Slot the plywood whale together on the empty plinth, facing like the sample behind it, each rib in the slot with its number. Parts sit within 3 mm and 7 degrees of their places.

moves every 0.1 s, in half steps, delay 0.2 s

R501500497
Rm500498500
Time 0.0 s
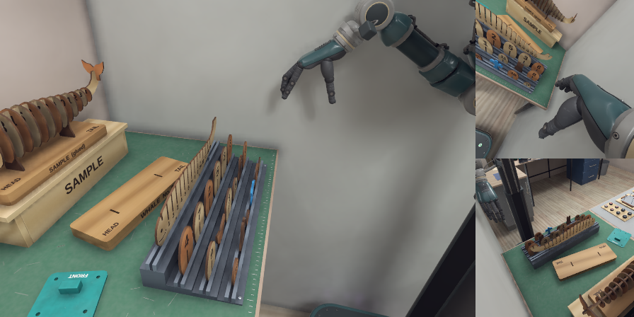C531 R548559424500600500403500523096t515488623i521606624m504606625r487607622l472604602e645546410

Ri498500500m500481499r500489501l500498501
Ri496500500m500456485r500458494l502476507
Ri495500500m502444462r502436467l506446496
Rm502458456r503448447l507439468
Ri498500500m502482468r502476456l504462454
Rl502488463
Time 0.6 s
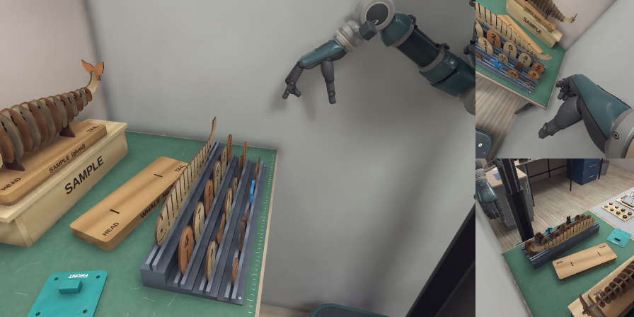C531 R548559424500600500403500523081t515488623i517606624m504562610r488564614l474578609e646546410

Rm500499494l500500483
Rm500500496r500501495l501500494
Rr500501496 B500503500
Rm500500498 B501511500
B503522500
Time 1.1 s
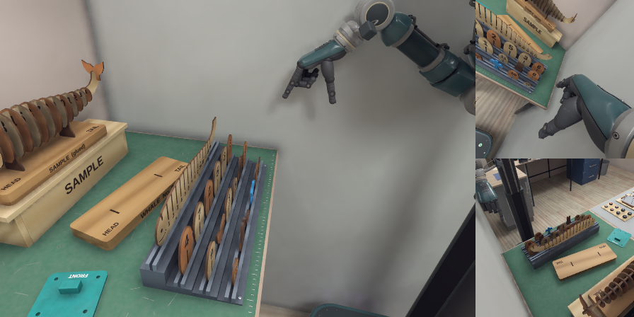C531 R548559424500600500403500523072t515488623i516605624m506544576r490540569l478539561e646546410

R497498493 B504534500
B505545500
B506554500
B507561500
B507565500
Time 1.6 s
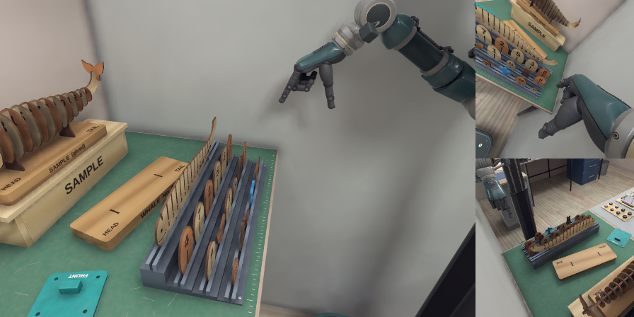C531 R544559412500600500403500523072t515488623i516605624m506544574r490540567l479539560e641547398

B507567500
B507568500
B507567500
B507563500
B507557500
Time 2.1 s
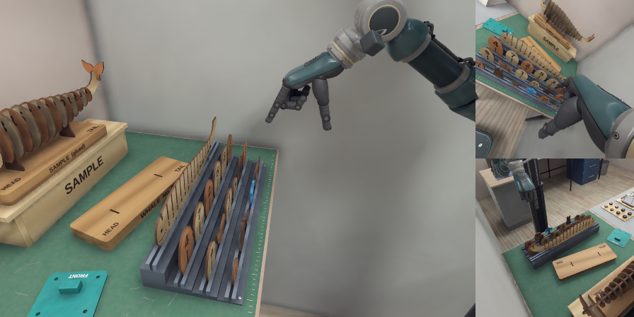C531 R533559381500600500403500523072t515488623i516605624m506544574r490540567l479539560e630546367

B506550500
B505542500
B503532500
B502521500
B501509500
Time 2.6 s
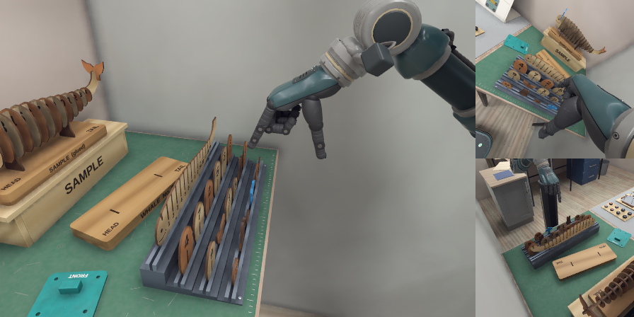C531 R523559354500600500403500523072t515488623i516605624m506544574r490540567l479539560e620546340

hold
hold
hold
hold
hold
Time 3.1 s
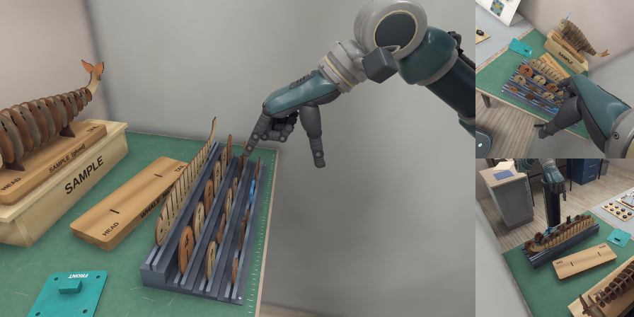C531 R521559349500600500403500523072t515488623i516605624m506544574r490540567l479539560e619546335

hold
hold
hold
hold
B507500500
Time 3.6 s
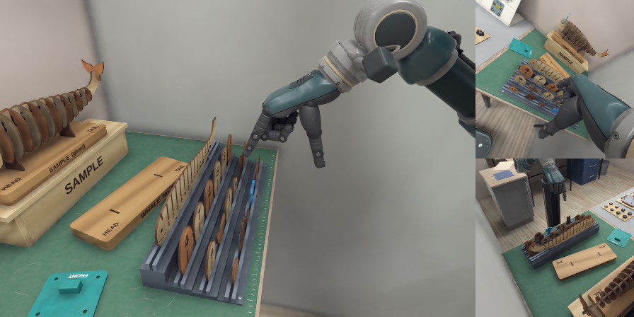C531 R521559349500600500403500523072t515488623i516605624m506544574r490540567l479539560e619546335

B520499500
R497500497 B533499500
B537499500
B532499500
B518499500
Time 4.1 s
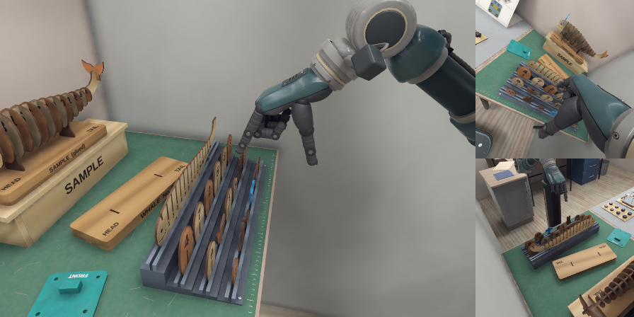C531 R516558350499600500403499523072t515488623i516605624m506544574r490540567l479539560e612546337

hold
hold
hold
hold
hold
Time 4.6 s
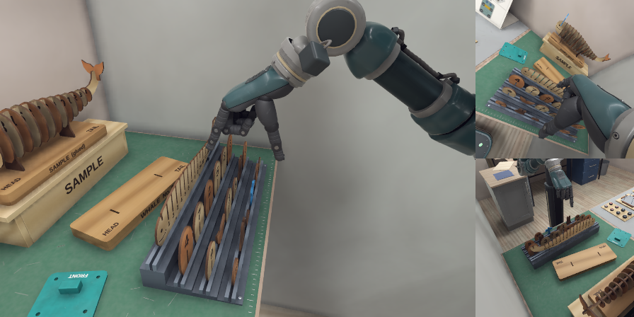C531 R507559353500600500403500523072t515488623i516605624m506544574r490540567l479539560e605546339

hold
hold
hold
hold
R501518482508498499500t500504501i500497501e512494508
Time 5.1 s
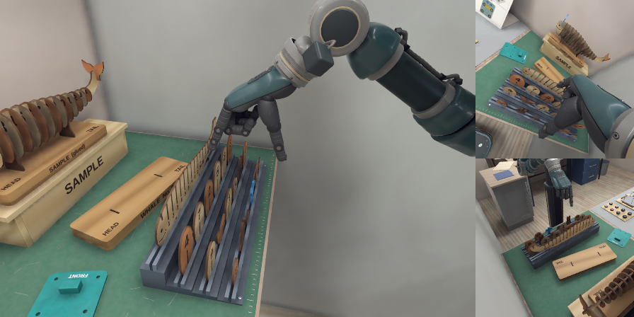C531 R506559353500600500403500523072t515488623i516605624m506544574r490540567l479539560e604546339

R499542468518496496500t500509501i500491501e523488518
R500566454525494493500t500511501i500489501e526484530
R499578452525494493500t500513500i500488500e521488513
R500584461520494496500t500512500i500488500e518492492
R499580474512496497500t500513500i500487500
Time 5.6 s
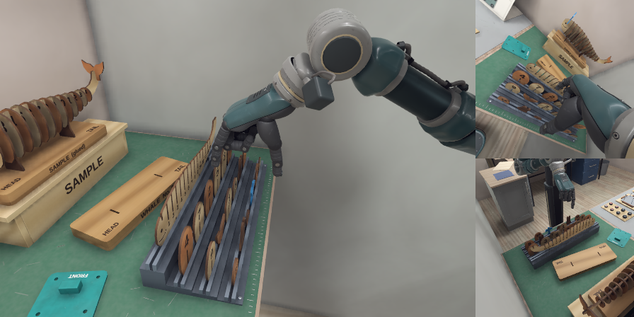C531 R506566348503599511402500521059t515496624i516597625m506544574r490540567l479539559e607545342

R501568487506498499500t500514500i500487500
R502552495t500513500i500487500
R501530497t500511500i500488500
Rt500509500i500489500
Rt500508500i500489500
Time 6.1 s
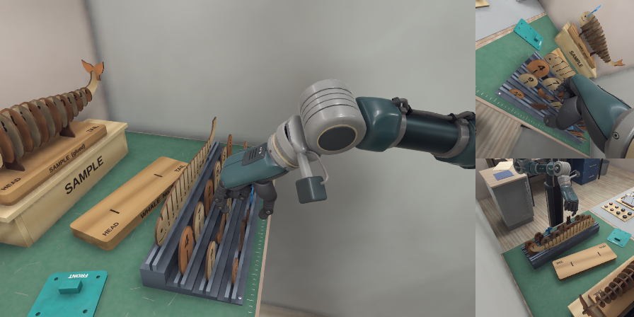C531 R507584343505598521402501518030t515516624i516577625m506544574r490540567l479539559e611543339

Rt500509500i499496500
Rt500503500i500496500
Rt500504500i500497500
Rt500503499i500495499r500500499
Rt501516495i502484495m500500498r500500497l500500498
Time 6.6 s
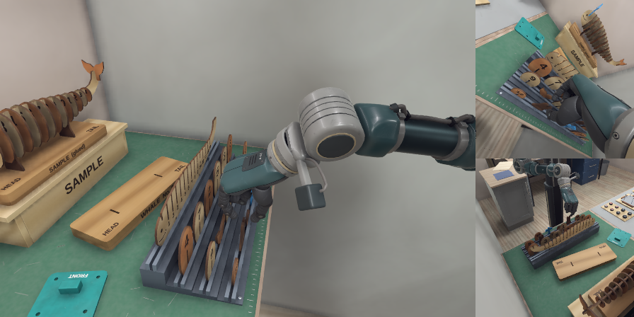C531 R507586343504598521402501518011t515528624i515565625m506543574r490540567l479539559e611543339

Rt500502500i500498500m501500500r500500499l500501500
Rt501509497i502491497m500500499r500500498l500500499
Rt499493503i498509503m500500501r500500501l500500501
Ri499507502
R499508498t499494502
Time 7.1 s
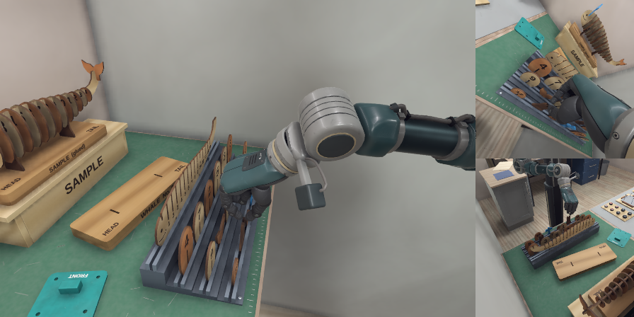C531 R507586343504598521402501518000t516536623i517556624m507543573r490540565l479539559e611543339

R501524497
R501538497e505498511
R501540497e504498518
R499530498e502498514
R501516497
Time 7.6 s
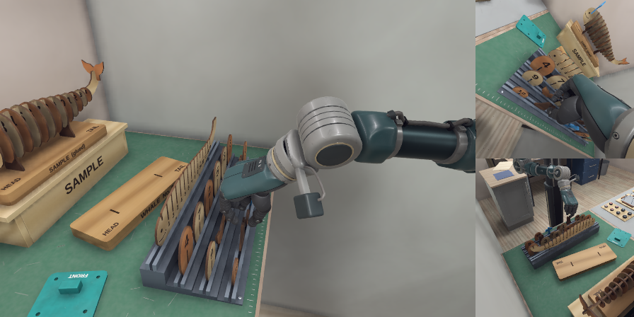C531 R507590343505598521402501518006t515532624i516562626m506544574r490540566l478539559e611543340

hold
hold
Rt500505500i500495500
hold
Rt500505500i500494500
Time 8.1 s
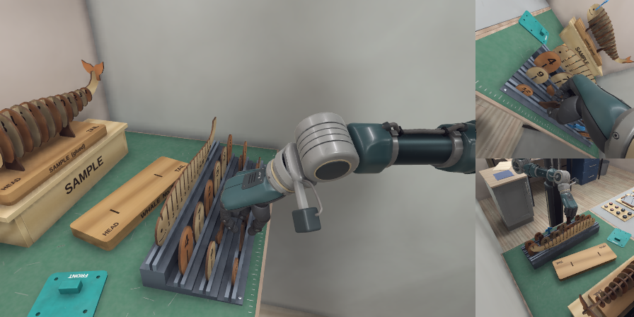C531 R507594343504598521402501518006t515532624i516562626m506544574r490540566l478539559e611543341

Rt500504500i501494500
Rt500504500i501494500
Rt500504500i501495499
Rt500502499
R499500498t501506497i501492497m500500499r500500499l501500499
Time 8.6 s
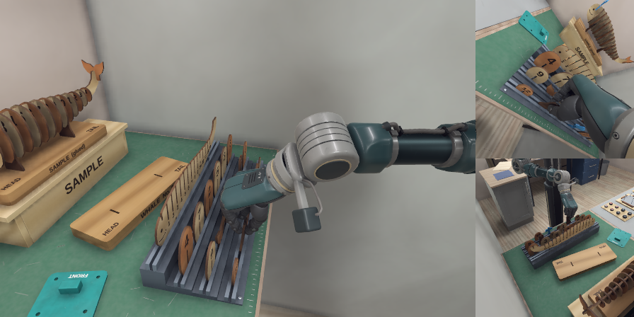C531 R507594343504598521402501518000t515538625i516555626m506544574r490540566l478539559e611543341

Rt501510496i502489496m500500497r500500497l501500497
hold
Rm500500497r500500497
R499484498m500500497r500500497l501500498
R499458498m500500497l501501498
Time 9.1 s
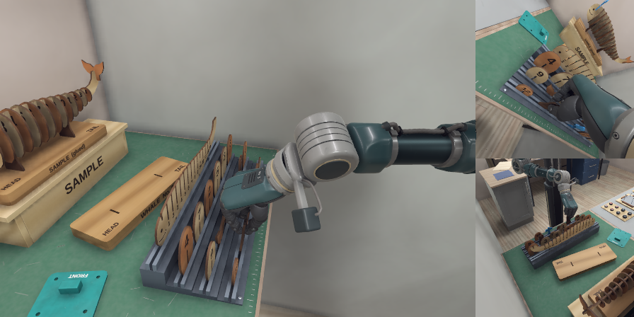C531 R507594343504598521402501518000t515539624i517553626m506544572r490540564l479539557e611543341

R497426499503498501500
R496400500503496501500m500500497r500500497l500500498
R483392501504490500500
R465398505505480498500t502509497m500500497r500501497l500500498
R447416508510472498500
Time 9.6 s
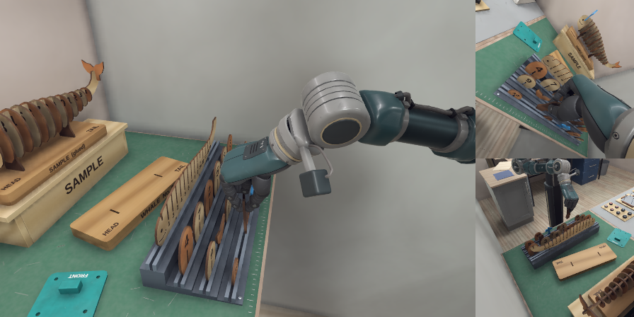C531 R506578343503597522401500516000t515539624i517553626m506544567r490540560l479540554e610543342

R437434510512466497500m500500497r500501498l500501499
R432450510514462496500
R432456510514462498500
R434458509513462499500m500501499r499501499l500501499
R436460509513462499500
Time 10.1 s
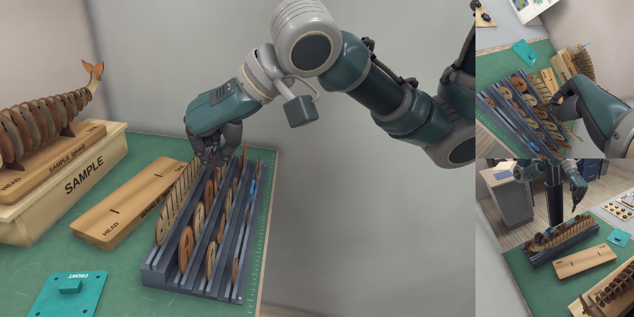C531 R492559346498595532401502489000t515539624i517553626m506544563r490541557l479541552e590548354

R435468511513462499500
R437478510513462499500r500502499
R437490510513462499500
R439500510513462499500
R439510510513462499500
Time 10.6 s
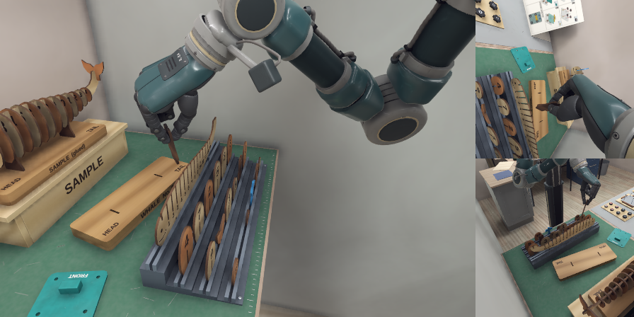C531 R474551350488591540410507457000t515539624i517553626m506545562r490543556l478542551e570545367

R440520509513462499500
R441532511513462499500
R441542511511462500500
R441548511511462500500
R442552508513462499500
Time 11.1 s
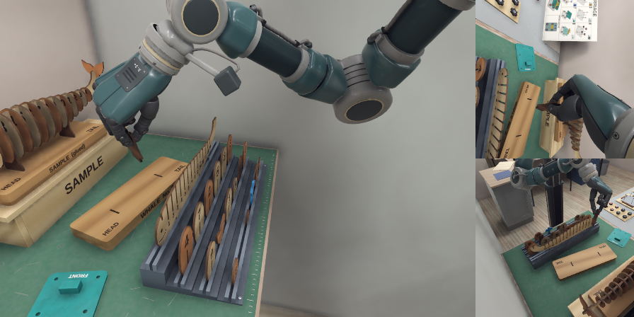C531 R458556354476586544429515431000t515539624i517553626m506545562r490543556l478542551e558539375

R445560509513464499500
R451570508511468500500e469494494
R463578505509476500500
R478578501504484500500t503509497
R493572499
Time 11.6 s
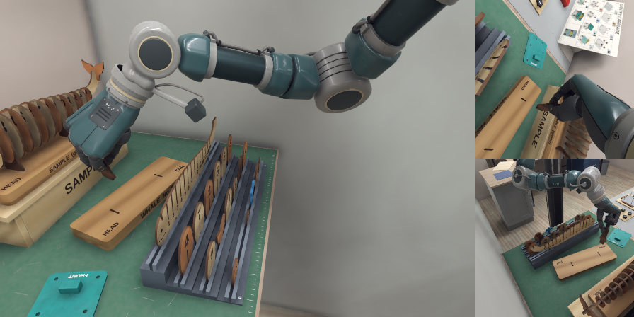C531 R443571357464582544453524415000t515539624i517553626m506545562r490543556l478542551e549535377

R499560498
R503540497
R503518497
hold
hold
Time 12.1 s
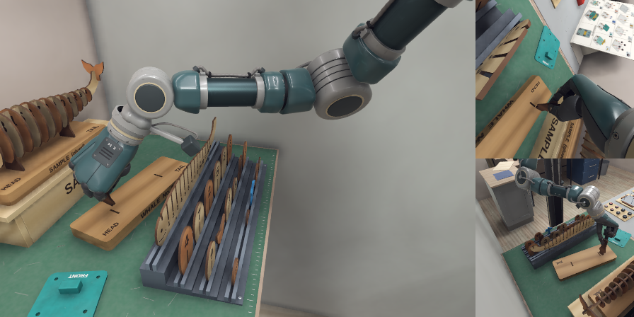C531 R441586357462582543457525413000t516539624i517553626m506545562r490543556l478542551e548537374

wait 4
R504498498
hold
hold
R501498497
hold
R500502500497498503500
R501508502493500505500
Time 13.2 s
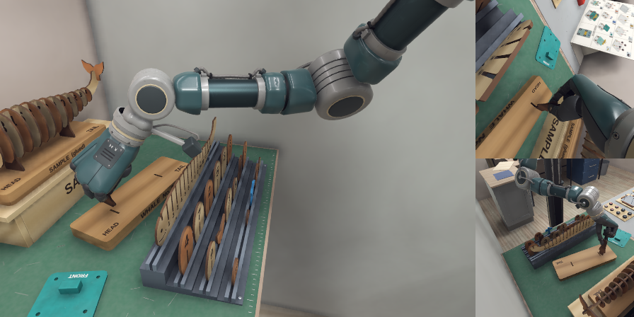C531 R441586357461582543457525413000t516539624i517553626m506545562r490543556l478542551e548537374

R502510504491500504500
R501506502493500503500
R501506502
R503506497
R506504493
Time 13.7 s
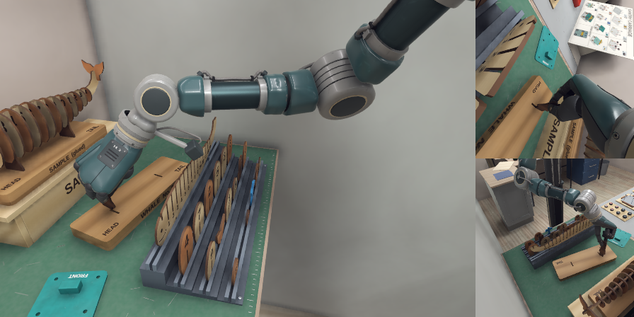C531 R441588358459583538457519412000t516539624i517553626m506545562r490543556l478542551e549537375

R507502490
R509500490
R509500490
R509500492
R510498493498500501500
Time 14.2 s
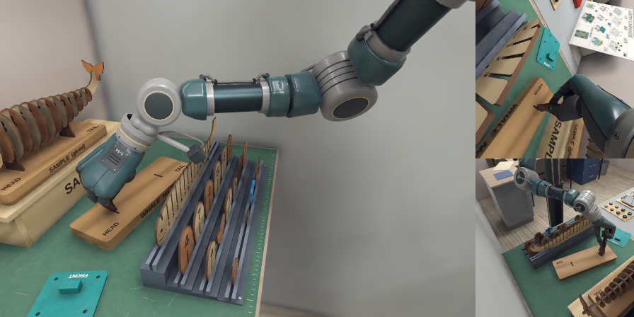C531 R442589357459583538457519412000t516539624i517553626m506545562r490543556l478542551e550538374

R510496498493500503500
R511496504485500506500
R512496512478500510500
R512496517474500509500
R508496518470502502500
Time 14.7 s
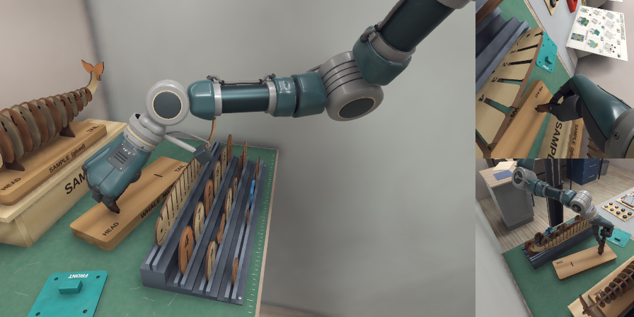C531 R444589357456584532456511411000t516539624i517553626m506545562r490543556l478542551e553538375

R505496515469504490500
R497494512472502477500
R492494508478502470500
R487494506482500469500
R486496504485500472500
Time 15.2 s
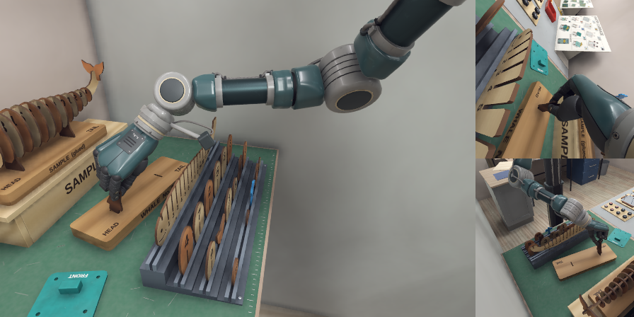C531 R445589360463592511454492411000t516539624i517553626m506545562r490543556l478542551e554536379

R485496506489500474500
R489498505492500477500
R492500501495500485500
R496502500498500495500
R500502500501498506500
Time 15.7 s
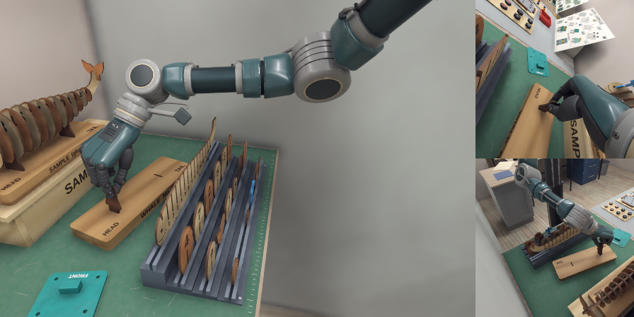C531 R442588362485599500452493412000t516539624i517553626m506545562r490543556l478542551e540531378

R503504501504498514500
R504504500506498519500
R505502498508500523500
R507502495511500526500
R507502495511500526500
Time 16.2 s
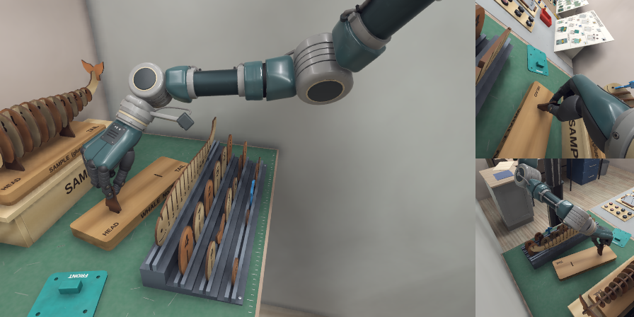C531 R442589362477597502454491412000t516539624i517553626m506545562r490543556l478542551e541531378

R505500496511500526500
R505500498510500524500
R505500498506500515500
hold
R499498498501500502500
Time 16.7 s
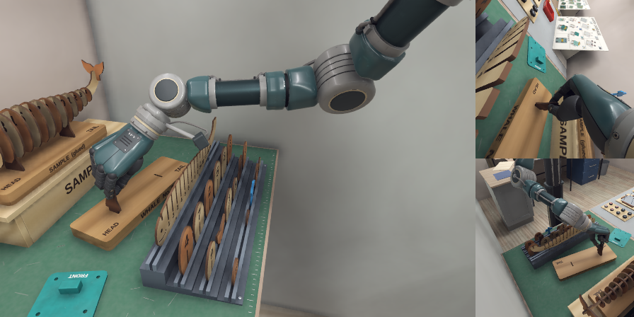C531 R442590362457590511456490411000t516539624i517553626m506545562r490543556l478542551e551536378

hold
R501500497
R503506497
R503514497t502507498i501492497
Rt501502499i500497499
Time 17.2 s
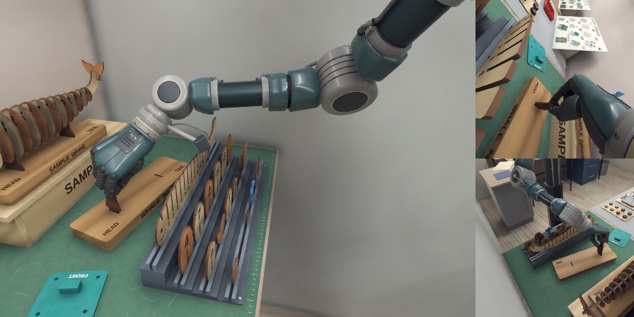C531 R442590362456589511457489411000t516539624i517553626m506545562r490543556l478542551e552536378

R501504497t500499500i500501500
Rt500499500i500501500
Rt500498500i500502500
Rt500498500i500502500
Rt500494500i499507500m500500502r500499501l500499501
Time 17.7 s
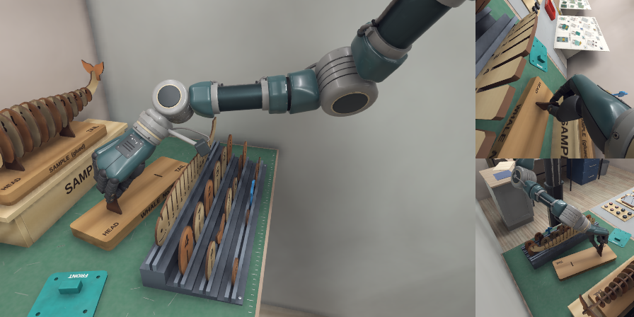C531 R442592362456589511457489411000t516537624i517555626m506545563r490543556l478542551e552536377

Ri499507500r500499502
Rt499497500m500499507r500498506l501498505
Rt499499500m500499504r500499504l501499504
Rm500499507r500499507l501498504
Ri499500499m500500505r500499505l500500504
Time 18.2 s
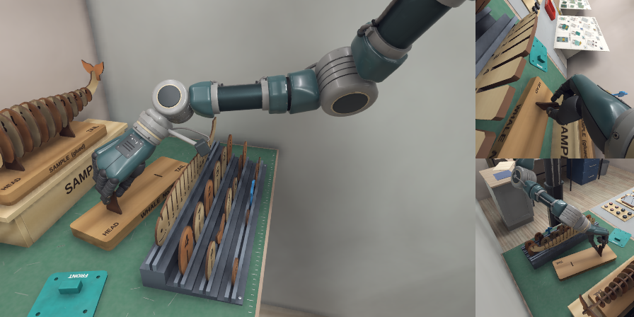C531 R442592362456589511457489411006t516532624i516562626m506544567r490541560l478540554e552536377

Rm500500505l500500504
Ri499500500l500500502
Rr500500501l501500501
hold
hold
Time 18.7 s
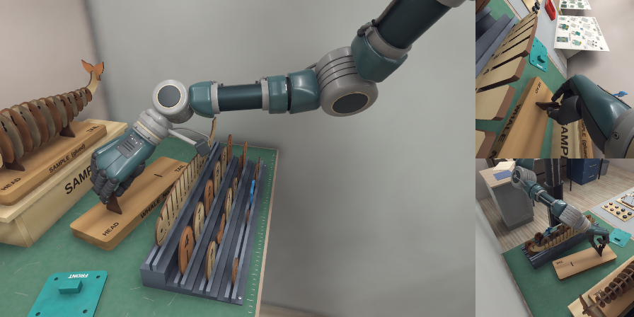C531 R442592362456589511457489411007t515531624i515563625m506543574r490540565l478539559e552536377

hold
hold
hold
hold
hold
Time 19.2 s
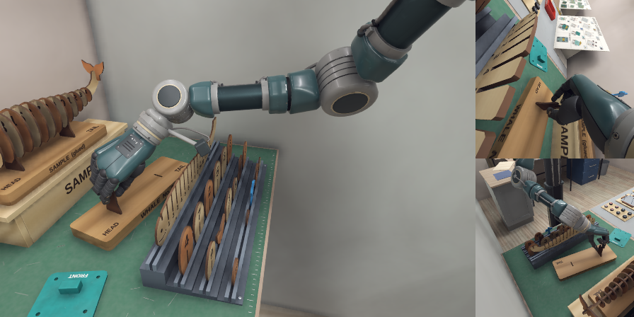C531 R442592362456589511457489411007t515531624i515562626m506543574r490540566l479539559e552536377

R501470497
R506440499500502500500
R521412508499510498500
R539408518496520495500
R553422527496532495500e562490532
R561446530495538493500
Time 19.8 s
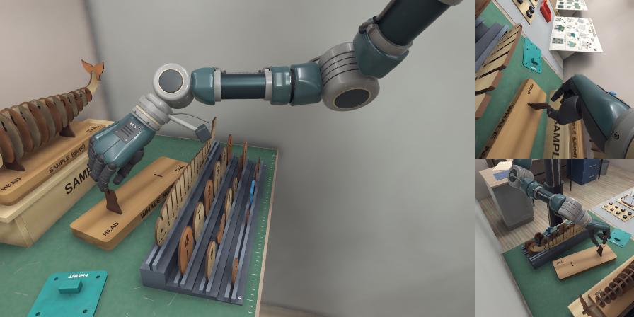C531 R443582363456589512454489412007t515531624i515562626m506543574r490540566l479539559e555534381

R566462532495540493500
R567464534495538493500
R567468534494538492500
R567470534494540492500
R565476535494540492500
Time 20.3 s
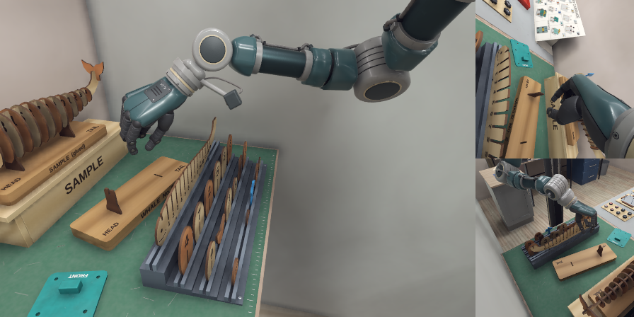C531 R459568371466592520429489431007t515531624i515562626m506543574r490540566l479539559e572532387

R567480534495540493500
R565488535497540493500e557504481
R567498534496540491500e557508475
R565508535494540492500
R566514536494540492500
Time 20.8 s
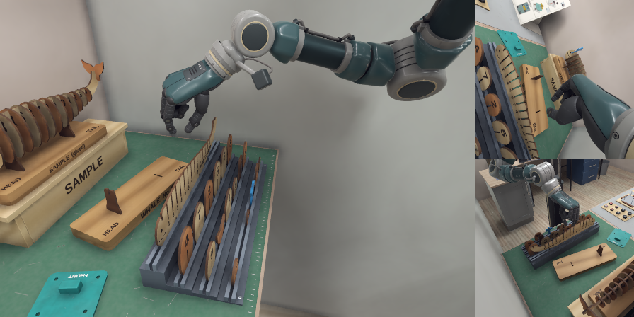C531 R476562381479595525409491460007t515531624i515562626m506543574r490540566l479539559e588532386

R568520536497538493500
R568526536497538493500
R568532536497540493500
R564536535495538493500
R551552528497530493500
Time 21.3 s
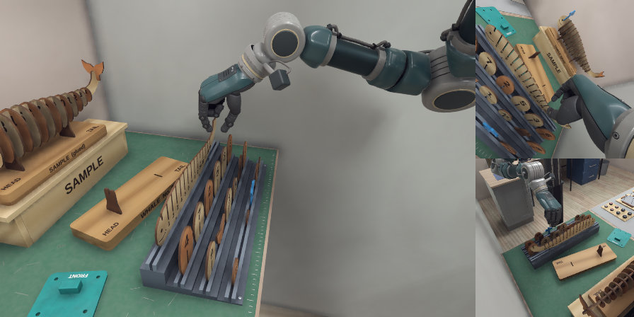C531 R494566391494597524400496494007t515531624i515562626m506543574r490540566l479539559e602533378

R537566519498522495500
R518568507
R507554501500504500500
R501530497
hold
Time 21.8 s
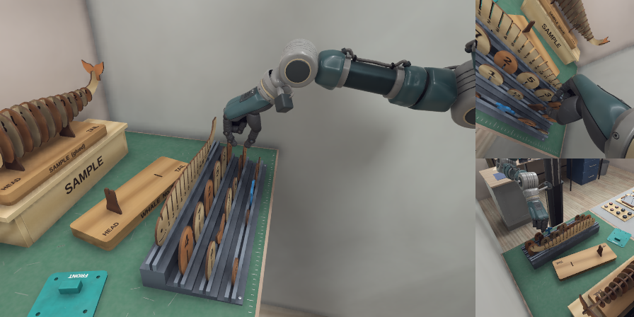C531 R506580397504598521402500517007t515531624i515562626m506543574r490540566l479539559e609536367

R499500498
hold
R499502498
R501516497
R502532495
R500538496
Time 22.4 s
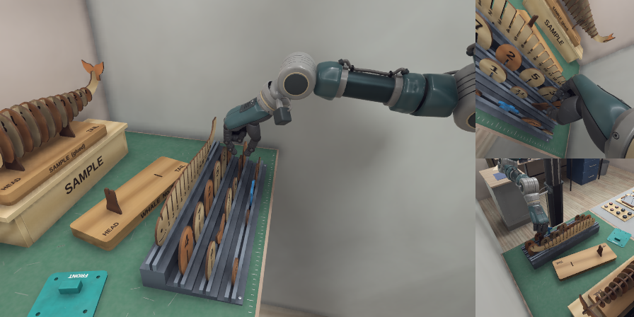C531 R506585397504598521402500518007t515531624i515562626m506543574r490540566l479539559e609537366

R501534497502502499500
R500520500
R501506497500500500500
hold
Rt500502500i501496500
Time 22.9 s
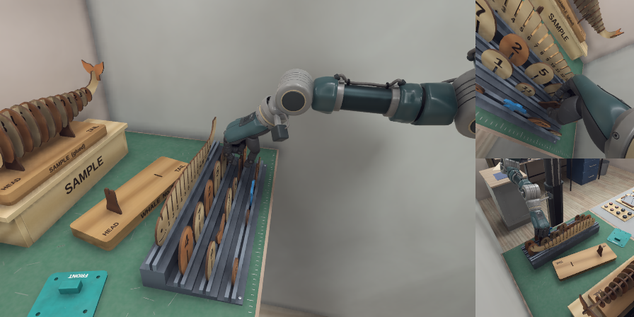C531 R506592397504598522402500518007t515531624i515562626m506543574r490540566l479539559e608539363

Rt500504500i501494500
Ri501494500
Rt500504500i501494500
Rt500503501i501494500
R499500498t500503500i501494499
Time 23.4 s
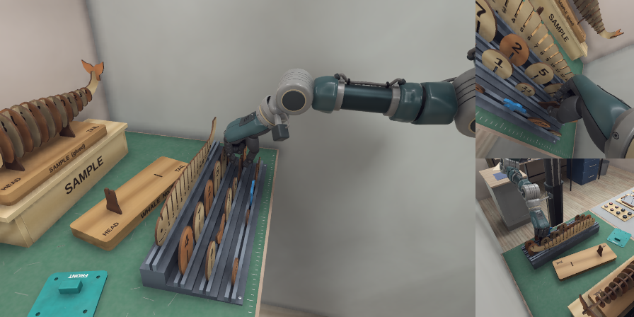C531 R506592397504598522402500518000t515535624i516557626m506543574r490540566l479539559e608538364

Rt500504500i500496499
Rt500504499i500496499
Rt501508497i501492497m500500499r500500498l500500499
Rt501511496i502488496m500500497r500500497l500500497
hold
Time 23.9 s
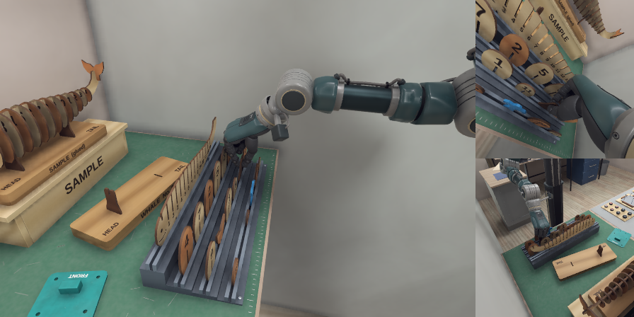C531 R506592397504598522402500518000t515537625i516553626m506543574r490540566l479539559e608538364

Rm500500497r500500497l501500497
Rm500500497r500500497l501501498
R501484497m500500497l501501498
R501460497m500500497r500500497l500500498
R499428498
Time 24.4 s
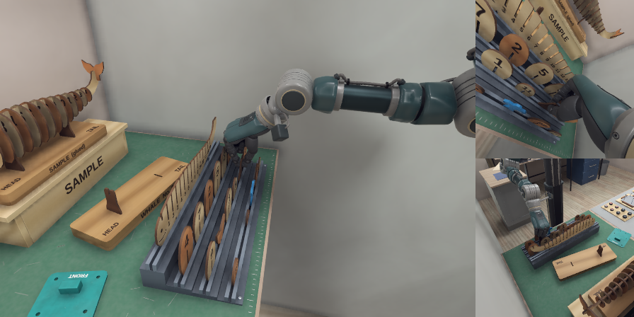C531 R506592397504598521402500518000t515538624i517552626m506544569r490540561l479540555e608538364

R499404498m500500497r500501497l500500498
R494392496502494499500
R484392494505486498500e483480551
R471410493508476499500m500501498r500501498l500501499
R459436492510470498500
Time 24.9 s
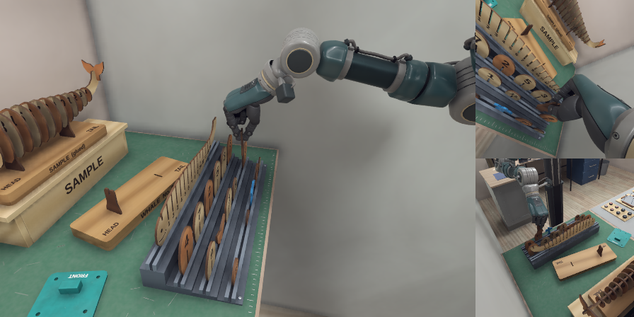C531 R505571397504597523401500515000t515538624i517552626m506544565r490541558l479540553e609535370

R457458491512466497500
R455464492513464499500m500501499r499501499l500501499
R456470489513462499500
R454476490513462499500
R454484490513464499500
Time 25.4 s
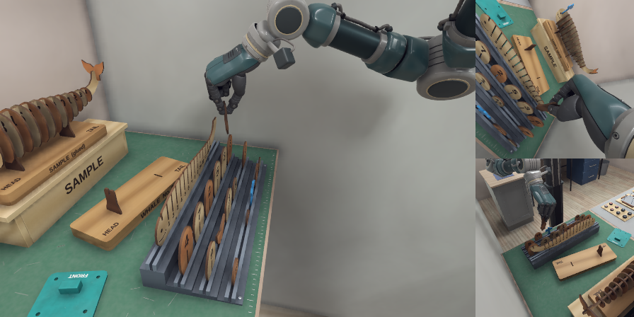C531 R495557396498594533401502488000t515538624i517552626m506545563r490542556l478541551e601529384

R455490492513464499500
R457496491513464499500
R455502492511464500500
R454508490511464500500
R454516490513464499500
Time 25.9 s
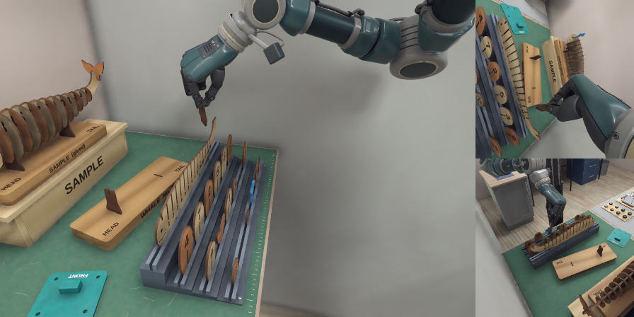C531 R483554394488590541410507457000t515538624i517552626m506545563r490542556l478542551e590523394

R454520490513462499500
R454524490513462499500
R454524490513464499500
R454526490513464499500
R455528492513464499500
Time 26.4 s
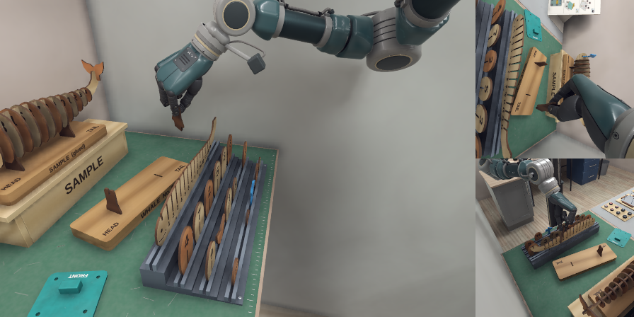C531 R470558393475586545428515432000t515538624i517552626m506545563r490542556l478542551e579521398

R455532492511464500500
R459542492511468500500
R468558492508472499500e464520479
R480572494506482499500
R491574495504490500500
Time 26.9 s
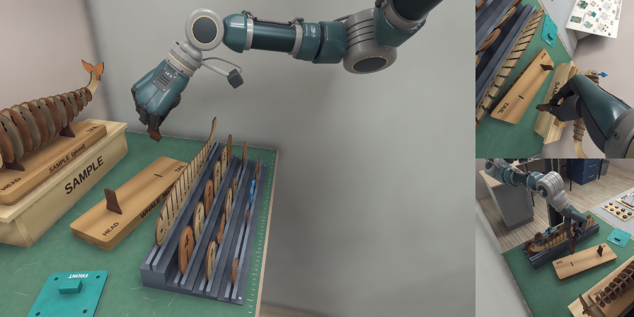C531 R459566392464582544449523417000t515538624i517552626m506545563r490542556l478542551e567522397

R498566496
R503554497
R503538497
hold
hold
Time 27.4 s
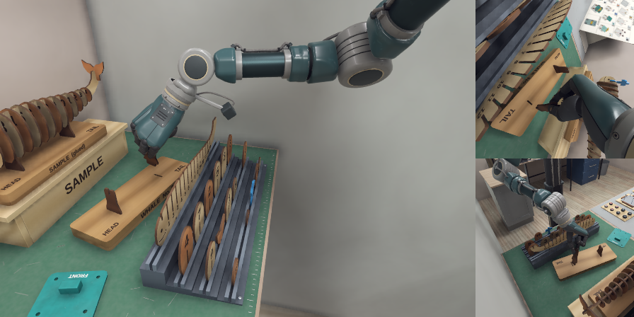C531 R455584391461581543457526413000t515538624i517552626m506545563r490542556l478542551e563527392

Rt503511497r500501500
hold
R502502499496500502500
R502508499493502503500
R504512500491502504500
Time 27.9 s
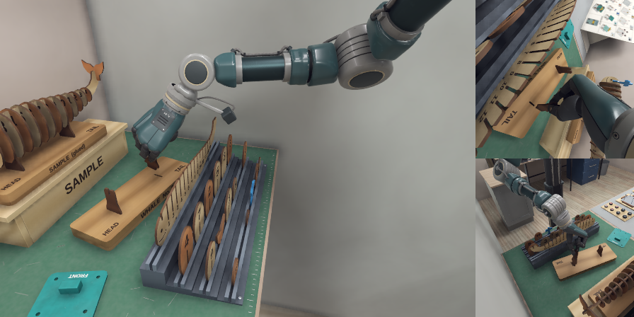C531 R455586391461581543457526413000t515538624i517552626m506545563r490543556l478542551e563528391

R504512500491502504500
R504508500
R504508498
R504504494
R505502491
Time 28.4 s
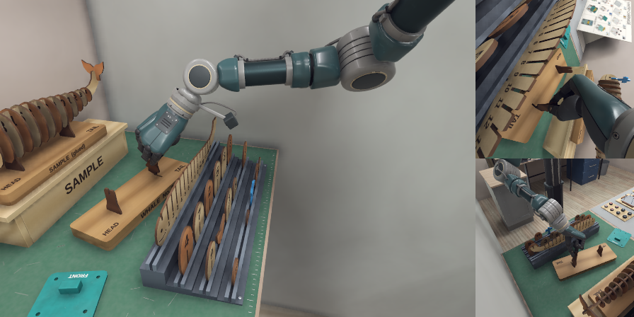C531 R456589392459583539456519412000t515538624i517552626m506545563r490543556l478542551e564529390

R507500490
R509500490
R509500490
R509500492498500501500
R511498495495500502500
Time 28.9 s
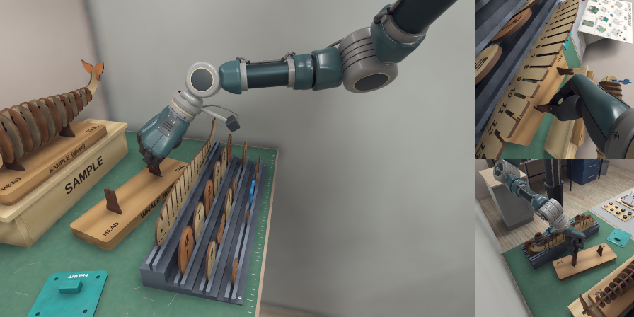C531 R457589390459583539456519412000t515538624i517552626m506545563r490543556l478542551e565529390

R512496501489500505500
R512496508484500507500
R511496515478500510500
R510496517472502506500
R507494516468502497500
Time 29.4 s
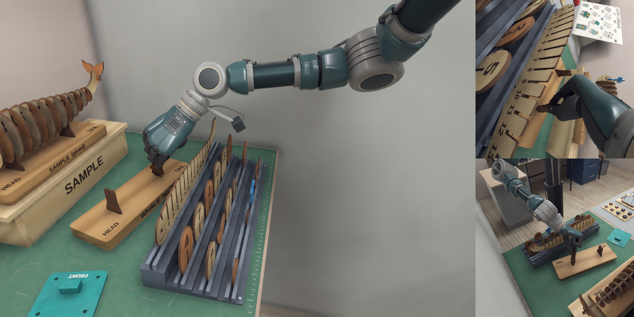C531 R459589390456584531455509411000t515538624i517552626m506545563r490543556l478542551e568529391

R501492513469502483500
R493492510475502474500
R488494507480502469500
R485496506484500470500
R486496504488500473500
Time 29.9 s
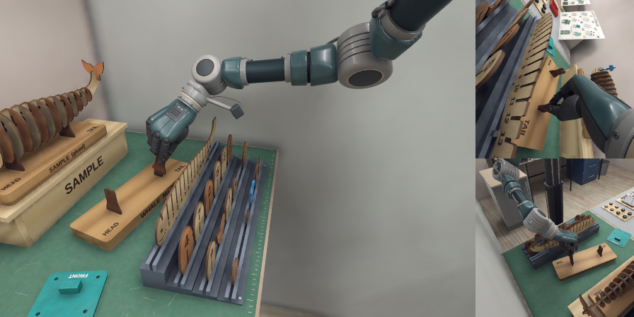C531 R460588394466593510453492412000t515538624i517552626m506545563r490543556l478542551e564528392

R486496504491500474500
R491498504494500481500
R494500501496498491500
R500504500500498500500
R503504501501498508500
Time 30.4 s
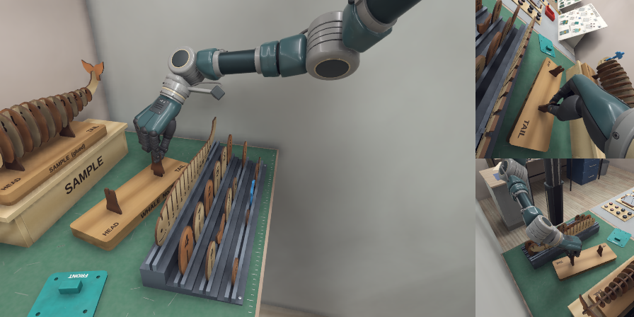C531 R457588395486599500452493413000t515538624i517552626m506545563r490543556l478542551e548524391

R504502500505498515500
R504502498508500523500
R505502496509500525500
R507502495511500526500
R507500495511500526500
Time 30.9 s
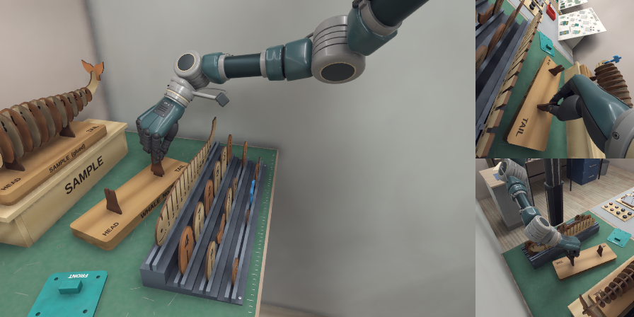C531 R456589396475597503454491412000t515538624i517552626m506545563r490543556l478542551e551525390

R507500495511500526500
R505500498509500520500
hold
R501498497
hold
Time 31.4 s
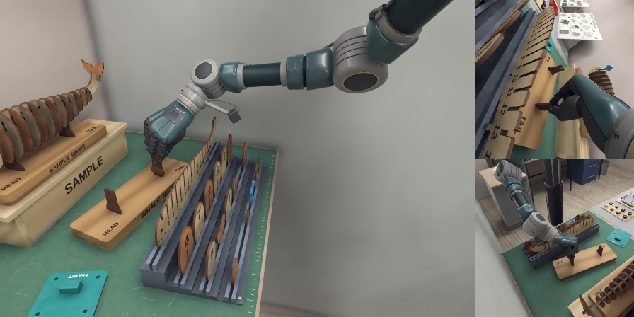C531 R457590396456589511456490411000t516538625i517552626m506545563r490543556l478542551e561529390

hold
hold
R501506497
R501512497t501508497i501492497
R501510497t500503499i500497499
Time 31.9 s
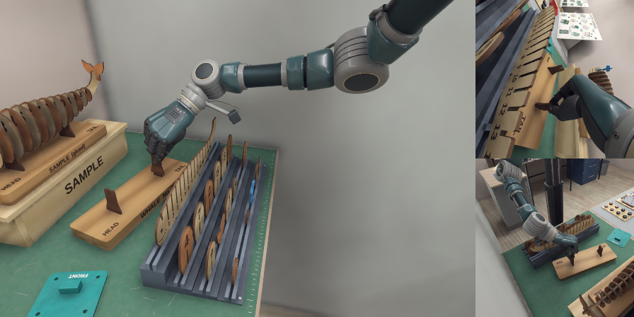C531 R457590396456589511456490411000t516538625i517552626m506545563r490543556l478542551e562529389

R501504497t500499500i500501500
Rt500499500i500501500
Rt500498500i500502500
Rt501498500i500502500
Rt500494500i499507500m500500502r500499501l500499501
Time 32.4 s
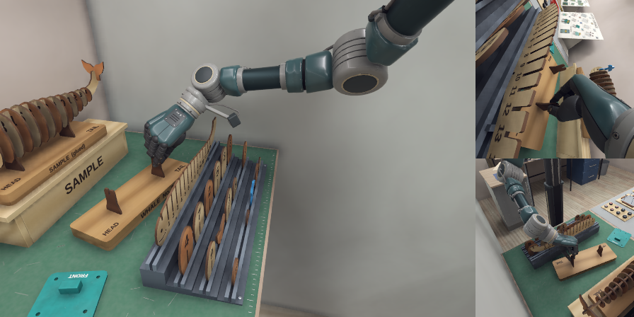C531 R457592395456589511456490411000t515536625i516554626m506545563r490543556l478542551e561530389

Rt500494500i499509500m500501504r500500503
Rt500497500i499507500m500499505r500498506l501498505
Rm500498507r500499503l501499504
R503494497t500501500r500498506l501498504
R503474497m500499504r500499505l500500504
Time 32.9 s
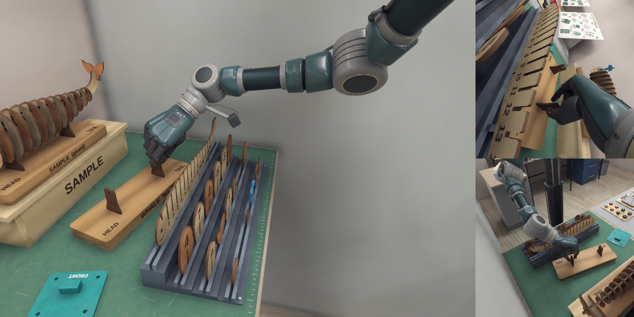C531 R457592395456589511456490411008t515531625i516562626m507545568r490542560l478540554e561530388

R505450498l500500504
R522436495m500500502l500500502
R542440490l501500501
R552462488
R545484489m500500501
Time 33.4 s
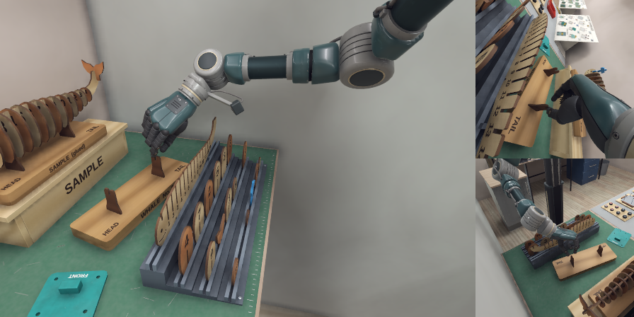C531 R459582395456589512456490411007t515531625i515563626m507543573r490540566l478539559e565528392

R527498492
hold
hold
hold
hold
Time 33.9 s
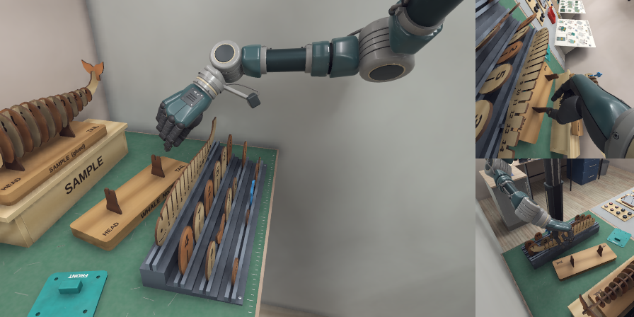C531 R467579394456589512456490411007t515531625i515563626m507543574r490540566l479539559e575525395

hold
Rt500499500i500502500m500500501
Rt499490502i500513502m499501512
Rt499474502i502526502m498513533
Rt500463499i505535499m498539546
Rt501466496i508530496m498557537
Rt501479496m502543519
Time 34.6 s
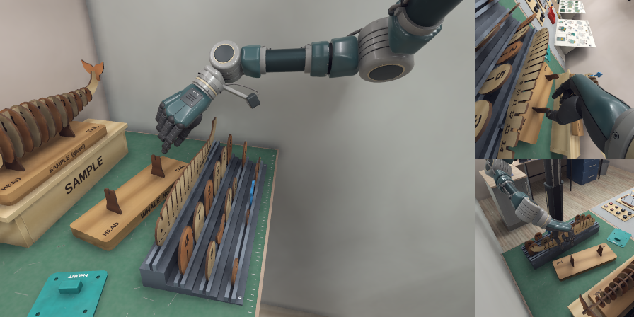C531 R467579394456589511456490411024t514521626i516576628m506544588r490540566l479539559e575525395

Rm502526502
Rm502512499
hold
hold
hold
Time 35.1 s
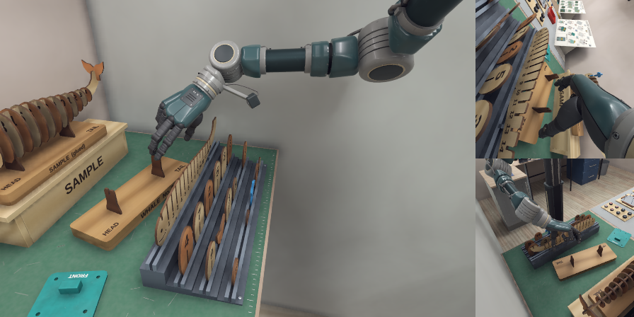C531 R467579394456589511456490411096t515488623i524606624m506602625r490540566l479539559e575525395

hold
R502472495498502501500t500505501i500495501m500496500e504486514
R500448491497506499500t500508502i500494502m500498501
R498444486496518495500t500512503i500493502m500496501r500500499l500500499
R497458477492528492500t500507500i500494500m500496500r500500501l500500501
R496470471490534491500t500509500i500490500m500490500
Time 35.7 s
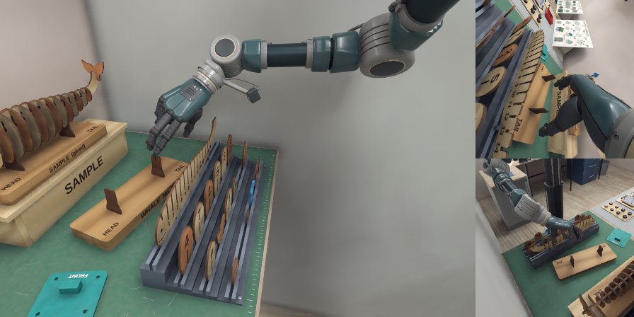C531 R466574393456589511454489412096t515492624i524602625m506604625r490540566l479539559e576523397

R495474469490536491500t499508499i500491499m500489499r500500501l500500501
R495476469490536491500t499511500i500489500m500488500
R496476471490534491500t500511500i500489500m500488500
R499480472490534491500t500511500i500488500m500488500
R503484472490536491500t500510500i500489500m500488500
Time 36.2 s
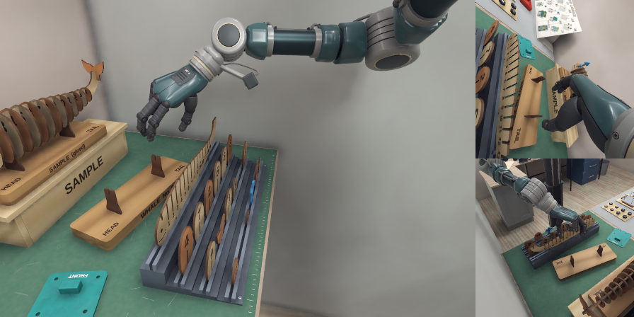C531 R465566387467593515431487429068t515506625i523588625m506591625r490540567l479539560e578520399

R506486473489536490500t500509500i500488500m500488500
R509488476487536490500t500509500i500488500m500488500
R513490479490536491500t500510500i500492500m500488500
R516494478490536491500t500509500i500494500m500495500
R519496479490536491500t500504500m500495500
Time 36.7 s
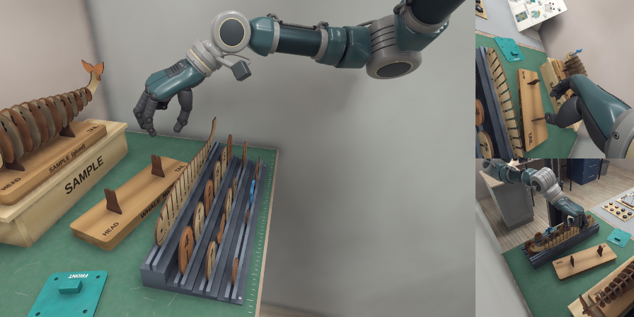C531 R466563381479597514411487455034t515521625i523569626m506572625r490540567l479539560e578524395

R522498481490536491500t500501499m500499499
R526500484490536491500t501505498i500496499m500495499r500500498l500500499
R528502483489536490500t500502500i500499500m500499500r500500499
R530504483489534490500t500505499i500497499m500498499r500500499
R530508483492534491500t500508498i499497499m500497499r500500497l501500497
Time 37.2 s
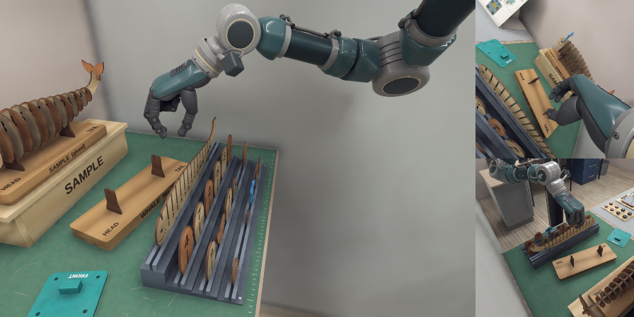C531 R472562377490599509401491486019t515530624i523563625m506564625r490540566l479539560e581531388

R528522485492532491500t500499500i500501500m500501500r500500501l500500501
R522538486492526492500t500496501
R513548490496516495500m500502501r500500502l500500502
R507546495
R504528498i500501500
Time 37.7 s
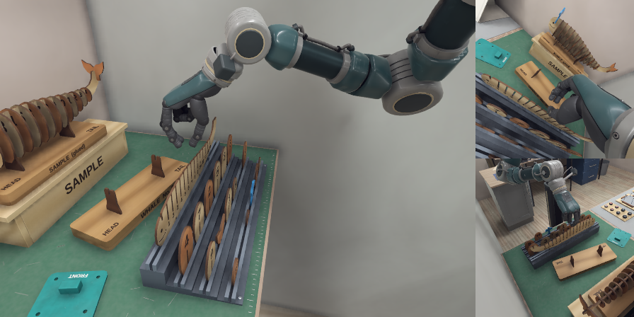C531 R479567373500600502401499515014t515533623i523562625m506563624r490540566l478539559e583537380

hold
hold
hold
R503512497
R503526497
R503536497
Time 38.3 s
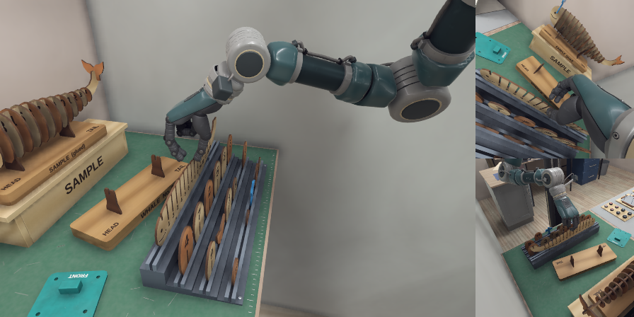C531 R479573373500600501402500518018t515530624i523563625m506563625r490540566l479539560e585538378

R502534499
R502532499
R501526497
R501514497
R503504497
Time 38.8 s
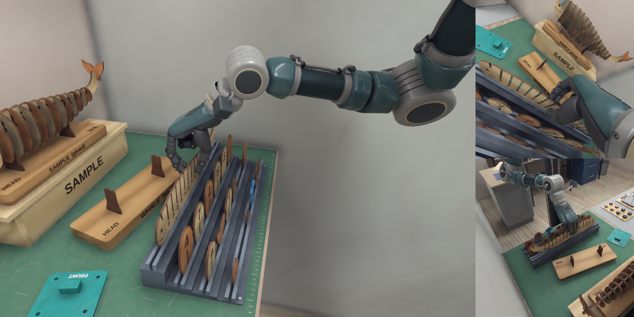C531 R480581373501600501402500518018t515530624i523563625m506563625r490540566l479539560e586540376

hold
Rt500502500i500498500m500498500
Rt500504500i500496500m500496500
Ri500496500m500496500
Rt500504500i500496500m500496500
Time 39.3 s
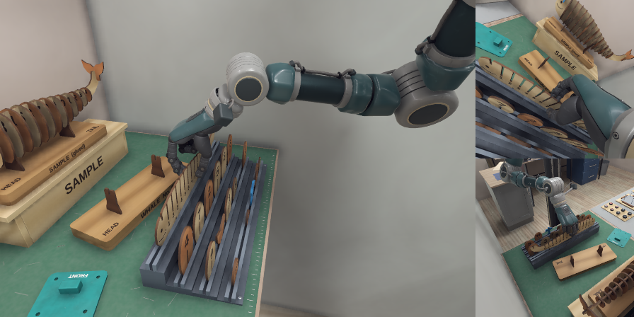C531 R480583373500600501402500518017t515531624i523563625m506563625r490540566l479539560e586540375

Rt500504500i500496500m500496500
Ri500496500m500496500
Rt500504500i500495500m500495500
R501500497t500504500i500495500m500495500
Ri500495500m500495500
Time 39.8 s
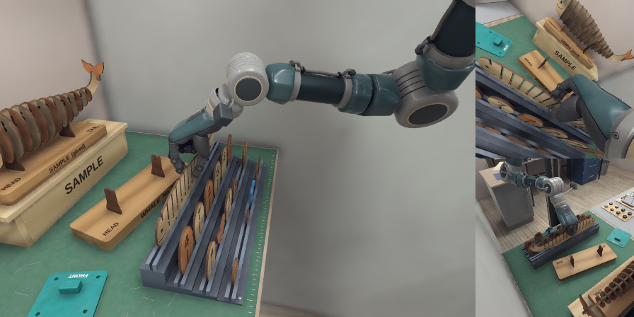C531 R480583373500600501402500518005t515537624i524557625m506557625r490540566l479539560e586540375

Rt500503499i500499499m500499499
Rt501507497i499498498m500498498r500500498l500500498
Rt501512496i498496498m500496497r500500497l501500497
Rt501511496i499495498
Ri499494498r500500497l501501497
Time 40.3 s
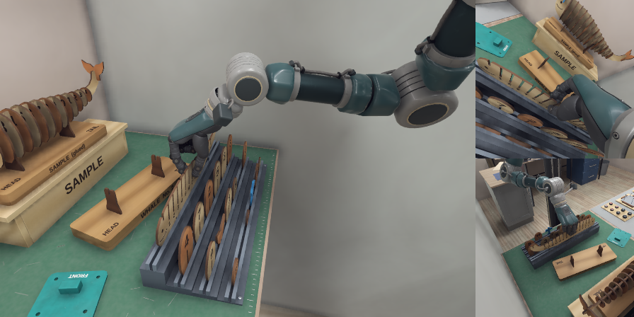C531 R480583373500600501402500518001t515538624i524554625m506554625r490540566l479539559e586540375

Rm499495498r500500497
Rl500500498
Rr500500497l500500498
R501496497
R501484497r500501497l500501498
R501472497
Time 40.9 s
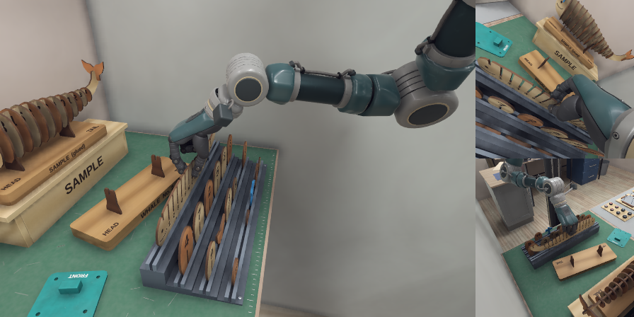C531 R480583373500600501402500518000t515539624i524554625m506554625r490540561l479540554e586540375

R502468499
R502470499m500495497r500501498l500501498
R502480499
hold
Rr499501499
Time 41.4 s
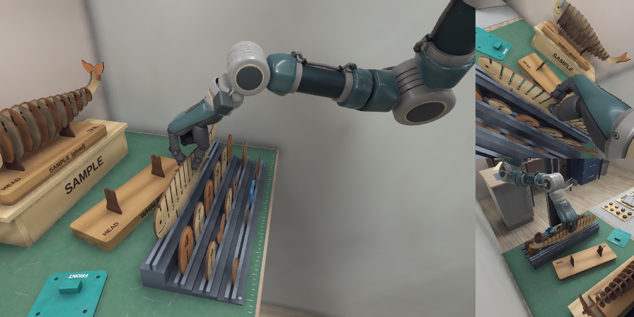C531 R480578373500600501402500518000t515539624i524554625m506554625r490541557l478541552e586539376

R501500497
hold
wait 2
R501500497
hold
hold
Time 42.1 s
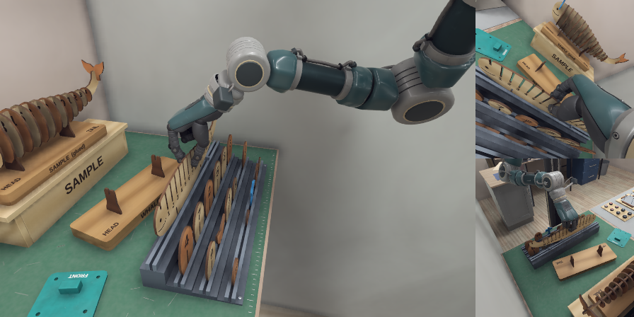C531 R480577373500600501402500518000t515539624i524554625m507554625r490542556l478541551e586539377

hold
R497474499501502502500
R487454501
R460448513501508502500
R432458524499514503500
R411472531499520503500
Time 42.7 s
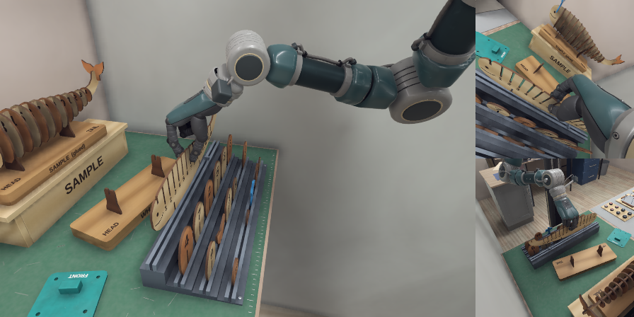C531 R478573373500600502402499519000t515539624i524554625m507554625r490542556l478541551e584539377

R405482533499520503500
R407490532499520503500
R415498531502518504500
R445514520502512504500
R475528509
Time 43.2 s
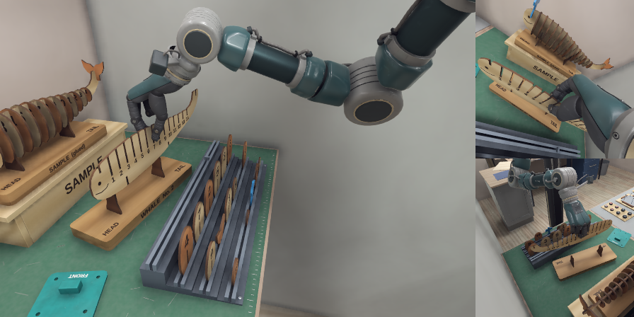C531 R457566381498600501406498533000t515539624i524554625m507554625r490542556l478541551e562540376

R498524501
hold
hold
hold
R501504497
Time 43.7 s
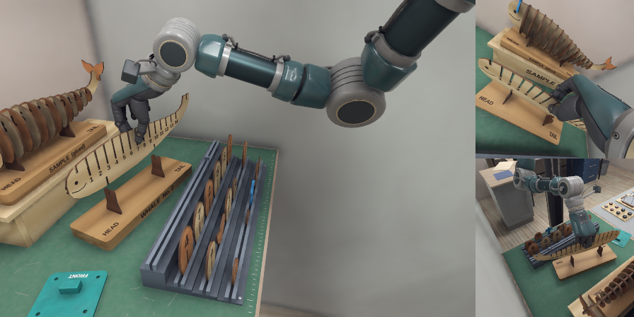C531 R450570385497600501408497538000t515539624i524554625m507554625r490542556l478541551e556540373

R503508497
R505512496t502510497m499495498r500501500
R503512497501502502500
R503514497
R501518497
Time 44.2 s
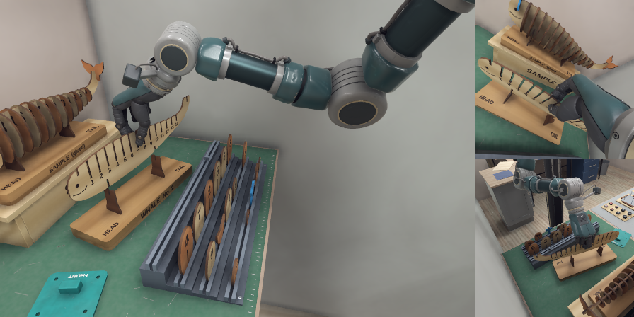C531 R450572384497600501408497538000t515539624i524554625m506554625r490542556l478541551e557540373

R501520497
R503520497
R503512497
hold
hold
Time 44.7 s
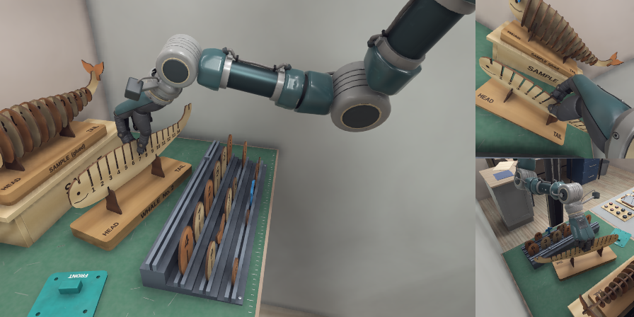C531 R450577384496600502408496539000t516539624i524554625m506554625r490543556l478541551e557541371

R501498497502498499500
hold
R501498497501498497500
hold
hold
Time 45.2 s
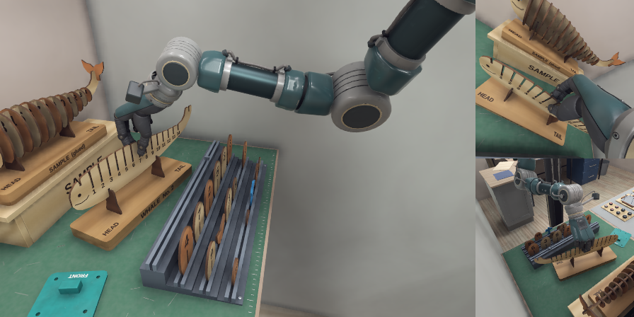C531 R450578384496600502408496538000t516539624i524554625m506554625r490543556l478541551e557541372

hold
R501498497502498499500
hold
R501498497502498499500
hold
hold
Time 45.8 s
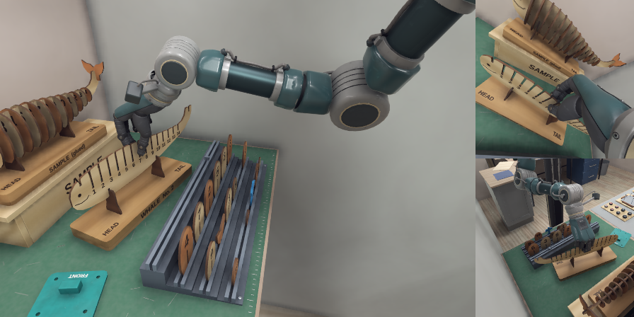C531 R450578384498600503407497537000t516539624i524554625m506553625r490543556l478542551e557541372

hold
R501498497502498499500
R501500497501498497500
R501506497
R501510497
R501508497
hold
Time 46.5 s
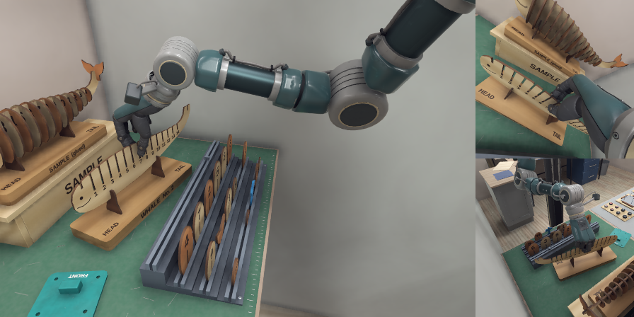C531 R450579384499600503407498536000t516539624i524554625m506553625r490543556l478541551e556541372

hold
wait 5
R504504498499500503500
R504510498t501507497i499495498m500497498
R504510498499502503500t500503499i500498499m500499499
Rt500499500i500501500m500501500
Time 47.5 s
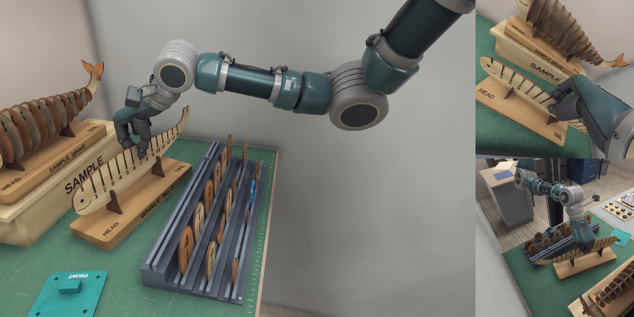C531 R450580384499600503407498536000t516539624i524554625m506553625r490543556l478541551e557541372

Rt500499500i500502500m500501500
Rt500498500i500502500m500502500
Rt500498500i500503500m500503500
Rt500495500i500506500m500506500r500499501l500499501
Rt500494500i500507500m500507500r500500503
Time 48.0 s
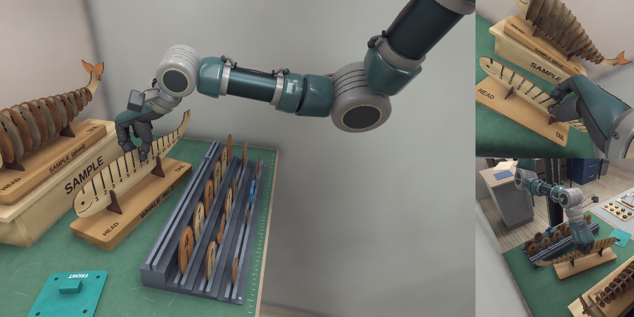C531 R450581384497600503407497537003t515537624i524556625m506555625r490543556l478541551e557541371

Rr500499504l501498505
Rr500497505l501499504
R502496499r500498506
R502478499l500500502
R503454497r500501503
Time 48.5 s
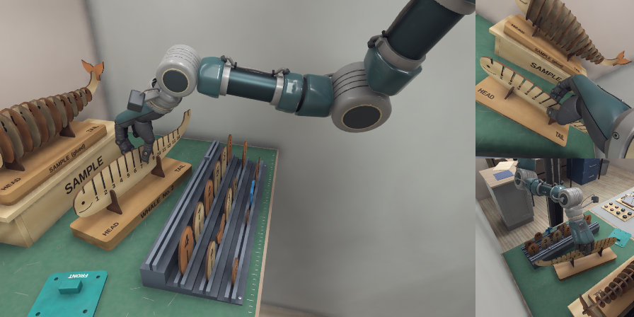C531 R450581384498600503407497537017t515531624i524563625m506563625r490541560l479539555e557541371

R508430494r500500502l500500502
R521424493
R548444490l501500502
R571474486
R569494487
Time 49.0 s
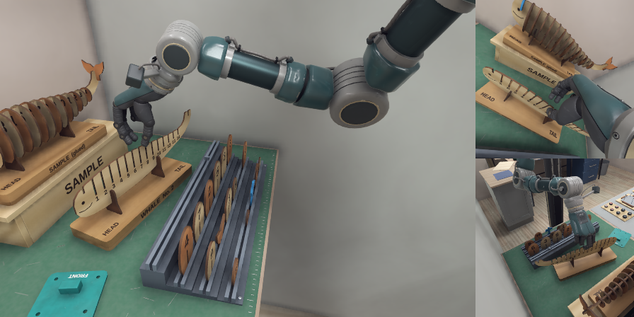C531 R451571384497600503407497537018t515531624i524563625m506563625r490540565l478539557e558540374

R549496492l500500501
R525500491
hold
R501500497
hold
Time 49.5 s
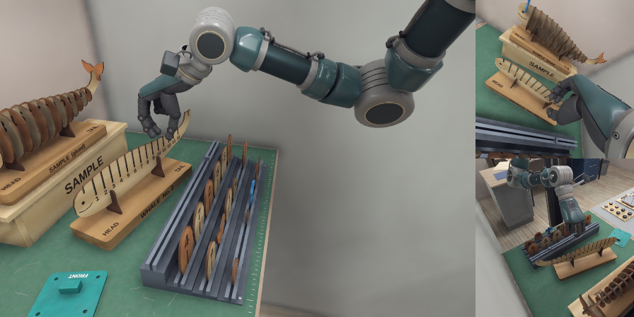C531 R465566382497600503407496537018t515531624i524563625m506563625r490540566l479539559e569541376

B500501500
B499508500
R501498497 B499522500
B498538500
B498551500
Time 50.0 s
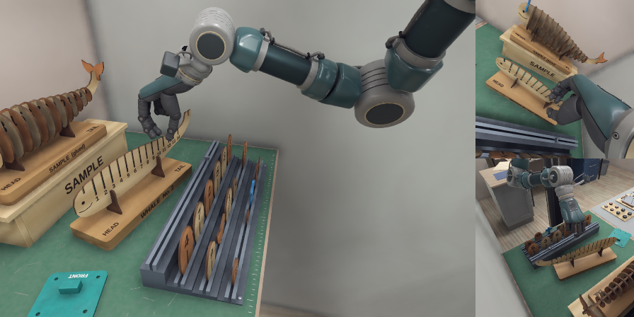C531 R465566382498600502407497537018t515531624i524563625m506563625r490540566l478539559e569541375

B498559501
B498562501
B497558500
B497550500
B498538500
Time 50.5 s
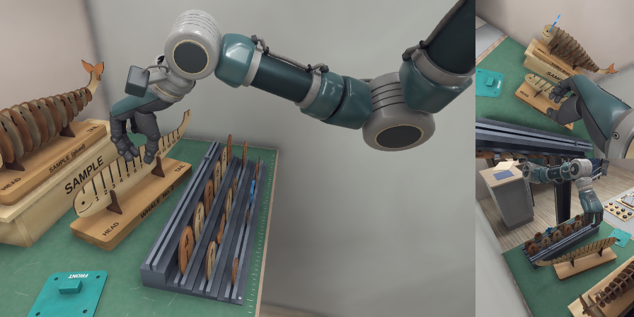C531 R459566355498600503407497536018t515531624i524563625m506563625r490540566l478539559e564541350

B499523500
hold
hold
hold
hold
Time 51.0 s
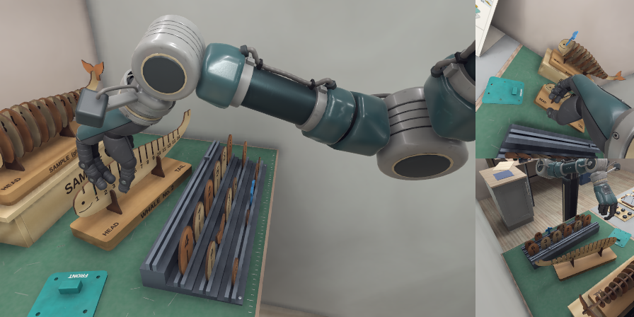C531 R456566338498600503407497537018t515531624i524563625m506563625r490540566l478539559e561540333

hold
hold
hold
hold
hold
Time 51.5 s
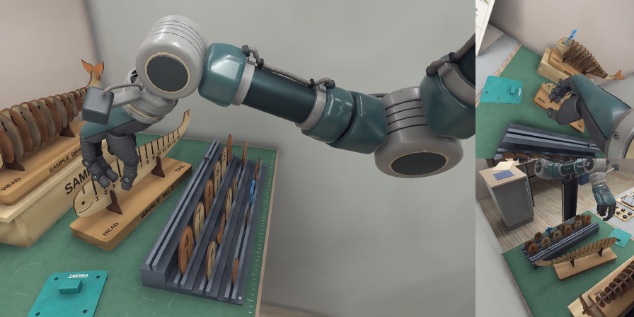C531 R457566340498600503407497537018t515531624i524563625m506563625r490540566l478539559e561541334

hold
hold
Rt499497501i499504501m500498499
Rt499486503i498517503m499488489
Rt499471502i496531502m499482472
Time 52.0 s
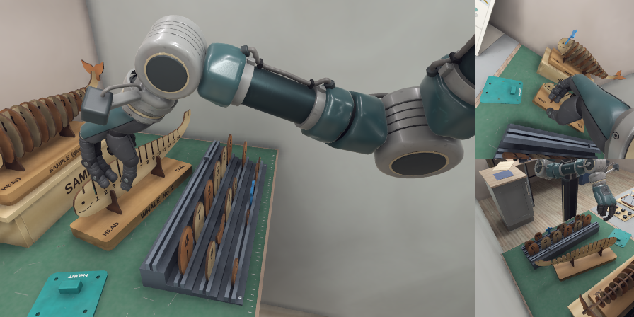C531 R457566340498600503407497537018t515531624i524563625m506563625r490540566l478539559e561541334

Rt500464498i494534498m500482461
Rt501470496i495525495m501495465
Ri495512496m501499478
hold
Ri498505498m500499496
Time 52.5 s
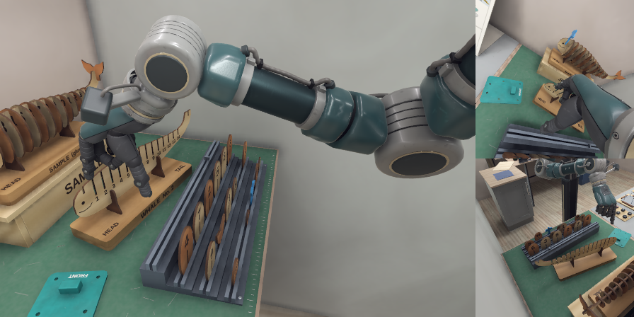C531 R457566340498600503407497537066t515492624i518600626m506544581r490540566l478539559e561541334

Rt500501500i499499500
R507496495500508500500t500507501i500493500
R515494494500518500500t500512501i500489500
R524492490500528500500t500515501
R527492488500536500500t500514500i500490499
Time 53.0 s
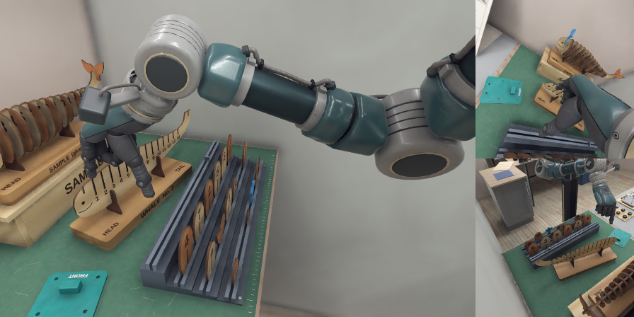C531 R457566340498600503408497540063t515492624i515596626m506543575r490540566l478539559e561541333

R532492488500540500500t500506500i500494500
R532492488499540498500t500502500i500498500
R530492489499540498500t500507500i500494500m500500499
R530494489499540498500t500502500i500499500
R530498489500540500500t500502500i500497500
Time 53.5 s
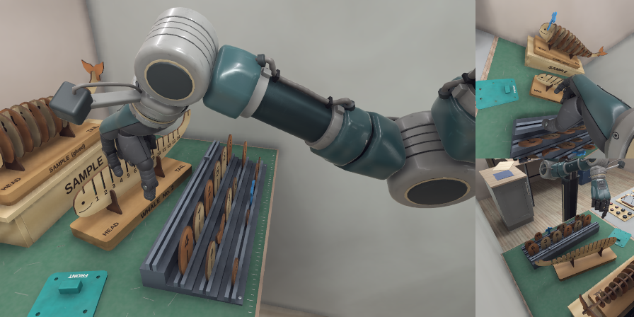C531 R464564337499600502426497567044t515506624i515586625m506543575r490540566l478539559e563545325

R530500489500540500500i500502500
R528502490502540499500
R526504491501540497500
R526510489499540498500e492508471
R526512491499538498500
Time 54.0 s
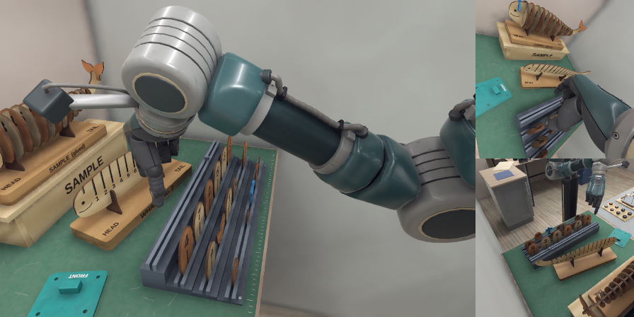C531 R472564335499600503454497589040t515509624i515584625m506543574r490540566l478539559e561549315

R526514491500540500500
R526516491500540500500
R526520489499540498500
R526520491499540498500
R525524491500540500500
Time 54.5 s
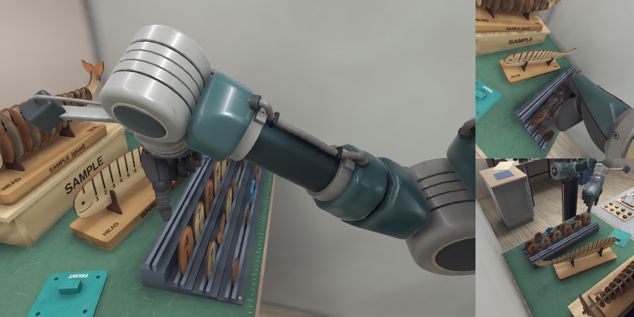C531 R478568333500600501487499599040t515509624i515585625m506543574r490540566l478539559e560551306

R525530491500538500500
R518538492499526498500
R511544495499514498500
R504534498
hold
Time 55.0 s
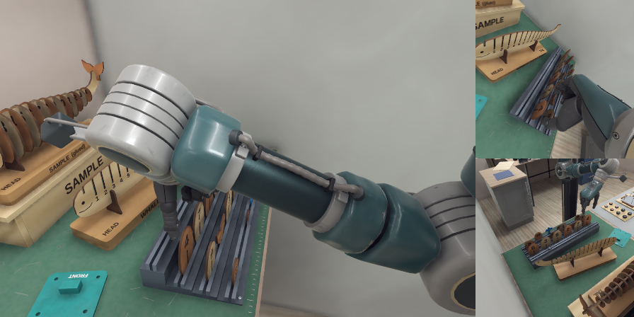C531 R483576331501600500516499599040t515509624i515585625m506543574r490540566l478539559e558552297

R501500497
hold
R501500497
R500510496501500502500
R499524492e509500500
R500534491501500502500e511500500
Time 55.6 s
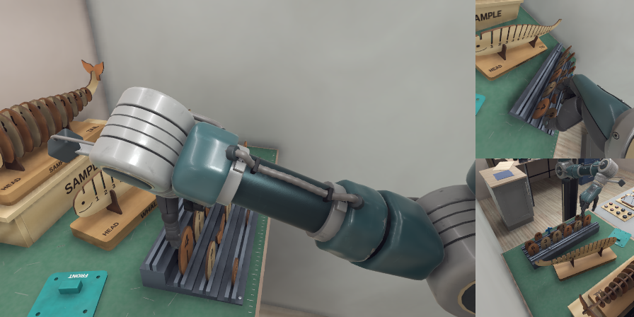C531 R483579332501600500517500598040t515509624i515585625m506543574r490540566l478539559e559552295

R502536495501500502500e511500500
R503534497
R503530497
R501520497
hold
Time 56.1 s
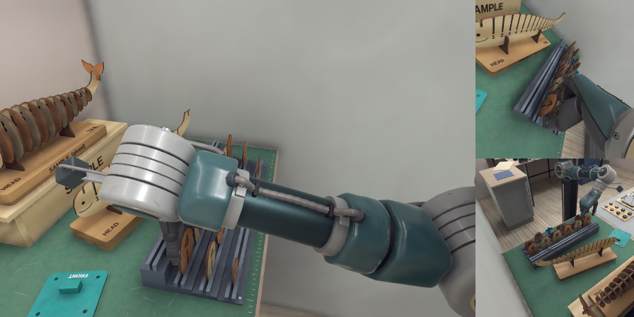C531 R483588331500600501518499598040t515509624i515585625m506543574r490540566l478539559e561552295

hold
Rt500502500i500498500
Rt500505500i500494500
hold
Rt500504500i500495500
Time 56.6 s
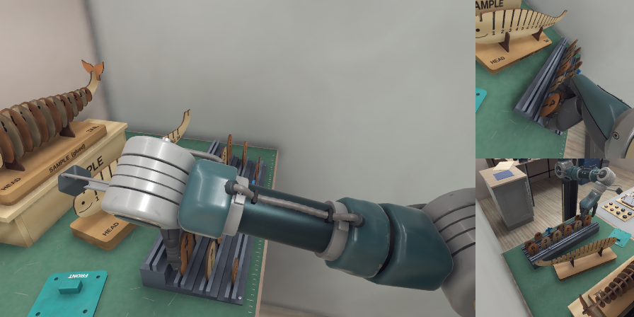C531 R483590331500600501518499598039t515510624i515584625m506543574r490540566l478539559e562552294

Rt500501500i500498500
Rt500505500i500495500m500500498r500500498l501500498
Rm500500497r500500497
Rt500506500i500494500m500500497l501500497
Rt500506500m500500497r500500497
Rm500500497r500500497l500500498
Rm500500497l500500498
hold
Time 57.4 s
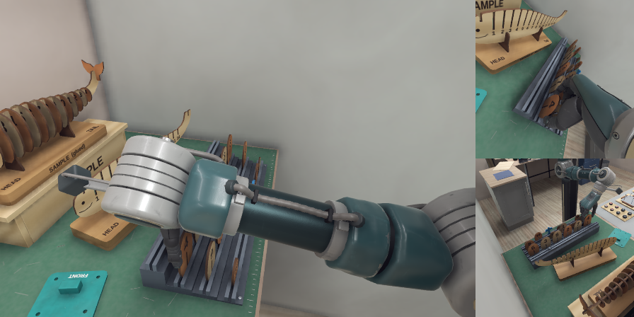C531 R483589331500600501518499598034t515512625i515580625m506543570r490540563l479539556e562552294

R502478499m500501498r500501498l500501498
R502448499
R501416497
R499396498e472498517
R492390506500492500500
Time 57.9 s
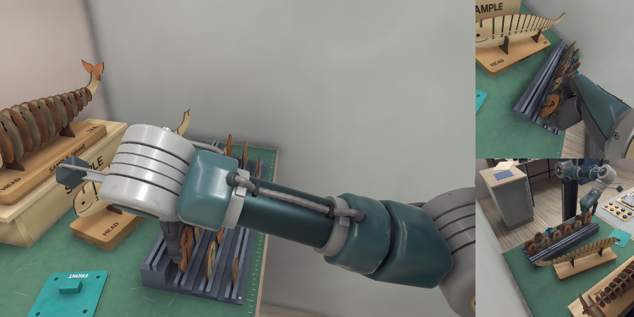C531 R483585331500600501518499598035t515512625i515580625m506544567r490541559l478540554e561552295

R483394516500484500500e454494520
R475424527500472500500e461494515
R466456532500466500500e475494527
R461480537500462500500e488492542
R460486539500460500500
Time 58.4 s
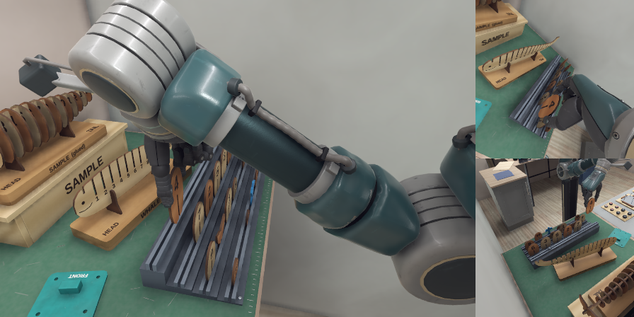C531 R480560334500600500507500600035t515512625i515580625m506544566r490541559l479541553e552551299

R462488538500460500500
R461488537501460502500
R461488537501460502500
R461486537501460502500
R462486538501460502500
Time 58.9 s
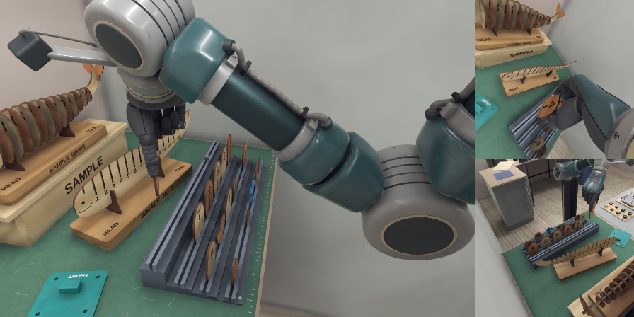C531 R470556344500600500473500596035t515512625i515580625m506544566r490541559l479541553e550549310

R461488537501460502500
R460488537501462502500
R461488537500462500500
R462486538500460500500
R462486538499460503500
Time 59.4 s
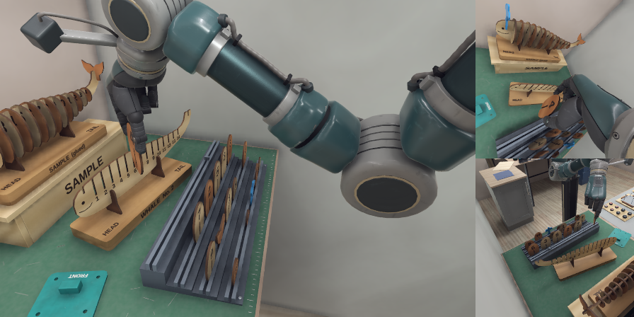C531 R459554354500600500441500581035t515512625i515580625m506544566r490541559l479541553e547545322

R462488538499460503500
R461488537501462502500
R463498536501462502500
R464512533500464500500
R477528523500476500500
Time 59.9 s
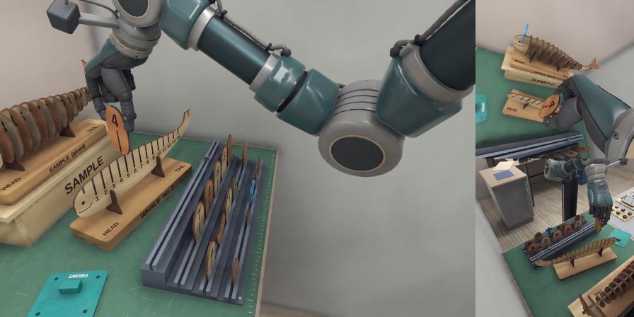C531 R449551365500600500417500556035t515512625i515580625m506544566r490541559l479541553e543538333

R491538508501490502500
R501532497
hold
hold
R501500497500500500500
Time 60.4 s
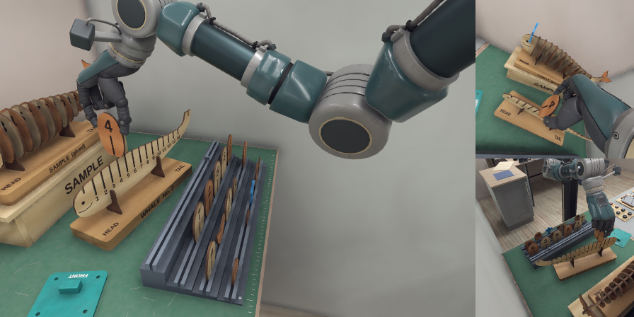C531 R444557370500600500408500540035t515512625i515580625m506544566r490541559l479541553e542535336

hold
R503508497
R504518494501498502500
R504530494
R503536497
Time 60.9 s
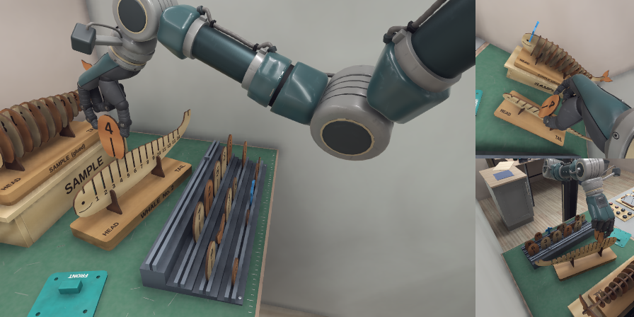C531 R444558370499600500408500540035t515512625i515580625m506544566r490541559l479541553e542535336

R501538497
R501540497
R501538497
R503538497
R503538497
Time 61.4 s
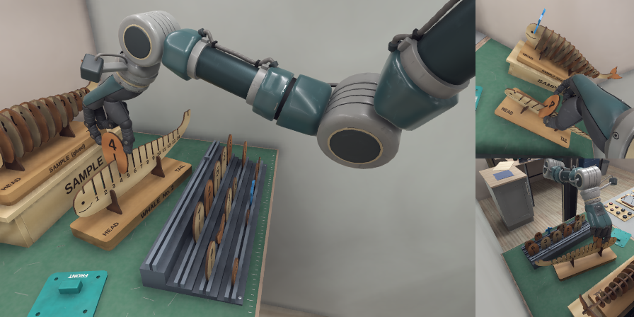C531 R444567370499600500408499539035t515512625i515580625m506544566r490541559l479541553e544537334

R503540497
R501536497
R501532497r500501500
R501520497t500502500i500498500
Rt500499500i500501500r500499500
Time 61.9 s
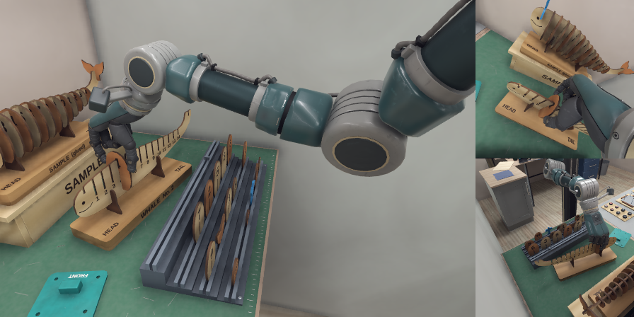C531 R444578370499600500408499539035t515512625i515580625m506544566r490541559l479541553e545539332

R504500498t500499500i500501500r500499500
Rt500498500i500502500
Rt500498500i500502500
Rt500496500i500504500
Rt500497500i500504500m500500502r500500501l500500501
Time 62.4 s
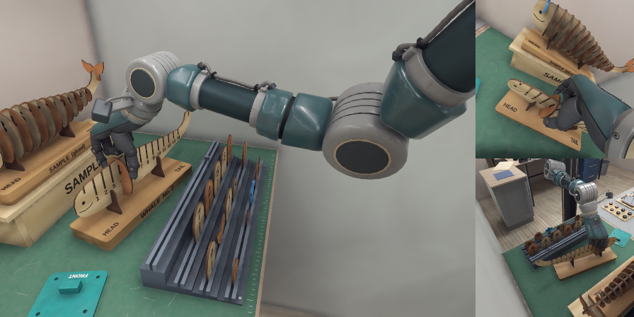C531 R444581370499600500408499539037t515511625i515582626m506544566r490540559l479541553e545539331

Rm500499504r500500503l500498503
Rm500499505r500500504l501498503
Rm500499505r500500504l501498503
Rr500501503l500500502
Rm500500502r500500502l500500502
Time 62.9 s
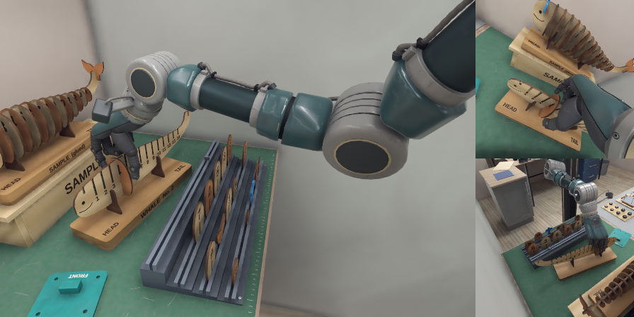C531 R444581370499600500408499539042t515507625i515586626m506544570r490540562l479539556e545539332

Rr500500502
Rm500500501l500500501
Rl500501501
hold
B500501500
R501498497
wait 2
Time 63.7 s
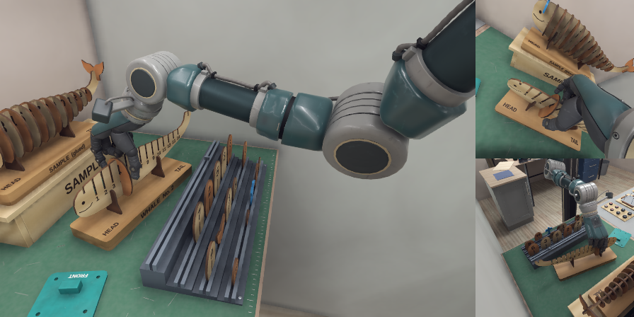C531 R444581370499600500408499539043t515507625i515586626m506543574r490540566l478539559e545539331

hold
R501470497
R503438497
R510408493500508500500
R520404487500516500500
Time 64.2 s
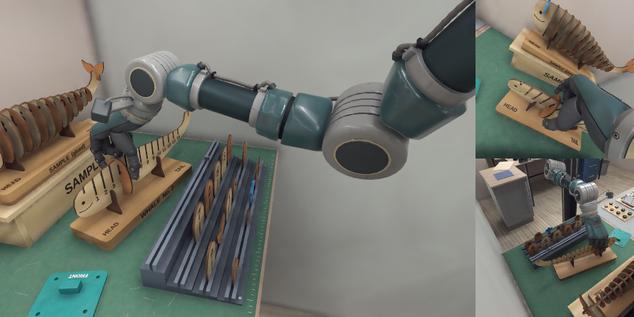C531 R444579370499600500408499539043t515507625i515586626m506543574r490540566l478539559e545539332

R533428481500528500500
R542462477500536500500t500501500i500498500
R550488474499540498500t500503500i500497500
R550494474499540498500
R548498475499540498500t500499500i501500500
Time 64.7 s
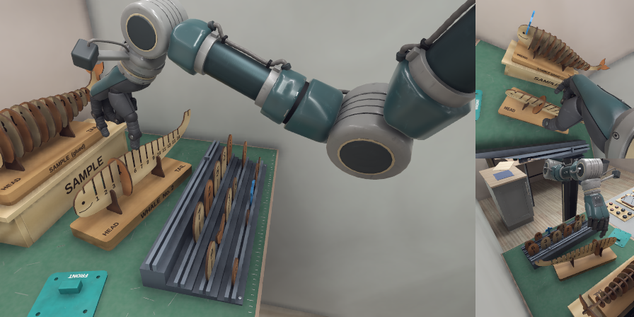C531 R450561367498600500416499555042t515507625i515586626m506543574r490540566l478539559e547540331

R548500475501540497500t501503500i501495500m500500499r500500499
R545504474501540497500t500500499i500499500m500501500r499500500
R545506474502540499500t500501500i500498500
R546508475500540500500t500501500i500502500m500500501r500500501
R546510475500540500500t500501500i500501500
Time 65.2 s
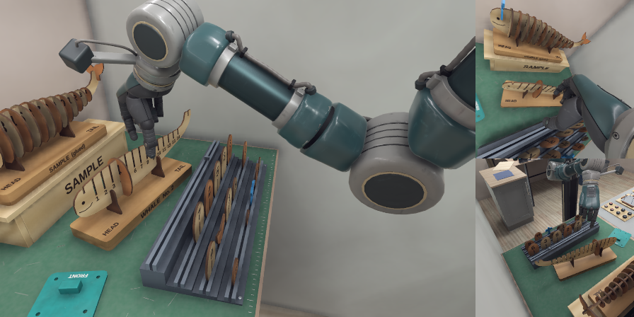C531 R462561361499600500441499581037t515510625i515581626m506543574r490540565l478539559e552546321

R544514476499540498500
R542518475501540497500e512508477
R542522477501540497500e516504493
R543524479501540497500e516506486
R543524479500540500500e509508470
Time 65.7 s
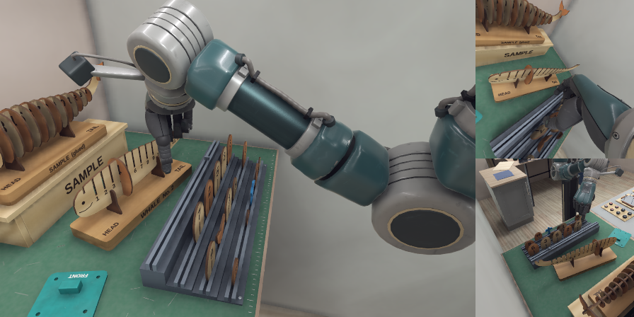C531 R473564355500600500473500596037t515511624i515582626m506543575r490540566l478539559e555549311

R540526476500540500500e507508462
R538534477500538500500
R537542479499534498500
R527548486499522498500
R512546493500510500500
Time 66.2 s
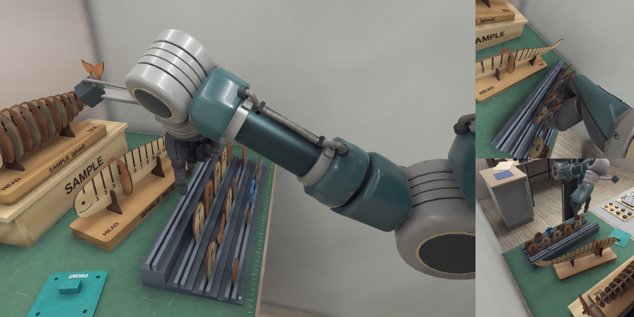C531 R483571350500600501508499600037t515511624i515582626m506543575r490540566l478539559e558551304

R503532497
R501512497
R501500497500500500500
hold
R501500497
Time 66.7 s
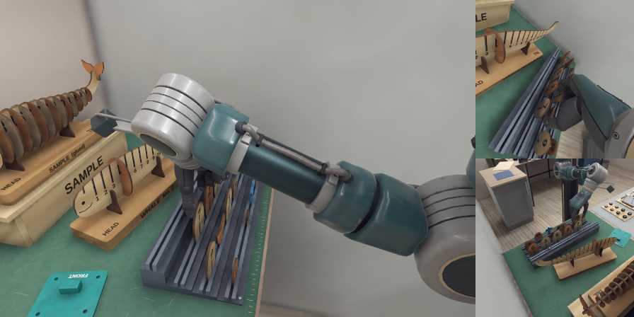C531 R486580348500600500518500598037t515511624i515582626m506543575r490540566l478539559e560552299

R501512497
R503526497
R505534496
R503534497e513500514
R501532497e515498524
R502528499e512498523
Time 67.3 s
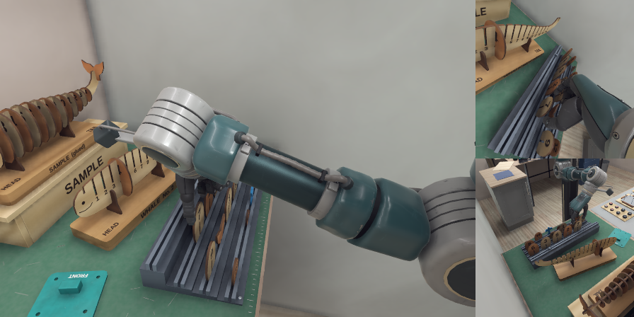C531 R486585348501600500518500598037t515511624i515582626m506543575r490540566l478539559e561552298

R503516497e507498512
hold
R501498497
Rt500503500i500498500
Rt500505500i500495500
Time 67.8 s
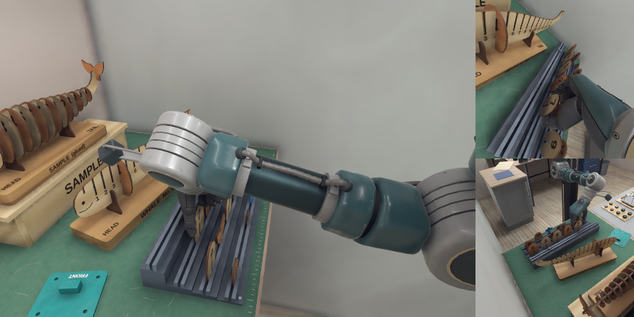C531 R486591348501600500518500598037t515511624i515582626m506543575r490540566l478539559e563552302

hold
Rt500504500i500495500
Ri500497500m500500499r500500499
Rt500505499i500495499m500500497r500500497l501500498
hold
Rt501507499i501494499m500500497r500500497l501500497
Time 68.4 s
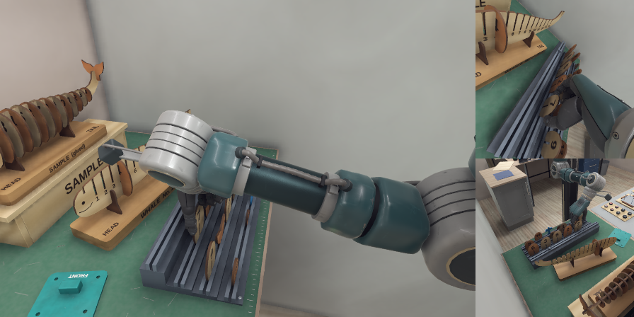C531 R486590348501600500518500598033t515513624i515579626m506543574r490540566l478539559e563552302

Rm500500497r500500497
Rm500500497r500500497l500500498
hold
R501494497t500506500i500494500m500500497r500501498l500501498
R501472497e502496525
R501442497e500494539
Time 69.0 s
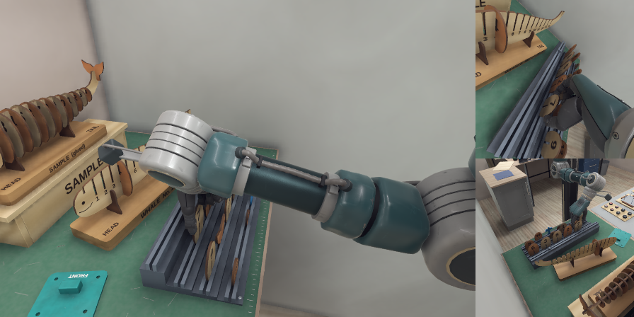C531 R486590348501600500518500598032t515514624i515579625m506543569r490540561l479539555e563552302

R500410500e490494537
R498394501500498500500e477494528
R492388506500490500500e466492522
R482398514500480500500e465490529
R474430525500470500500
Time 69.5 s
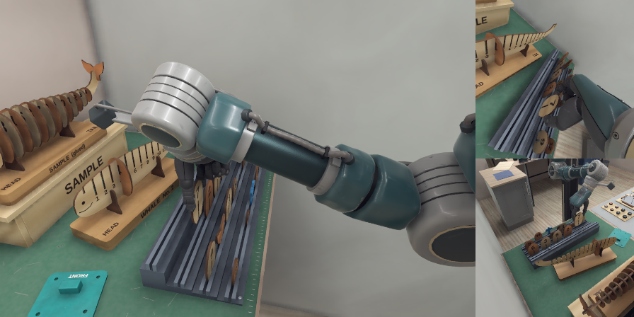C531 R486575348500600500517500598032t515514624i515579626m506544567r491541560l479540554e561550309

R467462534500464500500
R466482537500462500500
R463486536500460500500
R464488533501460502500
R464488533501460502500
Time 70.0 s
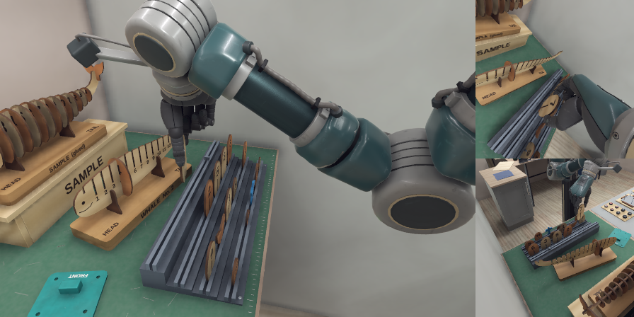C531 R479559355500600500492500600032t515514624i515579626m506544567r491541560l479540554e556547318

R465488535501460502500
R465486535501460502500
R465488535500460500500
R465486535500460500500
R463486536501460502500
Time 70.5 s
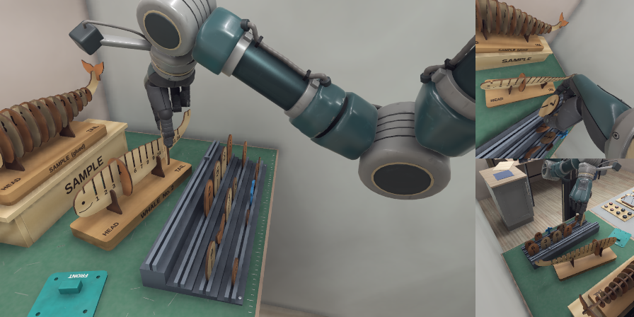C531 R470556365500600500458500591032t515514624i515579626m506544567r491541560l479540554e556543328

R465486535501460502500
R464488533501460502500
R464488533501460502500
R465486535499462503500
R465488535500462500500
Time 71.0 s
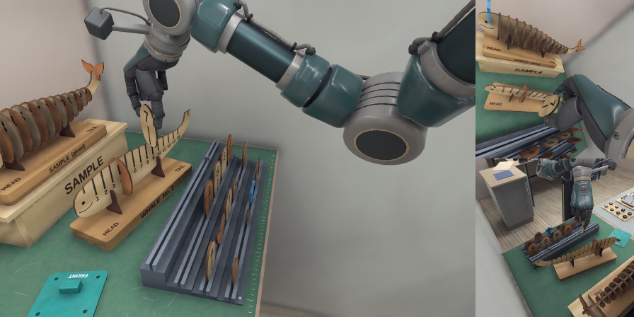C531 R460553375500600501429500570032t515514624i515579626m506544567r491541560l479540554e553536338

R468504532500464500500
R473522527501468502500
R485538515501480502500
R495542504501490502500
R501530497
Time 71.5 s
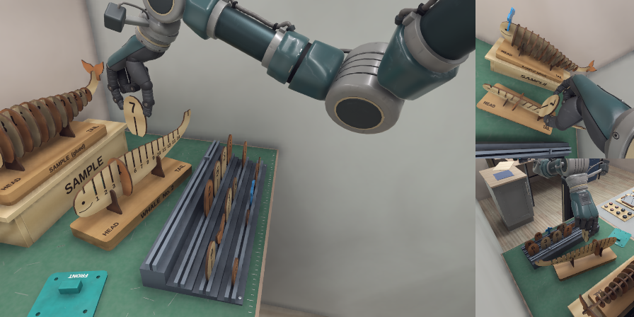C531 R451554384500600500410500544032t515514624i515579626m506544567r491541560l479540554e548529346

hold
hold
hold
R500508496
R502520495501498502500
R503532497
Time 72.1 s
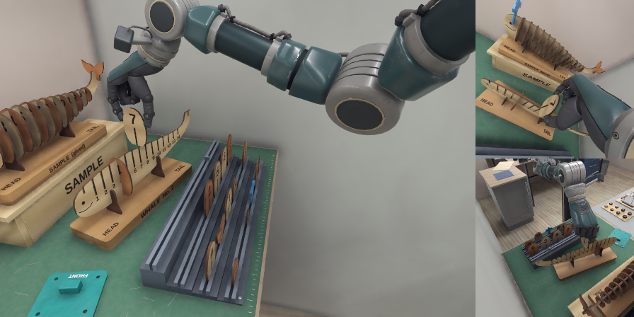C531 R450560385499600501408499540032t515514624i515579626m506544567r491541560l479540554e549530345

R504534498
R501536497
R501538497
R501538497
R503536497
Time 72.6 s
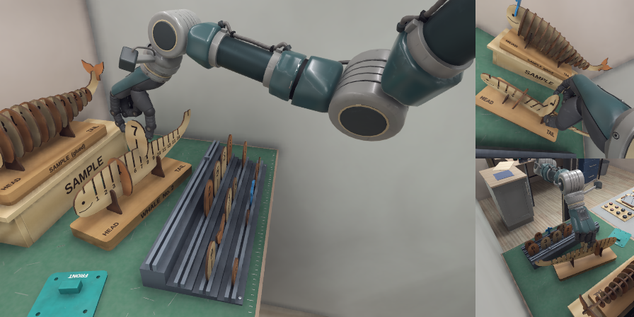C531 R450567385499600501408499539032t515514624i515579626m506544567r491541560l479540554e549532344

R503536497
R503536497
R501534497
R503530497t499505500i500495500
R501518497t500502500i500498500
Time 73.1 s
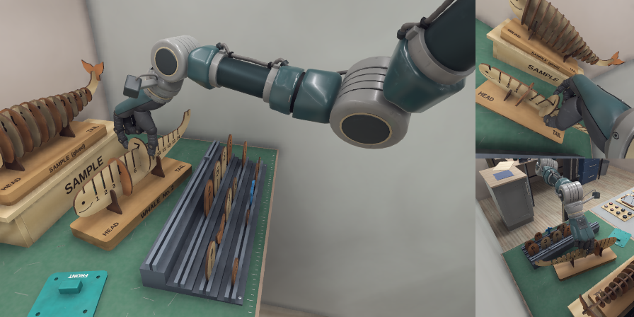C531 R450576385499600501408499539032t515514624i515579626m506543567r491541560l479540554e549534341

Rt500499500i500501500
Ri500501500
Rt500498500i500502500
Rt500497500i500503500
R503498497t500496500i500504500
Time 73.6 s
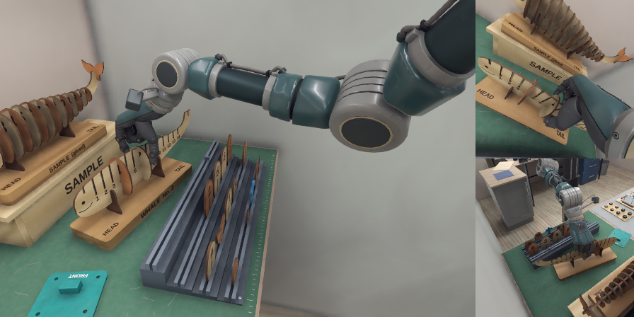C531 R450581385499600501408499539034t515513624i515580626m506543567r491541560l479540554e549534340

Rm500500502r500500502l500500502
Rm500500505r500499503
Rm500500506r500498503l500500503
Rm500500505r500499503
hold
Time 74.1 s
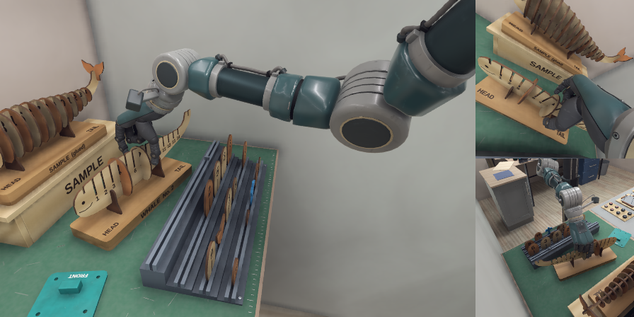C531 R450582385499600501408499539040t515509624i515584626m506543569r491541561l479540555e549534340

Rl500500502
Rm500500501r500500502
Rl500499501
R501494497r499501502l500499501
R501470497
R501438497500502500500
R508410494500508500500
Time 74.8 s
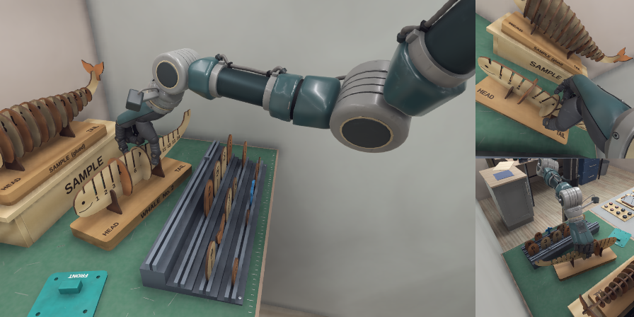C531 R450581385499600501408499539040t515508624i515585626m506543574r490540566l478540559e549534340

R517404490500516500500
R530432484500526500500
R537472479499534498500t500502500i500499500
R540500476499540498500t500504500i500497500m500500499r500500499
R540508476500540500500t500502500i500499500m500501500
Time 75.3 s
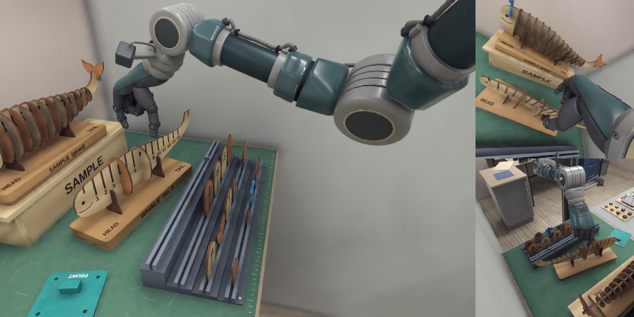C531 R453563383498600501413498548040t515508624i515585626m506543574r490540566l478539559e552533343

R542510475500540500500t500503500i500497500m500500499
R542512477499540498500t500499500i500501500m500500501
R542510477499540498500
R542510477500540500500
R542510477500540500500
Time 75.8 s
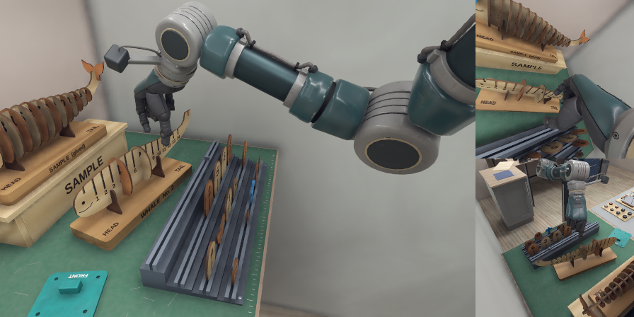C531 R462564378499600501432499573036t515512624i515582626m506544574r490540566l478539559e557540334

R540512478499540498500
R540512478501540497500
R540510476502540499500
R542510475500540500500
R542510477499542498500e502512469
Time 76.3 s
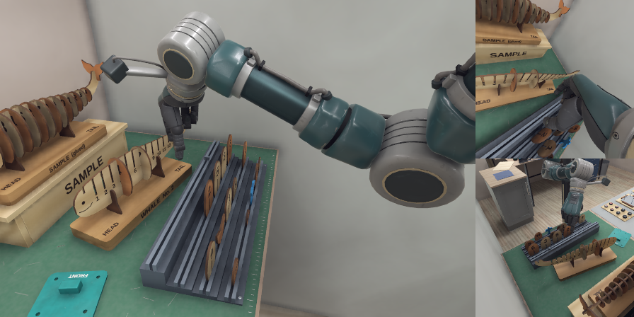C531 R474568373500600500465500594038t515510624i515583626m506543575r490540566l478539559e559545324

R543510479499542498500
R540512478499540498500
R540520478500538500500
R537528479502536499500
R527538486500524500500
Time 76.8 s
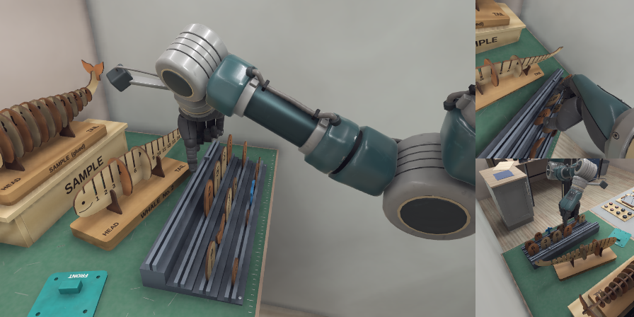C531 R484571367500600500501500600038t515510624i515584626m506543575r490540566l478539559e560549315

R512542493499510498500
R503530497
R501512497
hold
hold
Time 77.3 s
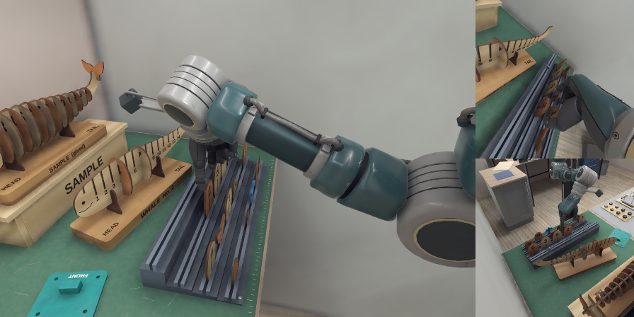C531 R489579365500600500518500598038t515510624i515584626m506543575r490540566l478539559e561550308

R503512497e511498515
R503528497e516496517
R504538498501502502500e516496517
R501536497e510498509
R501532497
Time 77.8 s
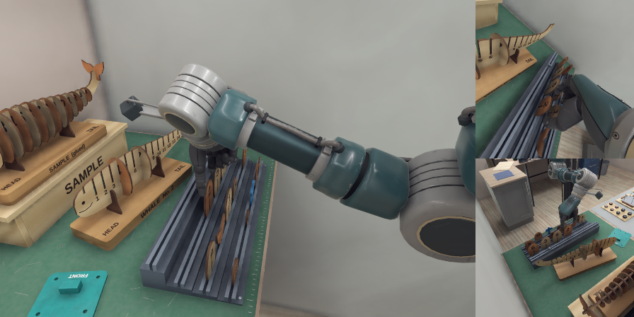C531 R489583365501600500518500598038t515510624i515584626m506543575r490540566l478539559e563550310

R501526497
R503516497
R503506497
hold
Rt500503500i500498500
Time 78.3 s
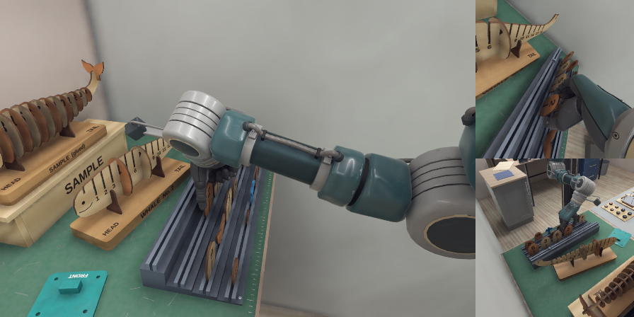C531 R489590365500600500519500598038t515510624i515584626m506543575r490540566l478539559e564550311

Rt500505500i500496500
Ri500496500
Rt500504500i500496500
Rt500501500i500498500
Rt501505499i501494499m500500497r500500498l501500498
Rr500500497
Rt501506499i501494499m500500497l501500497
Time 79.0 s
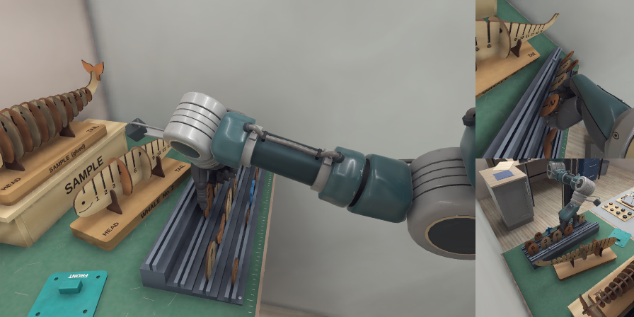C531 R489590364500600500519500598034t515513624i515581626m506543575r490540566l478539559e564550310

Rt500507500m500500497r500500497
Rm500500497r500500497l500500498
Rm500500497l500500498
Rt500505500i500496500
Rt500501500i500498500m500500501r500500501l500500501
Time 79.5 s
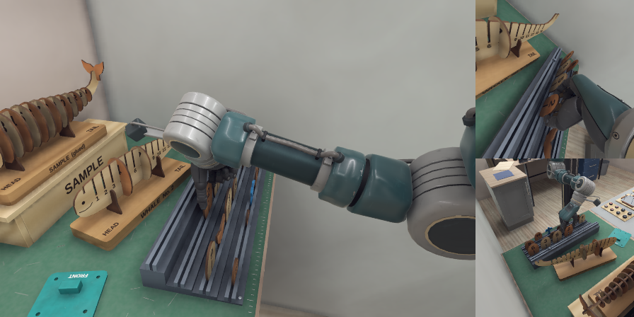C531 R489590364500600500519500598033t515514624i515580625m506544570r490540562l479540556e564550310

Rt500499500i500501500
Rt500498500i500501500
Rt500498500i500502500
Rt500498500i500502500
hold
Rm500500502r500500502l501500501
Rt500499500m500500503l500500502
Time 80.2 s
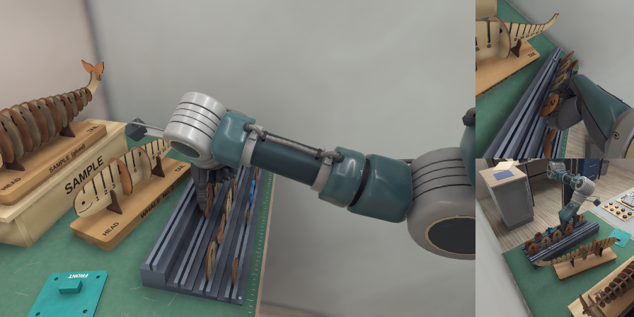C531 R489590364500600500519500598036t515512625i515582625m506544570r490540562l478540556e564550310

R499498498m500500504r500500502l501499502
Rt500503500i500497500r500500503l500499503
R499498498t500505500i500494500
Rl500500501
Rt500499500i500499500
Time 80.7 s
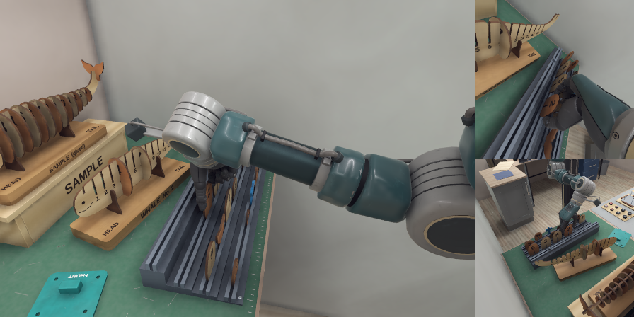C531 R489590365500600500519500598036t515512625i515582625m506543574r490540565l479539559e564550310

Rt500504500i500496500m500500499r500501499l501501499
Rt500506500i500495500m500500497r500500497l501500497
Rl501500497
Rt501507499i501494499m500500497r500500497
Rm500500497r500500497l500500498
Rt500506499m500500497r500500497l500501498
Rm500500497r500501497
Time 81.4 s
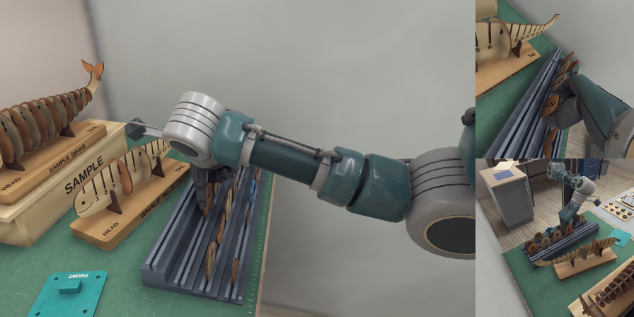C531 R489590365500600500519500598033t515514625i515579625m506544571r490540563l479539557e564550311

R501494497
R501470497i500494500m500500498l500501499
R501440497
R500410500
R497394499500498500500e480490529
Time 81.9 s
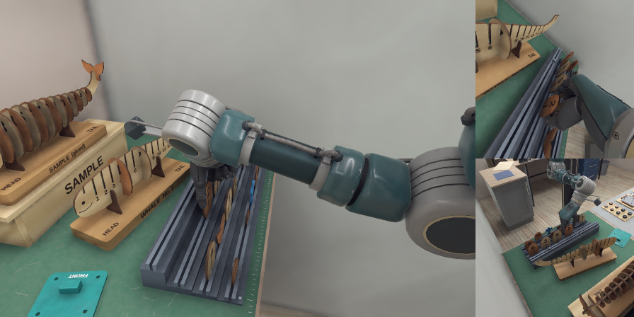C531 R489588364500600500519500598033t515514624i515579625m506544567r490541560l479540555e564550311

R488388497500490500500
R476400495499480498500
R463430495501470497500
R454462494500462500500
R451482493500460500500
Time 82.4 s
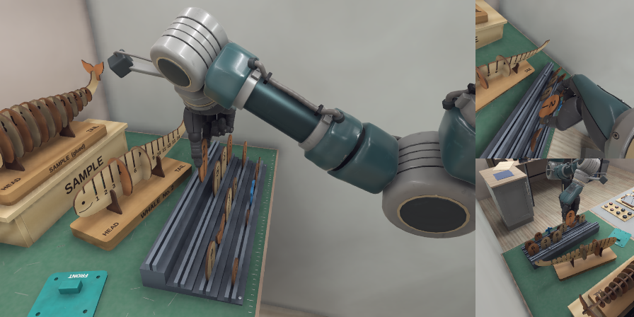C531 R487564364500600500512500599033t515514624i515579625m506544566r490541560l478541554e559548317

R451486493500460500500
R451488493500460500500
R450488491501460502500
R451488493501460502500
R451486493501460502500e488484532
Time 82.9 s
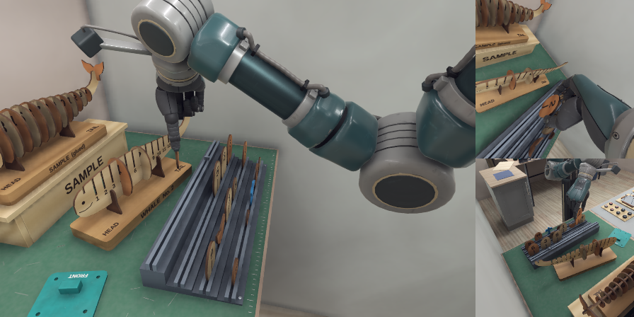C531 R474557364501600501478500598033t515514624i515579625m506544566r490541560l478541554e554545323

R451488493498460501500
R451486493500460500500
R452488490500460500500
R452486490501460502500
R451486493499460503500
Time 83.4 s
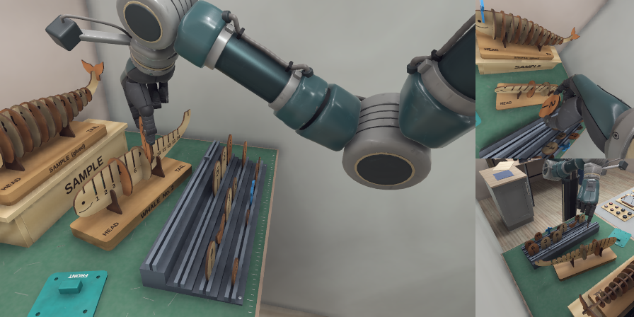C531 R461555363501600501446500584033t515514624i515579625m506544566r490541560l478541554e550541330

R451486493499460503500
R451486493500460500500
R453490492500460500500
R456504493501462502500
R462522493501468502500
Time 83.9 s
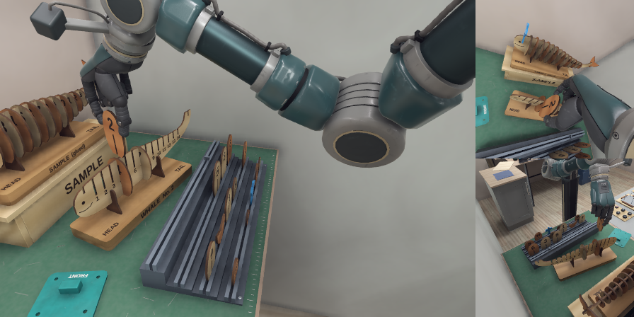C531 R449552361500600501422500563033t515514624i515579625m506544566r490541560l478541554e544536335

R476536495501480502500
R491542495
R500530496498498501500
hold
R502498499
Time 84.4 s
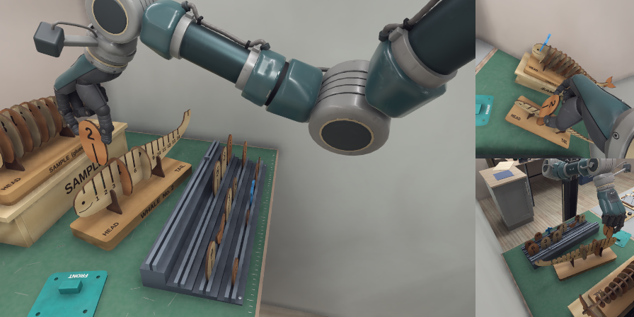C531 R440558361500600501408500540033t515514624i515579625m506544566r490541560l478541554e541534337

hold
R501500497
R501508497501500502500
R503520497502500504500
R503530497
R503534497
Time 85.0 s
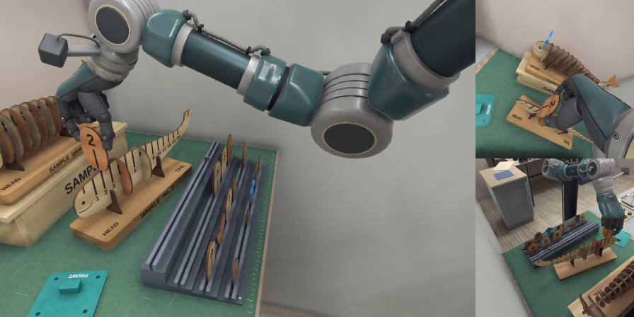C531 R439560361499600500408499540033t515514624i515579625m506544566r490541560l478541554e541535336

R501538497
R501538497
R501536497
R503538497
R503538497
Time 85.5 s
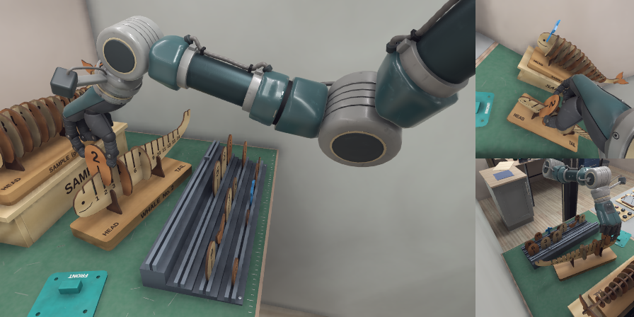C531 R439569361498600501408498540033t515514624i515579625m506544566r490541560l478541554e543537334

R503538497
R502534499
R504530498t500504500i500495500r500501499
R501516497t500501500i500498500r500501500
Rt500499500i500501500r500499500
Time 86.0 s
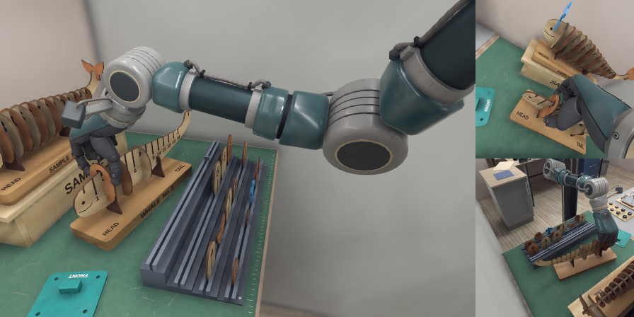C531 R440579361498600501408498540033t515514624i515579625m506544566r490541560l478541554e544538332

Rt500499500r500499500
Rt500498500i500502500
Rt500498500i500503500
Rt500496500i500504500
Rm500500503r500500502l500500502
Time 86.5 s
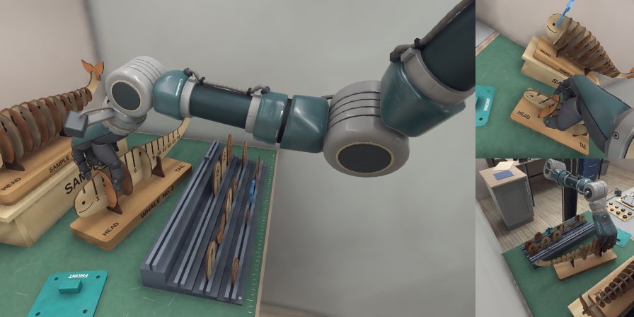C531 R440581361498600501408498540035t515512624i515581625m506544566r490541559l478541554e544539332

Rm500500506r500500504l500500503
Rm500500506
Rm500500505r499501503
Rr500500502l500500502
Rr500500502
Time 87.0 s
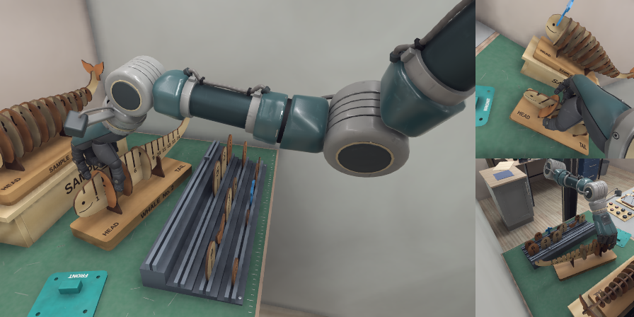C531 R440581361498600501408498540041t515508624i515585625m506543571r490540563l478541556e544539332

hold
Rr500500502l500499501
R503494497
R503472497
R504442498500502500500l501499501
R511414504500508500500
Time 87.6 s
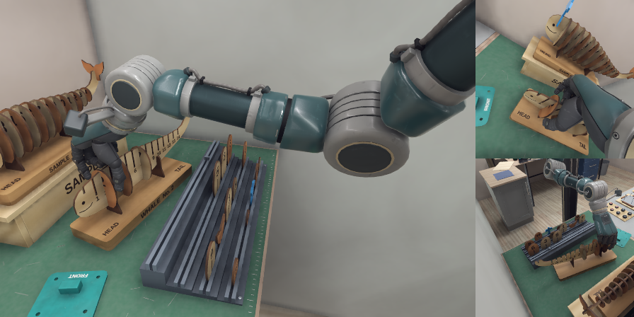C531 R440580360498600501408498540041t515508624i515585625m506543574r490541566l478540559e544539332

R523404507500516500500
R539426514500526500500
R551460517500534500500t500502500i500499500
R559486520499540498500t500504500i500496500r500500499l500500499
R560494522499540498500t500502500i500499500
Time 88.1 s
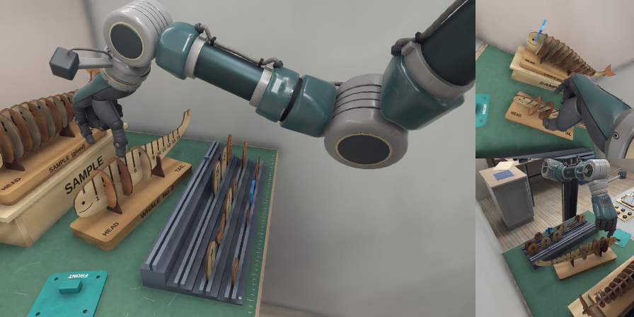C531 R445562363498600501415498552041t515508624i515585625m506543574r490541567l479539560e546537335

R557498521499540498500
R557498521500540500500t500499500
R557500521500540500500l500500501
R557502521501540497500
R556506519501540497500
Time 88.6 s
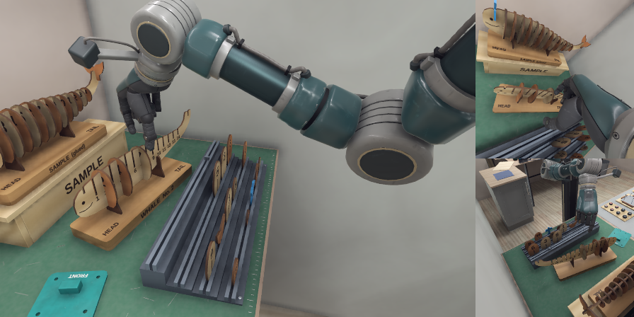C531 R460561369498600501438498578039t515510624i515583625m506543574r490540566l479539559e553541331

R556510519499540498500
R555512520500540500500
R555516520500540500500
R552520519501538497500
R553522520501538497500e512506488
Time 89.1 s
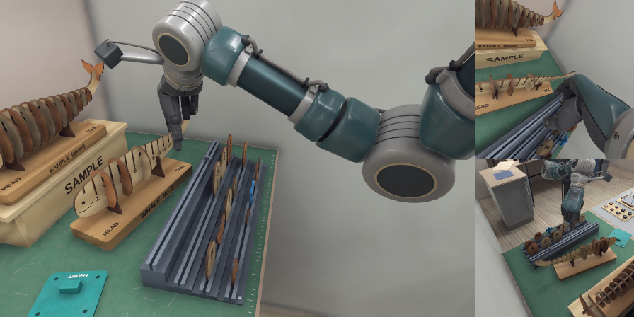C531 R474563374499600501469499595039t515509624i515583625m506543574r490540566l479539560e557544326

R552524519499540498500e510506489
R554526518500540500500
R551530517500540500500
R548536516499536498500
R531542510499524498500
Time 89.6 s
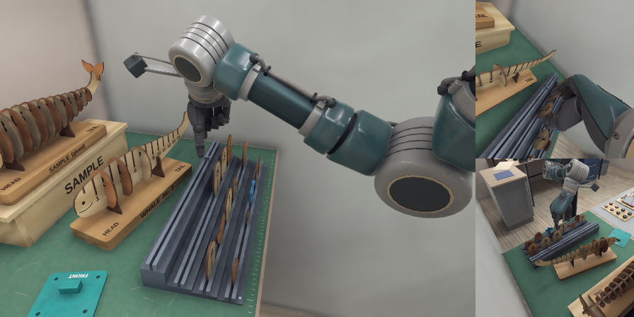C531 R487570380500600500503500600039t515509624i515583625m506543574r490540566l479539560e560546322

R517544504502512499500
R506530499
hold
hold
R501498497
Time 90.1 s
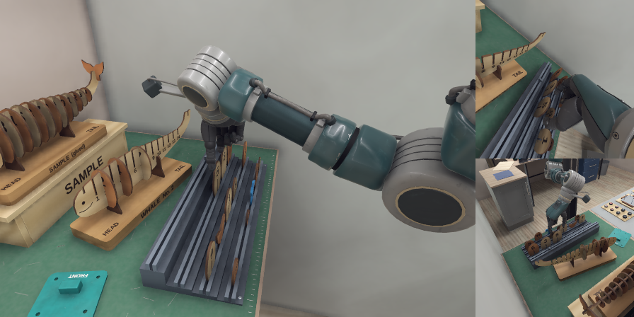C531 R492579382500600501519499598039t515509624i515583625m506543574r490540566l479539560e562548318

R501500497
R501514497
R502528499
R503536497
R501536497
R501534497
R501528497
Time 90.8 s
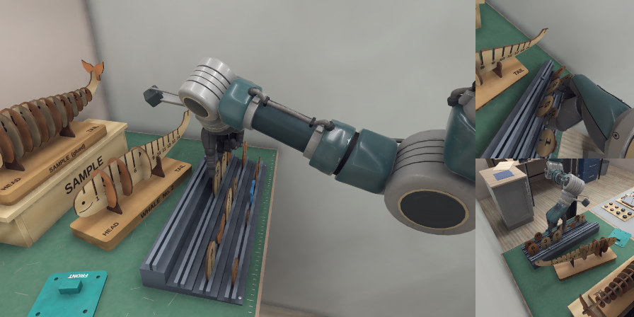C531 R492584382500600500518499598039t515509624i515583625m506543574r490540566l479539560e562548317

R501516497
hold
hold
Rt500502500i500497500
Rt500505500i500495500
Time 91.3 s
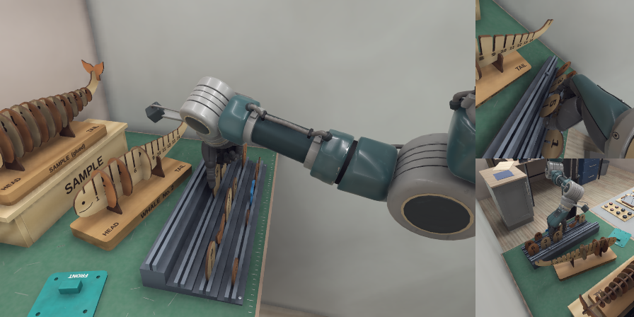C531 R492590382500600501518499598039t515509624i515583625m506543574r490540566l479539560e562549316

hold
Rt500504500i500499500
Ri501496500l500500499
Rt500505500i501494500m500500497r500500497l501500497
hold
Rt501506499i501493499m500500497r500500497
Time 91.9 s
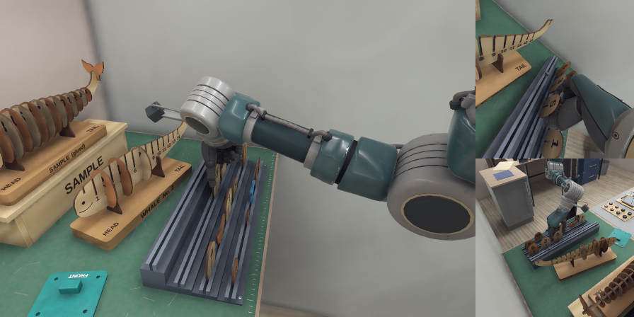C531 R492590382500600501518499598035t515512624i515581625m506543574r490540566l479539560e562549316

Rm500500497r500500497l500500498
Ri500494499m500500497l500500498
Rm500500497r500501497l500501498
R504494498
R502470499e503496512
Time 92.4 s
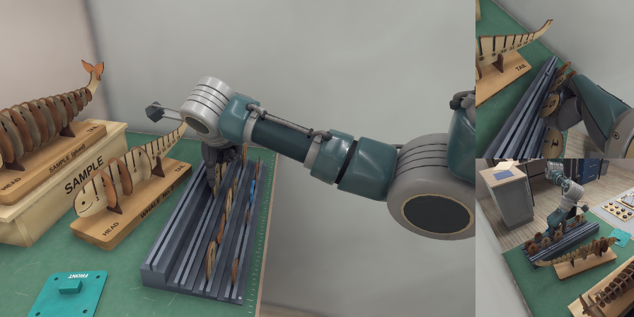C531 R492590382500600501518499598035t515512624i515579625m506544569r490540561l479539556e562549316

R501442497m500501499l500501499e499494518
R501410497e493492523
R499392498500498500500e485490526
R490384498500490500500e480486533
R480394494499482498500e477482536
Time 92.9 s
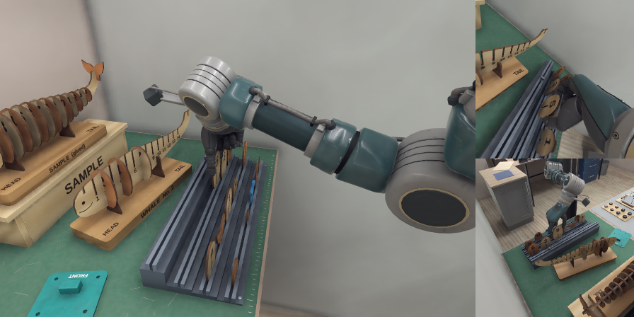C531 R492580382500600501518499598035t515512624i515579625m506544567r490541559l479541554e562548319

R468418492499472498500
R461446491500464500500
R459466492500460500500
R458470490500460500500
R457474491500460500500
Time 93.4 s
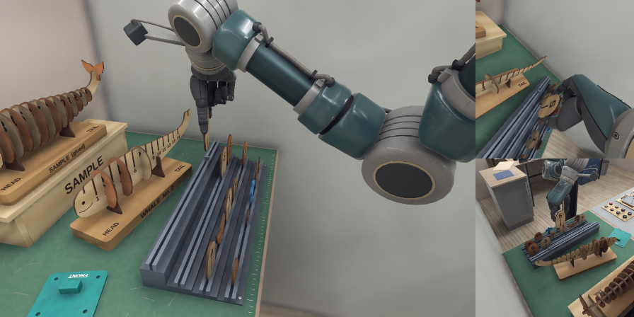C531 R486557381501600501500499600035t515512624i515579625m506544567r490541559l479541554e557544326

R457478491500460500500
R457480491499460503500
R456484489499460503500
R454488490500460500500
R451490489500460500500
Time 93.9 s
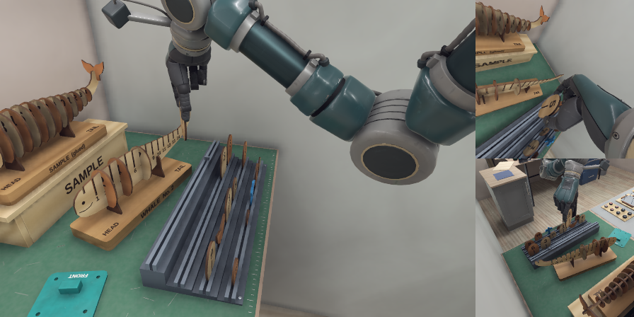C531 R476551380501600501469499595035t515512624i515579625m506544567r490541559l479541554e555541332

R451494489501460502500
R451496489501460502500
R452498490500460500500
R452498490498460501500
R451500489499460503500
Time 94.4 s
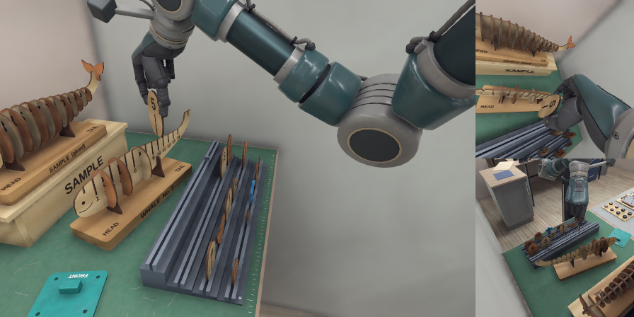C531 R463549377500600501435500576035t515512624i515579625m506544567r490541559l479541554e551537337

R451502489501460502500
R454512490501462502500
R459526492501468502500
R474540492500478500500
R490542493
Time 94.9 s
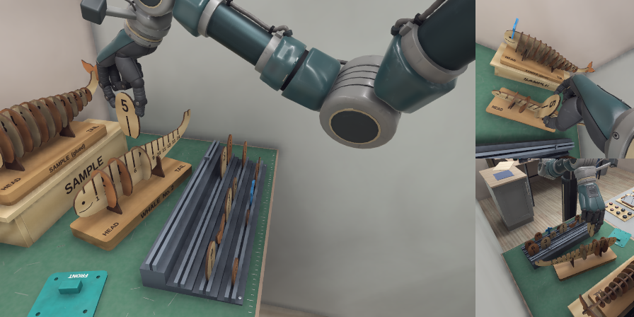C531 R450550376500600501413500548035t515512624i515579625m506544567r490541559l479541554e545532341

R500528496
hold
hold
hold
R501510497502500504500
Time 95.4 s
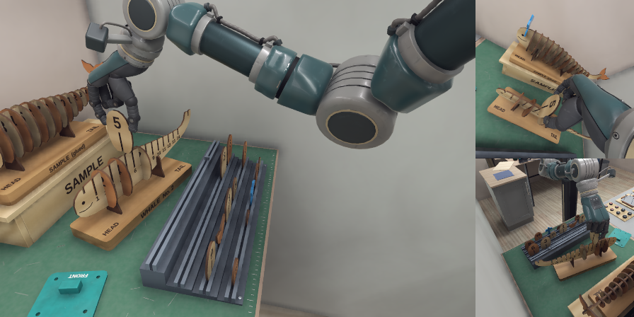C531 R446558375500600501408500540035t515512624i515579625m506544567r490541559l479541554e544533340

R500520496
R502532495502500504500
R503536497
R503540497
R501538497
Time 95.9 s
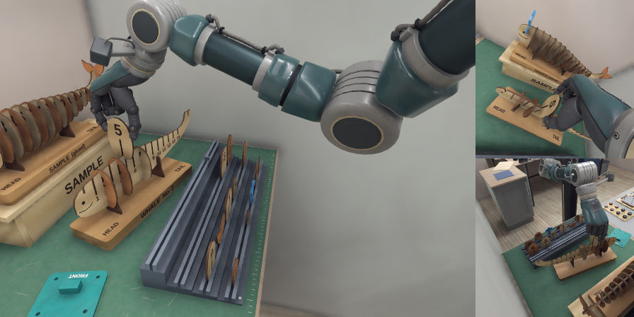C531 R446563375498600502408497540035t515512624i515579625m506544567r490541559l479541554e546534339

R501540497
R502540499
R504540498
R503538497
R503536497
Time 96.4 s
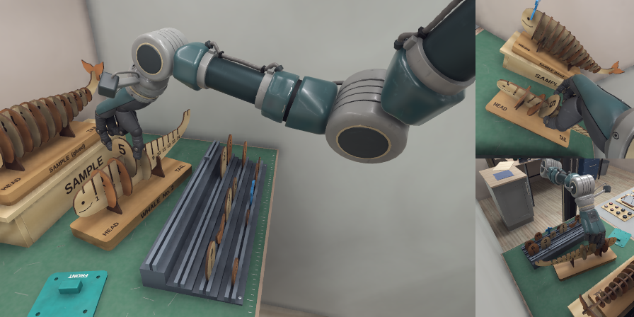C531 R446573375498600502408497540035t515512624i515579625m506544567r490541559l479541554e547536337

R501532497t500505500i501496500
R501518497t500502500i500499500
Rt500499500i500501500
Rt500499500i500501500
Rt500498500i500502500
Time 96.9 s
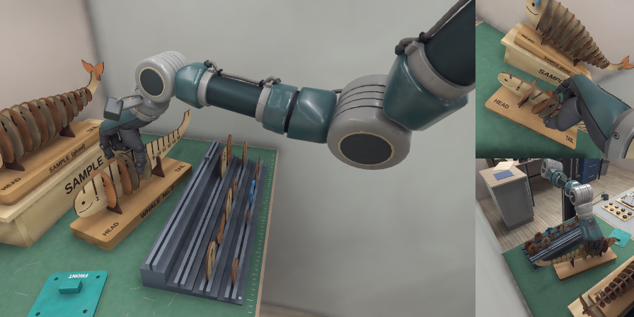C531 R446581375498600502408497540036t515512624i515580625m506544567r490541559l479541554e547537335

Rt500497500i500502500
Rt500496500i500504500
Rt500497500i500504500m500499503r500500502l500500502
Rt500499500m500499505r500500503l500500503
Rm500500505r499500504
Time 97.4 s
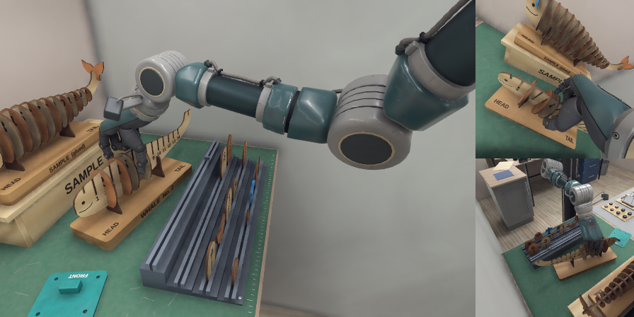C531 R446581375498600502408497540041t515508624i515584625m506544567r490541559l479541554e547537335

Rm500500504
Rm500500503r500500502l500500502
Rr500500502
Rl500499501
hold
R501494497r500499501l500499501
R501472497
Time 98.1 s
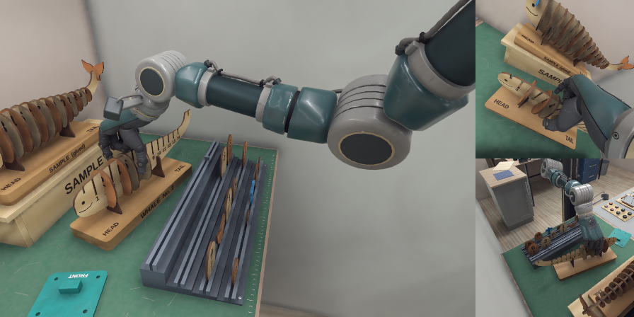C531 R446581375498600502408497540042t515507624i515586625m506544574r490541565l478540558e547537335

R504442498r500499501
R512414503500508500500l501499501
R524404509499516498500
R537426514499526498500l501500500
R548460520500534500500t500501500i500499500
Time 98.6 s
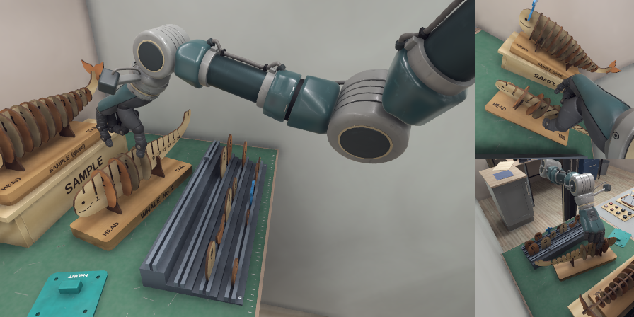C531 R447568376498600502410497543042t515507624i515586625m506544574r490540566l478539560e548536337

R554488524500540500500t500505500i500494500m500500499r500500499l500500499
R555494526500540500500t500502500i500498500m500500501r500501500l501500500
R554496524499540498500l500500501
R556498523499540498500m500500501r500500501
R554500522500540500500
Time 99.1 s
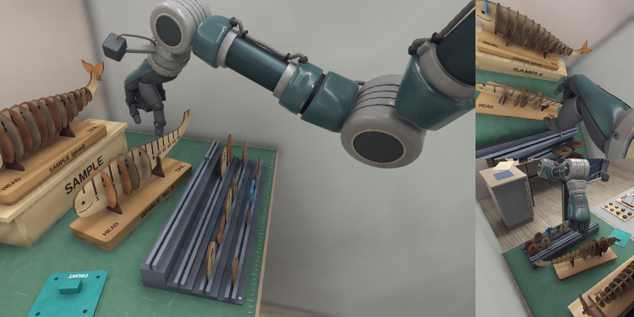C531 R459561382498600502427498568038t515510624i515582625m506543574r490540566l479539559e553538336

R554504522500540500500
R552506523499540498500l500500499
R552510523499540498500
R551514521500540500500
R552516523500540500500
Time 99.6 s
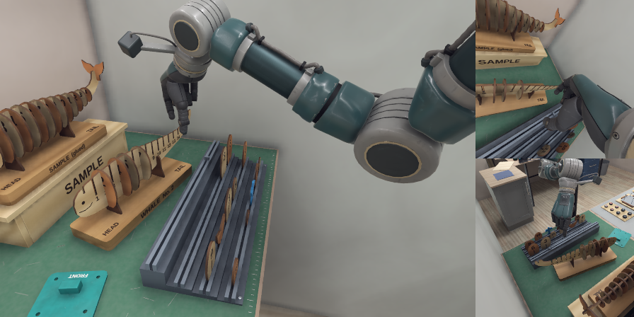C531 R473562388499600501456499590039t515510624i515584625m506543575r490540567l478539560e557541332

R551520521499540498500
R549522522499540498500
R548524520501540497500
R551526521502538499500e504504494
R548530520500538500500e504504494
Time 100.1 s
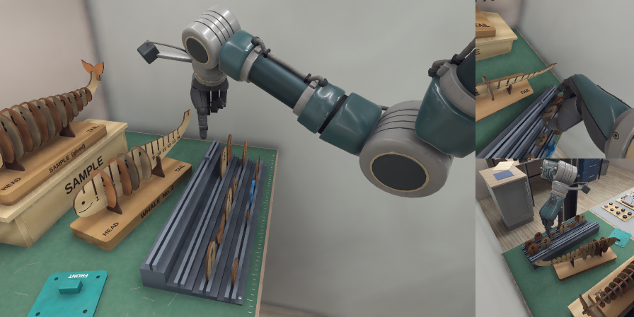C531 R485567394500600500490500599039t515510624i515584625m506543575r490540567l478539559e558543328

R546536521500536500500
R531544510500526500500
R515544504
R504530498
hold
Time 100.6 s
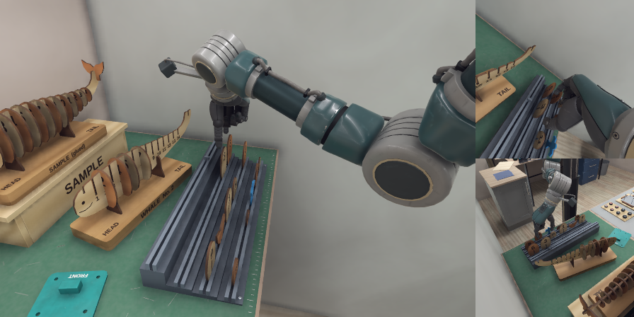C531 R495577399500600500518500598039t515510624i515584625m506543575r490540567l478539559e558545325

hold
hold
R504512498
R504528498
R503536497
R501534497
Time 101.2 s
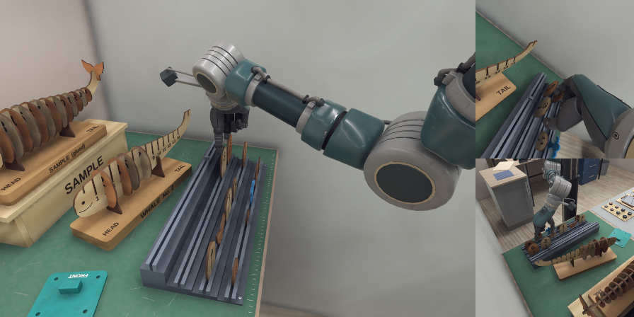C531 R495580399500600500518500598039t515510624i515584625m506543575r490540567l478539559e559545324

R501532497
R503530497
R501516497
R503506497500502500500
R501498497
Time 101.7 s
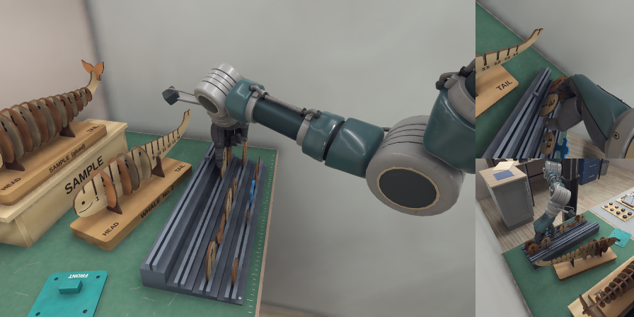C531 R496589399500600500518500598039t515510624i515584625m506543575r490540567l478539559e559546323

Rt500503500i500497500
Rt500505500i500495500
Ri500495500
Rt500500501i500499500
Rt500504500i501496500m500500499r500500499
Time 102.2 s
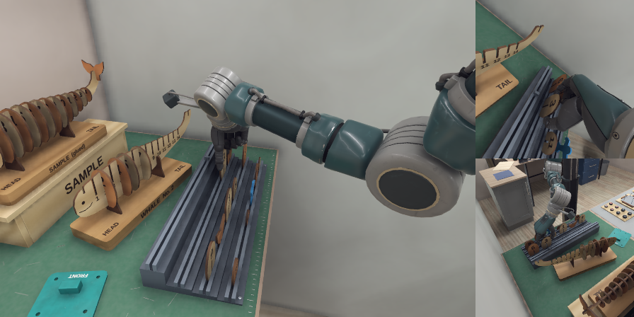C531 R496590399500600500519500598037t515511624i515582625m506543575r490540567l478539559e559546322

Rt501506500i501494500m500500497r500500497l501500497
hold
Rt500506500i500494500m500500497r500500497
Rm500500497r500500497l500500498
Rm500500497r500500497l500501498
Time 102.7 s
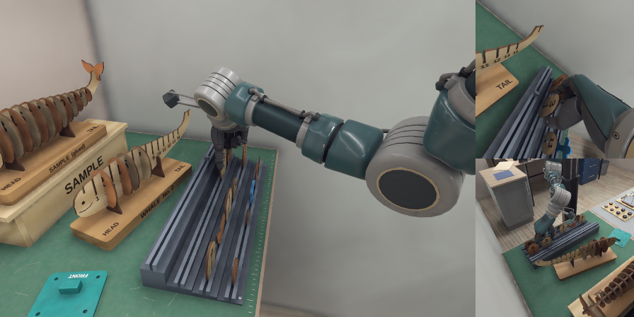C531 R496590399500600500519500598034t515513625i515580625m506544572r490540564l479539557e559546322

Rt500506499m500500497
R501494497
R501470497m500501498r500501498l500501499
R501440497
R502408499e499490522
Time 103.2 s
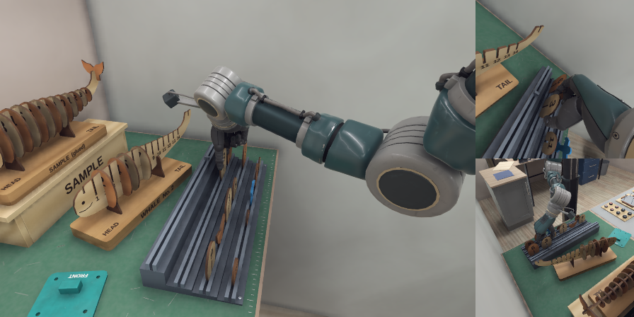C531 R496590399500600500519500598034t515513624i515580626m506544568r490540561l479540555e559546322

R498392496500498500500e495486528
R487388486500490500500e491486530
R477400473500480500500
R465430461500470500500
R459460452500464500500
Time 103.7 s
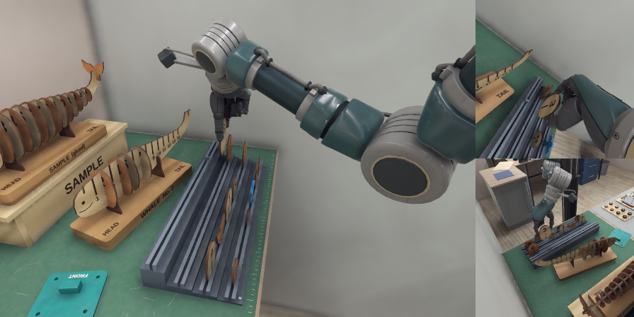C531 R495568398500600500516500599034t515513624i515580626m506545567r490541559l478541554e558544327

R455480448499460498500
R455486448500460500500
R453486448500460500500
R453488448498460501500
R452486451498460501500
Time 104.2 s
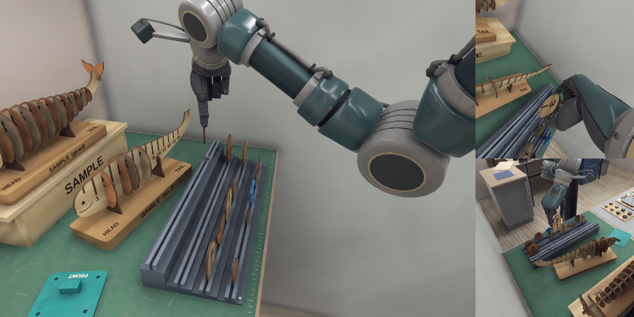C531 R484557387500600501485499599034t515513624i515580626m506545567r490541559l478541554e557543328

R451486454500460500500
R449486459501460502500
R446486462501460502500
R444486468500460500500
R443486470500460500500
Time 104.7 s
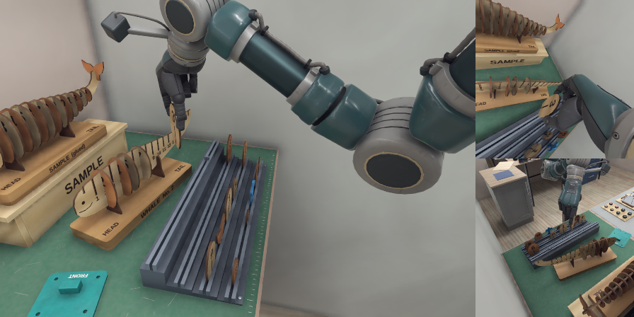C531 R471554376500600501452500588034t515513624i515580626m506545567r490541559l478541554e555542329

R440486474498460501500
R437486475499460503500
R436486478501460502500
R438490477501460502500
R441502480500462500500
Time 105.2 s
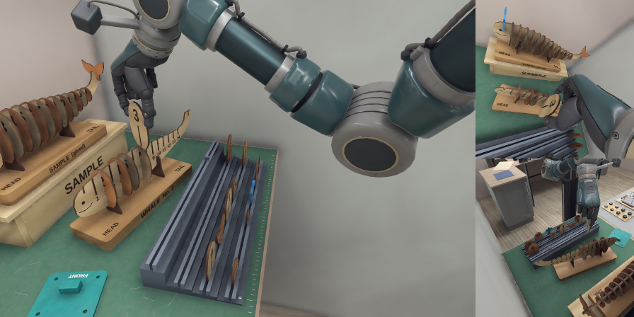C531 R456551369500600501424500565034t515513624i515580626m506545567r490541559l478541554e548539333

R451520482498468501500
R468536488498480501500
R489542494501492502500
R500530496501498502500
hold
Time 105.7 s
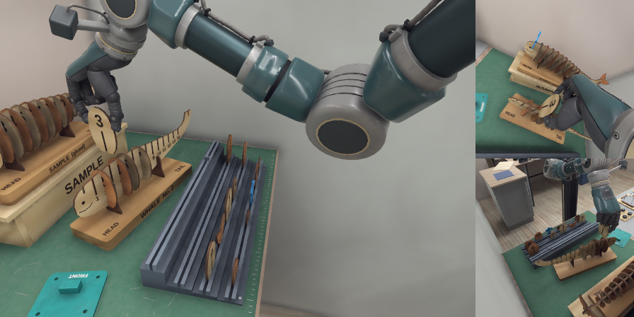C531 R442554366500600500409500541034t515513624i515580626m506545567r490541559l478541554e540535336

hold
hold
R503508497501502502500
R503520497500502504500
R503532497
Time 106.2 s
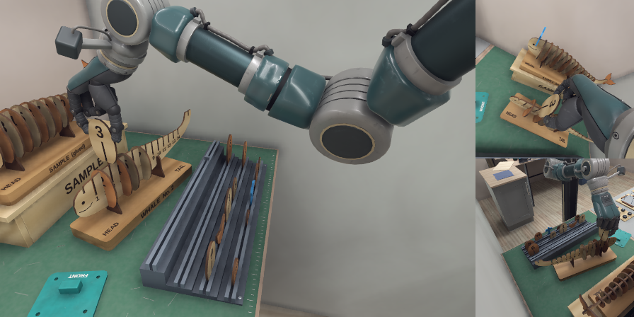C531 R442558365500600500408499540034t515513624i515580626m506545567r490541559l478541554e541536335

R504536498
R503540497
R503540497
R503540497
R501538497
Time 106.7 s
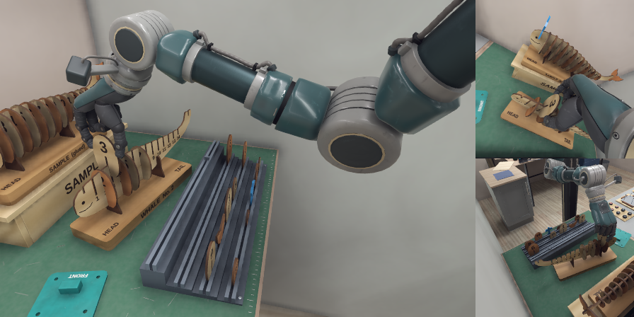C531 R442567365498600500409498541034t515513624i515580626m506545567r490541559l478541554e543538333

R501538497
R501538497
R503536497
R503532497t501504500i501495500r500501500
R504520498t500501500i500498500
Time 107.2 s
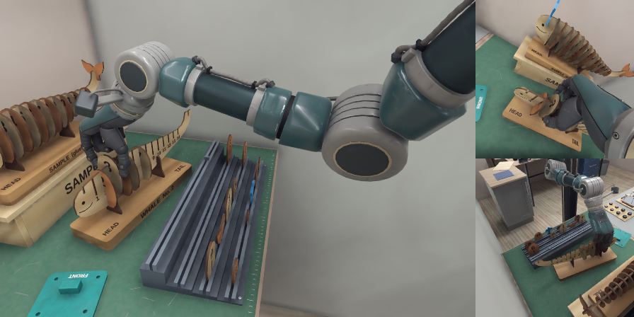C531 R442577365498600500409498540034t515513624i515580626m506545567r490541559l478541554e544539331

Rt500499500i500501500r500499500
R501498497t500499500i500501500r500499500
Rt500498500i500502500
Rt500497500i500502500
Rt500496500i500505500m500500501r500500501l500500501
Ri500504500m500499504r500500503l500498503
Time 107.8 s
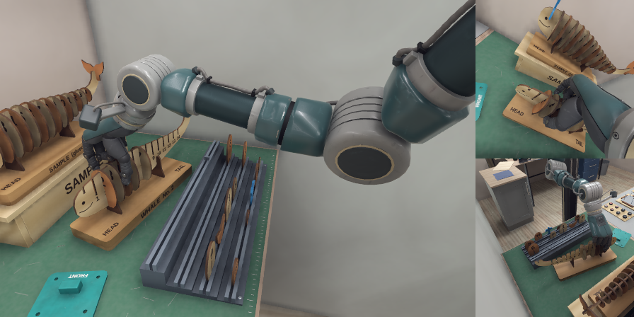C531 R442581365498600500409498541037t515511624i515582626m506545567r490540559l478541554e545540330

Rm500499505r500500504l500499504
Rm500499505r500500504
Rm500500504l501499502
Rr500500502l501500501
Rr500500502l500500501
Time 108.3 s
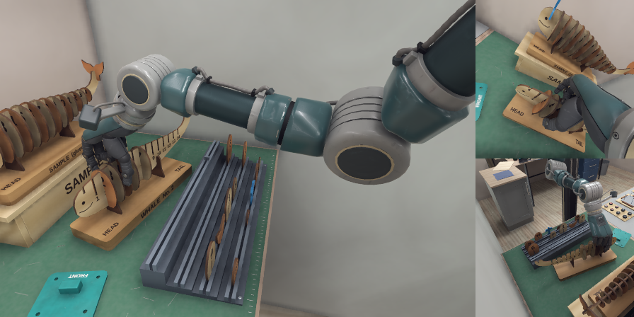C531 R442581365498600500409498541042t515507624i515586626m506543572r490540563l478540557e545540330

Rl500500501
Rm500500501
R501494497
R501472497
R503442501
R512414508500506500500
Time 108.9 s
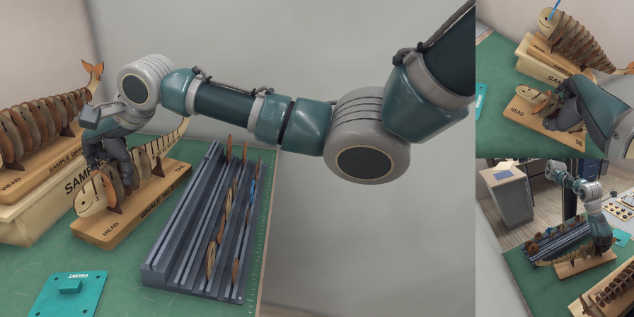C531 R442581365498600500409498541043t515507624i515586626m506544574r490540566l479539559e545540330

R524404520500516500500
R541426534500526500500
R553460546499534498500
R562486551499538498500t500505500i500497500m500500499r500500499
R563494553499540498500t500501500i500499500r499500500
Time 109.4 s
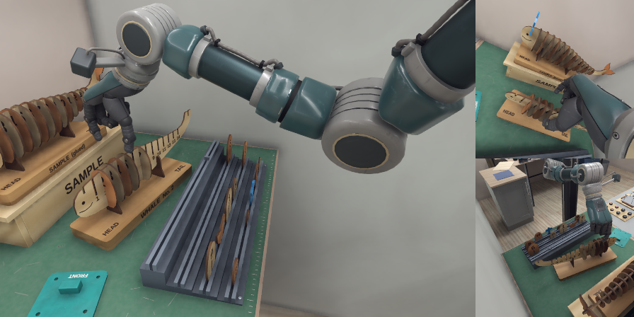C531 R446562369497600500413497549043t515507624i515586626m506544575r490540566l479539559e546538333

R563496553502540499500t500504500i500497500
R561498554502540499500t500498500i500501500r500500501
R560500552499540498500m500500501
R560502552499540498500
R560506552501540497500
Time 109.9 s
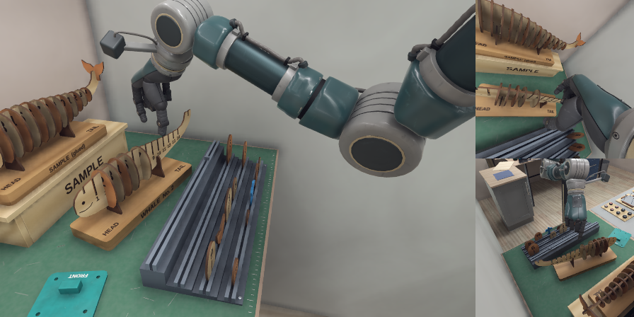C531 R462561383498600501435498576039t515510624i515584626m506544574r490540566l478539559e552540334

R561510550502540499500
R559514550500540500500
R559516550500540500500
R559520550501540497500
R559522550501540497500
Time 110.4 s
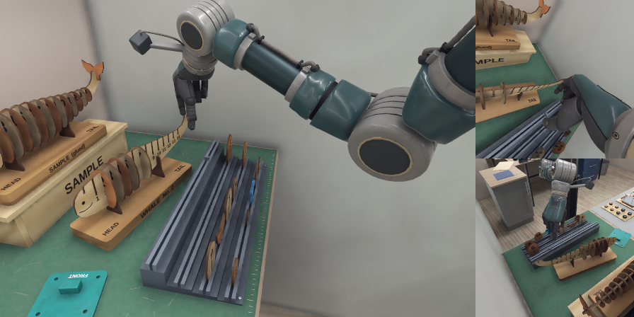C531 R477563397499600500466499594041t515508624i515585626m506544575r490540566l479539559e555540333

R557524551501540497500
R557526551500540500500e500492511
R556532548500538500500
R552536545502536499500
R536542528502524499500
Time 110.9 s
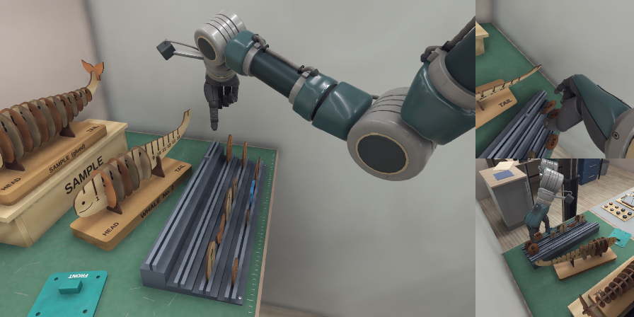C531 R491569411500600500501500600041t515508624i515585626m506544575r490540566l479539559e556540333

R517542510
R505528498500502500500
R503510497
hold
hold
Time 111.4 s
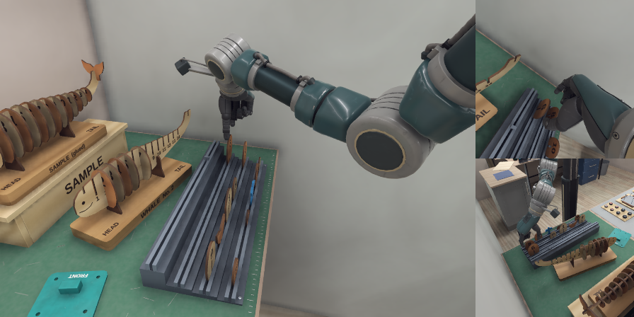C531 R499579417500600500518500598041t515508624i515585626m506544575r490540566l479539559e555540333

R501512497
R501528497
R503536497
R503534497
R503532497
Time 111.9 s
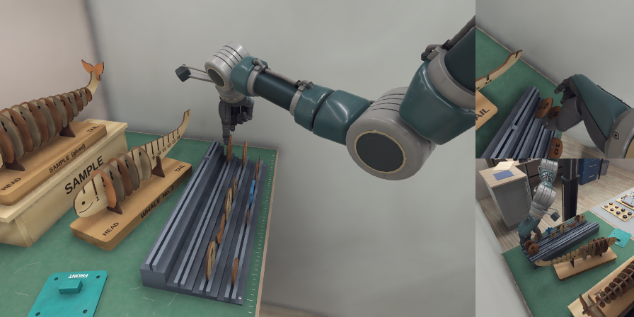C531 R499583417500600500518500598041t515508624i515585626m506544575r490540566l479539559e555540333

R503528497
R501516497
hold
hold
Rt500503500i500499500
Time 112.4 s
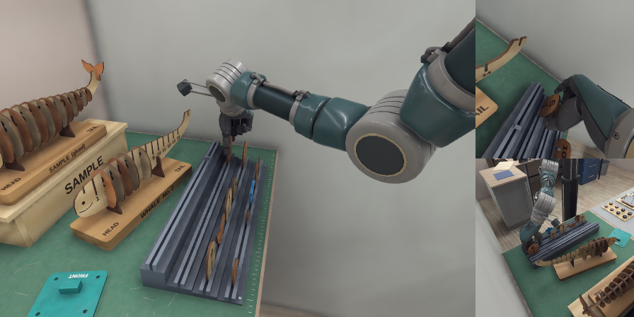C531 R499590417500600500518500598041t515508624i515585626m506544575r490540566l479539559e555541332

Rt500505500i500497500
Rt500505500
Rt500504500i500496500
Rt500504500i500496500
Ri500496500
Rt500502500i500498500m500500499r500500499
Rt501505500i501495500m500500497r500500497l500500498
Rl501500497
Rt501506499i501494499m500500497r500500497
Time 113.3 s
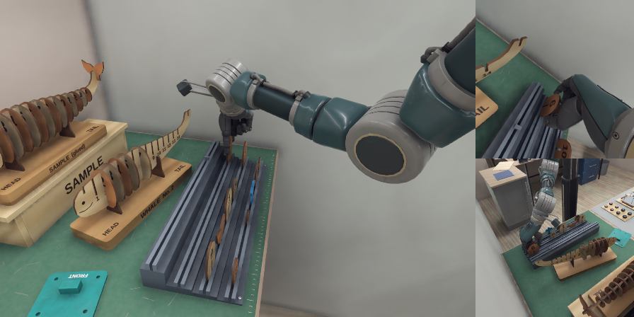C531 R499590417500600500518500598034t515513624i515582626m506544575r490540566l479539559e555541332

Rt500506499m500500497r500500497l501501498
Rm500500497r500500497l500500498
Rm500500497l500500498
R501494497m500500497r500501498l500501498
R501472497
R501444497
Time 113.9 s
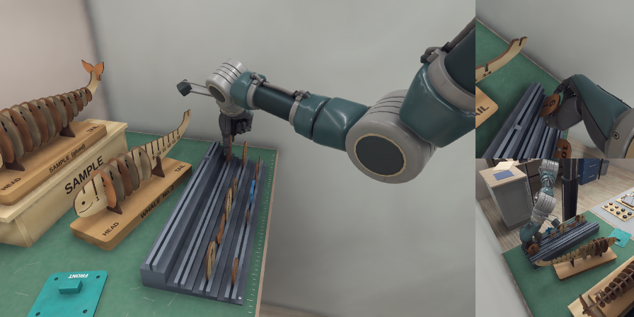C531 R499590417500600500518500598033t515514624i515581625m506544569r490540561l479539555e555541332

R498414496500498500500
R492400491500492500500
R479402481500482500500e504488520
R467418471500472500500
R459440466500464500500
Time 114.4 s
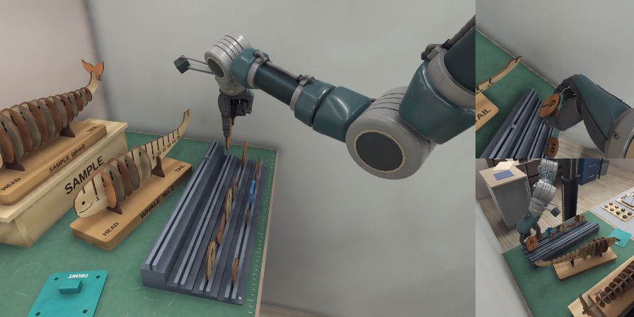C531 R498575417500600500516500599033t515514624i515581625m506544567r490541560l479541554e555540334

R456456465500462500500
R455464463500462500500
R453466462500462500500
R453468462498462501500
R453472462498460501500
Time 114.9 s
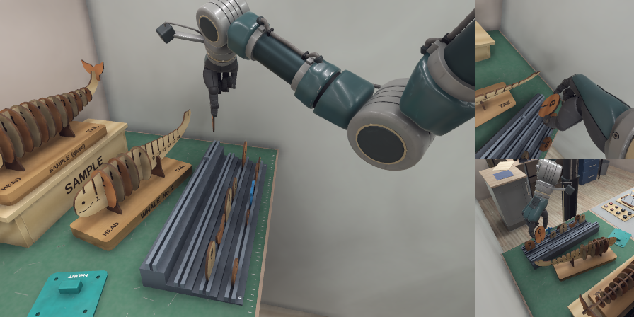C531 R488560409500600500487500599033t515514624i515581625m506544567r490541560l479541554e556538336

R454476461500462500500
R454480459500462500500
R451482458500462500500
R449482459498462501500
R449486459498462501500
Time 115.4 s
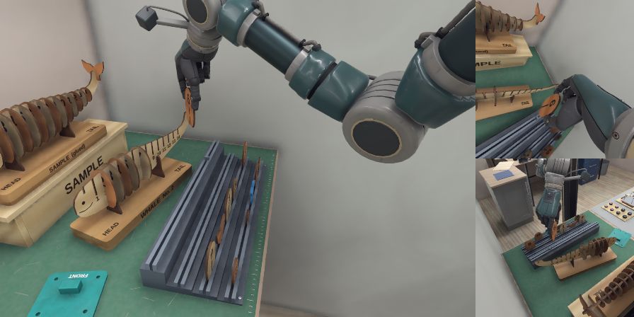C531 R476554400501600500454500589033t515514624i515581625m506544567r490541560l479541554e554537338

R449490459498462501500
R449490459501462502500
R449490459501462502500
R448490457500462500500
R448494457498462501500
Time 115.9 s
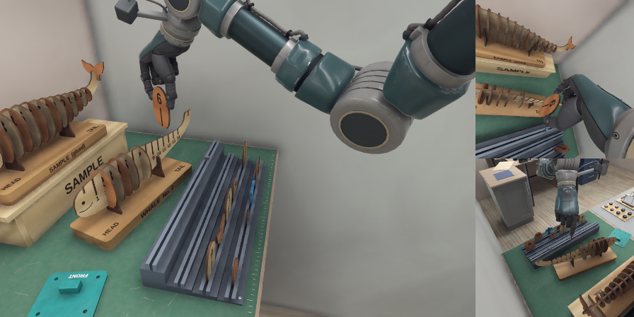C531 R462551390501600500427501569033t515514624i515581625m506544567r490541560l479541554e550534340

R454510461498466501500
R461528467498470501500
R477540477500482500500
R491540489501492502500
R502528495
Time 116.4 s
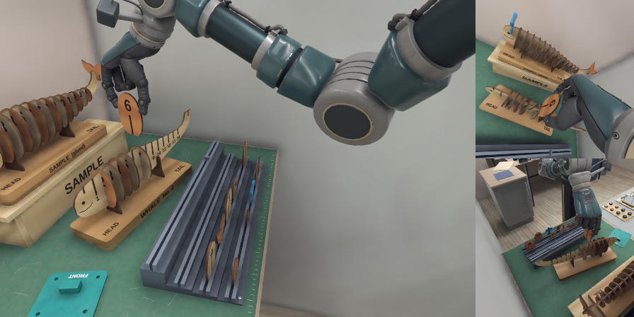C531 R450552381501600500410501543033t515514624i515581625m506544567r490541560l479541554e544532341

hold
hold
hold
R503510497500502500500
R504520498
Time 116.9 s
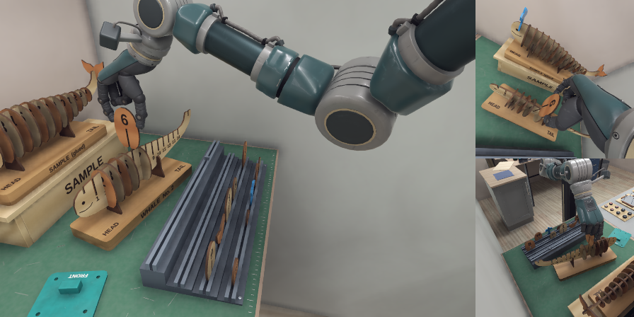C531 R448558380500600500408500540033t515514624i515581625m506544567r490541560l479541554e544533340

R504532498499502503500
R504536498
R503540497500500500500t501506500r499501499
R501538497
R500538496
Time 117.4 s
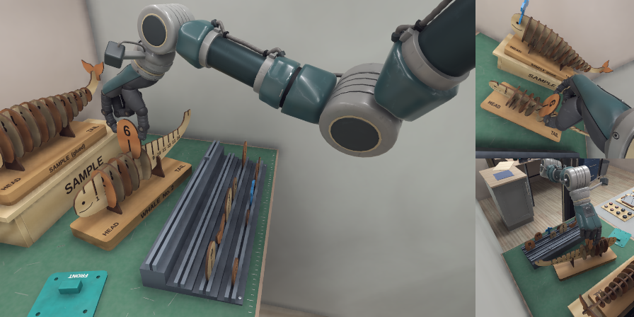C531 R448565380499600499409500541033t515514624i515581625m506544567r490541560l479541554e545535338

R503540497
R503540497
R503538497
R501534497
R502532499t501504500i500496500
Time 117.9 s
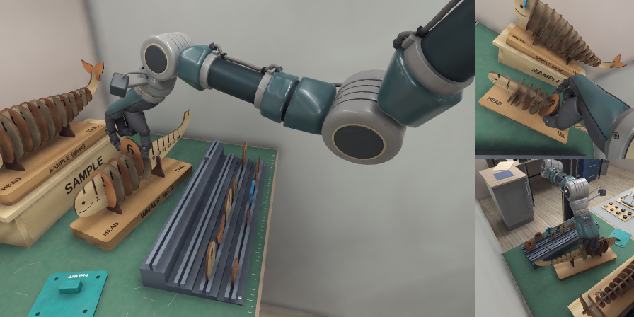C531 R448576380500600499409500541033t516514624i515581625m506544567r490542559l479541554e546536336

R501520497t500501500i500499500
Rt500499500i500501500
Rt500499500i500501500
Rt500498500i500502500
Rt500497500i500503500
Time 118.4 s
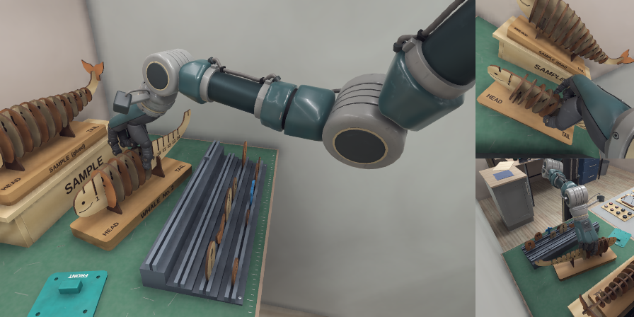C531 R448581380500600500409500541035t516513624i515582625m506544567r490542559l479541554e546537335

Rt500496500i500504500
Rt500496500i500502500m500500503r500500502l500500502
Rm500500505r500498503l500499504
Rt499499500m500500506r500498504
Rr500498503l501498503
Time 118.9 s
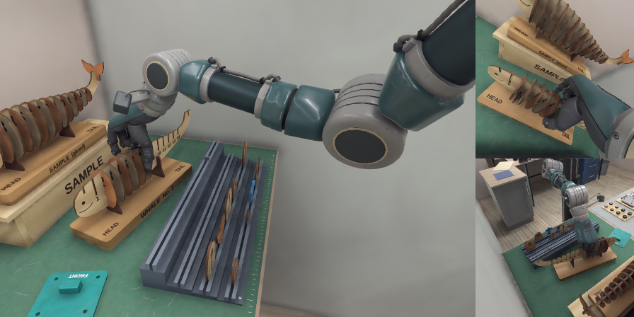C531 R448581380500600500409500541041t516508625i515586625m506544568r490542560l478541555e546537335

Rm500500503r500500502l501499502
Rr500500502
Rl500500501
Rr500500502
R504492498
R502468499
R503440497500502500500
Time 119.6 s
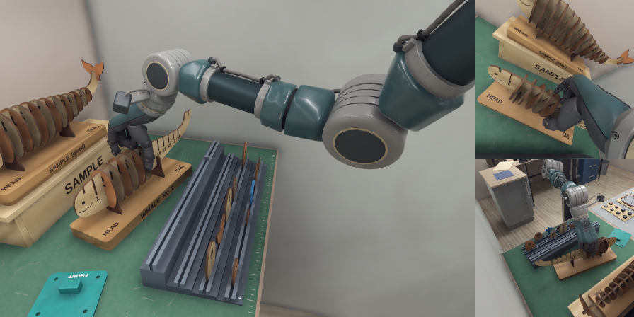C531 R448581380500600500409500541042t515508625i515586625m506543574r490540566l478539559e546537335

R511414491500508500500
R524406481500514500500
R542434471500526500500
R555474461500534500500t500502500i500497500
R562504453500540500500t500504500i500494500
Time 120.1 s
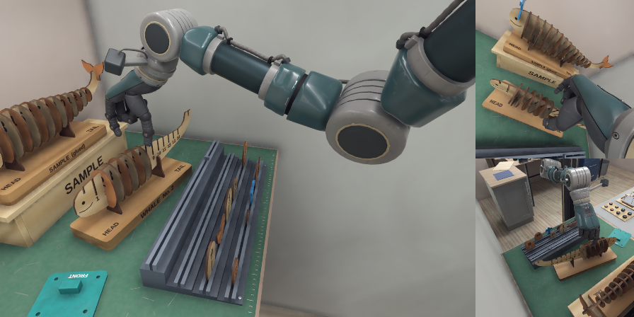C531 R451564378500600500412500547042t515508625i515586625m506543574r490540566l478539559e548536336

R562514453500540500500
R560518454499540498500t500504500
R561516456501540497500t500501500i500498500
R558516453501542497500t500504500i500494500m500500498r500501498l501501499
R556516449500540500500t500499500i500499500m500500501r500501500l501500500
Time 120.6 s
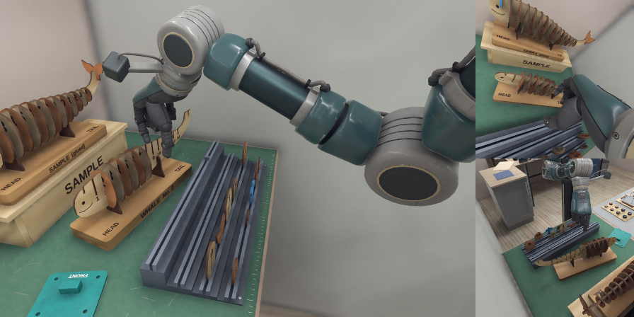C531 R466565367499600500433500574035t515512625i515580625m506543574r490540566l478539559e558544325

R553516446500540500500t500501500i500501500m500500501
R550516445499540498500m500500501r500500501l500500501e525514452
R544516441499540498500e525506478
R541516440501540497500e526502491
R540516437501540497500e520504485
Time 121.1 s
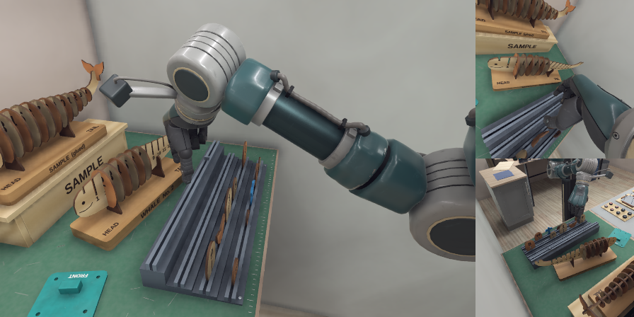C531 R480569354499600500463500593033t515513625i515579625m506543575r490540566l479539560e565550310

R536516434500540500500e511504480
R533516431500540500500e505508467
R533516431500540500500e500508450
R530526434499538498500e499508439
R527538442499534498500
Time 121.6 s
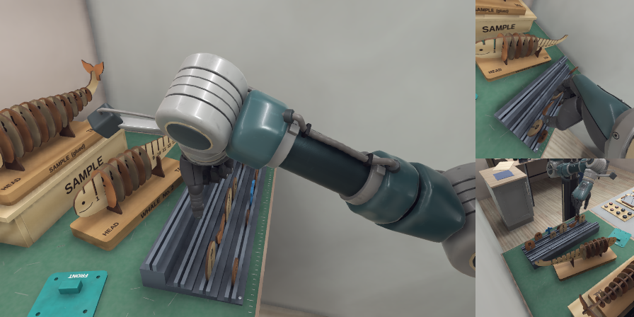C531 R489574338500600501498499600033t515514625i515579625m506543574r490540566l479539560e570551305

R519548463499522498500
R510548483
R503532497
R502512499
hold
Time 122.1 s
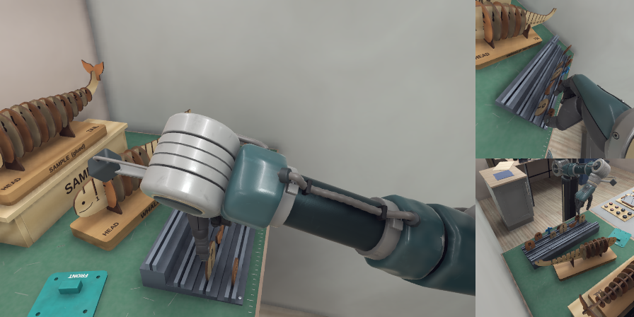C531 R493584329500600500518499598033t515514625i515579625m506543574r490540566l479539560e571552293

hold
R501512497
R502526499
R502534499
R501534497
R501530497
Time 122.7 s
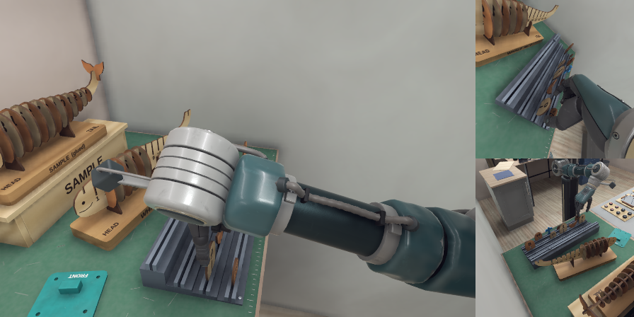C531 R493587329501600500518500598033t515514625i515579625m506543574r490540566l479539560e572552292

R501526497
R501516497
hold
hold
Rt500503500i500497500
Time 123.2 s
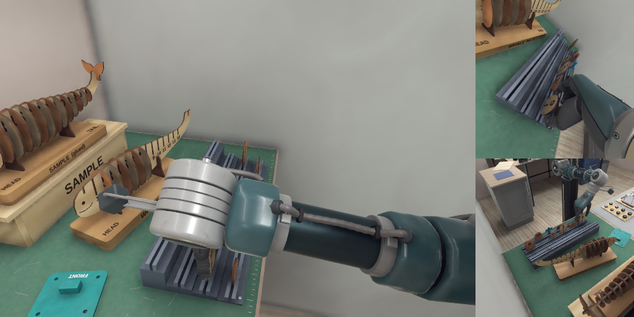C531 R493595329501600500518500598033t515514625i515579625m506543574r490540566l479539560e572552291

Rt500505500i500495500
Rt500505500
Rt500501500i500499500
Rt500504499i500496499m500500499r500500499l500500499
Rt500506499i500494499m500500497r500500497l500500497
hold
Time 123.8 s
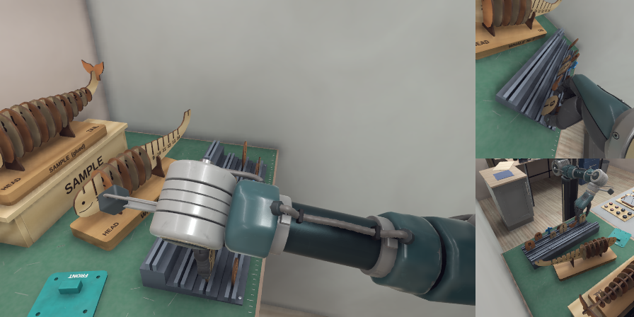C531 R493595329501600500518500598029t515516625i515577625m506543574r490540566l479539560e572552291

Rm500500497r500500497
Rm500500497r500500497l501501498
Rm500500497l501501498
Rm500500497r500501497l501501498
R502494499
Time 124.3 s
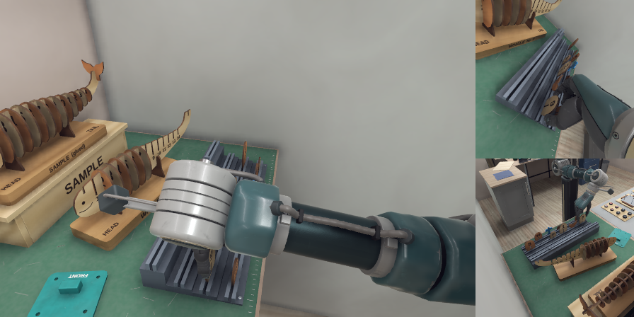C531 R493595329501600500518500598028t515517624i515576625m506544570r490540562l479540556e572552291

R502470499e498500510
R502440499e492500512
R499410498e484500514
R497394503500498500500i501494500m500501499r500501499l500500499e475500518
R488394518500488500500e467500534
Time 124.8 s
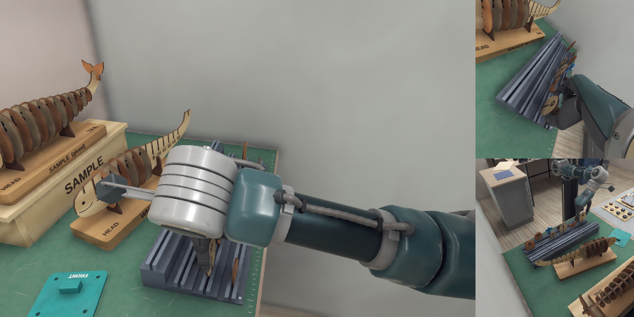C531 R493589329500600500518500598028t515517624i515576625m506544567r490541560l479541554e572552293

R477408536500478500500e464498553
R467438554502468499500
R462464563502462499500
R461480565500460500500
R462482563500460500500
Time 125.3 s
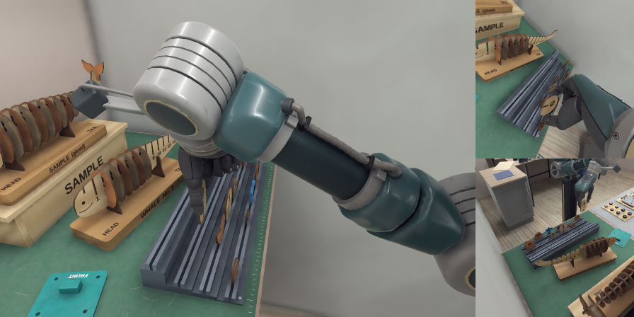C531 R490567334500600500508500600029t515517624i515576625m506545567r490542559l479541554e565552302

R462484563500460500500
R461482565501460502500
R461484565501460502500
R461482565501460502500
R461484565501460502500
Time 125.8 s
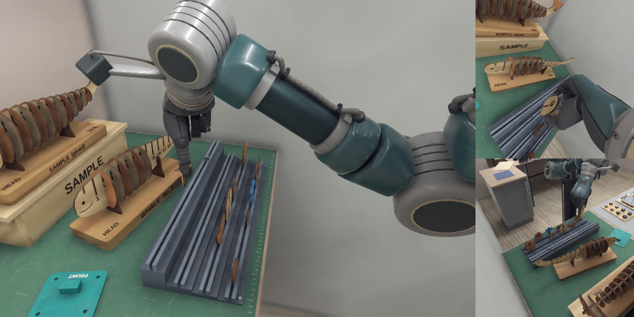C531 R479561353501600500469500595029t515517624i515576625m506545567r490542559l479541554e562548318

R461482565501460502500
R463482564501460502500
R460482563501460502500
R461484565500460500500
R460484563500460500500
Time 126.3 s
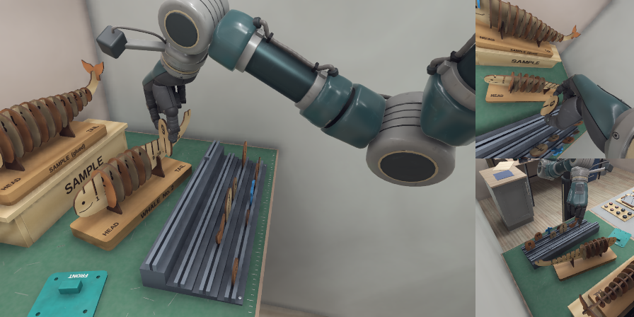C531 R469557371500600501438500578029t515517624i515576625m506545567r490542559l479541554e560541333

R461484565501460502500
R462488563501460502500
R468508556501466502500
R475534544500472500500
R486550524500484500500
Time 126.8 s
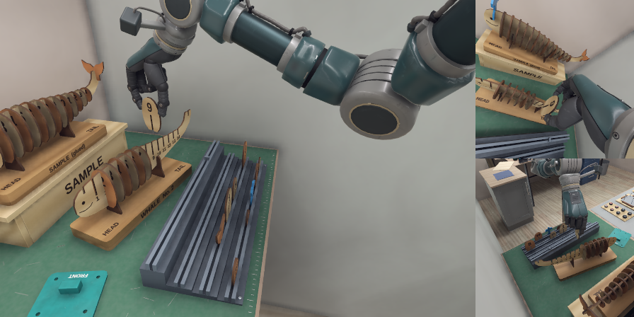C531 R458553388500600501415500552029t515517624i515576625m506545567r490542559l479541554e553530346

R497548508
R501530497503498501500
hold
hold
R502510495500502504500
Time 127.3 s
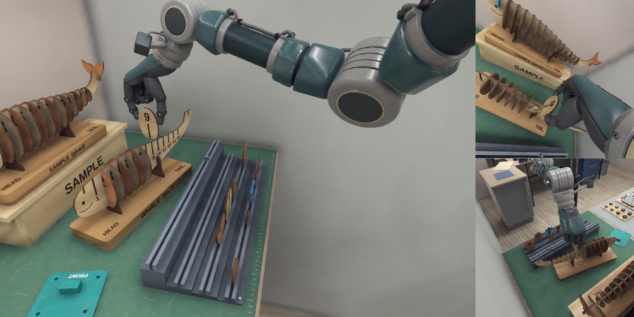C531 R454563394500600501408500540029t515517624i515576625m506545567r490542559l479541554e550528348

R503520497
R503532497500500504500
R501534497501500502500
R502540495
R503540497
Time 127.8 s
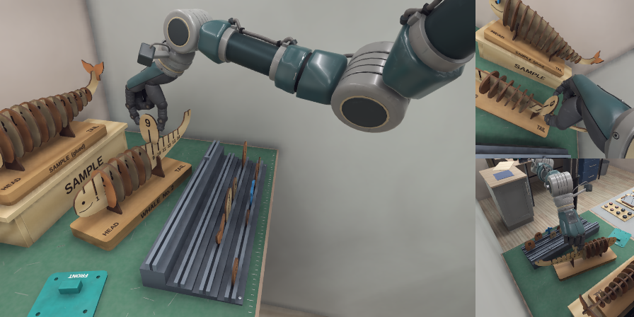C531 R454567394498600501408497540029t515517624i515576625m506545567r490542559l479541554e551530346

R503540497
R503540497
R501538497
R501534497t500504500i500496500
R501520497t500501500i500499500
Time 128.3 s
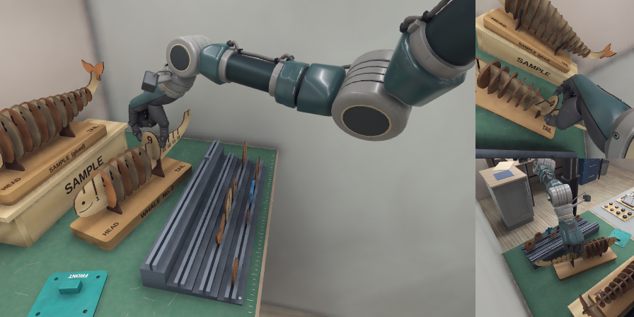C531 R454578394498600501409497540029t515517624i515576625m506545567r490542559l479541554e551532344

Rt500499500i500501500
Rt500499500i500501500
Rt500498500i500502500
Rt500497500i500503500
Rt500496500i500504500
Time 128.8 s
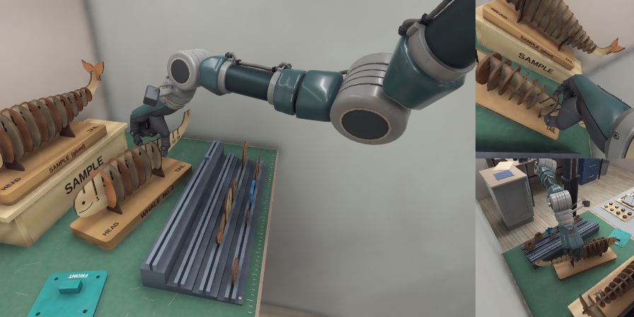C531 R454582394498600502409497540031t514515624i515577626m506545567r490542559l479541554e550532343

Rt500498500m500499503r500500502l500500502
Rm500499505r500499505l500499504
Rm500500505
Rt501500500m500500504r500499504l501498503
Rm500500503l500500502
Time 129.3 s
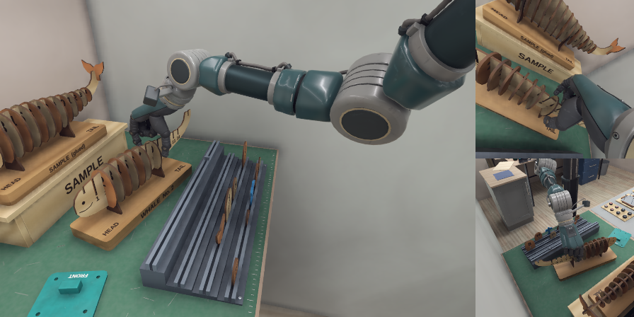C531 R454582394498600502409497540035t514512624i515581626m506543570r490541562l478540556e550532343

Rr500500502l500500502
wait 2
R503470497
R503438497
R508406494500506500500
R517398488500512500500
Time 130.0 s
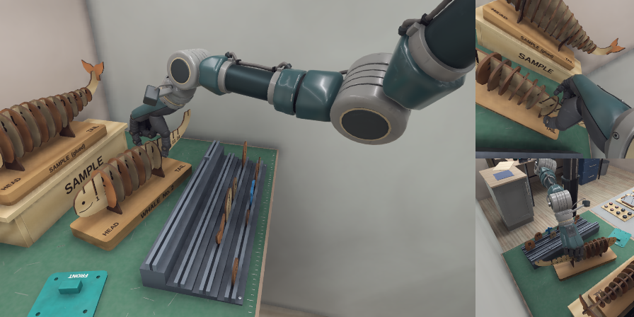C531 R454582394498600501409497540036t515512624i515581626m506544574r490541566l478539559e550532343

R532420479500524500500
R545456469500534500500
R552486464497538499500
R552496464497540499500
R553502466499540498500
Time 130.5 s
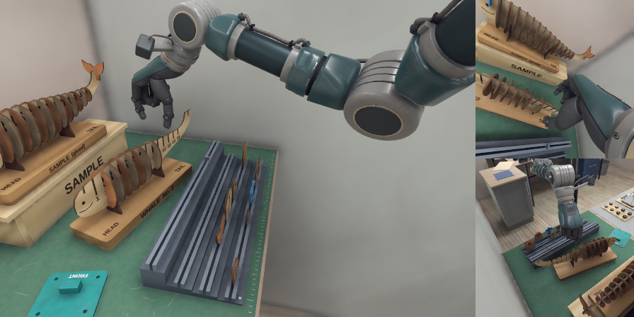C531 R460562391497600502416497554036t515512624i515581626m506544574r490541566l478539560e557532344

R553504466499540498500
R553506466499540498500
R550510465499540498500
R548514466499540498500
R549516467500540500500
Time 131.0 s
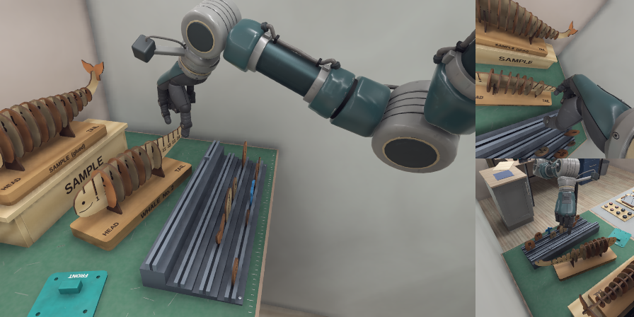C531 R472562383498600501437498577036t515512624i515581626m506544574r490541566l478539560e564540335

R547518468500540500500
R547522468499540498500
R545524469499540498500
R545528469499540498500
R545528469499540498500
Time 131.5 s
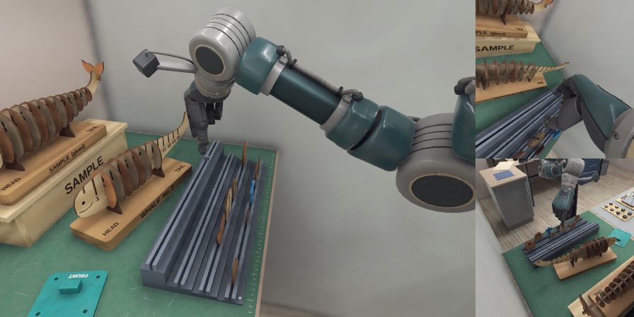C531 R485566375499600501471499596036t515512624i515581626m506544574r490541566l478539560e568546323

R545530469499540498500
R546536471499540498500e510510458
R541540473499536498500e511508465
R529546481500524500500e518502486
R514546487500512500500e520498506
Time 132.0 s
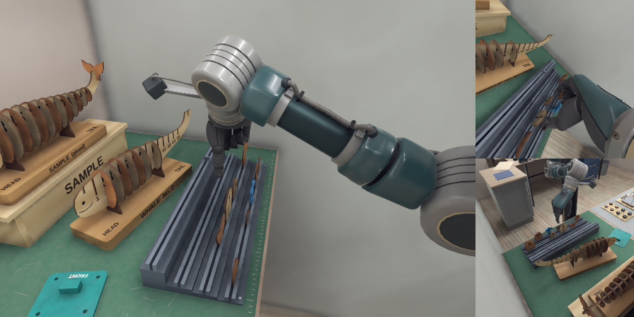C531 R496574367500600500506500600036t515512624i515581626m506544574r490541566l478539560e570550310

R505530496e515496513
R502512499
hold
R501498497
R501500497
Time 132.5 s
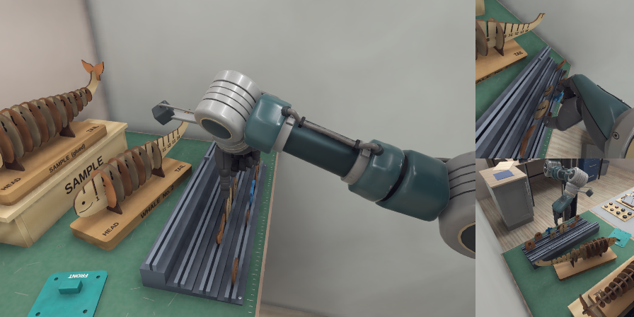C531 R500583365500600500518500598036t515512624i515581626m506544574r490541566l478539560e573550309

R501512497
R502526499
R501534497
R501534497
R503532497
R503528497500498500500
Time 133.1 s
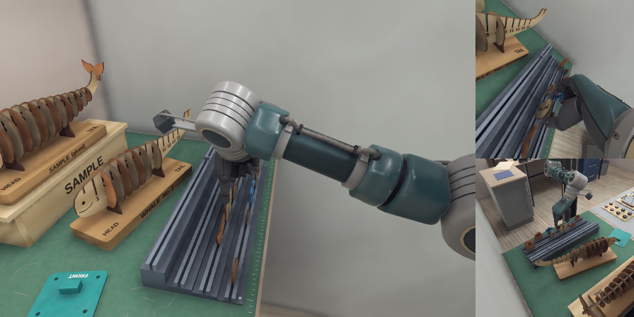C531 R500588365500600500518500598036t515512624i515581626m506544574r490541566l478539560e574550309

R503516497
R501506497
hold
Rt500505500i500495500
hold
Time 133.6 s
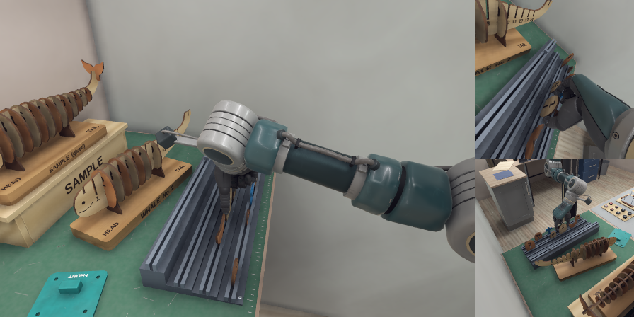C531 R500593365500600500517500599036t515512624i515581626m506544574r490541566l478539560e574550307

Rt500505500i500495500
Rt500501500i500498500
Rt500505499i501494499m500500498r500500498l501500498
Rm500500497r500500497
Rt500507499i501493499m500500497l501500497
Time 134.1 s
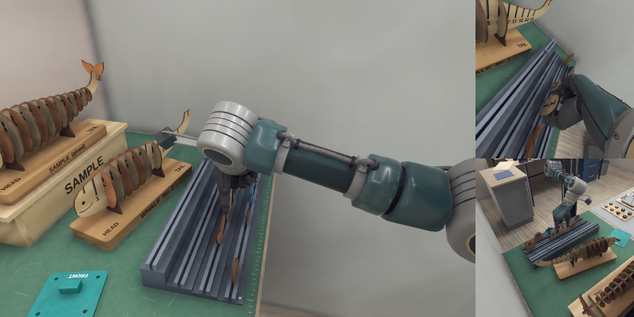C531 R500594365500600500517500599032t515514625i515579626m506544574r490541566l478539559e574550307

Rm500500497r500500497
Rm500500497r500500497l500500498
Rm500500497l500500498
hold
R501484497m500500498r499501498l500501498
R501456497
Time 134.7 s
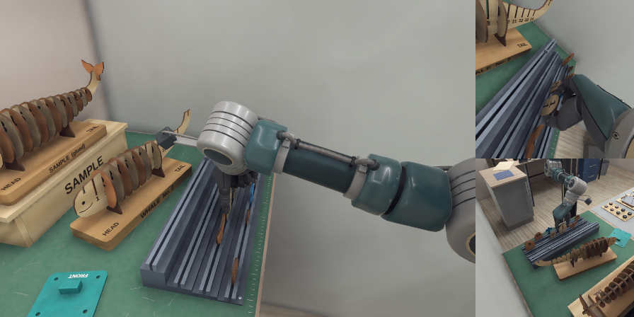C531 R500594365500600500517500599031t515515624i515577625m506544568r491541561l479539555e574550307

R500424500e495496519
R500400500e488494527
R490392498502494499500e480494533
R473398492502482499500e468492536
R454420490499472498500e467490539
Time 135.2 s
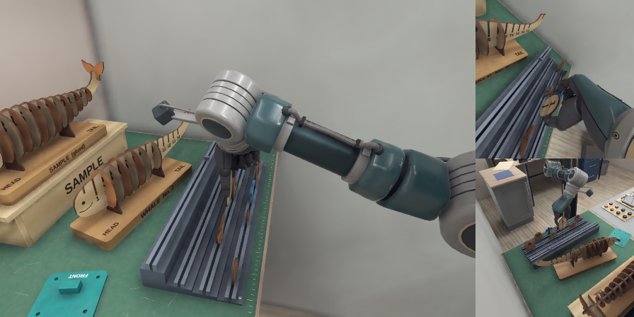C531 R500583365500600500517500599031t515515624i515577625m506544567r490541559l479540554e573550310

R443450490500466500500
R438474488500462500500
R437482486500460500500
R437482486500460500500
R440484487500460500500t502507500
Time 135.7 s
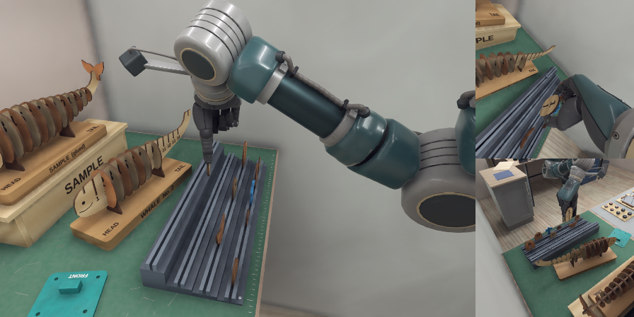C531 R489563364501600501493499600031t515515624i515577625m506544567r490541559l478540554e566548319

R438484488501460502500
R438482488501460502500
R437482486501460502500
R437482486501460502500
R438482488498460501500t499506499
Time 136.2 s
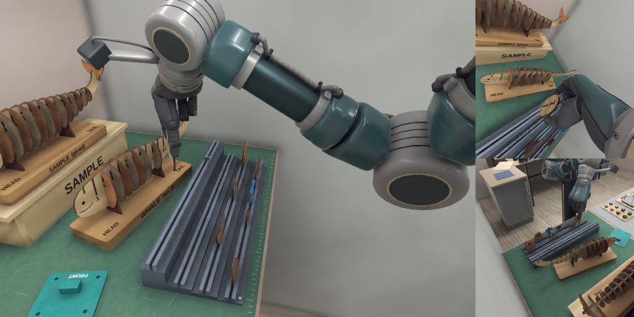C531 R472559361501600501459499591031t516515625i515577625m506544567r490541559l478540554e558545325

R440482487498462501500
R440482487501462502500
R437482486501460502500
R437482486500460500500
R438482488500460500500
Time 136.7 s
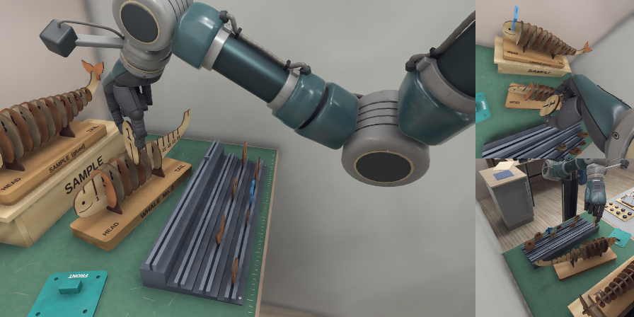C531 R456555359500600502431499572031t515515624i515577625m506544567r490541559l478540554e550540331

R442496488501462502500
R449516489501466502500
R465536489499476503500
R482544493
R498538495500496500500
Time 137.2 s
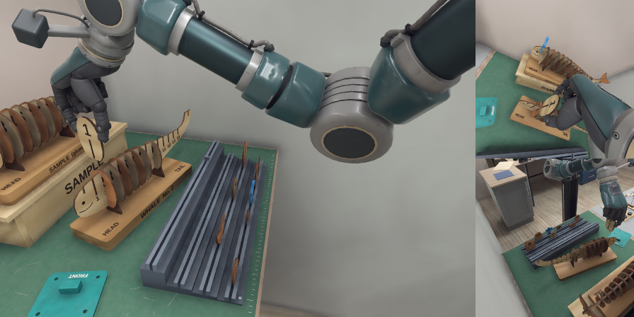C531 R440554356500600502410499545031t515515624i515577625m506544567r490541559l478540554e540535335

R503520497
hold
hold
hold
R501508497498502501500
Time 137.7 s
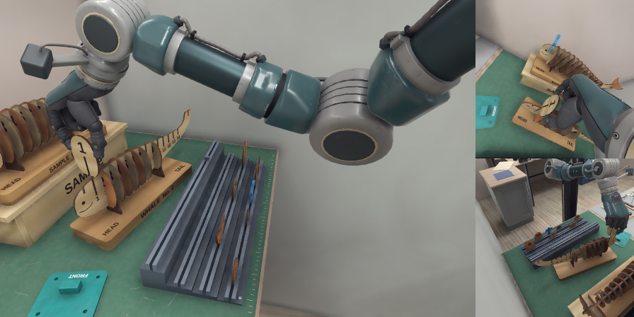C531 R438561356500600502408499539031t515515624i515577625m506544567r490541559l478540554e540536334

R501518497
R501528497
R501532497
R503536497
R503536497t501507500
R503534497
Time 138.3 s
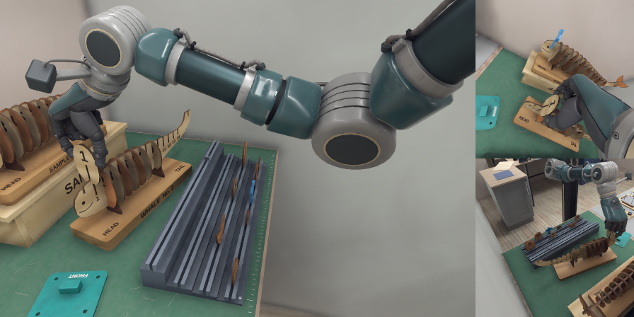C531 R438566356500600501408499540031t515515624i515577625m506544567r490541559l478540554e541537333

R501534497
R502536499
R502536499
R503532497
R503528497t501505500i500496500
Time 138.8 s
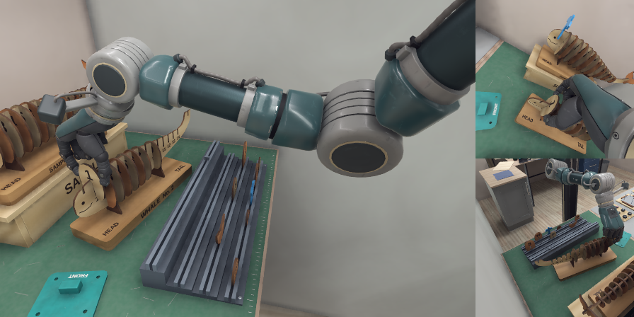C531 R438576356500600501408500540031t516515625i515578625m506544567r490541559l478540554e542538331

R503518497t500502500i500499500
Rt500499500i500501500
Rt500498500i500501500
Rt500498500i500501500
Rt500497500i500502500
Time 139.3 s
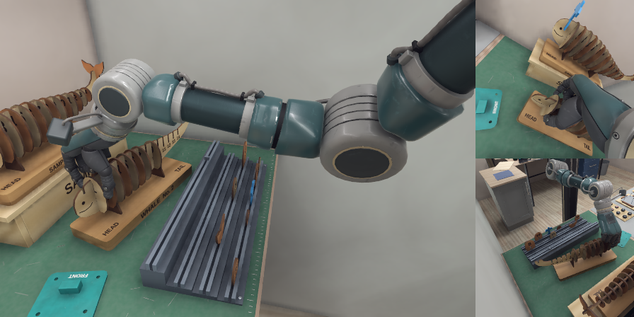C531 R438582356500600501408499540032t516515625i515579626m506544567r490541559l478540554e542539329

R501498497t500496500i500504500
hold
Rm500500503r500500502l500500502
Rm500500505r500498503l501498503
Rt499500500m500500506r500498504l501498503
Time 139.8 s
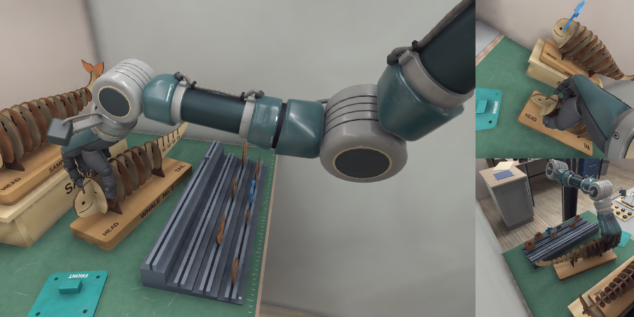C531 R438582356500600501408499540038t516510625i515583626m506544567r490541559l478540554e542539329

Rl501499503
Rm500500503r500500502
Rr500500502
Rl500500502
R501494497r500500502
R501472497r500501501
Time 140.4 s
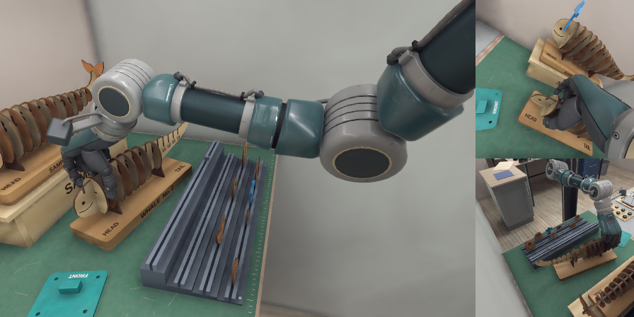C531 R438582356500600501408499540039t515510625i515583626m506544573r490539564l479539558e542539329

R504442498500502500500r500501501
R510414502500506500500
R522404506500512500500
R541424515500522500500
R559458520500532500500t500501500i500498500e533504510
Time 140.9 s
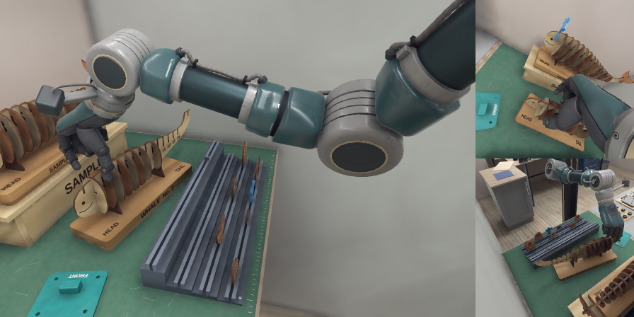C531 R439569356500600501410499543039t515510625i515583626m506544574r490540566l479539560e542538331

R570484524499538498500t500503500i500495500
R570494526500540500500
R570500526500538500500t500503500
R570502524500538500500t500503500
R568504525501538497500t500503500
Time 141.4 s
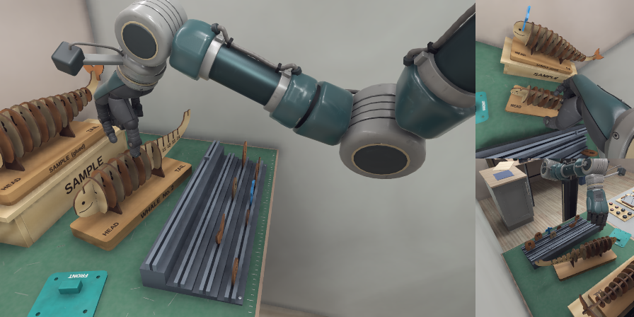C531 R454561362499600500426499567034t515512625i515579626m506544574r490540566l479539560e550540332

R568506525501540497500t500503499i500495499m500500499r500500499l500500499
R567508523499540498500t500501500i500499500m500500501r500500501l500501500
R567512523500538500500r500500501
R567516523502538499500m500500501r500500501
R567518523502538499500i500501500
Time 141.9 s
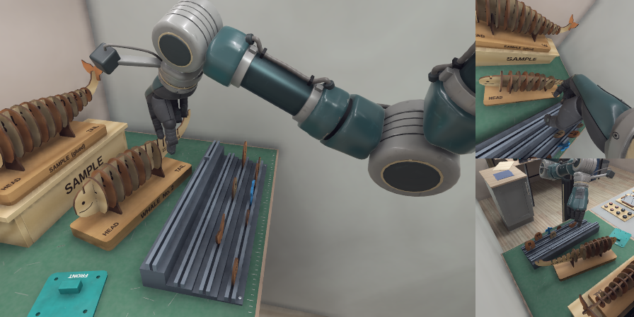C531 R471563369500600500453500588030t515515624i515576625m506543574r490540566l478539559e559543328

R564520522499538498500l500499500
R564524522500538500500
R564526522502540499500
R564528522502540499500e521506484
R562532523499538498500
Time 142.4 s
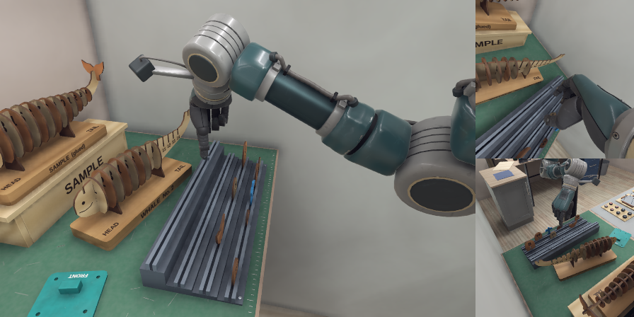C531 R488569375500600500485500599031t515515625i515578625m506543575r490540567l478539560e567546323

R560538522500536500500
R548554516500530500500
R534566509502520499500
R519564503501510497500
R509550500
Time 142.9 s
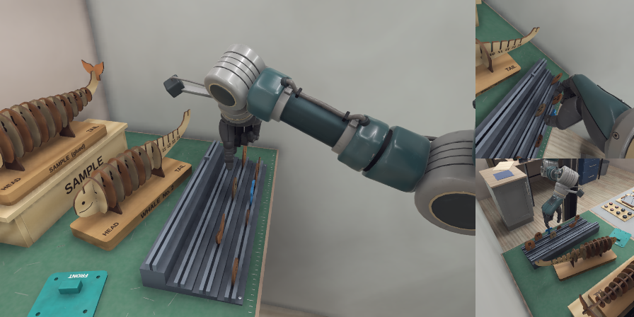C531 R502580381500600500516500599031t515515625i515578625m506543575r490540567l478539560e571548317

R502528499
R501510497
hold
hold
R501516497
R501534497
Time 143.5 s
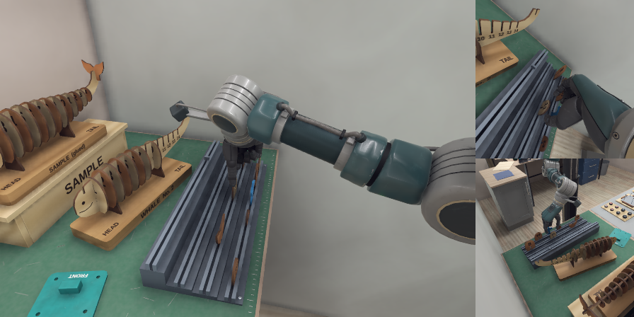C531 R503589381501600500518499598031t515515625i515578625m506543575r490540567l478539560e572549314

R501542497e503500501
R501534497
R502520499
R501508497
hold
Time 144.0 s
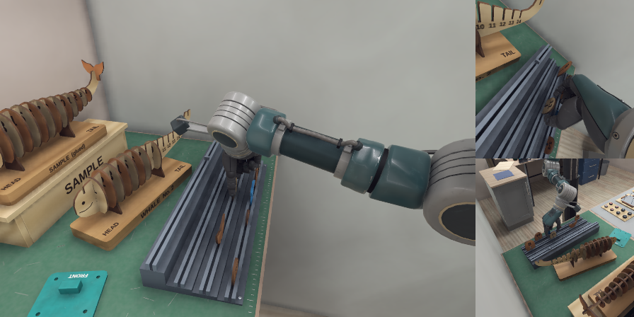C531 R503596381501600500518499598031t515515625i515578625m506543575r490540567l478539560e572549314

Rt500504500i500497500
Rt500506500i500495500
Ri500495500
Rt500505500i500495500
Rt500502500i500498500
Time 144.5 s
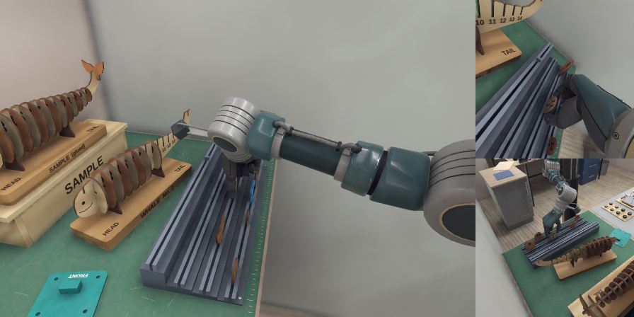C531 R503597381501600500518499598027t515518625i515576625m506543575r490540567l478539560e572549314

Rt500505499i500496499m500500499r500500499l501501499
Rt501506499i501494499m500500497r500500497l501501497
Rt501507499i501493499
Rm500500497r500500497
Rm500500497r500500497l500500498
Rt500507499m500500497r500500497l500500498
R501494497
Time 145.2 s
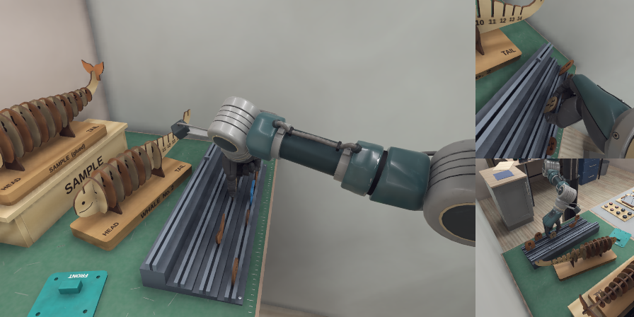C531 R503597381501600500518499598022t515521625i515573625m506543572r490540564l479540557e572549314

R501470497m500500497r500501498l500501498
R502438499
R500408500
R497392499500496500500
R485392505500486500500e490488542
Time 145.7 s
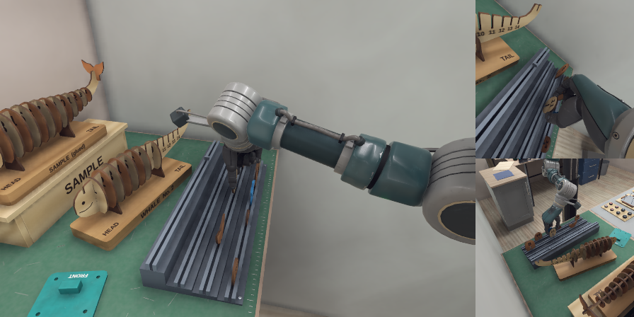C531 R503589381501600501518499598022t515521625i515573625m506544567r490541560l478541554e572549314

R473406512500476500500e488482551
R462438519500466500500
R456464519500462500500
R454480520500460500500
R454482520500460500500
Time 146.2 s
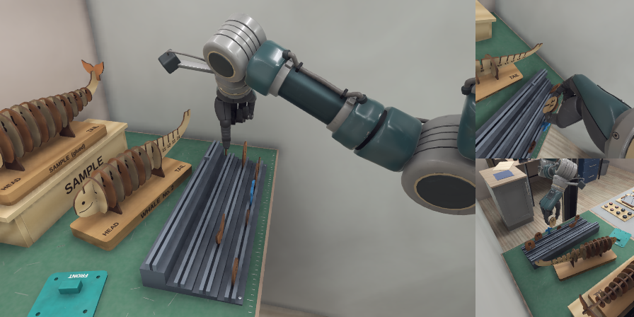C531 R497568384501600501500499600022t515521625i515573625m506544567r490541560l478541554e570546323

R454482520500460500500
R456482519501458502500
R454482520501458502500
R457482521501460502500
R455482522501460502500
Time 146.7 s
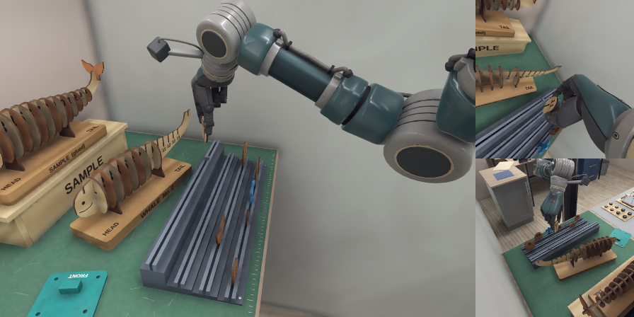C531 R485563390501600501464499593022t515521625i515573625m506544567r490541560l478541554e567541333

R455482522500460500500
R454482520500460500500
R456482519501460502500
R456482519501460502500
R456480519501460502500
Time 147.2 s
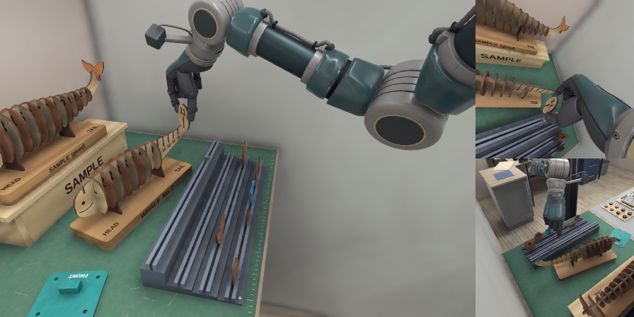C531 R473559396501600501434500575022t515521625i515573625m506544567r490541560l478541554e563534343

R455482522501460502500
R457490521500462500500
R464518518500468500500
R474546509501474502500
R487558501501486502500
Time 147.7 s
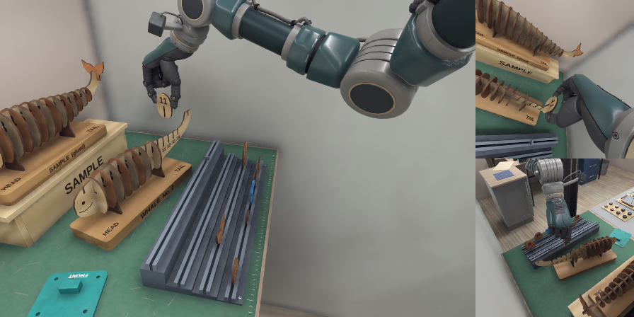C531 R462556402500600502414499551022t515521625i515573625m506544567r490541560l478541554e555526351

R497550499501494502500
R503530497
R503510497
Rt502507499r500501499
hold
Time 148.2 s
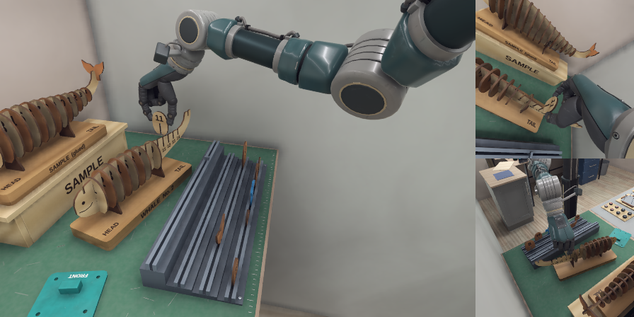C531 R459567404499600502408499539022t515521625i515573625m506544567r490541560l478541554e552526350

R501500497
R503510497500502500500
R503520497501502502500
R502532495
R503538497
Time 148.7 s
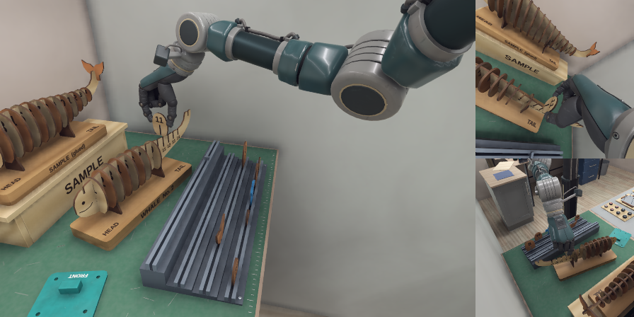C531 R459569404499600502408499540022t516521625i515573625m506544567r490542559l478541554e551526350

R503542497t499506499
R503540497
R501538497
R501534497t500505499i500495499
R501520497t501502500i500498500
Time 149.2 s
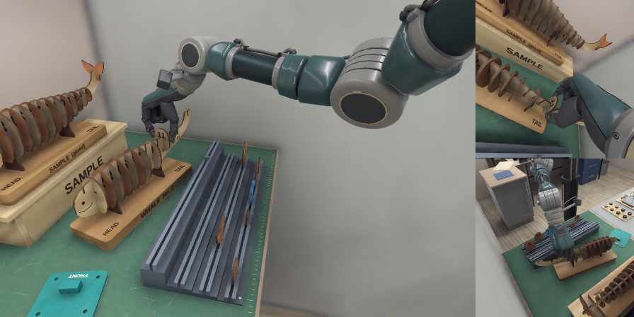C531 R459579404498600502409498540022t515521625i515573625m506544567r490542559l478541554e551528348

R503506497t501500500i500501500
Rt500499500i500502500
Rt500498500i500502500
Rt500497500i500502500
Rt500496500i500504500
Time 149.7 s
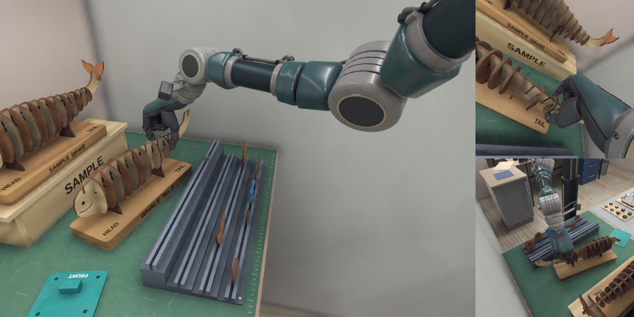C531 R459583404498600502409498540024t515520625i515575625m506544567r490542559l478541554e550529347

Rt500496500i500502500m500500503r500499503l500499502
Rt500498500m500500505r500498503l500499504
Rm500500506r500498504
Rr500499503l501499504
Rm500500503l500500502
Rr500500502
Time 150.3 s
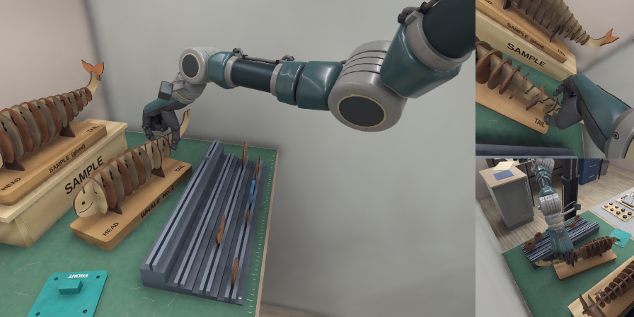C531 R459583404498600502409498540030t515515625i515578626m506543571r490540562l478540557e550529347

Rl500500501
Rr500500502
R501494497
R501470497
R503438497500502500500
R508408499500506500500
R518398501500512500500
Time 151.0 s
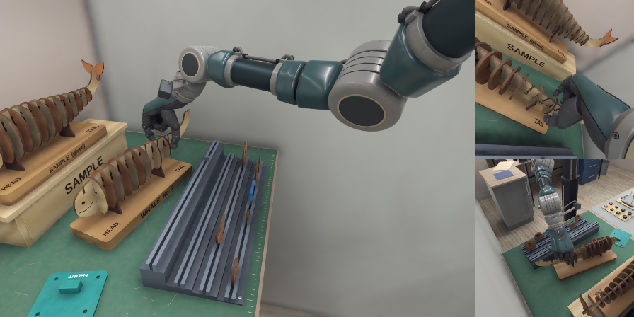C531 R458581404499600502409498540030t515515625i515578626m506543574r490540566l478539560e550529347

R536420506500524500500
R550456509500534500500t500498500i500503500
R559486509499538498500t500495500i500506500
R559496511500540500500
R557502510500540500500
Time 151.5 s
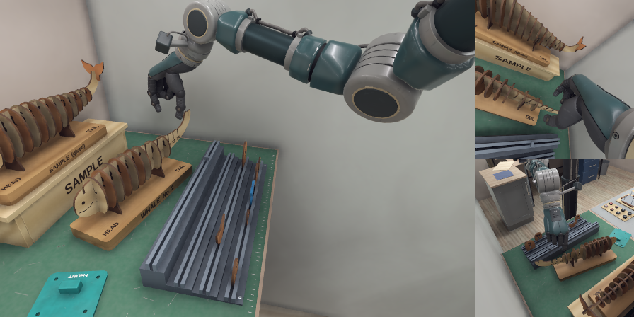C531 R465562405499600502416498554030t515515625i515578626m506543574r490540566l478539560e558527350

R557502510500540500500
R557504510499540498500
R557508510499540498500
R555512511500540500500
R555514511500540500500
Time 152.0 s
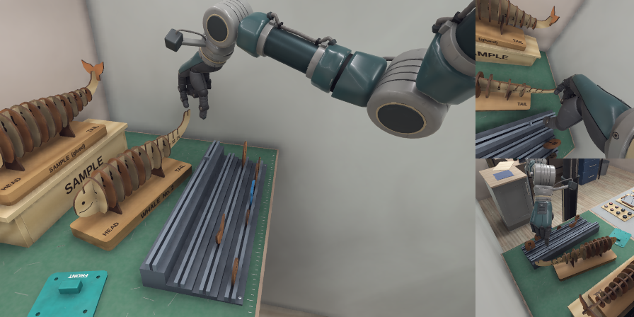C531 R479562408499600502440498580038t515511625i515583626m506543574r490540566l478539560e565532346

R554518509500540500500
R552518510499540498500
R552524510499540498500
R551526511500540500500
R550528509500540500500
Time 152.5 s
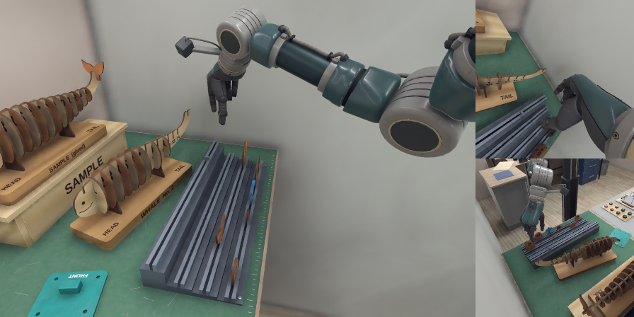C531 R493567412500600501472499596038t515511625i515583626m506543574r490540566l478539560e569536340

R550528509500540500500
R550534509500540500500
R545540508499536498500
R530546504499524498500
R516544502500512500500
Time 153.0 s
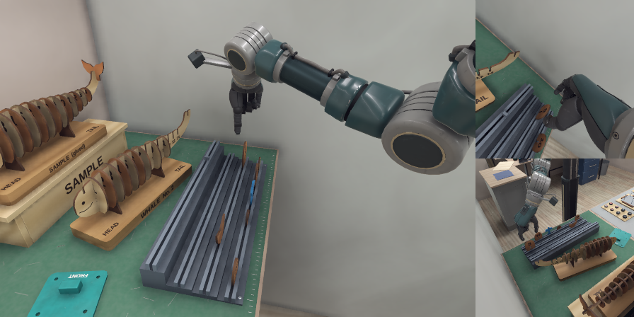C531 R505574415500600501507500600038t515511625i515583625m506543574r490540566l478539560e568539335

R505530498
hold
hold
hold
R501512497
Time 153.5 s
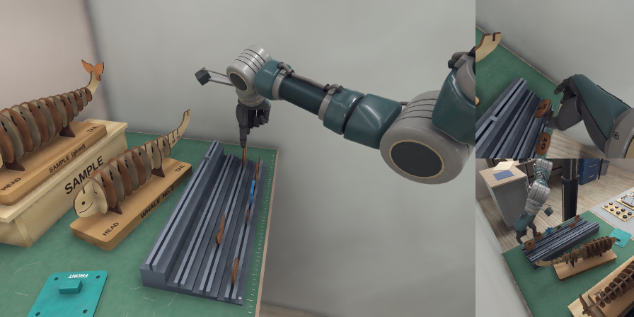C531 R509583415500600500518500598038t515511625i515583626m506543574r490540566l478539560e567541333

R501526497
R501534497500498500500
R501532497
R503530497
R503528497e499498503
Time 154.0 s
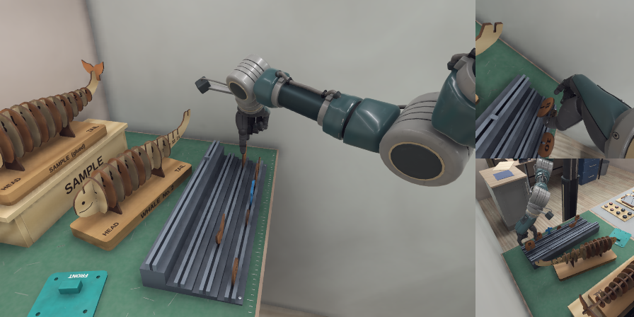C531 R509588416500600500518500598038t515511625i515583626m506543574r490540566l478539560e567541332

R501516497
hold
R501498497
Rt500504500i500497500
Rt500506500i500495500
hold
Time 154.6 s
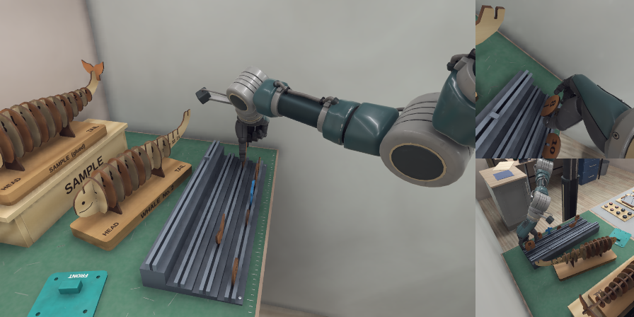C531 R509593415500600500518500598038t515511625i515583626m506543574r490540566l478539560e567541332

Rt500504500i500495500
Rt500501500i500498500
Rt500505499i500494499m500500498r500501498l501500498
Rm500500497r500500497l501500497
Rt500506499i500494499m500500497
Ri501494500m500500497r500500497l500500497
Rm500500497r500500497
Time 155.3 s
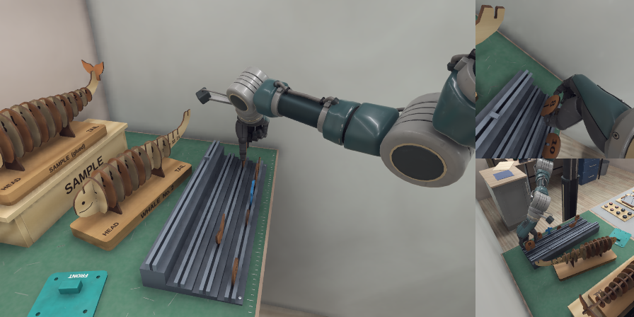C531 R509593415500600500518500598031t515515625i515578625m506543572r490540565l479539558e567542332

Rm500500497l500501498
R501492497m500500497r500501498l500501498
R501470497
R501442497
R499414498500498500500m500501499r499501499
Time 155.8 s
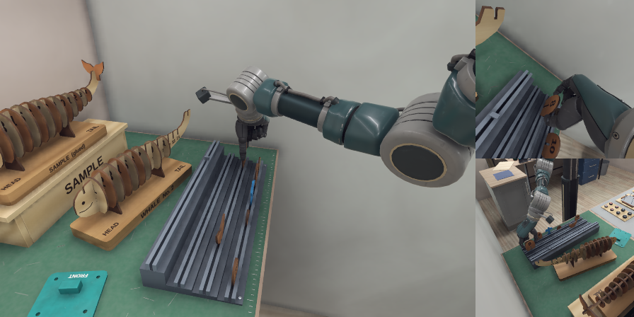C531 R509593415500600500518500598030t515515624i515578626m506543567r491540560l479540554e567542332

R493398494500494500500
R479398487502484499500
R464410479499474498500
R455432476499466498500e501484528
R449452474500462500500
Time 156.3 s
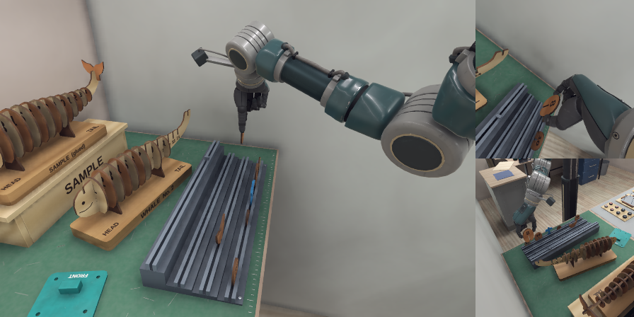C531 R507571414500600501510499599031t515515624i515578626m506544566r490541559l478540554e568540335

R449466472500460500500
R447466473500460500500
R447468473500460500500
R446472471498462501500
R445476470499462503500
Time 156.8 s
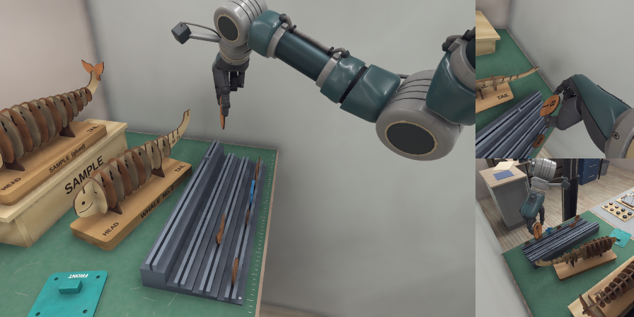C531 R493559408501600501477499597031t515515624i515578626m506544566r490541559l478540554e567536340

R445476470501462502500
R443482470500460500500
R443484470500460500500
R441488471500462500500
R442490469499462503500
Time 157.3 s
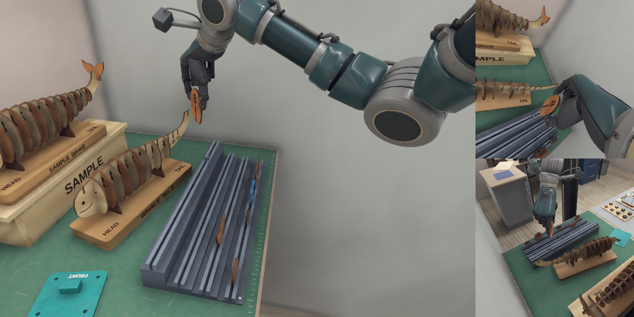C531 R479554401501600501445500584031t515515624i515578626m506544566r490541559l478540554e563533344

R440490468499462503500
R442492467500460500500t501506499i500494499
R441490469500460500500
R441494471500462500500
R449512472501468502500
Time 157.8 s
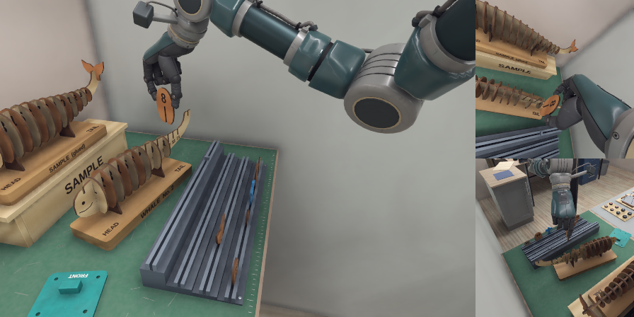C531 R463552394501600501420500560031t515515624i515578625m506544566r490541559l478540554e556530347

R458534475501472502500
R478548484498482501500
R492544492
R500528496
R503510497
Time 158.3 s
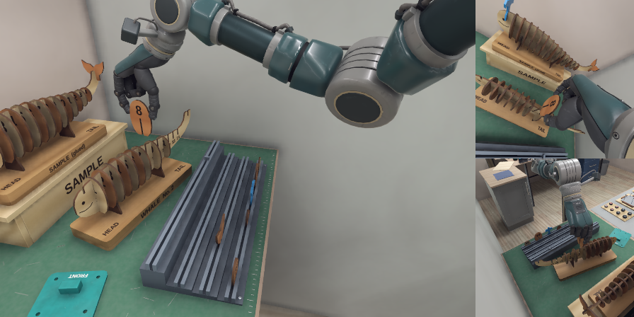C531 R452559389501600501408500540031t515515624i515578625m506544566r490541559l478540554e549528348

hold
hold
R501506497503498501500
R503516497503498503500
R503528497
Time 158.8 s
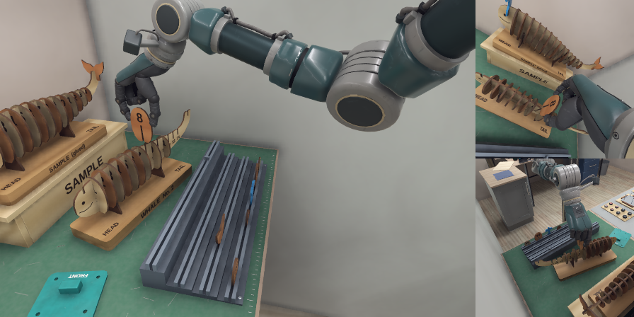C531 R452561389500600501408500540031t515515624i515578625m506544566r490541559l478540554e549529347

R504532498
R501536497
R503536497
R503536497
R503536497
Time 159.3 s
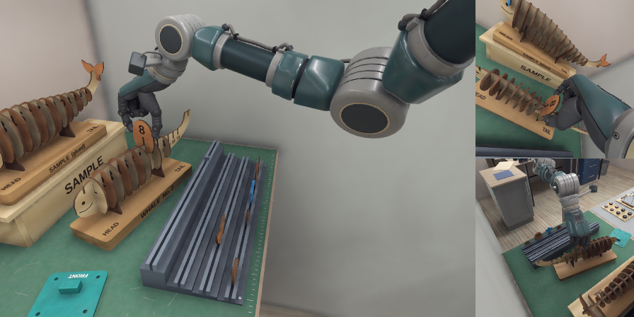C531 R452569389499600502408498539031t515515624i515578625m506544566r490541559l478540554e550531345

R501536497
R501536497
R503534497
R503528497t500504500i501496500
R503518497t500501500i500499500
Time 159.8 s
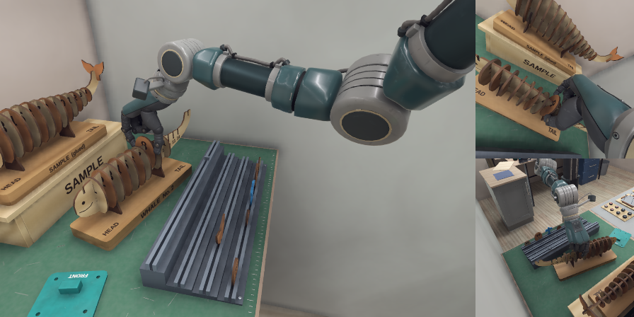C531 R452579389499600502408498539031t515515624i515578625m506544566r490541559l478540554e550533343

Rt500499500i500501500
Rt500499500i500501500
Rt500498500i500502500
Rt500497500i500502500
Rt500496500i500503500
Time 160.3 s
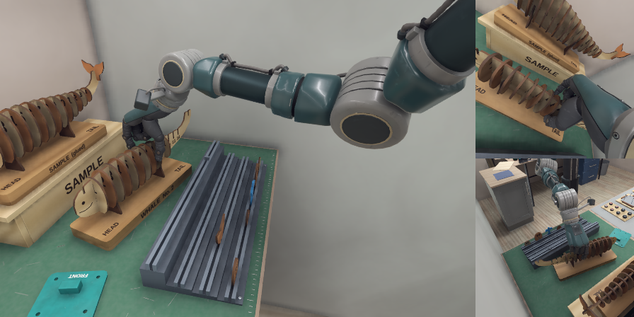C531 R452582389499600502408498539033t515514624i515580625m506544566r490541559l478540554e550533342

Rt500497500m500500502r500500502l500500502
Ri500502500m500499505r500498503
Rm500500506r500498503
Rm500500505r500499503l500500502
Rm500500503
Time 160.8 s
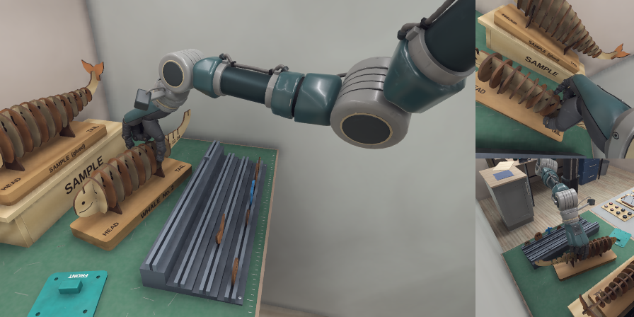C531 R452582389499600502408498539038t515510624i515583625m506544569r490540562l478540555e550533342

Rr500500502l500500502
Rm500500501r500500502
Rm500500501l501500501
R501494497r500501501l501500501
R501470497
R503442497l500499501
R509414492500504500500
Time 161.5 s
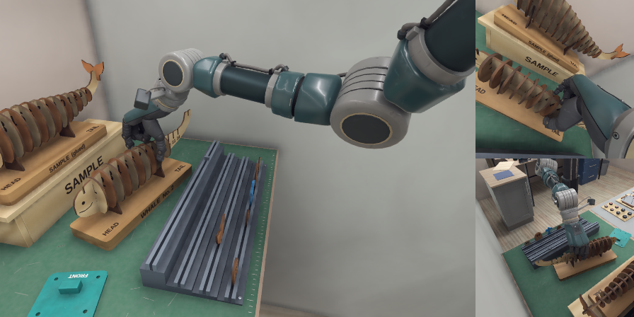C531 R452582389499600502408499539039t515510624i515583625m506544574r490540566l479540558e550533342

R519406483500510500500
R536430469500522500500
R554468454498532501500t500503500i500497500
R565502445497538499500t500505500i500495500
R565512445500538500500i500495500
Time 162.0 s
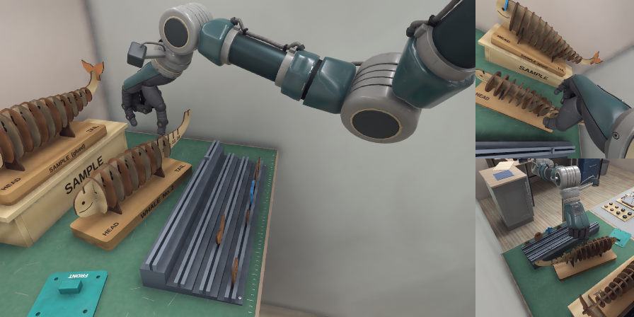C531 R457564385499600502413498548039t515510624i515583625m506544574r490540566l478539559e554532344

R565518445500540500500t500504500i500495500
R565520445500540500500t500504500
R565520445499540498500t500502500i500497500
R562522442499538498500t500505500i500494500m500500497r500500497l501500498
R559520441499538498500t500501500i500499500m500499500r500500501l501500500
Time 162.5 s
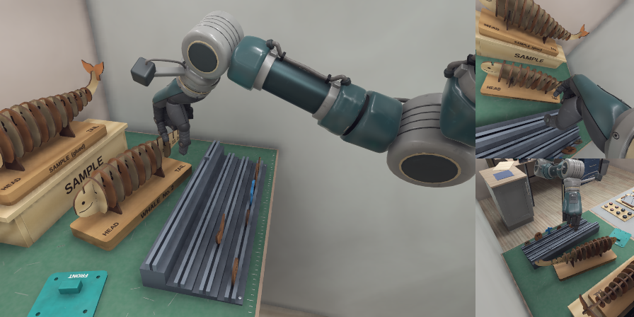C531 R474567372499600502434498575029t515516624i515576625m506544574r490540566l478539559e567542332

R556522438499540498500i500501500m500500501r500500501
R552520435499540498500
R549520433500538500500l500500501
R546520432500538500500e518512437
R543520429499538498500e521504463
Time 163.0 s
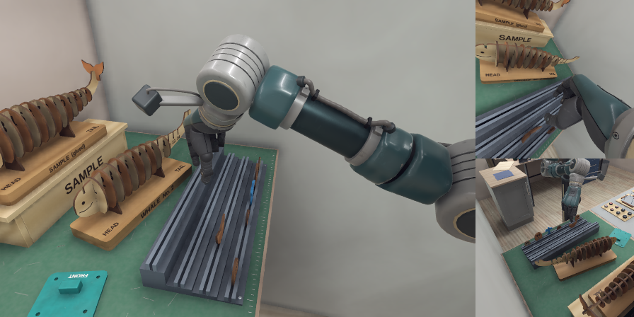C531 R488572357500600502464499593027t515518624i515576625m506544574r490540566l479539559e575549314

R540520428499540498500e520498485
R538520427497540499500e519498494
R537522425498538501500e512500484
R535526426500536500500e509504461
R529542437499532498500e508506448
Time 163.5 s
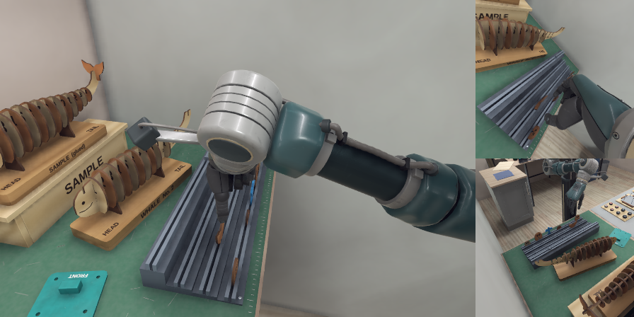C531 R498578339500600501497499600027t515518624i515576625m506544574r490540566l479539560e580550305

R523558453499524498500e508502453
R513562475
R507550490500504500500
R504530498
hold
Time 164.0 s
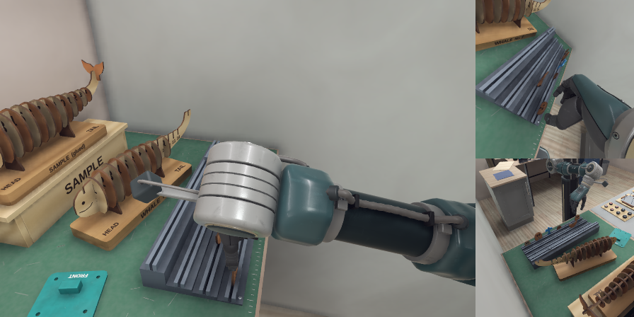C531 R504590327501600501518499598027t515518624i515576625m506544574r490540566l479539560e582551295

R498500496
hold
R499502498
R499514498
R499530498
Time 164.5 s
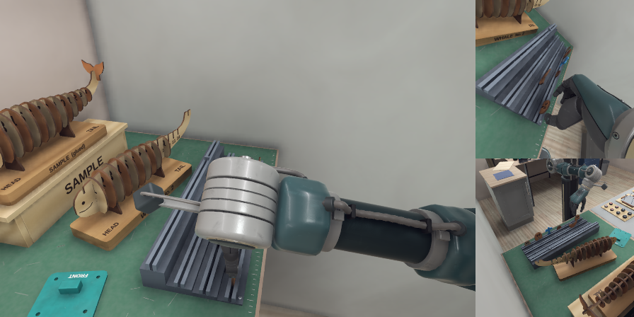C531 R504592327501600501518499598027t515518624i515576625m506544574r490540566l479539560e583551294

R501536497e501500517
R501532497e501498532
R502518499500500500500e501498528
hold
R501500497
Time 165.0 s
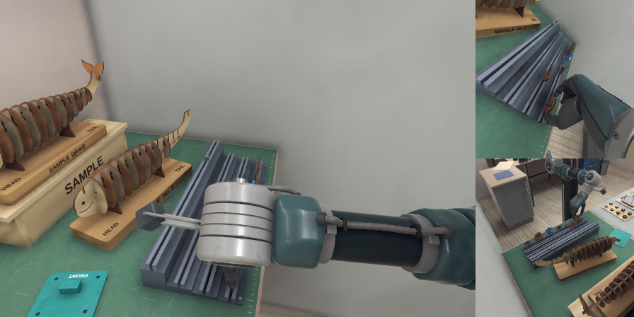C531 R504599327501600501518499598027t515518624i515576625m506544574r490540566l479539560e583550297

Rt500503500i500497500
Rt500505500i500495500
Ri500495500
Rt500504500i500495500
Rt500504500i500495500
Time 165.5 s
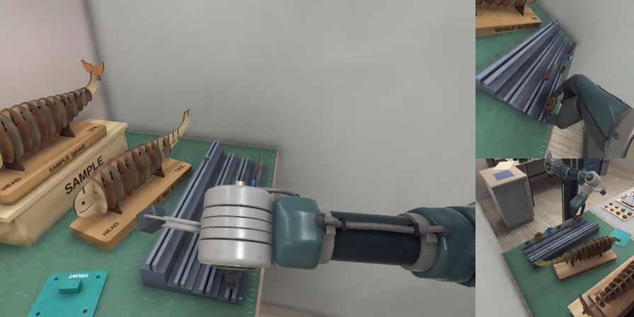C531 R504600327501600501518499598022t515521624i515573625m506544574r490540566l479539560e583550298

Rt500501500i500498500
Rt500505499i501494499m500500497r500500498l500500498
Rr500500497
Rt500507499i500493499m500500497l501500497
Rm500500497r500500497
Rm500500497r500500497l501501498
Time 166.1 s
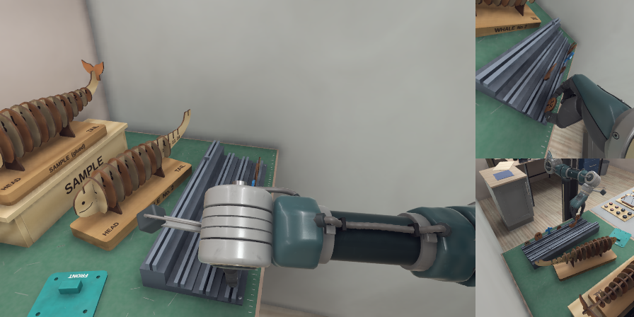C531 R504600327501600501518499598019t515522624i515570626m506544572r490540564l478539558e583550298

Rm500500497l500500498
hold
Rm500500498r500501498l500501498
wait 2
R500502500
hold
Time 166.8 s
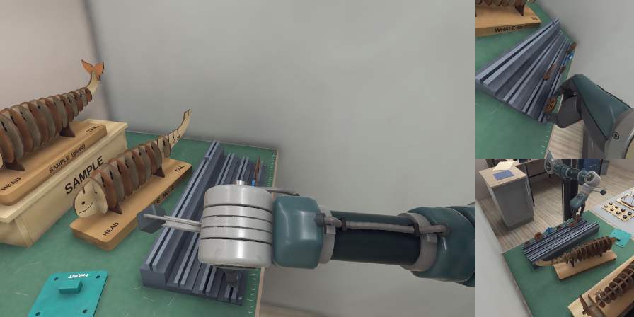C531 R504600327501600501518499598019t515523624i514570626m507544567r490541560l479541554e583550298

hold
hold
R501472497
R499440498
R496408502500498500500
R493396510500494500500e483500527
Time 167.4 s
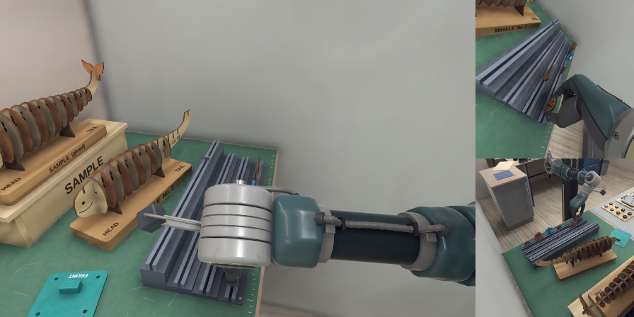C531 R504598328501600501518499598019t515523624i514570626m507544567r490541559l479541554e583550298

R481402532500484500500e479498551
R470422555500474500500e474496551
R461448574500466500500e475496544
R458468578502462499500e483490551
R457476580502460499500
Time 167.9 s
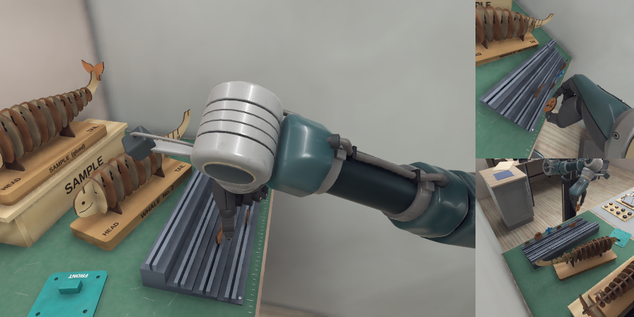C531 R500576334501600500508500600019t515523624i514570626m507544567r490541559l479541554e579550306

R457478580500458500500
R456480583501458502500
R457480582501460502500
R457478580501460502500
R457478580501460502500
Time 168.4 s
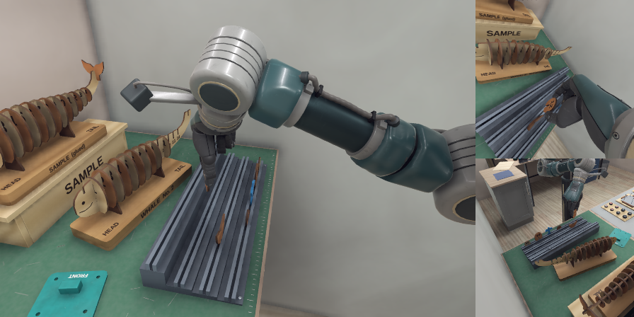C531 R489569355501600501473500596019t515523624i514570626m507544567r490541559l479541554e575546321

R457478580501460502500
R457480580500460500500
R457480580500460500500
R457478580501460502500
R457478580501460502500
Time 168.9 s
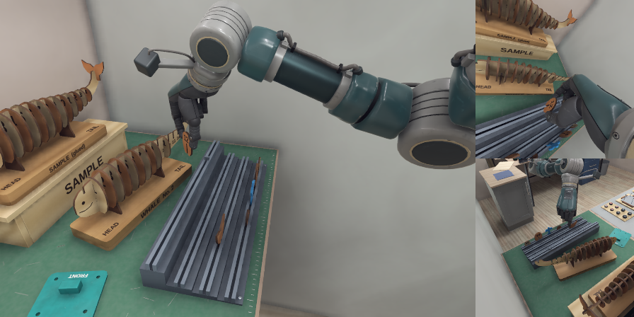C531 R478564376501600501441500581019t515523624i514570626m507544567r490541559l479541554e571537338

R457480582501460502500
R457484582501460502500
R458490578501462502500
R466518563500468500500
R476546545500478500500
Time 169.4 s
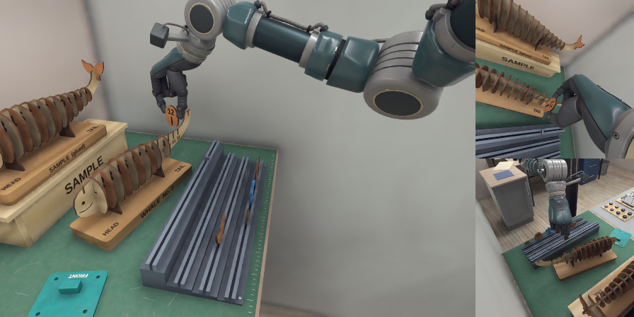C531 R466559398500600501417500555019t515523624i514570626m507544567r490541559l479541554e562525353

R489560520500488500500
R497552503
R503530497
hold
hold
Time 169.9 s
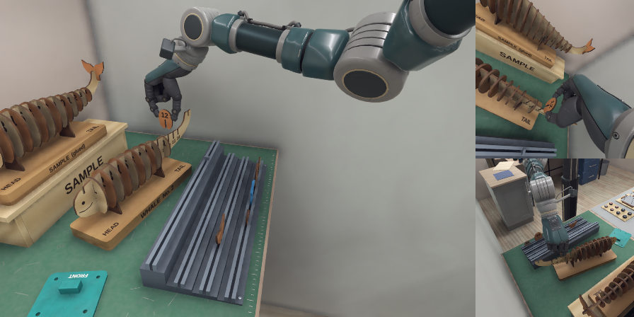C531 R460568409500600501408500540019t515523624i514570626m507544567r490541559l479541554e553521355

hold
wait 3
R502496495
hold
hold
hold
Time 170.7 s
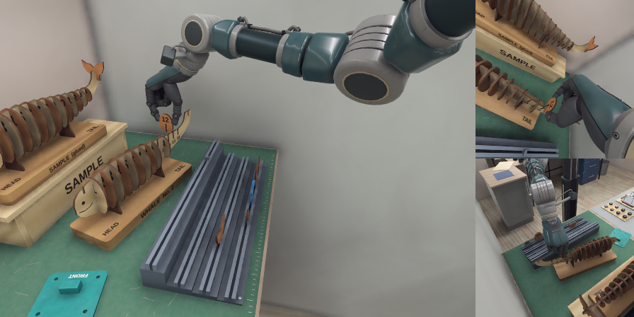C531 R461569409500600501408500540019t515523624i514570626m507544567r490541559l479541554e553522354

R503508497501498502500
R503518497502496504500
R503528497t499506499i502493498r500501499
R501532497
R500534496
R500536496
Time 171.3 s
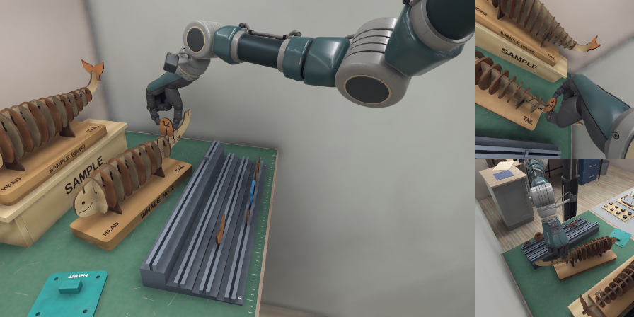C531 R461573409499600502408498538019t515523624i515570626m507544567r490541559l479541554e553523353

R501532497
R503528497t501505499i500495499
R503516497t500502500i500498500
Rt500499500i500501500
Rt500499500i500501500
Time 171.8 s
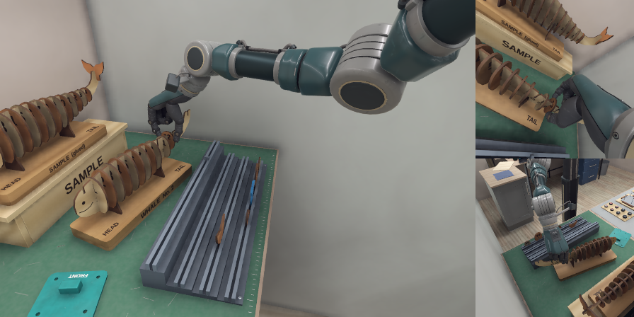C531 R460581409499600502408498538019t514522624i516569625m506544567r490542559l479541554e551525351

Rt500498500i500502500
Rt500498500i500502500
Rt500496500i500504500
Rm500500502r500500502l500500501
Rt501498500m500500504l500500502
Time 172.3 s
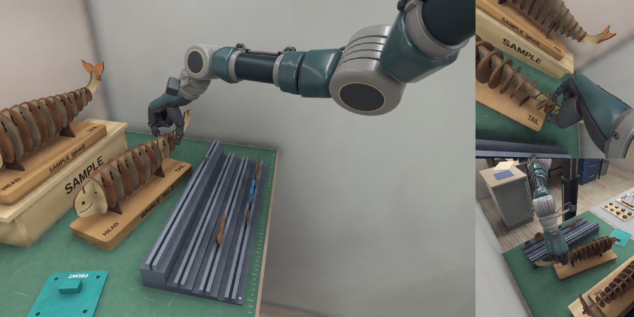C531 R460583409499600502408498538023t514520625i515572625m506544567r490542559l479541554e551525351

Ri500501500m500500506l500500503
Rr500500502
Rm500500503
Rr500500502l500500502
Rm500500501r499500502
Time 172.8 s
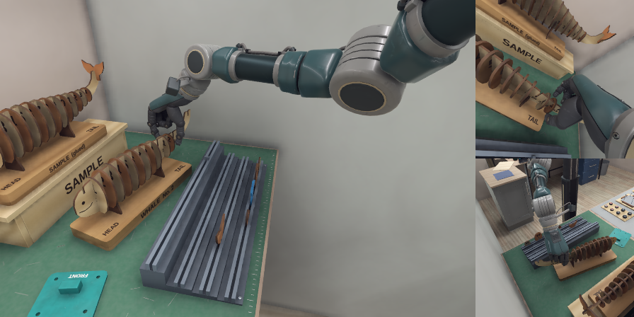C531 R460583409499600502408498538027t514517625i515575625m506544572r490542561l478541556e551525351

Ri500501500
R503494497r500500502l500499501
R503470497
R503440497r500499501
R510410493500506500500r500499501l501499501
R520402487500512500500
R540432476500524500500r500499501
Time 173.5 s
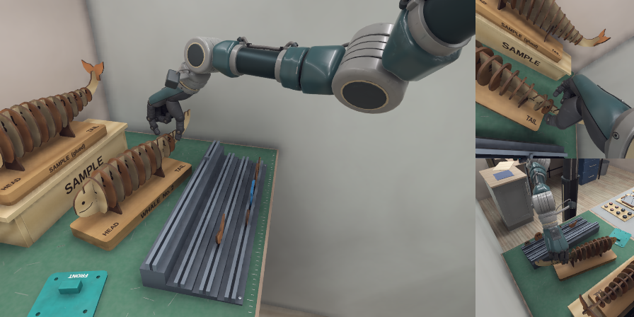C531 R461577408499600502408498539028t514517625i515576625m506544574r490541565l478540559e552524352

R555472465500534500500t501503500i500497500
R563504459497538499500t501504500
R564514461498540501500t501507499i500494499m500500497r500500497l500500498
R562520462500540500500t500501500i500499500m500500501r500501500l501500500
R562520462499540498500t500505499i500495499m500500499r500500499l500500499
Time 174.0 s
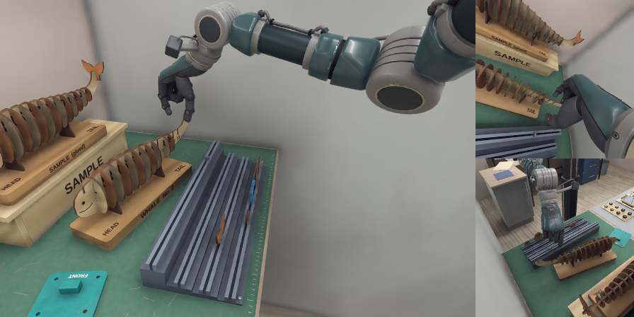C531 R471564403499600502419498558025t515519625i515574625m506544574r490540566l479539560e566526352

R561518460499540498500t500499500i500501500m500500502r500500502l500500501
R560518458499540498500t500499500
R557520455500540500500r500500501
R553520452500540500500
R549520448499540498500
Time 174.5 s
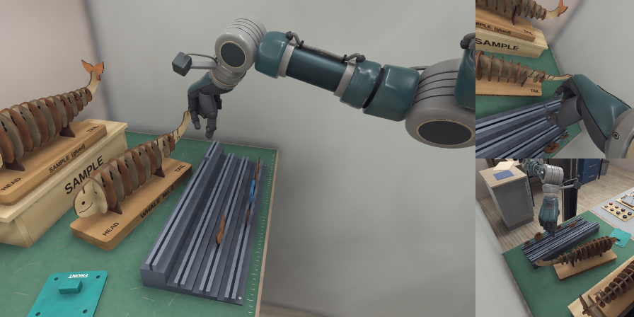C531 R486569393499600502444498583020t515522624i515572625m507543574r490540566l479539559e578534341

R546518447499540498500
R543518444499538498500
R544520441499538498500
R541520438499540498500
R538522437499540498500
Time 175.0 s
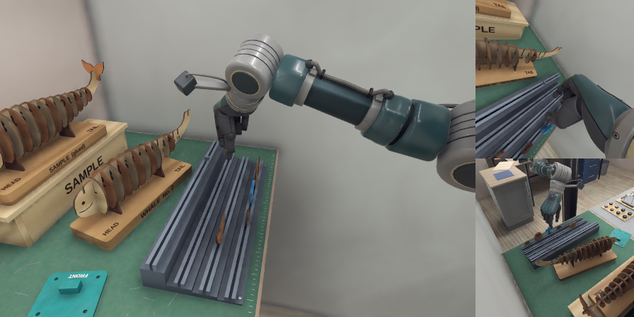C531 R498574381500600501476499597022t515521624i515572625m507544574r490540566l479539560e583542327

R535526436500538500500
R533536442500536500500e504516444
R526554454499528498500e504510455
R518568470499518498500e503508466
R509566485500508500500e503504477
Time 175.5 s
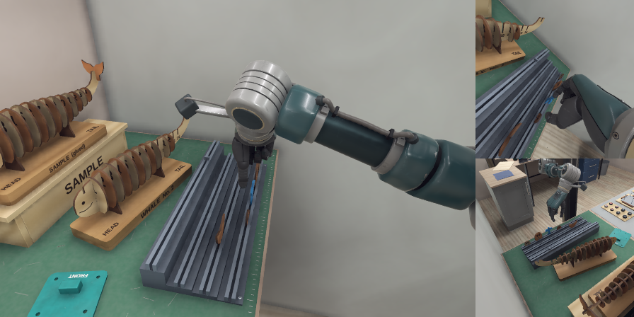C531 R508581365500600501510499600022t515521624i515572625m507544574r490540566l479539560e583548311

R504554494500504500500e501502488
R501530497
hold
hold
hold
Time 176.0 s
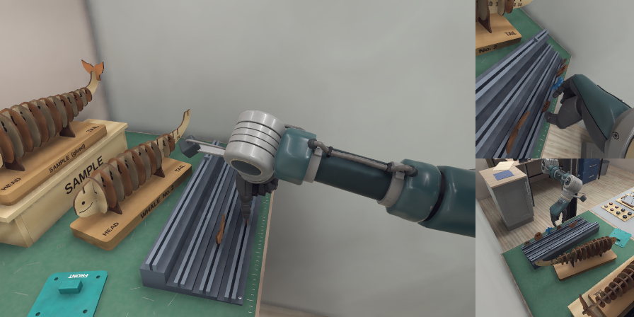C531 R510595362501600500519500598022t515521624i515572625m507544574r490540566l479539560e584549305

hold
hold
R500498500
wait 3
R502514499
R502528499
R502534499
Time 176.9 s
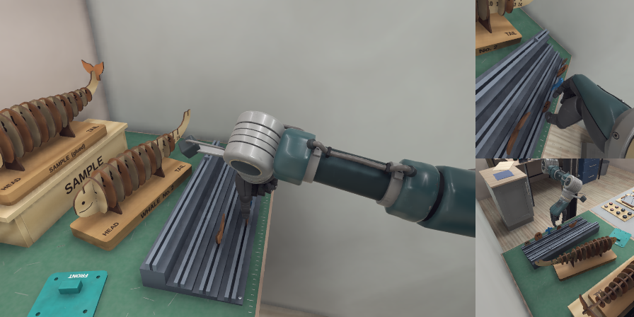C531 R510595362501600500519500598022t515521624i515572625m507544574r490540566l479539560e584549305

R501526497
R501516497
hold
hold
Rt500503500i500499500
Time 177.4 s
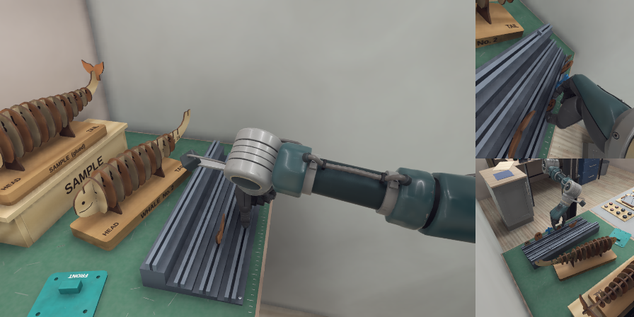C531 R510602362501600500519499598022t515521624i515572625m507544574r490540566l479539560e583549304

Rt500505500i500497500
hold
Rt500504500i500497500
Rt500503500i500497500
Rt500503500
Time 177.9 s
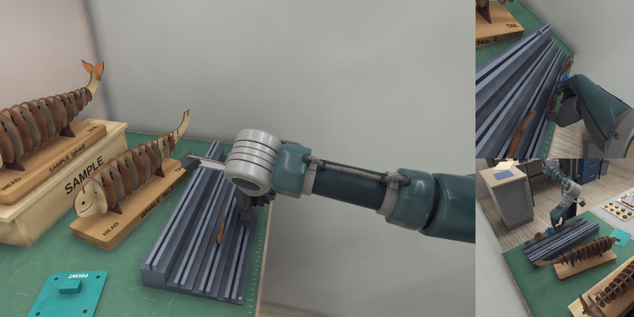C531 R510602362501600500519500598016t515526624i516570625m507544574r490540566l479539560e583549304

Rt500501500i500499500
Rt500504499i500496499m500500497r500500498l500500498
Rr500500497l501500497
Rt500505499i500495499m500500497
Rm500500497r500500497l501501497
Rm500500497r500500497
Rm500500497l500501498
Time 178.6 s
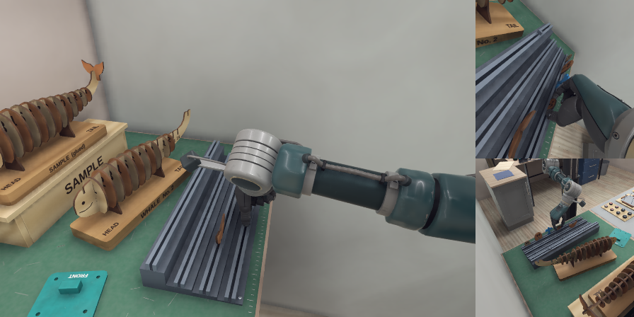C531 R510602362501600500519499598014t515527624i515569625m507544571r490540563l479539557e583549304

R501494497m500500497r500501498l500501498
R501470497
R500442500
R496412502500498500500e501496522
R492396508500494500500
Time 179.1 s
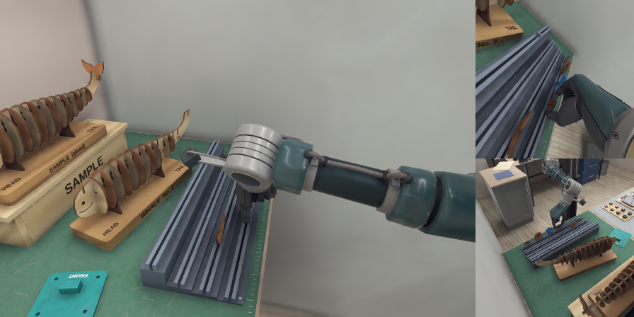C531 R510598362501600500519500598014t515527624i515569625m507544567r490541560l479541554e583549304

R481400521500482500500
R467420539500472500500
R459446551499464498500
R454466555500460500500
R454478555500460500500
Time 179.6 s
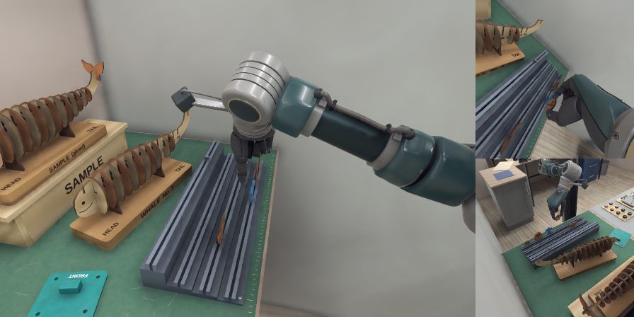C531 R505576368501600500505500600014t515527624i515569625m507544567r490541560l479541554e582548313

R454478555501460502500
R454478555501460502500
R454478555501460502500e490466566
R454478555500460500500
R454478555500460500500
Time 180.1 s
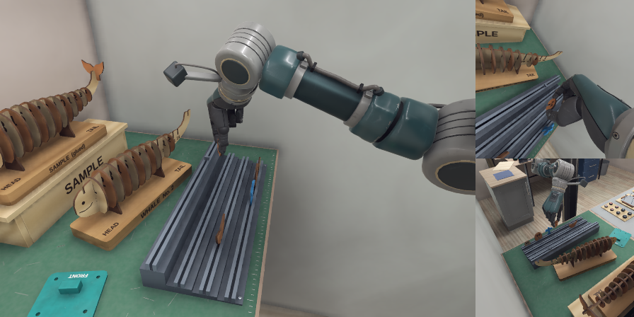C531 R493570383501600500469500595014t515527624i515569625m507544567r490541560l479541554e578542329

R454478555501460502500
R456480554501460502500
R456480554499460503500
R454478555499460503500
R454478555501460502500
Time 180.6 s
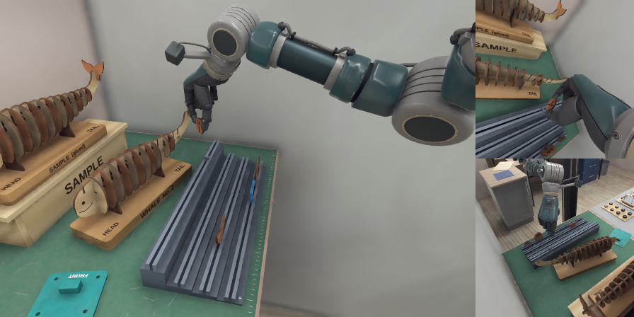C531 R481565398501600501438500579014t515527624i515569625m507544567r490541560l479541554e573533344

R454478553501460502500
R456482554500460500500
R458490553500460500500
R467520543501468502500
R475548528501478502500
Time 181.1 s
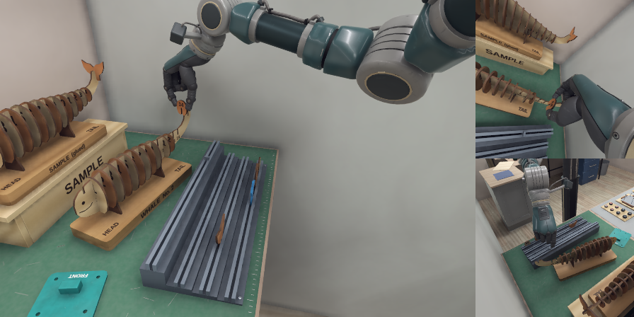C531 R469560413501600500415501552014t515527624i515569625m507544567r490541560l479541554e562522355

R489562509501488502500
R498550501
R505530496
hold
R502500495502500499500
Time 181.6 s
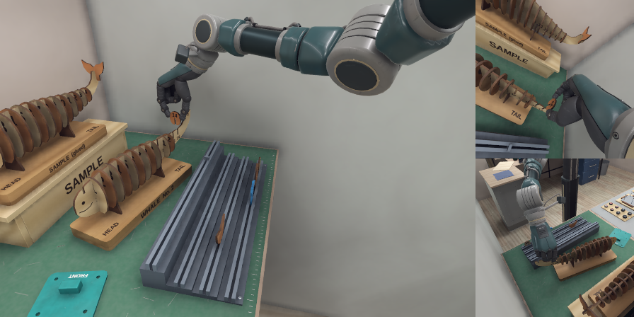C531 R465572418500600500408500539014t515527624i515569625m507544567r490541560l479541554e550519356

R500498496
hold
R501498497
R503508497
R502518495
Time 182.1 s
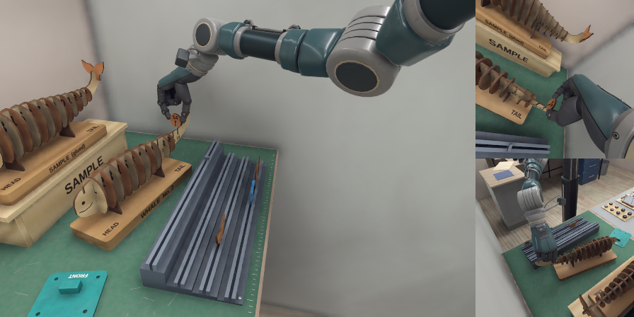C531 R465572418500600501408500539014t515527624i515569625m507544567r490541560l479541554e550519356

R502530495
R502534495t499505499i501495499r500501499
R503536497
R503532497t499504499i501496499
R501520497t500502500i500498500
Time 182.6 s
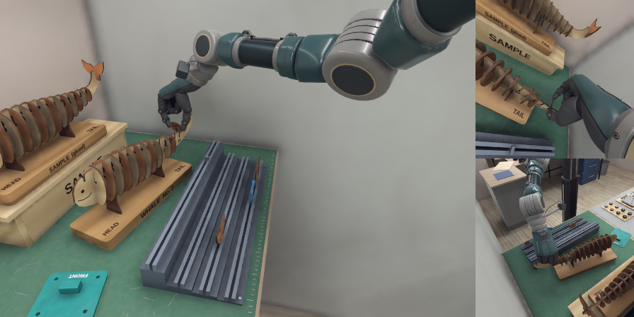C531 R465578418500600500408500539014t515527624i515569625m507544567r490541560l479541554e548520354

Rt501500500i499500500r500499501
Rt501497500i499503500
Rt501497500i500504500
Rt500496500i500504500
Rt500497500i500502500
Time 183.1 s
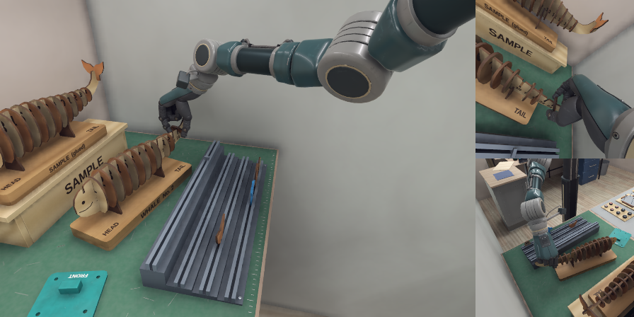C531 R464583418500600500408500539015t515526624i515569625m507544567r491541560l479541554e546521353

Rt500496500m500500504r500500502l500499502
Rm500500506r500499503
Ri500501500m500500506r500498503
Rr500499503l500500502
Rm499500502
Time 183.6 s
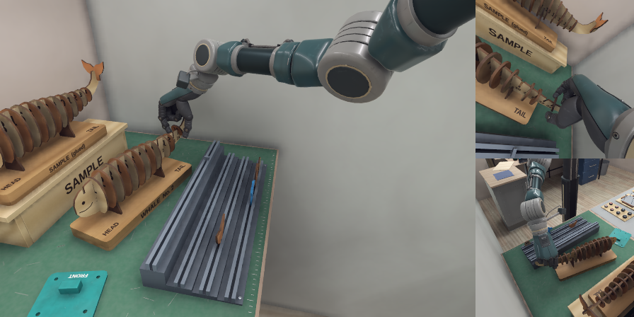C531 R464583418500600500408500539021t515522624i515572625m507543571r491540562l479540555e547521353

Rl500500502
Rm500500501r500501501l500500502
Rr500501501
R504496494r499501501
Rl501499501
Rr500500501l500499501
hold
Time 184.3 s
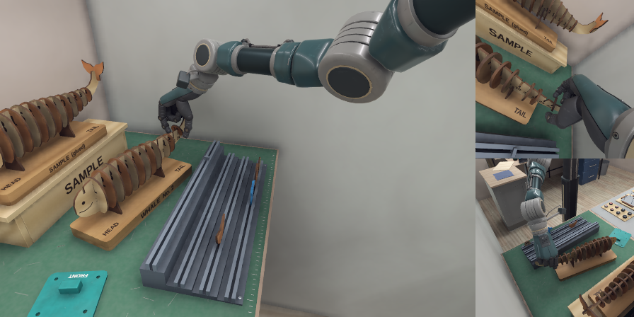C531 R465583418500600501408500539022t515521624i515573625m507543574r490540565l478540559e547521353

hold
R503472497
R503442497l501500500
R508412494501502502500
R515404489500508500500
R530420484500520500500
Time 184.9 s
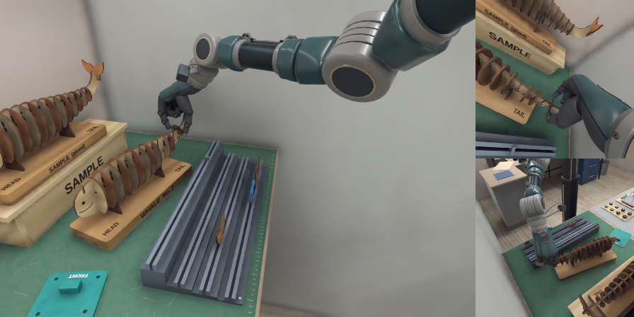C531 R465577418500600501408500540022t515521624i515573625m507543574r490540566l478539559e549521355

R545452478500530500500t500496500i500504500
R556484473500536500500t500492500i500507500
R556498473500538500500t500493500
R556506473497538499500
R554508474497538499500
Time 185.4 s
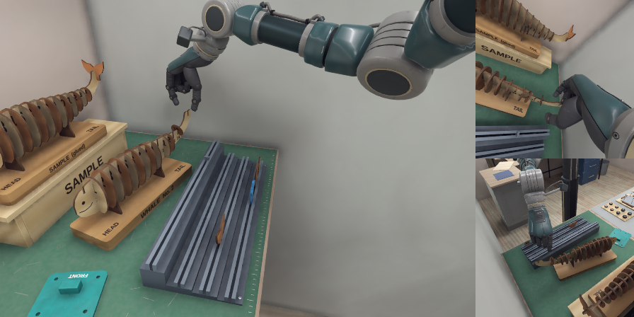C531 R473562415500600501417499556027t515518624i515576625m507543574r490540566l479539559e564521356

R555508476500538500500
R555510476500538500500
R555512476500538500500
R553514477499538498500
R551518477499536498500
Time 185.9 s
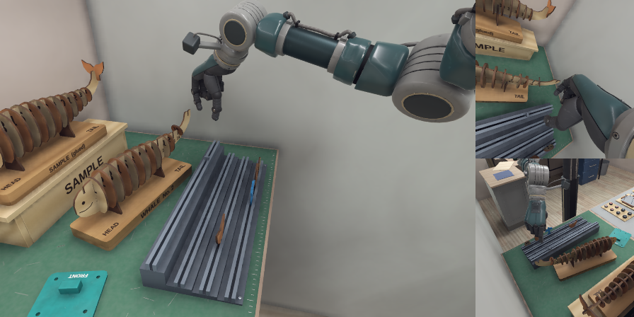C531 R487564409500600501441499580033t515514624i515580625m507543574r490540566l479539559e575527350

R549520478501536497500
R549524478502538499500
R549526476500538500500
R549528476500538500500
R548528479500538500500
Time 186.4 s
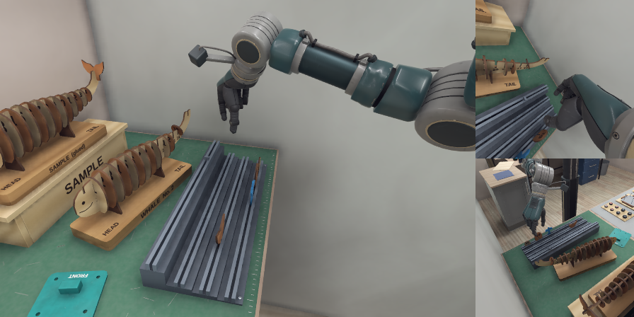C531 R499569404500600501470499595033t515514624i515580625m507543574r490540566l479539559e581534340

R548530479499538498500
R548532479499536498500
R544540481502534499500
R538548483502532499500
R525552487499520498500
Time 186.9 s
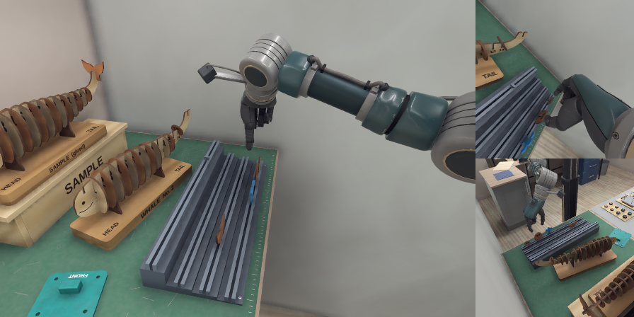C531 R511577398500600500503500600033t515514624i515580625m507543574r490540566l479539559e583540330

R510544493e499506492
R503528497500502500500
hold
hold
hold
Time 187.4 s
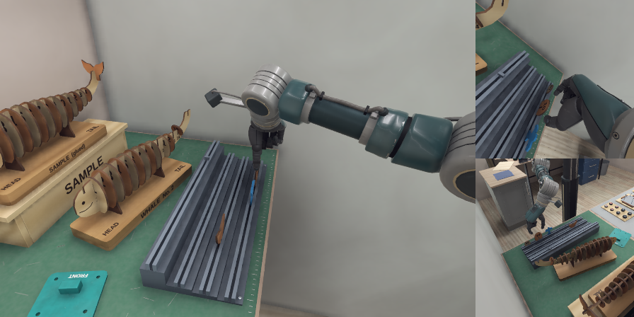C531 R517588396501600500518500598033t515514624i515580625m507543574r490540566l479539559e583543325

R501510497
R501522497
R501530497
R499530498
R501528497
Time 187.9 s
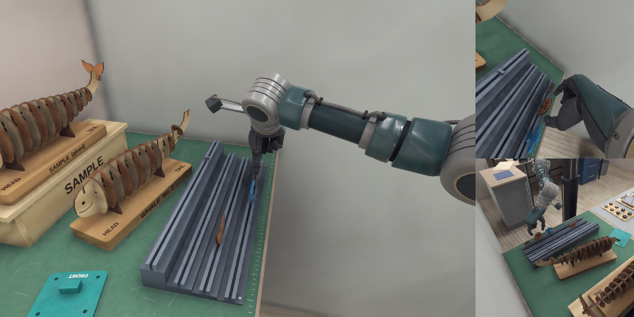C531 R517591396501600500519500598033t515514624i515580625m507543574r490540566l479539559e582544324

R501522497
R501512497
hold
hold
Rt500504500i500498500
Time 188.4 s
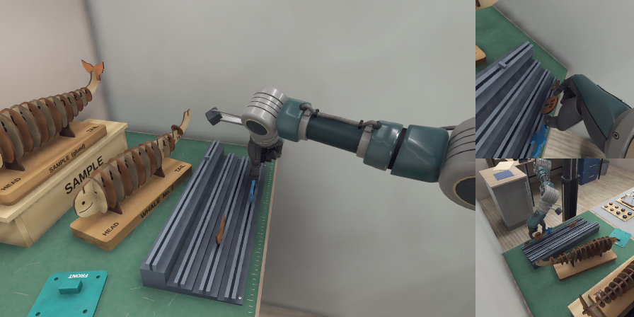C531 R517597396501600500518500598033t515514624i515580625m507543574r490540566l479539559e582545323

Rt500506500i500495500
hold
Rt500504500i500496500
Rt500499500i500500501
Rt500503500i500497500m500500499r500500499
Rt501505500i501495500m500500497r500500497l500500498
Rt501506499i501494499
Rt501506499i501494499m500500497r500500497l500500497
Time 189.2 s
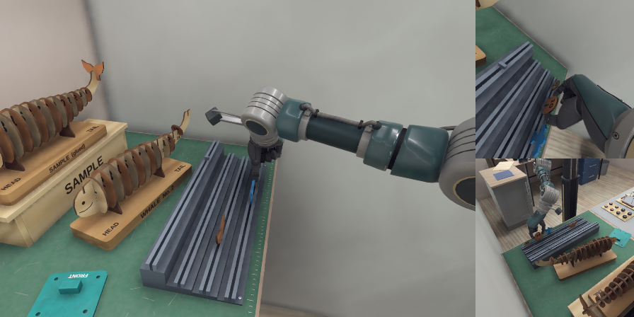C531 R517597396501600500518500598026t515518624i515576625m507543574r490540566l479539559e582545323

Rt500506499m500500497r500500497
Rm500500497l501501498
Rm500500497r500501497l500501498
hold
R499500498
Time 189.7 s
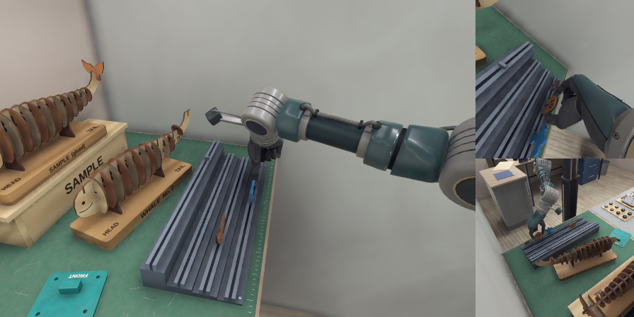C531 R517597396501600500518500598025t515520624i515575625m507544568r491540561l479540555e582545323

R500500500
hold
hold
hold
R501472497
R499440498e509490516
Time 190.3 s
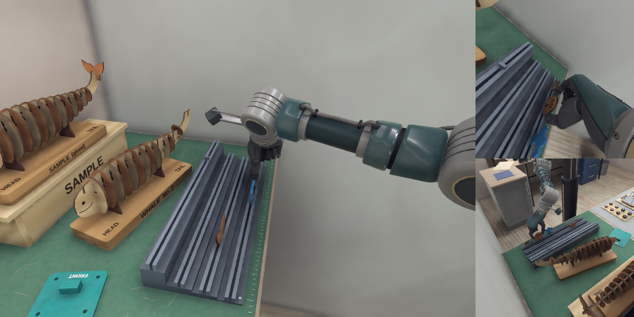C531 R516597396501600500518500598025t515519624i515575625m507543567r491541560l479540554e581545323

R497408499500498500500
R493394499500494500500
R479396498500484500500
R462408499500472500500
R449432498499464498500
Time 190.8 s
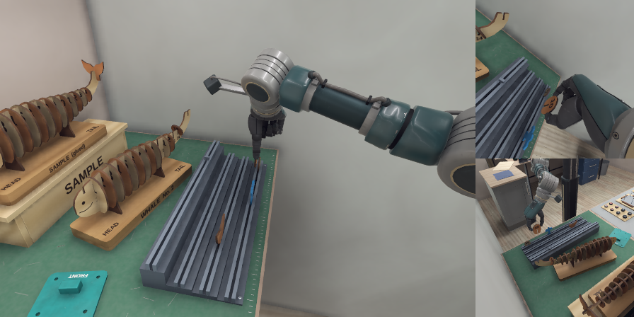C531 R516581396501600500517500599025t515520624i515575625m507543567r491541560l479540554e583542326

R445450500500462500500e491476543
R445462500500460500500
R445464500500460500500
R443468499500460500500
R443472499501460502500
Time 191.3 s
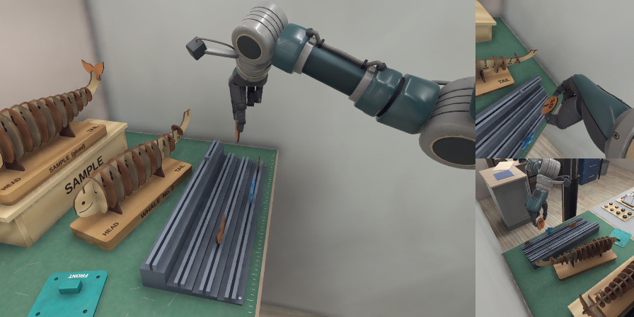C531 R504565397501600501488499599025t515520624i515575625m507543567r491541560l479540554e581537336

R441474500501460502500
R441478500500460500500
R438480499500460500500
R438484499501460502500
R436486500501460502500
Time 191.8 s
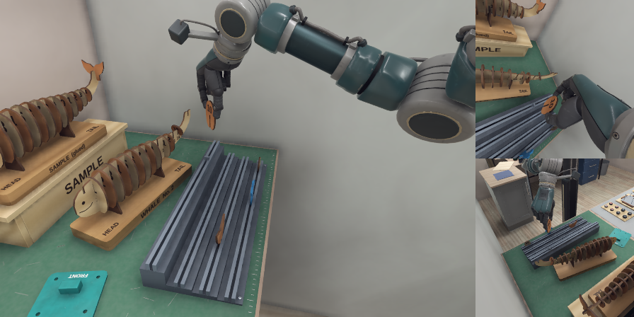C531 R489558398501600501454500589025t515520624i515575625m507543567r491541560l479540554e575532345

R436488500499460503500
R436488500501462502500
R436490500500462500500
R436492500500460500500
R439496501501460502500
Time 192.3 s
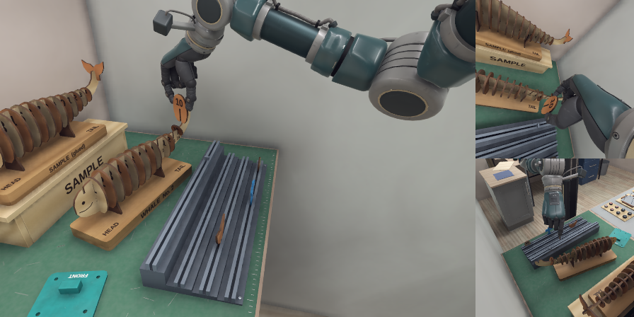C531 R471555398501600502424499565025t515520624i515575625m507543567r491541560l479540554e566526351

R449522498501468502500
R460546498501476502500
R479556496498486501500
R494548496
R503528497
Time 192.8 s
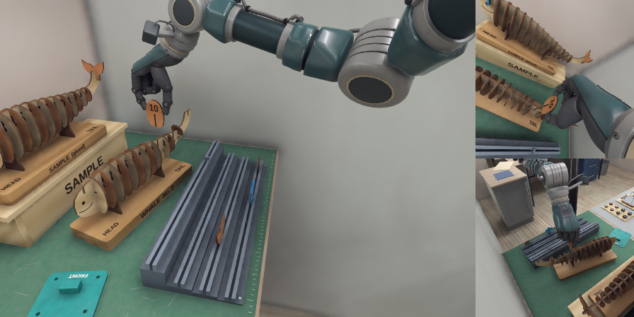C531 R457560399500600502409500541025t515520624i515575625m507543567r491541560l479540554e554523354

hold
R502498499503500501500
R501498497t501506499m500501499r499501499l500501499
hold
hold
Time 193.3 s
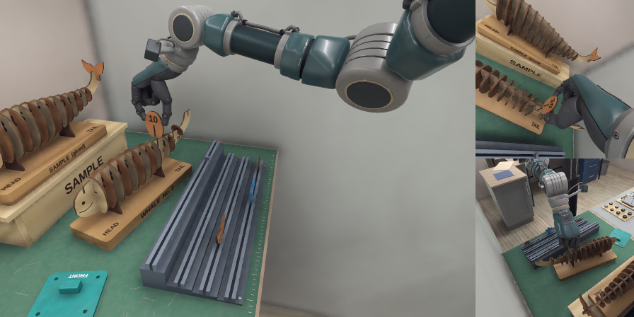C531 R456565399500600502408499540025t515520624i515575625m507544567r491541560l479540554e553524352

R503498497
hold
R505498496
hold
hold
R501496497
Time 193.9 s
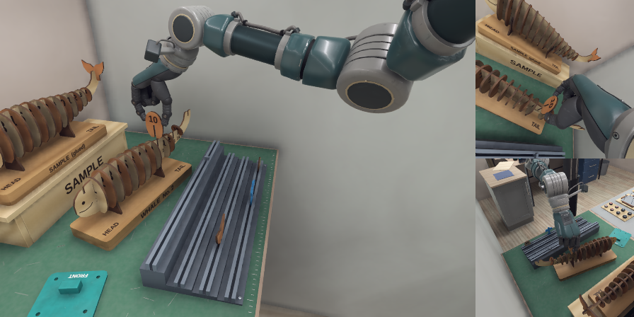C531 R457565399500600502408499540025t515520624i515575625m507544566r490542559l478541554e553524352

hold
R501502497
R504514498
R504524498
R503532497
R501534497
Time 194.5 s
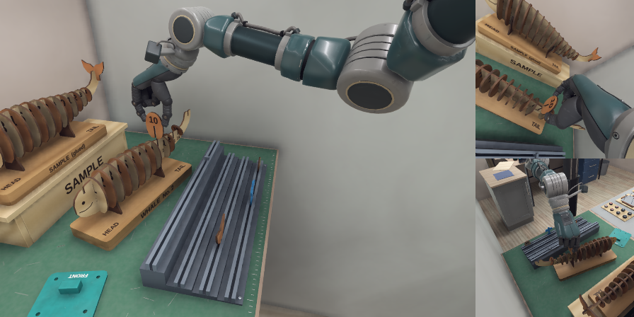C531 R457566399500600502408499540025t515520624i515575625m507544566r490542559l478541554e553525352

R501536497
R501534497
R503534497
R503532497
R503530497
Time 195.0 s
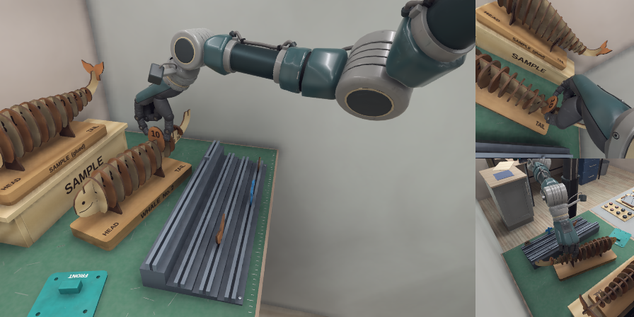C531 R457576399500600502408499540025t515520624i515575625m507544566r490542559l478541554e552527350

R501522497t500503500i500497500
R501510497t500499500i500499500
Ri500501500
R503498497t500498500i500502500
Rt500498500i500503500
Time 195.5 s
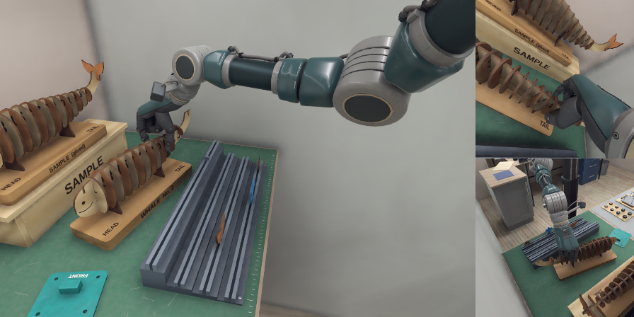C531 R457582399500600502408499540025t515519624i515575625m507544566r490542559l478541554e551528348

Rt500497500i500503500
Rt500496500m500500501r500500501l500500501
Rm500499504r500500502l501498503
Ri500501500m500500505
Rm500500505r500500502l500500503
Rm500500504r500500502l500500503
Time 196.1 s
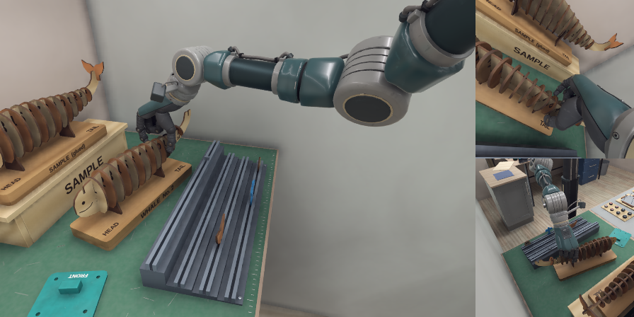C531 R457582399500600502408499540032t515514624i515579625m507544569r490542560l478540555e551528348

Rr500500502l500500502
Rr500500502l501499502
Rm500500501r500500502
hold
R501484497
R501456497r500499501
R505426498500502500500
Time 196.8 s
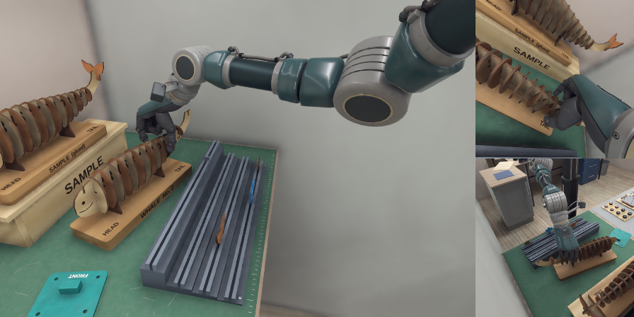C531 R457582399500600502408499540033t515514624i515580625m507544574r490542564l479539559e551528348

R513402499498506501500r500499501
R530410504500516500500
R550440509500528500500
R566476510500536500500t500505500i500495500r500500501
R569494513500538500500
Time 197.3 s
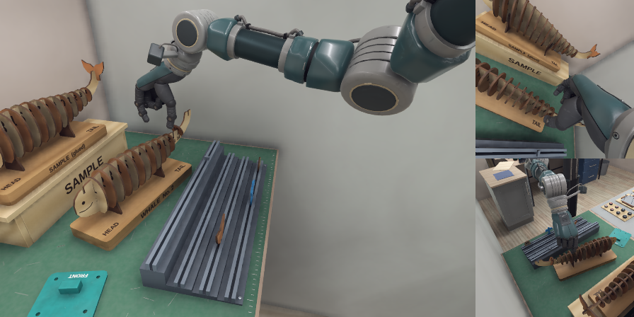C531 R459565400499600502410499544033t515514624i515580625m507544574r490540565l479539559e556525352

R569504513500538500500t500501500i500499500
R569506513500540500500t500505500i500496500m500500499r500500499l500500499
R569508513499540498500t500501500i500499500m499500500r500499500l500500501
R567510514499540498500t500503500i500497500r500500499l500501500
R567514512500538500500t499500500i500501500m500500501r500500501l500500501
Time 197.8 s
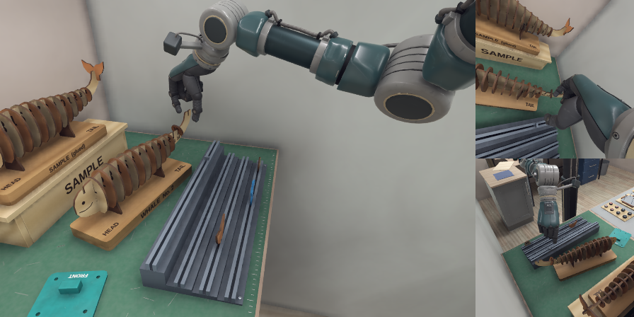C531 R476563403500600502430498571028t515517624i515576625m507544574r490540566l479539559e569528350

R567516512500538500500
R566520510500540500500
R564522511499540498500
R562524512499538498500t501500500i500499500
R562526512502538499500
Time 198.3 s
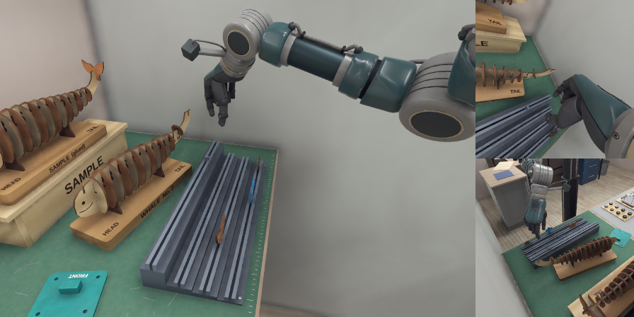C531 R493567407500600501458499591025t515519624i515575625m506544574r490540566l478539560e577532344

R562530512502540499500
R561532510500540500500
R559534511500538500500
R559538511500538500500
R552548510501534497500
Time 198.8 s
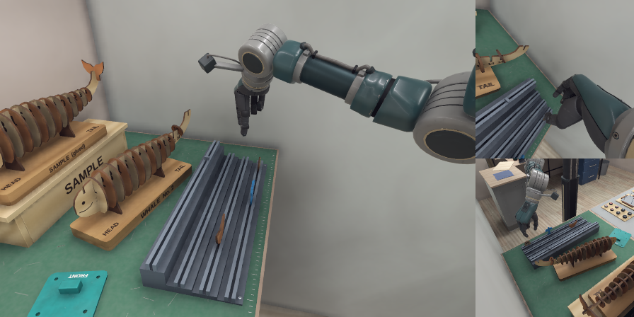C531 R508574411500600500492500600025t515519624i515574625m506544574r490540566l478539560e580537337

R540564506499526498500e496510486
R523568503500516500500
R511560500
R504540498
R501516497502500499500
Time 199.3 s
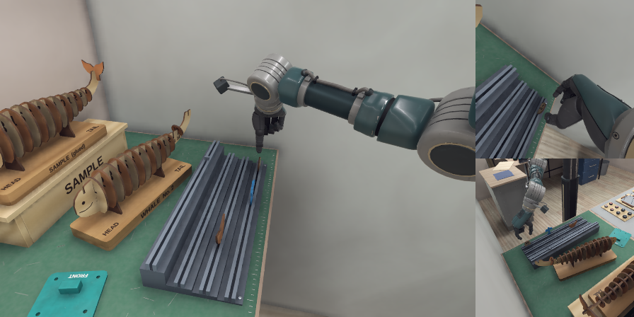C531 R519588413500600500518500598025t515519624i515574625m506544574r490540566l478539560e579540333

R501502497
hold
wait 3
R499498498
hold
hold
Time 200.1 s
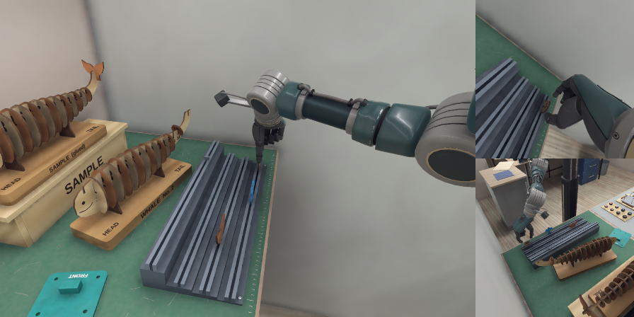C531 R520594413501600500518500598025t515519624i515574625m506544574r490540566l478539560e578541331

hold
R502512499
R502528499
R501536497
R501530497
R501516497
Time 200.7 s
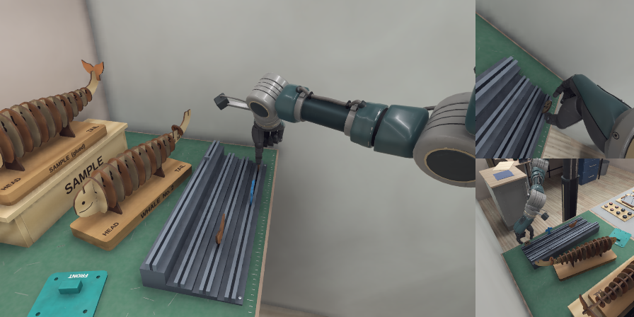C531 R520597414501600500518500598025t515519624i515574625m506544574r490540566l478539560e577541331

R501504497
hold
Rt500503500i500498500
Rt500505500i500496500
Ri500496500
Rt500504500i500496500
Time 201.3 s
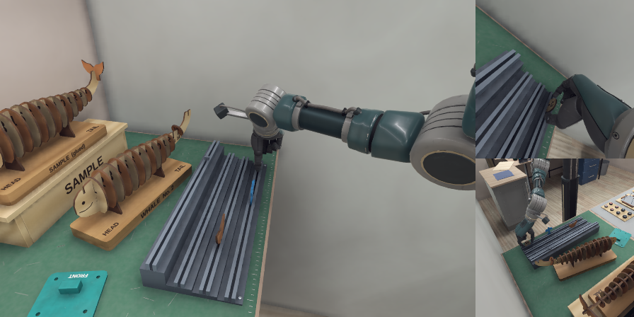C531 R519601413501600500518500598024t515520624i515574625m506544574r490540566l478539560e576542331

Rt500504500i500496500
Rt500504500i500495500
Rt500503499i500497499m500500499r500500499l501500499
Rt500505499i500495499m500500497r500500497l501500497
hold
Rt500507499i501493499m500500497r500500497
Rm500500497r500500497l500500497
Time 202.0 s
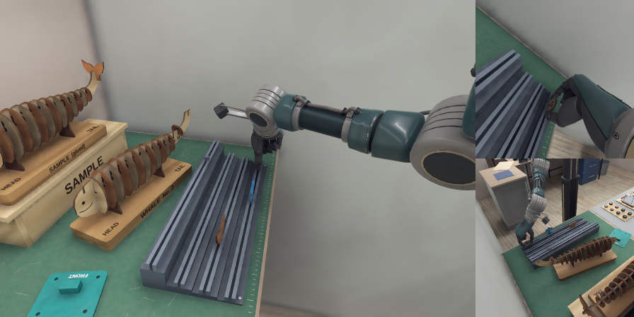C531 R519601414501600500518500598017t515525624i515569625m506544573r490540565l479539559e576542331

hold
Rm500500497r500501497l500501498
R501494497
R501470497
R501440497m500500498r500501499l500501499
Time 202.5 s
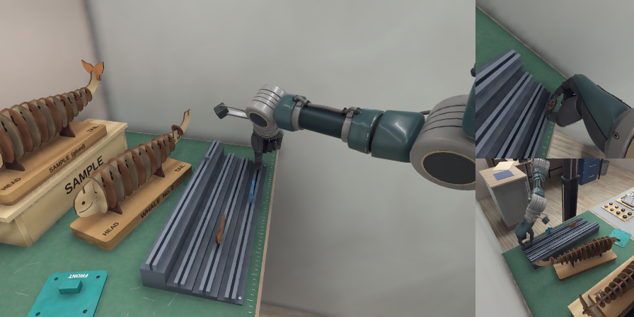C531 R519601414501600500518500598016t515525625i515569625m506544569r490540561l479539555e576542331

R499408498500498500500e517486519
R495392498500494500500e517480528
R478394499500484500500
R463410496500472500500
R453432497500464500500
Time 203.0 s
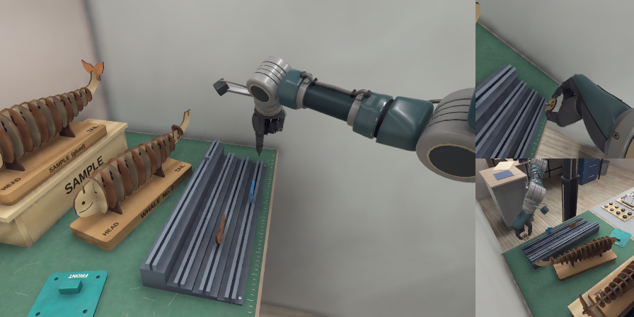C531 R519584414501600501517499599016t515525625i515569625m507544566r490541559l478541554e579539333

R448452497500460500500
R446462497500460500500
R446466497500460500500
R446468497500460500500
R446472496498460501500
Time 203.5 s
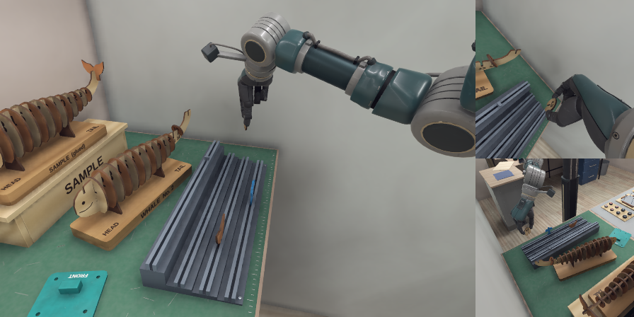C531 R507568414501600501487499599016t515525625i515569625m507544566r490541559l478541554e579534341

R444472496500460500500
R442478497501458502500
R442480497501458502500
R442484497498460501500
R439486496500460500500
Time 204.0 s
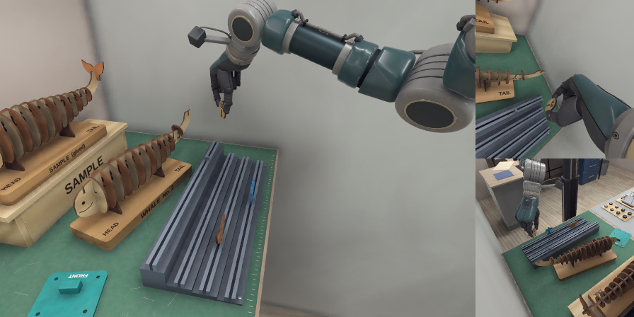C531 R493561413501600501453499588016t515525625i515569625m507544566r490541559l478541554e575529348

R437488497501460502500
R439490496501460502500
R439490496498460501500
R439494496500460500500
R439502496501462502500
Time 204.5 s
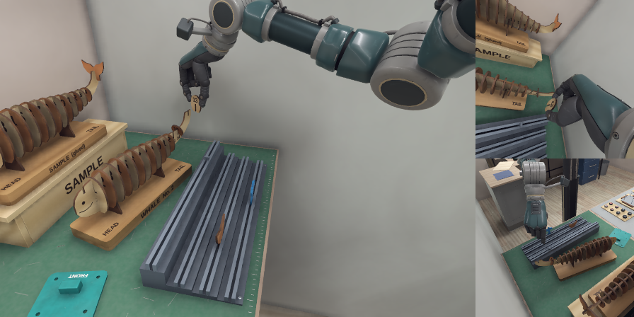C531 R477558414501600501425500566016t515525625i515569625m507544566r490541559l478541554e566523355

R452530495501468502500
R468556497501478502500
R488564497500488500500
R498552496
R501528497
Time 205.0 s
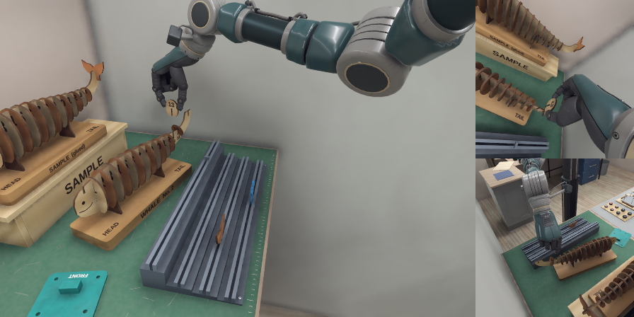C531 R463564413500600501409500541016t515525625i515569625m507544566r490541559l478541554e553520356

R502510495
hold
hold
hold
hold
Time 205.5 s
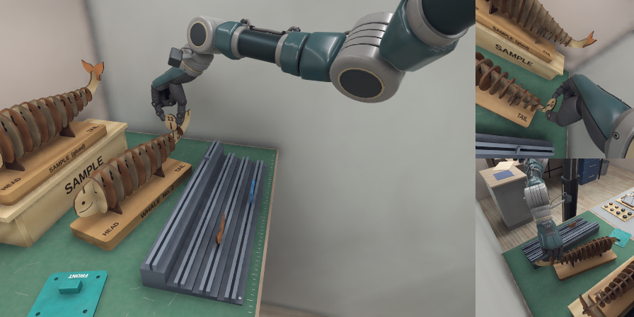C531 R463571413500600501408500539016t515525625i515569625m507544566r490541559l478541554e551521355

R501510497501502502500t501507499i500494499
R501522497
R502536495498502501500
R503538497
R502540495
R503536497t501505499i501495499
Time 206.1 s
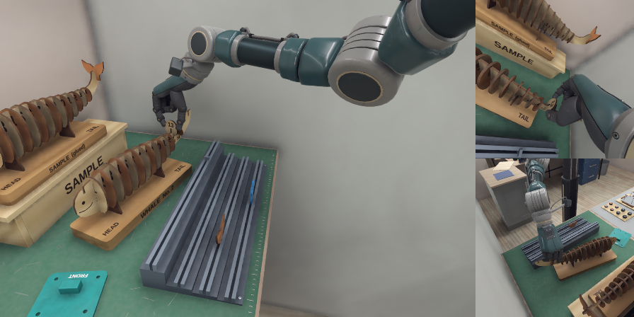C531 R462576413500600500409499540016t516526625i515570626m507544566r490541559l478541554e551522353

R504526494t500502500i500498500
Rt499496501i499505501
Rt499495501i499506501
Rt500495500i500505500
Rt500496500i500504500
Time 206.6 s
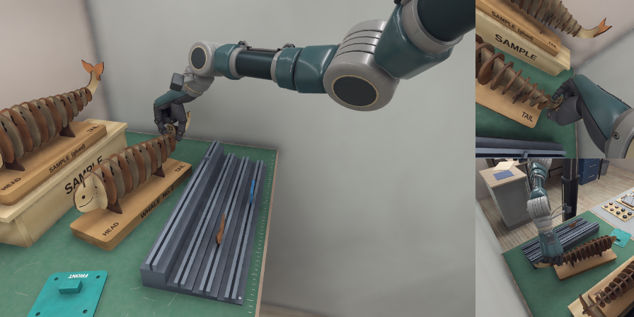C531 R462582413499600500409499540015t516527625i515568626m507544566r490541559l478541554e549523352

R501498497t500494500i500505500m500500502r500500501l500500501
Ri500503500m500500505r500499503l500499503
Rm500500506r500499505l500499504
Rt500499499m500500505r500499505
Rm500500503r500500502l501499503
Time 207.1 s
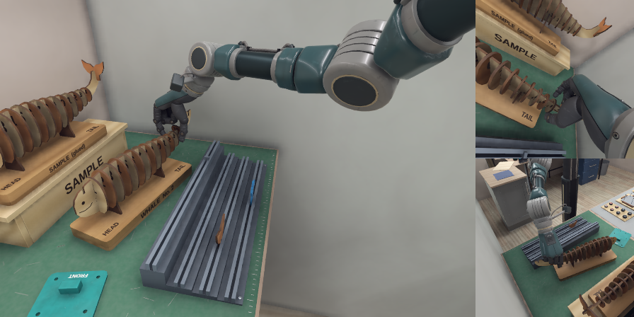C531 R462583413500600500409499540025t515519625i515575626m507544569r490541561l478540556e548523352

Rm500500502r500500502l500500502
Rl500500501
Rl500500501
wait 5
R505496496
hold
R503498497
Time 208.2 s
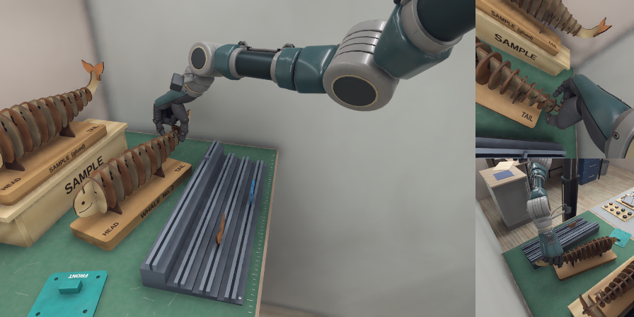C531 R462583413500600500409499540026t515519624i515575626m507544574r490540566l478539560e548523352

hold
R500494496
R503468497
R505438496
R510408493502506499500
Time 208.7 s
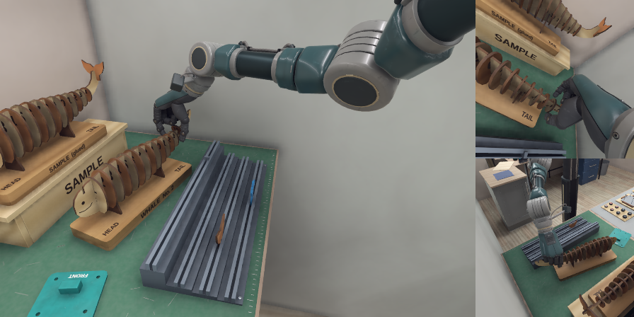C531 R462582413499600500409499540026t515519624i515575626m507544574r490540566l478539560e549524352

R520398485500512500500
R536424473500524500500
R549462463500534500500t500497500i500502499
R558492459500540500500t500493500i500506499
R558500459500540500500i500506500
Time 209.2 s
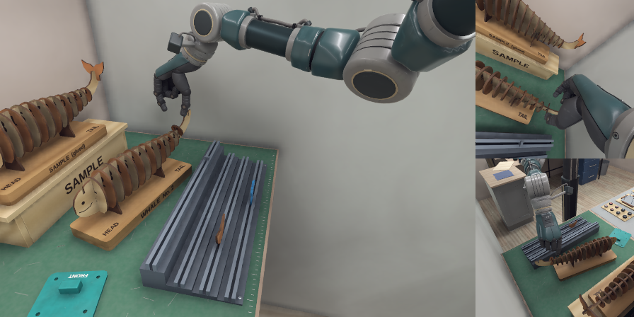C531 R466563411500600501412499548026t515519624i515575626m507544574r490540566l478539560e558522355

R558506459499540498500
R558508459499540498500
R557512460500542500500
R557514460500542500500
R555516461500540500500
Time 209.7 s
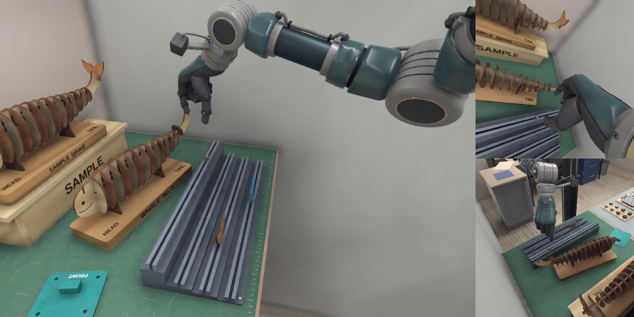C531 R481563401500600501435499576035t515512624i515581625m507544574r490540566l478539560e573529348

R555518461499540498500
R553524461499540498500
R552526464499540498500
R552530464500540500500
R552532464500540500500
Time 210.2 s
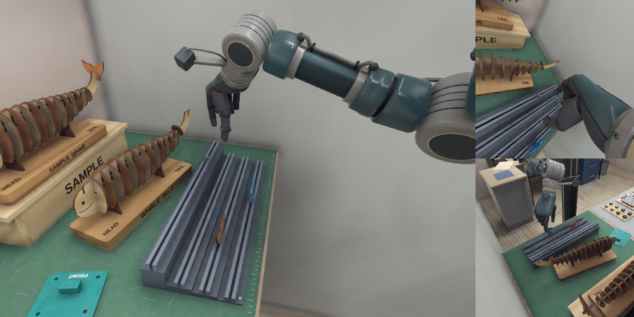C531 R494568392500600501466499594036t515512624i515581625m507544574r490540566l478539560e580537337

R552534464499540498500
R550534465499540498500e509518457
R546542466500538500500e509516457
R544550470500536500500e507516457
R531554480499524498500
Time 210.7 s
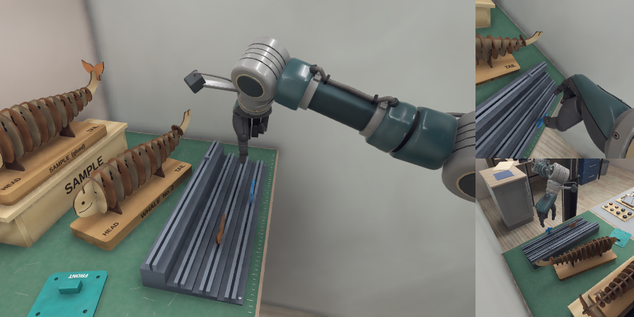C531 R507576383500600500501500600036t515512624i515581625m507544574r490540566l478539560e583544324

R513548490
R503530497
R501512497
hold
hold
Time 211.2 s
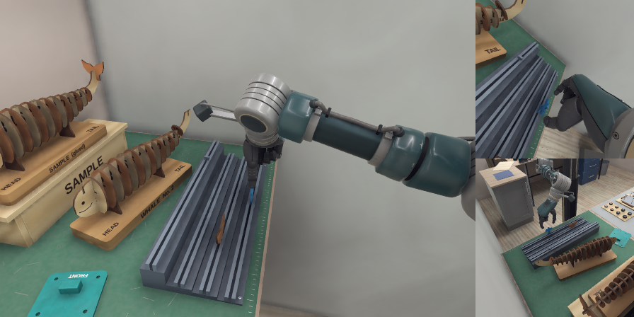C531 R513588379501600500518500598036t515512624i515581625m507544574r490540566l478539560e584546316

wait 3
R500498500
hold
hold
R499500498
hold
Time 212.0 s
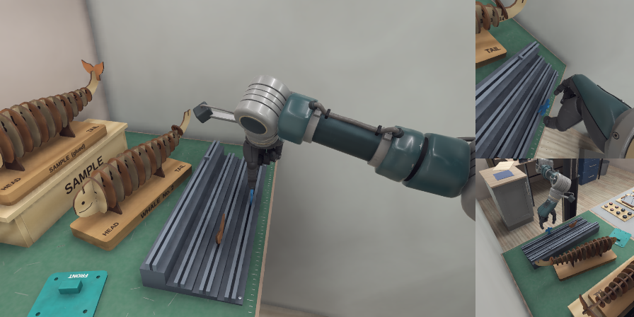C531 R513588379501600500518500598036t515512624i515581625m507544574r490540566l478539560e584546316

R501506497
R501516497
R501526497502502499500
R501530497
R500528496
R501526497
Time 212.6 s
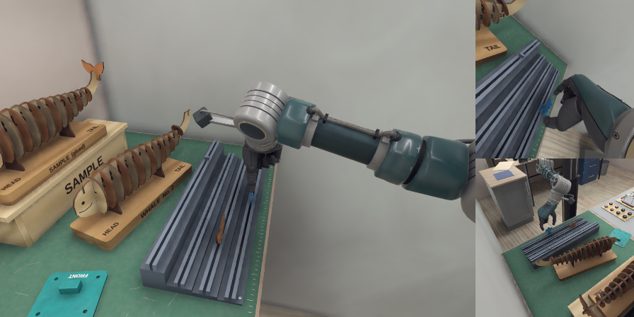C531 R513591379501600500518500598036t515512624i515581625m507544574r490540566l478539560e584547316

R501518497
hold
hold
hold
Rt500506500i500495500
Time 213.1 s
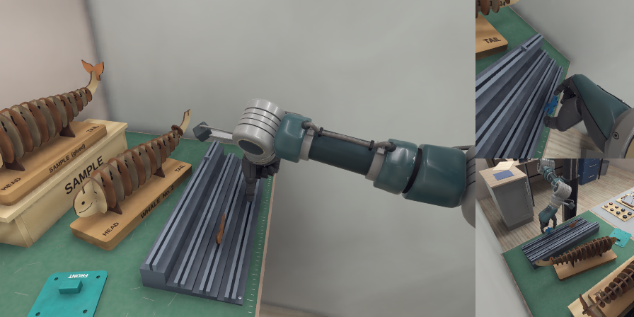C531 R513597379502600501519499598036t515512624i515581625m507544574r490540566l478539560e583547314

hold
Rt500506500i500495500
Rt500504500i500495500
Rt500499500i500499500
Rt500503500i500495500r500500499l500500499
Rt501505499i501495499m500500497r500500497l501500497
Rt501507499i501494499
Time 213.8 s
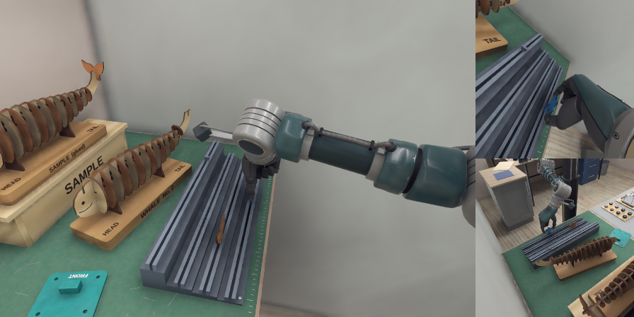C531 R513597379501600501519499598029t515516624i515576626m507544574r490540566l478539560e583547314

Rt500507499m500500497r500500497
Ri500494499m500500497r500500497l500500498
Rm500500497l500500498
Rm500500497r500501498l500501498
hold
R499484498
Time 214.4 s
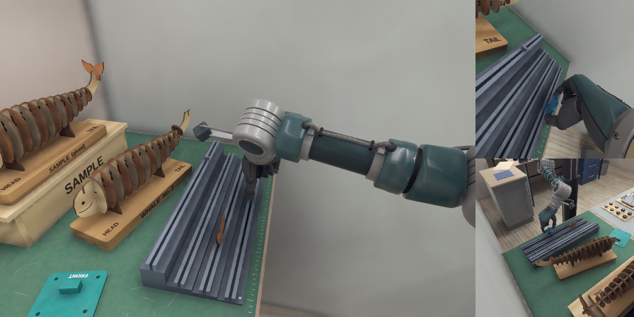C531 R513597379501600501519499598027t515518624i515575625m507544569r491540561l479539556e583547314

R499458498m500500499r499501498l500501499
R499426498500498500500e504492520
R497402497e503490527
R481396491500490500500e492490532
R457408482500478500500e480492533
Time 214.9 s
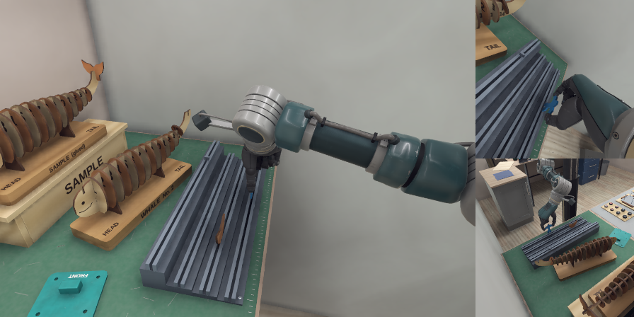C531 R513589379501600500518499598027t515518624i515575625m507544567r490542559l478541554e584547316

R436432474500468500500e471492534
R425458469500464500500
R423474468498462501500
R423480468498460501500
R423480468500460500500
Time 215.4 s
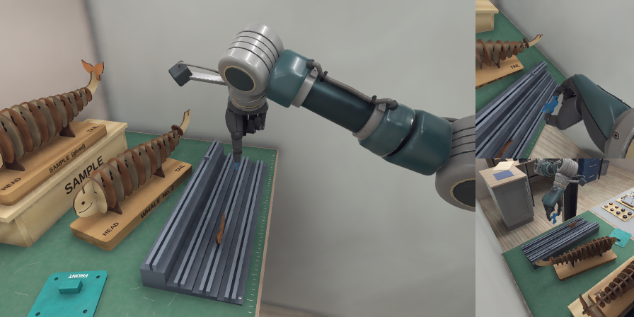C531 R501569375501600501498499600027t515518624i515575625m507544566r490542559l478541554e578545323

R422480467500460500500
R422478467499460503500
R423478468499460503500
R425478468500460500500
R425480468500462500500e452484525
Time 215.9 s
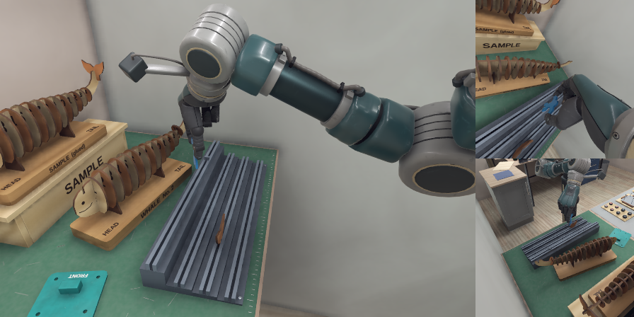C531 R483565368502600501467500595027t515518624i515575625m507544566r490542559l478541554e568543329

R422478467499462503500
R423478468499460503500
R422478467499460503500
R423478468500460500500
R422478467500460500500
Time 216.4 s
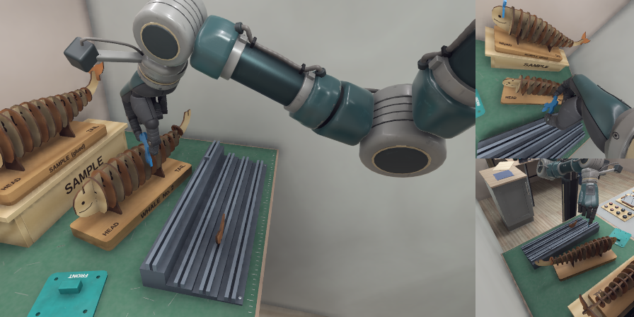C531 R461559360501600501434500576027t515518624i515575625m507544566r490542559l478541554e556540334

R423478468499460503500
R430494470499464503500
R442520473501470502500
R461542480500480500500
R482548488498490501500
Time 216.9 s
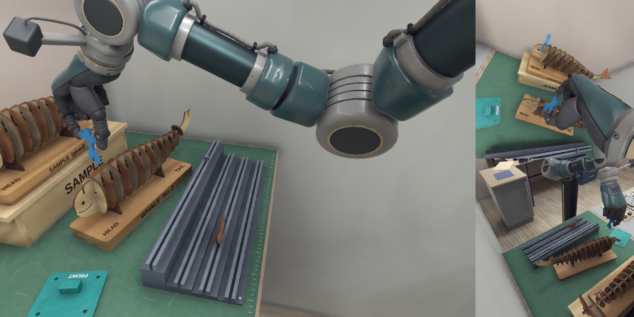C531 R441555353500600501413500549027t515518624i515575625m507544566r490542559l478541554e541534337

R496538495
hold
R503502497501500502500
hold
hold
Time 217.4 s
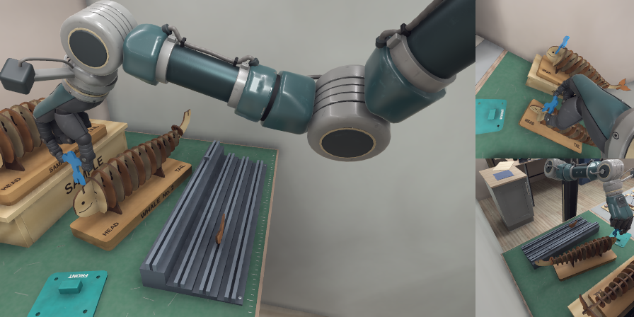C531 R435564351500600500408500540027t515518624i515575625m507544566r490542559l478541554e539535335

hold
R501506497
R501514497500502500500
R501524497
R501528497
R501528497
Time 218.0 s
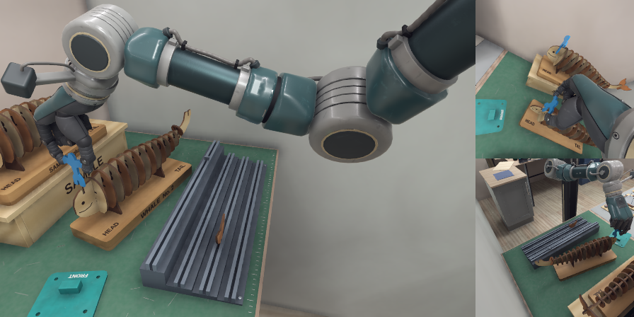C531 R435565350500600500409500540027t515518624i515575625m507544566r490542559l478541554e539535334

R503524497t500505500i501496500
R503514497t500502500i500499500
Rt500499500i500501500
R501498497t500498500i500501500
Rt500498500i500501500
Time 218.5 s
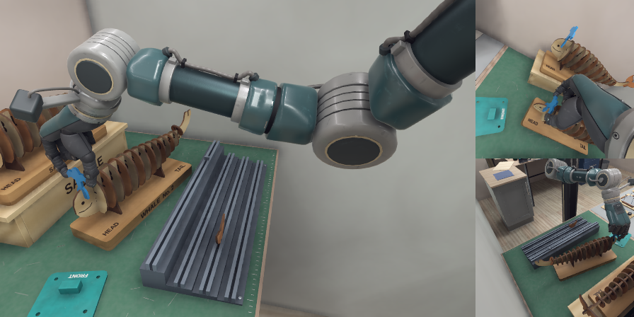C531 R435572350500600500409500541027t515518624i515576625m507544566r490542559l478541554e540537333

Rt500497500i500502500
Rt500496500i500504500
Rt500497500i500504500m500500502r500500502l500500501
Rm500500505l501498503
Rm500500506l500499504
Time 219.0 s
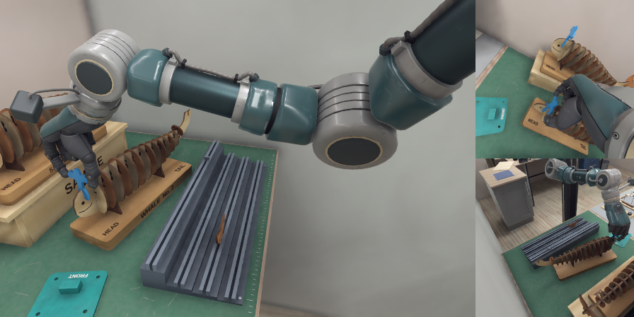C531 R435572350500600500409500541033t515513624i515579625m507544566r490542559l478541554e540537333

Rm500500505r500500502l500499504
Rr500500502l500499502
Rl501500502
Rm500500501r500500502l501500501
Rr500500502
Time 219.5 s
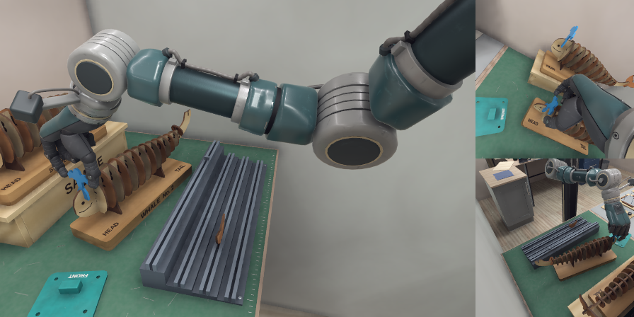C531 R435572350500600500409500541035t515512624i515581625m507544573r490541562l478539558e540537333

Rr500500502
R501494497
R502470499r500499501
R505444498500504500500r500499501
R523426497500514500500
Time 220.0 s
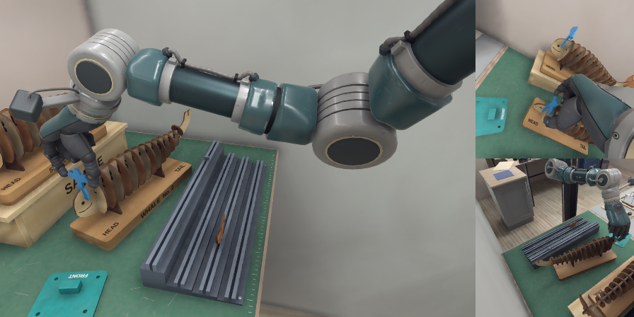C531 R435572350500600500409500541035t515512624i515581625m507544574r490541565l479539559e540537333

R544430496500524500500t500497500i500503500
R561456495502532499500t500494500i500507500
R569484494502536499500
R570506491499540498500
R569510494499540498500
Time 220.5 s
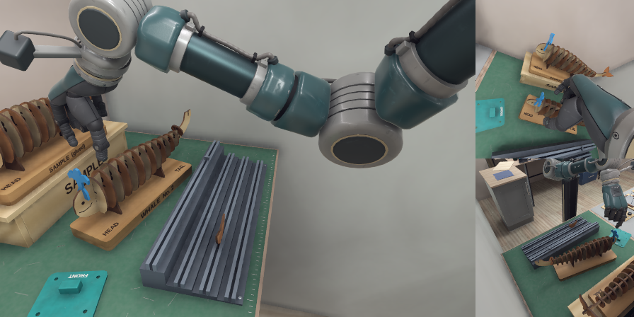C531 R444557350500600501417499556041t515509624i515586625m507544574r490540566l479539559e543537334

R567514494499540498500
R567518494502540499500
R567524493502540499500e540518476
R565526493502540499500
R563530494499540498500
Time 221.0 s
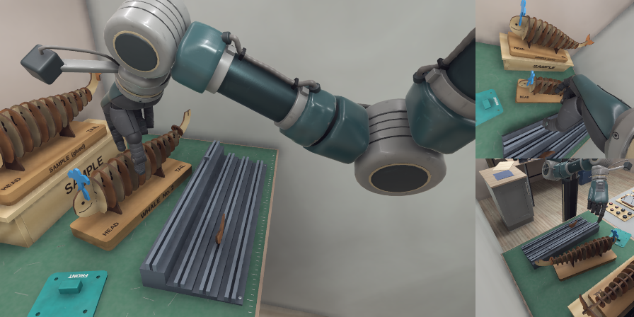C531 R461561349500600501442499581044t515507624i515588625m507544574r490540566l479539559e553543328

R561532495499538498500
R560534493500538500500
R560534493502540499500
R560536493502540499500
R561534495501540497500
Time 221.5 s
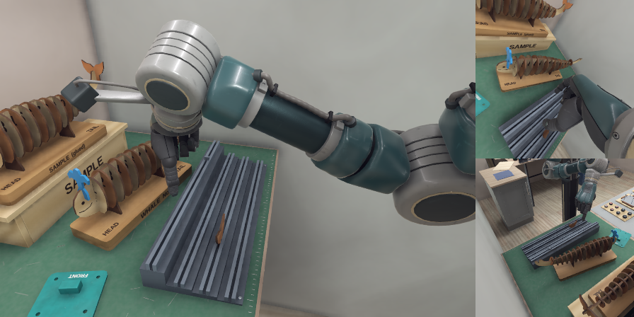C531 R477569348500600500473500596044t515507624i515588625m507544574r490540566l479539559e563547319

R561534495499540498500e528508470
R559536496500538500500
R553548496500534500500
R543560494500528500500
R526560495502518499500
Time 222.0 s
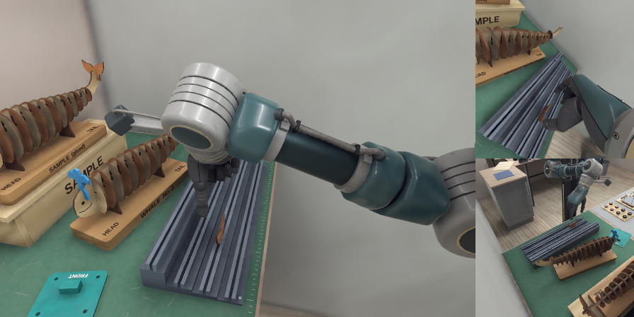C531 R492578347500600500508500600044t515507624i515588625m507544574r490540566l479539559e570550310

R514550496
R504528498
hold
R501500497
hold
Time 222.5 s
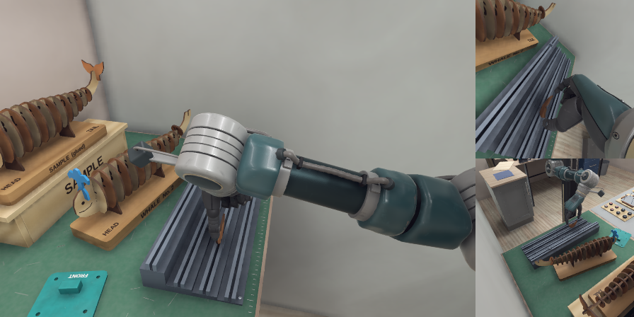C531 R496590347501600501518499598044t515507624i515588625m507544574r490540566l479539559e574551304

R501500497e500498509
R501512497e504496518
R501522497e503498516
R502526499e503500507
R501524497
R501514497
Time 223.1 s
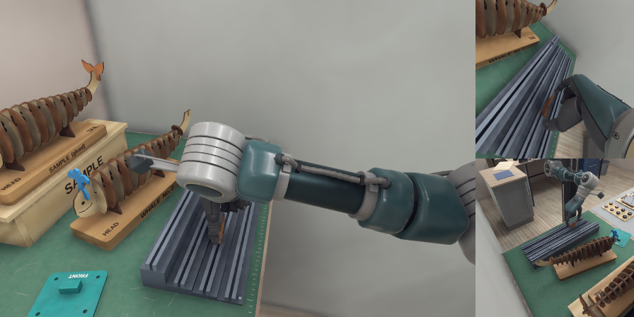C531 R496593347501600501518499598044t515507624i515588625m507544574r490540566l479539559e575550306

hold
R501498497500500500500
Rt500504500i500497500
Rt500506500i500495500
hold
Rt500505500i500495500
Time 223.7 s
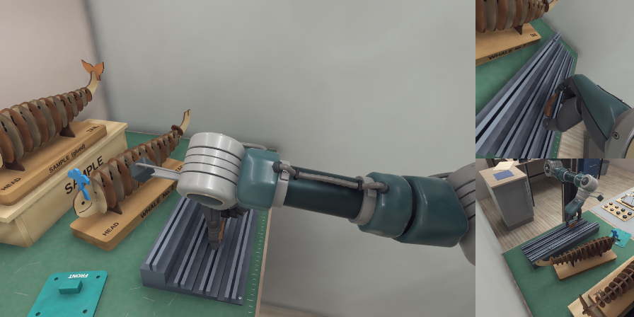C531 R496596347501600501518499598042t515508624i515586625m507544574r490540566l479539559e575551306

Ri500495500
Rt500499500i500499500
Rt501504500i501495500m500500499r500500499l500500499
Rt501505500m500500497r500500497l500500497
Rt501507500i501494500
Rm500500497r500500497
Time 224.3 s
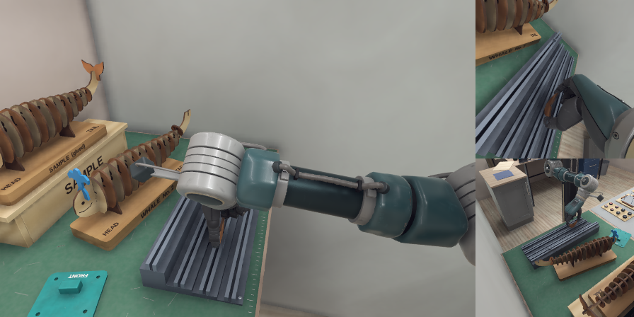C531 R496596347501600501518499598037t515511624i515582625m507544574r490540565l479539559e575551306

Rm500500497r500500497l501501498
Rm500500497l501501498
Rm500500497r500501498
R502496499
R502472499
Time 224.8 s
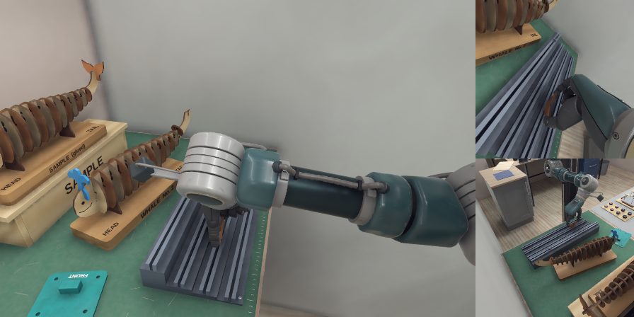C531 R496596347501600501518499598035t515513625i515582626m507544569r490540561l479540555e575551306

R502442499
R499412503500498500500
R498396510500494500500e486494532
R490398531500484500500e484488553
R482412554500474500500e488482567
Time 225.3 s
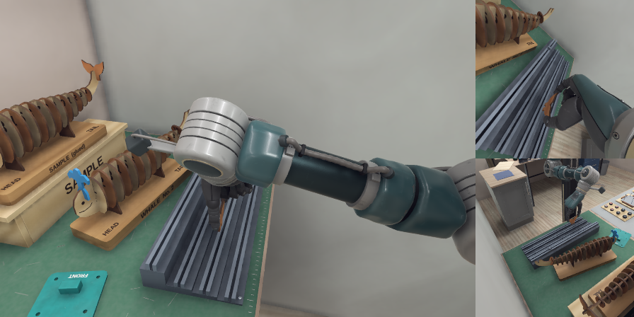C531 R496583347501600501517499599035t515513625i515582626m507544567r490541560l479540554e574550307

R477434571500466500500
R476452579500462500500
R476460579500460500500
R476462579501460502500
R476462579501460502500
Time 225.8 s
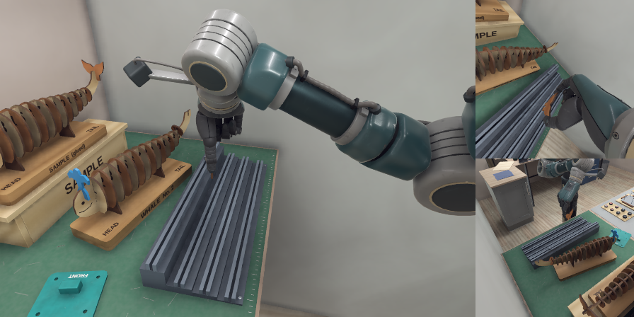C531 R491565363501600500491500600035t515513625i515582626m507544567r490541560l479540554e571546323

R476462580501460502500
R475464581501460502500
R475468581501460502500
R475472581503462501500
R475474583503462501500
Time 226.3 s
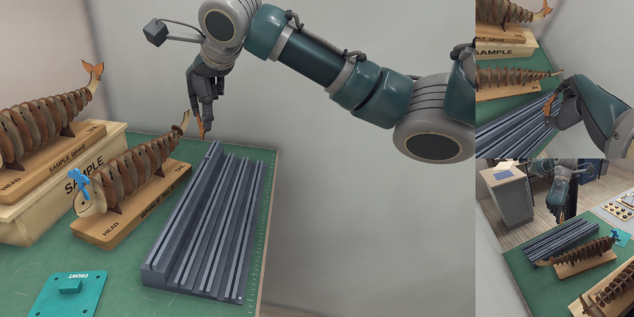C531 R484556384500600500457500590035t515513625i515582626m507544567r490541560l479540554e572537339

R475478583501462502500
R474482584500460500500
R474486586500460500500
R474488586501460502500
R474492586501462502500
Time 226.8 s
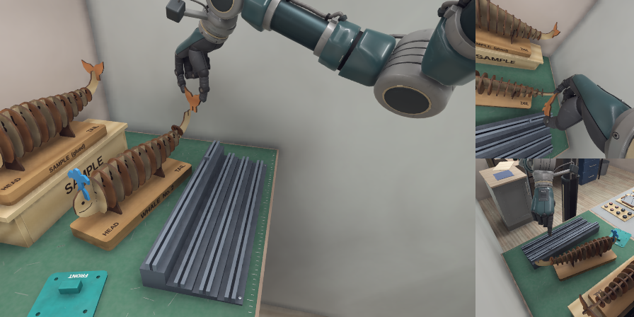C531 R478550406500600501429500570035t515513625i515582626m507544567r490541560l479540554e568526352

R474496584501462502500
R478518573500466500500
R483542556500474500500
R491554528502486499500
R499550507503494501500
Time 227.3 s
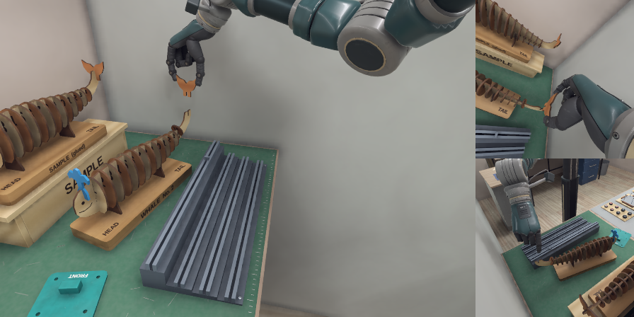C531 R472550426499600500411499546035t515513625i515582626m507544567r490541560l479540554e555513361

R504532494
hold
hold
hold
R500498496
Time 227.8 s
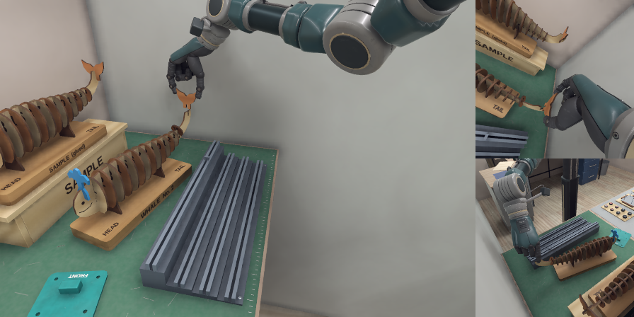C531 R470560430499600501408499540035t515513625i515582626m507544567r490541560l479540554e549512361

hold
R502502495
R504508494502500499500
R504518494
R502526495
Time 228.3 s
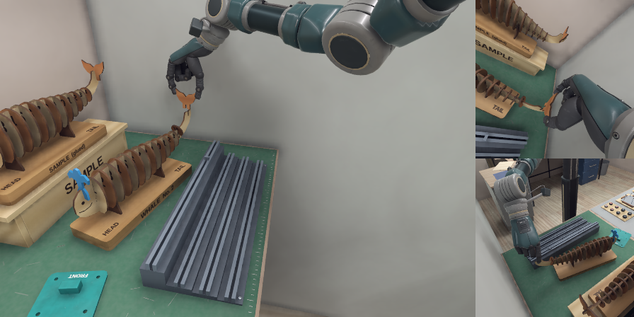C531 R470560430499600501408499540035t515513625i515582626m507544567r490541560l479540554e549512361

R501528497
R503526497
R503518497t500503500i500497500
R504510494t500501500i500501500
Rt500499500
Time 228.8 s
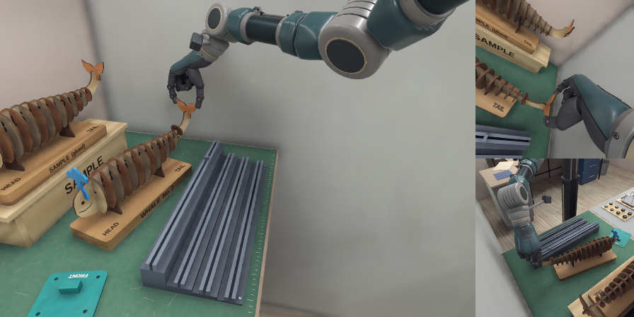C531 R470566430499600501408499540035t515513625i515582626m507544567r490541560l479540554e547514359

Rt500498500i500502500
R503496497t500497500i500502500
Rt500497500i500503500
Rt500496500i500503500m500500502r500500502l500500502
Rm500500504r500499503l500499502
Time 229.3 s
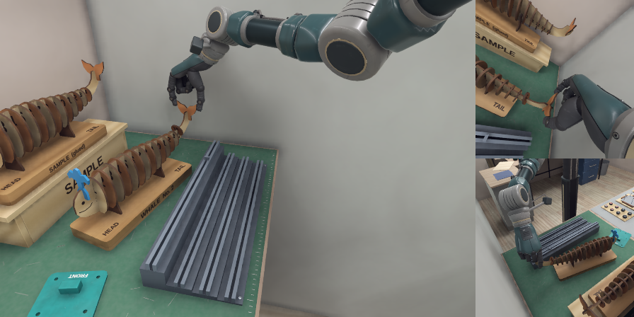C531 R470568430499600502408499540039t515510625i515584626m507544567r490541560l479540554e547514359

Rm500500505r500499505l500498503
Ri500501500m500500505r500499503l500499503
Rt500499500r500500502l500500502
Rr500500502
Rl500500501
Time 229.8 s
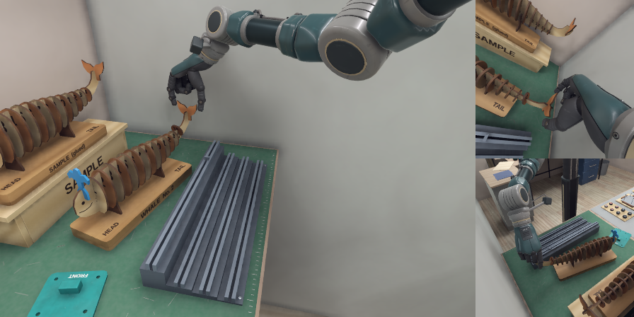C531 R470568430499600502408499540044t515507625i515587626m507543573r490540565l479539558e547514359

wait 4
R504496494
hold
hold
hold
R501472493502500499500
R498454486507500497500t500501500i500498500
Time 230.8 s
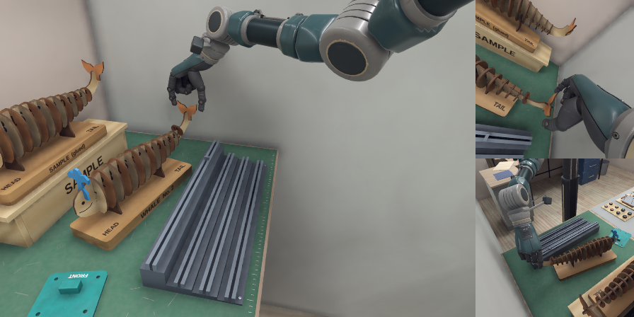C531 R470568430499600502408499540044t515506625i515587626m507544574r490540566l478539559e548514359

R492460473518500492500t500507500i500493500
R487488455527500488500t500510500i500489500
R480502445533498485500t500510500i500489500
R478506444535498485500t500509500i500495500
R477506447537500484500t500498500
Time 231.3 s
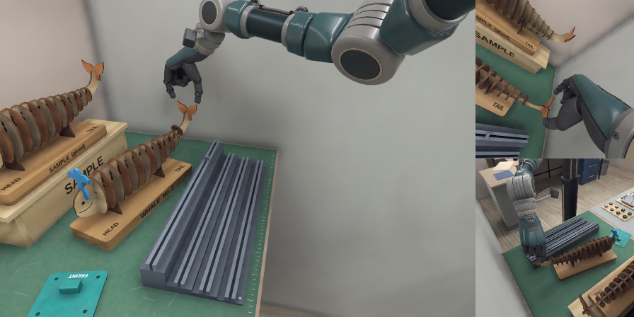C531 R469562426505599513408499540036t515511625i515581626m507544574r490540566l478539559e553516359

R480508450537500484500t500502499i500494499m500500499r500500498l501500499
R484514454535500485500t500501500i500497500m500500501r499500500l501500500
R488526464535498485500t500502500i500498500
R493540475533498485500t500506499i500495499m500500499r500501499l500500499
R496548486532500488500t500501500i500499500m499500500r500501500l500500501
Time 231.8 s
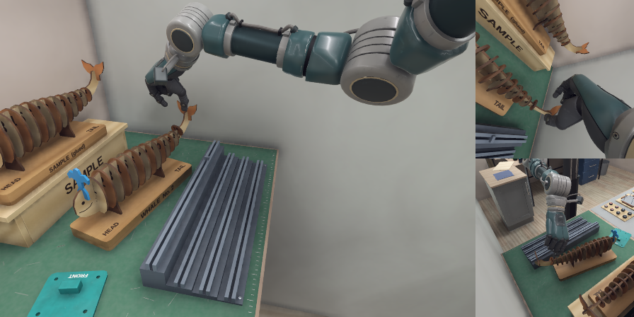C531 R464564415518589543408500540025t515518624i515572625m507543574r490540565l479539559e555523354

R499546494526500491500t500502500i500501500
R499534494518500492500m500500501r500500501l500500501
R503516497511500495500
hold
R504498498
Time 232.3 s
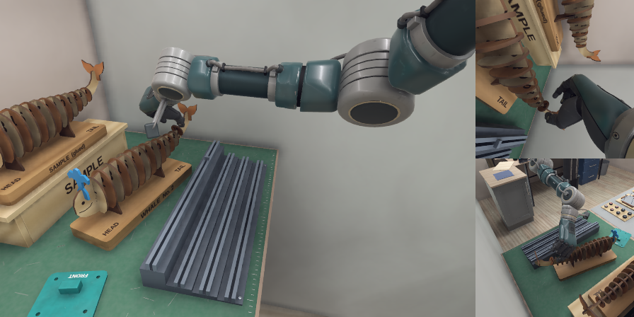C531 R463574413526574562408500539022t515520624i515572625m506543574r490541566l479539560e551529347

hold
hold
R501498497
hold
R499498498
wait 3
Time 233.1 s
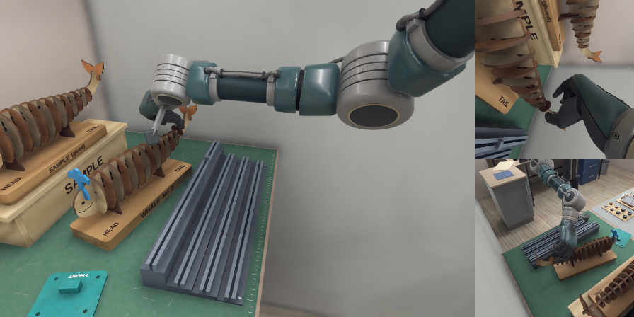C531 R463574413527572564408500539022t515521624i515573625m506543574r490540566l478539560e551529347

R507510506
R511520515498502501500
R513524519
R509518516
R505512507
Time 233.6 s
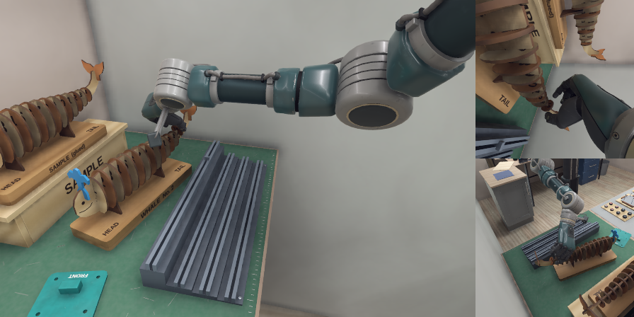C531 R464577415527573563408500540022t515521624i515573625m506543574r490540566l478539560e551529347

hold
R503498497
Rt500503500i500498500
Rt500505500i500495500
R501498497t500505500
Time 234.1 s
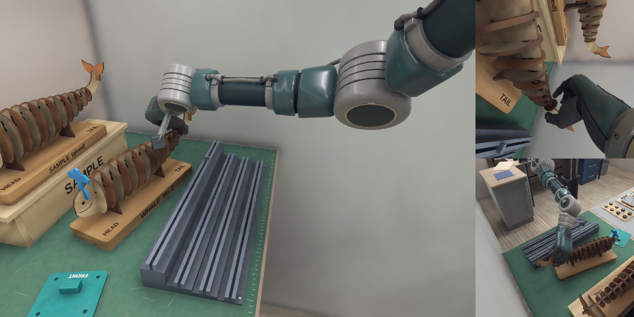C531 R464580417527573563408500540022t515521624i515573625m506543574r490540566l478539560e550529347

Rt500505500i500495500
Rt500504500i500495500
Rt500502499i500497499
Rt500505499i500495499m500500497r500500497l501501498
Rl501500497
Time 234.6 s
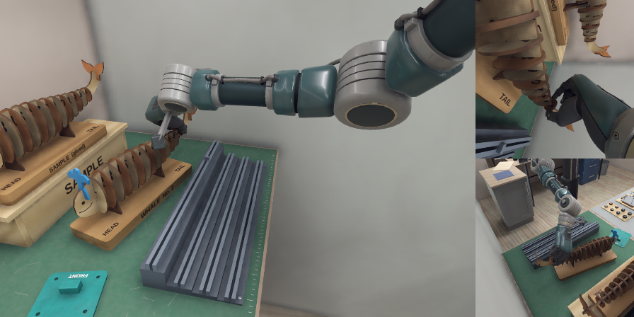C531 R464580417527573563408500540015t515526625i515568626m506543574r490540566l478539560e550529347

Rt500507499i500494499m500500497r500500497l501500497
Ri501494499m500500497r500500497l500500498
Rm500500497r500500497l500500498
Rm500500497l500501498
R502494499495500502500
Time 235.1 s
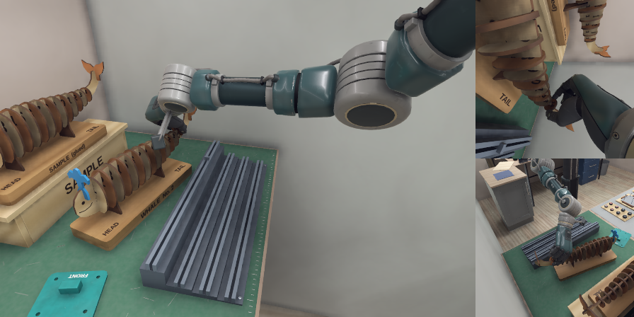C531 R464580417527573563408500540014t515526624i515568626m507544570r490540562l479539556e550529347

R503492501487500506500m500501498r500501498l500501498
R503488503478500510500
R505490502473500512500
R505490502471500513500
R505492502471500513500
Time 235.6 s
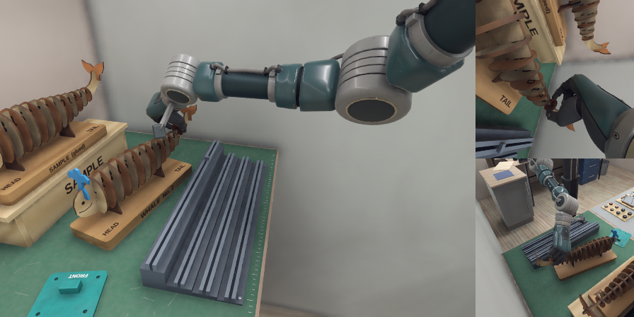C531 R464579417524580555408500540015t515526624i515568626m507545567r490541559l478540553e551528348

R504492505471500513500
R503494503473500512500
R503494503478500510500
R502494499485500506500
R501494497493500503500
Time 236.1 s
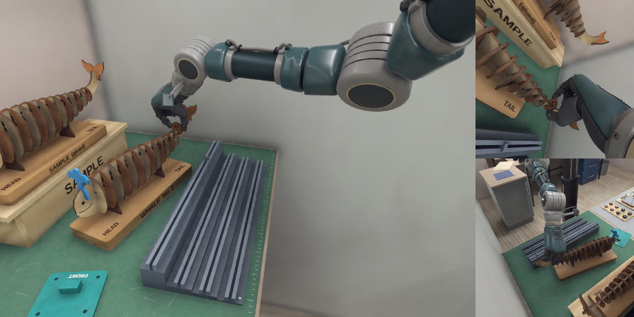C531 R465578418514593533408500540015t515526624i515568626m507545567r490541559l478540553e553524352

R501496497
hold
hold
hold
R503504497503500501500
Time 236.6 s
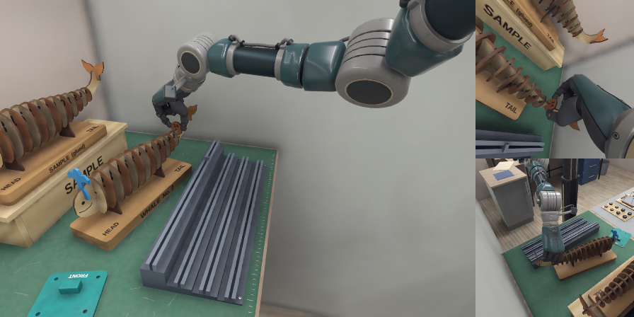C531 R464578418512595528408500540015t515526624i515568626m507545567r490541559l478540553e553523353

R503510497
R503514497503502501500
R503514497
R502514495
R503512497
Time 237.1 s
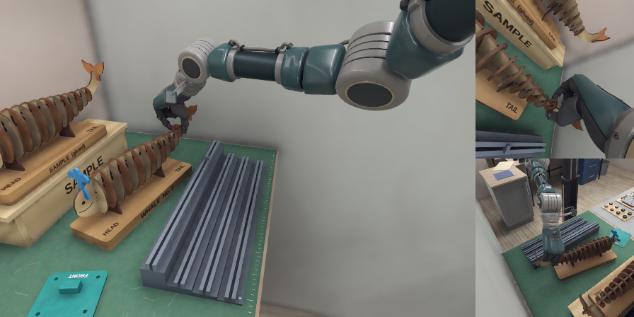C531 R465580418512595529409499540015t515526624i515568626m507545567r490541559l478540553e553524353

R503508497
hold
R501498497
hold
Rt501504499i500495499
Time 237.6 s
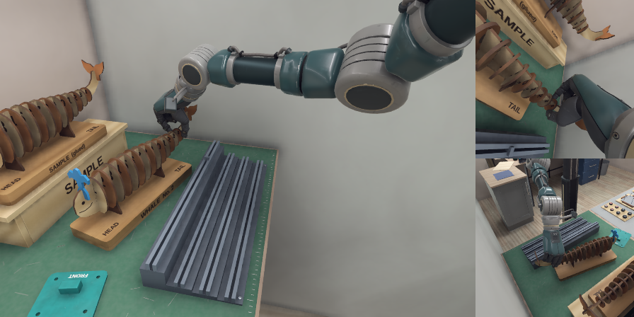C531 R465582418512595529409499540015t515526624i515568626m507545567r490541559l478540553e552525352

Rt500501500i500498500
Rt500499500i500501500
Rt500499500i500502500
Rt500498500i500502500
Rt500498500i500503500
Rt500495500i500505500m500500501r500500501l500500501
Rt500495500i500505500m500499504r500500503l500500502
Rm500499505r500500504l500500503
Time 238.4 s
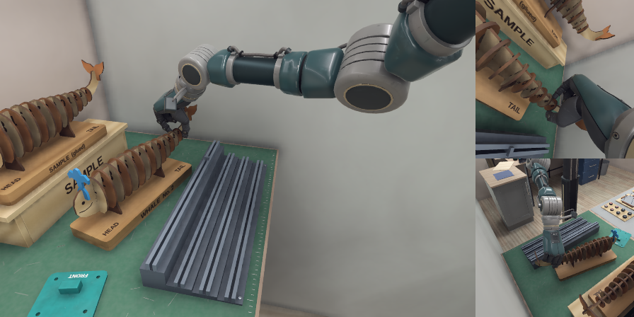C531 R465583418512595529409499540019t515524625i515571626m507545567r490541559l478540553e552525352

Rm500499505l500500503
Rm500500504r500500502
Rr500500502l500500502
R502494495r500500502
R500476489
R499454483r500499501l501499501
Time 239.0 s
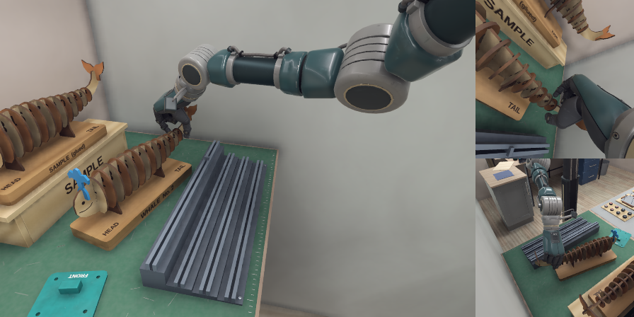C531 R465583418512595529409499540025t515519625i515575626m507543574r490541564l478540557e552525352

R512438477r500499501
R533436475
R564440476497500499500l500499501
R590452480494500501500
R602464494485500505500
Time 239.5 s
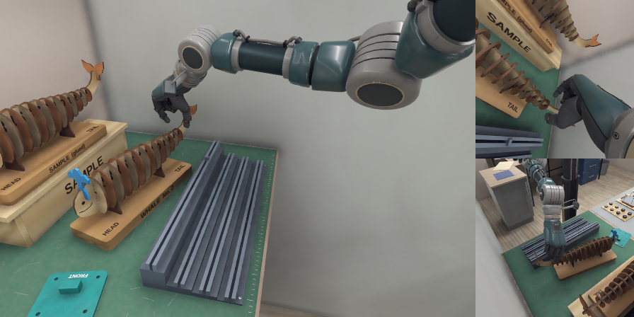C531 R467572414512595530409499541025t515519625i515575626m507544574r490540566l479539559e559523354

R600472508474498509500
R588478522468498512500
R576484528466500513500
R558488523474500509500
R541490515482500508500
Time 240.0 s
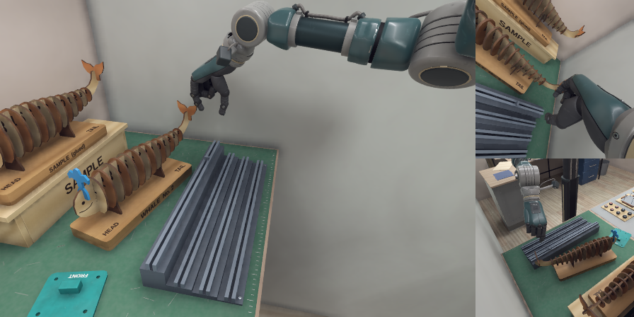C531 R490563414506599515408499540025t515519625i515575626m507544574r490540566l478539560e582516358

R522494506491500504500
R509498500
hold
hold
hold
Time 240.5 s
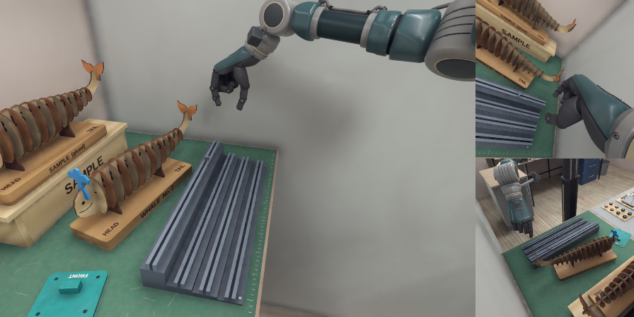C531 R498561417500600500408500539025t515519625i515575626m507544574r490540566l478539560e587514358

hold
R503498497
hold
hold
hold
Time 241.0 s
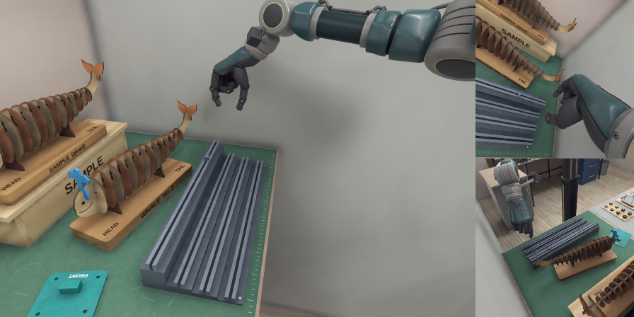C531 R498562417500600500408500539025t515519625i515575626m507544574r490540566l478539560e587514358

hold
hold
hold
hold
hold
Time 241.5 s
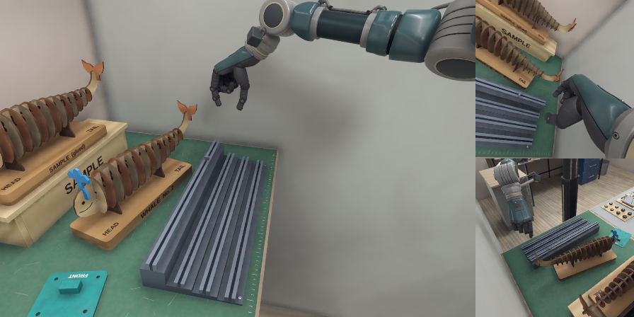C531 R498562417500600500408500540025t515519625i515575626m507544574r490540566l478539560e587514358

done
